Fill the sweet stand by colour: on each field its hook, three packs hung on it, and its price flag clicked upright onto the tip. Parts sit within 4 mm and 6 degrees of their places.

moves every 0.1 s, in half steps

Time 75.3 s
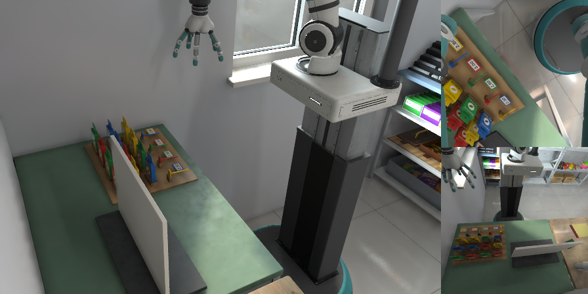C534 R490642621500600500550500414158t500410647i585472647m553573647r447573647l415472647e562520582

R502498500
R500498490
R496500476
R492500462
R492498454
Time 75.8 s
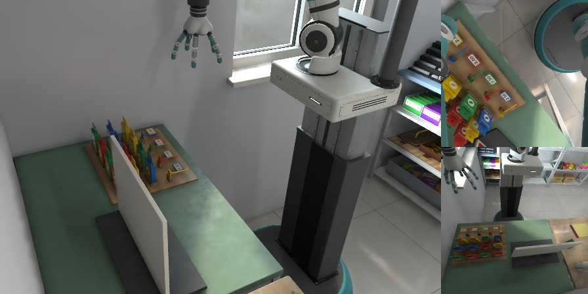C534 R488642615500600500550500413158t500410647i585472647m553573647r447573647l415472647e562519580

R492498456
R494498466
R498498480
hold
hold
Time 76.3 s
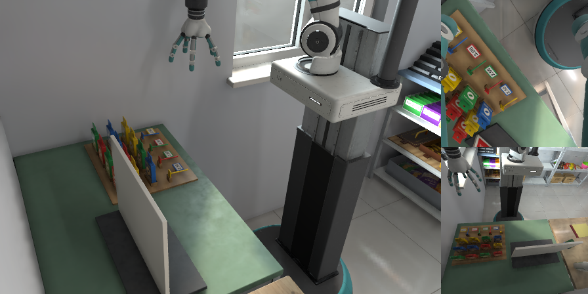C534 R487642609500600500550500413158t500410647i585472647m553573647r447573647l415472647e563519578

R500500500
R500500500
Rt500490495i510497495m499499499r501499499l501500499
Rt500477486i514496492m491487504r509487504l515505504
Rt500476484i515495491m489485505r511485505l517506505
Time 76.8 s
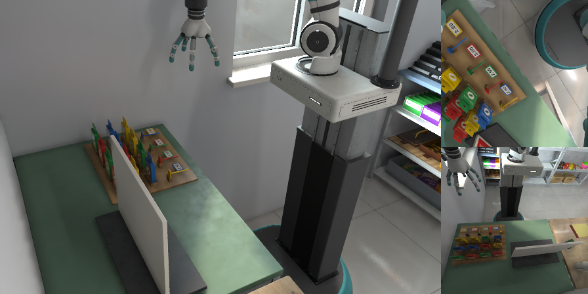C534 R487642609500600500550500414158t500396639i595469642m549567648r451567648l421474648e563519578

Rt500480485i514496491m489485504r511485504l517506504
Rt500490491i513496490m489485503r511485503l518506503
Ri511496491m489485502r511485502l518506502
Rm489485501r511485501l518506501
Rm489485500r511485500l518506500
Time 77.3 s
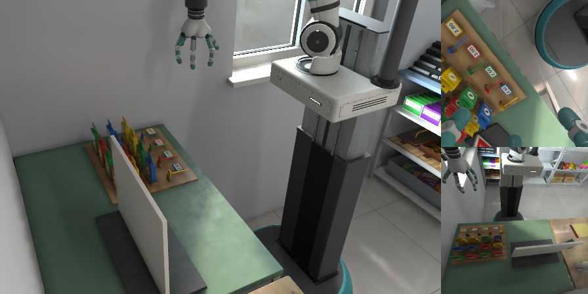C534 R487642609500600500550500414137t500381627i610464630m532545652r468545652l447483652e563519578

Rm489485499r511485499l518506499
Rm489485497r511485497l517505497
Rm489485496r511485496l517505496
Rm490486496r510486496l516505496
Rm492489496r510486494l514505496
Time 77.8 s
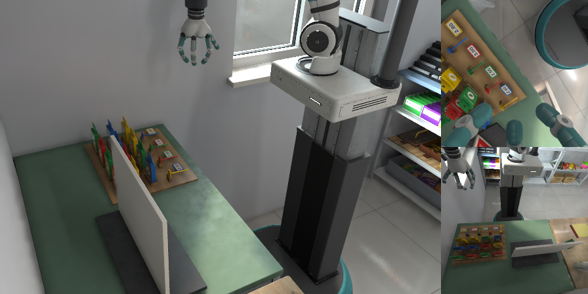C534 R487642609500600500550500414102t500381627i611464630m517524648r483523648l472491648e563519578

Rm495493498r510487494l509503498
Rr510487493
R502498500r509487492
Rr509488491
Rr508488490
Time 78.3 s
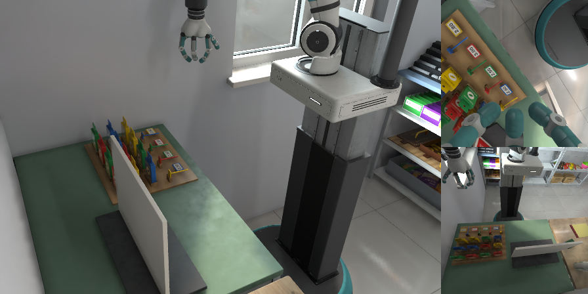C534 R487642609500600500550500414082t500381627i611464630m513518647r497505637l479493647e563519578

R502498500r508489489
Rr507490489
Rr507490488
R502504500r507491488
R502518500r506492487e500518500
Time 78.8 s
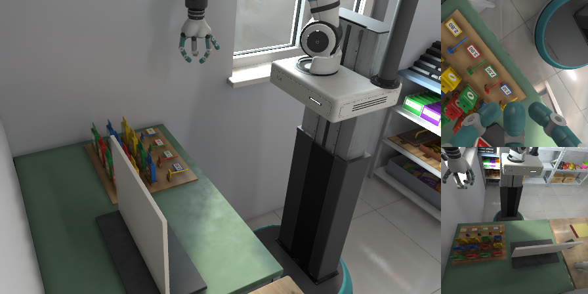C534 R487643609500600500550500414087t500381627i611464630m513518647r507490621l479493647e563519578

R502530500r506492487e502532500
R502528500r505493486e504534498
R500516500r503495488e502520500
Rr502498491
Rr501499493
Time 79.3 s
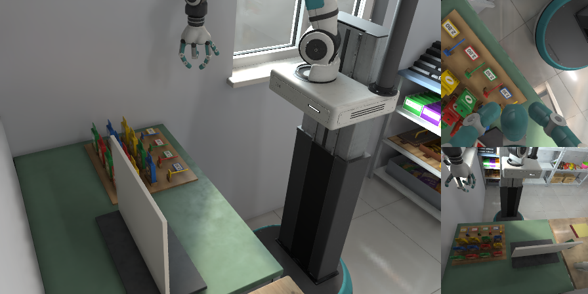C534 R487648609500600500550500414093t500381627i611464630m513518647r513482603l479493647e563525578

Rr500500494
Rr500500494
Rr499500495
R500506492498504502500r499501495
R498520476496512504500r499501496
R496532460496518504500
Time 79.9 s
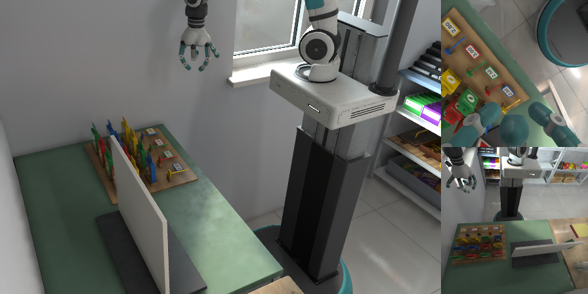C534 R486650606499600499547499411092t500381627i611464630m513518647r512483594l479493647e562525578

R494540452500524504500r500500499
R492540452506528504500
R494536456512530506500
R496530460514530508500
R498528462512530508500
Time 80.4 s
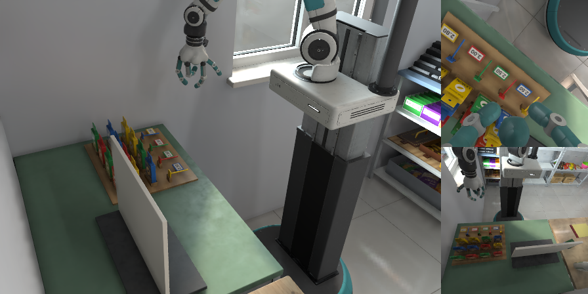C534 R484661594494600507522508403092t500381627i611464630m513518647r512483593l479493647e558526574

R498530464510528510500
R494530464508528514500
R496530462504528514500
R496530464502530516500
R496530464498530516500
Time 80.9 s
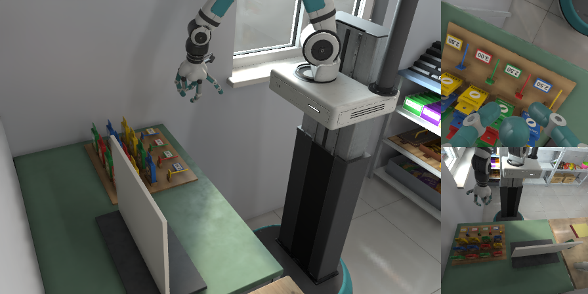C534 R483669584486598516493515401092t500381627i611464630m513518647r512483593l479493647e554527570

R496528464496530516500
R496534460490528516500
R494540454484526518500
R492550444480518516500
R490560432476504514500
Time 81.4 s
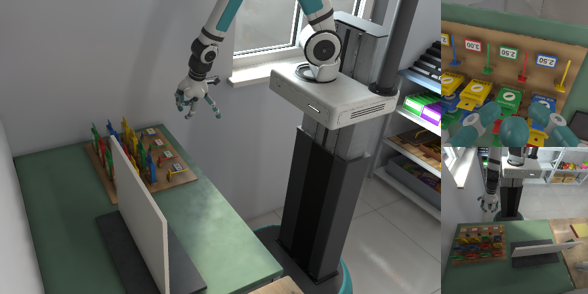C534 R480680571474596510469501405092t500381627i611464630m513518647r512483593l479493647e546531567

R488566426474494514500
R490566426472492512500
R490564432472496510500
R490560446472506506500
R490556460476512502500
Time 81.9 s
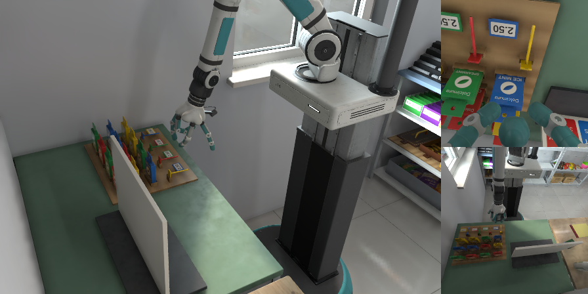C534 R477698552466593486471475408092t500381627i611464630m513518647r512483593l479493647e530543563

R488554472482514502500
R488552482488510500500
R488546490
R492530496
R498512498
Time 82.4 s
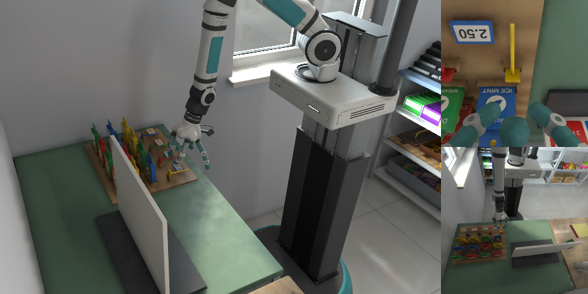C534 R473711546465591480464467413092t500381627i611464630m513518647r512483593l479493647e519555561

hold
hold
hold
hold
R496516500
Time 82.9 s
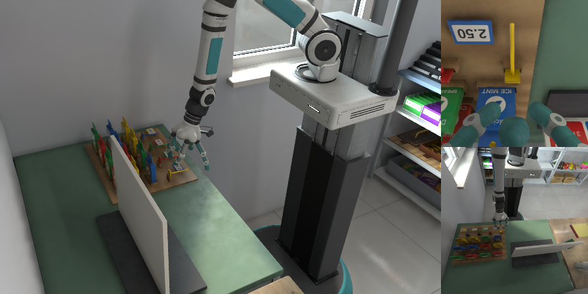C534 R473712546464591480465467413092t500381627i611464630m513518647r512483593l479493647e518555561

R492532500
R490544498
R488546496
R490540496
R494530498
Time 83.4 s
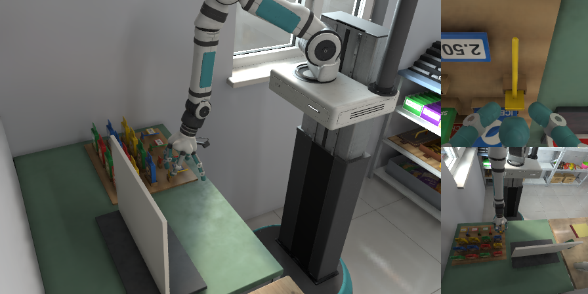C534 R470723545465591480465467413092t500381627i611464630m513518647r512483593l479493647e512565560

R498514500
hold
R502498500
hold
Rm496494500l507502500
Rm495493499l508503499
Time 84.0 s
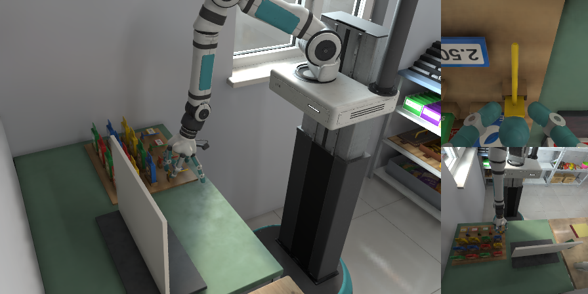C534 R470725545465591480465467413091t500381627i611464630m512516647r512483593l481494647e510567560

Rm495493499l509503499
Rm493491497l511503497
Rm493491496l511504496
Rm492490495l512504495
Rl511505494
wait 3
R502496502
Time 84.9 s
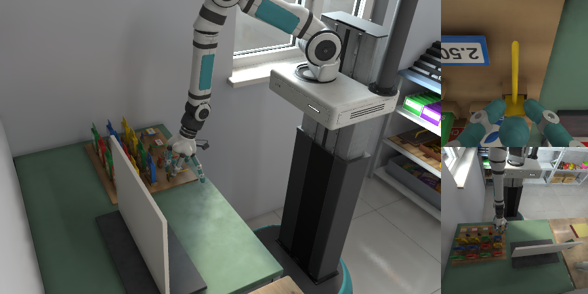C534 R470725545464591480465467413088t500381627i611464630m510512648r512483593l485494648e510567560

R500490500
R500472500
R502452502
R506434502502502500500
R510424494
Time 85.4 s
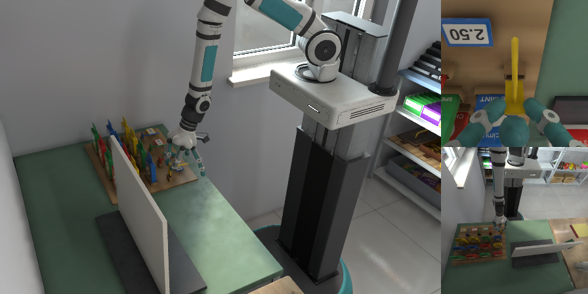C534 R470715545465591480464467413088t500381627i611464630m511512648r512483593l486493648e516559560

R510422462504500500500
R510430430506496500500
R508438412504494498500
R506442408504492500500
R506444408
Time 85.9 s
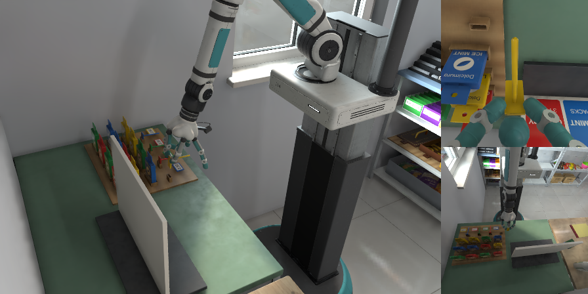C534 R472696527465592483467471410088t500381627i611464630m511512648r512483593l486493648e531544549

R510446406502496500500
R508446406500496502500
R508446408500496502500
R510446408
R510446406498500502500
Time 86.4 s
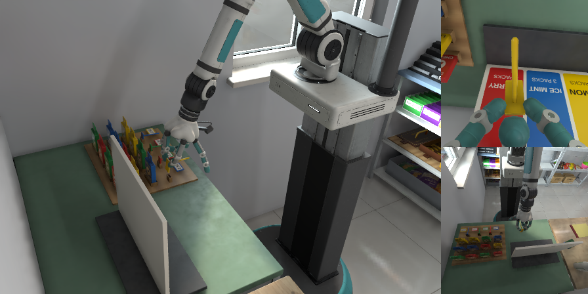C534 R474681500465592484470472409088t500381627i611464630m511512648r512483593l486493648e543538540

R508446408
R508446410496500502500
R506444408494502500500
R506442408494504500500
R506444410494504500500
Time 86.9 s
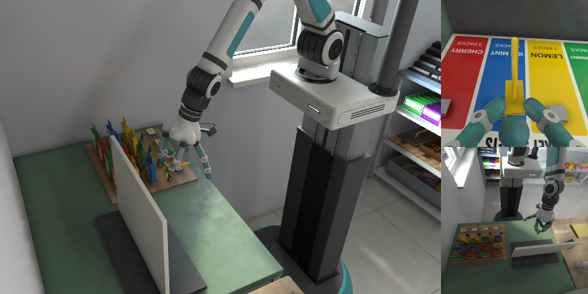C534 R476666474464591481468469410088t500381627i611464630m511512648r512483593l486493648e551536534

R504446412494504500500
R488456418496504500500
R472468430496504500500
R462482452
R464492472
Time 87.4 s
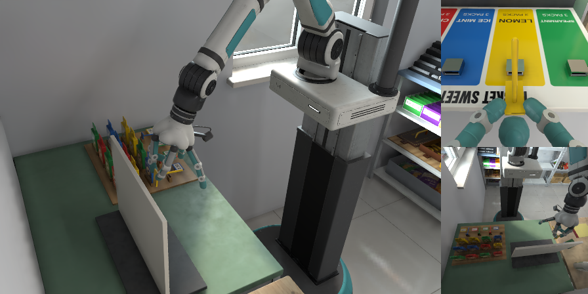C534 R471656453463591480465466413088t500381627i611464630m511512648r512483593l486493648e550540527

R478498490
hold
hold
hold
hold
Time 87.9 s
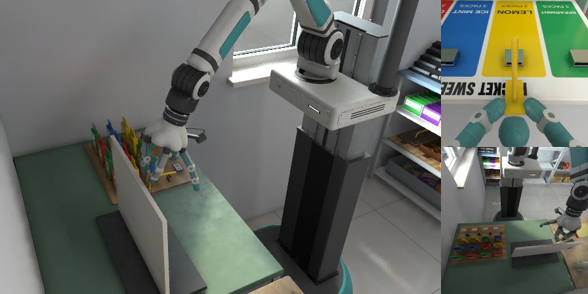C534 R468656451463591479465466413088t500381627i611464630m511512648r512483593l486493648e549542526

hold
R500498504
R500496506
hold
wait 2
R500514504496500502500
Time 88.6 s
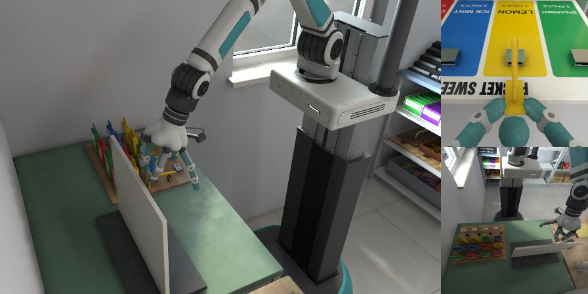C534 R468656451463591479465466413088t500381627i611464630m511512648r512483593l486493648e549542526

R502530504492500504500
R500530502494500504500
R498524502
R498516500
R498508500
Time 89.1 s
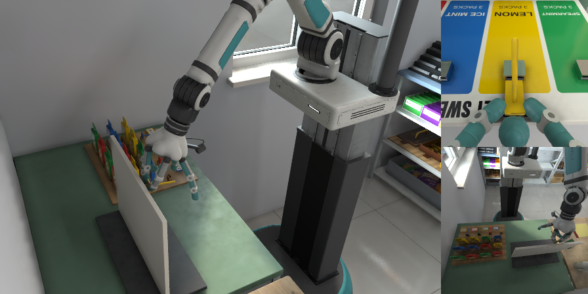C534 R467663451461589476466462414088t500381627i611464630m511512648r512483593l486493648e547544524

R498504502
R498506502
R498506502
R500506502500500498500
R500502502
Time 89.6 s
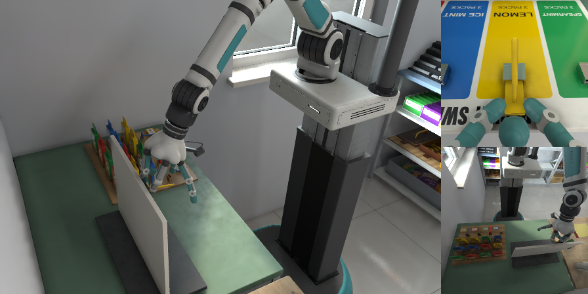C534 R467666451462589476466463414088t500381627i611464630m511512648r512483593l486493648e546545523

hold
hold
hold
hold
R500504502500500498500
R500510502502500496500
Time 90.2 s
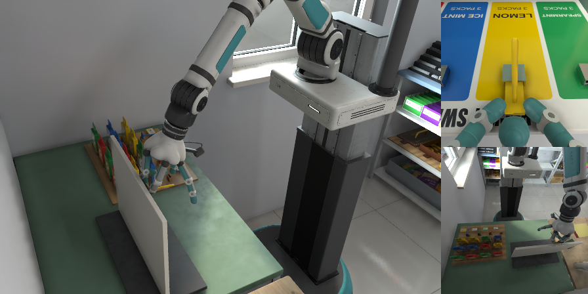C534 R467666451462590477465463414088t500381627i611464630m511512648r512483593l486493648e545546523

R500516504502500496500
R502516504502500496500
R504512504502500496500
R504508506502500496500
R504504506
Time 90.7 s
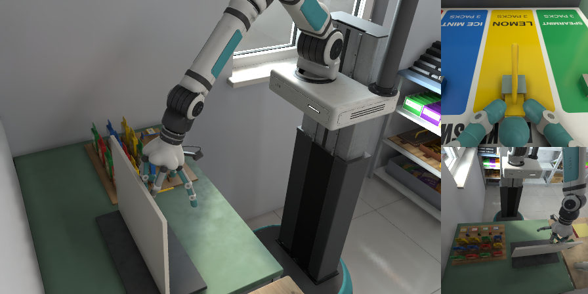C534 R467670451466591478464466413088t500381627i611464630m510513648r512483593l485495648e543548522

hold
hold
Rm503504500l495498500
Rm505506500l493498500
Rm505506500l493497500
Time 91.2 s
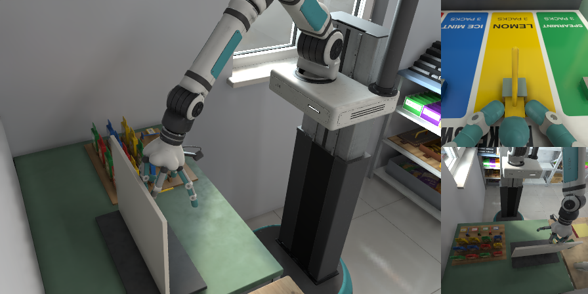C534 R467670451466592479464466413091t500381627i611464630m513516648r512483593l481494648e543548521

Rm504505500l494498500
Rm500501499l499499500
Rl501500499
hold
Rm499499499l501501499
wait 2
R518480512
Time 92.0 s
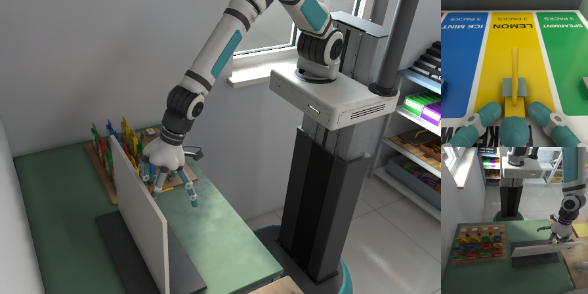C534 R467670451466592479464466413092t500381627i611464630m513518647r512483593l479493647e543548521

R534466524
R546466548502496502500
R546480572506494504500
R526504590508494504500
R502526598508494504500
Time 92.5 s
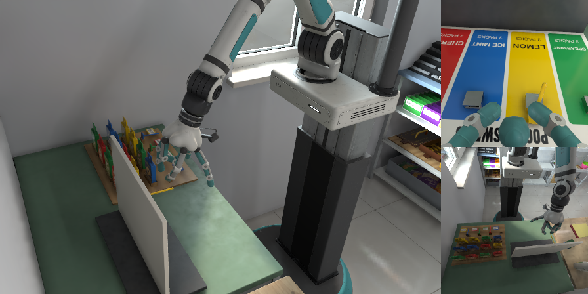C534 R477666468464591481469469410092t500381627i611464630m513518647r512483593l479493647e551538530

R488538602508496504500
R488540604508496502500
R488538604506496502500
R488536604506498500500
R488538602
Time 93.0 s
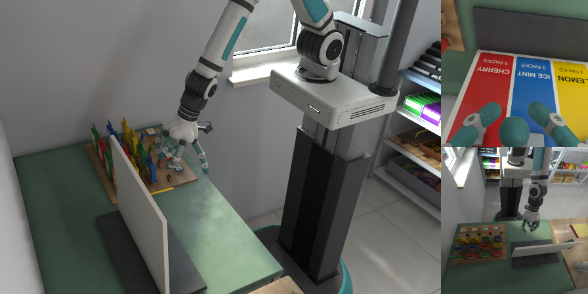C534 R473678496464592485472474408092t500381627i611464630m513518647r512483593l479493647e546537538

R488538602504500500500
R486538604
R486538602500502498500
R486538602
R486536604500504498500
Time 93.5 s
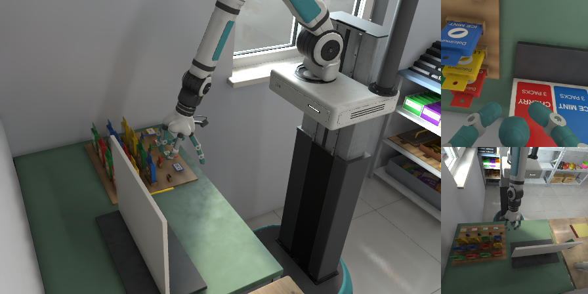C534 R469689524464592486471475408092t500381627i611464630m513518647r512483593l479493647e536540548

R486536604498504498500
R486536602496506498500
R486536602494506498500
R486538602494506500500
R488540602494506500500
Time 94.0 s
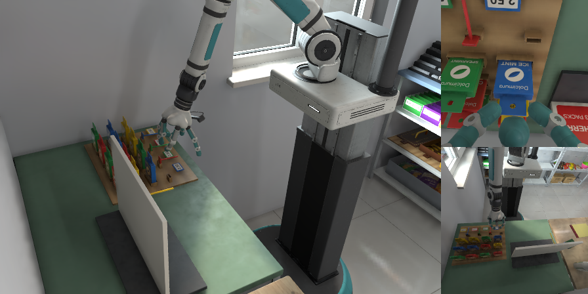C534 R465700552465592483466471411092t500381627i611464630m513518647r512483593l479493647e525547563

R486542596494506500500
R484552576494504502500
R482562550496502502500
R484558522
R488544504
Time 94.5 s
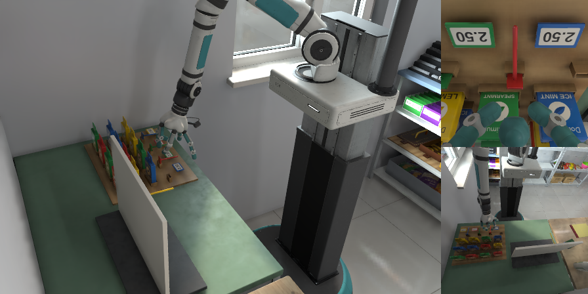C534 R460716567464591480464467413092t500381627i611464630m513518647r512483593l479493647e515560576

R496522498
R500506498
R502498500
hold
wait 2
R502498498
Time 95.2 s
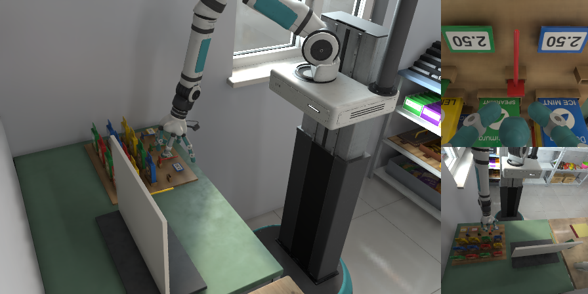C534 R460718566464591480464467413092t500381627i611464630m513518647r512483593l479493647e513563576

R502498496
hold
hold
hold
R500512500
R498528498
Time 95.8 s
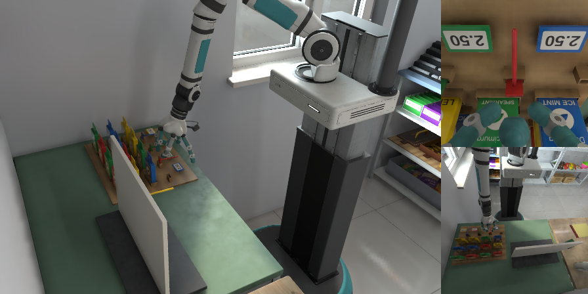C534 R459719566464591480464467413092t500381627i611464630m513518647r512483593l479493647e512564575

R496532498
R494524498
R498514498
hold
hold
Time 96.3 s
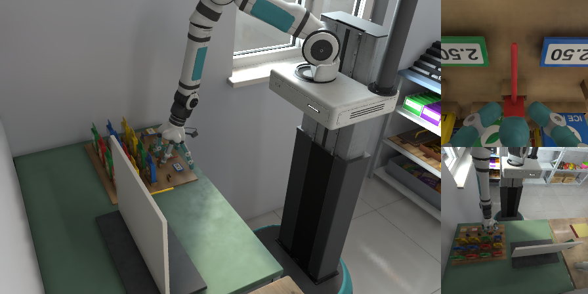C534 R458725565464591480464467413092t500381627i611464630m513518647r512483593l479493647e509570575

hold
Rm495493499l508503499
hold
Rm495493499l509503499
Rm494492497l510503497
Rm493492497l510503497
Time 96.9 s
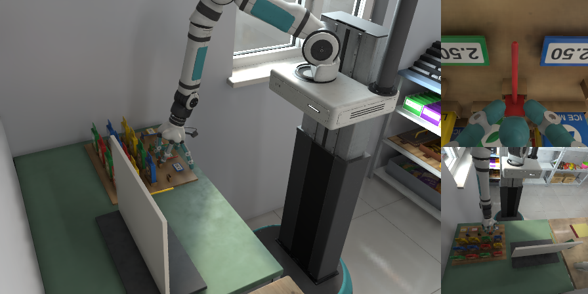C534 R458724565464591480464467413088t500381627i611464630m510513648r512483593l485494648e509570575

Rm492492496l511504495
hold
hold
Rl511505495
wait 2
R502496500
R500490500
R502474500
R504456500
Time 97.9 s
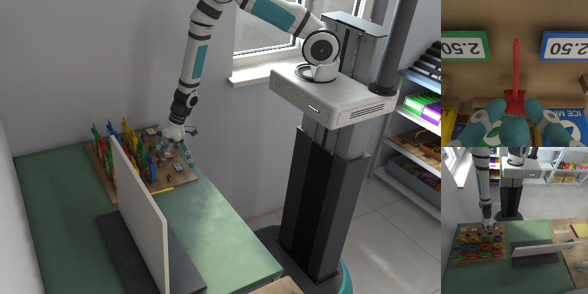C534 R458722565464591480464467412088t500381627i611464630m511512648r512483593l486494648e510567575

R506438502500504500500
R508428498502506500500
R506422472506504504500
R502424444512500504500
R498428426514494504500
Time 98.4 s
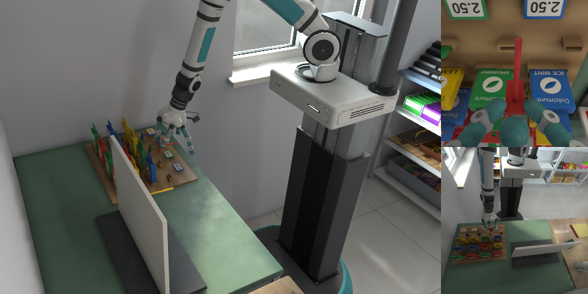C534 R459703560462591486463471412088t500381627i611464630m511512648r512483593l486493648e521551568

R494432418514488504500
R494434416512484504500
R496436416512482506500
R496436418512482506500
R494436418510484506500
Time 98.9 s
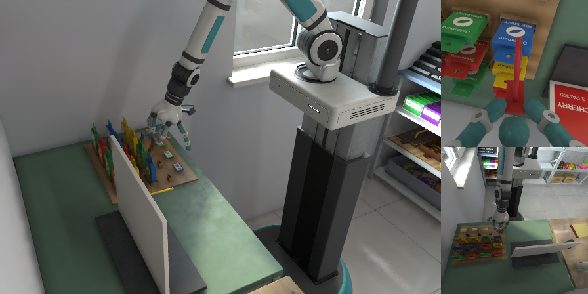C534 R457685537459591492477481405088t500381627i611464630m511512648r512483593l486493648e534540554

R494436418508486506500
R496436418506490506500
R494436418
R494438420496504500500
R494446432486512496500
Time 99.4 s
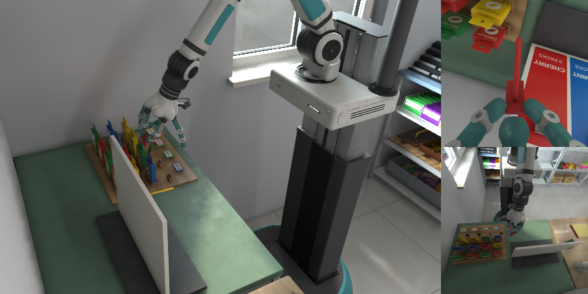C534 R455667513456590493483484403088t500381627i611464630m511512648r512483593l486493648e544535547

R494452444480516492500
R492460454476518490500
R490466458476516488500
R478474460480512490500
R468480460486508494500
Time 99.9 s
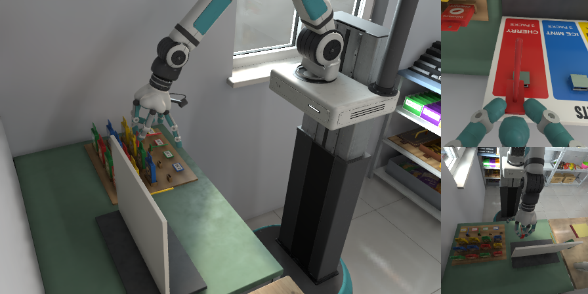C534 R452657499463591482467468411088t500381627i611464630m511512648r512483593l486493648e545535546

R464488466492504498500
R466494476
R480498490
R494498500
hold
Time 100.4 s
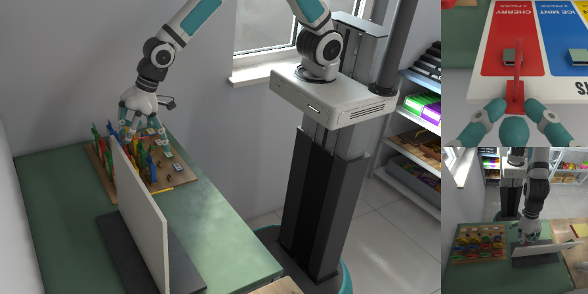C534 R445656493463591479465466413088t500381627i611464630m511512648r512483593l486493648e541538543

hold
hold
hold
R500498504
R500498506
hold
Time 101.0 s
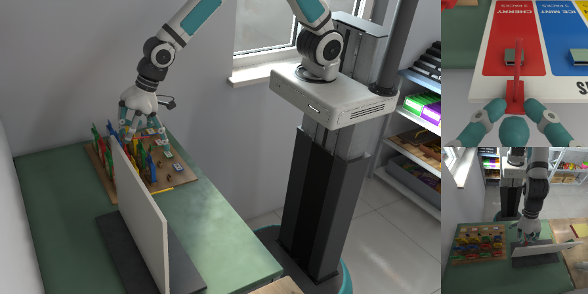C534 R445656493463591479465466413088t500381627i611464630m511512648r512483593l486493648e541538544

hold
hold
R500514502500496502500
R500528504502494504500
R500530504
R500524502500498500500
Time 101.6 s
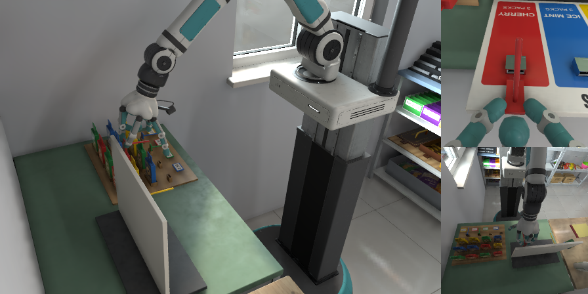C534 R444661493462590479468466412088t500381627i611464630m511512648r512483593l486493648e539540543

R498518500
R498510500
R498506500
R498504500
R498506502
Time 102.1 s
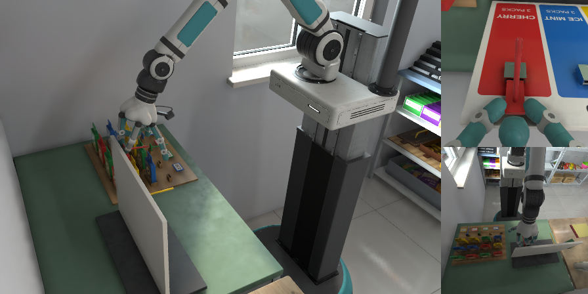C534 R444664493463590479468466412088t500381627i611464630m511512648r512483593l486493648e537542542

R498506502
R500502502
hold
hold
hold
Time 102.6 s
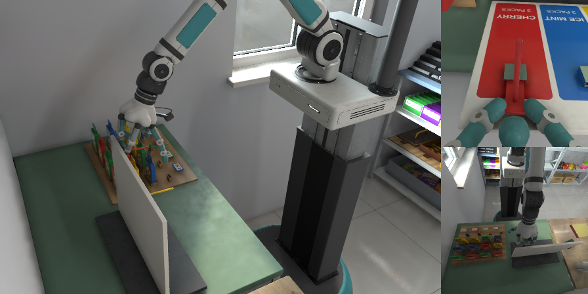C534 R443665493463590479468466412088t500381627i611464630m511512648r512483593l486493648e536542541

R500504502502500498500
R500512502502500496500
R500516502502500494500
R500516504502500494500
R504512504502500496500
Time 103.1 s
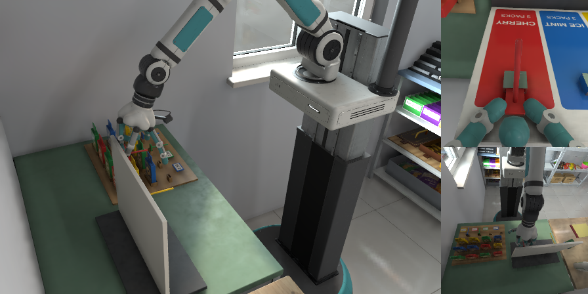C534 R443669493466592481467469411088t500381627i611464630m511513648r512483593l486494648e534545540

R506508504
R504504504
hold
hold
hold
Rm502503500l493498500
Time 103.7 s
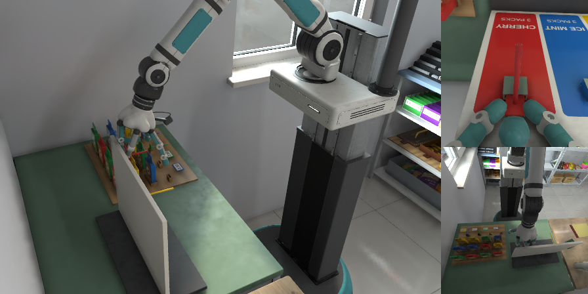C534 R443670493467592481467469411088t500381627i611464630m510514649r512483593l485495649e533545540

Rm503504500
Rm504505500l493498500
hold
Rm501501500l499500500
Rm499499500l501500500
Rm498498500l502501500
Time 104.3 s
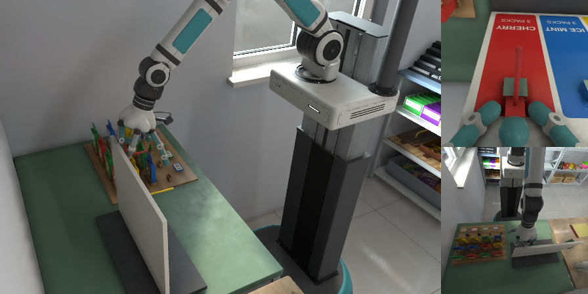C534 R444670493467592481466470411092t500381627i611464630m513518649r512483593l479493648e533545540

Rl504502500
R502498502l502501500
Rl500500499
Rm501500499l498499499
Rm501501499
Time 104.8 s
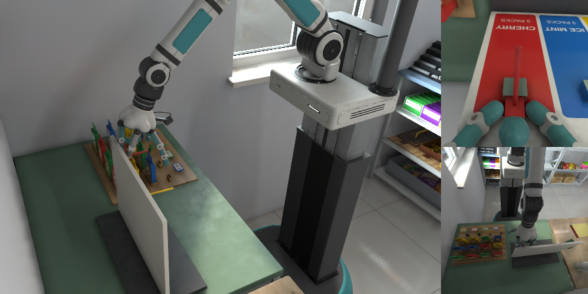C534 R444670493467592481467470411091t500381627i611464630m512517648r512483593l481494648e533545540

R504496504m501501498
R516482510l499500499
R530468520
R544468542m501501500
R552480562l499500500
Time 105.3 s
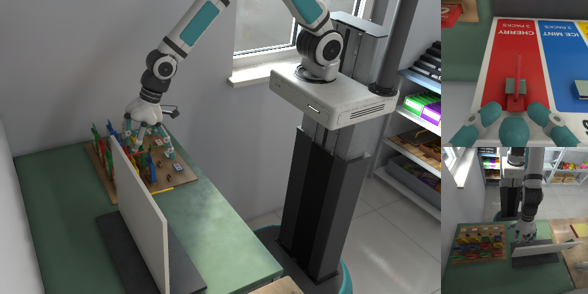C534 R449665497466592481467470411092t500381627i611464630m513518646r512483593l480493646e539539543

R536506580
R514530592
R500542596
R496544596500502500500
R498546596
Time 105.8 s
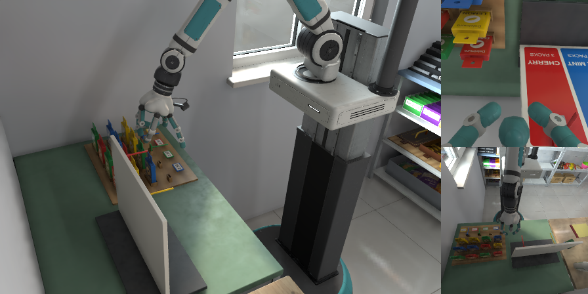C534 R453673521466592481466469411092t500381627i611464630m513518647r512483593l479493647e538537553

R500546594
R500544594500500502500
R500544594498502502500
R500546596
R500546594
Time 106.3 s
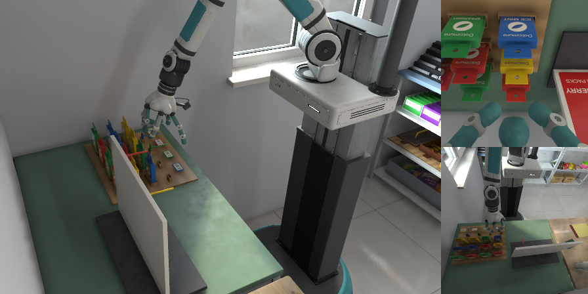C534 R453686547466592480465468412092t500381627i611464630m513518647r512483593l479493647e530543564

R500544592
R500544592
R498546594500502502500
R498546592
R500546588
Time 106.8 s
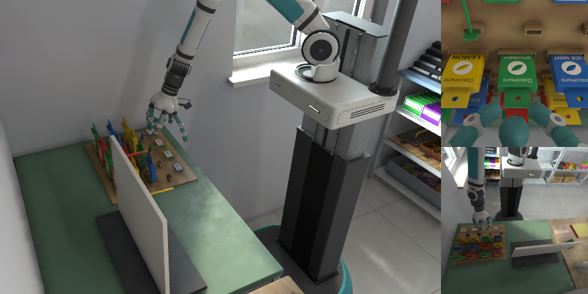C534 R452699573465591480465467412092t500381627i611464630m513518647r512483593l479493647e522552578

R496548582
R492558562
R490566540500502502500
R490558518
R490540502
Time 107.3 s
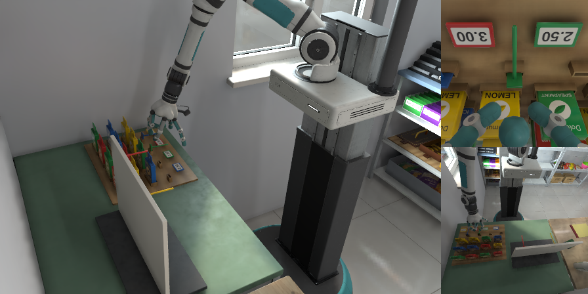C534 R449715587464591480464467413092t500381627i611464630m513518647r512483593l479493647e514566588

R496518496
R502504498
hold
hold
hold
hold
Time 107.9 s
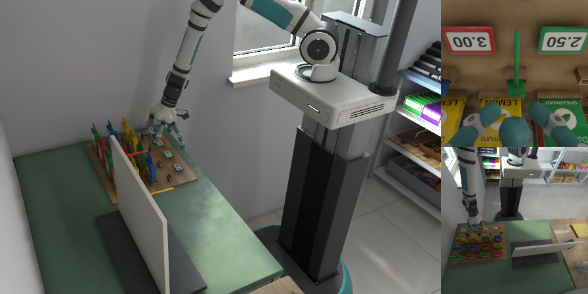C534 R448718587464591480464467413092t500381627i611464630m513518647r512483593l479493647e512568588

R502498496
R502496496
hold
hold
hold
R500514498
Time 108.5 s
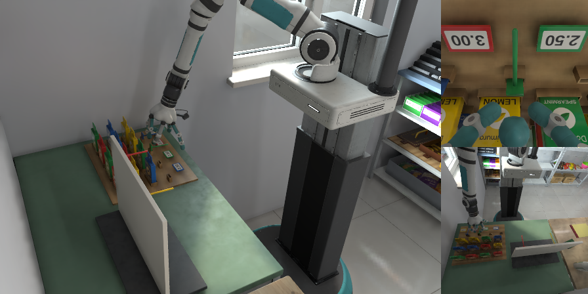C534 R448718587464591480464467413092t500381627i611464630m513518647r512483593l479493647e512568588

R498528496
R496532494
R496526496
R500514498
hold
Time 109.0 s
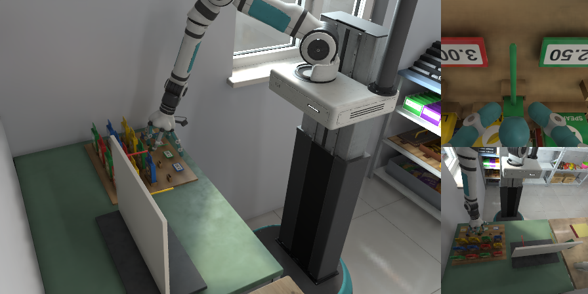C534 R447725586464591480464467413092t500381627i611464630m513518647r512483593l479493647e509574588

hold
Rm495494500l507502500
Rm495493500l508503500
Rm495493499l509503499
Rm493491496l511503496
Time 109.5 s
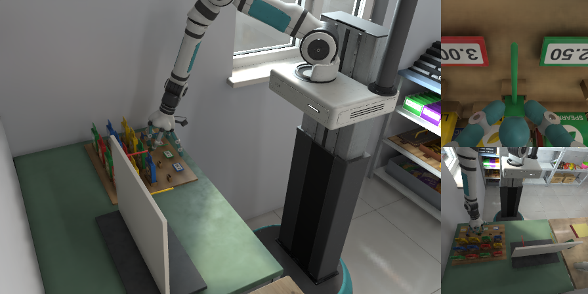C534 R447725586464591480464467413088t500381627i611464630m510513647r512483593l485494648e509574588

Rm492489494l513504494
hold
Rl511505495
Rm492491495
hold
Rl511506494
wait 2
R502496500
R502490498
R502474498
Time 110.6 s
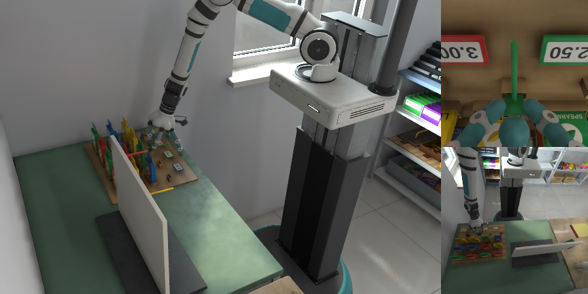C534 R447724585464591480464467413088t500381627i611464630m511512648r512483593l485494648e510574588

R502454500
R506434502
R512424496
R514422470
R516426440
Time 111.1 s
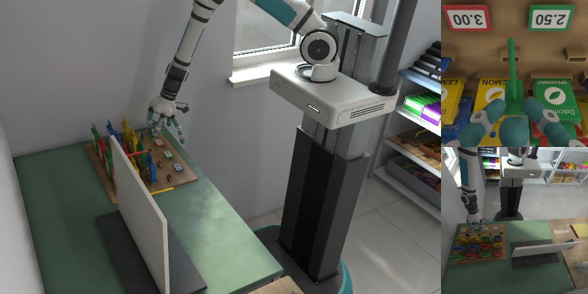C534 R449707583464591480464467413088t500381627i611464630m511511648r512483593l485494648e517559585

R516432422
R516436414
R516438414
R516438414
R516438414
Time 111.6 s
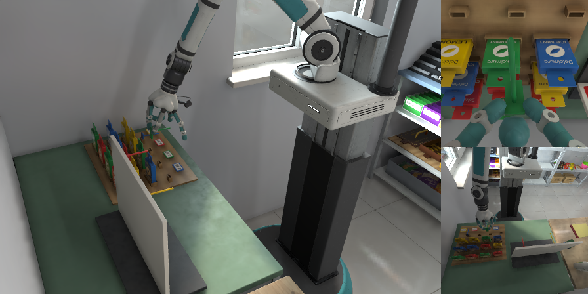C534 R452689560464591481464467413088t500381627i611464630m511511648r512483593l485494648e528545570

R516440414
R516440414
R516440414
R516444414
R518448412
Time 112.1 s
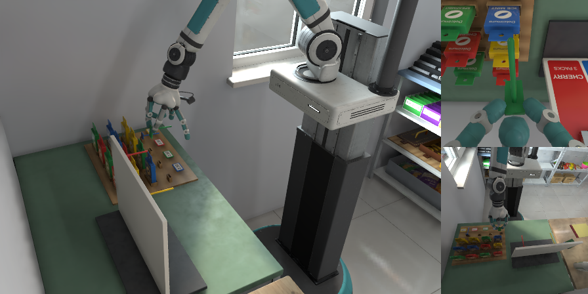C534 R457673536464591481464467413088t500381627i611464630m511511648r512483593l485494648e540535559

R522454408
R524458406498500500500
R526462406
R528468404
R530476402
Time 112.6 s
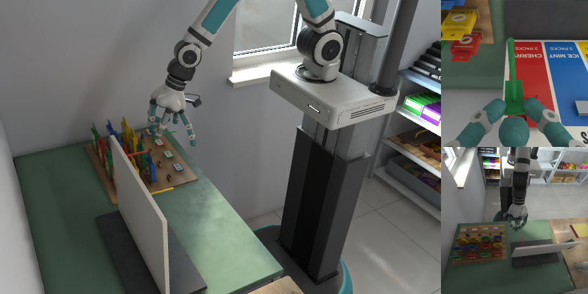C534 R463663509464591480465467413088t500381627i611464630m511511648r512483593l485494648e550531551

R532480402
R534484404
R536488404
R536490402
R536492404
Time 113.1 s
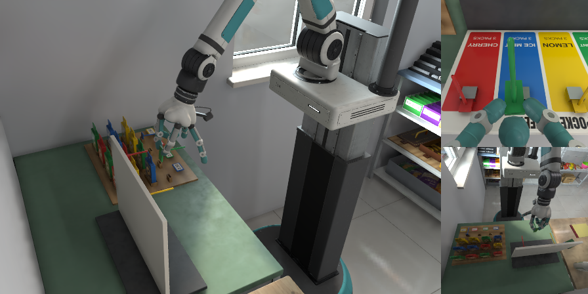C534 R473659482464591480464467413088t500381627i611464630m511511648r512483593l485494648e554532540

R536490404
R536490404
R534490404
R534490404
R534490404
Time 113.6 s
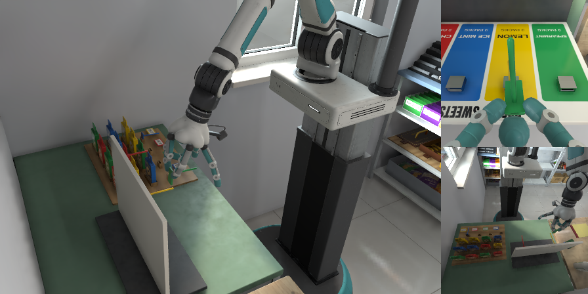C534 R482657454464591480464467413088t500381627i611464630m511511648r512483593l485494648e556536529

R532492406498500502500
R512492414
R490494424
R472498448
R468500472
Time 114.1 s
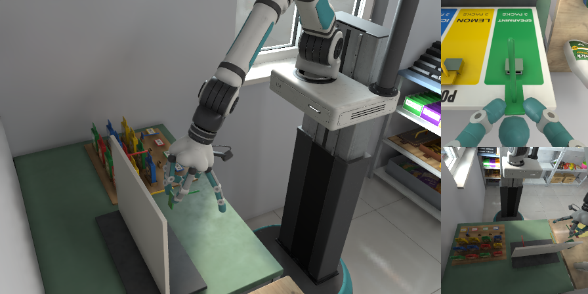C534 R483656431463591480464466413088t500381627i611464630m511511648r512483593l485494648e554545517

R480498492
R494496500
hold
hold
hold
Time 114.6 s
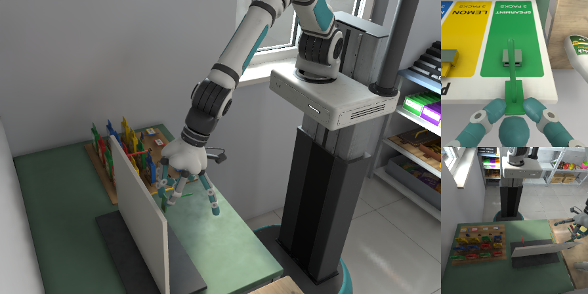C534 R480656430463591480465466413088t500381627i611464630m511511648r512483593l485494648e553547516

hold
R500498506
R500498508
hold
R500496504
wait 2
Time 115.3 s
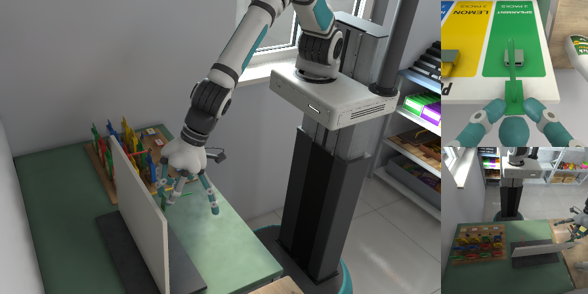C534 R480656430463591480465466413088t500381627i611464630m511511648r512483593l485494648e553547516

R500514504494502500500
R498528506490506502500
R498530504
R498522502
R498514500
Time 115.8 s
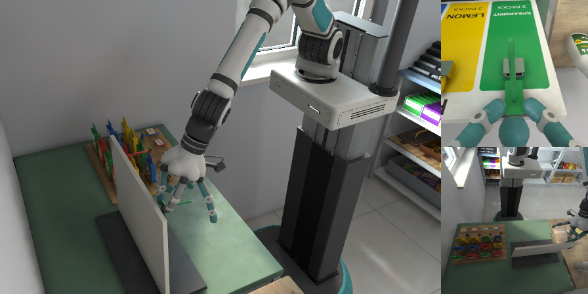C534 R479662430462589477462462415088t500381627i611464630m511511648r512483593l485494648e551548515

R498508502
R498506502
R498506502
R498504502
R498504502500500498500
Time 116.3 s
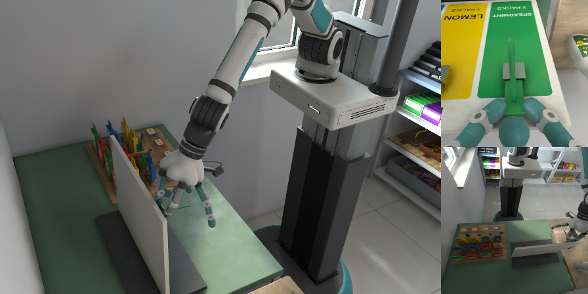C534 R479665430462589477463462415088t500381627i611464630m511511648r512483593l485494648e550550514

R500502502
hold
hold
hold
R500504504500500498500
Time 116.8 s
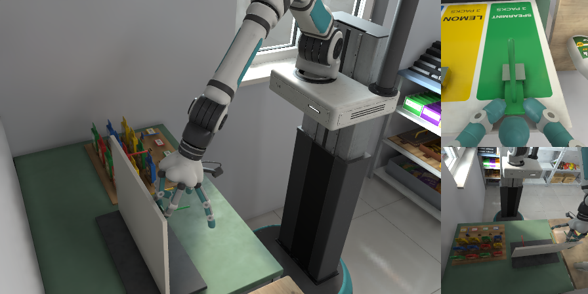C534 R478666430463590477462462415088t500381627i611464630m511511648r512483593l485494648e550551513

R500512502502500496500
R500516502502500496500
R500514502502500496500
R504512506502500496500
R506508506502500496500
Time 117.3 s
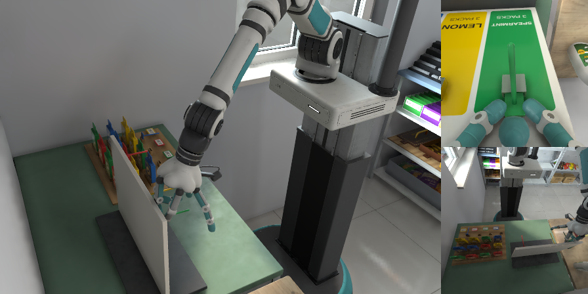C534 R478670430466592479461466415088t500381627i611464630m510513648r512483593l485495648e548553512

R504504506
hold
hold
hold
Rm505506501l492498501
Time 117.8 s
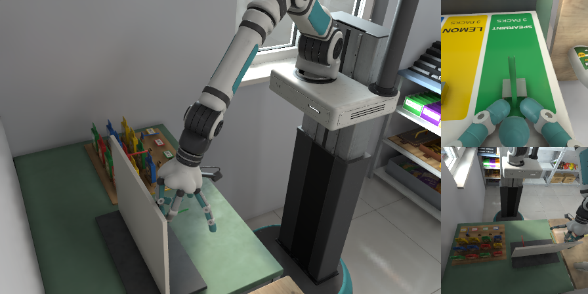C534 R479670430467592479461466414086t500381627i611464630m509509647r512483593l488496647e548554511

Rm505506500l492500500
Rl492501500
Rm504505501l492499501
Rm501502500l497498501
Rm500502500
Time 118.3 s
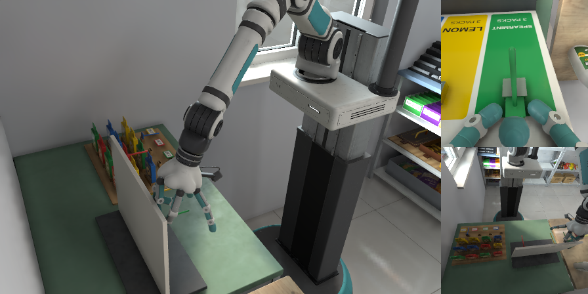C534 R479670430467592479460466414091t500381627i611464630m514516647r512483593l479494647e548554511

Rm499502499l500498500
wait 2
R516480510
R532462522
R550452536500496500500
R558452550502490498500
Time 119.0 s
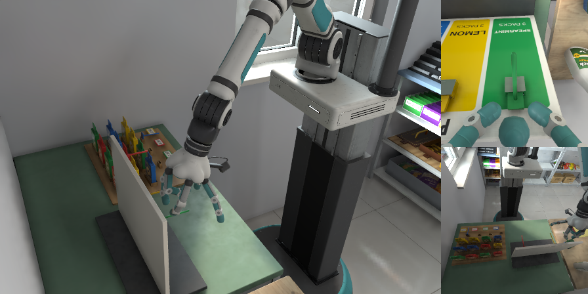C534 R485664434467592479462466414092t500381627i611464630m513518647r512483593l479493647e553546516

R534466574506490494500
R502488594508492492500
R478506600508494490500
R468512600508496490500
R464514600506498492500
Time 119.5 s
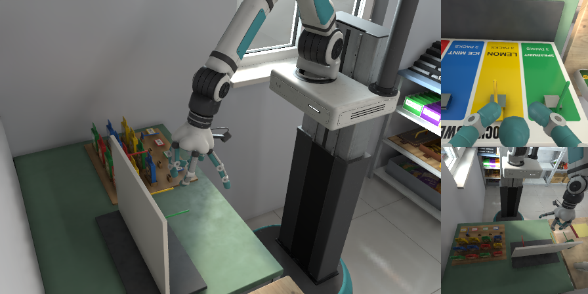C534 R486661458475595482466474410092t500381627i611464630m513518647r512483593l479493647e554537529

R464514600504500492500
R464514600502500494500
R464514598502500494500
R464516600502500494500
R464516600500502494500
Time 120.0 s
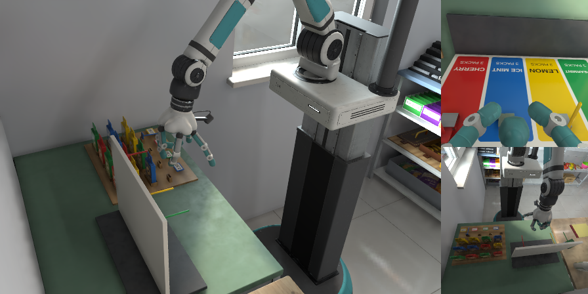C534 R475666484481597484465478409092t500381627i611464630m513518647r512483593l479493647e548536539

R466516600
R466514598500502496500
R468516600498504496500
R468520600498504498500
R470522600498504498500
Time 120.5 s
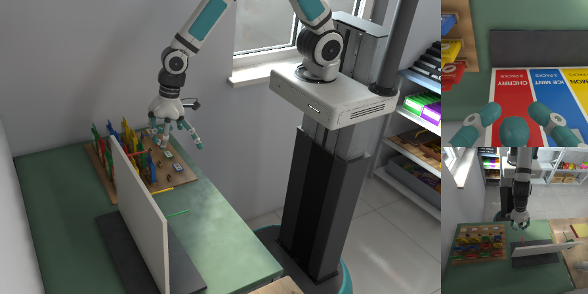C534 R466671511484597483462478410092t500381627i611464630m513518647r512483593l479493647e541536549

R470522598498504500500
R472522600498504500500
R474524600496504500500
R476526598496504502500
R478528598
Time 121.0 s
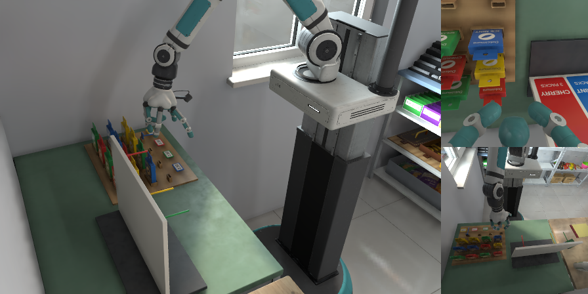C534 R458678538484597479459475413092t500381627i611464630m513518647r512483593l479493647e533540560

R478530598498502504500
R480532598496504504500
R482532598498504506500
R482530598500504506500
R482530598500504508500
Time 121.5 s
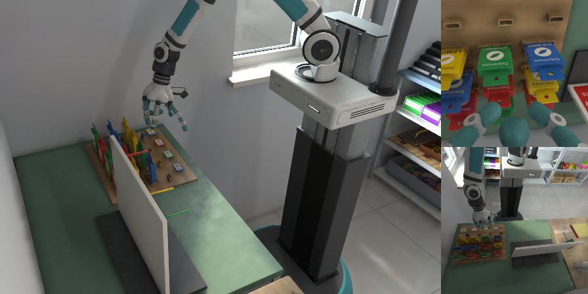C534 R451687565480595478457471414092t500381627i611464630m513518647r512483593l479493647e526546574

R482532598500502508500
R482532596500502510500
R482532596502502510500
R482532596504502510500
R482532594504500512500
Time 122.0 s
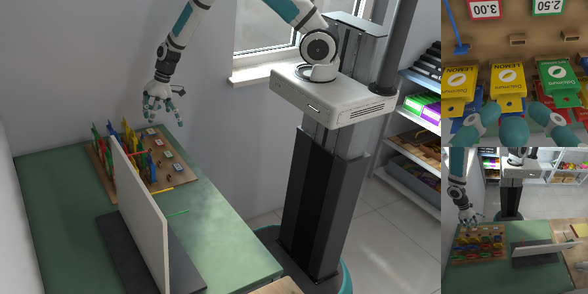C534 R445697592471593478459468415092t500381627i611464630m513518647r512483593l479493647e521556588

R480540586504498512500
R478548572504498510500
R478560542504496508500
R478564516504496506500
R482556500
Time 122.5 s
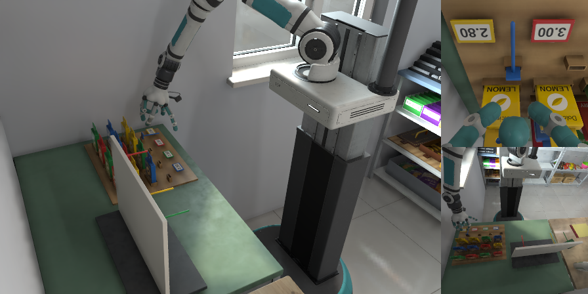C534 R438712608465591480464467413092t500381627i611464630m513518647r512483593l479493647e515571598

R488542494
R496520494
hold
hold
R504498500
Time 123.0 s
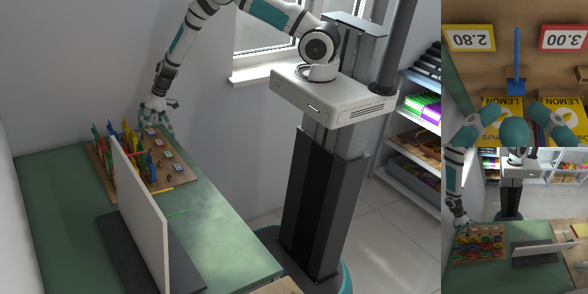C534 R437717608464591480464467413092t500381627i611464630m513518647r512483593l479493647e512576599

R502502498
R500514496
R500526494
R498530494498500500500
R498524496
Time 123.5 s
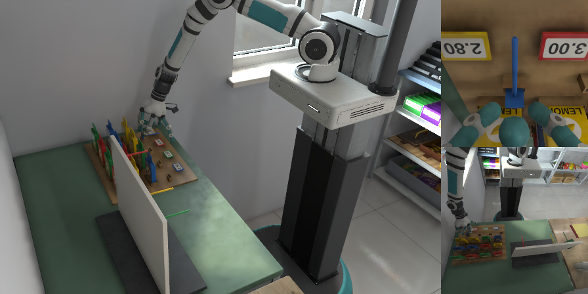C534 R436723606464591480464467413092t500381627i611464630m513518647r512483593l479493647e510580599

R500514498
hold
hold
hold
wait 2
R504498496
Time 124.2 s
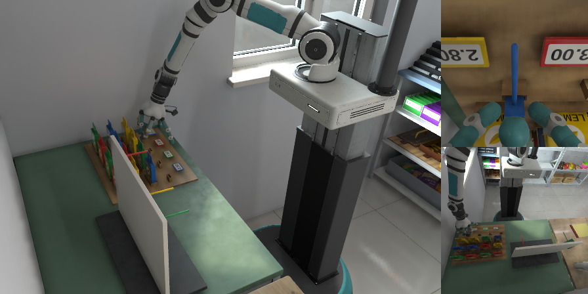C534 R435725606464591479464466413092t500381627i611464630m513518647r512483593l479493647e510582599

hold
hold
hold
Rm495494500l507502500
Rl509502499
Rm494493499l509503498
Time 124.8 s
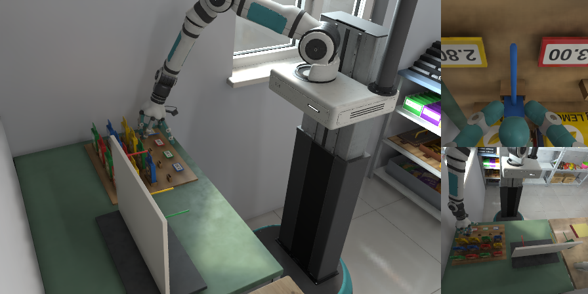C534 R436725606464591479464466413089t500381627i611464630m510514647r512483593l483494648e510582599

R504496498m493491496l511504496
Rm492490495l512504495
hold
Rl512505494
Rm493492495
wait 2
R502496498
R502490498
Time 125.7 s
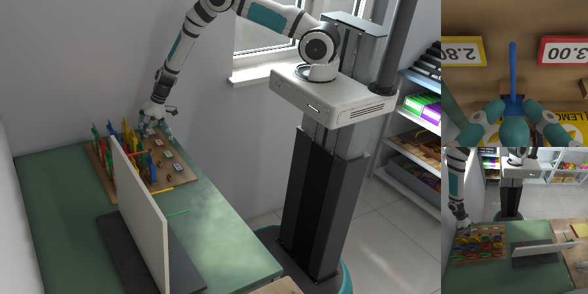C534 R436724606464591479464466413087t500381627i611464630m510512648r512483593l484494648e510582598

R502472500
R504452500
R506434500
R510426496
R518428470
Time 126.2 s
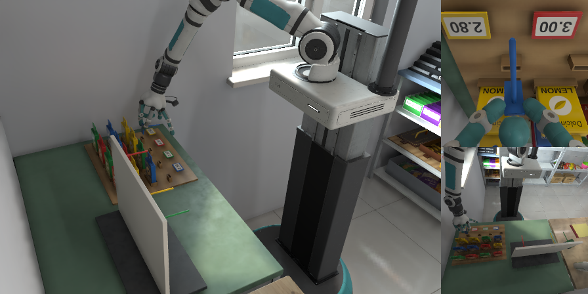C534 R437711606464591480464466413088t500381627i611464630m511511648r512483593l485493648e514571597

R524434438
R524440416
R524446410
R524450410
R526452410
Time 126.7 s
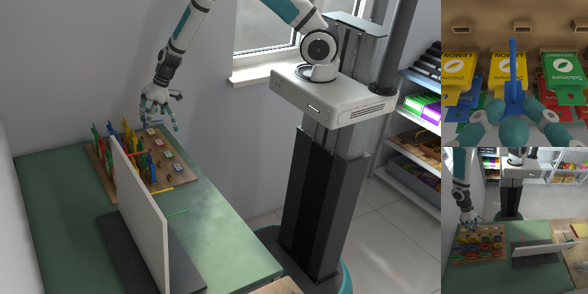C534 R443696584464591480464467413088t500381627i611464630m511511648r512483593l485493648e521554584

R526450410
R524450410
R524450410
R526452410
R526452410
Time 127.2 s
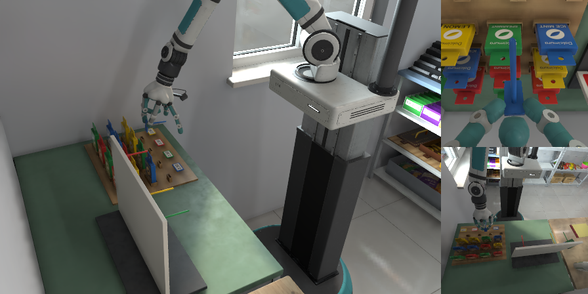C534 R449682559464591480464467413088t500381627i611464630m511511648r512483593l485493648e530542570

R524452410
R524452410
R522452410500500502500
R522454408
R522456406
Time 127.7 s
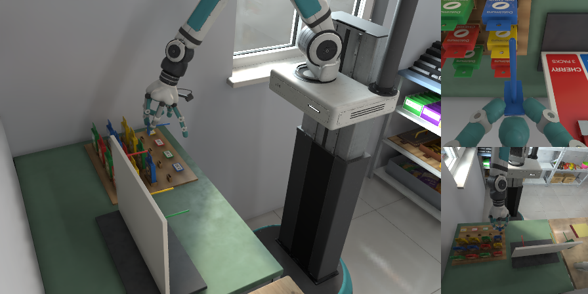C534 R455670534463591480464467413088t500381627i611464630m511511648r512483593l485493648e542534559

R522460406
R520464406
R520468404
R518470402498500500500
R518476402
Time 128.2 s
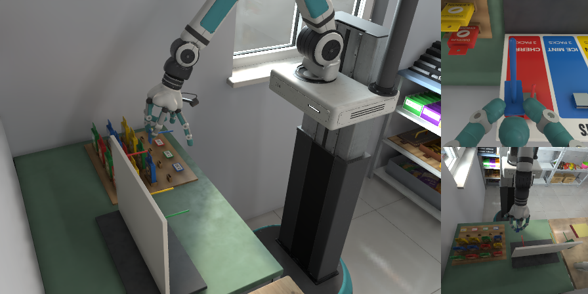C534 R461661507463591480464467413088t500381627i611464630m511511648r512483593l485493648e549532550

R516478400
R516482400
R512484402
R496488414
R476492428
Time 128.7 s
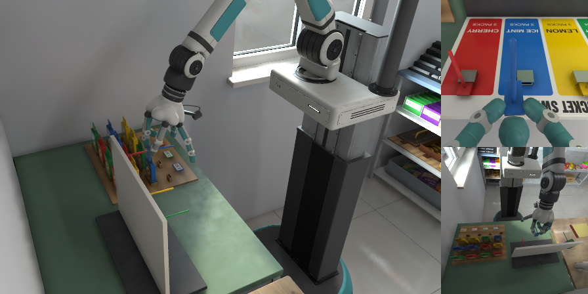C534 R463656479463591480464467413088t500381627i611464630m511511648r512483593l485493648e550535539

R466496452
R466498474
R480498492
hold
R502496502
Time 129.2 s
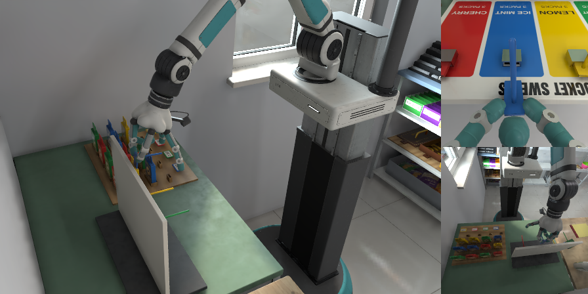C534 R457656471464591480464466413088t500381627i611464630m511511648r512483593l485493648e545539535

hold
hold
hold
R500498506
R498498508
hold
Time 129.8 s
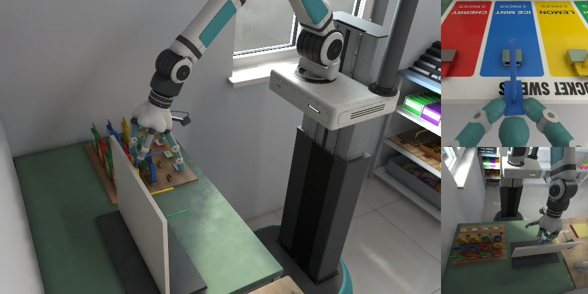C534 R457656472463591480464466413088t500381627i611464630m511511648r512483593l485493648e545539535

hold
hold
R500516504494500500500
R498532506488500500500
R498532508
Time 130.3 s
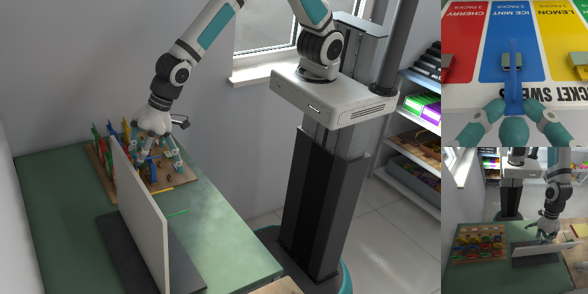C534 R456660472464590476464463414088t500381627i611464630m511511648r512483593l485493648e543540535

R498524504
R500516502
R498508500
R498504502
R498506502
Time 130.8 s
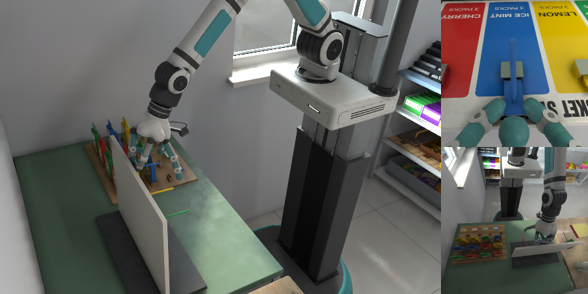C534 R455664472463590475464462415088t500381627i611464630m511511648r512483593l485493648e541542534

R498506502
R498506502500500498500
hold
hold
hold
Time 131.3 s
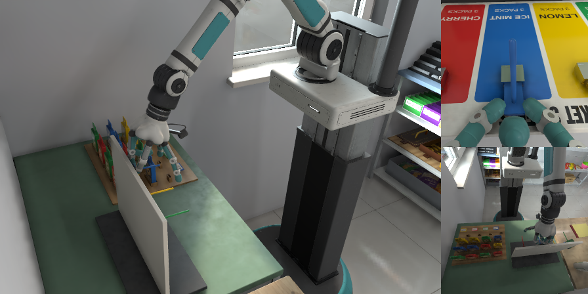C534 R455666471464590475464462415088t500381627i611464630m511511648r512483593l485493648e540543533

hold
hold
R502496502
hold
hold
hold
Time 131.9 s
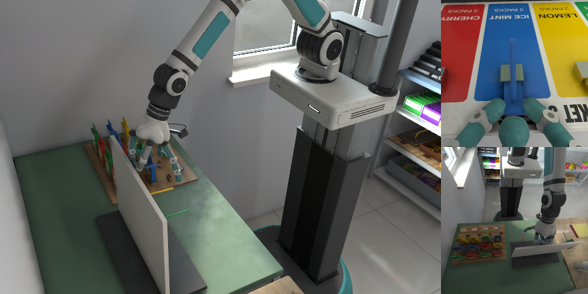C534 R455666471464590475464462415088t500381627i611464630m511511648r512483593l485493648e540543533

R500504504500500498500
R500512502502500496500
R500516502502500496500
R502516504502500496500
R504514506502500496500
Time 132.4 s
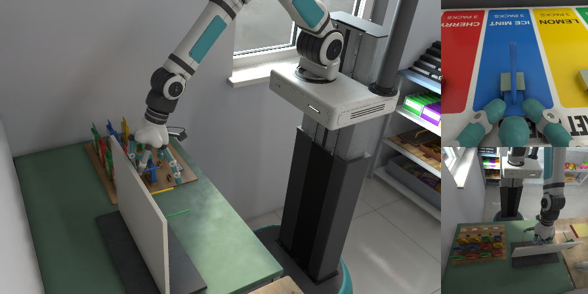C534 R455669471467592477463465414088t500381627i611464630m510512648r512483593l485494648e539545532

R504510506502500496500
R504504504
hold
hold
Rm503504500l495498500
Rm505506500l493498500
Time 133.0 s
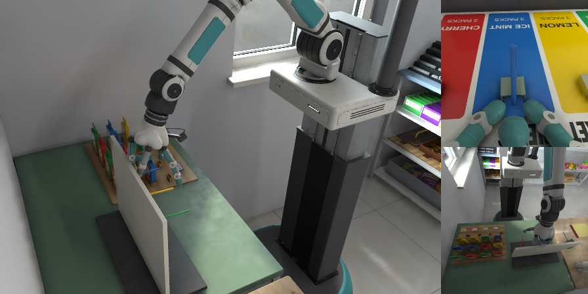C534 R455670471468592477462466414089t500381627i611464630m511514648r512483593l483495648e538546531

Rl493497500
Rm504505500l494498500
Rm500501500l499499500
Rm499500499l501500499
hold
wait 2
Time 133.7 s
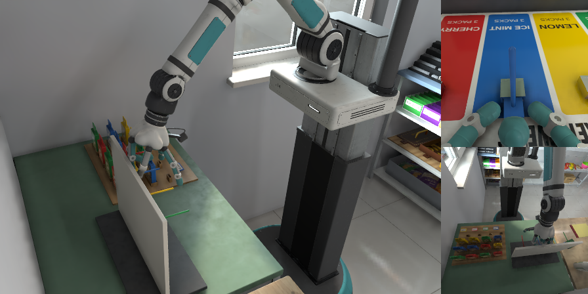C534 R455670471468592477462466414092t500381627i611464630m513518647r512483593l478493647e538546531

R512486510
R524472516
R538458524
R548454530
R552456530
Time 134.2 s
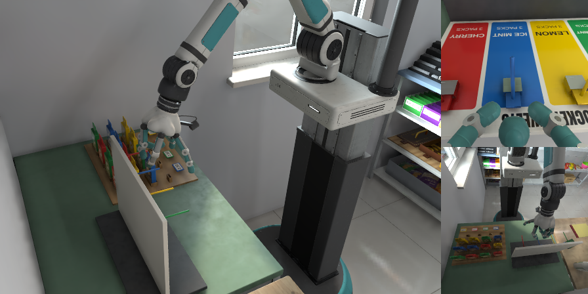C534 R464662477468592477462466414092t500381627i611464630m513518647r512483593l478493647e545538536

R548460528
R538468524
R526478518
R512488510
R504496504
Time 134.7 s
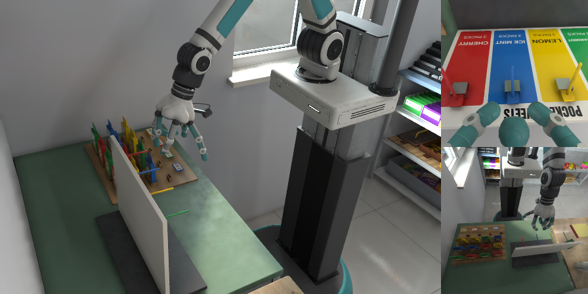C534 R472656481468592477462466414092t500381627i611464630m513518647r512483593l478493647e554532542

hold
hold
Rt500501501i499501501m504506499r499501508l493498499
Rt500514512i487504510r497505514
Rt500524517i485505511m504506499r497505514l493498499
Rt500524516i485505511m505508500r496506514l491497500
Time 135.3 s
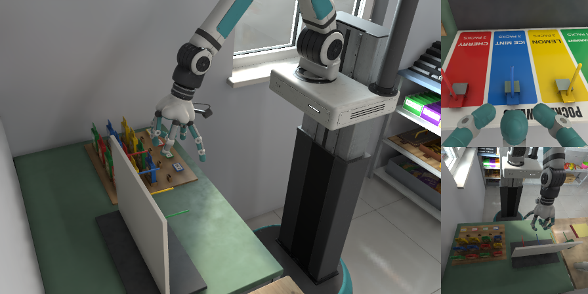C534 R472656481468592477462466414086t500393637i603466636m517523646r510486604l473491646e554532542

Rt500521509i484505509m506508500r495507513l490497500
Rt500517505i483505508m507509501r495507513l489497501
Rt500514503m507509501r494508513l489497501
Rt500514501i489504503r494509512
Rt500514500i492503502r493509512
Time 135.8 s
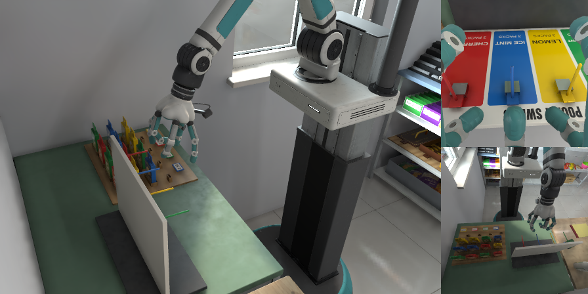C534 R472656481468592477462466414069t500421648i582473647m525534647r503496623l459487647e554532542

Rt500513499i493503501r493510511l498499500
Rt500509499i493502501r492510510
Ri494502501r492511510
R500498506i494502500r491512509
R494500524498500504500i495502500r491512508
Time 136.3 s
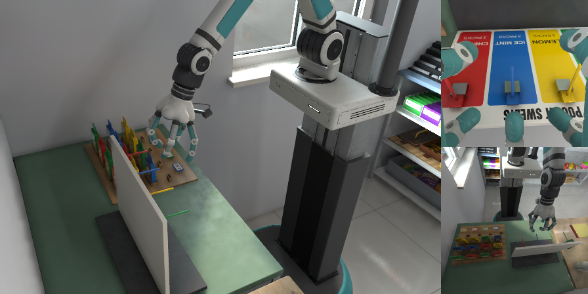C534 R472656481468592477462466414066t500435647i572476648m526536647r492511639l457486647e554532542

R486504548498500508500i495502499r491513507
R478510574498502512500i495502499r490513506
R472514588498502516500i495502499r490514505
R472518594498500520500i495501499r490514504
R476526594500500522500r490514503
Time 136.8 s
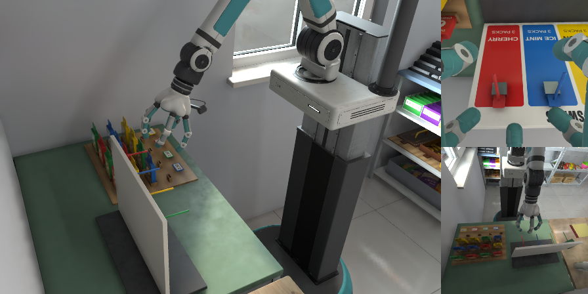C534 R465659500457587476467460415082t500435647i564479647m526536647r478530648l457486647e553530549

R480534590502502522500r490514503
R482538584500500518500r489515501
R484544580498500514500r489515500
R488550576498500512500r489515499
R492554568498500510500r489515498
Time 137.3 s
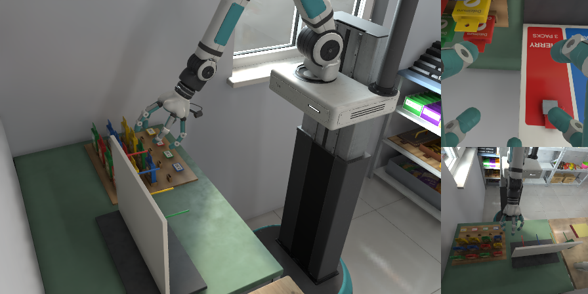C534 R460671521444579475473454415099t500435647i562479647m526536647r463551650l457486647e544534553

R496556560498498508500r489515497
R500558552496498508500r489515496
R502560546494500508500r489515495
R504562542492500506500r490514494
R504562540492498504500r490514493
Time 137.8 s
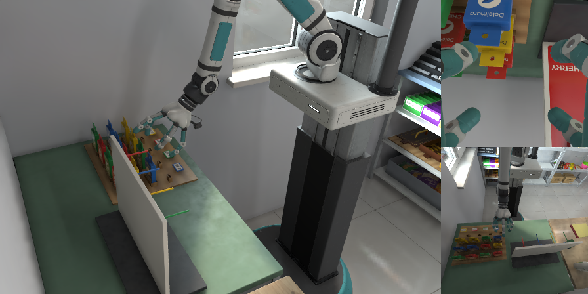C534 R459688535439573471478448417117t500435647i562479647m526536647r447573645l457486647e528544558

R506562538490498506500r490514492
R506562536488500506500r490513491
R506562536490500506500r491512490
R506560536492500508500r493510491
R506552532494500508500
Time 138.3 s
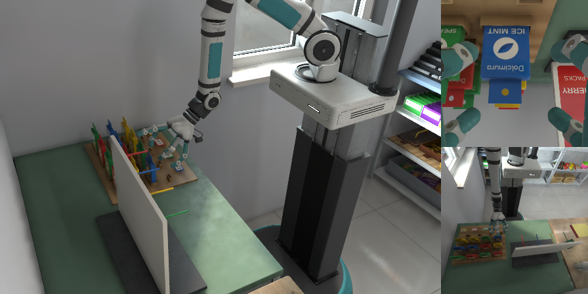C534 R460705545435567463482440422132t500435647i562479647m526536647r433591632l457486647e513562568

R504540524496500506500
R504520512
hold
hold
R502498500
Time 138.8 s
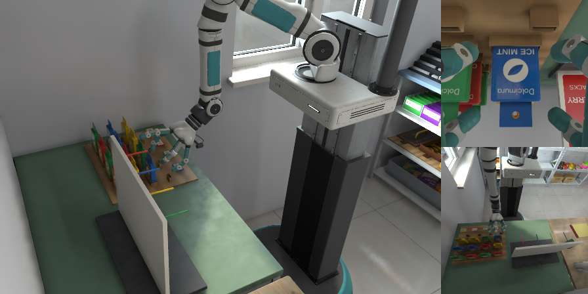C534 R460710548433564462483438423134t500435647i562479647m526536647r432593630l457486647e509569571

hold
R502500500
R502500498
hold
hold
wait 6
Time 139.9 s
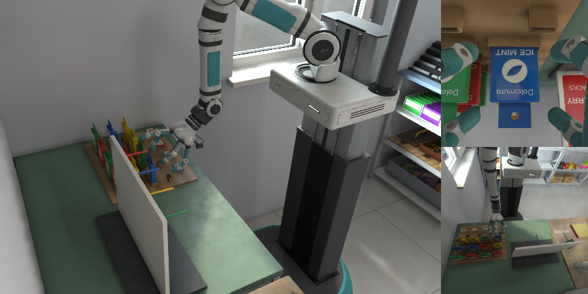C534 R460711547433564462483438423134t500435647i562479647m526536647r432593630l457486647e509569571

R488510492
R474522484500500502500
R472524482
R478520484
R488510492
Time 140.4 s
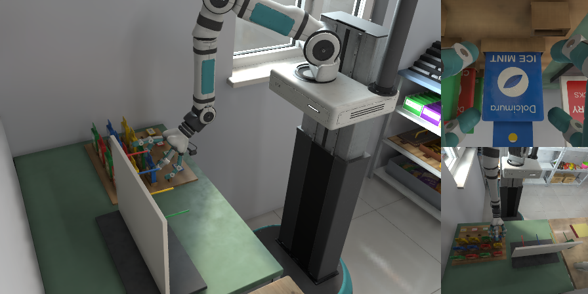C534 R454716543433564462484438423134t500435647i562479647m526536647r432593630l457486647e507574567

hold
hold
hold
Rm494492500l510503500
Rl509503501
Rl509503500
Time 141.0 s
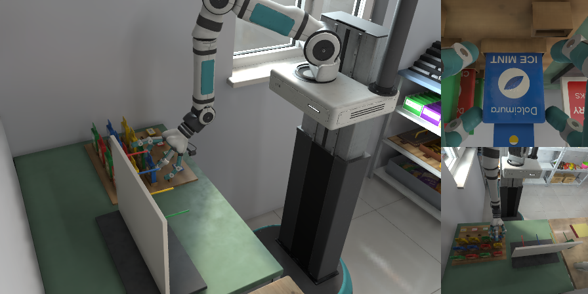C534 R454716543433564462484438423131t500435647i562479647m523532647r432593630l462488647e506575567

Rm494492499l510503499
Rm493492499l511504498
hold
hold
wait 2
R502482500
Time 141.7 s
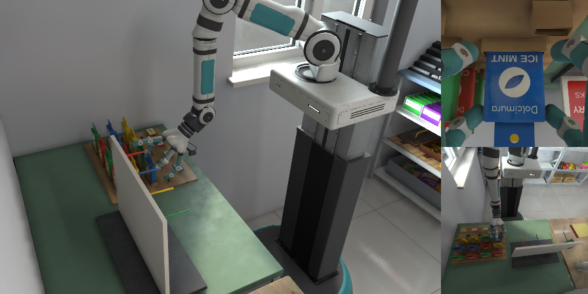C534 R454716543433564462484438423130t500435647i562479647m523531649r432593630l464487649e507575567

R504462498
R512446488
R522440474
R530446448
R534456426498500502500
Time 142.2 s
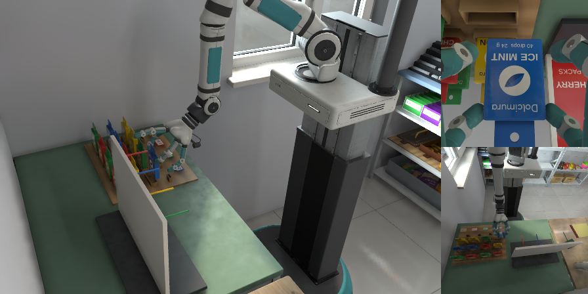C534 R459702535433564462484438423130t500435647i562479647m524530649r432593630l464487649e513562562

R536460416
R536462414
R536462416
R536462418
R536462418
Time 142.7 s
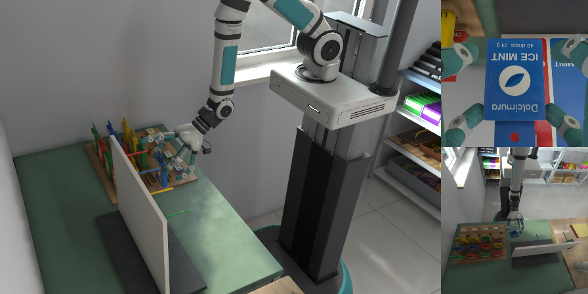C534 R469692511432563462484437424130t500435647i562479647m524530649r432593630l464487649e525552543

R534460416
R536462416
R534462418
R524464422498500502500
R512468428
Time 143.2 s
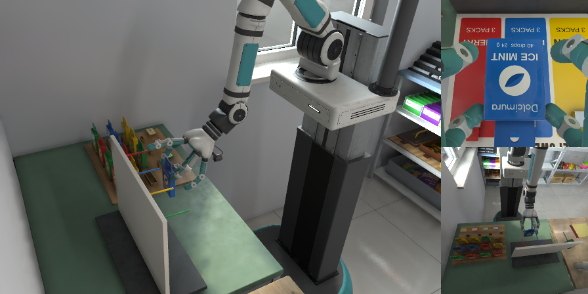C534 R477682488432562462485437424130t500435647i562479647m524530649r432593630l465487649e540545530

R496480448
R482490470
R484496488
hold
hold
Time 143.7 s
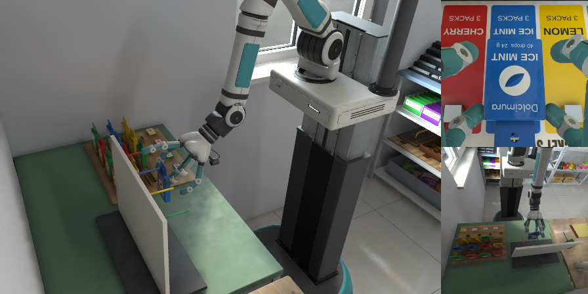C534 R474680482432562462485437424130t500435647i562479647m524530649r432593630l465487649e542545528

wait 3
R500498504
hold
R500498504
hold
hold
R494500502500498500500
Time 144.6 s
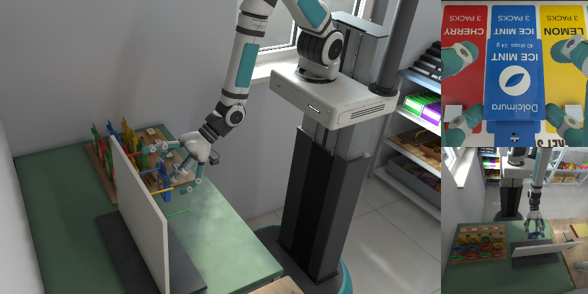C534 R474680482432562462485437424130t500435647i562479647m524530649r432593630l465487649e542545528

R486500500500496502500
R482500496500496502500
R478496490
R466496484
R454496476
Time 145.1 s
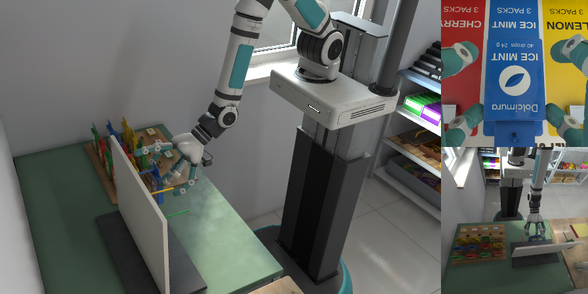C534 R468680479432562460487437424130t500435647i562479647m524530649r432593630l465487649e540547528

R454498476
R462496482
R480496492
hold
hold
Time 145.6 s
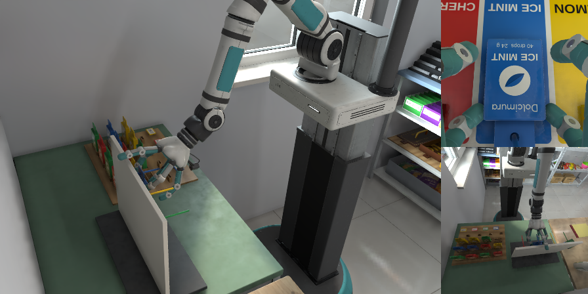C534 R460680474432562460487437424130t500435647i562479647m524530649r432593630l465487649e537549527

hold
hold
Rm504506500l493498500
Rm506508500l490497500
Rm506508500
Rm503505499
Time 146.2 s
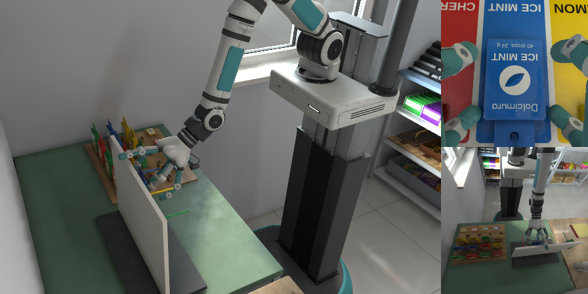C534 R460680474432562460487437424135t500435647i562479647m528536649r432593630l457484649e537549527

Rm499500499l500501499
Rm498499498
Rm498499499l502502499
Rm498499499l501501499
Rm499500499l501501499
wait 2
R522498514
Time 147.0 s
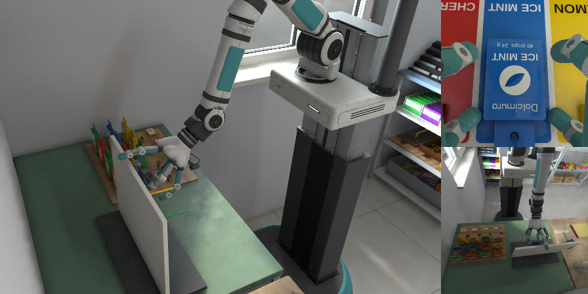C534 R460680475432562460487437424134t500435647i562479647m526536647r432593630l458486647e537549527

R546498528
R564496544
R564498558
R530506578
R488512594
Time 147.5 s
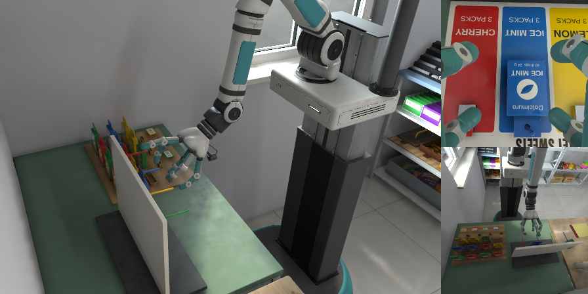C534 R472681490432562460487437424134t500435647i562479647m526536647r432593630l458486647e540545531

R464516600500502498500
R458518598
R458518594
R462520592
R468524590500502498500
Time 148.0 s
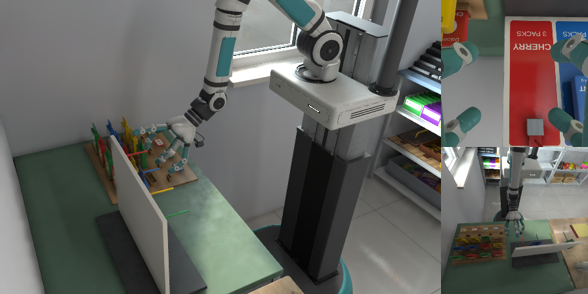C534 R461687516432562461486437424134t500435647i562479647m526536647r432593630l458486647e528548547

R474528586
R478530582
R478530580502500500500
R482530576
R486530572500502500500
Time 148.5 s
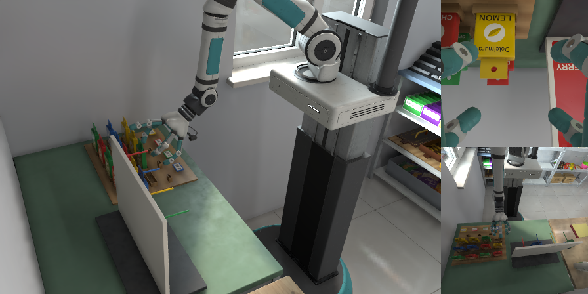C534 R455695538433563461485437423134t500435647i562479647m526536647r432593630l458486647e518555562

R488532570
R488532568
R488532568502502498500
R490532568
R490532566
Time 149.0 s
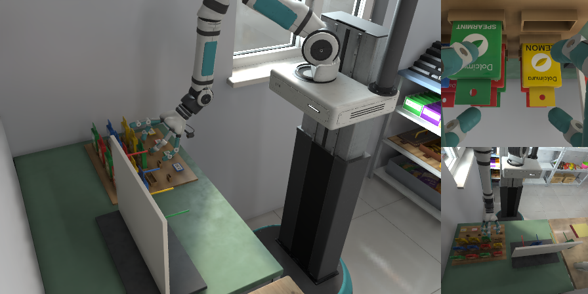C534 R451705557433564462483438423134t500435647i562479647m526536647r432593630l458486647e513564576

R490530564
R492526554
R496520542
R498510522
hold
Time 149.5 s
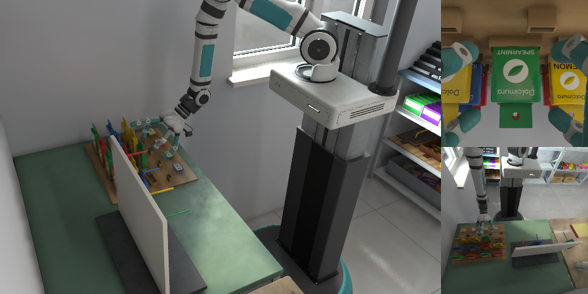C534 R449711568433564462483438423134t500435647i562479647m526536647r432593630l458486647e511571587

R502496500
hold
hold
hold
R502498498
R502498496
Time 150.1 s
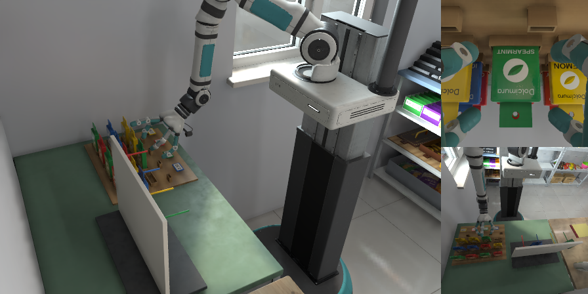C534 R449711568433564463483438423134t500435647i562479647m526536647r432593630l458486647e511570586

hold
hold
hold
R490510492
R478522484
R474524482
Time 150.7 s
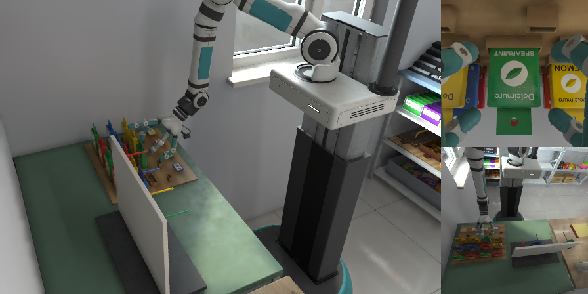C534 R446713565433564463483438423134t500435647i562479647m526536647r432593630l458486647e509573585

R478518486
R488510492
R498502498
hold
hold
Rm495493501l509503500
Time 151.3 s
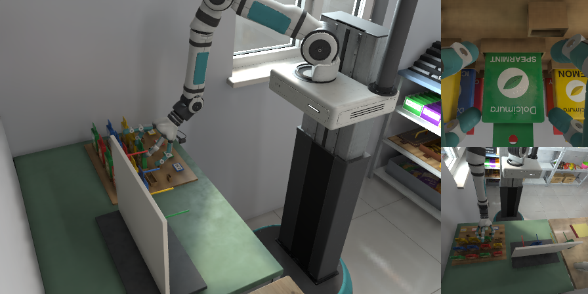C534 R443716563433564463483438423134t500435647i562479647m526536647r432593630l458486647e507576583

hold
Rm495493500l509503500
Rm494492499l509503500
Rm493491499l509504500
Rl510505499
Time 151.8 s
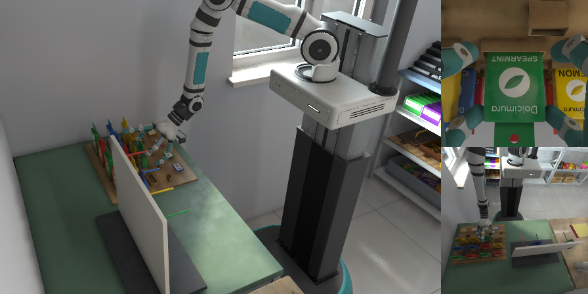C534 R443716564433564463483438423130t500435647i562479647m523531649r432593630l463487649e507576583

Rl510505498
hold
hold
R504480500
R506458496
R514440480
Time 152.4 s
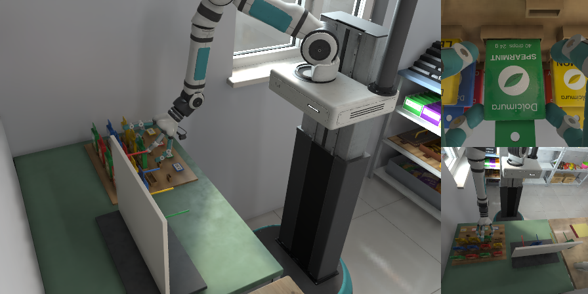C534 R444710563433564463483438423130t500435647i562479647m524530649r432593630l464487649e509572582

R524434460
R530440434
R532450414
R532456404
R534458404
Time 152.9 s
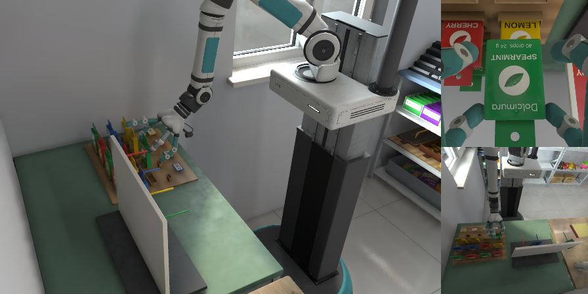C534 R452696542433564463483438423130t500435647i562479647m524530649r432593630l464487649e516557568

R536460406498500502500
R538464406
R542468406
R544472406
R546476406
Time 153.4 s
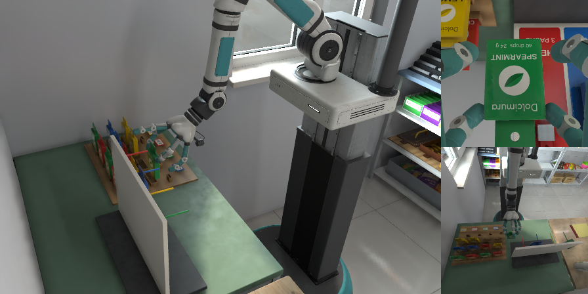C534 R463687515432564463483438424130t500435647i562479647m524530649r432593630l464487649e526549548

R548480406
R550484408498498502500
R552486408
R554490408
R554490408
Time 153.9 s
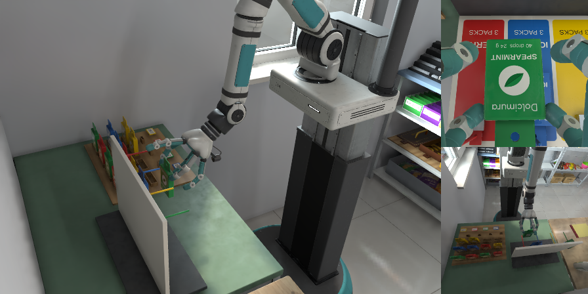C534 R477684489432563462484437424130t500435647i562479647m524530649r432593630l464487649e538546531

R554490410
R552490410
R552490410
R554490410
R554492410
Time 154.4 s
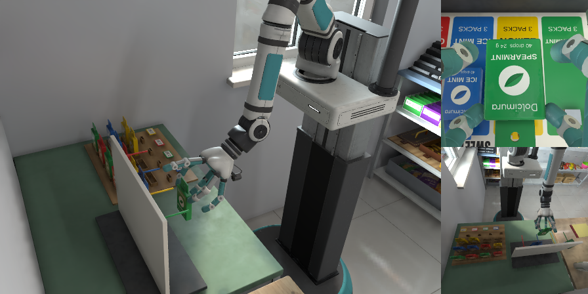C534 R492682463432563462484437424130t500435647i562479647m524530649r432593630l464487649e552546517

R552492410
R546490410
R536490416
R510492438
R486496462
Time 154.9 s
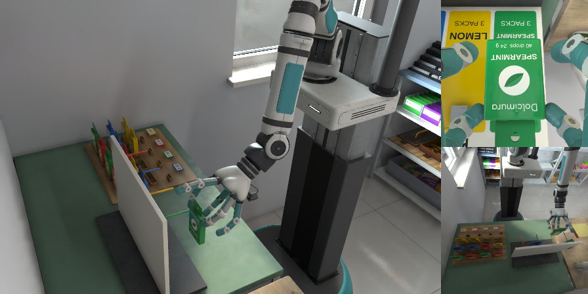C534 R500680441432563462484437424130t500435647i562479647m524530649r432593630l464487649e561549508

R484498484
R494496498
hold
hold
hold
hold
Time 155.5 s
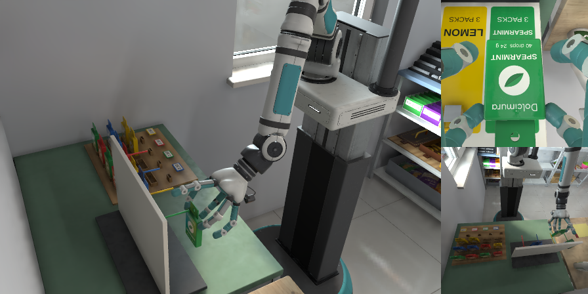C534 R499680440432563462484437424130t500435647i562479647m524530649r432593630l464487649e561550507

R498500504
R498500506
R500498506
hold
hold
R492496500
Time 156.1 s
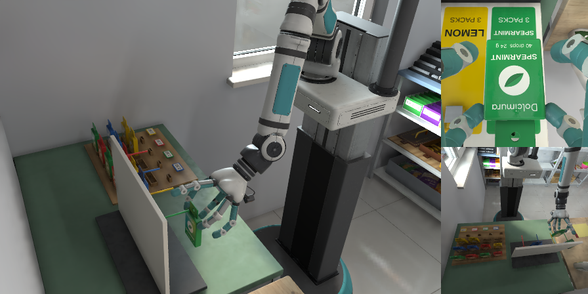C534 R498680440432563462484437424130t500435647i562479647m524530649r432593630l464487649e560550507

R482496496498500498500
R478498494
R478498492
R466494484
R454494476
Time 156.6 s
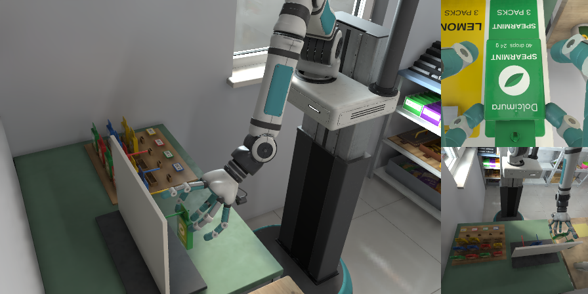C534 R491680437433563461484437424130t500435647i562479647m524530649r432593630l464487649e557552507

R454496476
R464498484
R482498494
R496498500
hold
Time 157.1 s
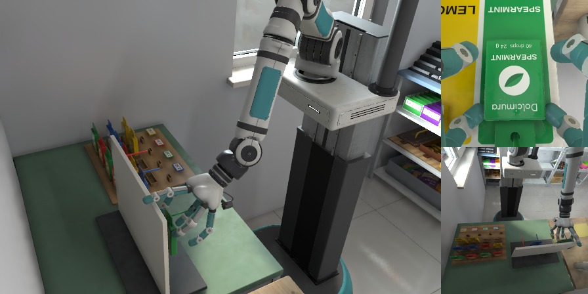C534 R483680433433563461484437424130t500435647i562479647m524530649r432593630l464487649e553555506

hold
Rm503504500l495498500
Rm505507500l491497500
Rm506508500l490497500
Rm504506499l493498499
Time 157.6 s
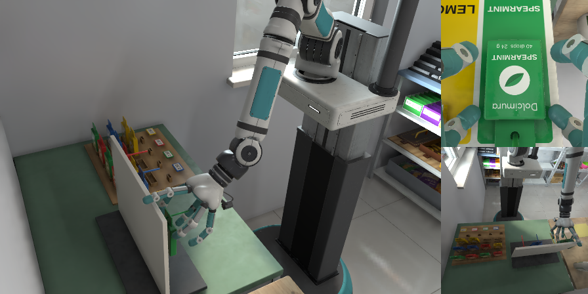C534 R483680433433563461484437424135t500435647i562479647m529536649r432593630l456484649e553555506

Rm500502499l499501499
Rm498499498l502502498
Rm497499498
hold
Rl500500499
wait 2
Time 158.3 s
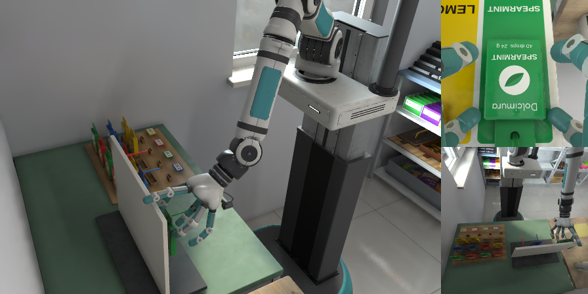C534 R484680433433563461484437424134t500435647i562479647m526536647r432593630l458486647e553555506

R524496516
R548496528
R568496540
R572496552
R548498572
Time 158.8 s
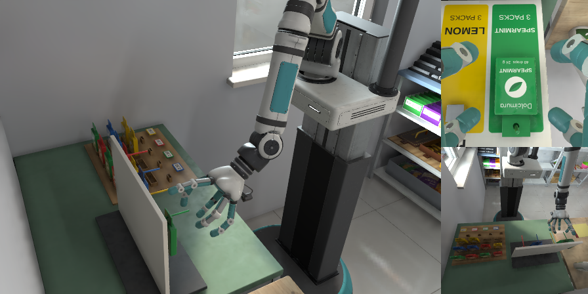C534 R498679442433563461484436424134t500435647i562479647m526536647r432593630l457486647e560550508

R514500588
R480502598
R458502600
R450502600
R450500598
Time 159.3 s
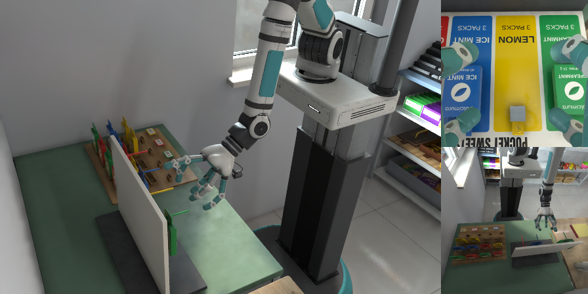C534 R490680469433563461484436424134t500435647i562479647m526536647r432593630l457486647e553544518

R450502598
R450502598
R450502598
R450500598
R450502600
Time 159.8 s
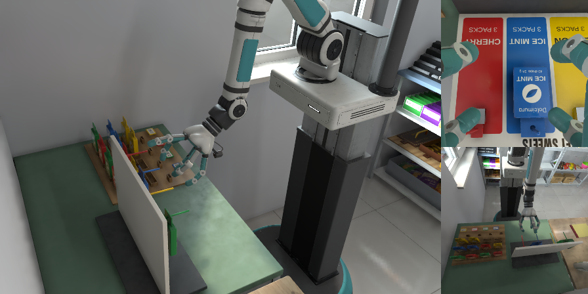C534 R476681495433563461484436424134t500435647i562479647m526536647r432593630l457486647e540543533

R452504600502502500500
R454506600
R456508600
R458510602500500500500
R460512602
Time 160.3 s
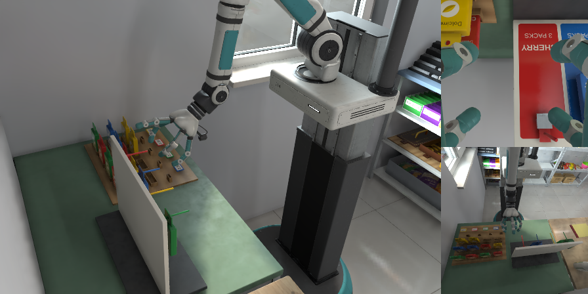C534 R463684523433564462484437424134t500435647i562479647m526536647r432593630l457486647e530545551

R462514602
R464516602
R468520602
R470522602
R470524602502502500500
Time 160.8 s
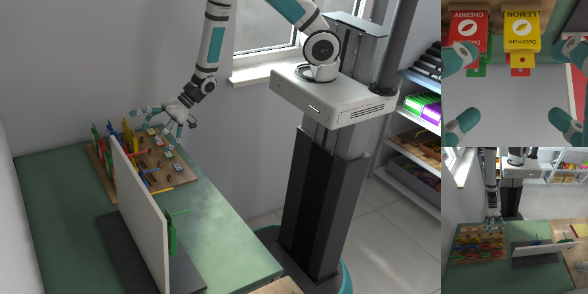C534 R453690551433564462484437424134t500435647i562479647m526536647r432593630l457486647e522551571

R472524602
R472524600
R472524600
R474524600
R474528598
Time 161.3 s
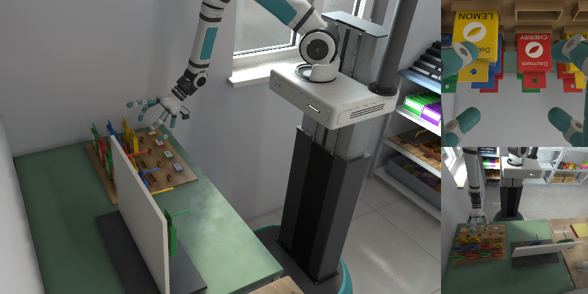C534 R445697578433564462483438424134t500435647i562479647m526536647r432593630l457486647e518559590

R472542578
R472554554
R476552524502500500500
R484542504
R494522496
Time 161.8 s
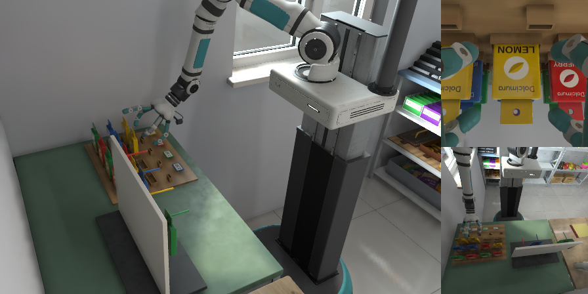C534 R438710588433564462483438423134t500435647i562479647m526536647r432593630l457486647e513574599

hold
hold
hold
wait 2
R504498496
hold
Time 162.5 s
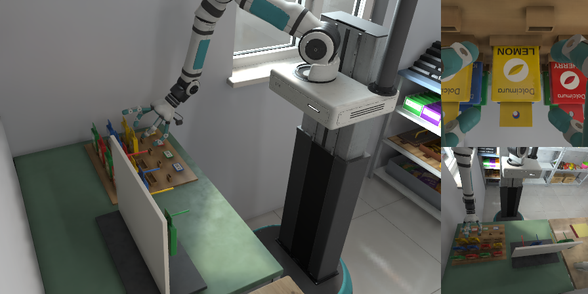C534 R438710588433564463483438423134t500435647i562479647m526536647r432593630l457486647e513574598

hold
hold
R490510490
R476522482
R472524480
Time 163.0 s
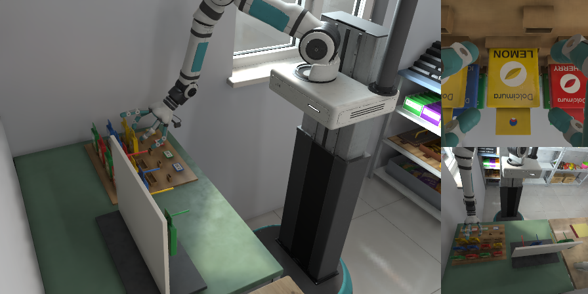C534 R435713586433564463483438423134t500435647i562479647m526536647r432593630l457486647e511577597

R476520484
R488510492500502502500
hold
hold
hold
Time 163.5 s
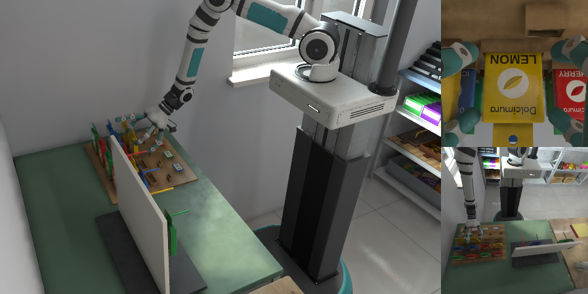C534 R432716584432564463483438423134t500435647i562479647m526536647r432593630l457486647e509581595

hold
Rm495493501l508503501
hold
Rm494493500l509503500
Rm494492499l510503499
Rm493491498l511504498
hold
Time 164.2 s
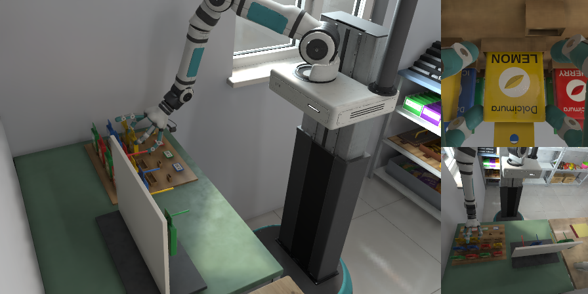C534 R432716584432564463483438423130t500435647i562479647m523530648r432593630l463487648e509581595

hold
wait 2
R502480498
R506458496
R518444480
R532444460
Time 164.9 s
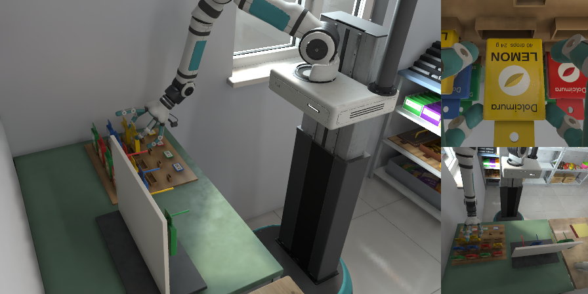C534 R434707581432564463483438423130t500435647i562479647m524529648r432593630l464486648e511574593

R540456434
R546472414
R548478406
R548478406
R548478406498498500500
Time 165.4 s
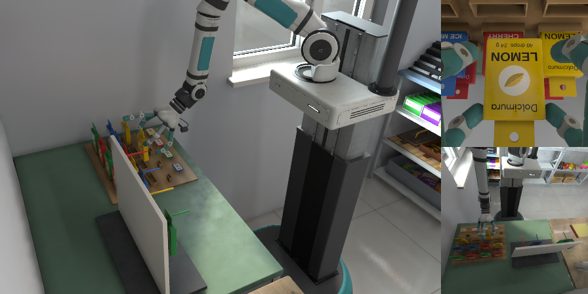C534 R447700557432564463483438423130t500435647i562479647m524529648r432593630l464486648e514562579

R548478406
R548478406
R546478406
R546478406500500502500
R548480406
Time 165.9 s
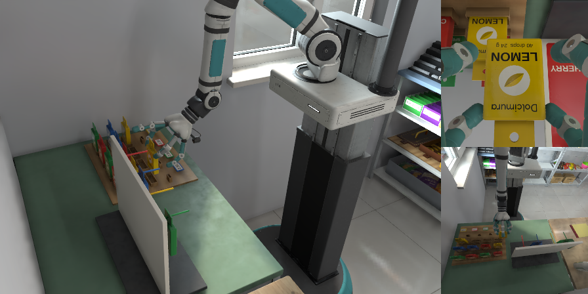C534 R459694531432564463484438423130t500435647i562479647m524529648r432593630l464486648e519555559

R546478408
R546478408
R548480408498498500500
R546478408
R546478408
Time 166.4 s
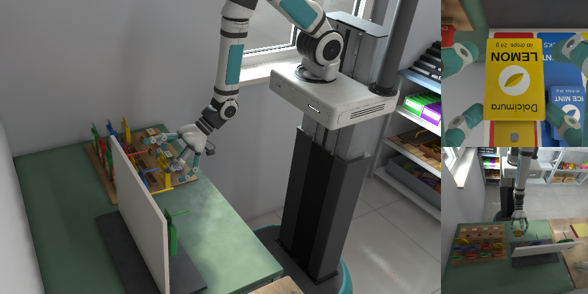C534 R472689505432563462484437424130t500435647i562479647m524529648r432593630l464486648e529549539

R546478408
R546478408
R546478408
R544478408
R544480410
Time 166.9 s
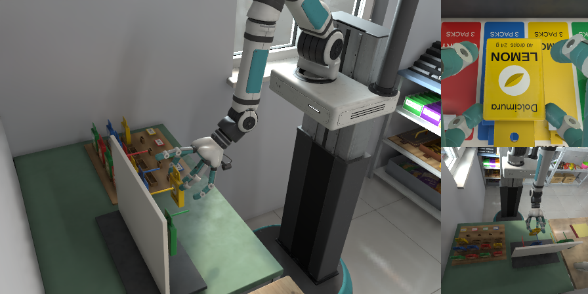C534 R485683478432563462484437424130t500435647i562479647m524529648r432593630l464486648e545546524

R538478412498500502500
R528480418
R504486438
R482492462500498500500
R482496484
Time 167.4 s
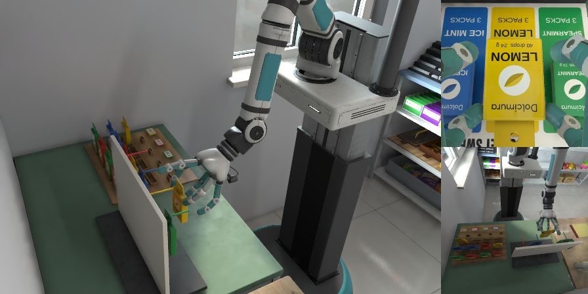C534 R487680461432562462485437424130t500435647i562479647m524529648r432593630l464486648e552546517

hold
hold
hold
hold
hold
R500498506
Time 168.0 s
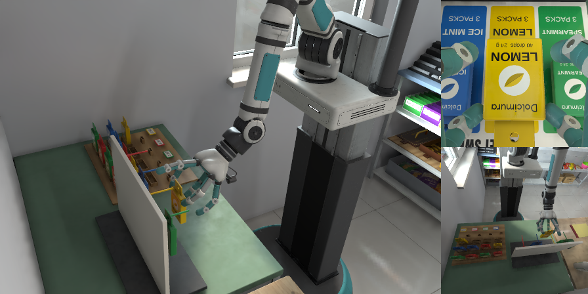C534 R487680461432562462485437424130t500435647i562479647m524529648r432593630l464486648e552547516

R500498508
R500498506
hold
hold
R490500500500502502500
R482500496498504502500
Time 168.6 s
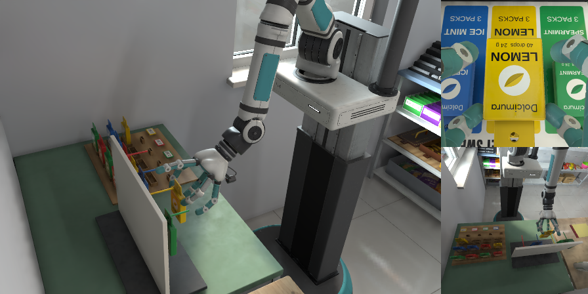C534 R486680461431562462485437424130t500435647i562479647m524529648r432593630l464486648e551547516

R480498494498502502500
R478496490
R466496484
R454496476
R454496476
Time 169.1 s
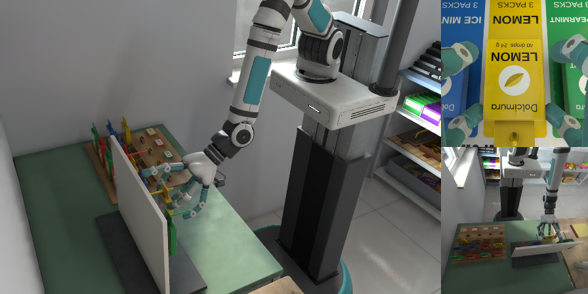C534 R477680456430561462485436425130t500435647i562479647m524529648r432593630l464486648e548550515

R462498482
R480498492
hold
hold
hold
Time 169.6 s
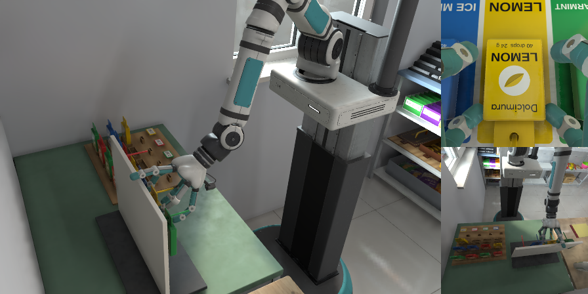C534 R472680453430561462485436425130t500435647i562479647m524529649r432593630l464486649e546552515

hold
Rm504506500l493498500
Rm506508500l490497500
Rm506508500
Rm503505500
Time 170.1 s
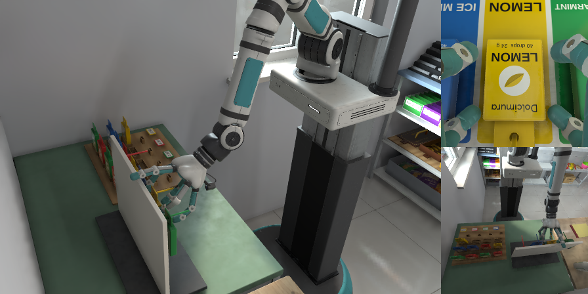C534 R472680453430561462485436425135t500435647i562479647m528536649r432593630l457484649e546552515

Rm499501499l500501499
hold
Rm498499499l502502499
Rm499500499l501502499
Rm499500499l501501499
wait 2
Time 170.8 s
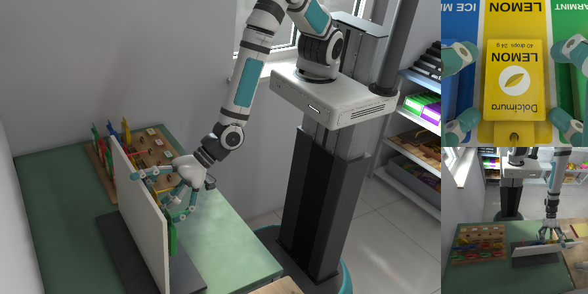C534 R472680453430561462485436425134t500435647i562479647m526536647r432593630l457486647e546552515

R520496514
R542496528
R562496540
R566498552
R540502562
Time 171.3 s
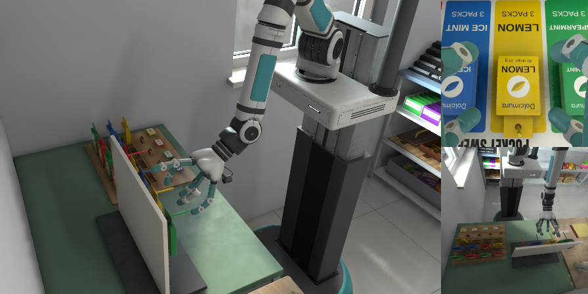C534 R485680463430561462485436425134t500435647i562479647m526536647r432593630l457486647e550547517

R508508570
R486512574
R476514572
R474512570
R474512570
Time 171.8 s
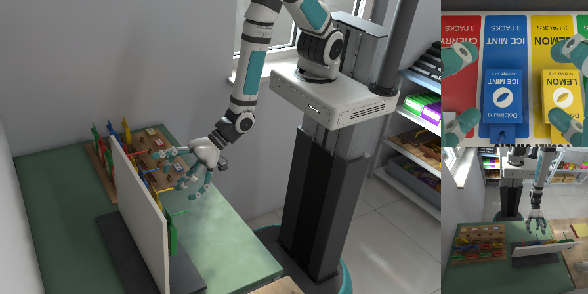C534 R480684482431561462485436425134t500435647i562479647m526536647r432593630l457486647e543547523

R472512570500500498500
R474512570
R474512568
R472512568
R472512570
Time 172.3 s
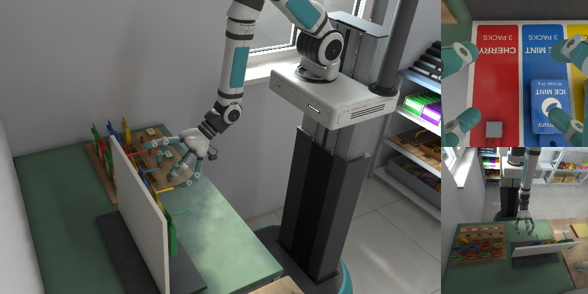C534 R472688500431562462484436424134t500435647i562479647m526536647r432593630l457486647e533549533

R474512570
R474512570
R474512570
R474512568502500500500
R474512568
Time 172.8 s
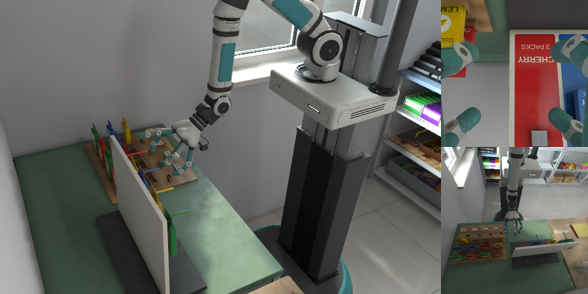C534 R464692519431562462484437424134t500435647i562479647m526536647r432593630l457486647e524552546

R472512568
R472512568
R474512568500502498500
R474512568
R474512568
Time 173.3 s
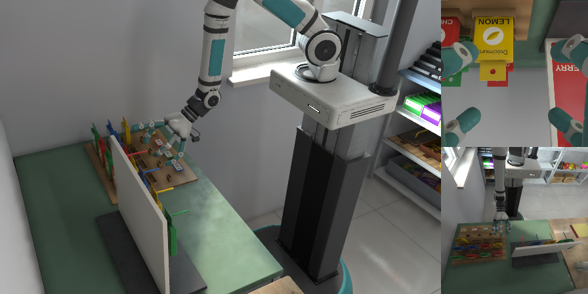C534 R456695538432563463483437424134t500435647i562479647m526536647r432593630l457486647e518555561

R474512568
R474512568
R474512568
R474512568
R476512568
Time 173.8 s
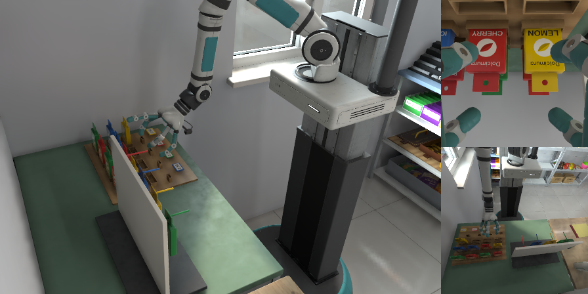C534 R449699556432563463483437424134t500435647i562479647m526536647r432593630l457486647e515560576

R476512568
R474512566502500498500
R474512566
R474512566
R474512568
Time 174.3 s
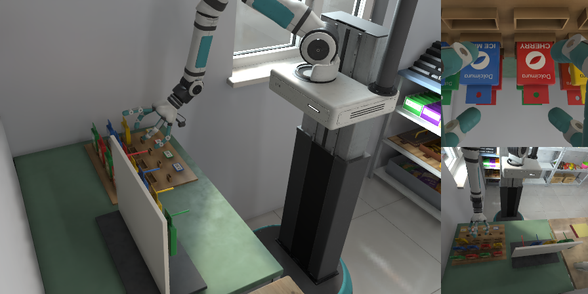C534 R441703575432564463483438424134t500435647i562479647m526536647r432593630l457486647e514566588

R474510568
R476512566
R474512566
R474512566
R476510566
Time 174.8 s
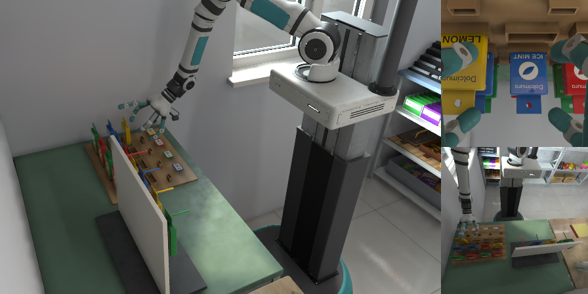C534 R433707593433564463483438424134t500435647i562479647m526536647r432593630l457486647e513573599

R476510566
R476510564
R480508554
R486506540
R494502522502500498500
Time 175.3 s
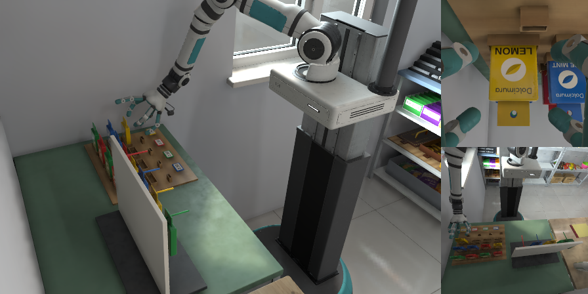C534 R427710608433564463483438424134t500435647i562479647m526536647r432593630l457486647e514581607

hold
R502498500500500500500
hold
hold
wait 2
R504496496
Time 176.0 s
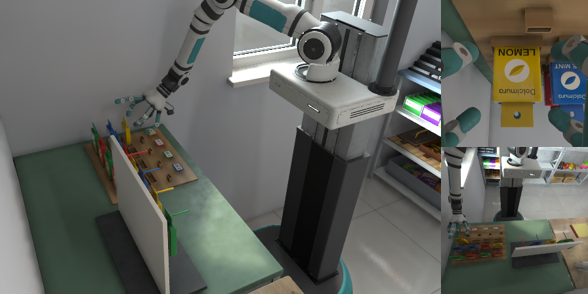C534 R427710608433565463483438423134t500435647i562479647m526536647r432593630l457486647e514582608

R504496494
hold
hold
R500498498
R488510490
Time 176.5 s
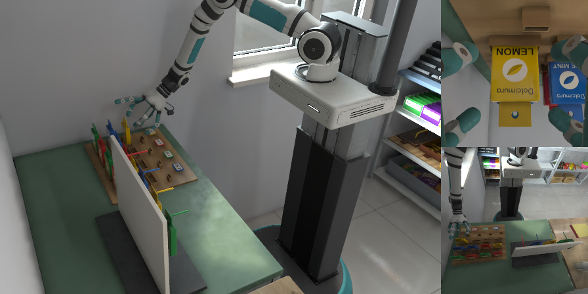C534 R427710608433565463483438423134t500435647i562479647m526536647r432593630l457486647e514581607

R476522482500500502500
R472524482
R476520486
R486510490
hold
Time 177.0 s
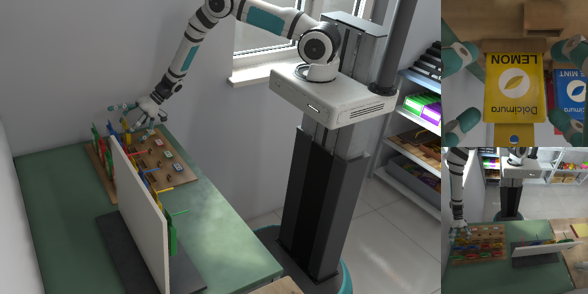C534 R420716604433564463483438423134t500435647i562479647m526536647r432593630l457486647e510588605

hold
hold
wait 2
Rm495493501l508503501
hold
Rm495492500l509503500
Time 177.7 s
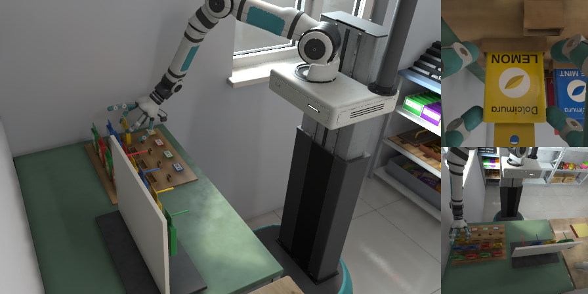C534 R420716604433564463483438423131t500435647i562479647m523532648r432593630l462488648e510588605

Rm494491499l510503499
Rm493490498l511504498
Rm492491498
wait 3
R504480500
R506458496
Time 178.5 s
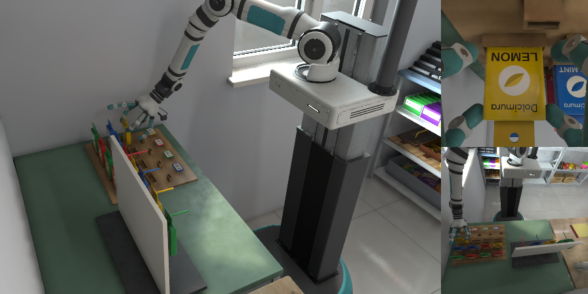C534 R420713604433564463483438423130t500435647i562479647m524530649r432593630l464486649e511587604

R518446480
R532446460
R542458434
R546474414
R548482406
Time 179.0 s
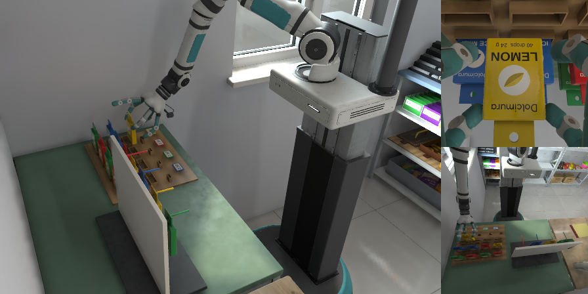C534 R430703588432564464483438423130t500435647i562479647m524529649r432593630l464486649e513572597

R548480406
R548480406
R548482406
R548482406
R548480406498498502500
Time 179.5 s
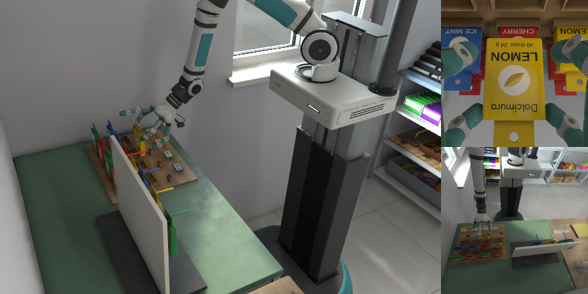C534 R443698562432564463483438423130t500435647i562479647m524529649r432593630l464486649e515561582

R548480406
R546482406
R548482406
R548482406
R546480406
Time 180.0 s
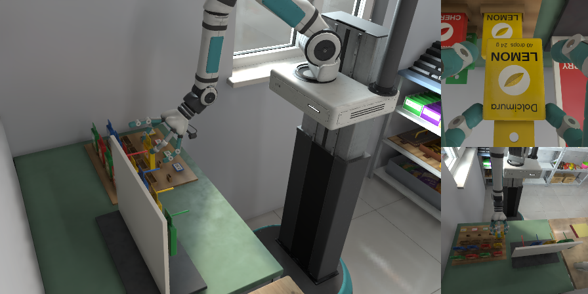C534 R456693536432563463484438423130t500435647i562479647m524529649r432593630l464486649e519554563

R546482408
R548482408
R548482408
R546480408
R546482408
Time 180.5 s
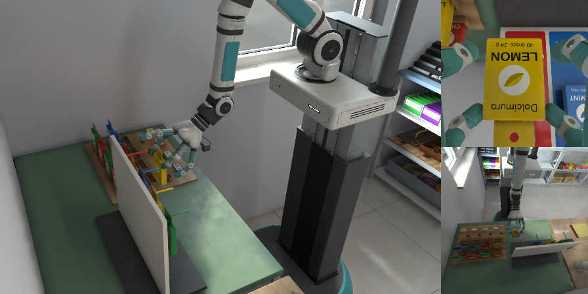C534 R468689510432563463484438424130t500435647i562479647m524529649r432593630l464486649e528549543

R548482408
R548482408
R546482408
R544480408498498502500
R546482410
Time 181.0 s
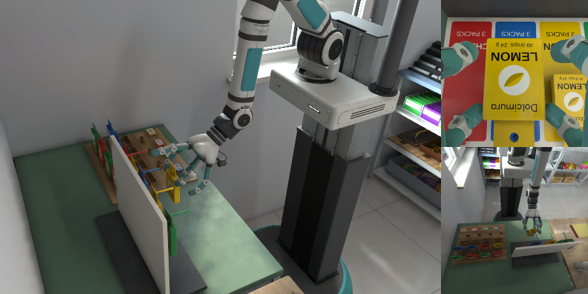C534 R481684483432563462485437424130t500435647i562479647m524529649r432593630l464486649e541546526

R546482410
R538480410
R526484418
R504488440
R484494464
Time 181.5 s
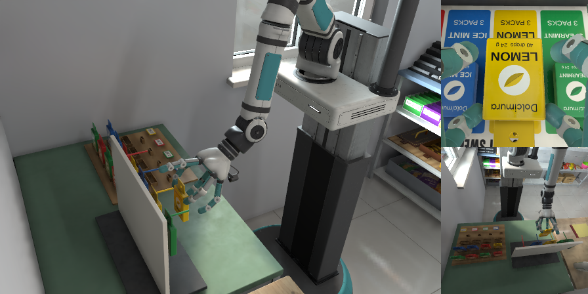C534 R488680462432563462485437424130t500435647i562479647m524529649r432593630l464486649e552546517

R484496486
R494496498
hold
hold
hold
hold
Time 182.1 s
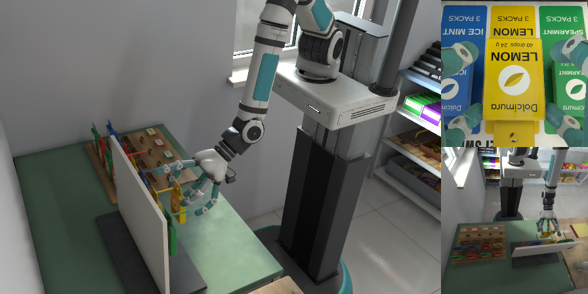C534 R486680460432563462485437424130t500435647i562479647m524529649r432593630l464486649e551547516

R498500506500502500500
R498500508
hold
hold
R500496502
R494496500
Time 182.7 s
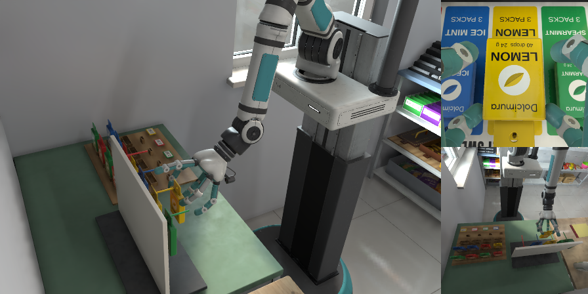C534 R486681461432563462484437424130t500435647i562479647m524529649r432593630l464486649e551547517

R488496496500500502500
R486496494
R486496494
R478496490
R470496486
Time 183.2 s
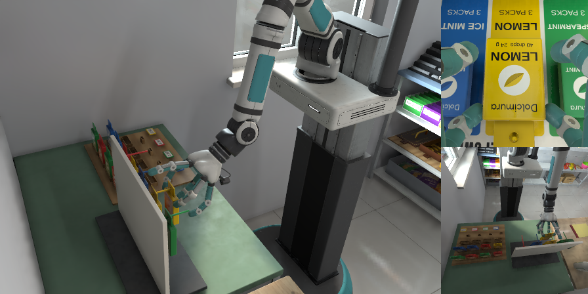C534 R481680459431562463485437424130t500435647i562479647m524529649r432593630l464486649e549548516

R470498486
R474498490
R486498496
R498498500
hold
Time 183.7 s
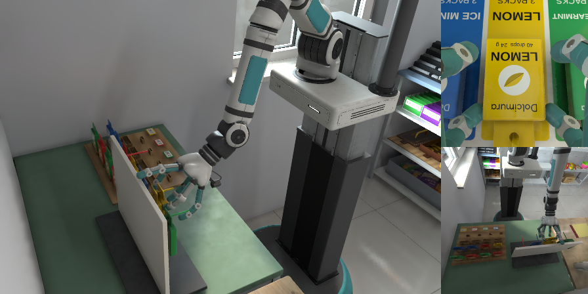C534 R476680456431562463485437424130t500435647i562479647m524529649r432593630l464486649e547550516

hold
Rm503504500l495498500
Rm505507500l491497500
Rm506508500l490497500
Rl493498500
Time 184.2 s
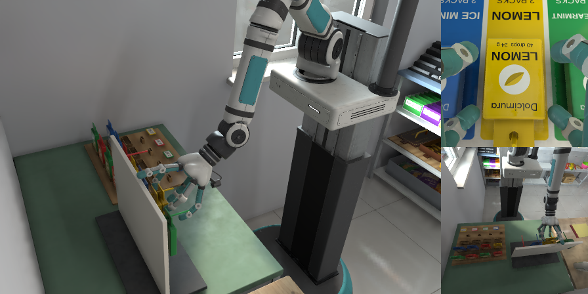C534 R476680455431562463485437424135t500435647i562479647m528536649r432593630l456484649e547550516

Rm500502499l499501499
Rm498500498l502502498
hold
Rl501502499
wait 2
R522496516
R542496530
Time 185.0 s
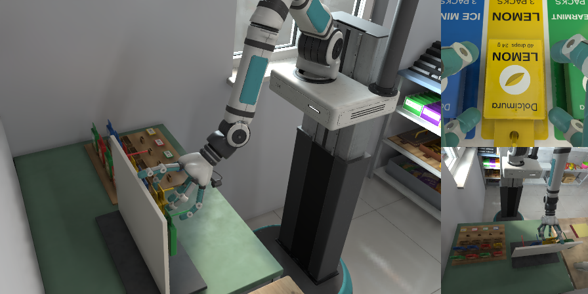C534 R477680457431562463485437424134t500435647i562479647m527536647r432593630l457486647e548549516

R546496554
R534500576
R500504590
R466508596
R452510600500500498500
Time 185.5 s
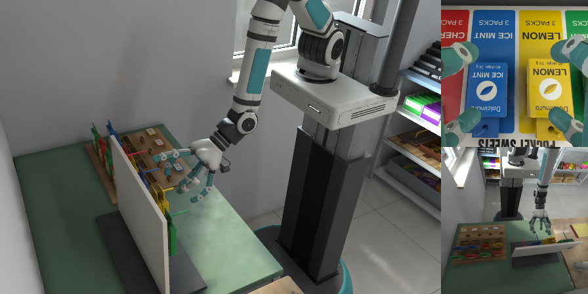C534 R481681477431562462485437424135t500435647i562479647m527536647r432593630l457486647e546545523

R452510600
R452510598
R454510596
R454514594
R456520590500502498500
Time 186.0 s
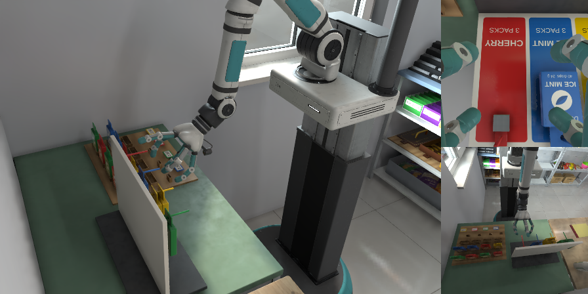C534 R467685503432563462484437424135t500435647i562479647m527536647r432593630l457486647e532547539

R458526586
R460530582
R462536576502500500500
R466540572
R468542566
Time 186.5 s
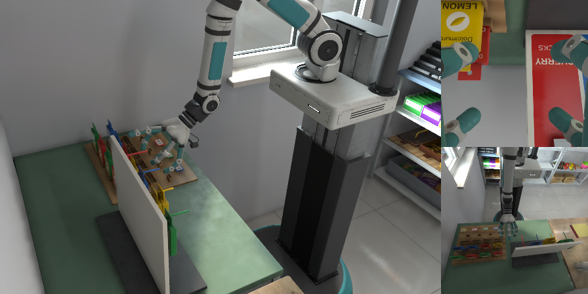C534 R456694524433564463484438423135t500435647i562479647m527536647r432593630l457486647e520555553

R470546560
R474550554500500498500
R478550550
R482544540
R488534530
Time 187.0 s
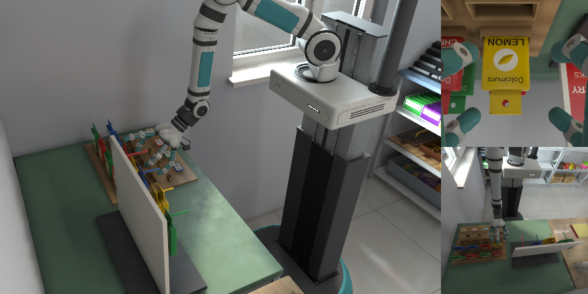C534 R448708538433564463483438423135t500435647i562479647m527536647r432593630l457486647e510568563

R494518516
hold
hold
hold
hold
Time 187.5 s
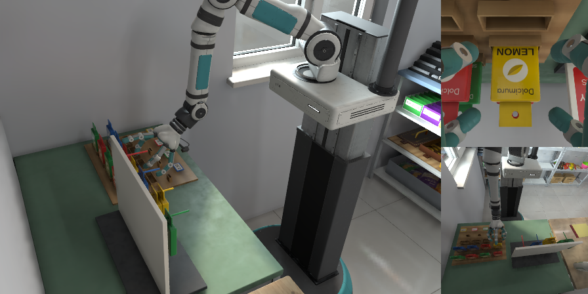C534 R447710540433564463483438423135t500435647i562479647m527536647r432593630l457486647e509570565

hold
R502496500
R504496498
hold
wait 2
R486512494
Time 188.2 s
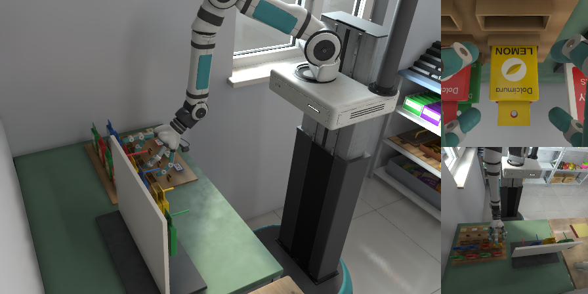C534 R448710540433564463483438423135t500435647i562479647m527536647r432593630l457486647e509570564

R472526486
R470528482500502502500
R476520484
R488510492500500500500
R498502498
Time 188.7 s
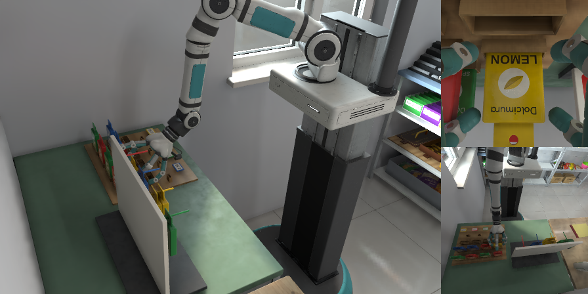C534 R441716536433564463483438423135t500435647i562479647m527536647r432593630l457486647e506577561

hold
hold
Rm494492500l510503500
Rl509503501
Rl509503500
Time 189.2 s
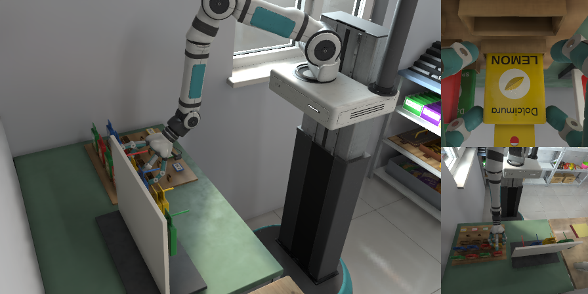C534 R441716536433564463483438423131t500435647i562479647m523532647r432593630l462488648e506577561

Rm494492500l510503499
Rm493492499l512503498
hold
Rm492493498
Rl510504497
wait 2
R502482502
R504460500
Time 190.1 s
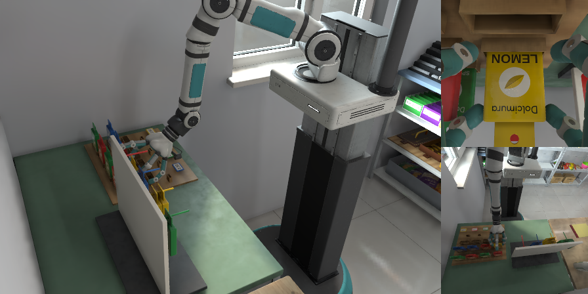C534 R441715536433564463483438423130t500435647i562479647m523530649r432593630l464487649e506575561

R514440494
R530430484
R544426468
R552430452
R556440440
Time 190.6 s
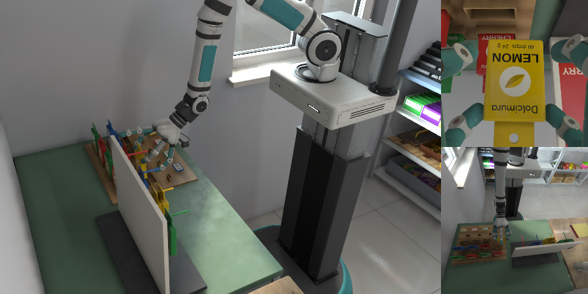C534 R450697529433564463483438423130t500435647i562479647m523530649r432593630l465486649e517558556

R558450432500498502500
R556460426
R554466422
R554474420498500500500
R554478418
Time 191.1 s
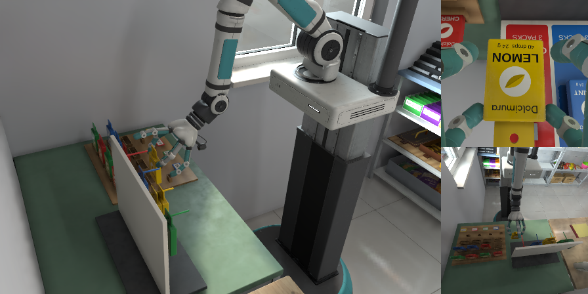C534 R465687509432564463483438423130t500435647i562479647m523530649r432593630l465486649e530548542

R552484416
R550486414
R550488416498498502500
R550488416
R550490416
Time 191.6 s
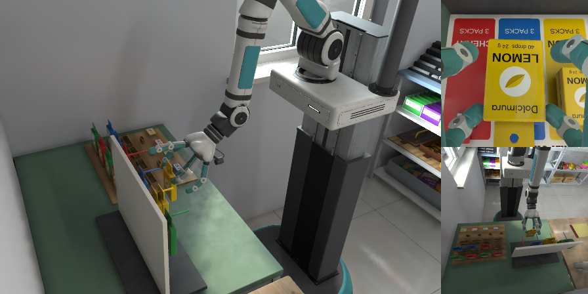C534 R479683485432563462484437424130t500435647i562479647m523530649r432593630l465486649e542546527

R550488414
R542488416
R528490422
R504494446
R486496468
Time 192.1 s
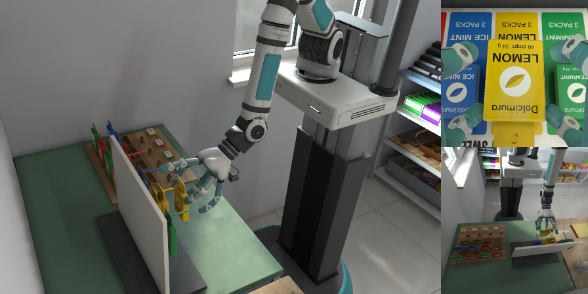C534 R488681463432563462484437424130t500435647i562479647m523530649r432593630l465486649e552547517

R486498488
R494496498
hold
hold
hold
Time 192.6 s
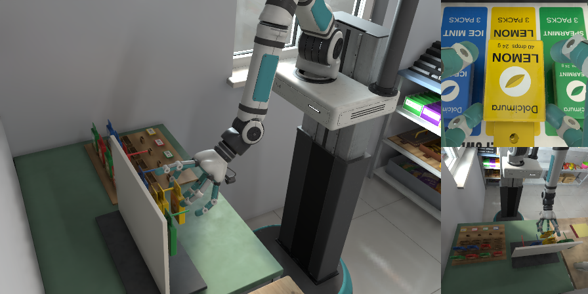C534 R486681461432563462485437424130t500435647i562479647m523530649r432593630l465486649e551547516

hold
R500498506
hold
R500498504
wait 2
R494498502502500502500
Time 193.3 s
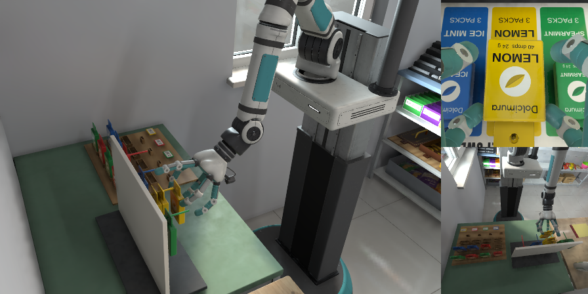C534 R486681461432563462485437424130t500435647i562479647m523530649r432593630l465486649e551547516

R488496498502498504500
R486496496
R486496496
R482498492
R480500490
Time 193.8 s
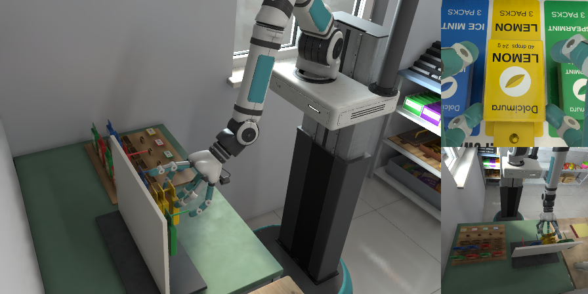C534 R482681459431562462486438423130t500435647i562479647m523530649r432593630l465486649e549549516

R486500496
R496498502
hold
hold
Rm503504500l495498500
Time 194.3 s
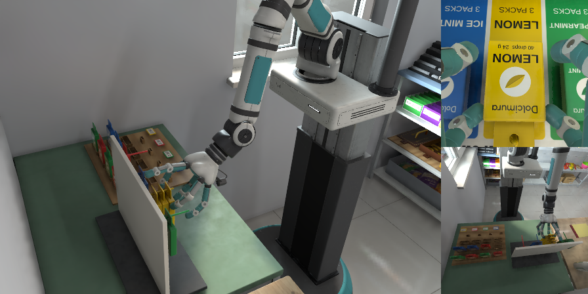C534 R480681458431562462486438423130t500435647i562479647m523531649r432593630l465486649e548549516

Rm505507500l491497500
Rm506508500l490497500
Rl493498500
Rm500501499l499501499
Rm498499498
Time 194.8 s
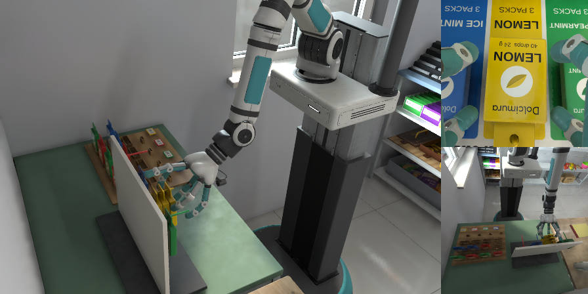C534 R480681458431562462486438423136t500435647i562479647m529538649r432593630l455484648e548549516

Rm498498498l502502499
Rl501502499
hold
hold
hold
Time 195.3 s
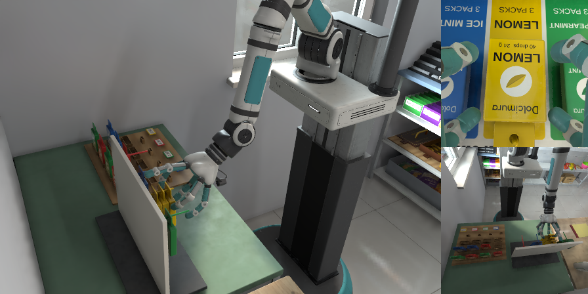C534 R480681458431562462486438423134t500435647i562479647m526536647r432593630l458486647e548549516

hold
hold
R504498504
R520496516
R534496534
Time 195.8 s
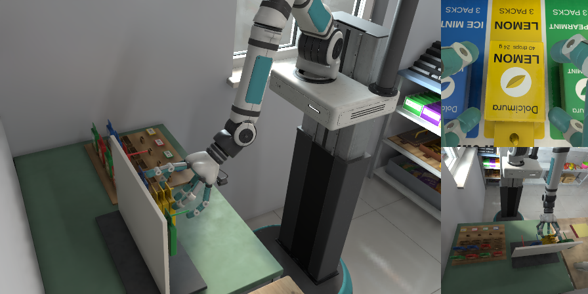C534 R481681459431562462486438423134t500435647i562479647m526536647r432593630l458486647e549549516

R520500562
R494504586
R470508598500500498500
R458508598
R454508598
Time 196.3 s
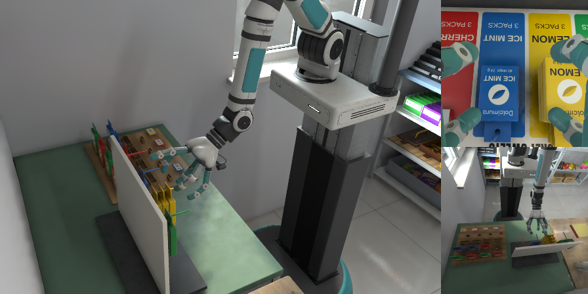C534 R478682481432563462486438423134t500435647i562479647m526536647r432593630l458486647e543546526

R454508596
R454510596
R454512594500502498500
R454514590
R456516588
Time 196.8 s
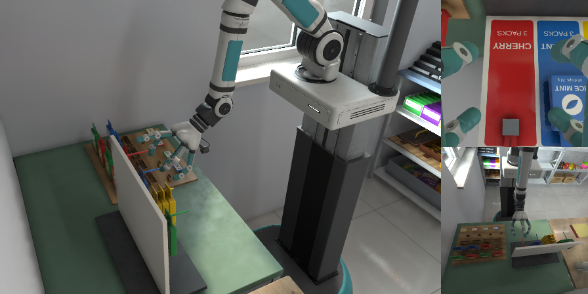C534 R465686506432563462485438423134t500435647i562479647m526536647r432593630l457486647e530548541

R458520584
R460522580
R462524578
R464526576502502498500
R464526572
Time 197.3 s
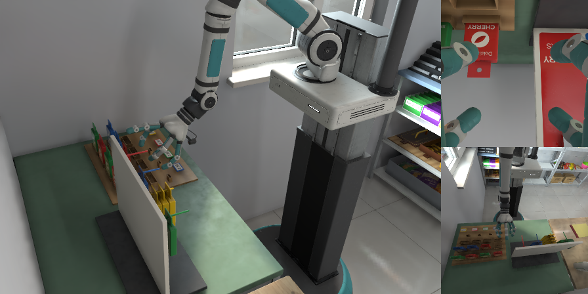C534 R454693528433564463484438423134t500435647i562479647m526536647r432593630l457486647e520554556

R466528568
R468530564
R468530562
R470530560
R472532560
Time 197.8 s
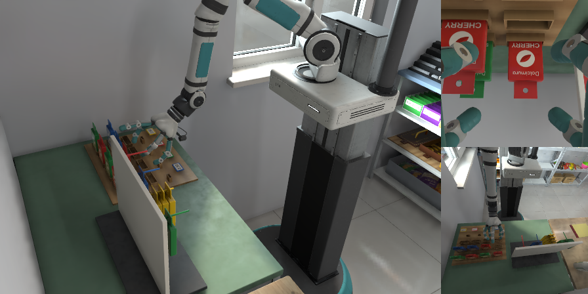C534 R444702546433564463484438423134t500435647i562479647m526536647r432593630l457486647e513563569

R472532560500500498500
R472530558
R476526548
R482520536500502500500
R490510520
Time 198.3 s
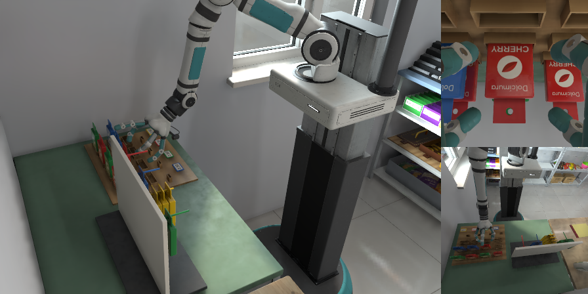C534 R437710560433565463483438423134t500435647i562479647m526536647r432593630l457486647e509572579

hold
hold
R502496500
R500500498
R488510490
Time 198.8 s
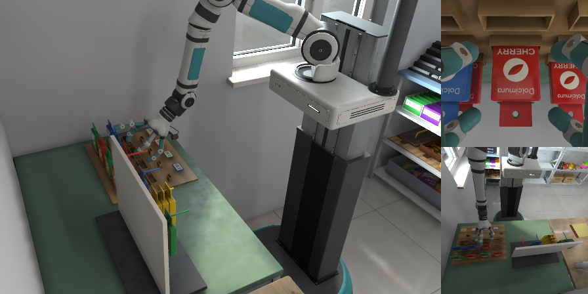C534 R436710560433565463483438423134t500435647i562479647m526536647r432593630l457486647e508573579

R476522482
R474524480500500502500
R478520484
R488512492
hold
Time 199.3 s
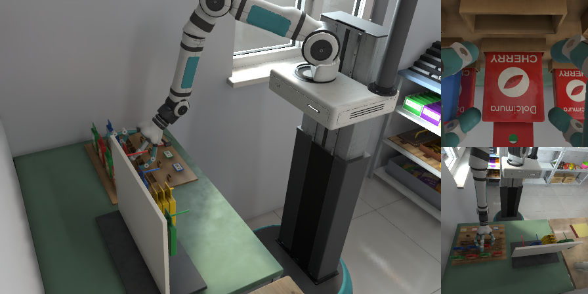C534 R430716556433564463483438423134t500435647i562479647m526536647r432593630l457486647e505579576

hold
hold
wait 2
R502498498
R504498496
hold
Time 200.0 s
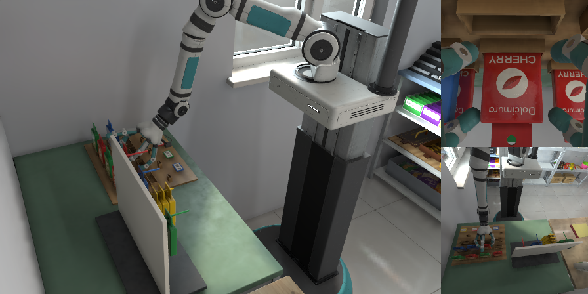C534 R430716556433564463483438423134t500435647i562479647m526536647r432593630l457486647e505579576

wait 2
Rm494492500l509503500
hold
Rm494492500l509503500
Rm494492499l509503500
Rm493491499l510503499
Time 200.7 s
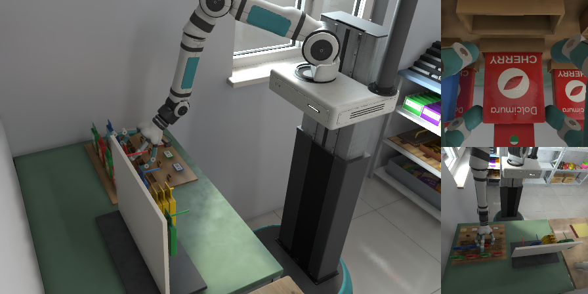C534 R430716556433564463483438423130t500435647i562479647m523531648r432593630l462487648e505579576

R502498500l510504498
hold
Rl510506497
hold
hold
R502478500
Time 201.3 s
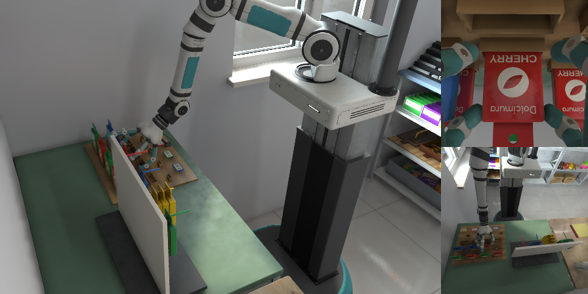C534 R430716556433564463483438423129t500435647i562479647m522530649r432593630l463487649e505579576

R506456498
R520440484
R538436466
R550442442
R558452424
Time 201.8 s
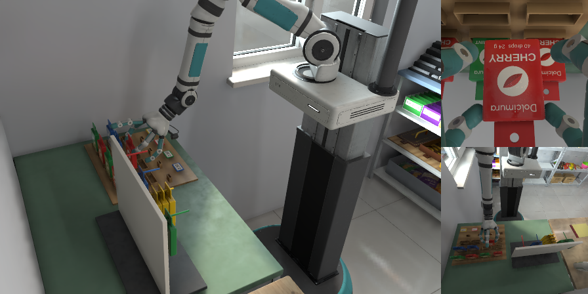C534 R439701546433564463483438423129t500435647i562479647m523529649r432593630l463487649e511565570

R560458416
R560458418498500502500
R560458418
R560458418
R560458418
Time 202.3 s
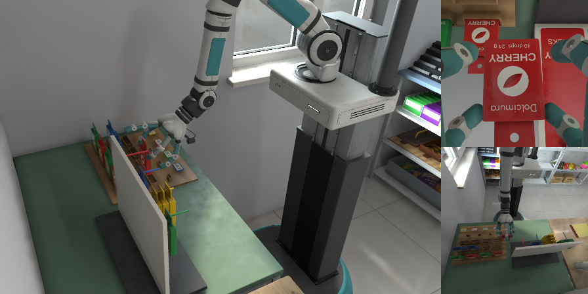C534 R455689523432563463483438423129t500435647i562479647m524529649r432593630l463487649e522552554

R560458420
R554458420498498502500
R542462424
R514476442
R488488462
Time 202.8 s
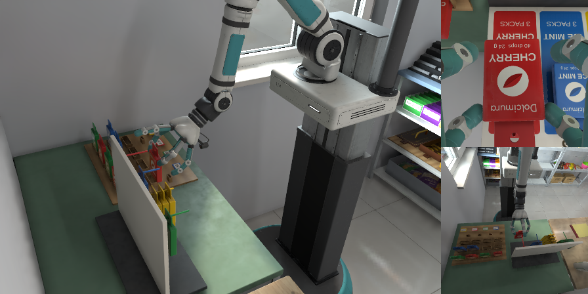C534 R465681504432563463484437424129t500435647i562479647m524529649r432593630l463487649e534544541

R484494484
R494498498
hold
hold
hold
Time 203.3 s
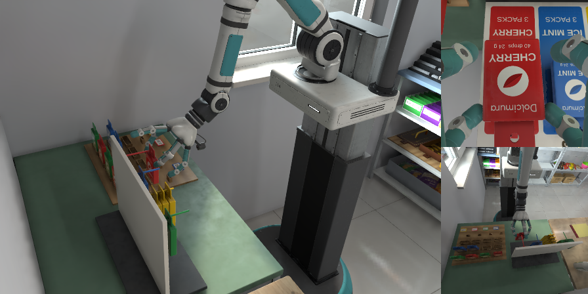C534 R463680502432563462485437424129t500435647i562479647m524529649r432593630l463487649e534544540

hold
R500498504
hold
R500498504
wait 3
R494498500496500498500
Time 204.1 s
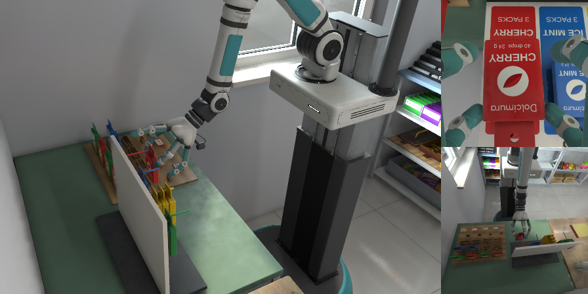C534 R463681503432562462485437424129t500435647i562479647m524529649r432593630l463487649e534544541

R486498498494500498500
R482498496
R478498492
R466496484
R454496476
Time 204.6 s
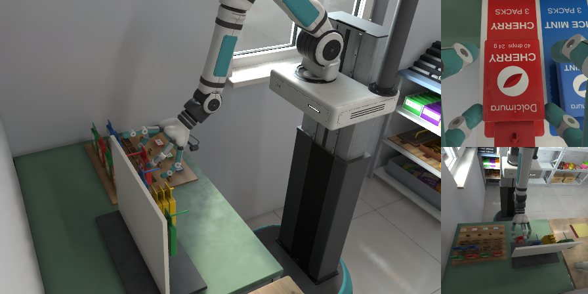C534 R457680500432562461484435425129t500435647i562479647m524529649r432593630l463487649e532546541

R452496476
R462498480
R480498490
hold
hold
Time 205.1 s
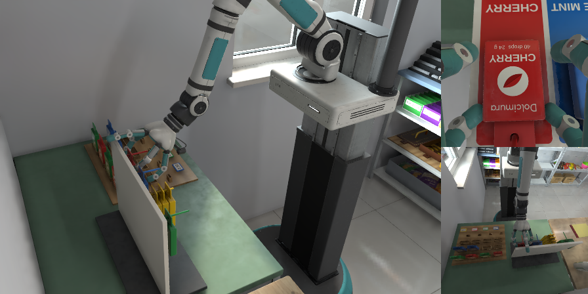C534 R448680495432562461484435425129t500435647i562479647m524529649r432593630l463487649e530549539

hold
hold
Rm506508500l493498500
Rl490497500
hold
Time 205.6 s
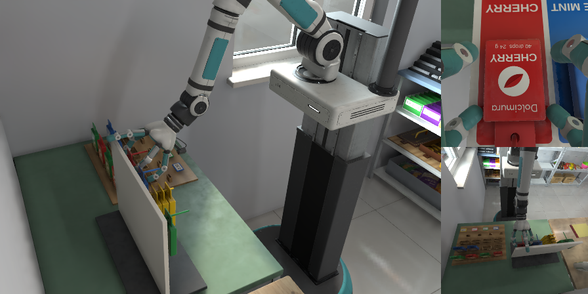C534 R448680495432562461484435425134t500435647i562479647m528535649r432593630l458485649e530549539

Rm503505499l495498499
Rm499501498l501501499
Rm498500498l503502498
hold
Rm499500499
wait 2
R522496514
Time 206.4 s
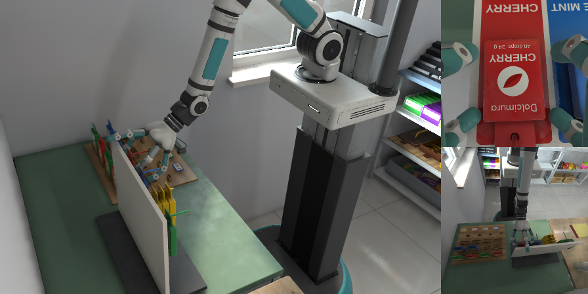C534 R448680495432562461484435425135t500435647i562479647m527536647r432593630l458486647e530549539

R546496528
R564498544
R566502554
R536510564
R500518570
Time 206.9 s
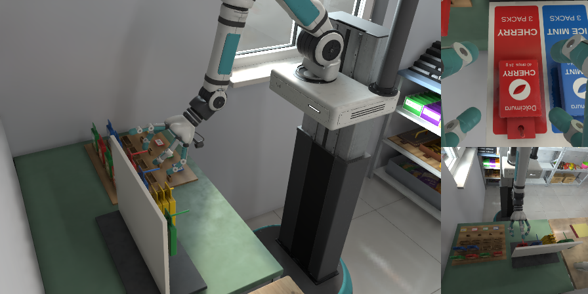C534 R462681507432562461484435425135t500435647i562479647m527536647r432593630l458486647e532545544

R478526570
R470524568
R468524568502502498500
R470524566
R470524564
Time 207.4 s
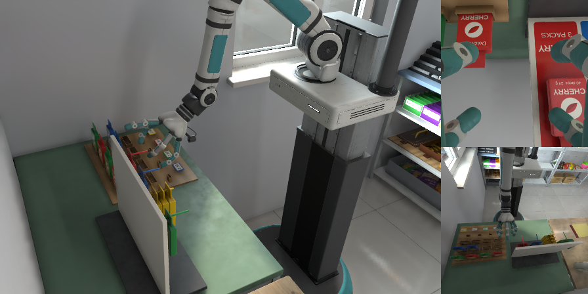C534 R454688525433563461483436425135t500435647i562479647m527536647r432593630l458486647e523551555

R468524566
R468522566502500500500
R468524566
R470524564
R470524564
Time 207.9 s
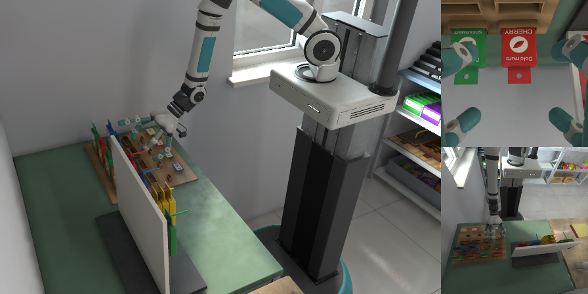C534 R444695543433563462483437424135t500435647i562479647m527536647r432593630l458486647e516558567

R470522564
R468522564502500500500
R468522564
R470524564
R470524564
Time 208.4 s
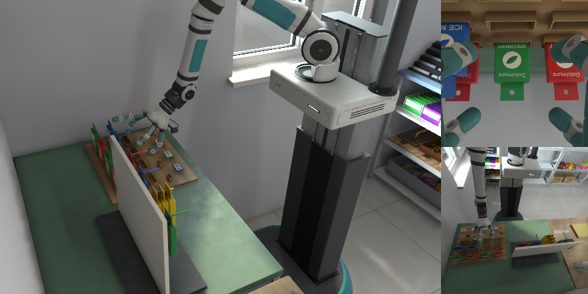C534 R435702561433564462483437424135t500435647i562479647m527536647r432593630l458486647e511567580

R470524564502500500500
R470522564
R470522562
R474518554
R482514542
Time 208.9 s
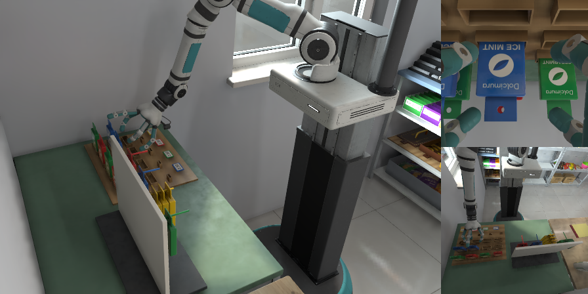C534 R426709578433564462483438423135t500435647i562479647m527536647r432593630l458486647e509576590

R492506522
hold
R502496498
hold
hold
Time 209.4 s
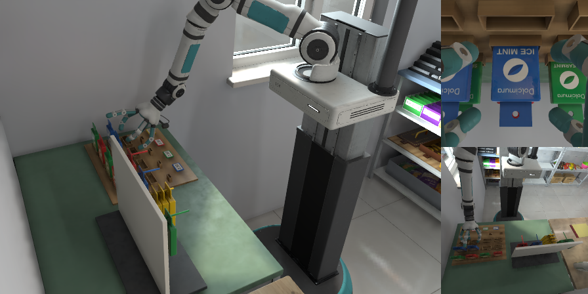C534 R425710581433564463483438423135t500435647i562479647m527536647r432593630l458486647e509578592

hold
R502498498
R504496496
hold
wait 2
R488512492
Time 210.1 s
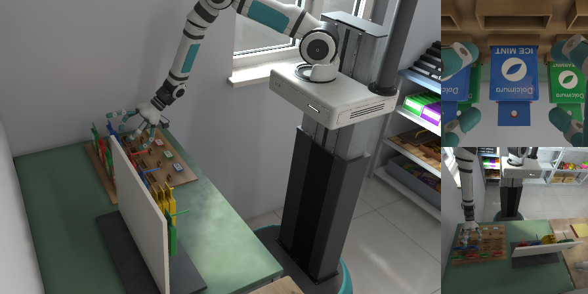C534 R425710580433564463483438423135t500435647i562479647m527536647r432593630l458486647e509578591

R474524484
R472528480
R476520484
R488510490
hold
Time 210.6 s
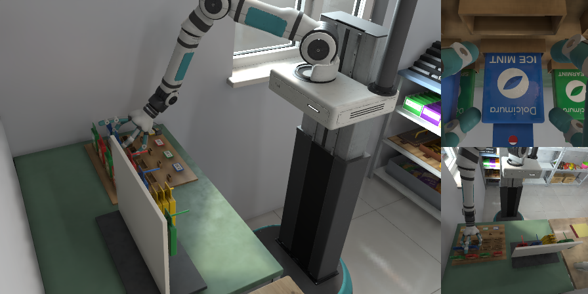C534 R419716576433564462483438423135t500435647i562479647m527536647r432593630l458486647e505585589

hold
hold
Rm494492500l509503500
Rm495493501
Rm495493500l509503500
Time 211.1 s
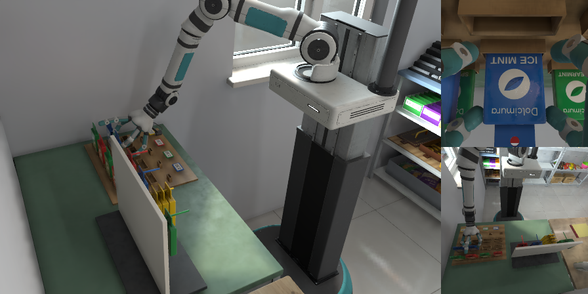C534 R419716576433564463483438423131t500435647i562479647m524532648r432593630l463488647e505585589

Rm494492500l509503500
Rm493492499
Rl510504499
Rl510505498
Rl511505497
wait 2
R502480500
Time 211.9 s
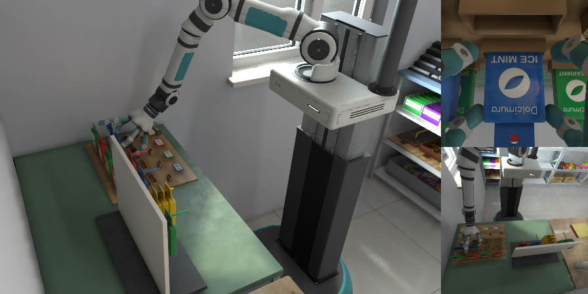C534 R419716576433564463483438423130t500435647i562479647m523531649r432593630l464487649e505585589

R506458496
R520444482
R536444464
R548454440
R556466420
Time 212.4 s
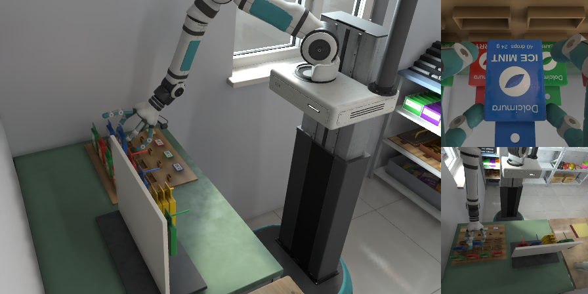C534 R427703566433564463483438423130t500435647i562479647m524530649r432593630l465487649e510571584

R558474410
R558474410500500502500
R558474412
R558474414
R556474414
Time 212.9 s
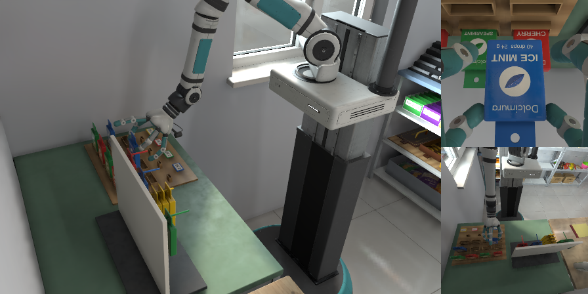C534 R443696542432564463483438423130t500435647i562479647m524530649r432593630l465487649e515560568

R556474414
R558476414
R558476414
R558474414498500502500
R556474414
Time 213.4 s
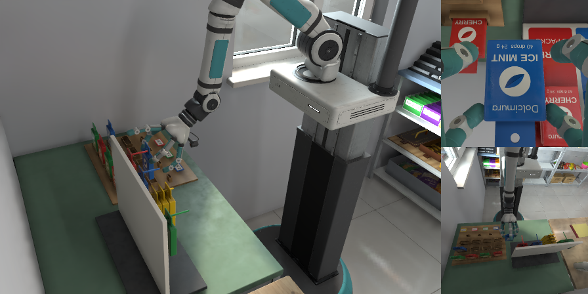C534 R458690518432563463484438424130t500435647i562479647m524530649r432593630l465487649e523552550

R556474414
R558474414
R558474414498498500500
R556476416
R548476416
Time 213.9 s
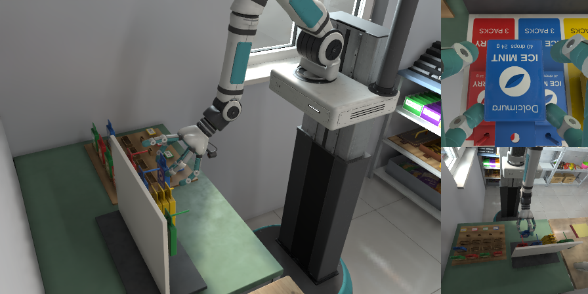C534 R474683494432563462484437424130t500435647i562479647m524530649r432593630l465487649e536546534

R536478420
R510484440
R486492464
R484496486
hold
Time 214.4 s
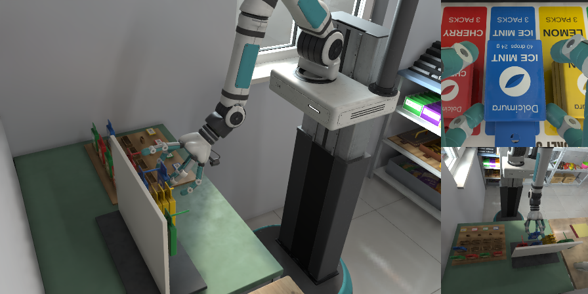C534 R474681481432563462484437424130t500435647i562479647m524530649r432593630l465487649e542545527

hold
hold
hold
hold
R500500504
R498500506
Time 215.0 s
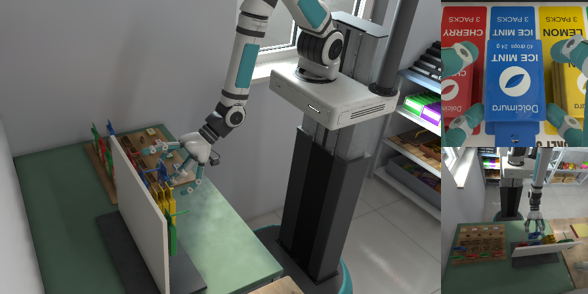C534 R474681481432563462484437424130t500435647i562479647m524530649r432593630l465487649e542545527

hold
hold
hold
R494498502
R488496500
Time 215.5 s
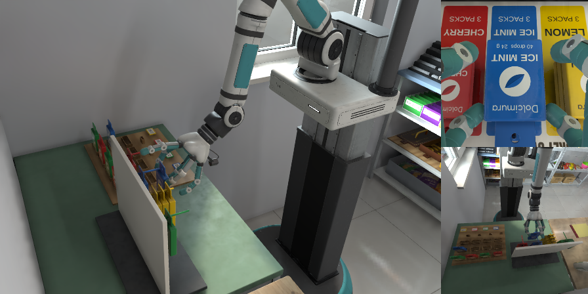C534 R473681482432563462484437424130t500435647i562479647m524530649r432593630l465487649e542545528

R486496498
R484496494
R478496490
R470496486
R470498486
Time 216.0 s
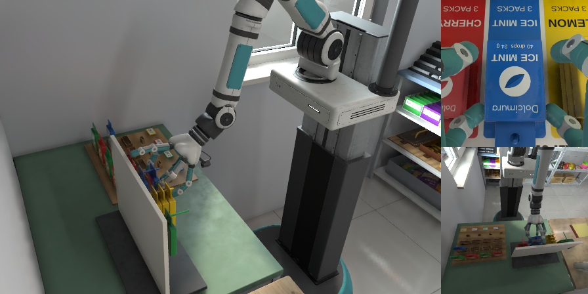C534 R467680478432563462484437424130t500435647i562479647m524530649r432593630l465487649e540547527

R474500490
R486498496
hold
hold
hold
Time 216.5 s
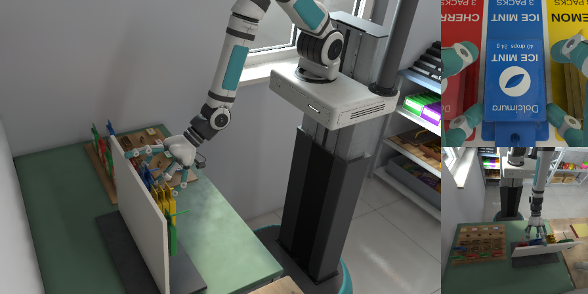C534 R464680477432563462484437424130t500435647i562479647m524530649r432593630l465487649e539548527

hold
Rm503504500l495498500
Rm505507500l491497500
Rm506508500l490497500
Rm504506499
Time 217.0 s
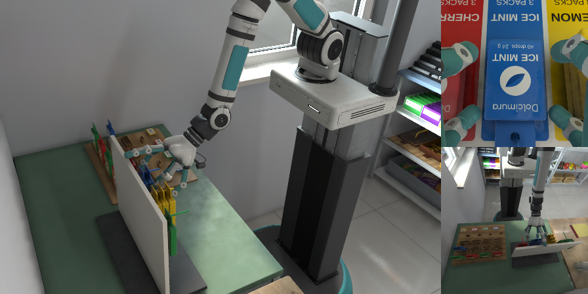C534 R464680477432563462484437424136t500435647i562479647m529536649r432593630l457484649e539548527

Rm500501499l499501499
Rm498499498l501502498
Rm497499499l502502498
Rm498499499
Rm499500499
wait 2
R522498514
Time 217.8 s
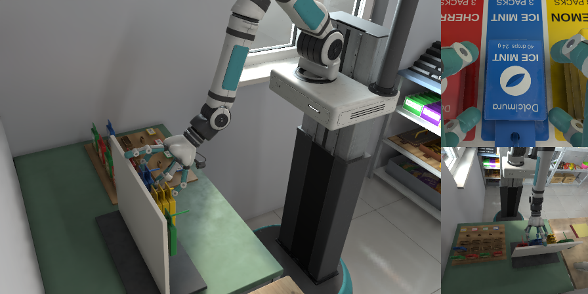C534 R465680477432563462484437424134t500435647i562479647m526536647r432593630l458486647e539548527

R542498530
R548500550
R538504564
R508508570
R480514570
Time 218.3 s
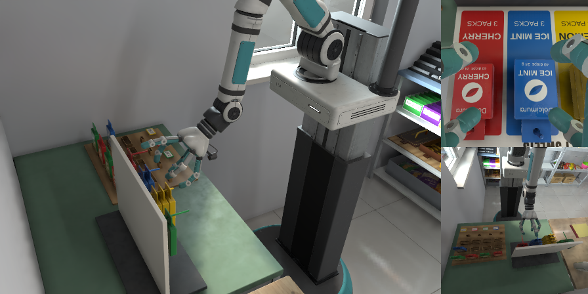C534 R472682492432563462484437424134t500435647i562479647m527536647r432593630l458486647e539545532

R468518570
R466516568
R466514568
R468516568
R466514568500500500500
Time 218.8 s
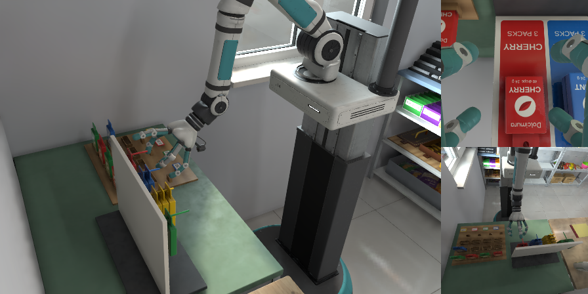C534 R462687510432563462484437424134t500435647i562479647m527536647r432593630l458486647e529548542

R466514566
R466514566
R468516568
R468516568
R466514566
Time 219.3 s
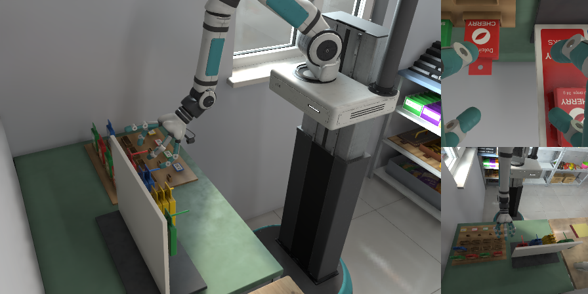C534 R452692528432563462485437424134t500435647i562479647m527536647r432593630l458486647e521553555

R466514566
R468516566502500498500
R468516566
R466514566
R468514566
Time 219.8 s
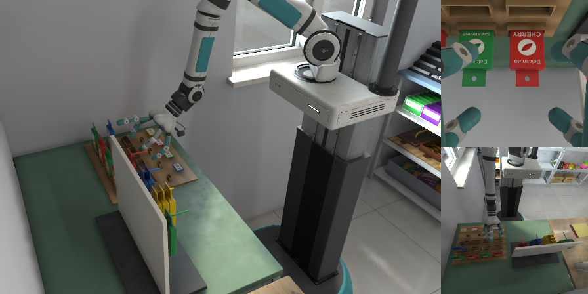C534 R443696546433564462484438423134t500435647i562479647m527536647r432593630l458486647e515558568

R468514566
R468516566
R468514566
R468514566
R468514566
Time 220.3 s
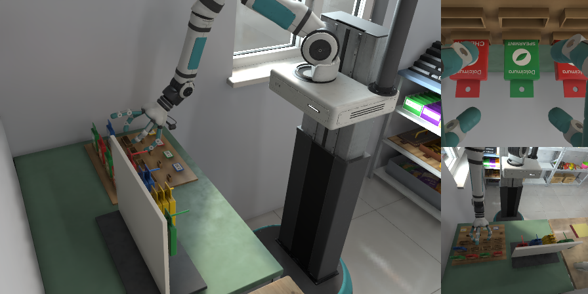C534 R433701565433564462484438423134t500435647i562479647m527536647r432593630l458486647e512565581

R468516566
R468514564
R468514564
R468514564502502500500
R468514564
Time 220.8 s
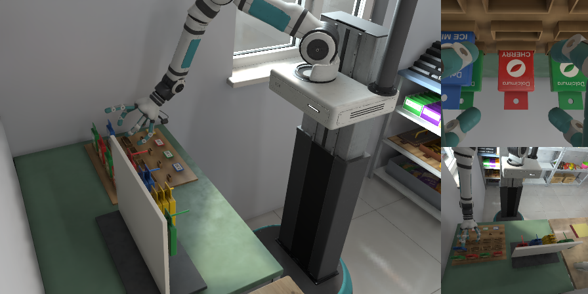C534 R423706582433564463484438423134t500435647i562479647m527536647r432593630l458486647e510574591

R468514566
R468514566
R470514562
R474512552
R482508540
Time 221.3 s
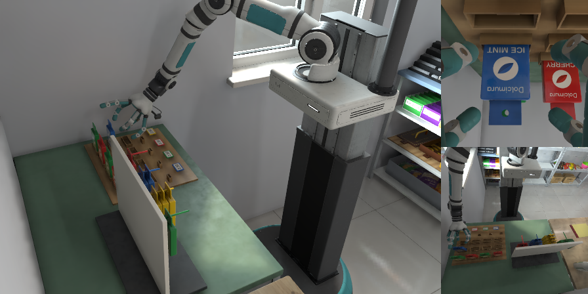C534 R415710599433564463483438423134t500435647i562479647m527536647r432593630l458486647e509584600

R490502522
hold
R502496500
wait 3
R504496498
R504496496
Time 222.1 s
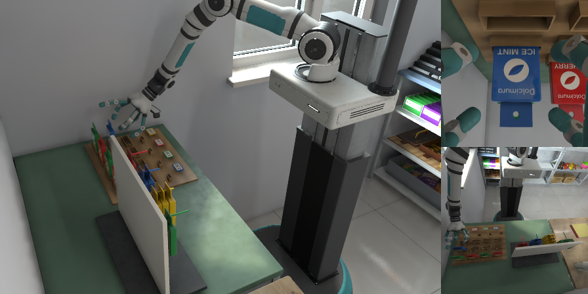C534 R414710601433564463483438423134t500435647i562479647m527536647r432593630l458486647e509586601

R504496496
hold
hold
R488510490
R474524484498500500500
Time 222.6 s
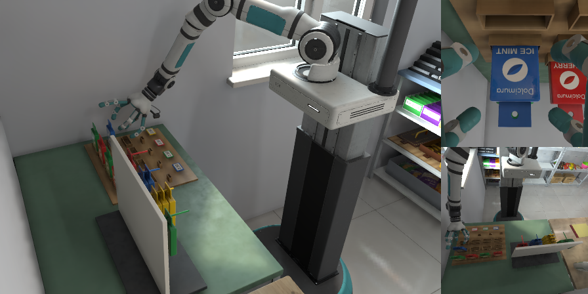C534 R413711600433564463483438423134t500435647i562479647m527536647r432593630l458486647e509587601

R472528482
R476520484
R488508490500500502500
hold
R502496500
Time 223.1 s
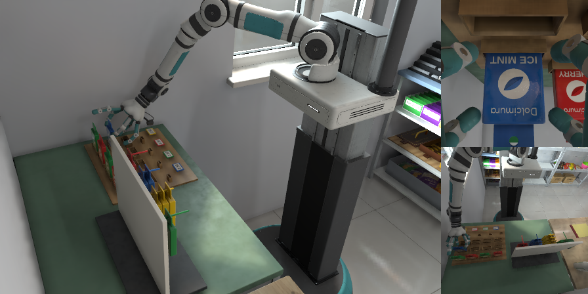C534 R407716596433564462484438424134t500435647i562479647m527536647r432593630l458486647e506594599

hold
Rm495493501l509503500
hold
Rm495493501l509503500
Rm494492499l509503500
Rm493491498l509504499
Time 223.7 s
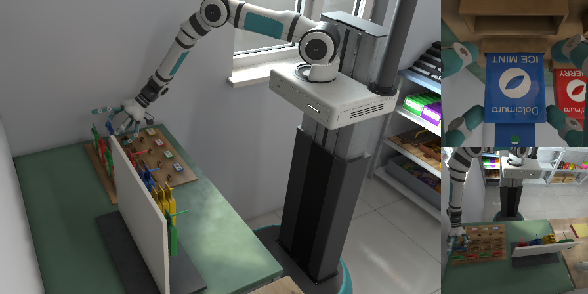C534 R407716597433563462484437424131t500435647i562479647m524532648r432593630l464488648e506594599

Rl510505499
Rm493492498l510505498
hold
hold
hold
R502480498
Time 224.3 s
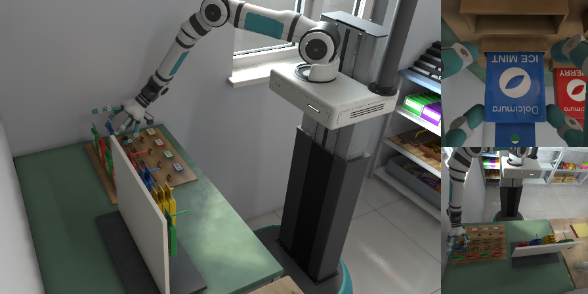C534 R407716597432563462484437424131t500435647i562479647m524531649r432593630l464488649e506594599

R506458496
R520444482
R536444464
R548456440
R554472420
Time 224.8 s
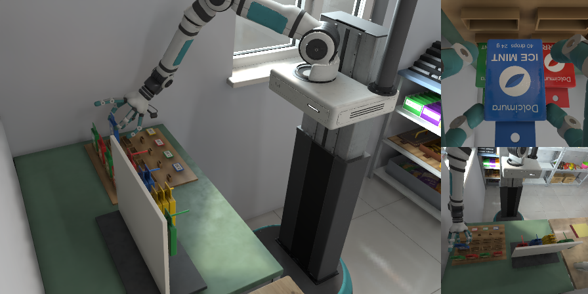C534 R414704589432563463484438424130t500435647i562479647m524530649r432593630l465487649e509579594

R558478410
R558478412
R558478412
R556478412
R556478412
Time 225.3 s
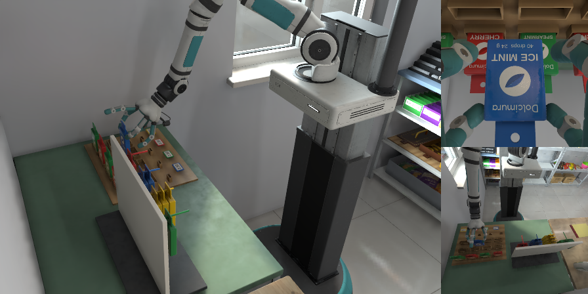C534 R429698564432564463484438424130t500435647i562479647m524530649r432593630l465487649e512565581

R558480412
R558480412
R556478412
R556478412
R556478414
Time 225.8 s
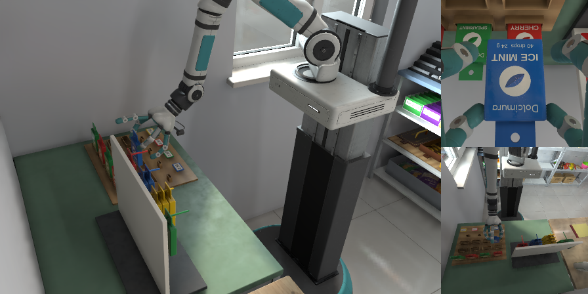C534 R445693540432564463484438423130t500435647i562479647m524530649r432593630l465487649e517556565

R558480414
R558480412498500502500
R556478412
R556478414
R556478414
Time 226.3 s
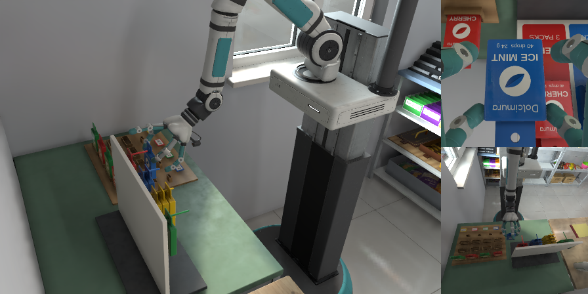C534 R460688516432563463484437424130t500435647i562479647m524530649r432593630l465487649e526549547

R556480414500498500500
R556480414
R554478414
R548480416
R536482422
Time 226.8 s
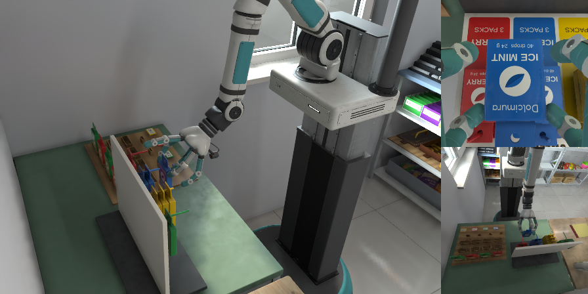C534 R475682491432563462484437424130t500435647i562479647m524530649r432593630l465487649e539545531

R510488440
R486492462
R484496486
hold
hold
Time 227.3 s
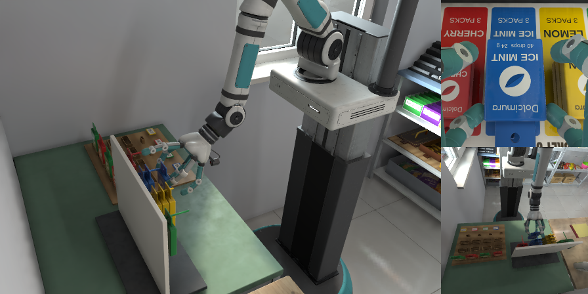C534 R475681482432563462484437424130t500435647i562479647m524530649r432593630l465487649e542545528

R502498502
hold
hold
R500498506
R498500506
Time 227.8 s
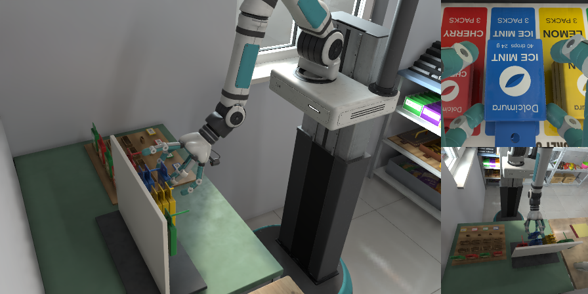C534 R475681482432563462485437424130t500435647i562479647m524530649r432593630l465487649e542545528

hold
R500498504
hold
hold
R494496500
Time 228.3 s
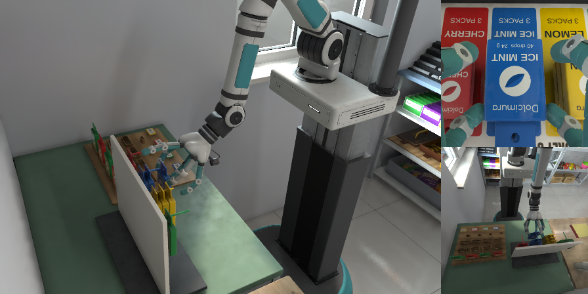C534 R474681482432563462485437424130t500435647i562479647m524530649r432593630l465487649e542545528

R486494498498500502500
R484494496
R486496494
R482498494
R480498492
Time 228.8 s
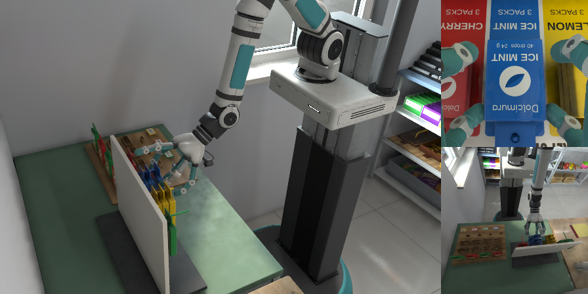C534 R469680480432562462485437424130t500435647i562479647m524530649r432593630l465487649e540546528

R488498496
hold
R500498504
hold
R500498502m503504500l495498500
Rm505507500l491497500
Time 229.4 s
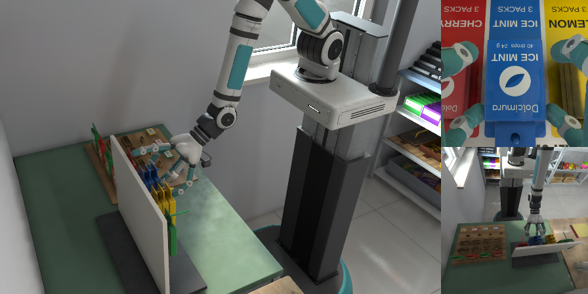C534 R468680479432562462485437424131t500435647i562479647m525530649r432593630l464487649e540547527

Rm506508500l490497500
hold
Rm500501499l499501499
Rm497499498l502502498
hold
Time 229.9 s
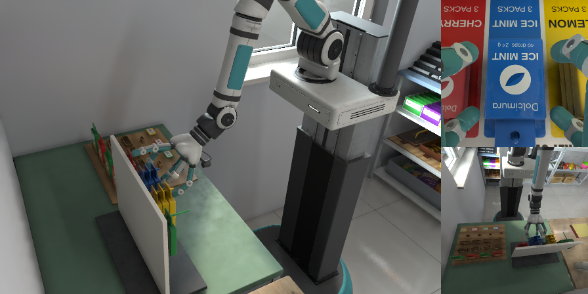C534 R468680479432562462485437424135t500435647i562479647m528536648r432593630l457486648e540547527

hold
Rl500500499
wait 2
R520498516
R536498534
R522502562
R496508586500500498500
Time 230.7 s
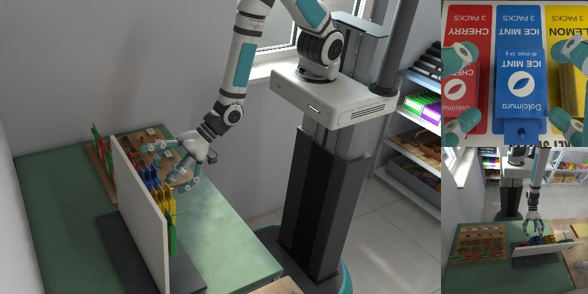C534 R473681486432562462485437424134t500435647i562479647m527536647r432593630l458486647e540545530

R472512596
R458516596
R454520592
R452524584502500500500
R450532576
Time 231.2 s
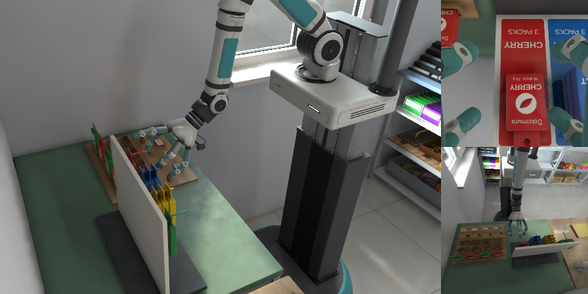C534 R462686511433563462485437424134t500435647i562479647m527536647r432593630l458486647e528548544

R446536566
R448540558500502498500
R448544550
R448546542
R450546538
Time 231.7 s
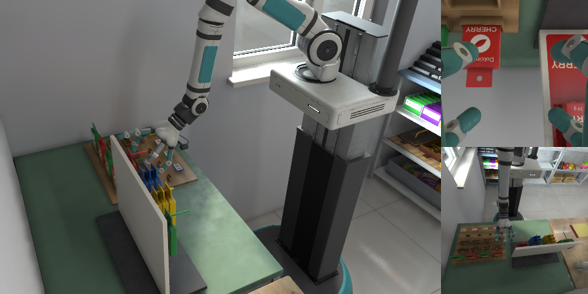C534 R447698526433564462484438424134t500435647i562479647m527536647r432593630l458486647e516560555

R452546534502500500500
R454544528
R462538522
R472530518
R486514510
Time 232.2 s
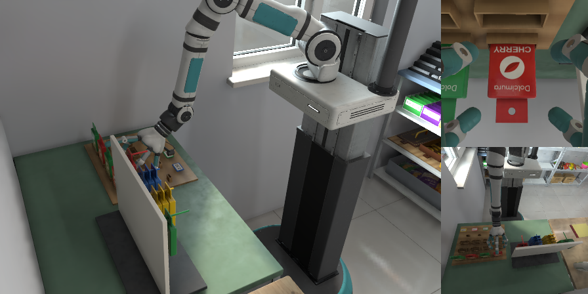C534 R435710533433564463484438423134t500435647i562479647m527536647r432593630l458486647e508573560

hold
hold
R502498500
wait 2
R502498500
R502498498
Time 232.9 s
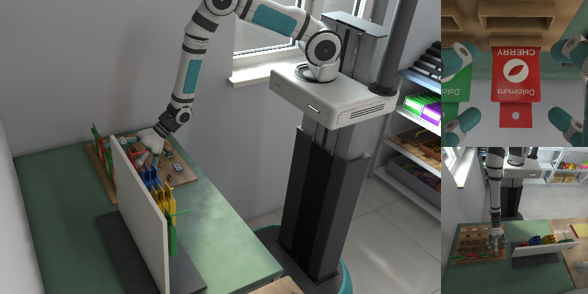C534 R434711533433564463484438423134t500435647i562479647m527536647r432593630l458486647e507573560

hold
hold
hold
R490510492
R476520484
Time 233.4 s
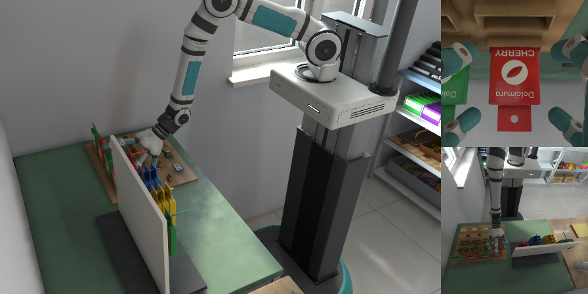C534 R432712531433564463484438423134t500435647i562479647m527536647r432593630l458486647e507575559

R472524482
R476520486
R488510492
hold
hold
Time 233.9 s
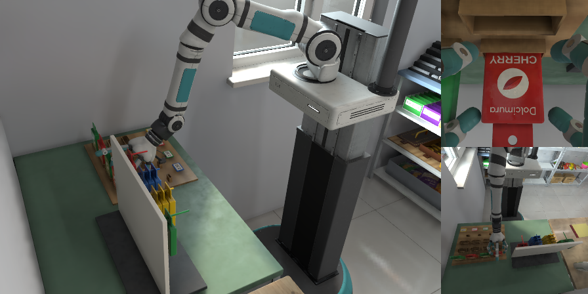C534 R428716529433564463484438423134t500435647i562479647m527536647r432593630l458486647e505580557

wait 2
Rm494493500l508503501
hold
Rm494492500l509503500
Rm494492500l510503499
Rm494492499l511504498
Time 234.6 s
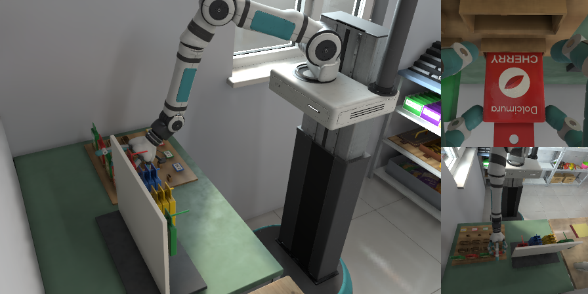C534 R428716529433564463484438423130t500435647i562479647m523531648r432593630l463487648e505580557

Rm493491498
hold
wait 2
R502480502
R506460500
R520442494
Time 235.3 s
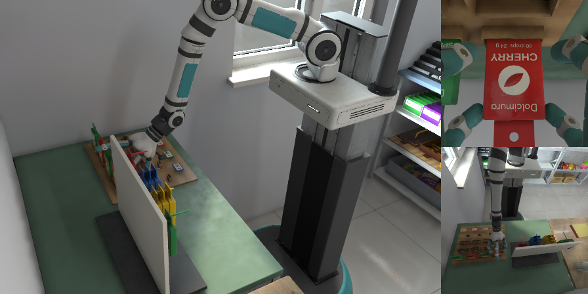C534 R429710529433564463484438423130t500435647i562479647m524529649r432593630l464486649e507576557

R540434486
R560436472
R574444460498500500500
R578448454498500502500
R578448454
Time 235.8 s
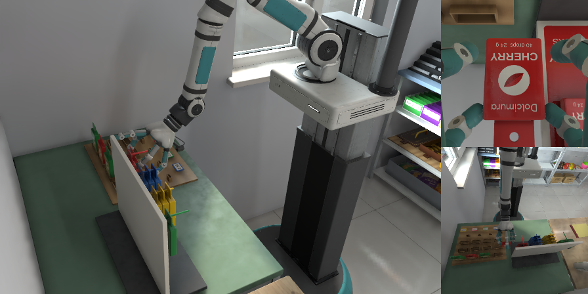C534 R447694519432563463484438424130t500435647i562479647m524529649r432593630l464486649e517559551

R578448454
R576448454
R570450454498500502500
R560454454
R526468460
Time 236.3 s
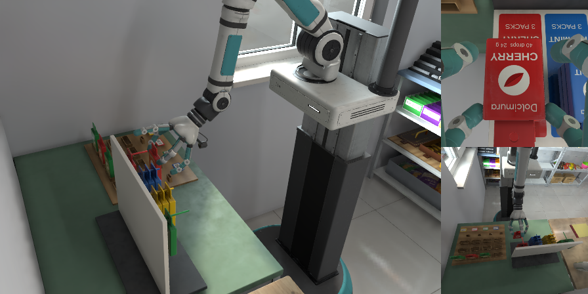C534 R465681506432563462484437424130t500435647i562479647m524529649r432593630l464486649e532545543

R494482470
R486494486
R496498498
hold
hold
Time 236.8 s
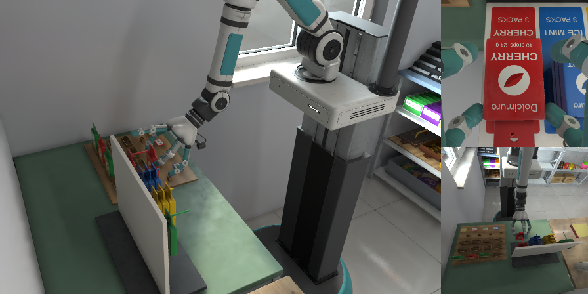C534 R463680503432563462484437424130t500435647i562479647m524529649r432593630l464486649e534544541

hold
hold
R500498504
hold
R500498504
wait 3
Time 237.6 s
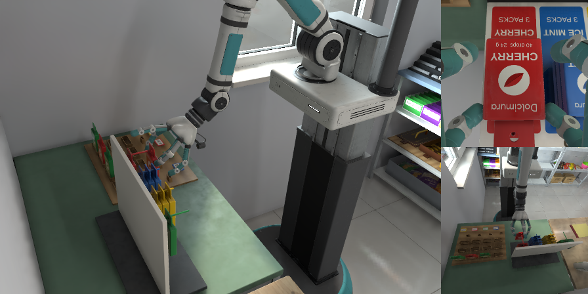C534 R463680503432563462484437424130t500435647i562479647m524529649r432593630l464486649e534544541

R492498500500498502500
R484500496498498502500
R484500494
R486498494
R478496490
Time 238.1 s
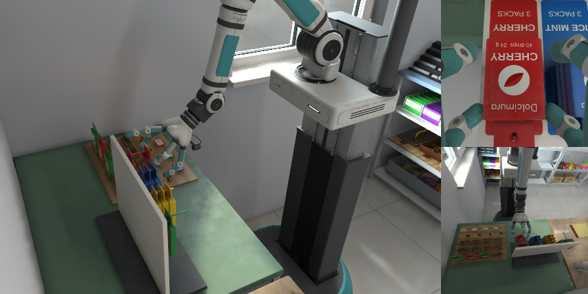C534 R459680501432562461486436424130t500435647i562479647m524529649r432593630l464486649e533545541

R470496486
R470498484
R474498486
R484498492
hold
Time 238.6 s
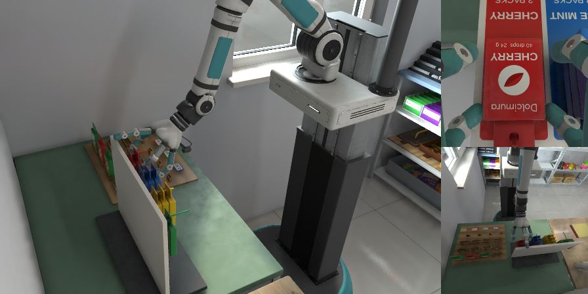C534 R452680497432562461486436424130t500435647i562479647m524529649r432593630l464486649e531548540

hold
hold
Rm505506500l495498500
Rm506508500l491497500
Rl490497500
Rm504506499l493499499
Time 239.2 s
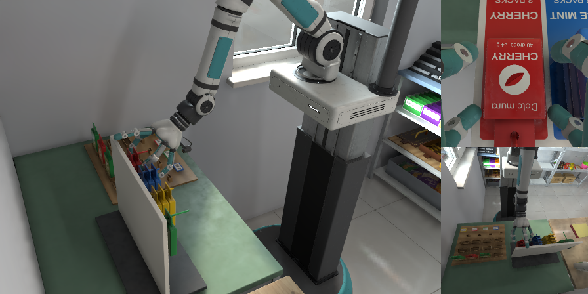C534 R452680497432562461486436424135t500435647i562479647m528535649r432593630l458484649e531548540

Rm499502499l499501499
Rm498500499l502502499
Rm497499499l502502499
hold
hold
R520498514
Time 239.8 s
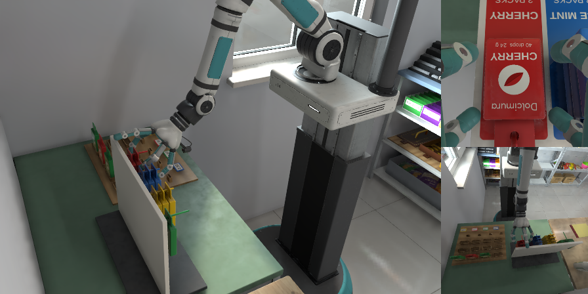C534 R453680498432562461486436424135t500435647i562479647m527536647r432593630l457486647e531548540

R540498526
R546502542
R540510556
R508518558
R476526554
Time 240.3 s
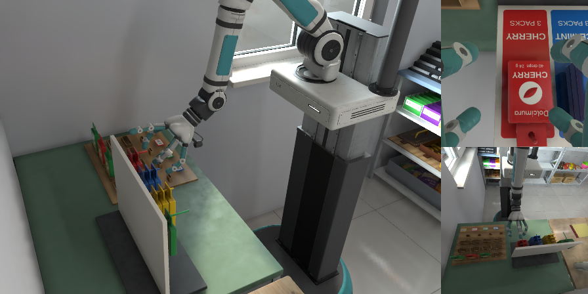C534 R460683510432562461486436424135t500435647i562479647m527536647r432593630l457486647e530546544

R460530552502500498500
R460530552
R462528552
R462528550
R460528550
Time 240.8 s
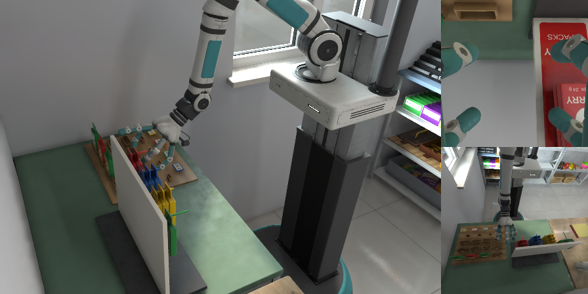C534 R448692524432563461485437424135t500435647i562479647m527536647r432593630l457486647e520554553

R460528550
R460528550500502498500
R462528550
R462528550
R462528550502500500500
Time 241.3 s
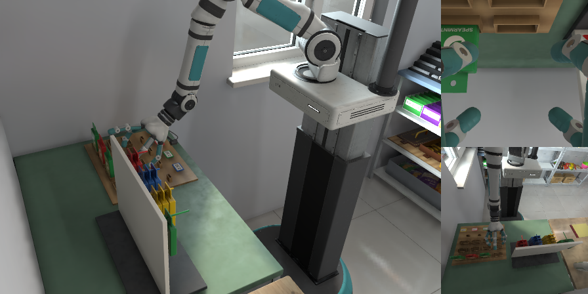C534 R437700537433563462484437424135t500435647i562479647m527536647r432593630l457486647e512563562

R460528548
R460528548
R462528550
R464528548502502498500
R468522540
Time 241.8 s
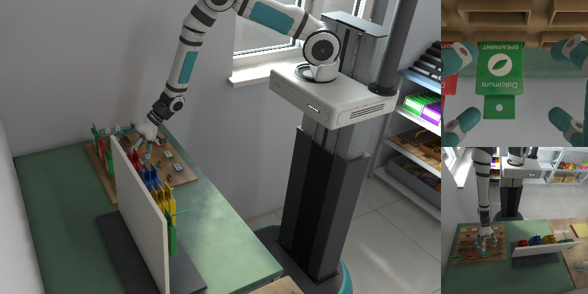C534 R425709550433564463483438423135t500435647i562479647m527536647r432593630l457486647e507573571

R476514530
R488508516
hold
hold
hold
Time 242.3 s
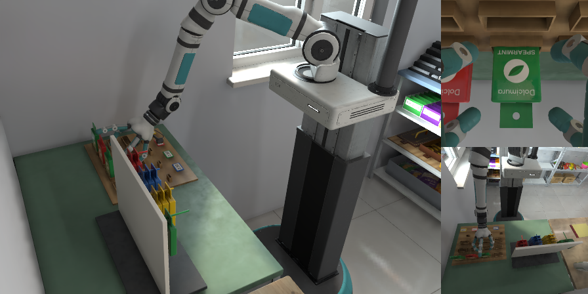C534 R423711553433565463483438423135t500435647i562479647m527536647r432593630l457486647e506577574

hold
hold
R504496498
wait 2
R502498500
hold
R500500498
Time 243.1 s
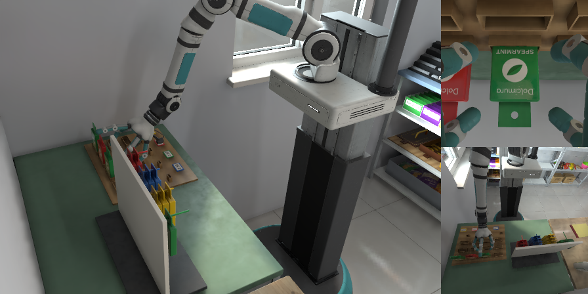C534 R423710553433565463483438423135t500435647i562479647m527536647r432593630l457486647e506576573

R488510492
R476522484498500502500
R474526482
R478520484500500500500
R488510492
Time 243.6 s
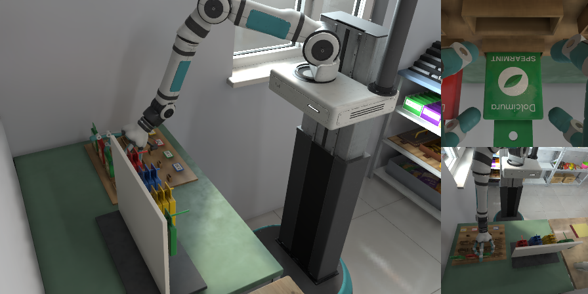C534 R417716549433564463483438423135t500435647i562479647m527536647r432593630l457486647e503584571

R498500498
hold
hold
Rm494492500l510503500
Rl509503500
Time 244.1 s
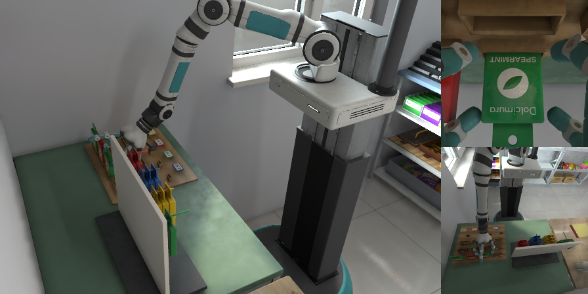C534 R417716549433564463483438423132t500435647i562479647m524533647r432593630l461487647e503584571

Rm494492500l509503500
Rm494492499l510503499
Rm493491499l510504499
Rl510505498
R502500500m493492498
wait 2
R502482500
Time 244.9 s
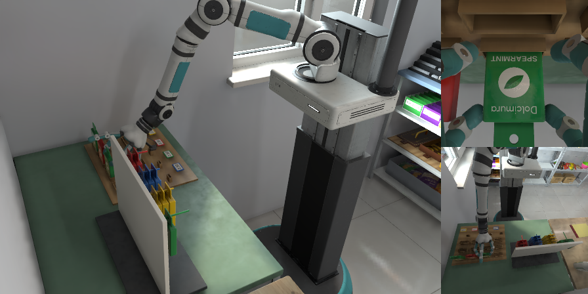C534 R417716549433564463483438423130t500435647i562479647m523530649r432593630l463487649e503584571

R506460500
R522442492
R542438482
R560444466
R574456450
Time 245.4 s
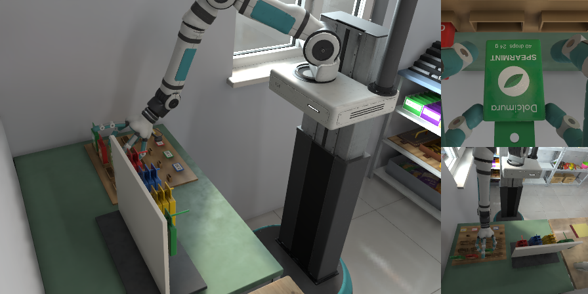C534 R425703545433564463483438423130t500435647i562479647m524530649r432593630l464487649e509569568

R580460444
R580462444
R578464442
R576466438
R574468434
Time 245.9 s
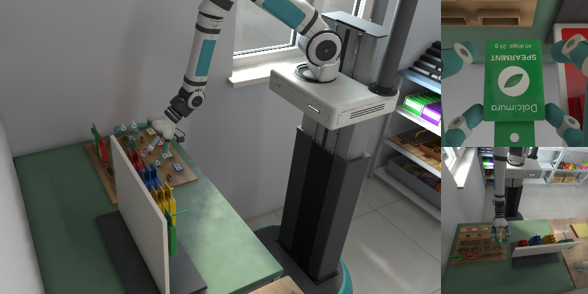C534 R446693529433564463483438423130t500435647i562479647m524530649r432593630l464487649e519555557

R572470432498498502500
R570474428
R566478424
R562482422500500500500
R558484418
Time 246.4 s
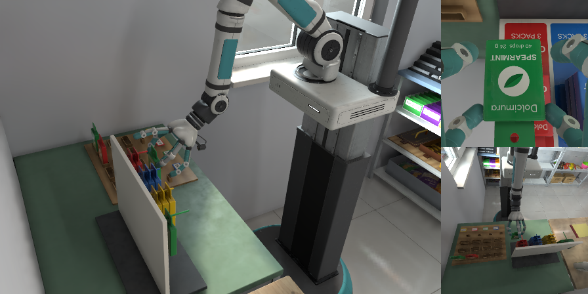C534 R465686508432563463484438423130t500435647i562479647m524530649r432593630l464487649e530548542

R556488416
R554488414
R554490414
R552492414
R550492414
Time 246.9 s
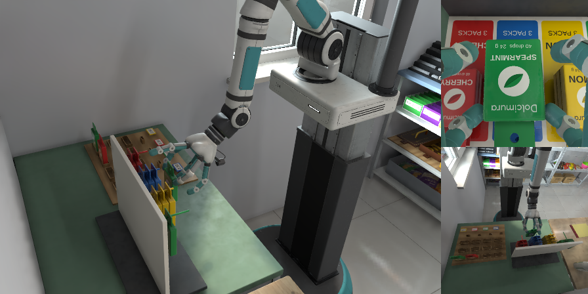C534 R480684484432563463484438423130t500435647i562479647m524530649r432593630l464487649e542546526

R550492414
R552490414498498502500
R552490414
R550492414
R548492414
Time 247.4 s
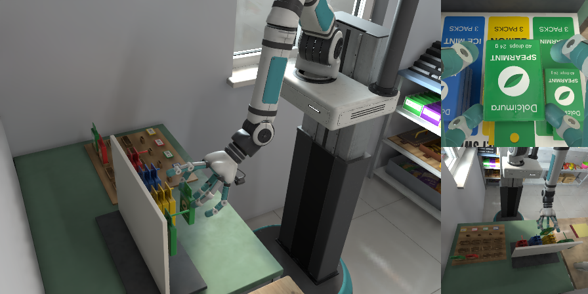C534 R494682459432562462485437424130t500435647i562479647m524530649r432593630l464487649e555547513

R542490416
R532490422
R508494444
R484496466
R484496486
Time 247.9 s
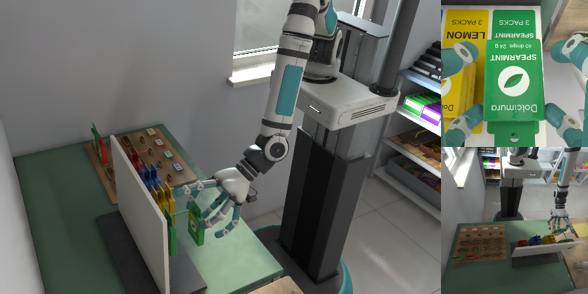C534 R499681440432562462485437424130t500435647i562479647m524530649r432593630l464487649e561551507

R494498498
hold
hold
hold
hold
R500498506
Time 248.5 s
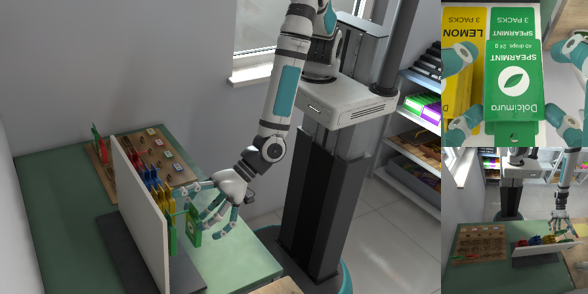C534 R498681440432563462485437424130t500435647i562479647m524530649r432593630l464487649e560551507

R500498508
hold
hold
R500496502500502500500
hold
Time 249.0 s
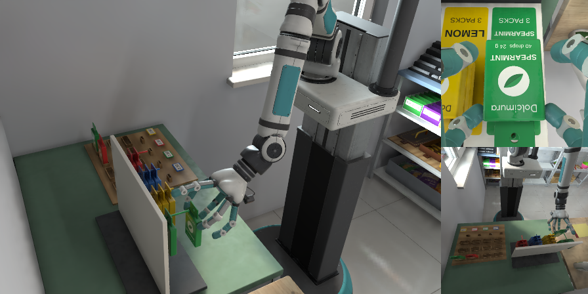C534 R498681440432563462485437424130t500435647i562479647m524530649r432593630l464487649e560551507

R498498502
R490496500498498500500
R484496496496498500500
R484496496
R484496494
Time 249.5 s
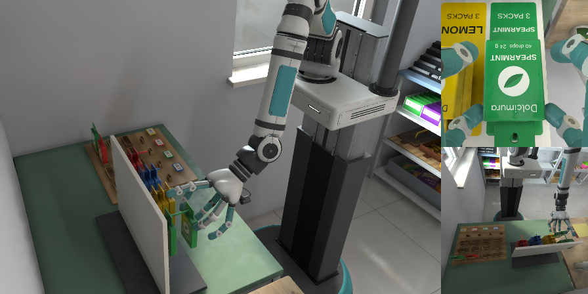C534 R495681439432562461485436425130t500435647i562479647m524529649r432593630l464487649e559552507

R476496488
R470496484
R470498486
R476498490
hold
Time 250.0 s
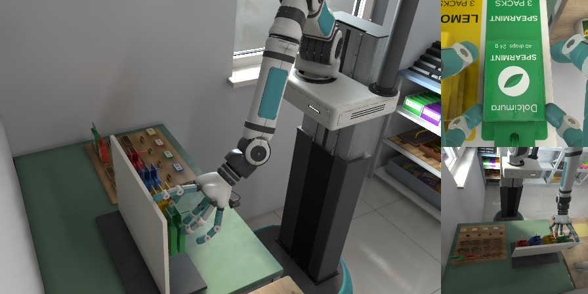C534 R488681435432562461485436425130t500435647i562479647m524529649r432593630l464487649e555554506

R498496502
hold
hold
Rm504505500l494498500
Rm506508500l490497500
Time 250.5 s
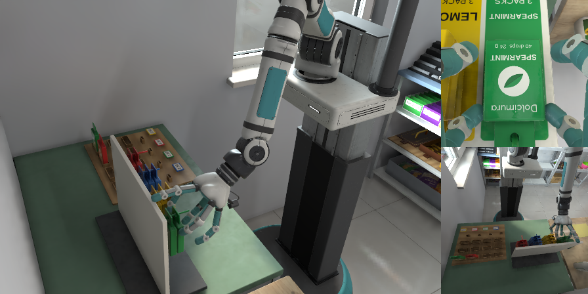C534 R487680435432562461485436425131t500435647i562479647m525531649r432593630l462486649e555554506

Rm506508500
Rm503506499l494498499
Rm499501499l500501499
Rm498499498l502502498
hold
Rm499499499
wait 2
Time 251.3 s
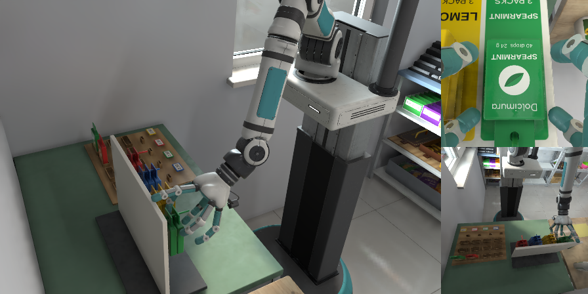C534 R487680435432562461485436425134t500435647i562479647m527536647r432593630l457486647e555554506

R522498514
R544496530
R546496554
R532498576
R498502590
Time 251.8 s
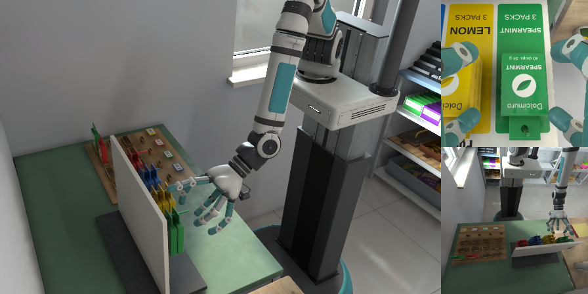C534 R496680445432562461485436425134t500435647i562479647m527536647r432593630l457486647e558549510

R466506598
R450508600
R450506598502502498500
R452506598
R452506598
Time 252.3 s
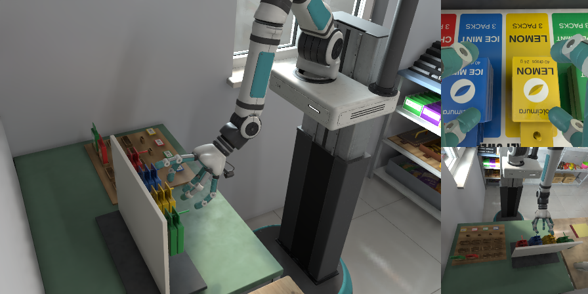C534 R484682472433563461484437424134t500435647i562479647m527536647r432593630l457486647e547546521

R450506598
R450506598
R450506596
R452506596
R452508594
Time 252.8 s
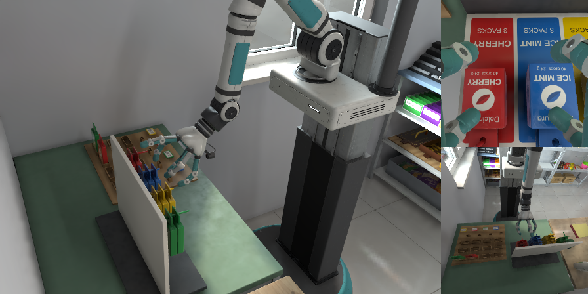C534 R470684498433563461484437424134t500435647i562479647m527536647r432593630l457486647e534546536

R450510590
R450512584502500500500
R450514582
R450516578
R452516574
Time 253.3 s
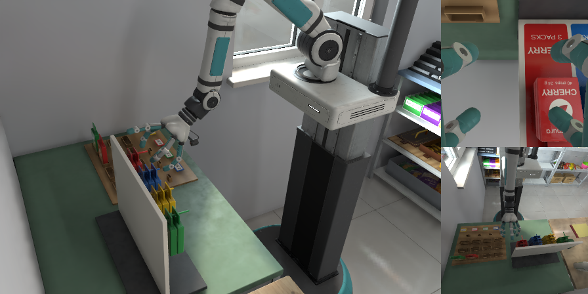C534 R456689521433563462484437424134t500435647i562479647m527536647r432593630l457486647e524551551

R452518570
R452518566
R454520564
R454520560
R454522558
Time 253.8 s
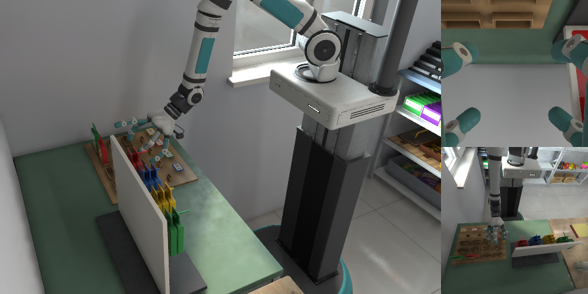C534 R442694539433563462484437424134t500435647i562479647m527536647r432593630l457486647e516558564

R456522556
R456522554
R456522554502502498500
R456522554
R456522554
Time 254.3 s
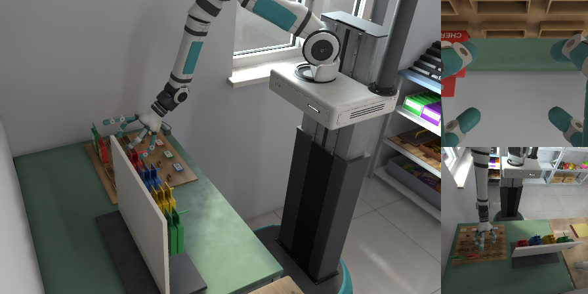C534 R429701554433564463483438423134t500435647i562479647m527536647r432593630l457486647e510567574

R454522554
R454522554
R456522554
R458520552
R464516546
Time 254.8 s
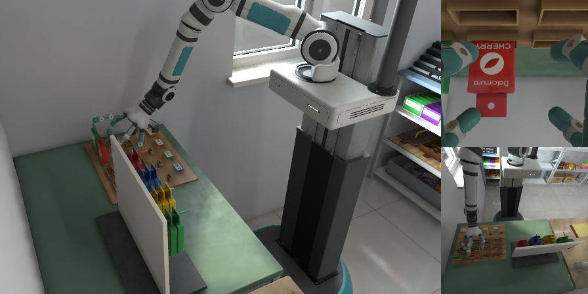C534 R416708568433564463483438423134t500435647i562479647m527536647r432593630l457486647e506578583

R472512536
R486506518
R498500504
hold
hold
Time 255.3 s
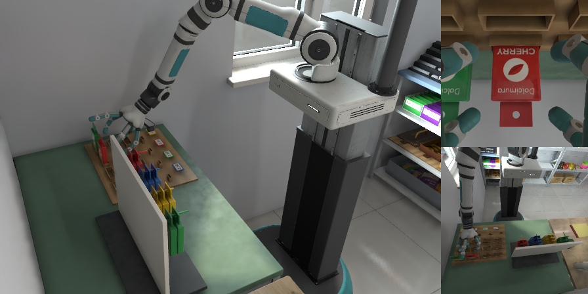C534 R412710573433564463483438423134t500435647i562479647m527536647r432593630l457486647e506583586

hold
hold
R504496496
R504496494
hold
hold
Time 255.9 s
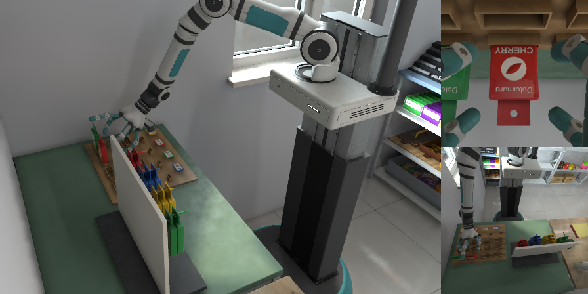C534 R412710573433564463483438423134t500435647i562479647m527536647r432593630l457486647e506582585

R490512492
R476526486500500502500
R472528482
R476520484
R488510492
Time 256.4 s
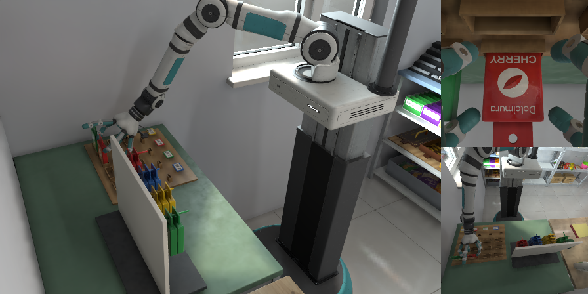C534 R406716569433564463483438423134t500435647i562479647m527536647r432593630l457486647e503590583

hold
hold
R502496500
Rm493492500l510503500
Rm494493500l509502501
Rm494493500l509503501
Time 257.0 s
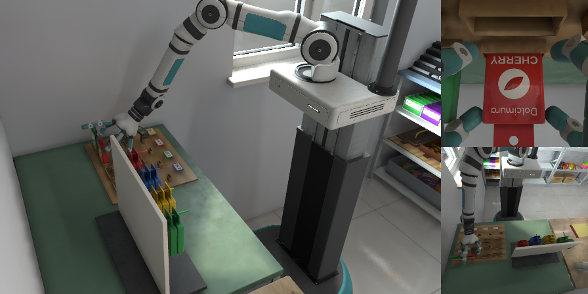C534 R405716569433564463483438423131t500435647i562479647m523532647r432593630l462488647e503591583

Rm494492499l509503500
Rm493492499l511504498
Rm493492498
hold
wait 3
R502480500
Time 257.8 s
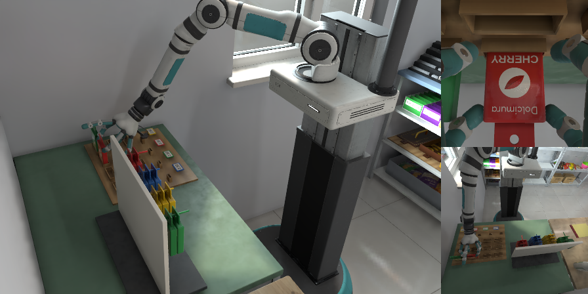C534 R406716569432564463483438423130t500435647i562479647m523531649r432593630l464488649e503591583

R506458498
R524442484
R546438466
R560448446
R570462432
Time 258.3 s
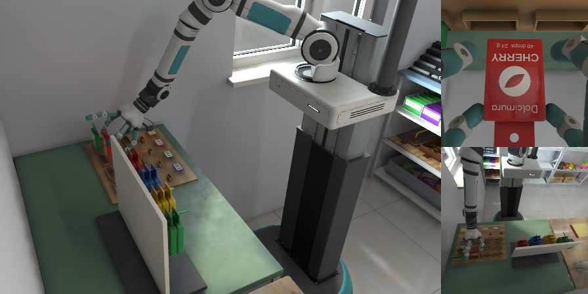C534 R414703562432564463483438423130t500435647i562479647m524530649r432593630l464486649e507575579

R574470424
R574468424498498502500
R574468424
R574468424
R574470424
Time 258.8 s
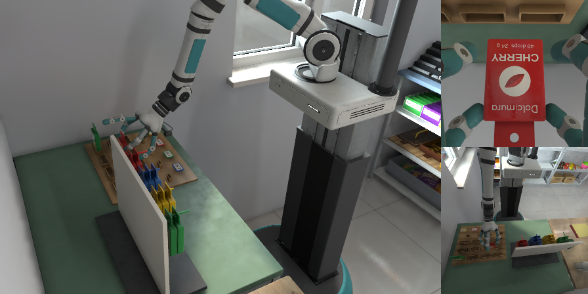C534 R434695541432563463484438424130t500435647i562479647m524530649r432593630l464486649e514560566

R572470426
R572470426
R574468426
R574468424
R572470426
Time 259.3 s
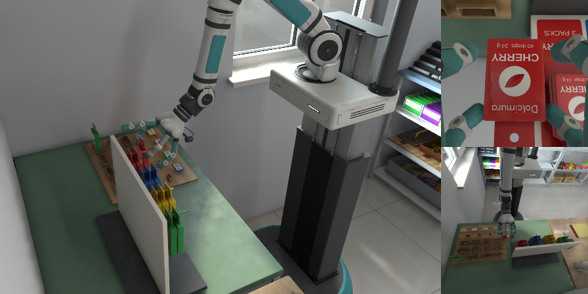C534 R454686520432563463484437424130t500435647i562479647m524530649r432593630l464486649e525549551

R566470426
R554472428498500502500
R524482444
R492490462
R486496482
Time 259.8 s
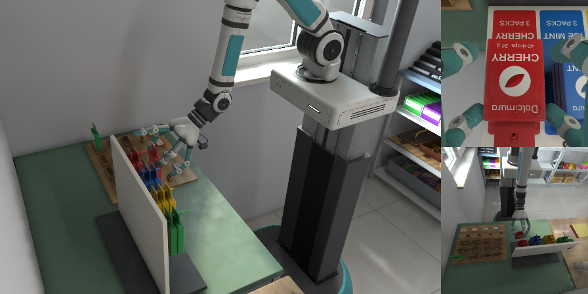C534 R464681503431562462484437424130t500435647i562479647m524530649r432593630l465486649e534545541

hold
hold
R500496504
hold
R492498502500500502500
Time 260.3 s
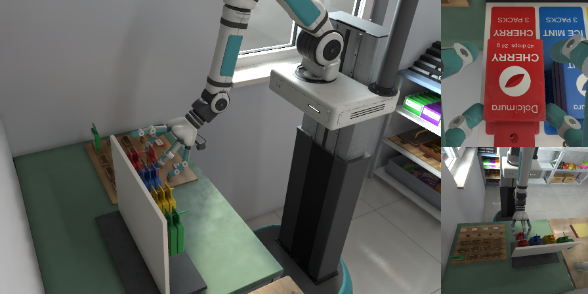C534 R463681503432562462485437424130t500435647i562479647m524530649r432593630l465486649e534545541

R484496500
R482496498500500502500
R484498496
R482498492
R480498490
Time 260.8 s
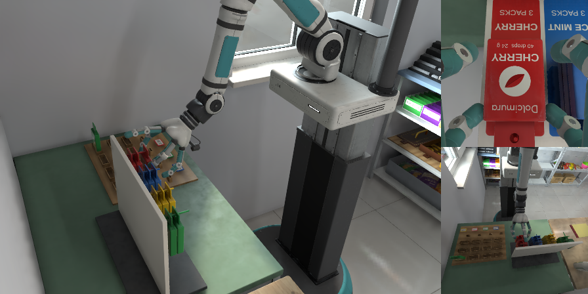C534 R458680501431561462486437424130t500435647i562479647m524530649r432593630l465486649e532546540

R488500494
R496498500
hold
hold
hold
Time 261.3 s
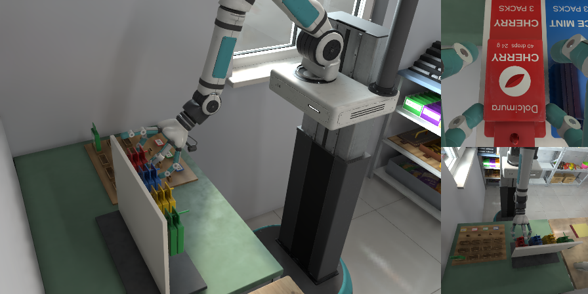C534 R456681500431561462485437424130t500435647i562479647m524530649r432593630l465486649e532547540

hold
R500500504
hold
hold
R502498504
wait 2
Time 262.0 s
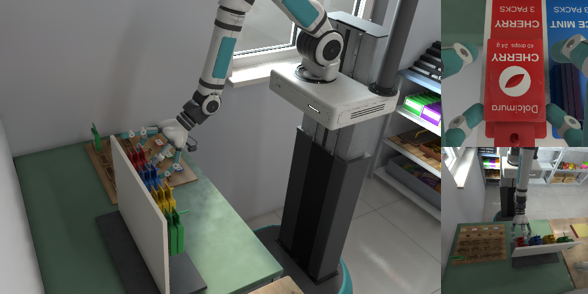C534 R456681500431561462486437424130t500435647i562479647m524530649r432593630l465486649e532547540

hold
Rm504506500l493498500
Rm506508500l490497500
Rm506508500
Rm503505500
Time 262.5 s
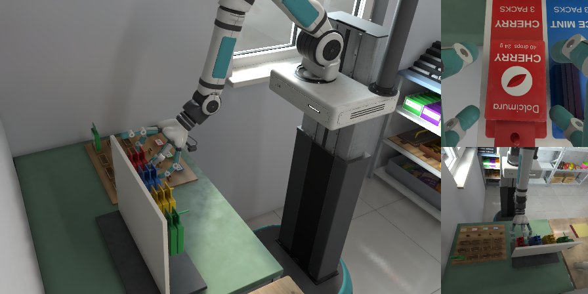C534 R456681500431561462485437424136t500435647i562479647m529537649r432593630l456484649e532547540

Rm499500499l500501499
Rm497499498l502502498
hold
hold
hold
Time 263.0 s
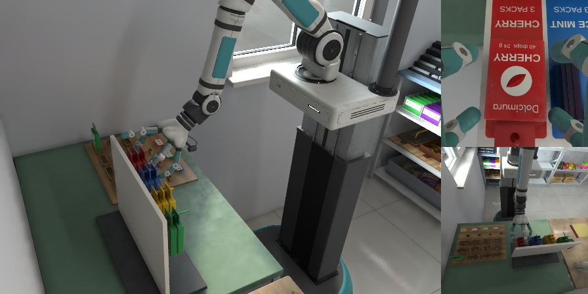C534 R456681500431561462485437424134t500435647i562479647m526536647r432593630l458486647e532547540

hold
hold
hold
R520498516
R534498534
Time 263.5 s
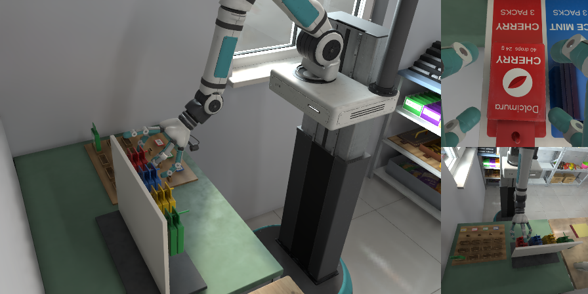C534 R459681502431562462485437424134t500435647i562479647m526536647r432593630l458486647e532546540

R520504552
R494512564500500500500
R474518566
R462518564
R460518562
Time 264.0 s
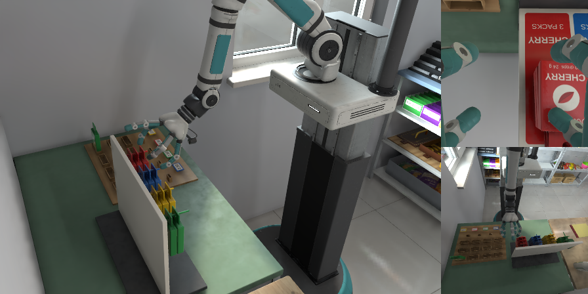C534 R454685519431562462486437424134t500435647i562479647m526536647r432593630l458486647e526548549

R460516560
R460518560502500498500
R458518560
R460516560
R460518560
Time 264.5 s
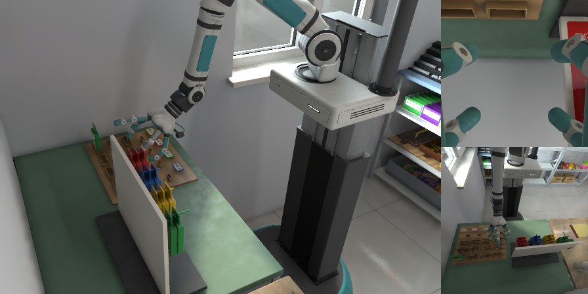C534 R443690535432563462485438423134t500435647i562479647m526536647r432593630l458486647e519554561

R460518560
R460518558
R460516558
R460516558500502498500
R462518560
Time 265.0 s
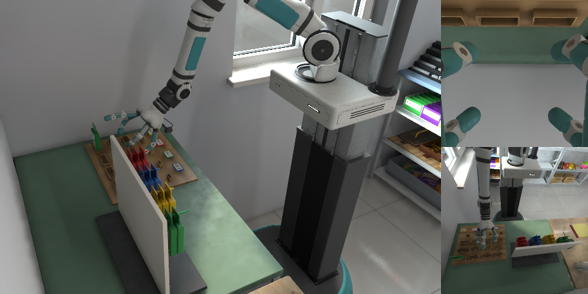C534 R431696551432563463484438423134t500435647i562479647m526536647r432593630l458486647e513562571

R460518560500500500500
R460516558
R460516558
R462518558
R462518558
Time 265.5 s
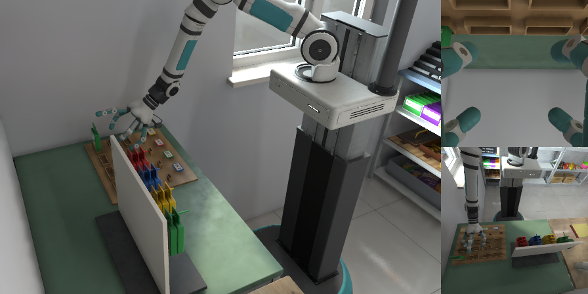C534 R419702567432563462484438423134t500435647i562479647m526536647r432593630l458486647e509571581

R460516558500500498500
R460516558
R462518558
R462518558
R460516558502502500500
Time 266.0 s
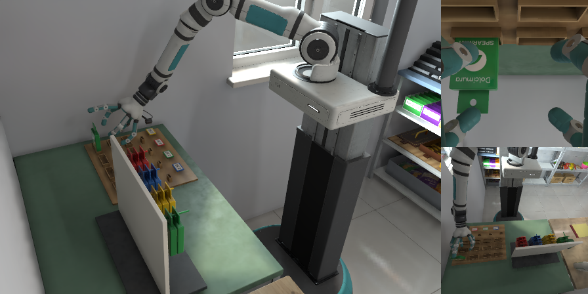C534 R407707584433564462484438423134t500435647i562479647m526536647r432593630l458486647e507583590

R462516556
R468512548
R476508536500500500500
R488504520
hold
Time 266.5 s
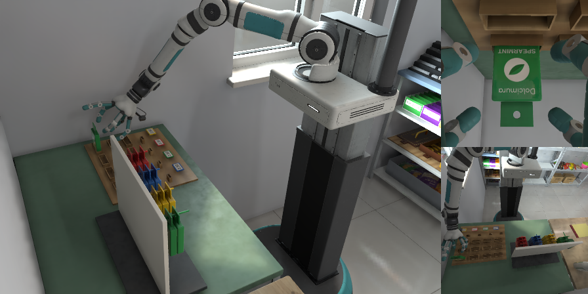C534 R400710594433564463483438423134t500435647i562479647m526536647r432593630l458486647e506593596

hold
hold
hold
hold
R504496496
hold
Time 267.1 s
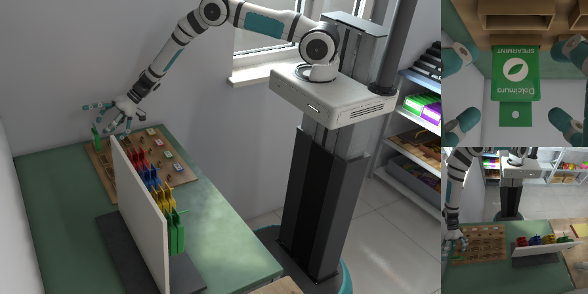C534 R400710593433564463483438423134t500435647i562479647m526536647r432593630l458486647e506592595

hold
hold
R490510490
R478524482498500502500
R472528482
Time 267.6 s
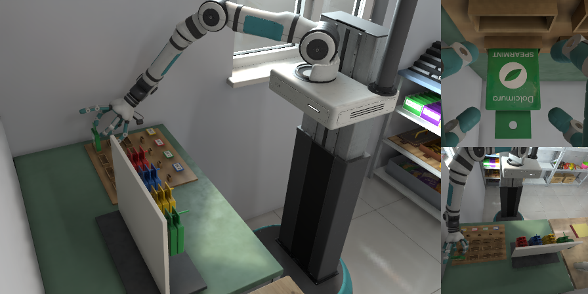C534 R397714591433564462484437424134t500435647i562479647m526536647r432593630l458486647e505597594

R476520486
R488508492
hold
hold
hold
R502498498m494492500l509503500
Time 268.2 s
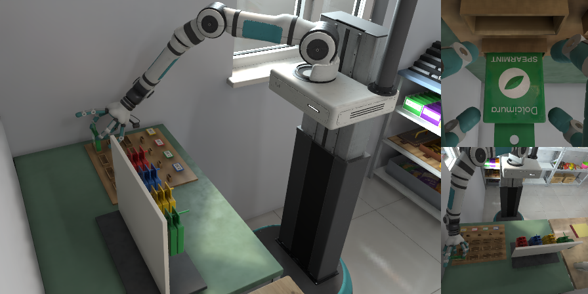C534 R394716589433563462484437424134t500435647i562479647m526536647r432593630l458486647e504602593

Rm495493501l508503501
Rm495493501l508503501
Rm494492500l509504500
Rm493491499l510505499
Rm493491498l511505498
hold
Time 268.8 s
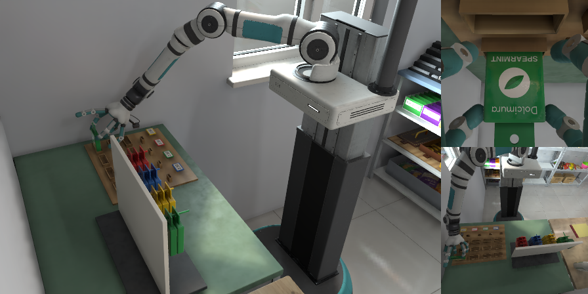C534 R394716589432563462484437424130t500435647i562479647m523531649r432593630l464488649e504602593

hold
hold
R504480500
R508458498
R522442484
R544442466
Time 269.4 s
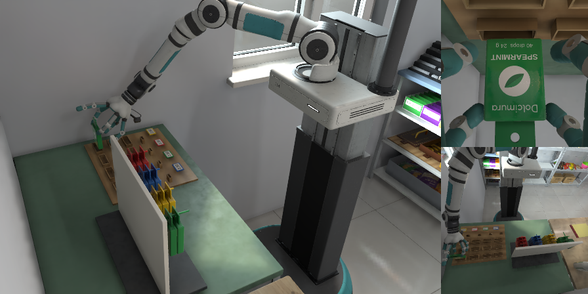C534 R397707587432563462484437424130t500435647i562479647m524530649r432593630l464487649e504593592

R560454446
R568470430
R572478420
R572478420
R572476422
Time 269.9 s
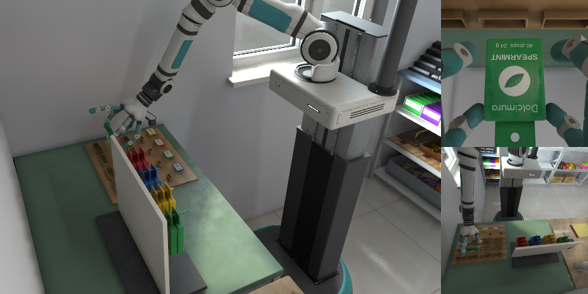C534 R416700567432563463484438424130t500435647i562479647m524530649r432593630l465487649e509573583

R574476422
R574478422
R572478422500500502500
R572476422
R572476422
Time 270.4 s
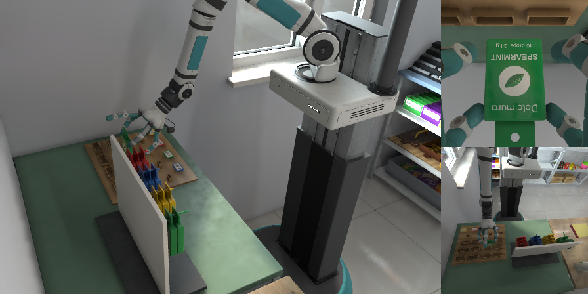C534 R436694546432563463484438423130t500435647i562479647m524530649r432593630l465487649e514560570

R570478422
R570480420
R568480420
R568480418
R566482416
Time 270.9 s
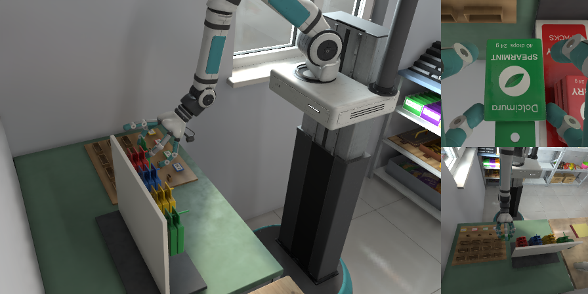C534 R455688523432563463484438423130t500435647i562479647m524530649r432593630l465487649e522551554

R564484416
R560486414
R558488412
R558490412498498500500
R556488412
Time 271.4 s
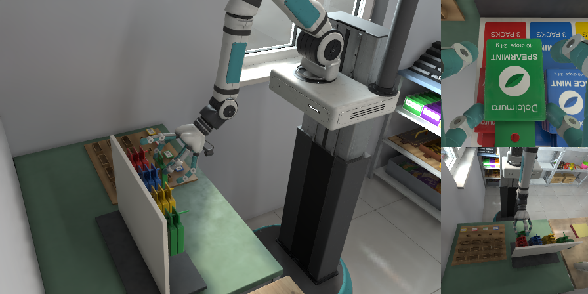C534 R471685499432563462484437424130t500435647i562479647m524530649r432593630l465487649e533547537

R554490410
R554492410
R554492410
R554490410
R554490410
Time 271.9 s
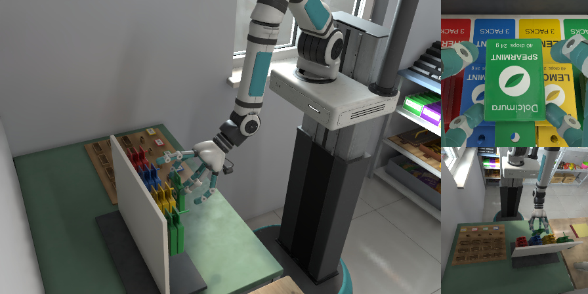C534 R486683473432563462484437424130t500435647i562479647m524530649r432593630l465487649e546546521

R552492410
R552492410
R552490412
R546490412
R534492418
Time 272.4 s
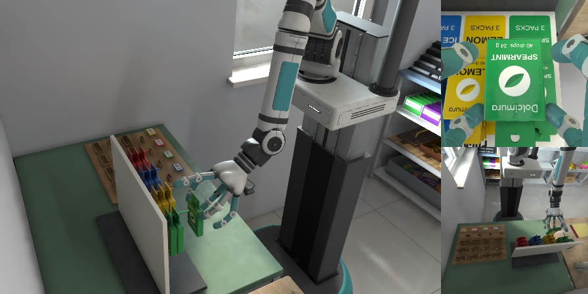C534 R500682448432563462484437424130t500435647i562479647m524530649r432593630l465487649e559549510

R508494438
R484494462
R484496484
hold
hold
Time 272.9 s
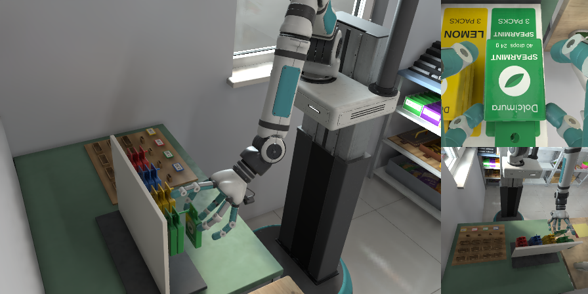C534 R498681440432563462484437424130t500435647i562479647m524530649r432593630l465487649e560551507

hold
hold
hold
R500498506
R498498508
hold
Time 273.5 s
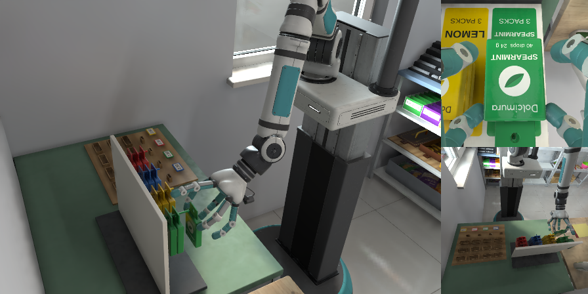C534 R498681440432563462485437424130t500435647i562479647m524530649r432593630l465487649e560551507

hold
hold
R494496500498500502500
R486494496496500504500
R484496494
R486496494
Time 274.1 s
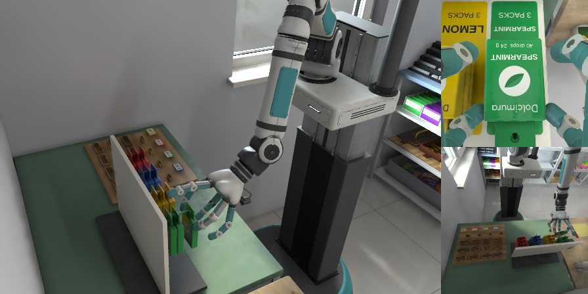C534 R495681439431561461486436425130t500435647i562479647m524530649r432593630l465487649e559552507

R482496492
R480498492
R488500496
hold
hold
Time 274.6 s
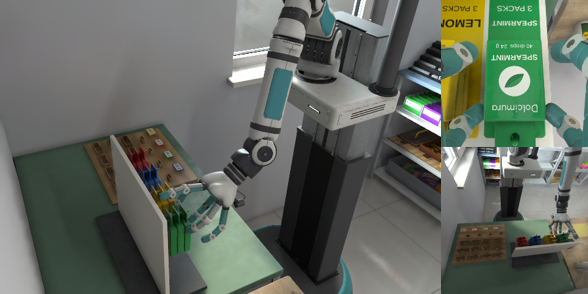C534 R492681437431561461486436425130t500435647i562479647m524530649r432593630l465487649e557553506

hold
hold
Rm504506500l493498500
Rm506509500l490497500
hold
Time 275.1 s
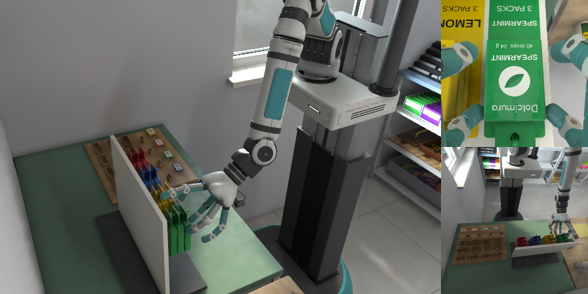C534 R492681437431561461486436425133t500435647i562479647m526533649r432593630l461486649e557553506

Rm503505499l494498499
Rm499500499l500501499
Rm497498498l502502498
hold
hold
Rm499500499
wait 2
R516496512
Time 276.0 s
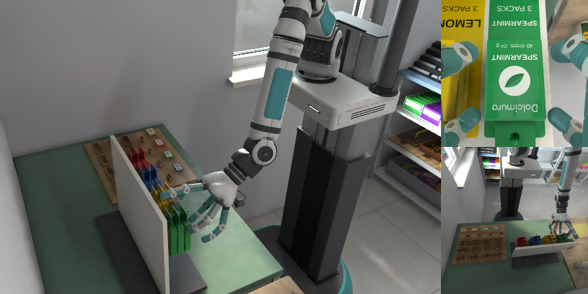C534 R492681437431561461486436425134t500435647i562479647m526536647r432593630l458486647e557553506

R532496520
R546496528
R554496532
R546496528
R532498520
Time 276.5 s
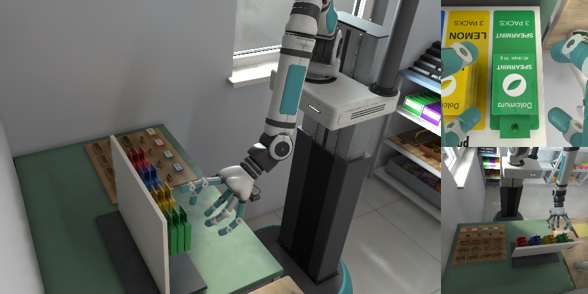C534 R503680444431561461486436425134t500435647i562479647m526536647r432593630l458486647e563549507

R514498512
hold
R502498502
hold
Rm498497500r503495505l503501500
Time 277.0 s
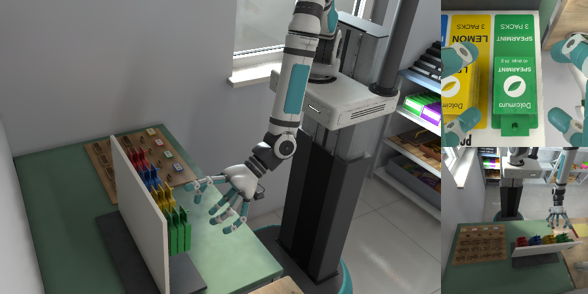C534 R505680445431561461486436425134t500435647i562479647m526536647r432593630l458486647e564549508

Rr507491508
Rr508488510
R500498504r509488509
Rr509488508
Rr509487507
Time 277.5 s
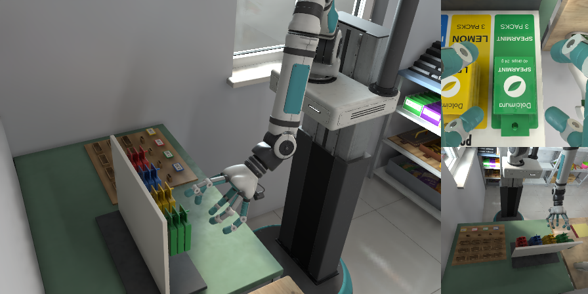C534 R505680445431561461486436425121t500435647i562479647m524533646r442580642l461487647e564549508

Rr509487506
Rr510487505
Rr510487504
Rr510487504
Rr510486503
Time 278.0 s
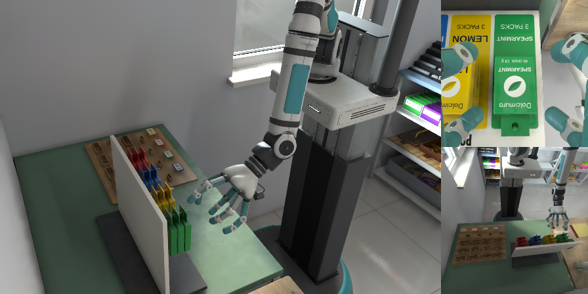C534 R505680445431561461486436425105t500435647i562479647m524533646r456561649l461487647e564549508

Rr510486502
Rr510486501
R500498506r510486500
R496504524502500494500r510487499
R488510546506500488500r510487498
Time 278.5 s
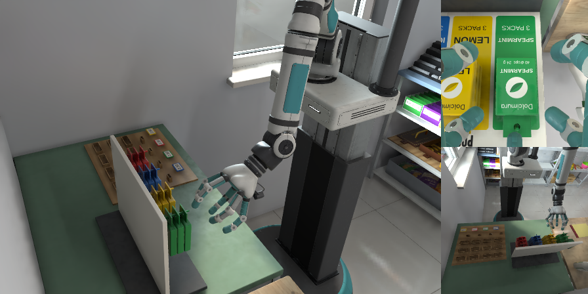C534 R505681447432562462484437424088t500435647i562479647m524533646r471541651l461487647e563548508

R480518570512498480500r509487497
R476524586516496476500r509487496
R474526594516494474500r509487496
R474526596516492472500r509488495
R476528598516494470500r509488494
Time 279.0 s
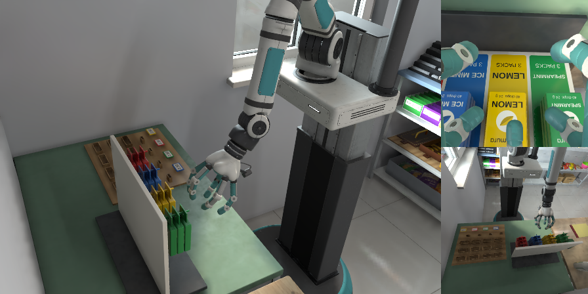C534 R499688469450581469476452416073t500435647i562479647m524533646r484522646l461487647e553543520

R474528596514500470500r508488493
R476528594512508470500r508489493
R476526590510516470500r508489492
R476526586508520472500r508490491
R476526584506520472500r507490491
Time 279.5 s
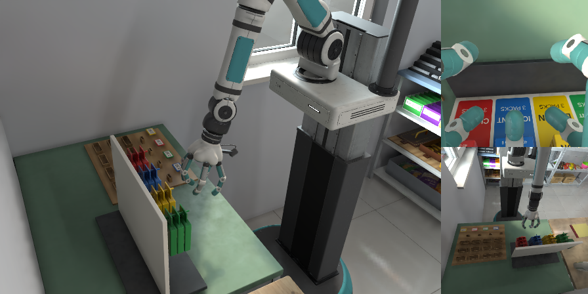C534 R492696494473594481457470415060t500435647i562479647m524533646r496506635l461487647e541544531

R478528586504520470500r507491490
R478528590504520470500r506491490
R478530594506514472500r506492489
R476530596508504472500r505492489
R474530596512494472500r505493488
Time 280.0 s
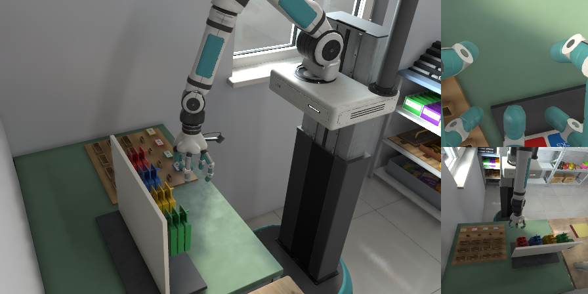C534 R486705518498599488440489420061t500435647i562479647m524533646r505493620l461487647e527550542

R472530596514488474500r505493488
R474530594516484476500r504494488
R474530592520482476500r504495488
R476528588522482478500r504495487
R478528584522482478500r502497489
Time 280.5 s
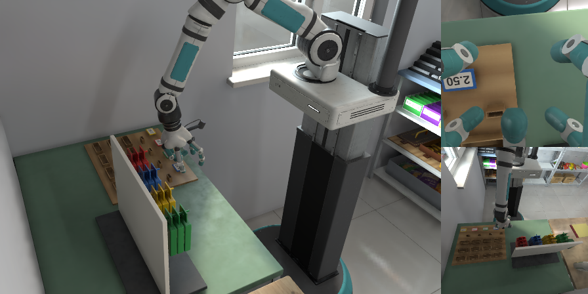C534 R479713544523597506453516413068t500435647i562479647m524533646r511485603l461487647e514563552

R478528580520484478500r501498491
R478530574518490480500r500500494
R486532552512494486500
R494530528508498494500
R498518510
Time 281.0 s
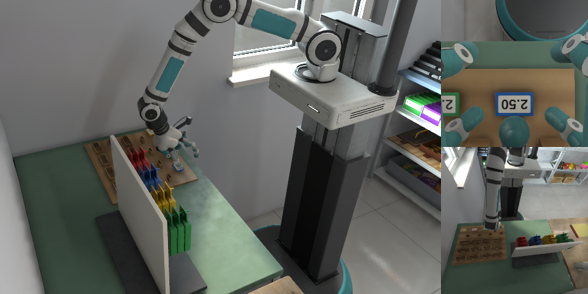C534 R475722562537591521464534413069t500435647i562479647m524533646r512483593l461487647e506578556

hold
R502498500500500500500
hold
hold
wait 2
R502498498
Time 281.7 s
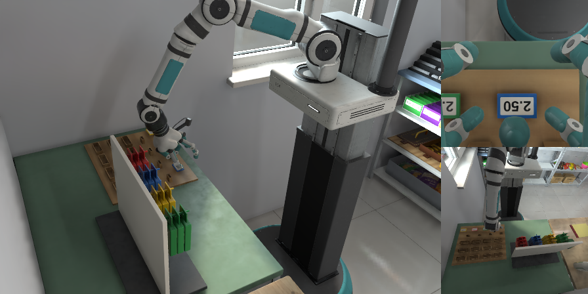C534 R475722562537591521464535413069t500435647i562479647m524533646r512483593l461487647e506579556

hold
R502498498
hold
hold
hold
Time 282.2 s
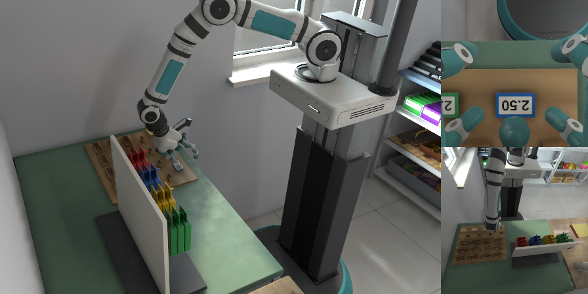C534 R475722561537591521464535413069t500435647i562479647m524533646r512483593l461487647e506579556

R504514500
R504528500
R502532500
R502526502
R502514502500498500500
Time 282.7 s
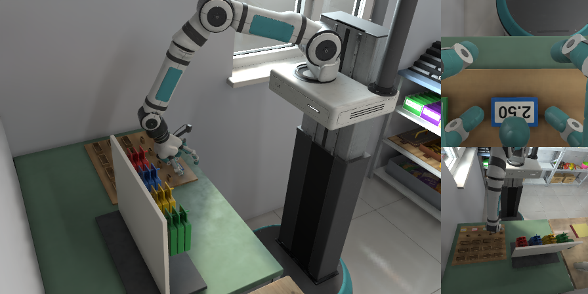C534 R475729561537590521464535413069t500435647i562479647m524533646r512483593l461487647e504584556

hold
R502498500500500500500
hold
Rm495494501l509503500
Rm496495502l506502502
Rm496495502l506502502
Rm496495501l506502501
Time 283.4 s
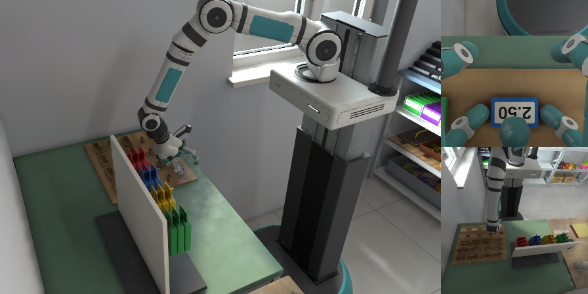C534 R475729561537590521465535413065t500435647i562479647m521529648r512483593l466489649e504585555

Rm496494501l507503500
Rm495494500l508503500
Rm495493500l508503499
Rm494493499l509503499
Rm493492498l510504498
Rm493493498
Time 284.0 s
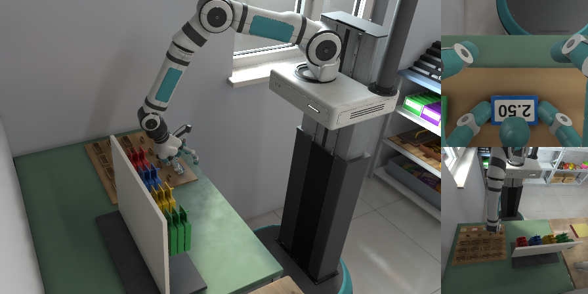C534 R475729561537590521465535413062t500435647i562479647m519524651r512483593l471490651e504585556

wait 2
R502498500
R502492500
R504474502
R506454500500500502500
R508444484494500512500
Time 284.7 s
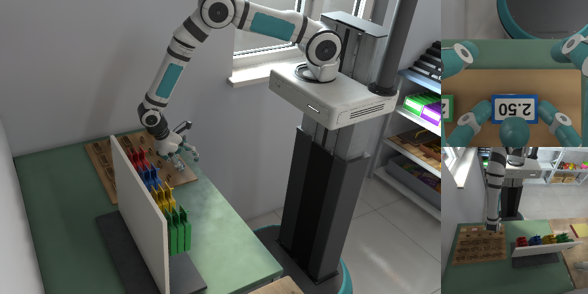C534 R475724561537591521465535413062t500435647i562479647m519525651r512483593l471489651e505580556

R512446464488500522500
R512454452486502528500
R510462448486502532500
R508466446486502532500
R508466448484502532500
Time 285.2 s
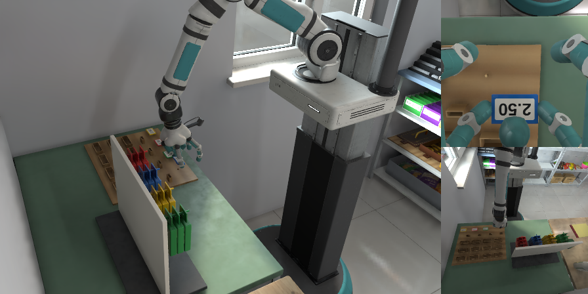C534 R477712548511599509457513411062t500435647i562479647m519525651r512483593l471489651e516560552

R508466448484502532500
R508466448484502532500
R508466446484500532500
R508466446484500532500
R508468446484500532500
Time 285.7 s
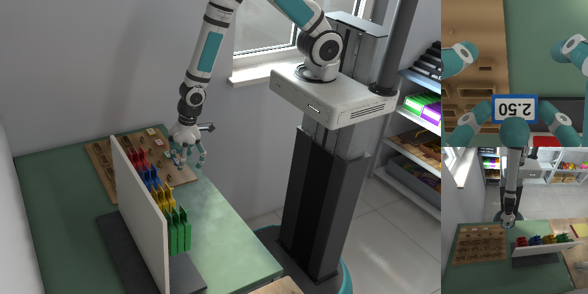C534 R478703532481598495456486411062t500435647i562479647m519525651r512483593l472489651e527548548

R508468446484500532500
R508466444484500532500
R508466442484498532500
R508466444482498532500
R508466444482498532500
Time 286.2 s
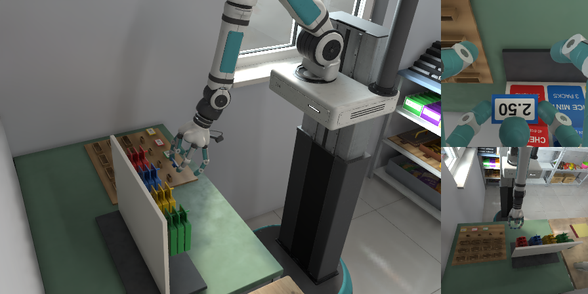C534 R479694516452586480465461415062t500435647i562479647m519525651r512483593l472489651e535543542

R508468444482496530500
R506468444482496530500
R506468446480496532500
R506468446480496532500
R506466446480496530500
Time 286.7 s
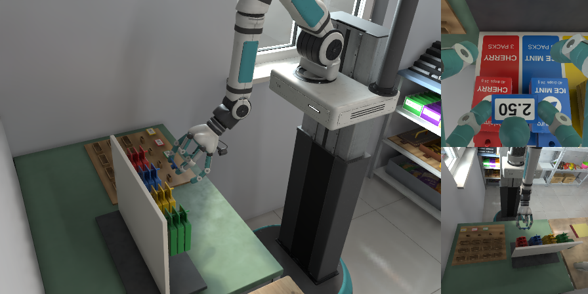C534 R480685500431563465483439423062t500435647i562479647m519525651r512483593l472489651e538545533

R506468446482496530500
R502468446482496530500
R496470450484498528500
R484478460488498518500
R478486474494498508500
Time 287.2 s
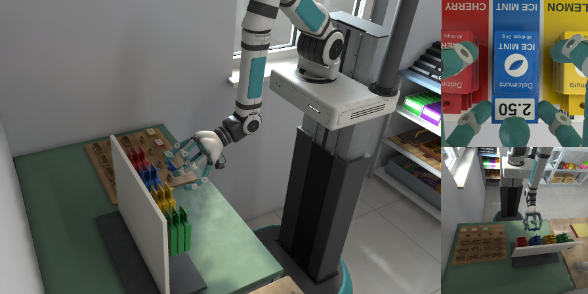C534 R479676485420539455501426433062t500435647i562479647m519525651r512483593l472489651e539551522

R484490490498500504500
hold
R500498502
hold
hold
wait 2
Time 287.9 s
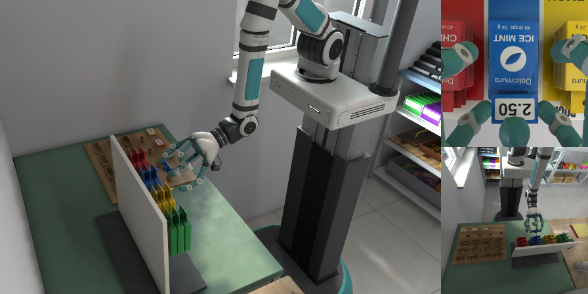C534 R477675483419538455502426433062t500435647i562479647m519525651r512483593l472489651e539551522

R502498506
hold
R500498504
hold
hold
R494496500
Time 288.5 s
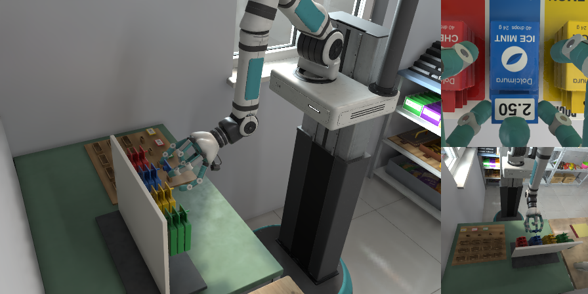C534 R477675483419538455502426433062t500435647i562479647m519525651r512483593l472489651e539551522

R486492496
R486492496
R490496498
R490498498
R490498496
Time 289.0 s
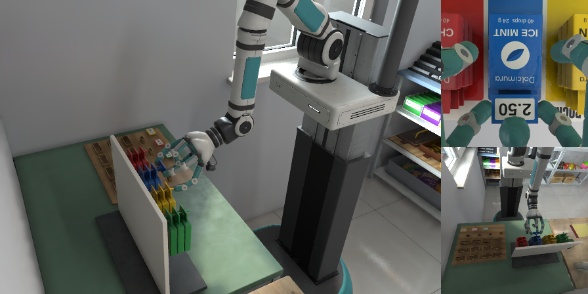C534 R473675482419538455502426433062t500435647i562479647m519525651r512483593l472489651e538551523

R490498496
R492498498
hold
hold
R500498502
R504498504
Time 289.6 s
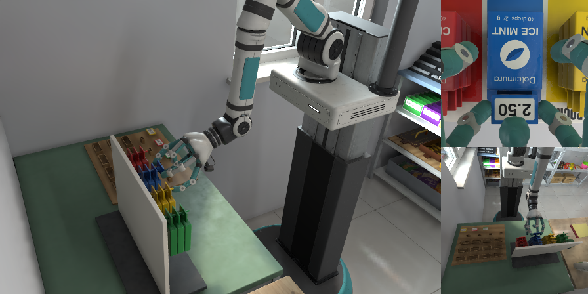C534 R472675481419538455502426433062t500435647i562479647m520524651r512483593l472489651e538551523

R504498506
hold
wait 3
Rm505507500l492497500
hold
hold
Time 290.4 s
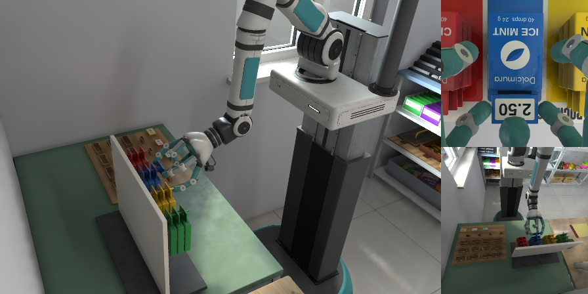C534 R472675481419538455502426433065t500435647i562479647m522528651r512483593l468488651e538551523

Rm504506499l493498499
Rm502505498l495500498
Rm502504498l495500498
Rm500502498l498501498
Rm499500498l500501498
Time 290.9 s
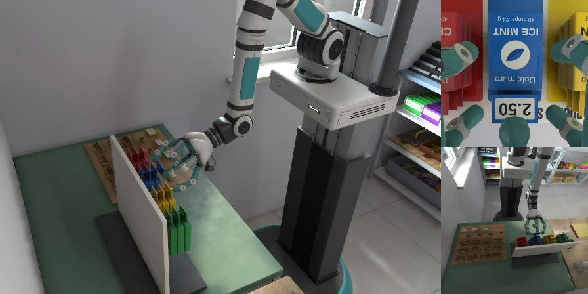C534 R472675481419538455502426433070t500435647i562479647m525534649r512483593l461487648e538551523

Rm499499498l501501498
Rm499499498
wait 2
R520500516500500498500
R538502534502500494500
R528512556508502486500
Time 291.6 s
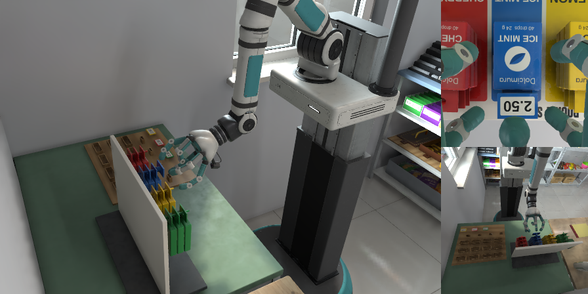C534 R477676486420541456500427432069t500435647i562479647m524533647r512483593l461487647e539550524

R508522572516504476500
R494528578520504470500
R490530578522504468500
R488532578522506468500
R486530578520506470500
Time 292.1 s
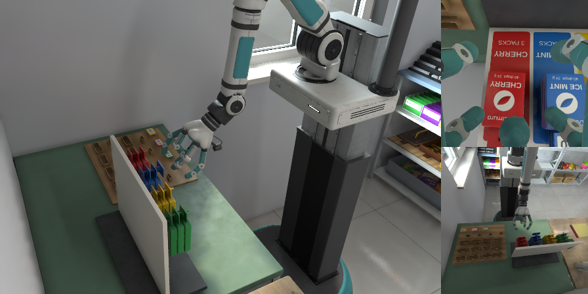C534 R475685507434569470478444420069t500435647i562479647m524533647r512483593l461487647e538543537

R486530578520506468500
R486532580520504468500
R486532578518504468500
R486532578518504466500
R486532580518502466500
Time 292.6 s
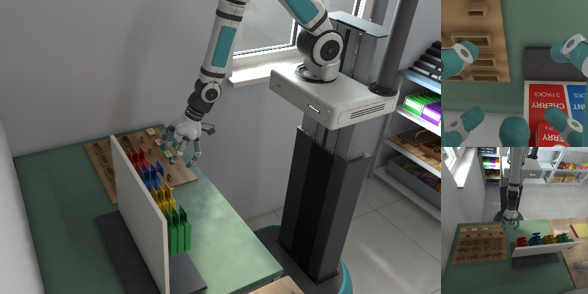C534 R472695529458590486462469413069t500435647i562479647m524533647r512483593l461487647e533543548

R486534580518502466500
R486534578518502466500
R486534578516500466500
R484532582516500464500
R486532580516500464500
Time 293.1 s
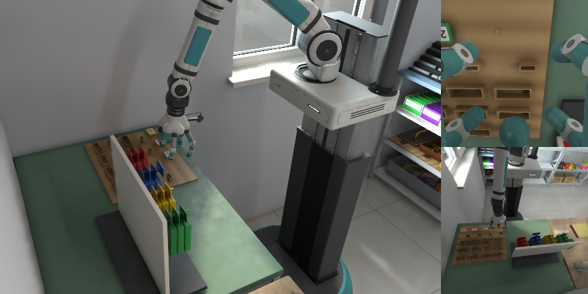C534 R468705551490600501456496410069t500435647i562479647m524533647r512483593l461487647e522551557

R486534578516500466500
R486534578514500466500
R486534578514498466500
R486536578514498466500
R488536576514500466500
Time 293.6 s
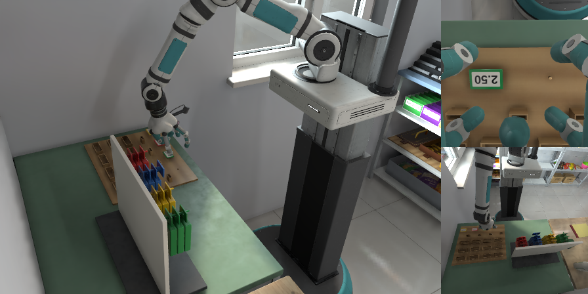C534 R465715573523596514460522411069t500435647i562479647m524533647r512483593l461487647e510568565

R490536570514500468500
R492536550512500478500
R496534528508500488500
R500520510
hold
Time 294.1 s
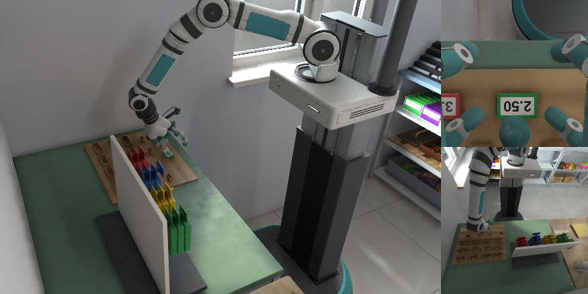C534 R463723582537591521464534413069t500435647i562479647m524533647r512483593l461487647e503585569

hold
hold
R502498500
R502498498
hold
R504498498
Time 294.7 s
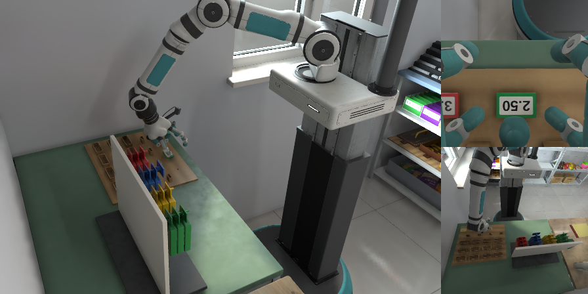C534 R463723582537591521464534413069t500435647i562479647m524533647r512483593l461487647e503585569

hold
hold
hold
R500512500
R502526498500498500500
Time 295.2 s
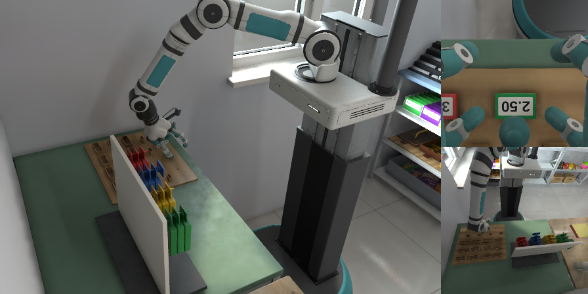C534 R463725582537591521464534413069t500435647i562479647m524533647r512483593l461487647e503586568

R502530498
R502524500
R502512502
hold
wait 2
Rm496495502l506502502
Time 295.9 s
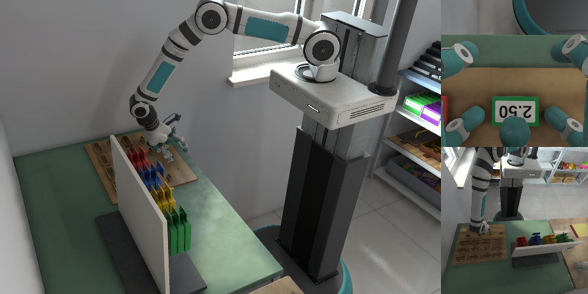C534 R463729582537591521465534413069t500435647i562479647m524533647r512483593l461487647e502590568

hold
Rm496495502l506502502
Rm496495501l507502501
Rm496494500l508503500
Rm495493500l509503499
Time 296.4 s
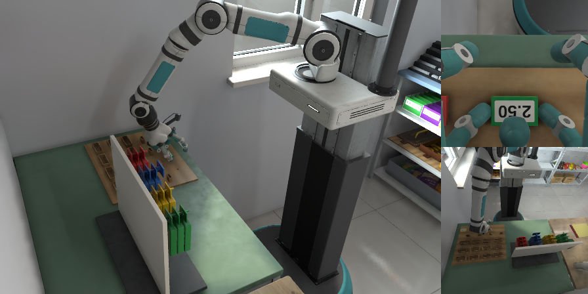C534 R463729582537591521465534413063t500435647i562479647m519527649r512483593l469490650e502590568

Rm495492499l510503498
Rm494492499l511504497
Rm492492497
hold
hold
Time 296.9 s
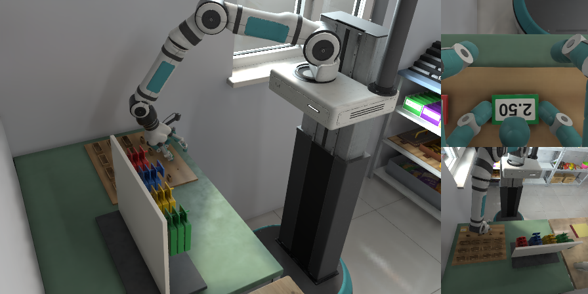C534 R463729582537591521465534413063t500435647i562479647m520525651r512483593l472490650e502590568

R502496500
R500490498
R504470500
R508452496
R518446468494504510500
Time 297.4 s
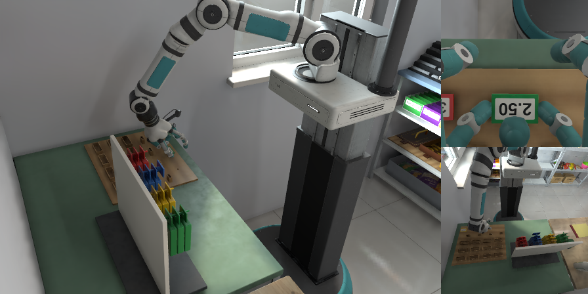C534 R464723581536591521465534413062t500435647i562479647m519525651r512483593l472489650e503585568

R528450432486508520500
R534456412484512526500
R534462404482514526500
R532466404482516526500
R532466404484514528500
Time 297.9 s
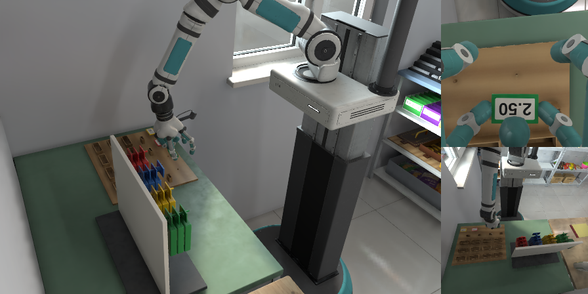C534 R471712558516599505450512414062t500435647i562479647m519525651r512483593l472489650e513563560

R532466402486512528500
R532468402486510528500
R532468402488504528500
R532468404490494530500
R532470408492486530500
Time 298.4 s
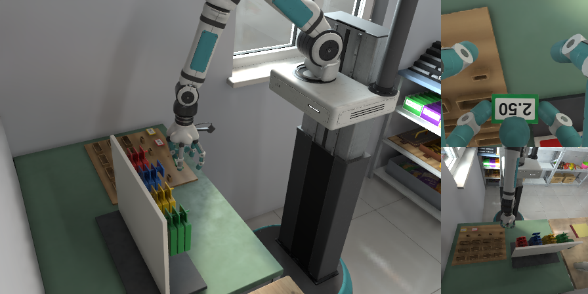C534 R479704530488599493446488417062t500435647i562479647m519525651r512483593l472489650e526549548

R530470412494480528500
R528470412494476528500
R528470412492476528500
R530470408490482530500
R532468404488486530500
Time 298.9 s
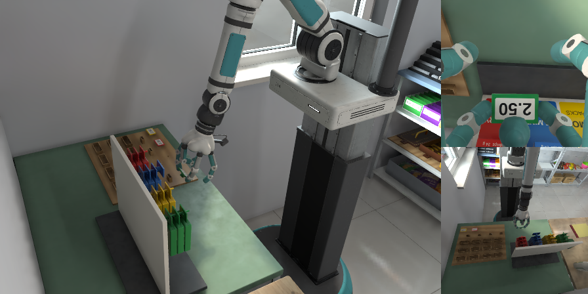C534 R487696505464592482469470410062t500435647i562479647m519525651r512483593l472489650e539543536

R532468404484492530500
R532470404480498528500
R532470406480502528500
R530470406480502530500
R530470406478502530500
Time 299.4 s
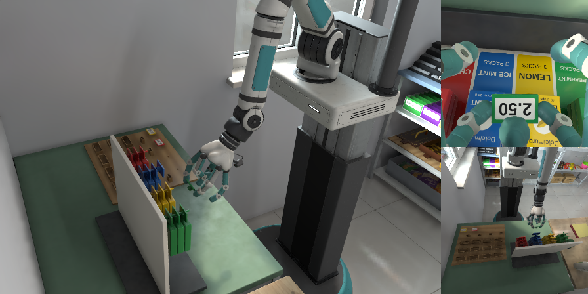C534 R495687478441574468482449416062t500435647i562479647m519525651r512483593l472489650e550544521

R530470404476502530500
R532470406476502530500
R530470410478502530500
R524472414478504528500
R516474420480504524500
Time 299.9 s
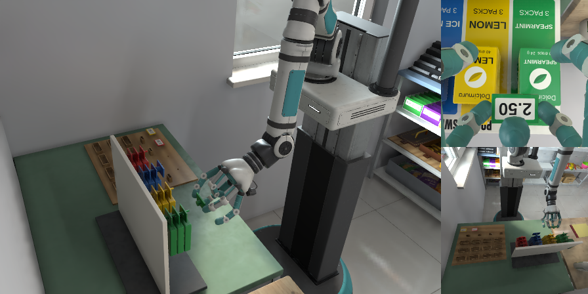C534 R502679451423547457497429429062t500435647i562479647m519525651r512483593l472489650e562552505

R498478440488502516500
R484484462494500508500
R486492484498498504500
hold
hold
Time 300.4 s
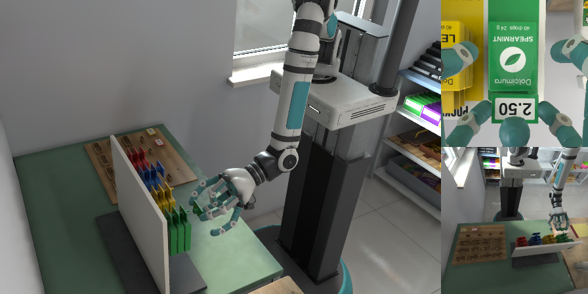C534 R500676441419537455503426433062t500435647i562479647m519525651r512483593l472489650e563556501

hold
hold
R500498504
R498498506
hold
hold
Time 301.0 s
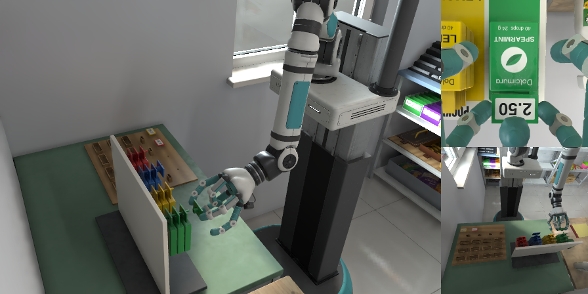C534 R500676441419537455503426433062t500435647i562479647m519525651r512483593l472489650e563556502

hold
R494492502
R488488500502498498500
R486490498
R488494498
R490498496
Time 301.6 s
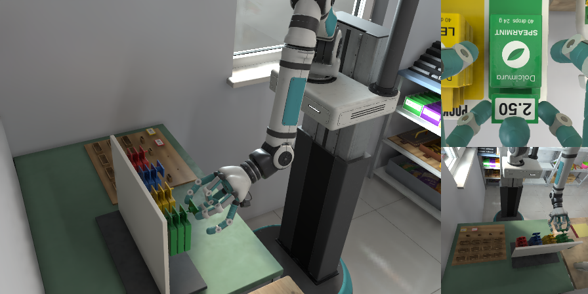C534 R497674440420539454503426433062t500435647i562479647m519525651r512483593l472489650e561555503

R490498496
R492498498
R492496498
R494496500
hold
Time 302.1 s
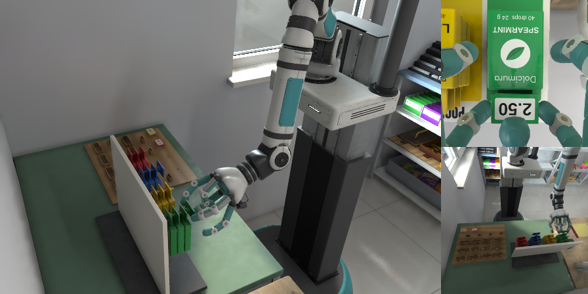C534 R495674439420539454503426433062t500435647i562479647m520524650r512483593l472488650e560555503

R502498504
R506500506
R506498506
hold
hold
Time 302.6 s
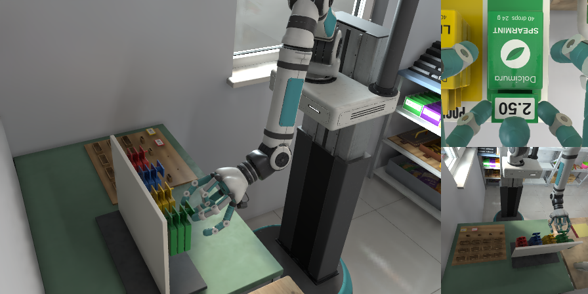C534 R495674439420539454503426433062t500435647i562479647m519525651r512483593l472489650e561555503

hold
Rm505507500l491497500
Rl492497500
hold
Rm504505499l494498499
Rm502503498l496500498
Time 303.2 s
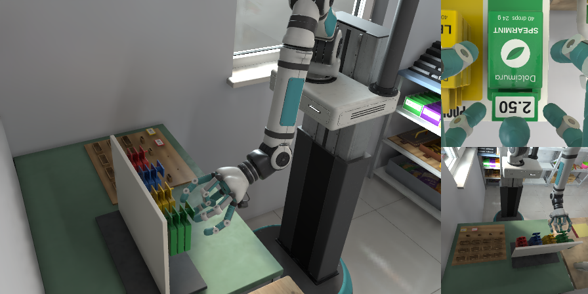C534 R496674439420539454503426433068t500435647i562479647m524532650r512483593l464486650e561555503

Rm501503498l496501498
Rm500501498l498501498
Rm499500498
hold
Rl500500499
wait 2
R518500518
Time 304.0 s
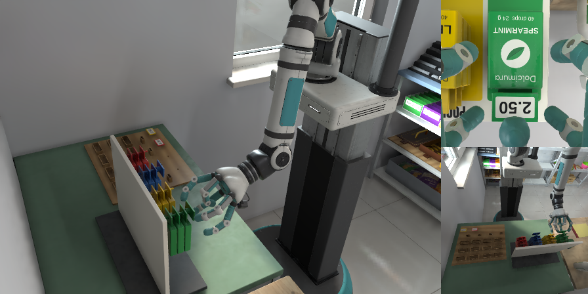C534 R496674440420539454503426433068t500435647i562479647m524532647r512483593l461487647e561555503

R534502536502500498500
R522506562508498490500
R498514584514498480500
R478520596520498476500
R470522596522498474500
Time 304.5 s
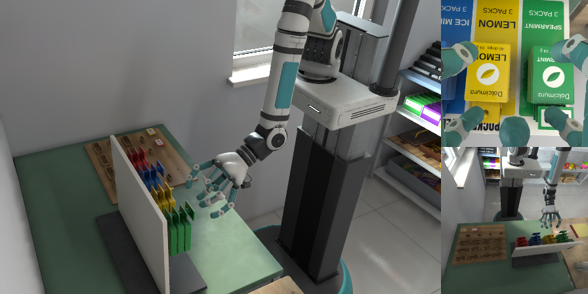C534 R497679460428555459494435424068t500435647i562479647m524532647r512483593l461487647e558548511

R468522596522498474500
R470522598520498474500
R470522598520498476500
R470522596520500476500
R468524596518500474500
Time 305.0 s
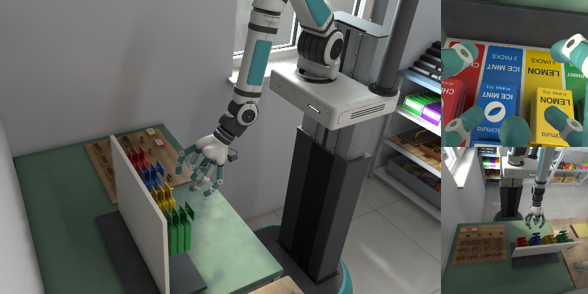C534 R489686486444578471482454413068t500435647i562479647m524532647r512483593l461487647e548542526

R468522596516502474500
R468522596514504476500
R468524596512508474500
R470524596510516474500
R470524594508522474500
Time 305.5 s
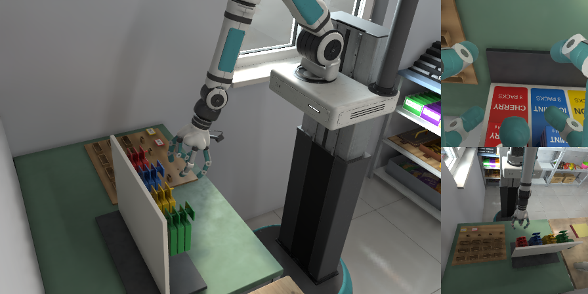C534 R480694512464592484465471411068t500435647i562479647m524532647r512483593l461487647e538541540

R472522588504522474500
R472520584502522476500
R474524590502520476500
R472526598502520474500
R470526600504512474500
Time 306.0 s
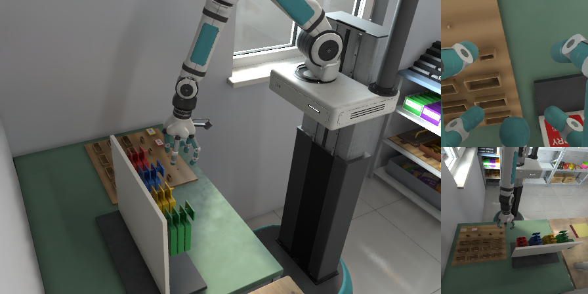C534 R473700537485598491443484420068t500435647i562479647m524532647r512483593l461487647e528547552

R468526598506504476500
R468526596508496478500
R470524596510492478500
R470524596510490478500
R468526594512490478500
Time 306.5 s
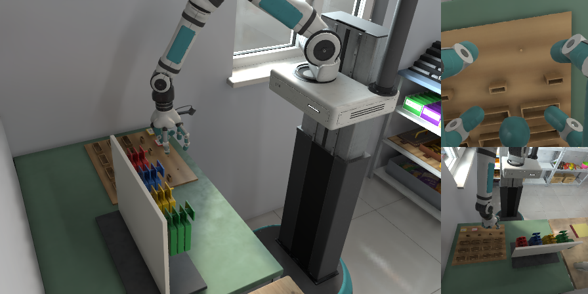C534 R464708564508600499446503416068t500435647i562479647m524532647r512483593l461487647e516558565

R468526594512488478500
R470524594514486478500
R470524592514488480500
R470526592516488480500
R472528590516488480500
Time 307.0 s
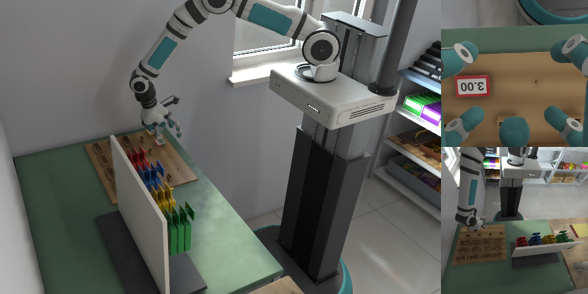C534 R456715590528595513459524412068t500435647i562479647m524532647r512483593l461487647e506576575

R472528584516492480500
R480528564512496486500
R490530536506498492500
R496520516
R500508504502500500500
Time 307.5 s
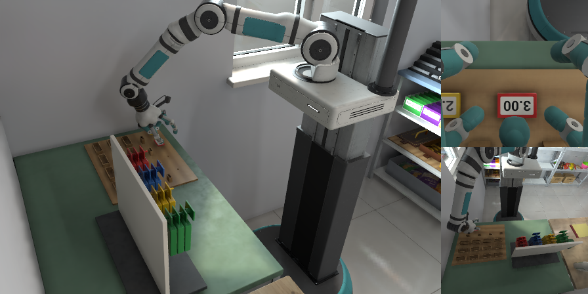C534 R452722603537591520465534413068t500435647i562479647m524532647r512483593l461487647e502594580

hold
hold
hold
hold
R502496498
R502496496
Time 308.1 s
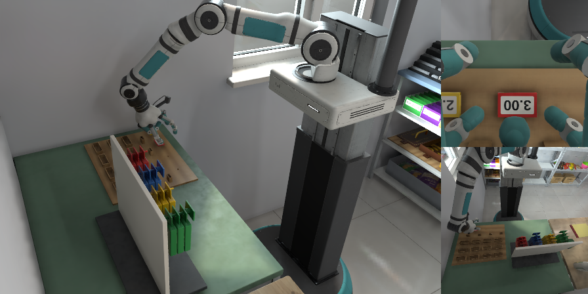C534 R452722603537591521464534413068t500435647i562479647m524532647r512483593l461487647e502594580

R504498496
hold
hold
R502512498
R502526498
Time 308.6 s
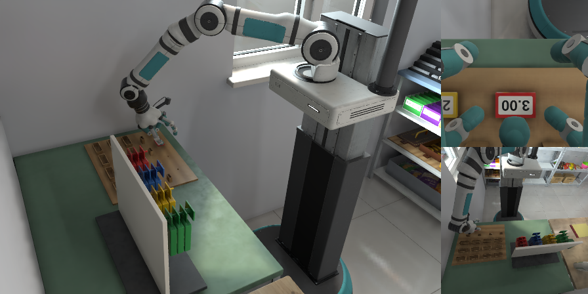C534 R452724602537591521464534413068t500435647i562479647m524532647r512483593l461487647e501595579

R504530498
R504526500
R504514500
hold
hold
hold
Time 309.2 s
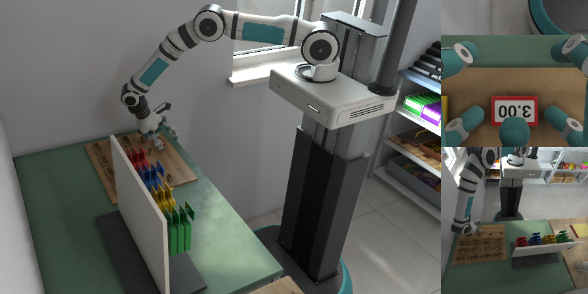C534 R452729602537591521464534413068t500435647i562479647m524532647r512483593l461487647e501600579

R502498500m495493500l508503500
Rm496495502l506502502
Rm496495502l506502502
Rm496495501l506502501
Rm495494500l507503501
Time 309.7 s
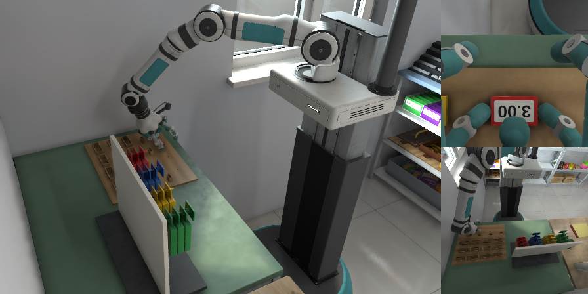C534 R452729602537591521464534413063t500435647i562479647m519526649r512483593l469489649e501600580

Rm495493499l508503500
Rm495493500l507503500
Rm494493499l509504499
Rm493493498l509505498
Rm492492497
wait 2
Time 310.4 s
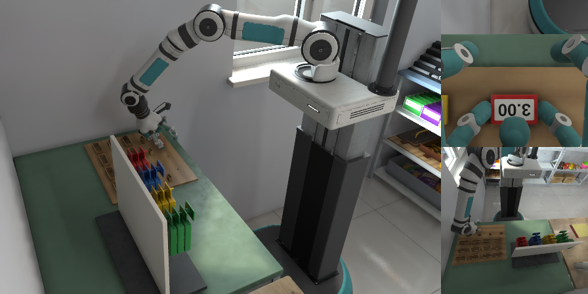C534 R452729602536591521464534413062t500435647i562479647m519524651r512483593l471490651e501600579

R502496500
R500490498
R504472500
R508452498
R514444474496498512500
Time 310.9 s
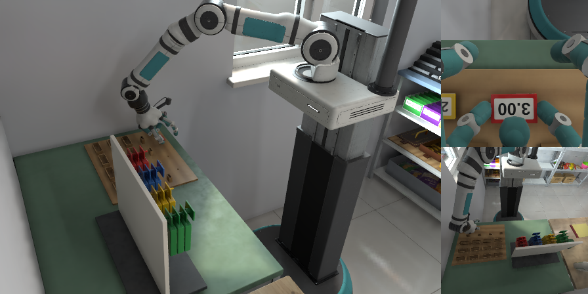C534 R453722601535591521464534413062t500435647i562479647m519524651r512483593l470490651e502594579

R518444446492496524500
R522450430492496530500
R520458424492498534500
R518462424490498534500
R518464426488498534500
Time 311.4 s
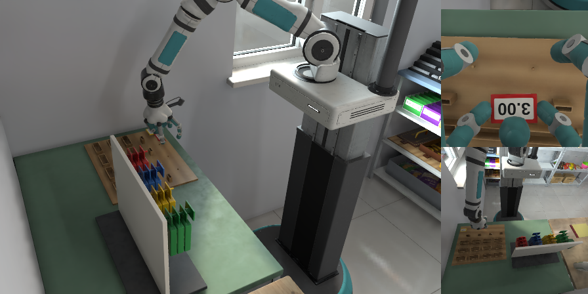C534 R457710581505599513460514410062t500435647i562479647m519524651r512483593l470490651e510567572

R518464430488498534500
R518464430488498534500
R518466430486498534500
R518468430486498534500
R516468430484498532500
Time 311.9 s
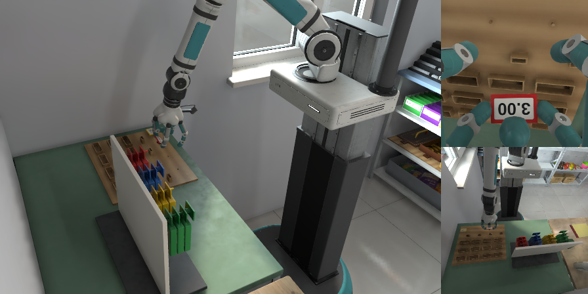C534 R460701561473596501461490409062t500435647i562479647m519524651r512483593l470490651e522551564

R516468430482498532500
R518468432482498532500
R520468430482498532500
R518468430480498530500
R516468430478498530500
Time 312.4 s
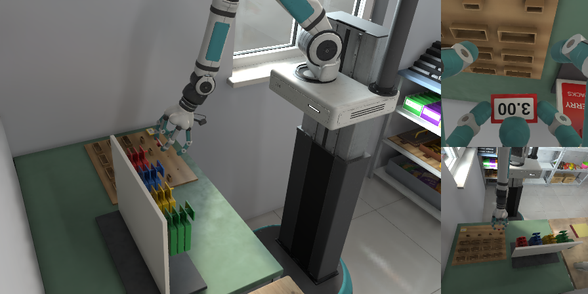C534 R464692542446583485469464412062t500435647i562479647m519524651r512483593l470490651e529544558

R514468432478496530500
R514468432478496530500
R514470432476494528500
R516470432476494528500
R514468434476494528500
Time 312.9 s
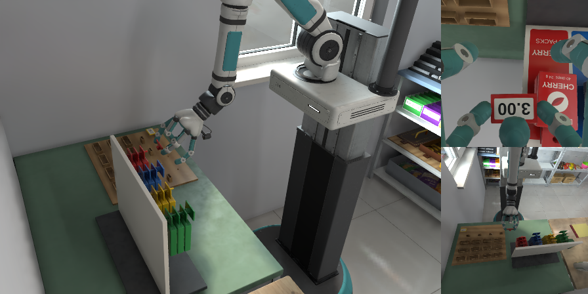C534 R467683522428561467485440422062t500435647i562479647m519524651r512483593l470490651e530545550

R514470434474494526500
R508470434476494526500
R504472438480494524500
R490478452486496518500
R480484470494500510500
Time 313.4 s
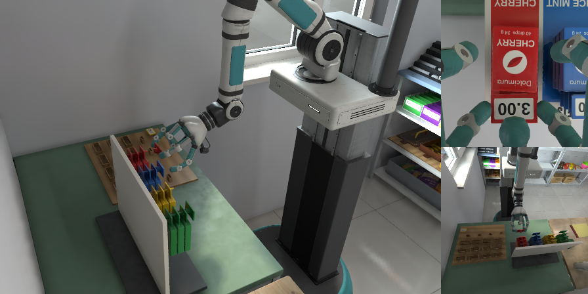C534 R467676505419538455502426433062t500435647i562479647m519524651r512483593l470490651e528550540

R486490486498500504500
R496496498
hold
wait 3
R500498504
R500500506
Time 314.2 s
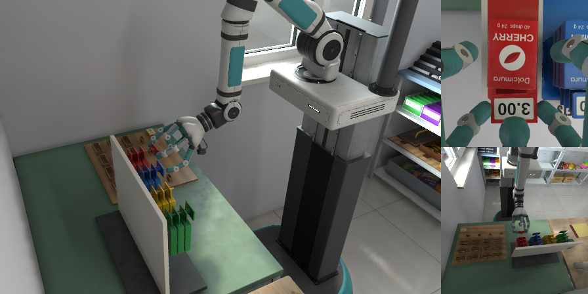C534 R465675504419538455503425433062t500435647i562479647m519524651r512483593l470490651e528551539

hold
hold
hold
R494494500498502500500
R488492496496504500500
R488494496
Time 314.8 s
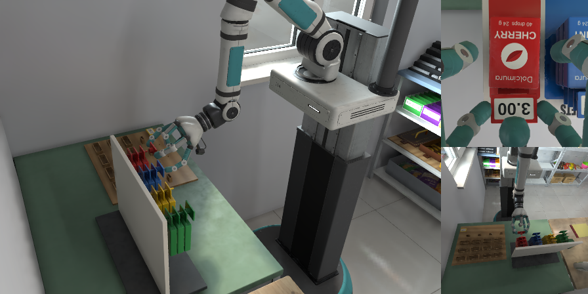C534 R464675504418537455502424435062t500435647i562479647m519524651r512483593l470490651e528551539

R492498496
R492498496
R490498496
R490498496
R492498498
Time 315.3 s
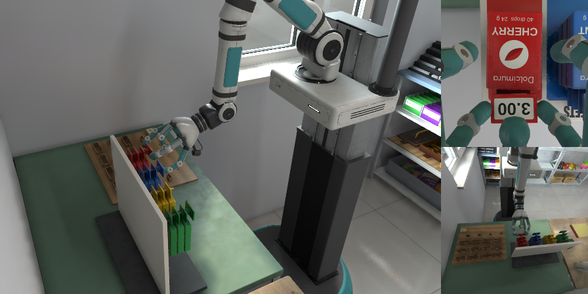C534 R461675502418537456501424435062t500435647i562479647m519524651r512483593l470490651e528551538

R496498500
R498498500
R502498502
R506498504
hold
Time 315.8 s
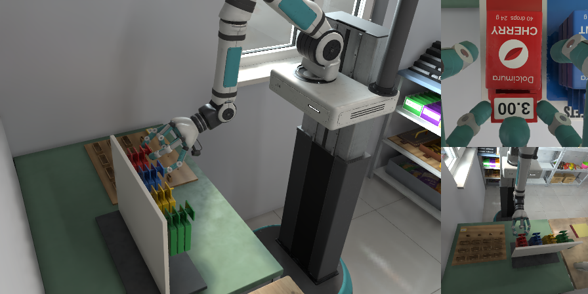C534 R461674502418537456501424435062t500435647i562479647m519524651r512483593l470489651e528551538

R504498504
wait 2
Rm504506500l492497500
Rm505507500
hold
Rm504506499l494498499
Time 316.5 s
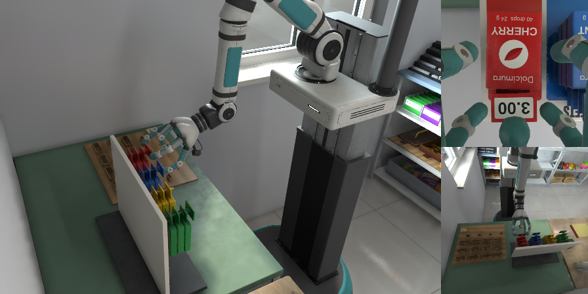C534 R461674502418537456501424435066t500435647i562479647m523529651r512483593l464487651e528551538

Rm503504498l496499498
Rm502504498l496500498
Rm501502498l498500498
Rm499500498l500501498
Rl501501498
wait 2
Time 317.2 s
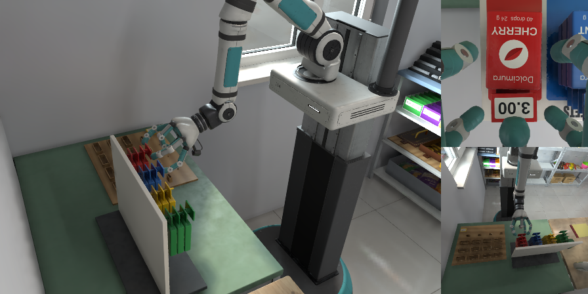C534 R461674502418537456501424435068t500435647i562479647m524532647r512483593l461487647e528551538

R520500516m500501499
R534502534502500496500
R524510558510502488500
R506520576518504480500
R492524582522506476500
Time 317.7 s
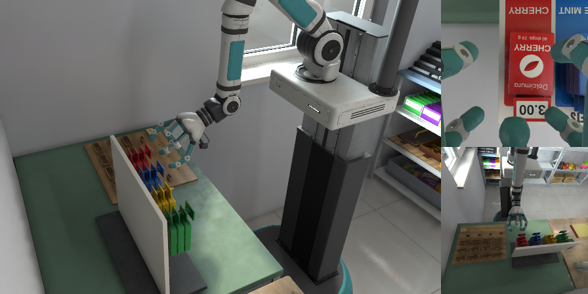C534 R466677513421547460494430429069t500435647i562479647m524533646r512483593l461488647e529547545

R484526582524506474500
R480526580526506474500
R480526580526508474500
R480528582524506472500
R480528582524506472500
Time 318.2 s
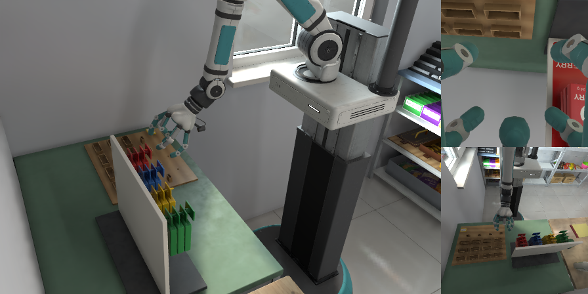C534 R460686536434572478475452416069t500435647i562479647m524533646r512483593l461488647e530543556

R480526584522506470500
R480528582522504470500
R480528584520502470500
R480528584518502468500
R480528586518504466500
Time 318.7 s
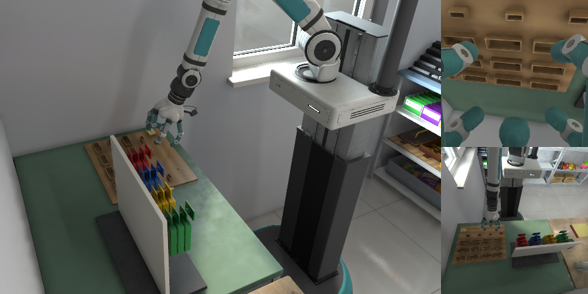C534 R455695559458590495463478410069t500435647i562479647m524533646r512483593l461488647e526546565

R478530586518502466500
R478528588514502466500
R478528590514502466500
R478530588514500466500
R478532588512502466500
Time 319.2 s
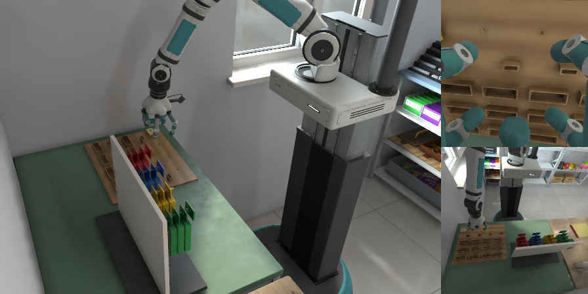C534 R449704584489599509459504409069t500435647i562479647m524533646r512483593l461488647e515559573

R478534590510502464500
R478534592508502464500
R478534592506502468500
R480532588506502470500
R482530578508504474500
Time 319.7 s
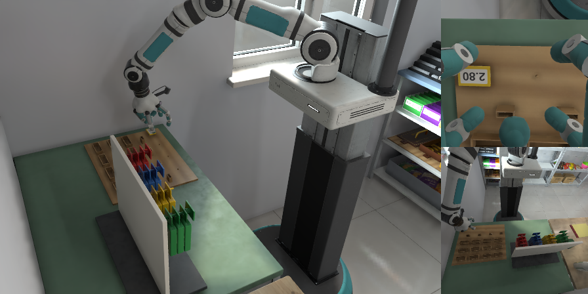C534 R444714609522596516462523411069t500435647i562479647m524533646r512483593l461488647e505585584

R482526568508504480500
R486526558508502482500
R492528542506500488500
R494528524504498494500
R498514510504500498500
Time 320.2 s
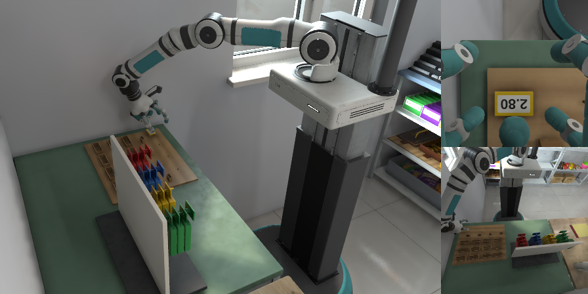C534 R440722623536591520465533413069t500435647i562479647m524533646r512483593l461488647e502611589

hold
hold
hold
hold
R502498498
R502496496
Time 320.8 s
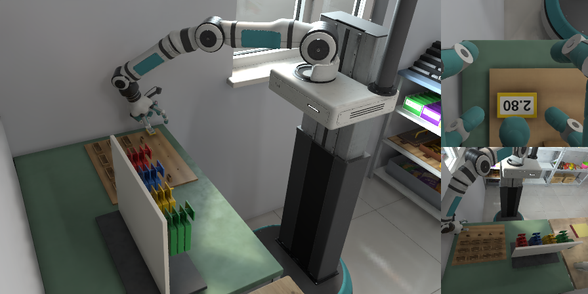C534 R440723623536591521464534413069t500435647i562479647m524533646r512483593l461488647e502612589

hold
hold
hold
R506514498500500498500
R508528498
R506530498500498500500
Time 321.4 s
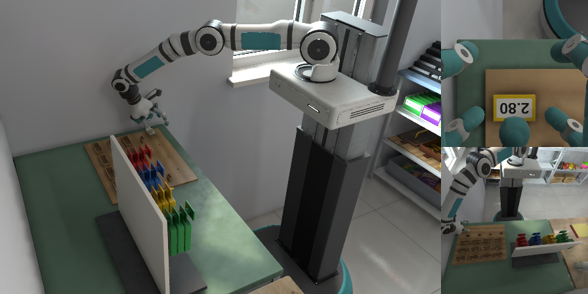C534 R441726623537590521465535413069t500435647i562479647m524533646r512483593l461488647e502616589

R502522500
R502512500
hold
R504498498
R504498498
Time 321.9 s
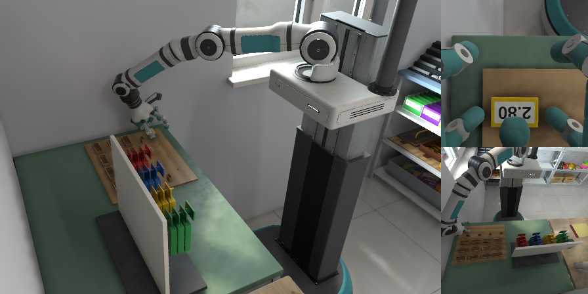C534 R441729623537590521465535413069t500435647i562479647m524533646r512483593l461488647e503619589

Rm496494501l509503500
Rm496495502l506502502
Rm496495502l506502502
Rm496495501l506502501
Rm496494501l506502501
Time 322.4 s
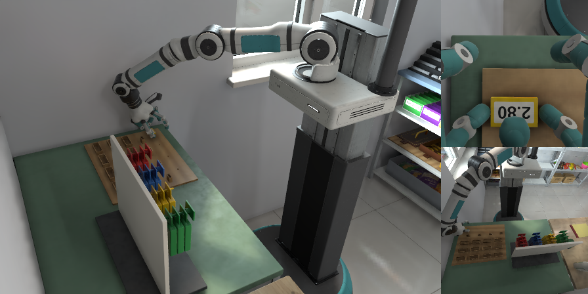C534 R441729623537590521465535413064t500435647i562479647m520528648r512483593l468490649e503619589

Rm496494500l506502501
Rm496494500l506502501
Rm495493500l508503500
Rm493493499l508504499
hold
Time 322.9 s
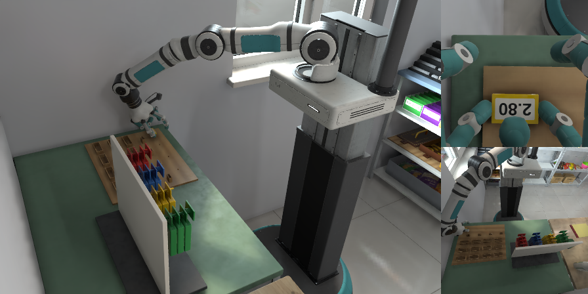C534 R441729623537591521465535413062t500435647i562479647m520524651r512483593l472489652e503619589

Rl506505498
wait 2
R502498500
R500490498
R504472500
R508454498
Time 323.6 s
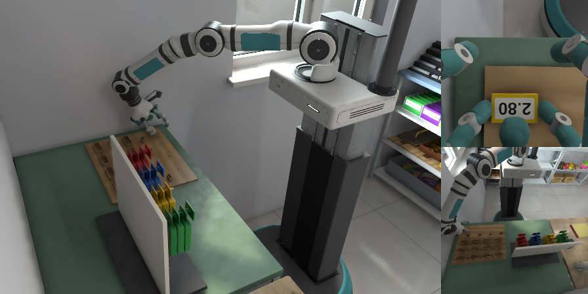C534 R441725623537590521465535413062t500435647i562479647m519524651r512483593l471489652e502616589

R516452478496500506500
R524460452492502510500
R530462436492502512500
R532466420492502516500
R534470408490504520500
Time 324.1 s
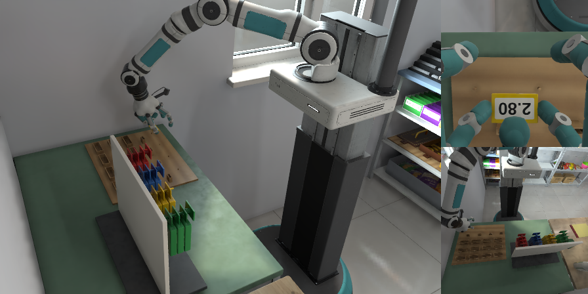C534 R447716606526596515460524411062t500435647i562479647m519524651r512483593l471489652e504588584

R538472404488504522500
R538472406490504522500
R536472404490506522500
R536472404490506522500
R536472406490506524500
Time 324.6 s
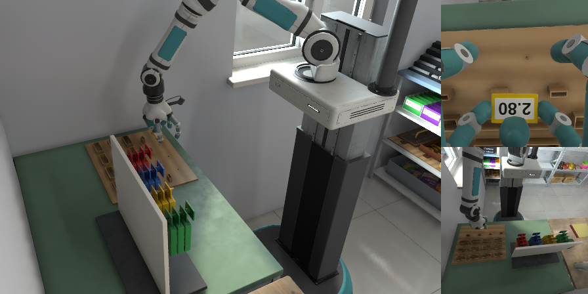C534 R456708580504600505453507412062t500435647i562479647m519524651r512483593l471489652e512565574

R536472406490504524500
R536472404492504526500
R536472404492504526500
R536472406490502526500
R534474408490502526500
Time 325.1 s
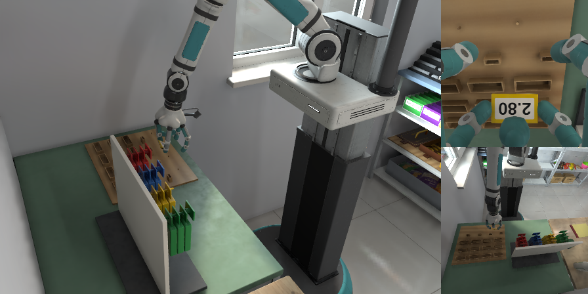C534 R465701553479598498451487414062t500435647i562479647m519524651r512483593l471489652e523550561

R534476412490500524500
R534476412490498524500
R534474408490498526500
R534472402490498526500
R534474402488496526500
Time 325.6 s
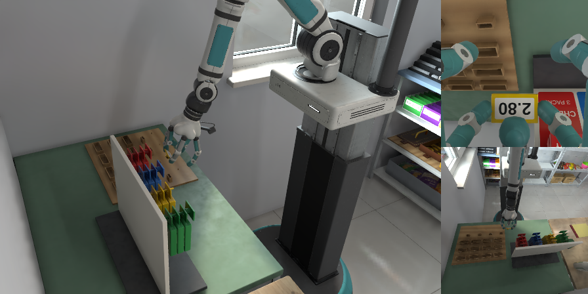C534 R473694527456589489457468415062t500435647i562479647m519524651r512483593l471489652e532543548

R534474406488494528500
R534474408486494528500
R534474408484494528500
R534474408484492528500
R534476408484492526500
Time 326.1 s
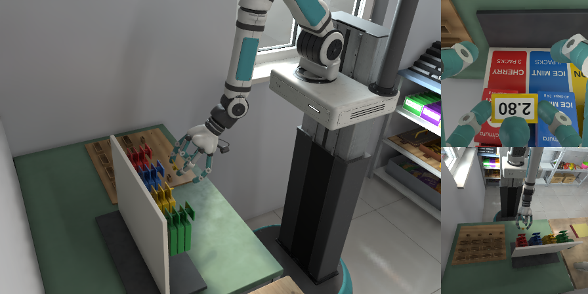C534 R482687500436572475473448419062t500435647i562479647m519524651r512483593l471489652e541542533

R532476408482492526500
R532476408482490528500
R532474408480492530500
R532474410478492528500
R526476414480494526500
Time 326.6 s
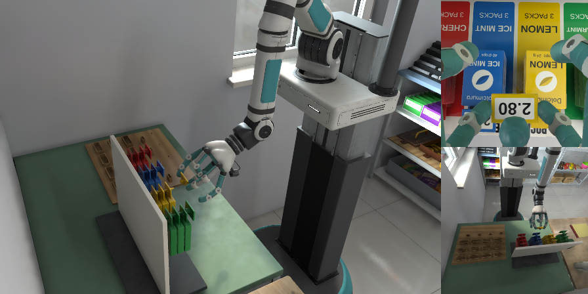C534 R490680474422548459495430429062t500435647i562479647m519524651r512483593l471489652e549549516

R516478422484496522500
R498482444490498514500
R484486466494498506500
R486492488
hold
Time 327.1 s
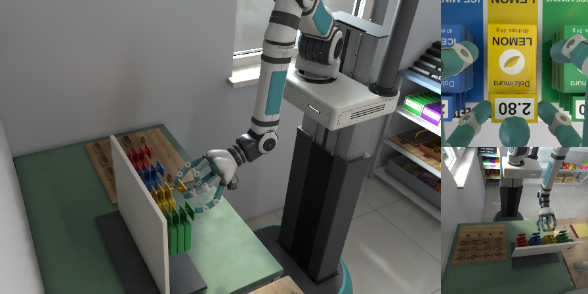C534 R489676462419538455502425434062t500435647i562479647m519524651r512483593l471489652e552553510

R502498502500500502500
R502498502
hold
hold
hold
R500498506
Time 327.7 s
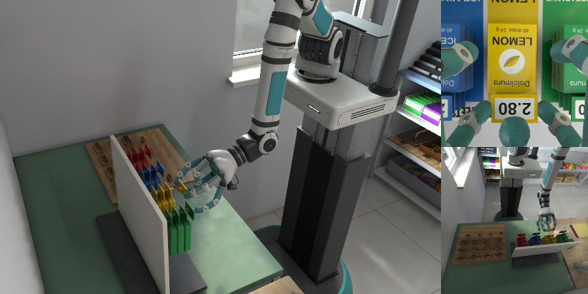C534 R489676462419537455503425434062t500435647i562479647m519524651r512483593l471489652e552553509

R500498508
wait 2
R500498502
hold
R496496502
R490490498
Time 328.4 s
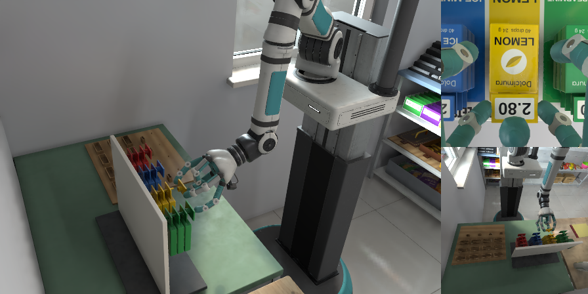C534 R489676463419537455503425434062t500435647i562479647m519524651r512483593l471489652e551553510

R484486496
R486490496
R490496496
R490498496
R490498498
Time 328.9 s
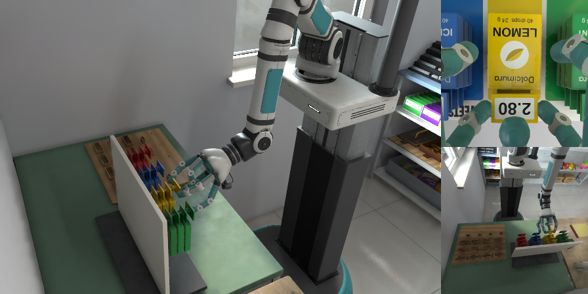C534 R485675461419537455503425434062t500435647i562479647m519524651r512483593l471489652e550553511

R492498498
R494498500
R494498500
R498498502
R502498504
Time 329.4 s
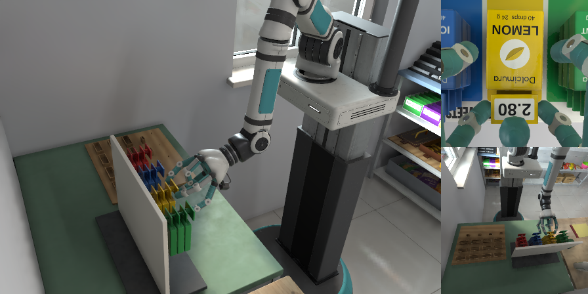C534 R484674460419537455503425434062t500435647i562479647m519524651r512483593l471489652e550553511

R506498506
hold
hold
R502498504m502503500l495499500
Rm504505499l494498499
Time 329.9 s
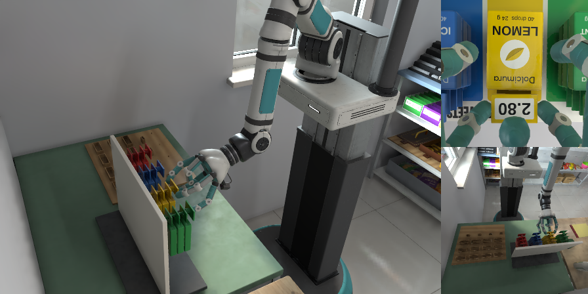C534 R484675460419537455503425434063t500435647i562479647m520525651r512483593l469489652e550553511

Rm504506499l494498499
Rm504506499l494498499
Rm503506499l494498499
Rm502504498l494499498
Rm501503498
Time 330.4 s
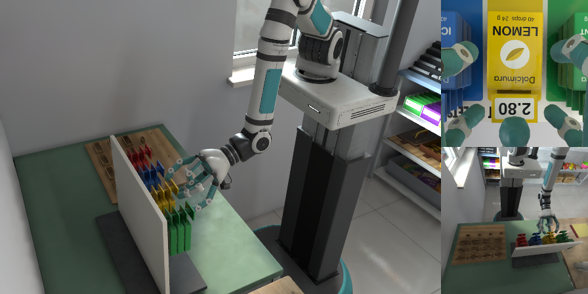C534 R484675460419537455503425434069t500435647i562479647m524533649r512483593l461487650e550553511

Rm500501498l498500498
Rm500500498l501500498
Rl502501498
Rm500500499
hold
R504498504
R518496512
R534492522
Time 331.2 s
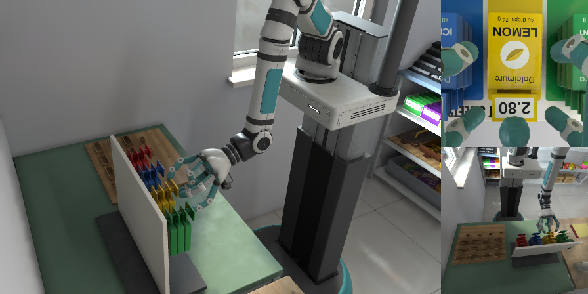C534 R486675461419537455503425433069t500435647i562479647m524533647r512483593l462488647e551552511

R546480528
R550472530
R542472526
R528478518
R514486510
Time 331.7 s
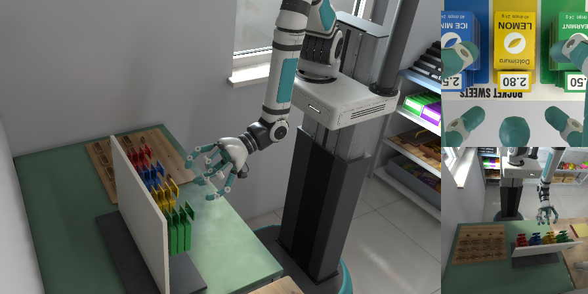C534 R497669467419537455503425434069t500435647i562479647m524533647r512483593l462488647e558546514

hold
hold
hold
hold
hold
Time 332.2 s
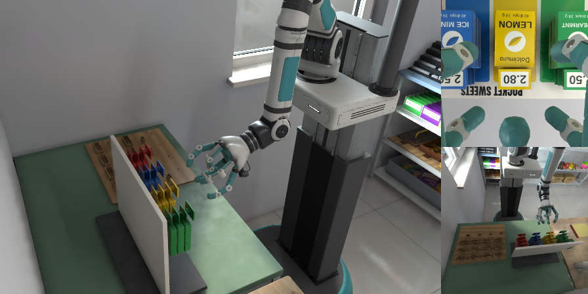C534 R497668468419537455503425434069t500435647i562479647m524533647r512483593l462488647e558545514

hold
hold
hold
hold
hold
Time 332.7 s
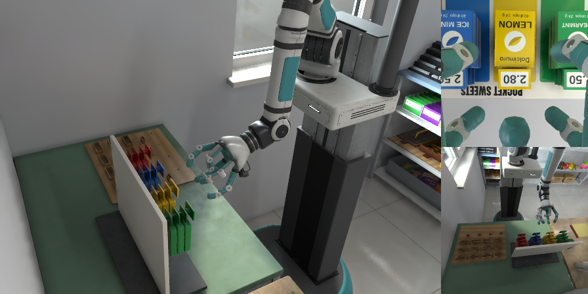C534 R497668468419537455503425434069t500435647i562479647m524533647r512483593l462488647e558545514

done
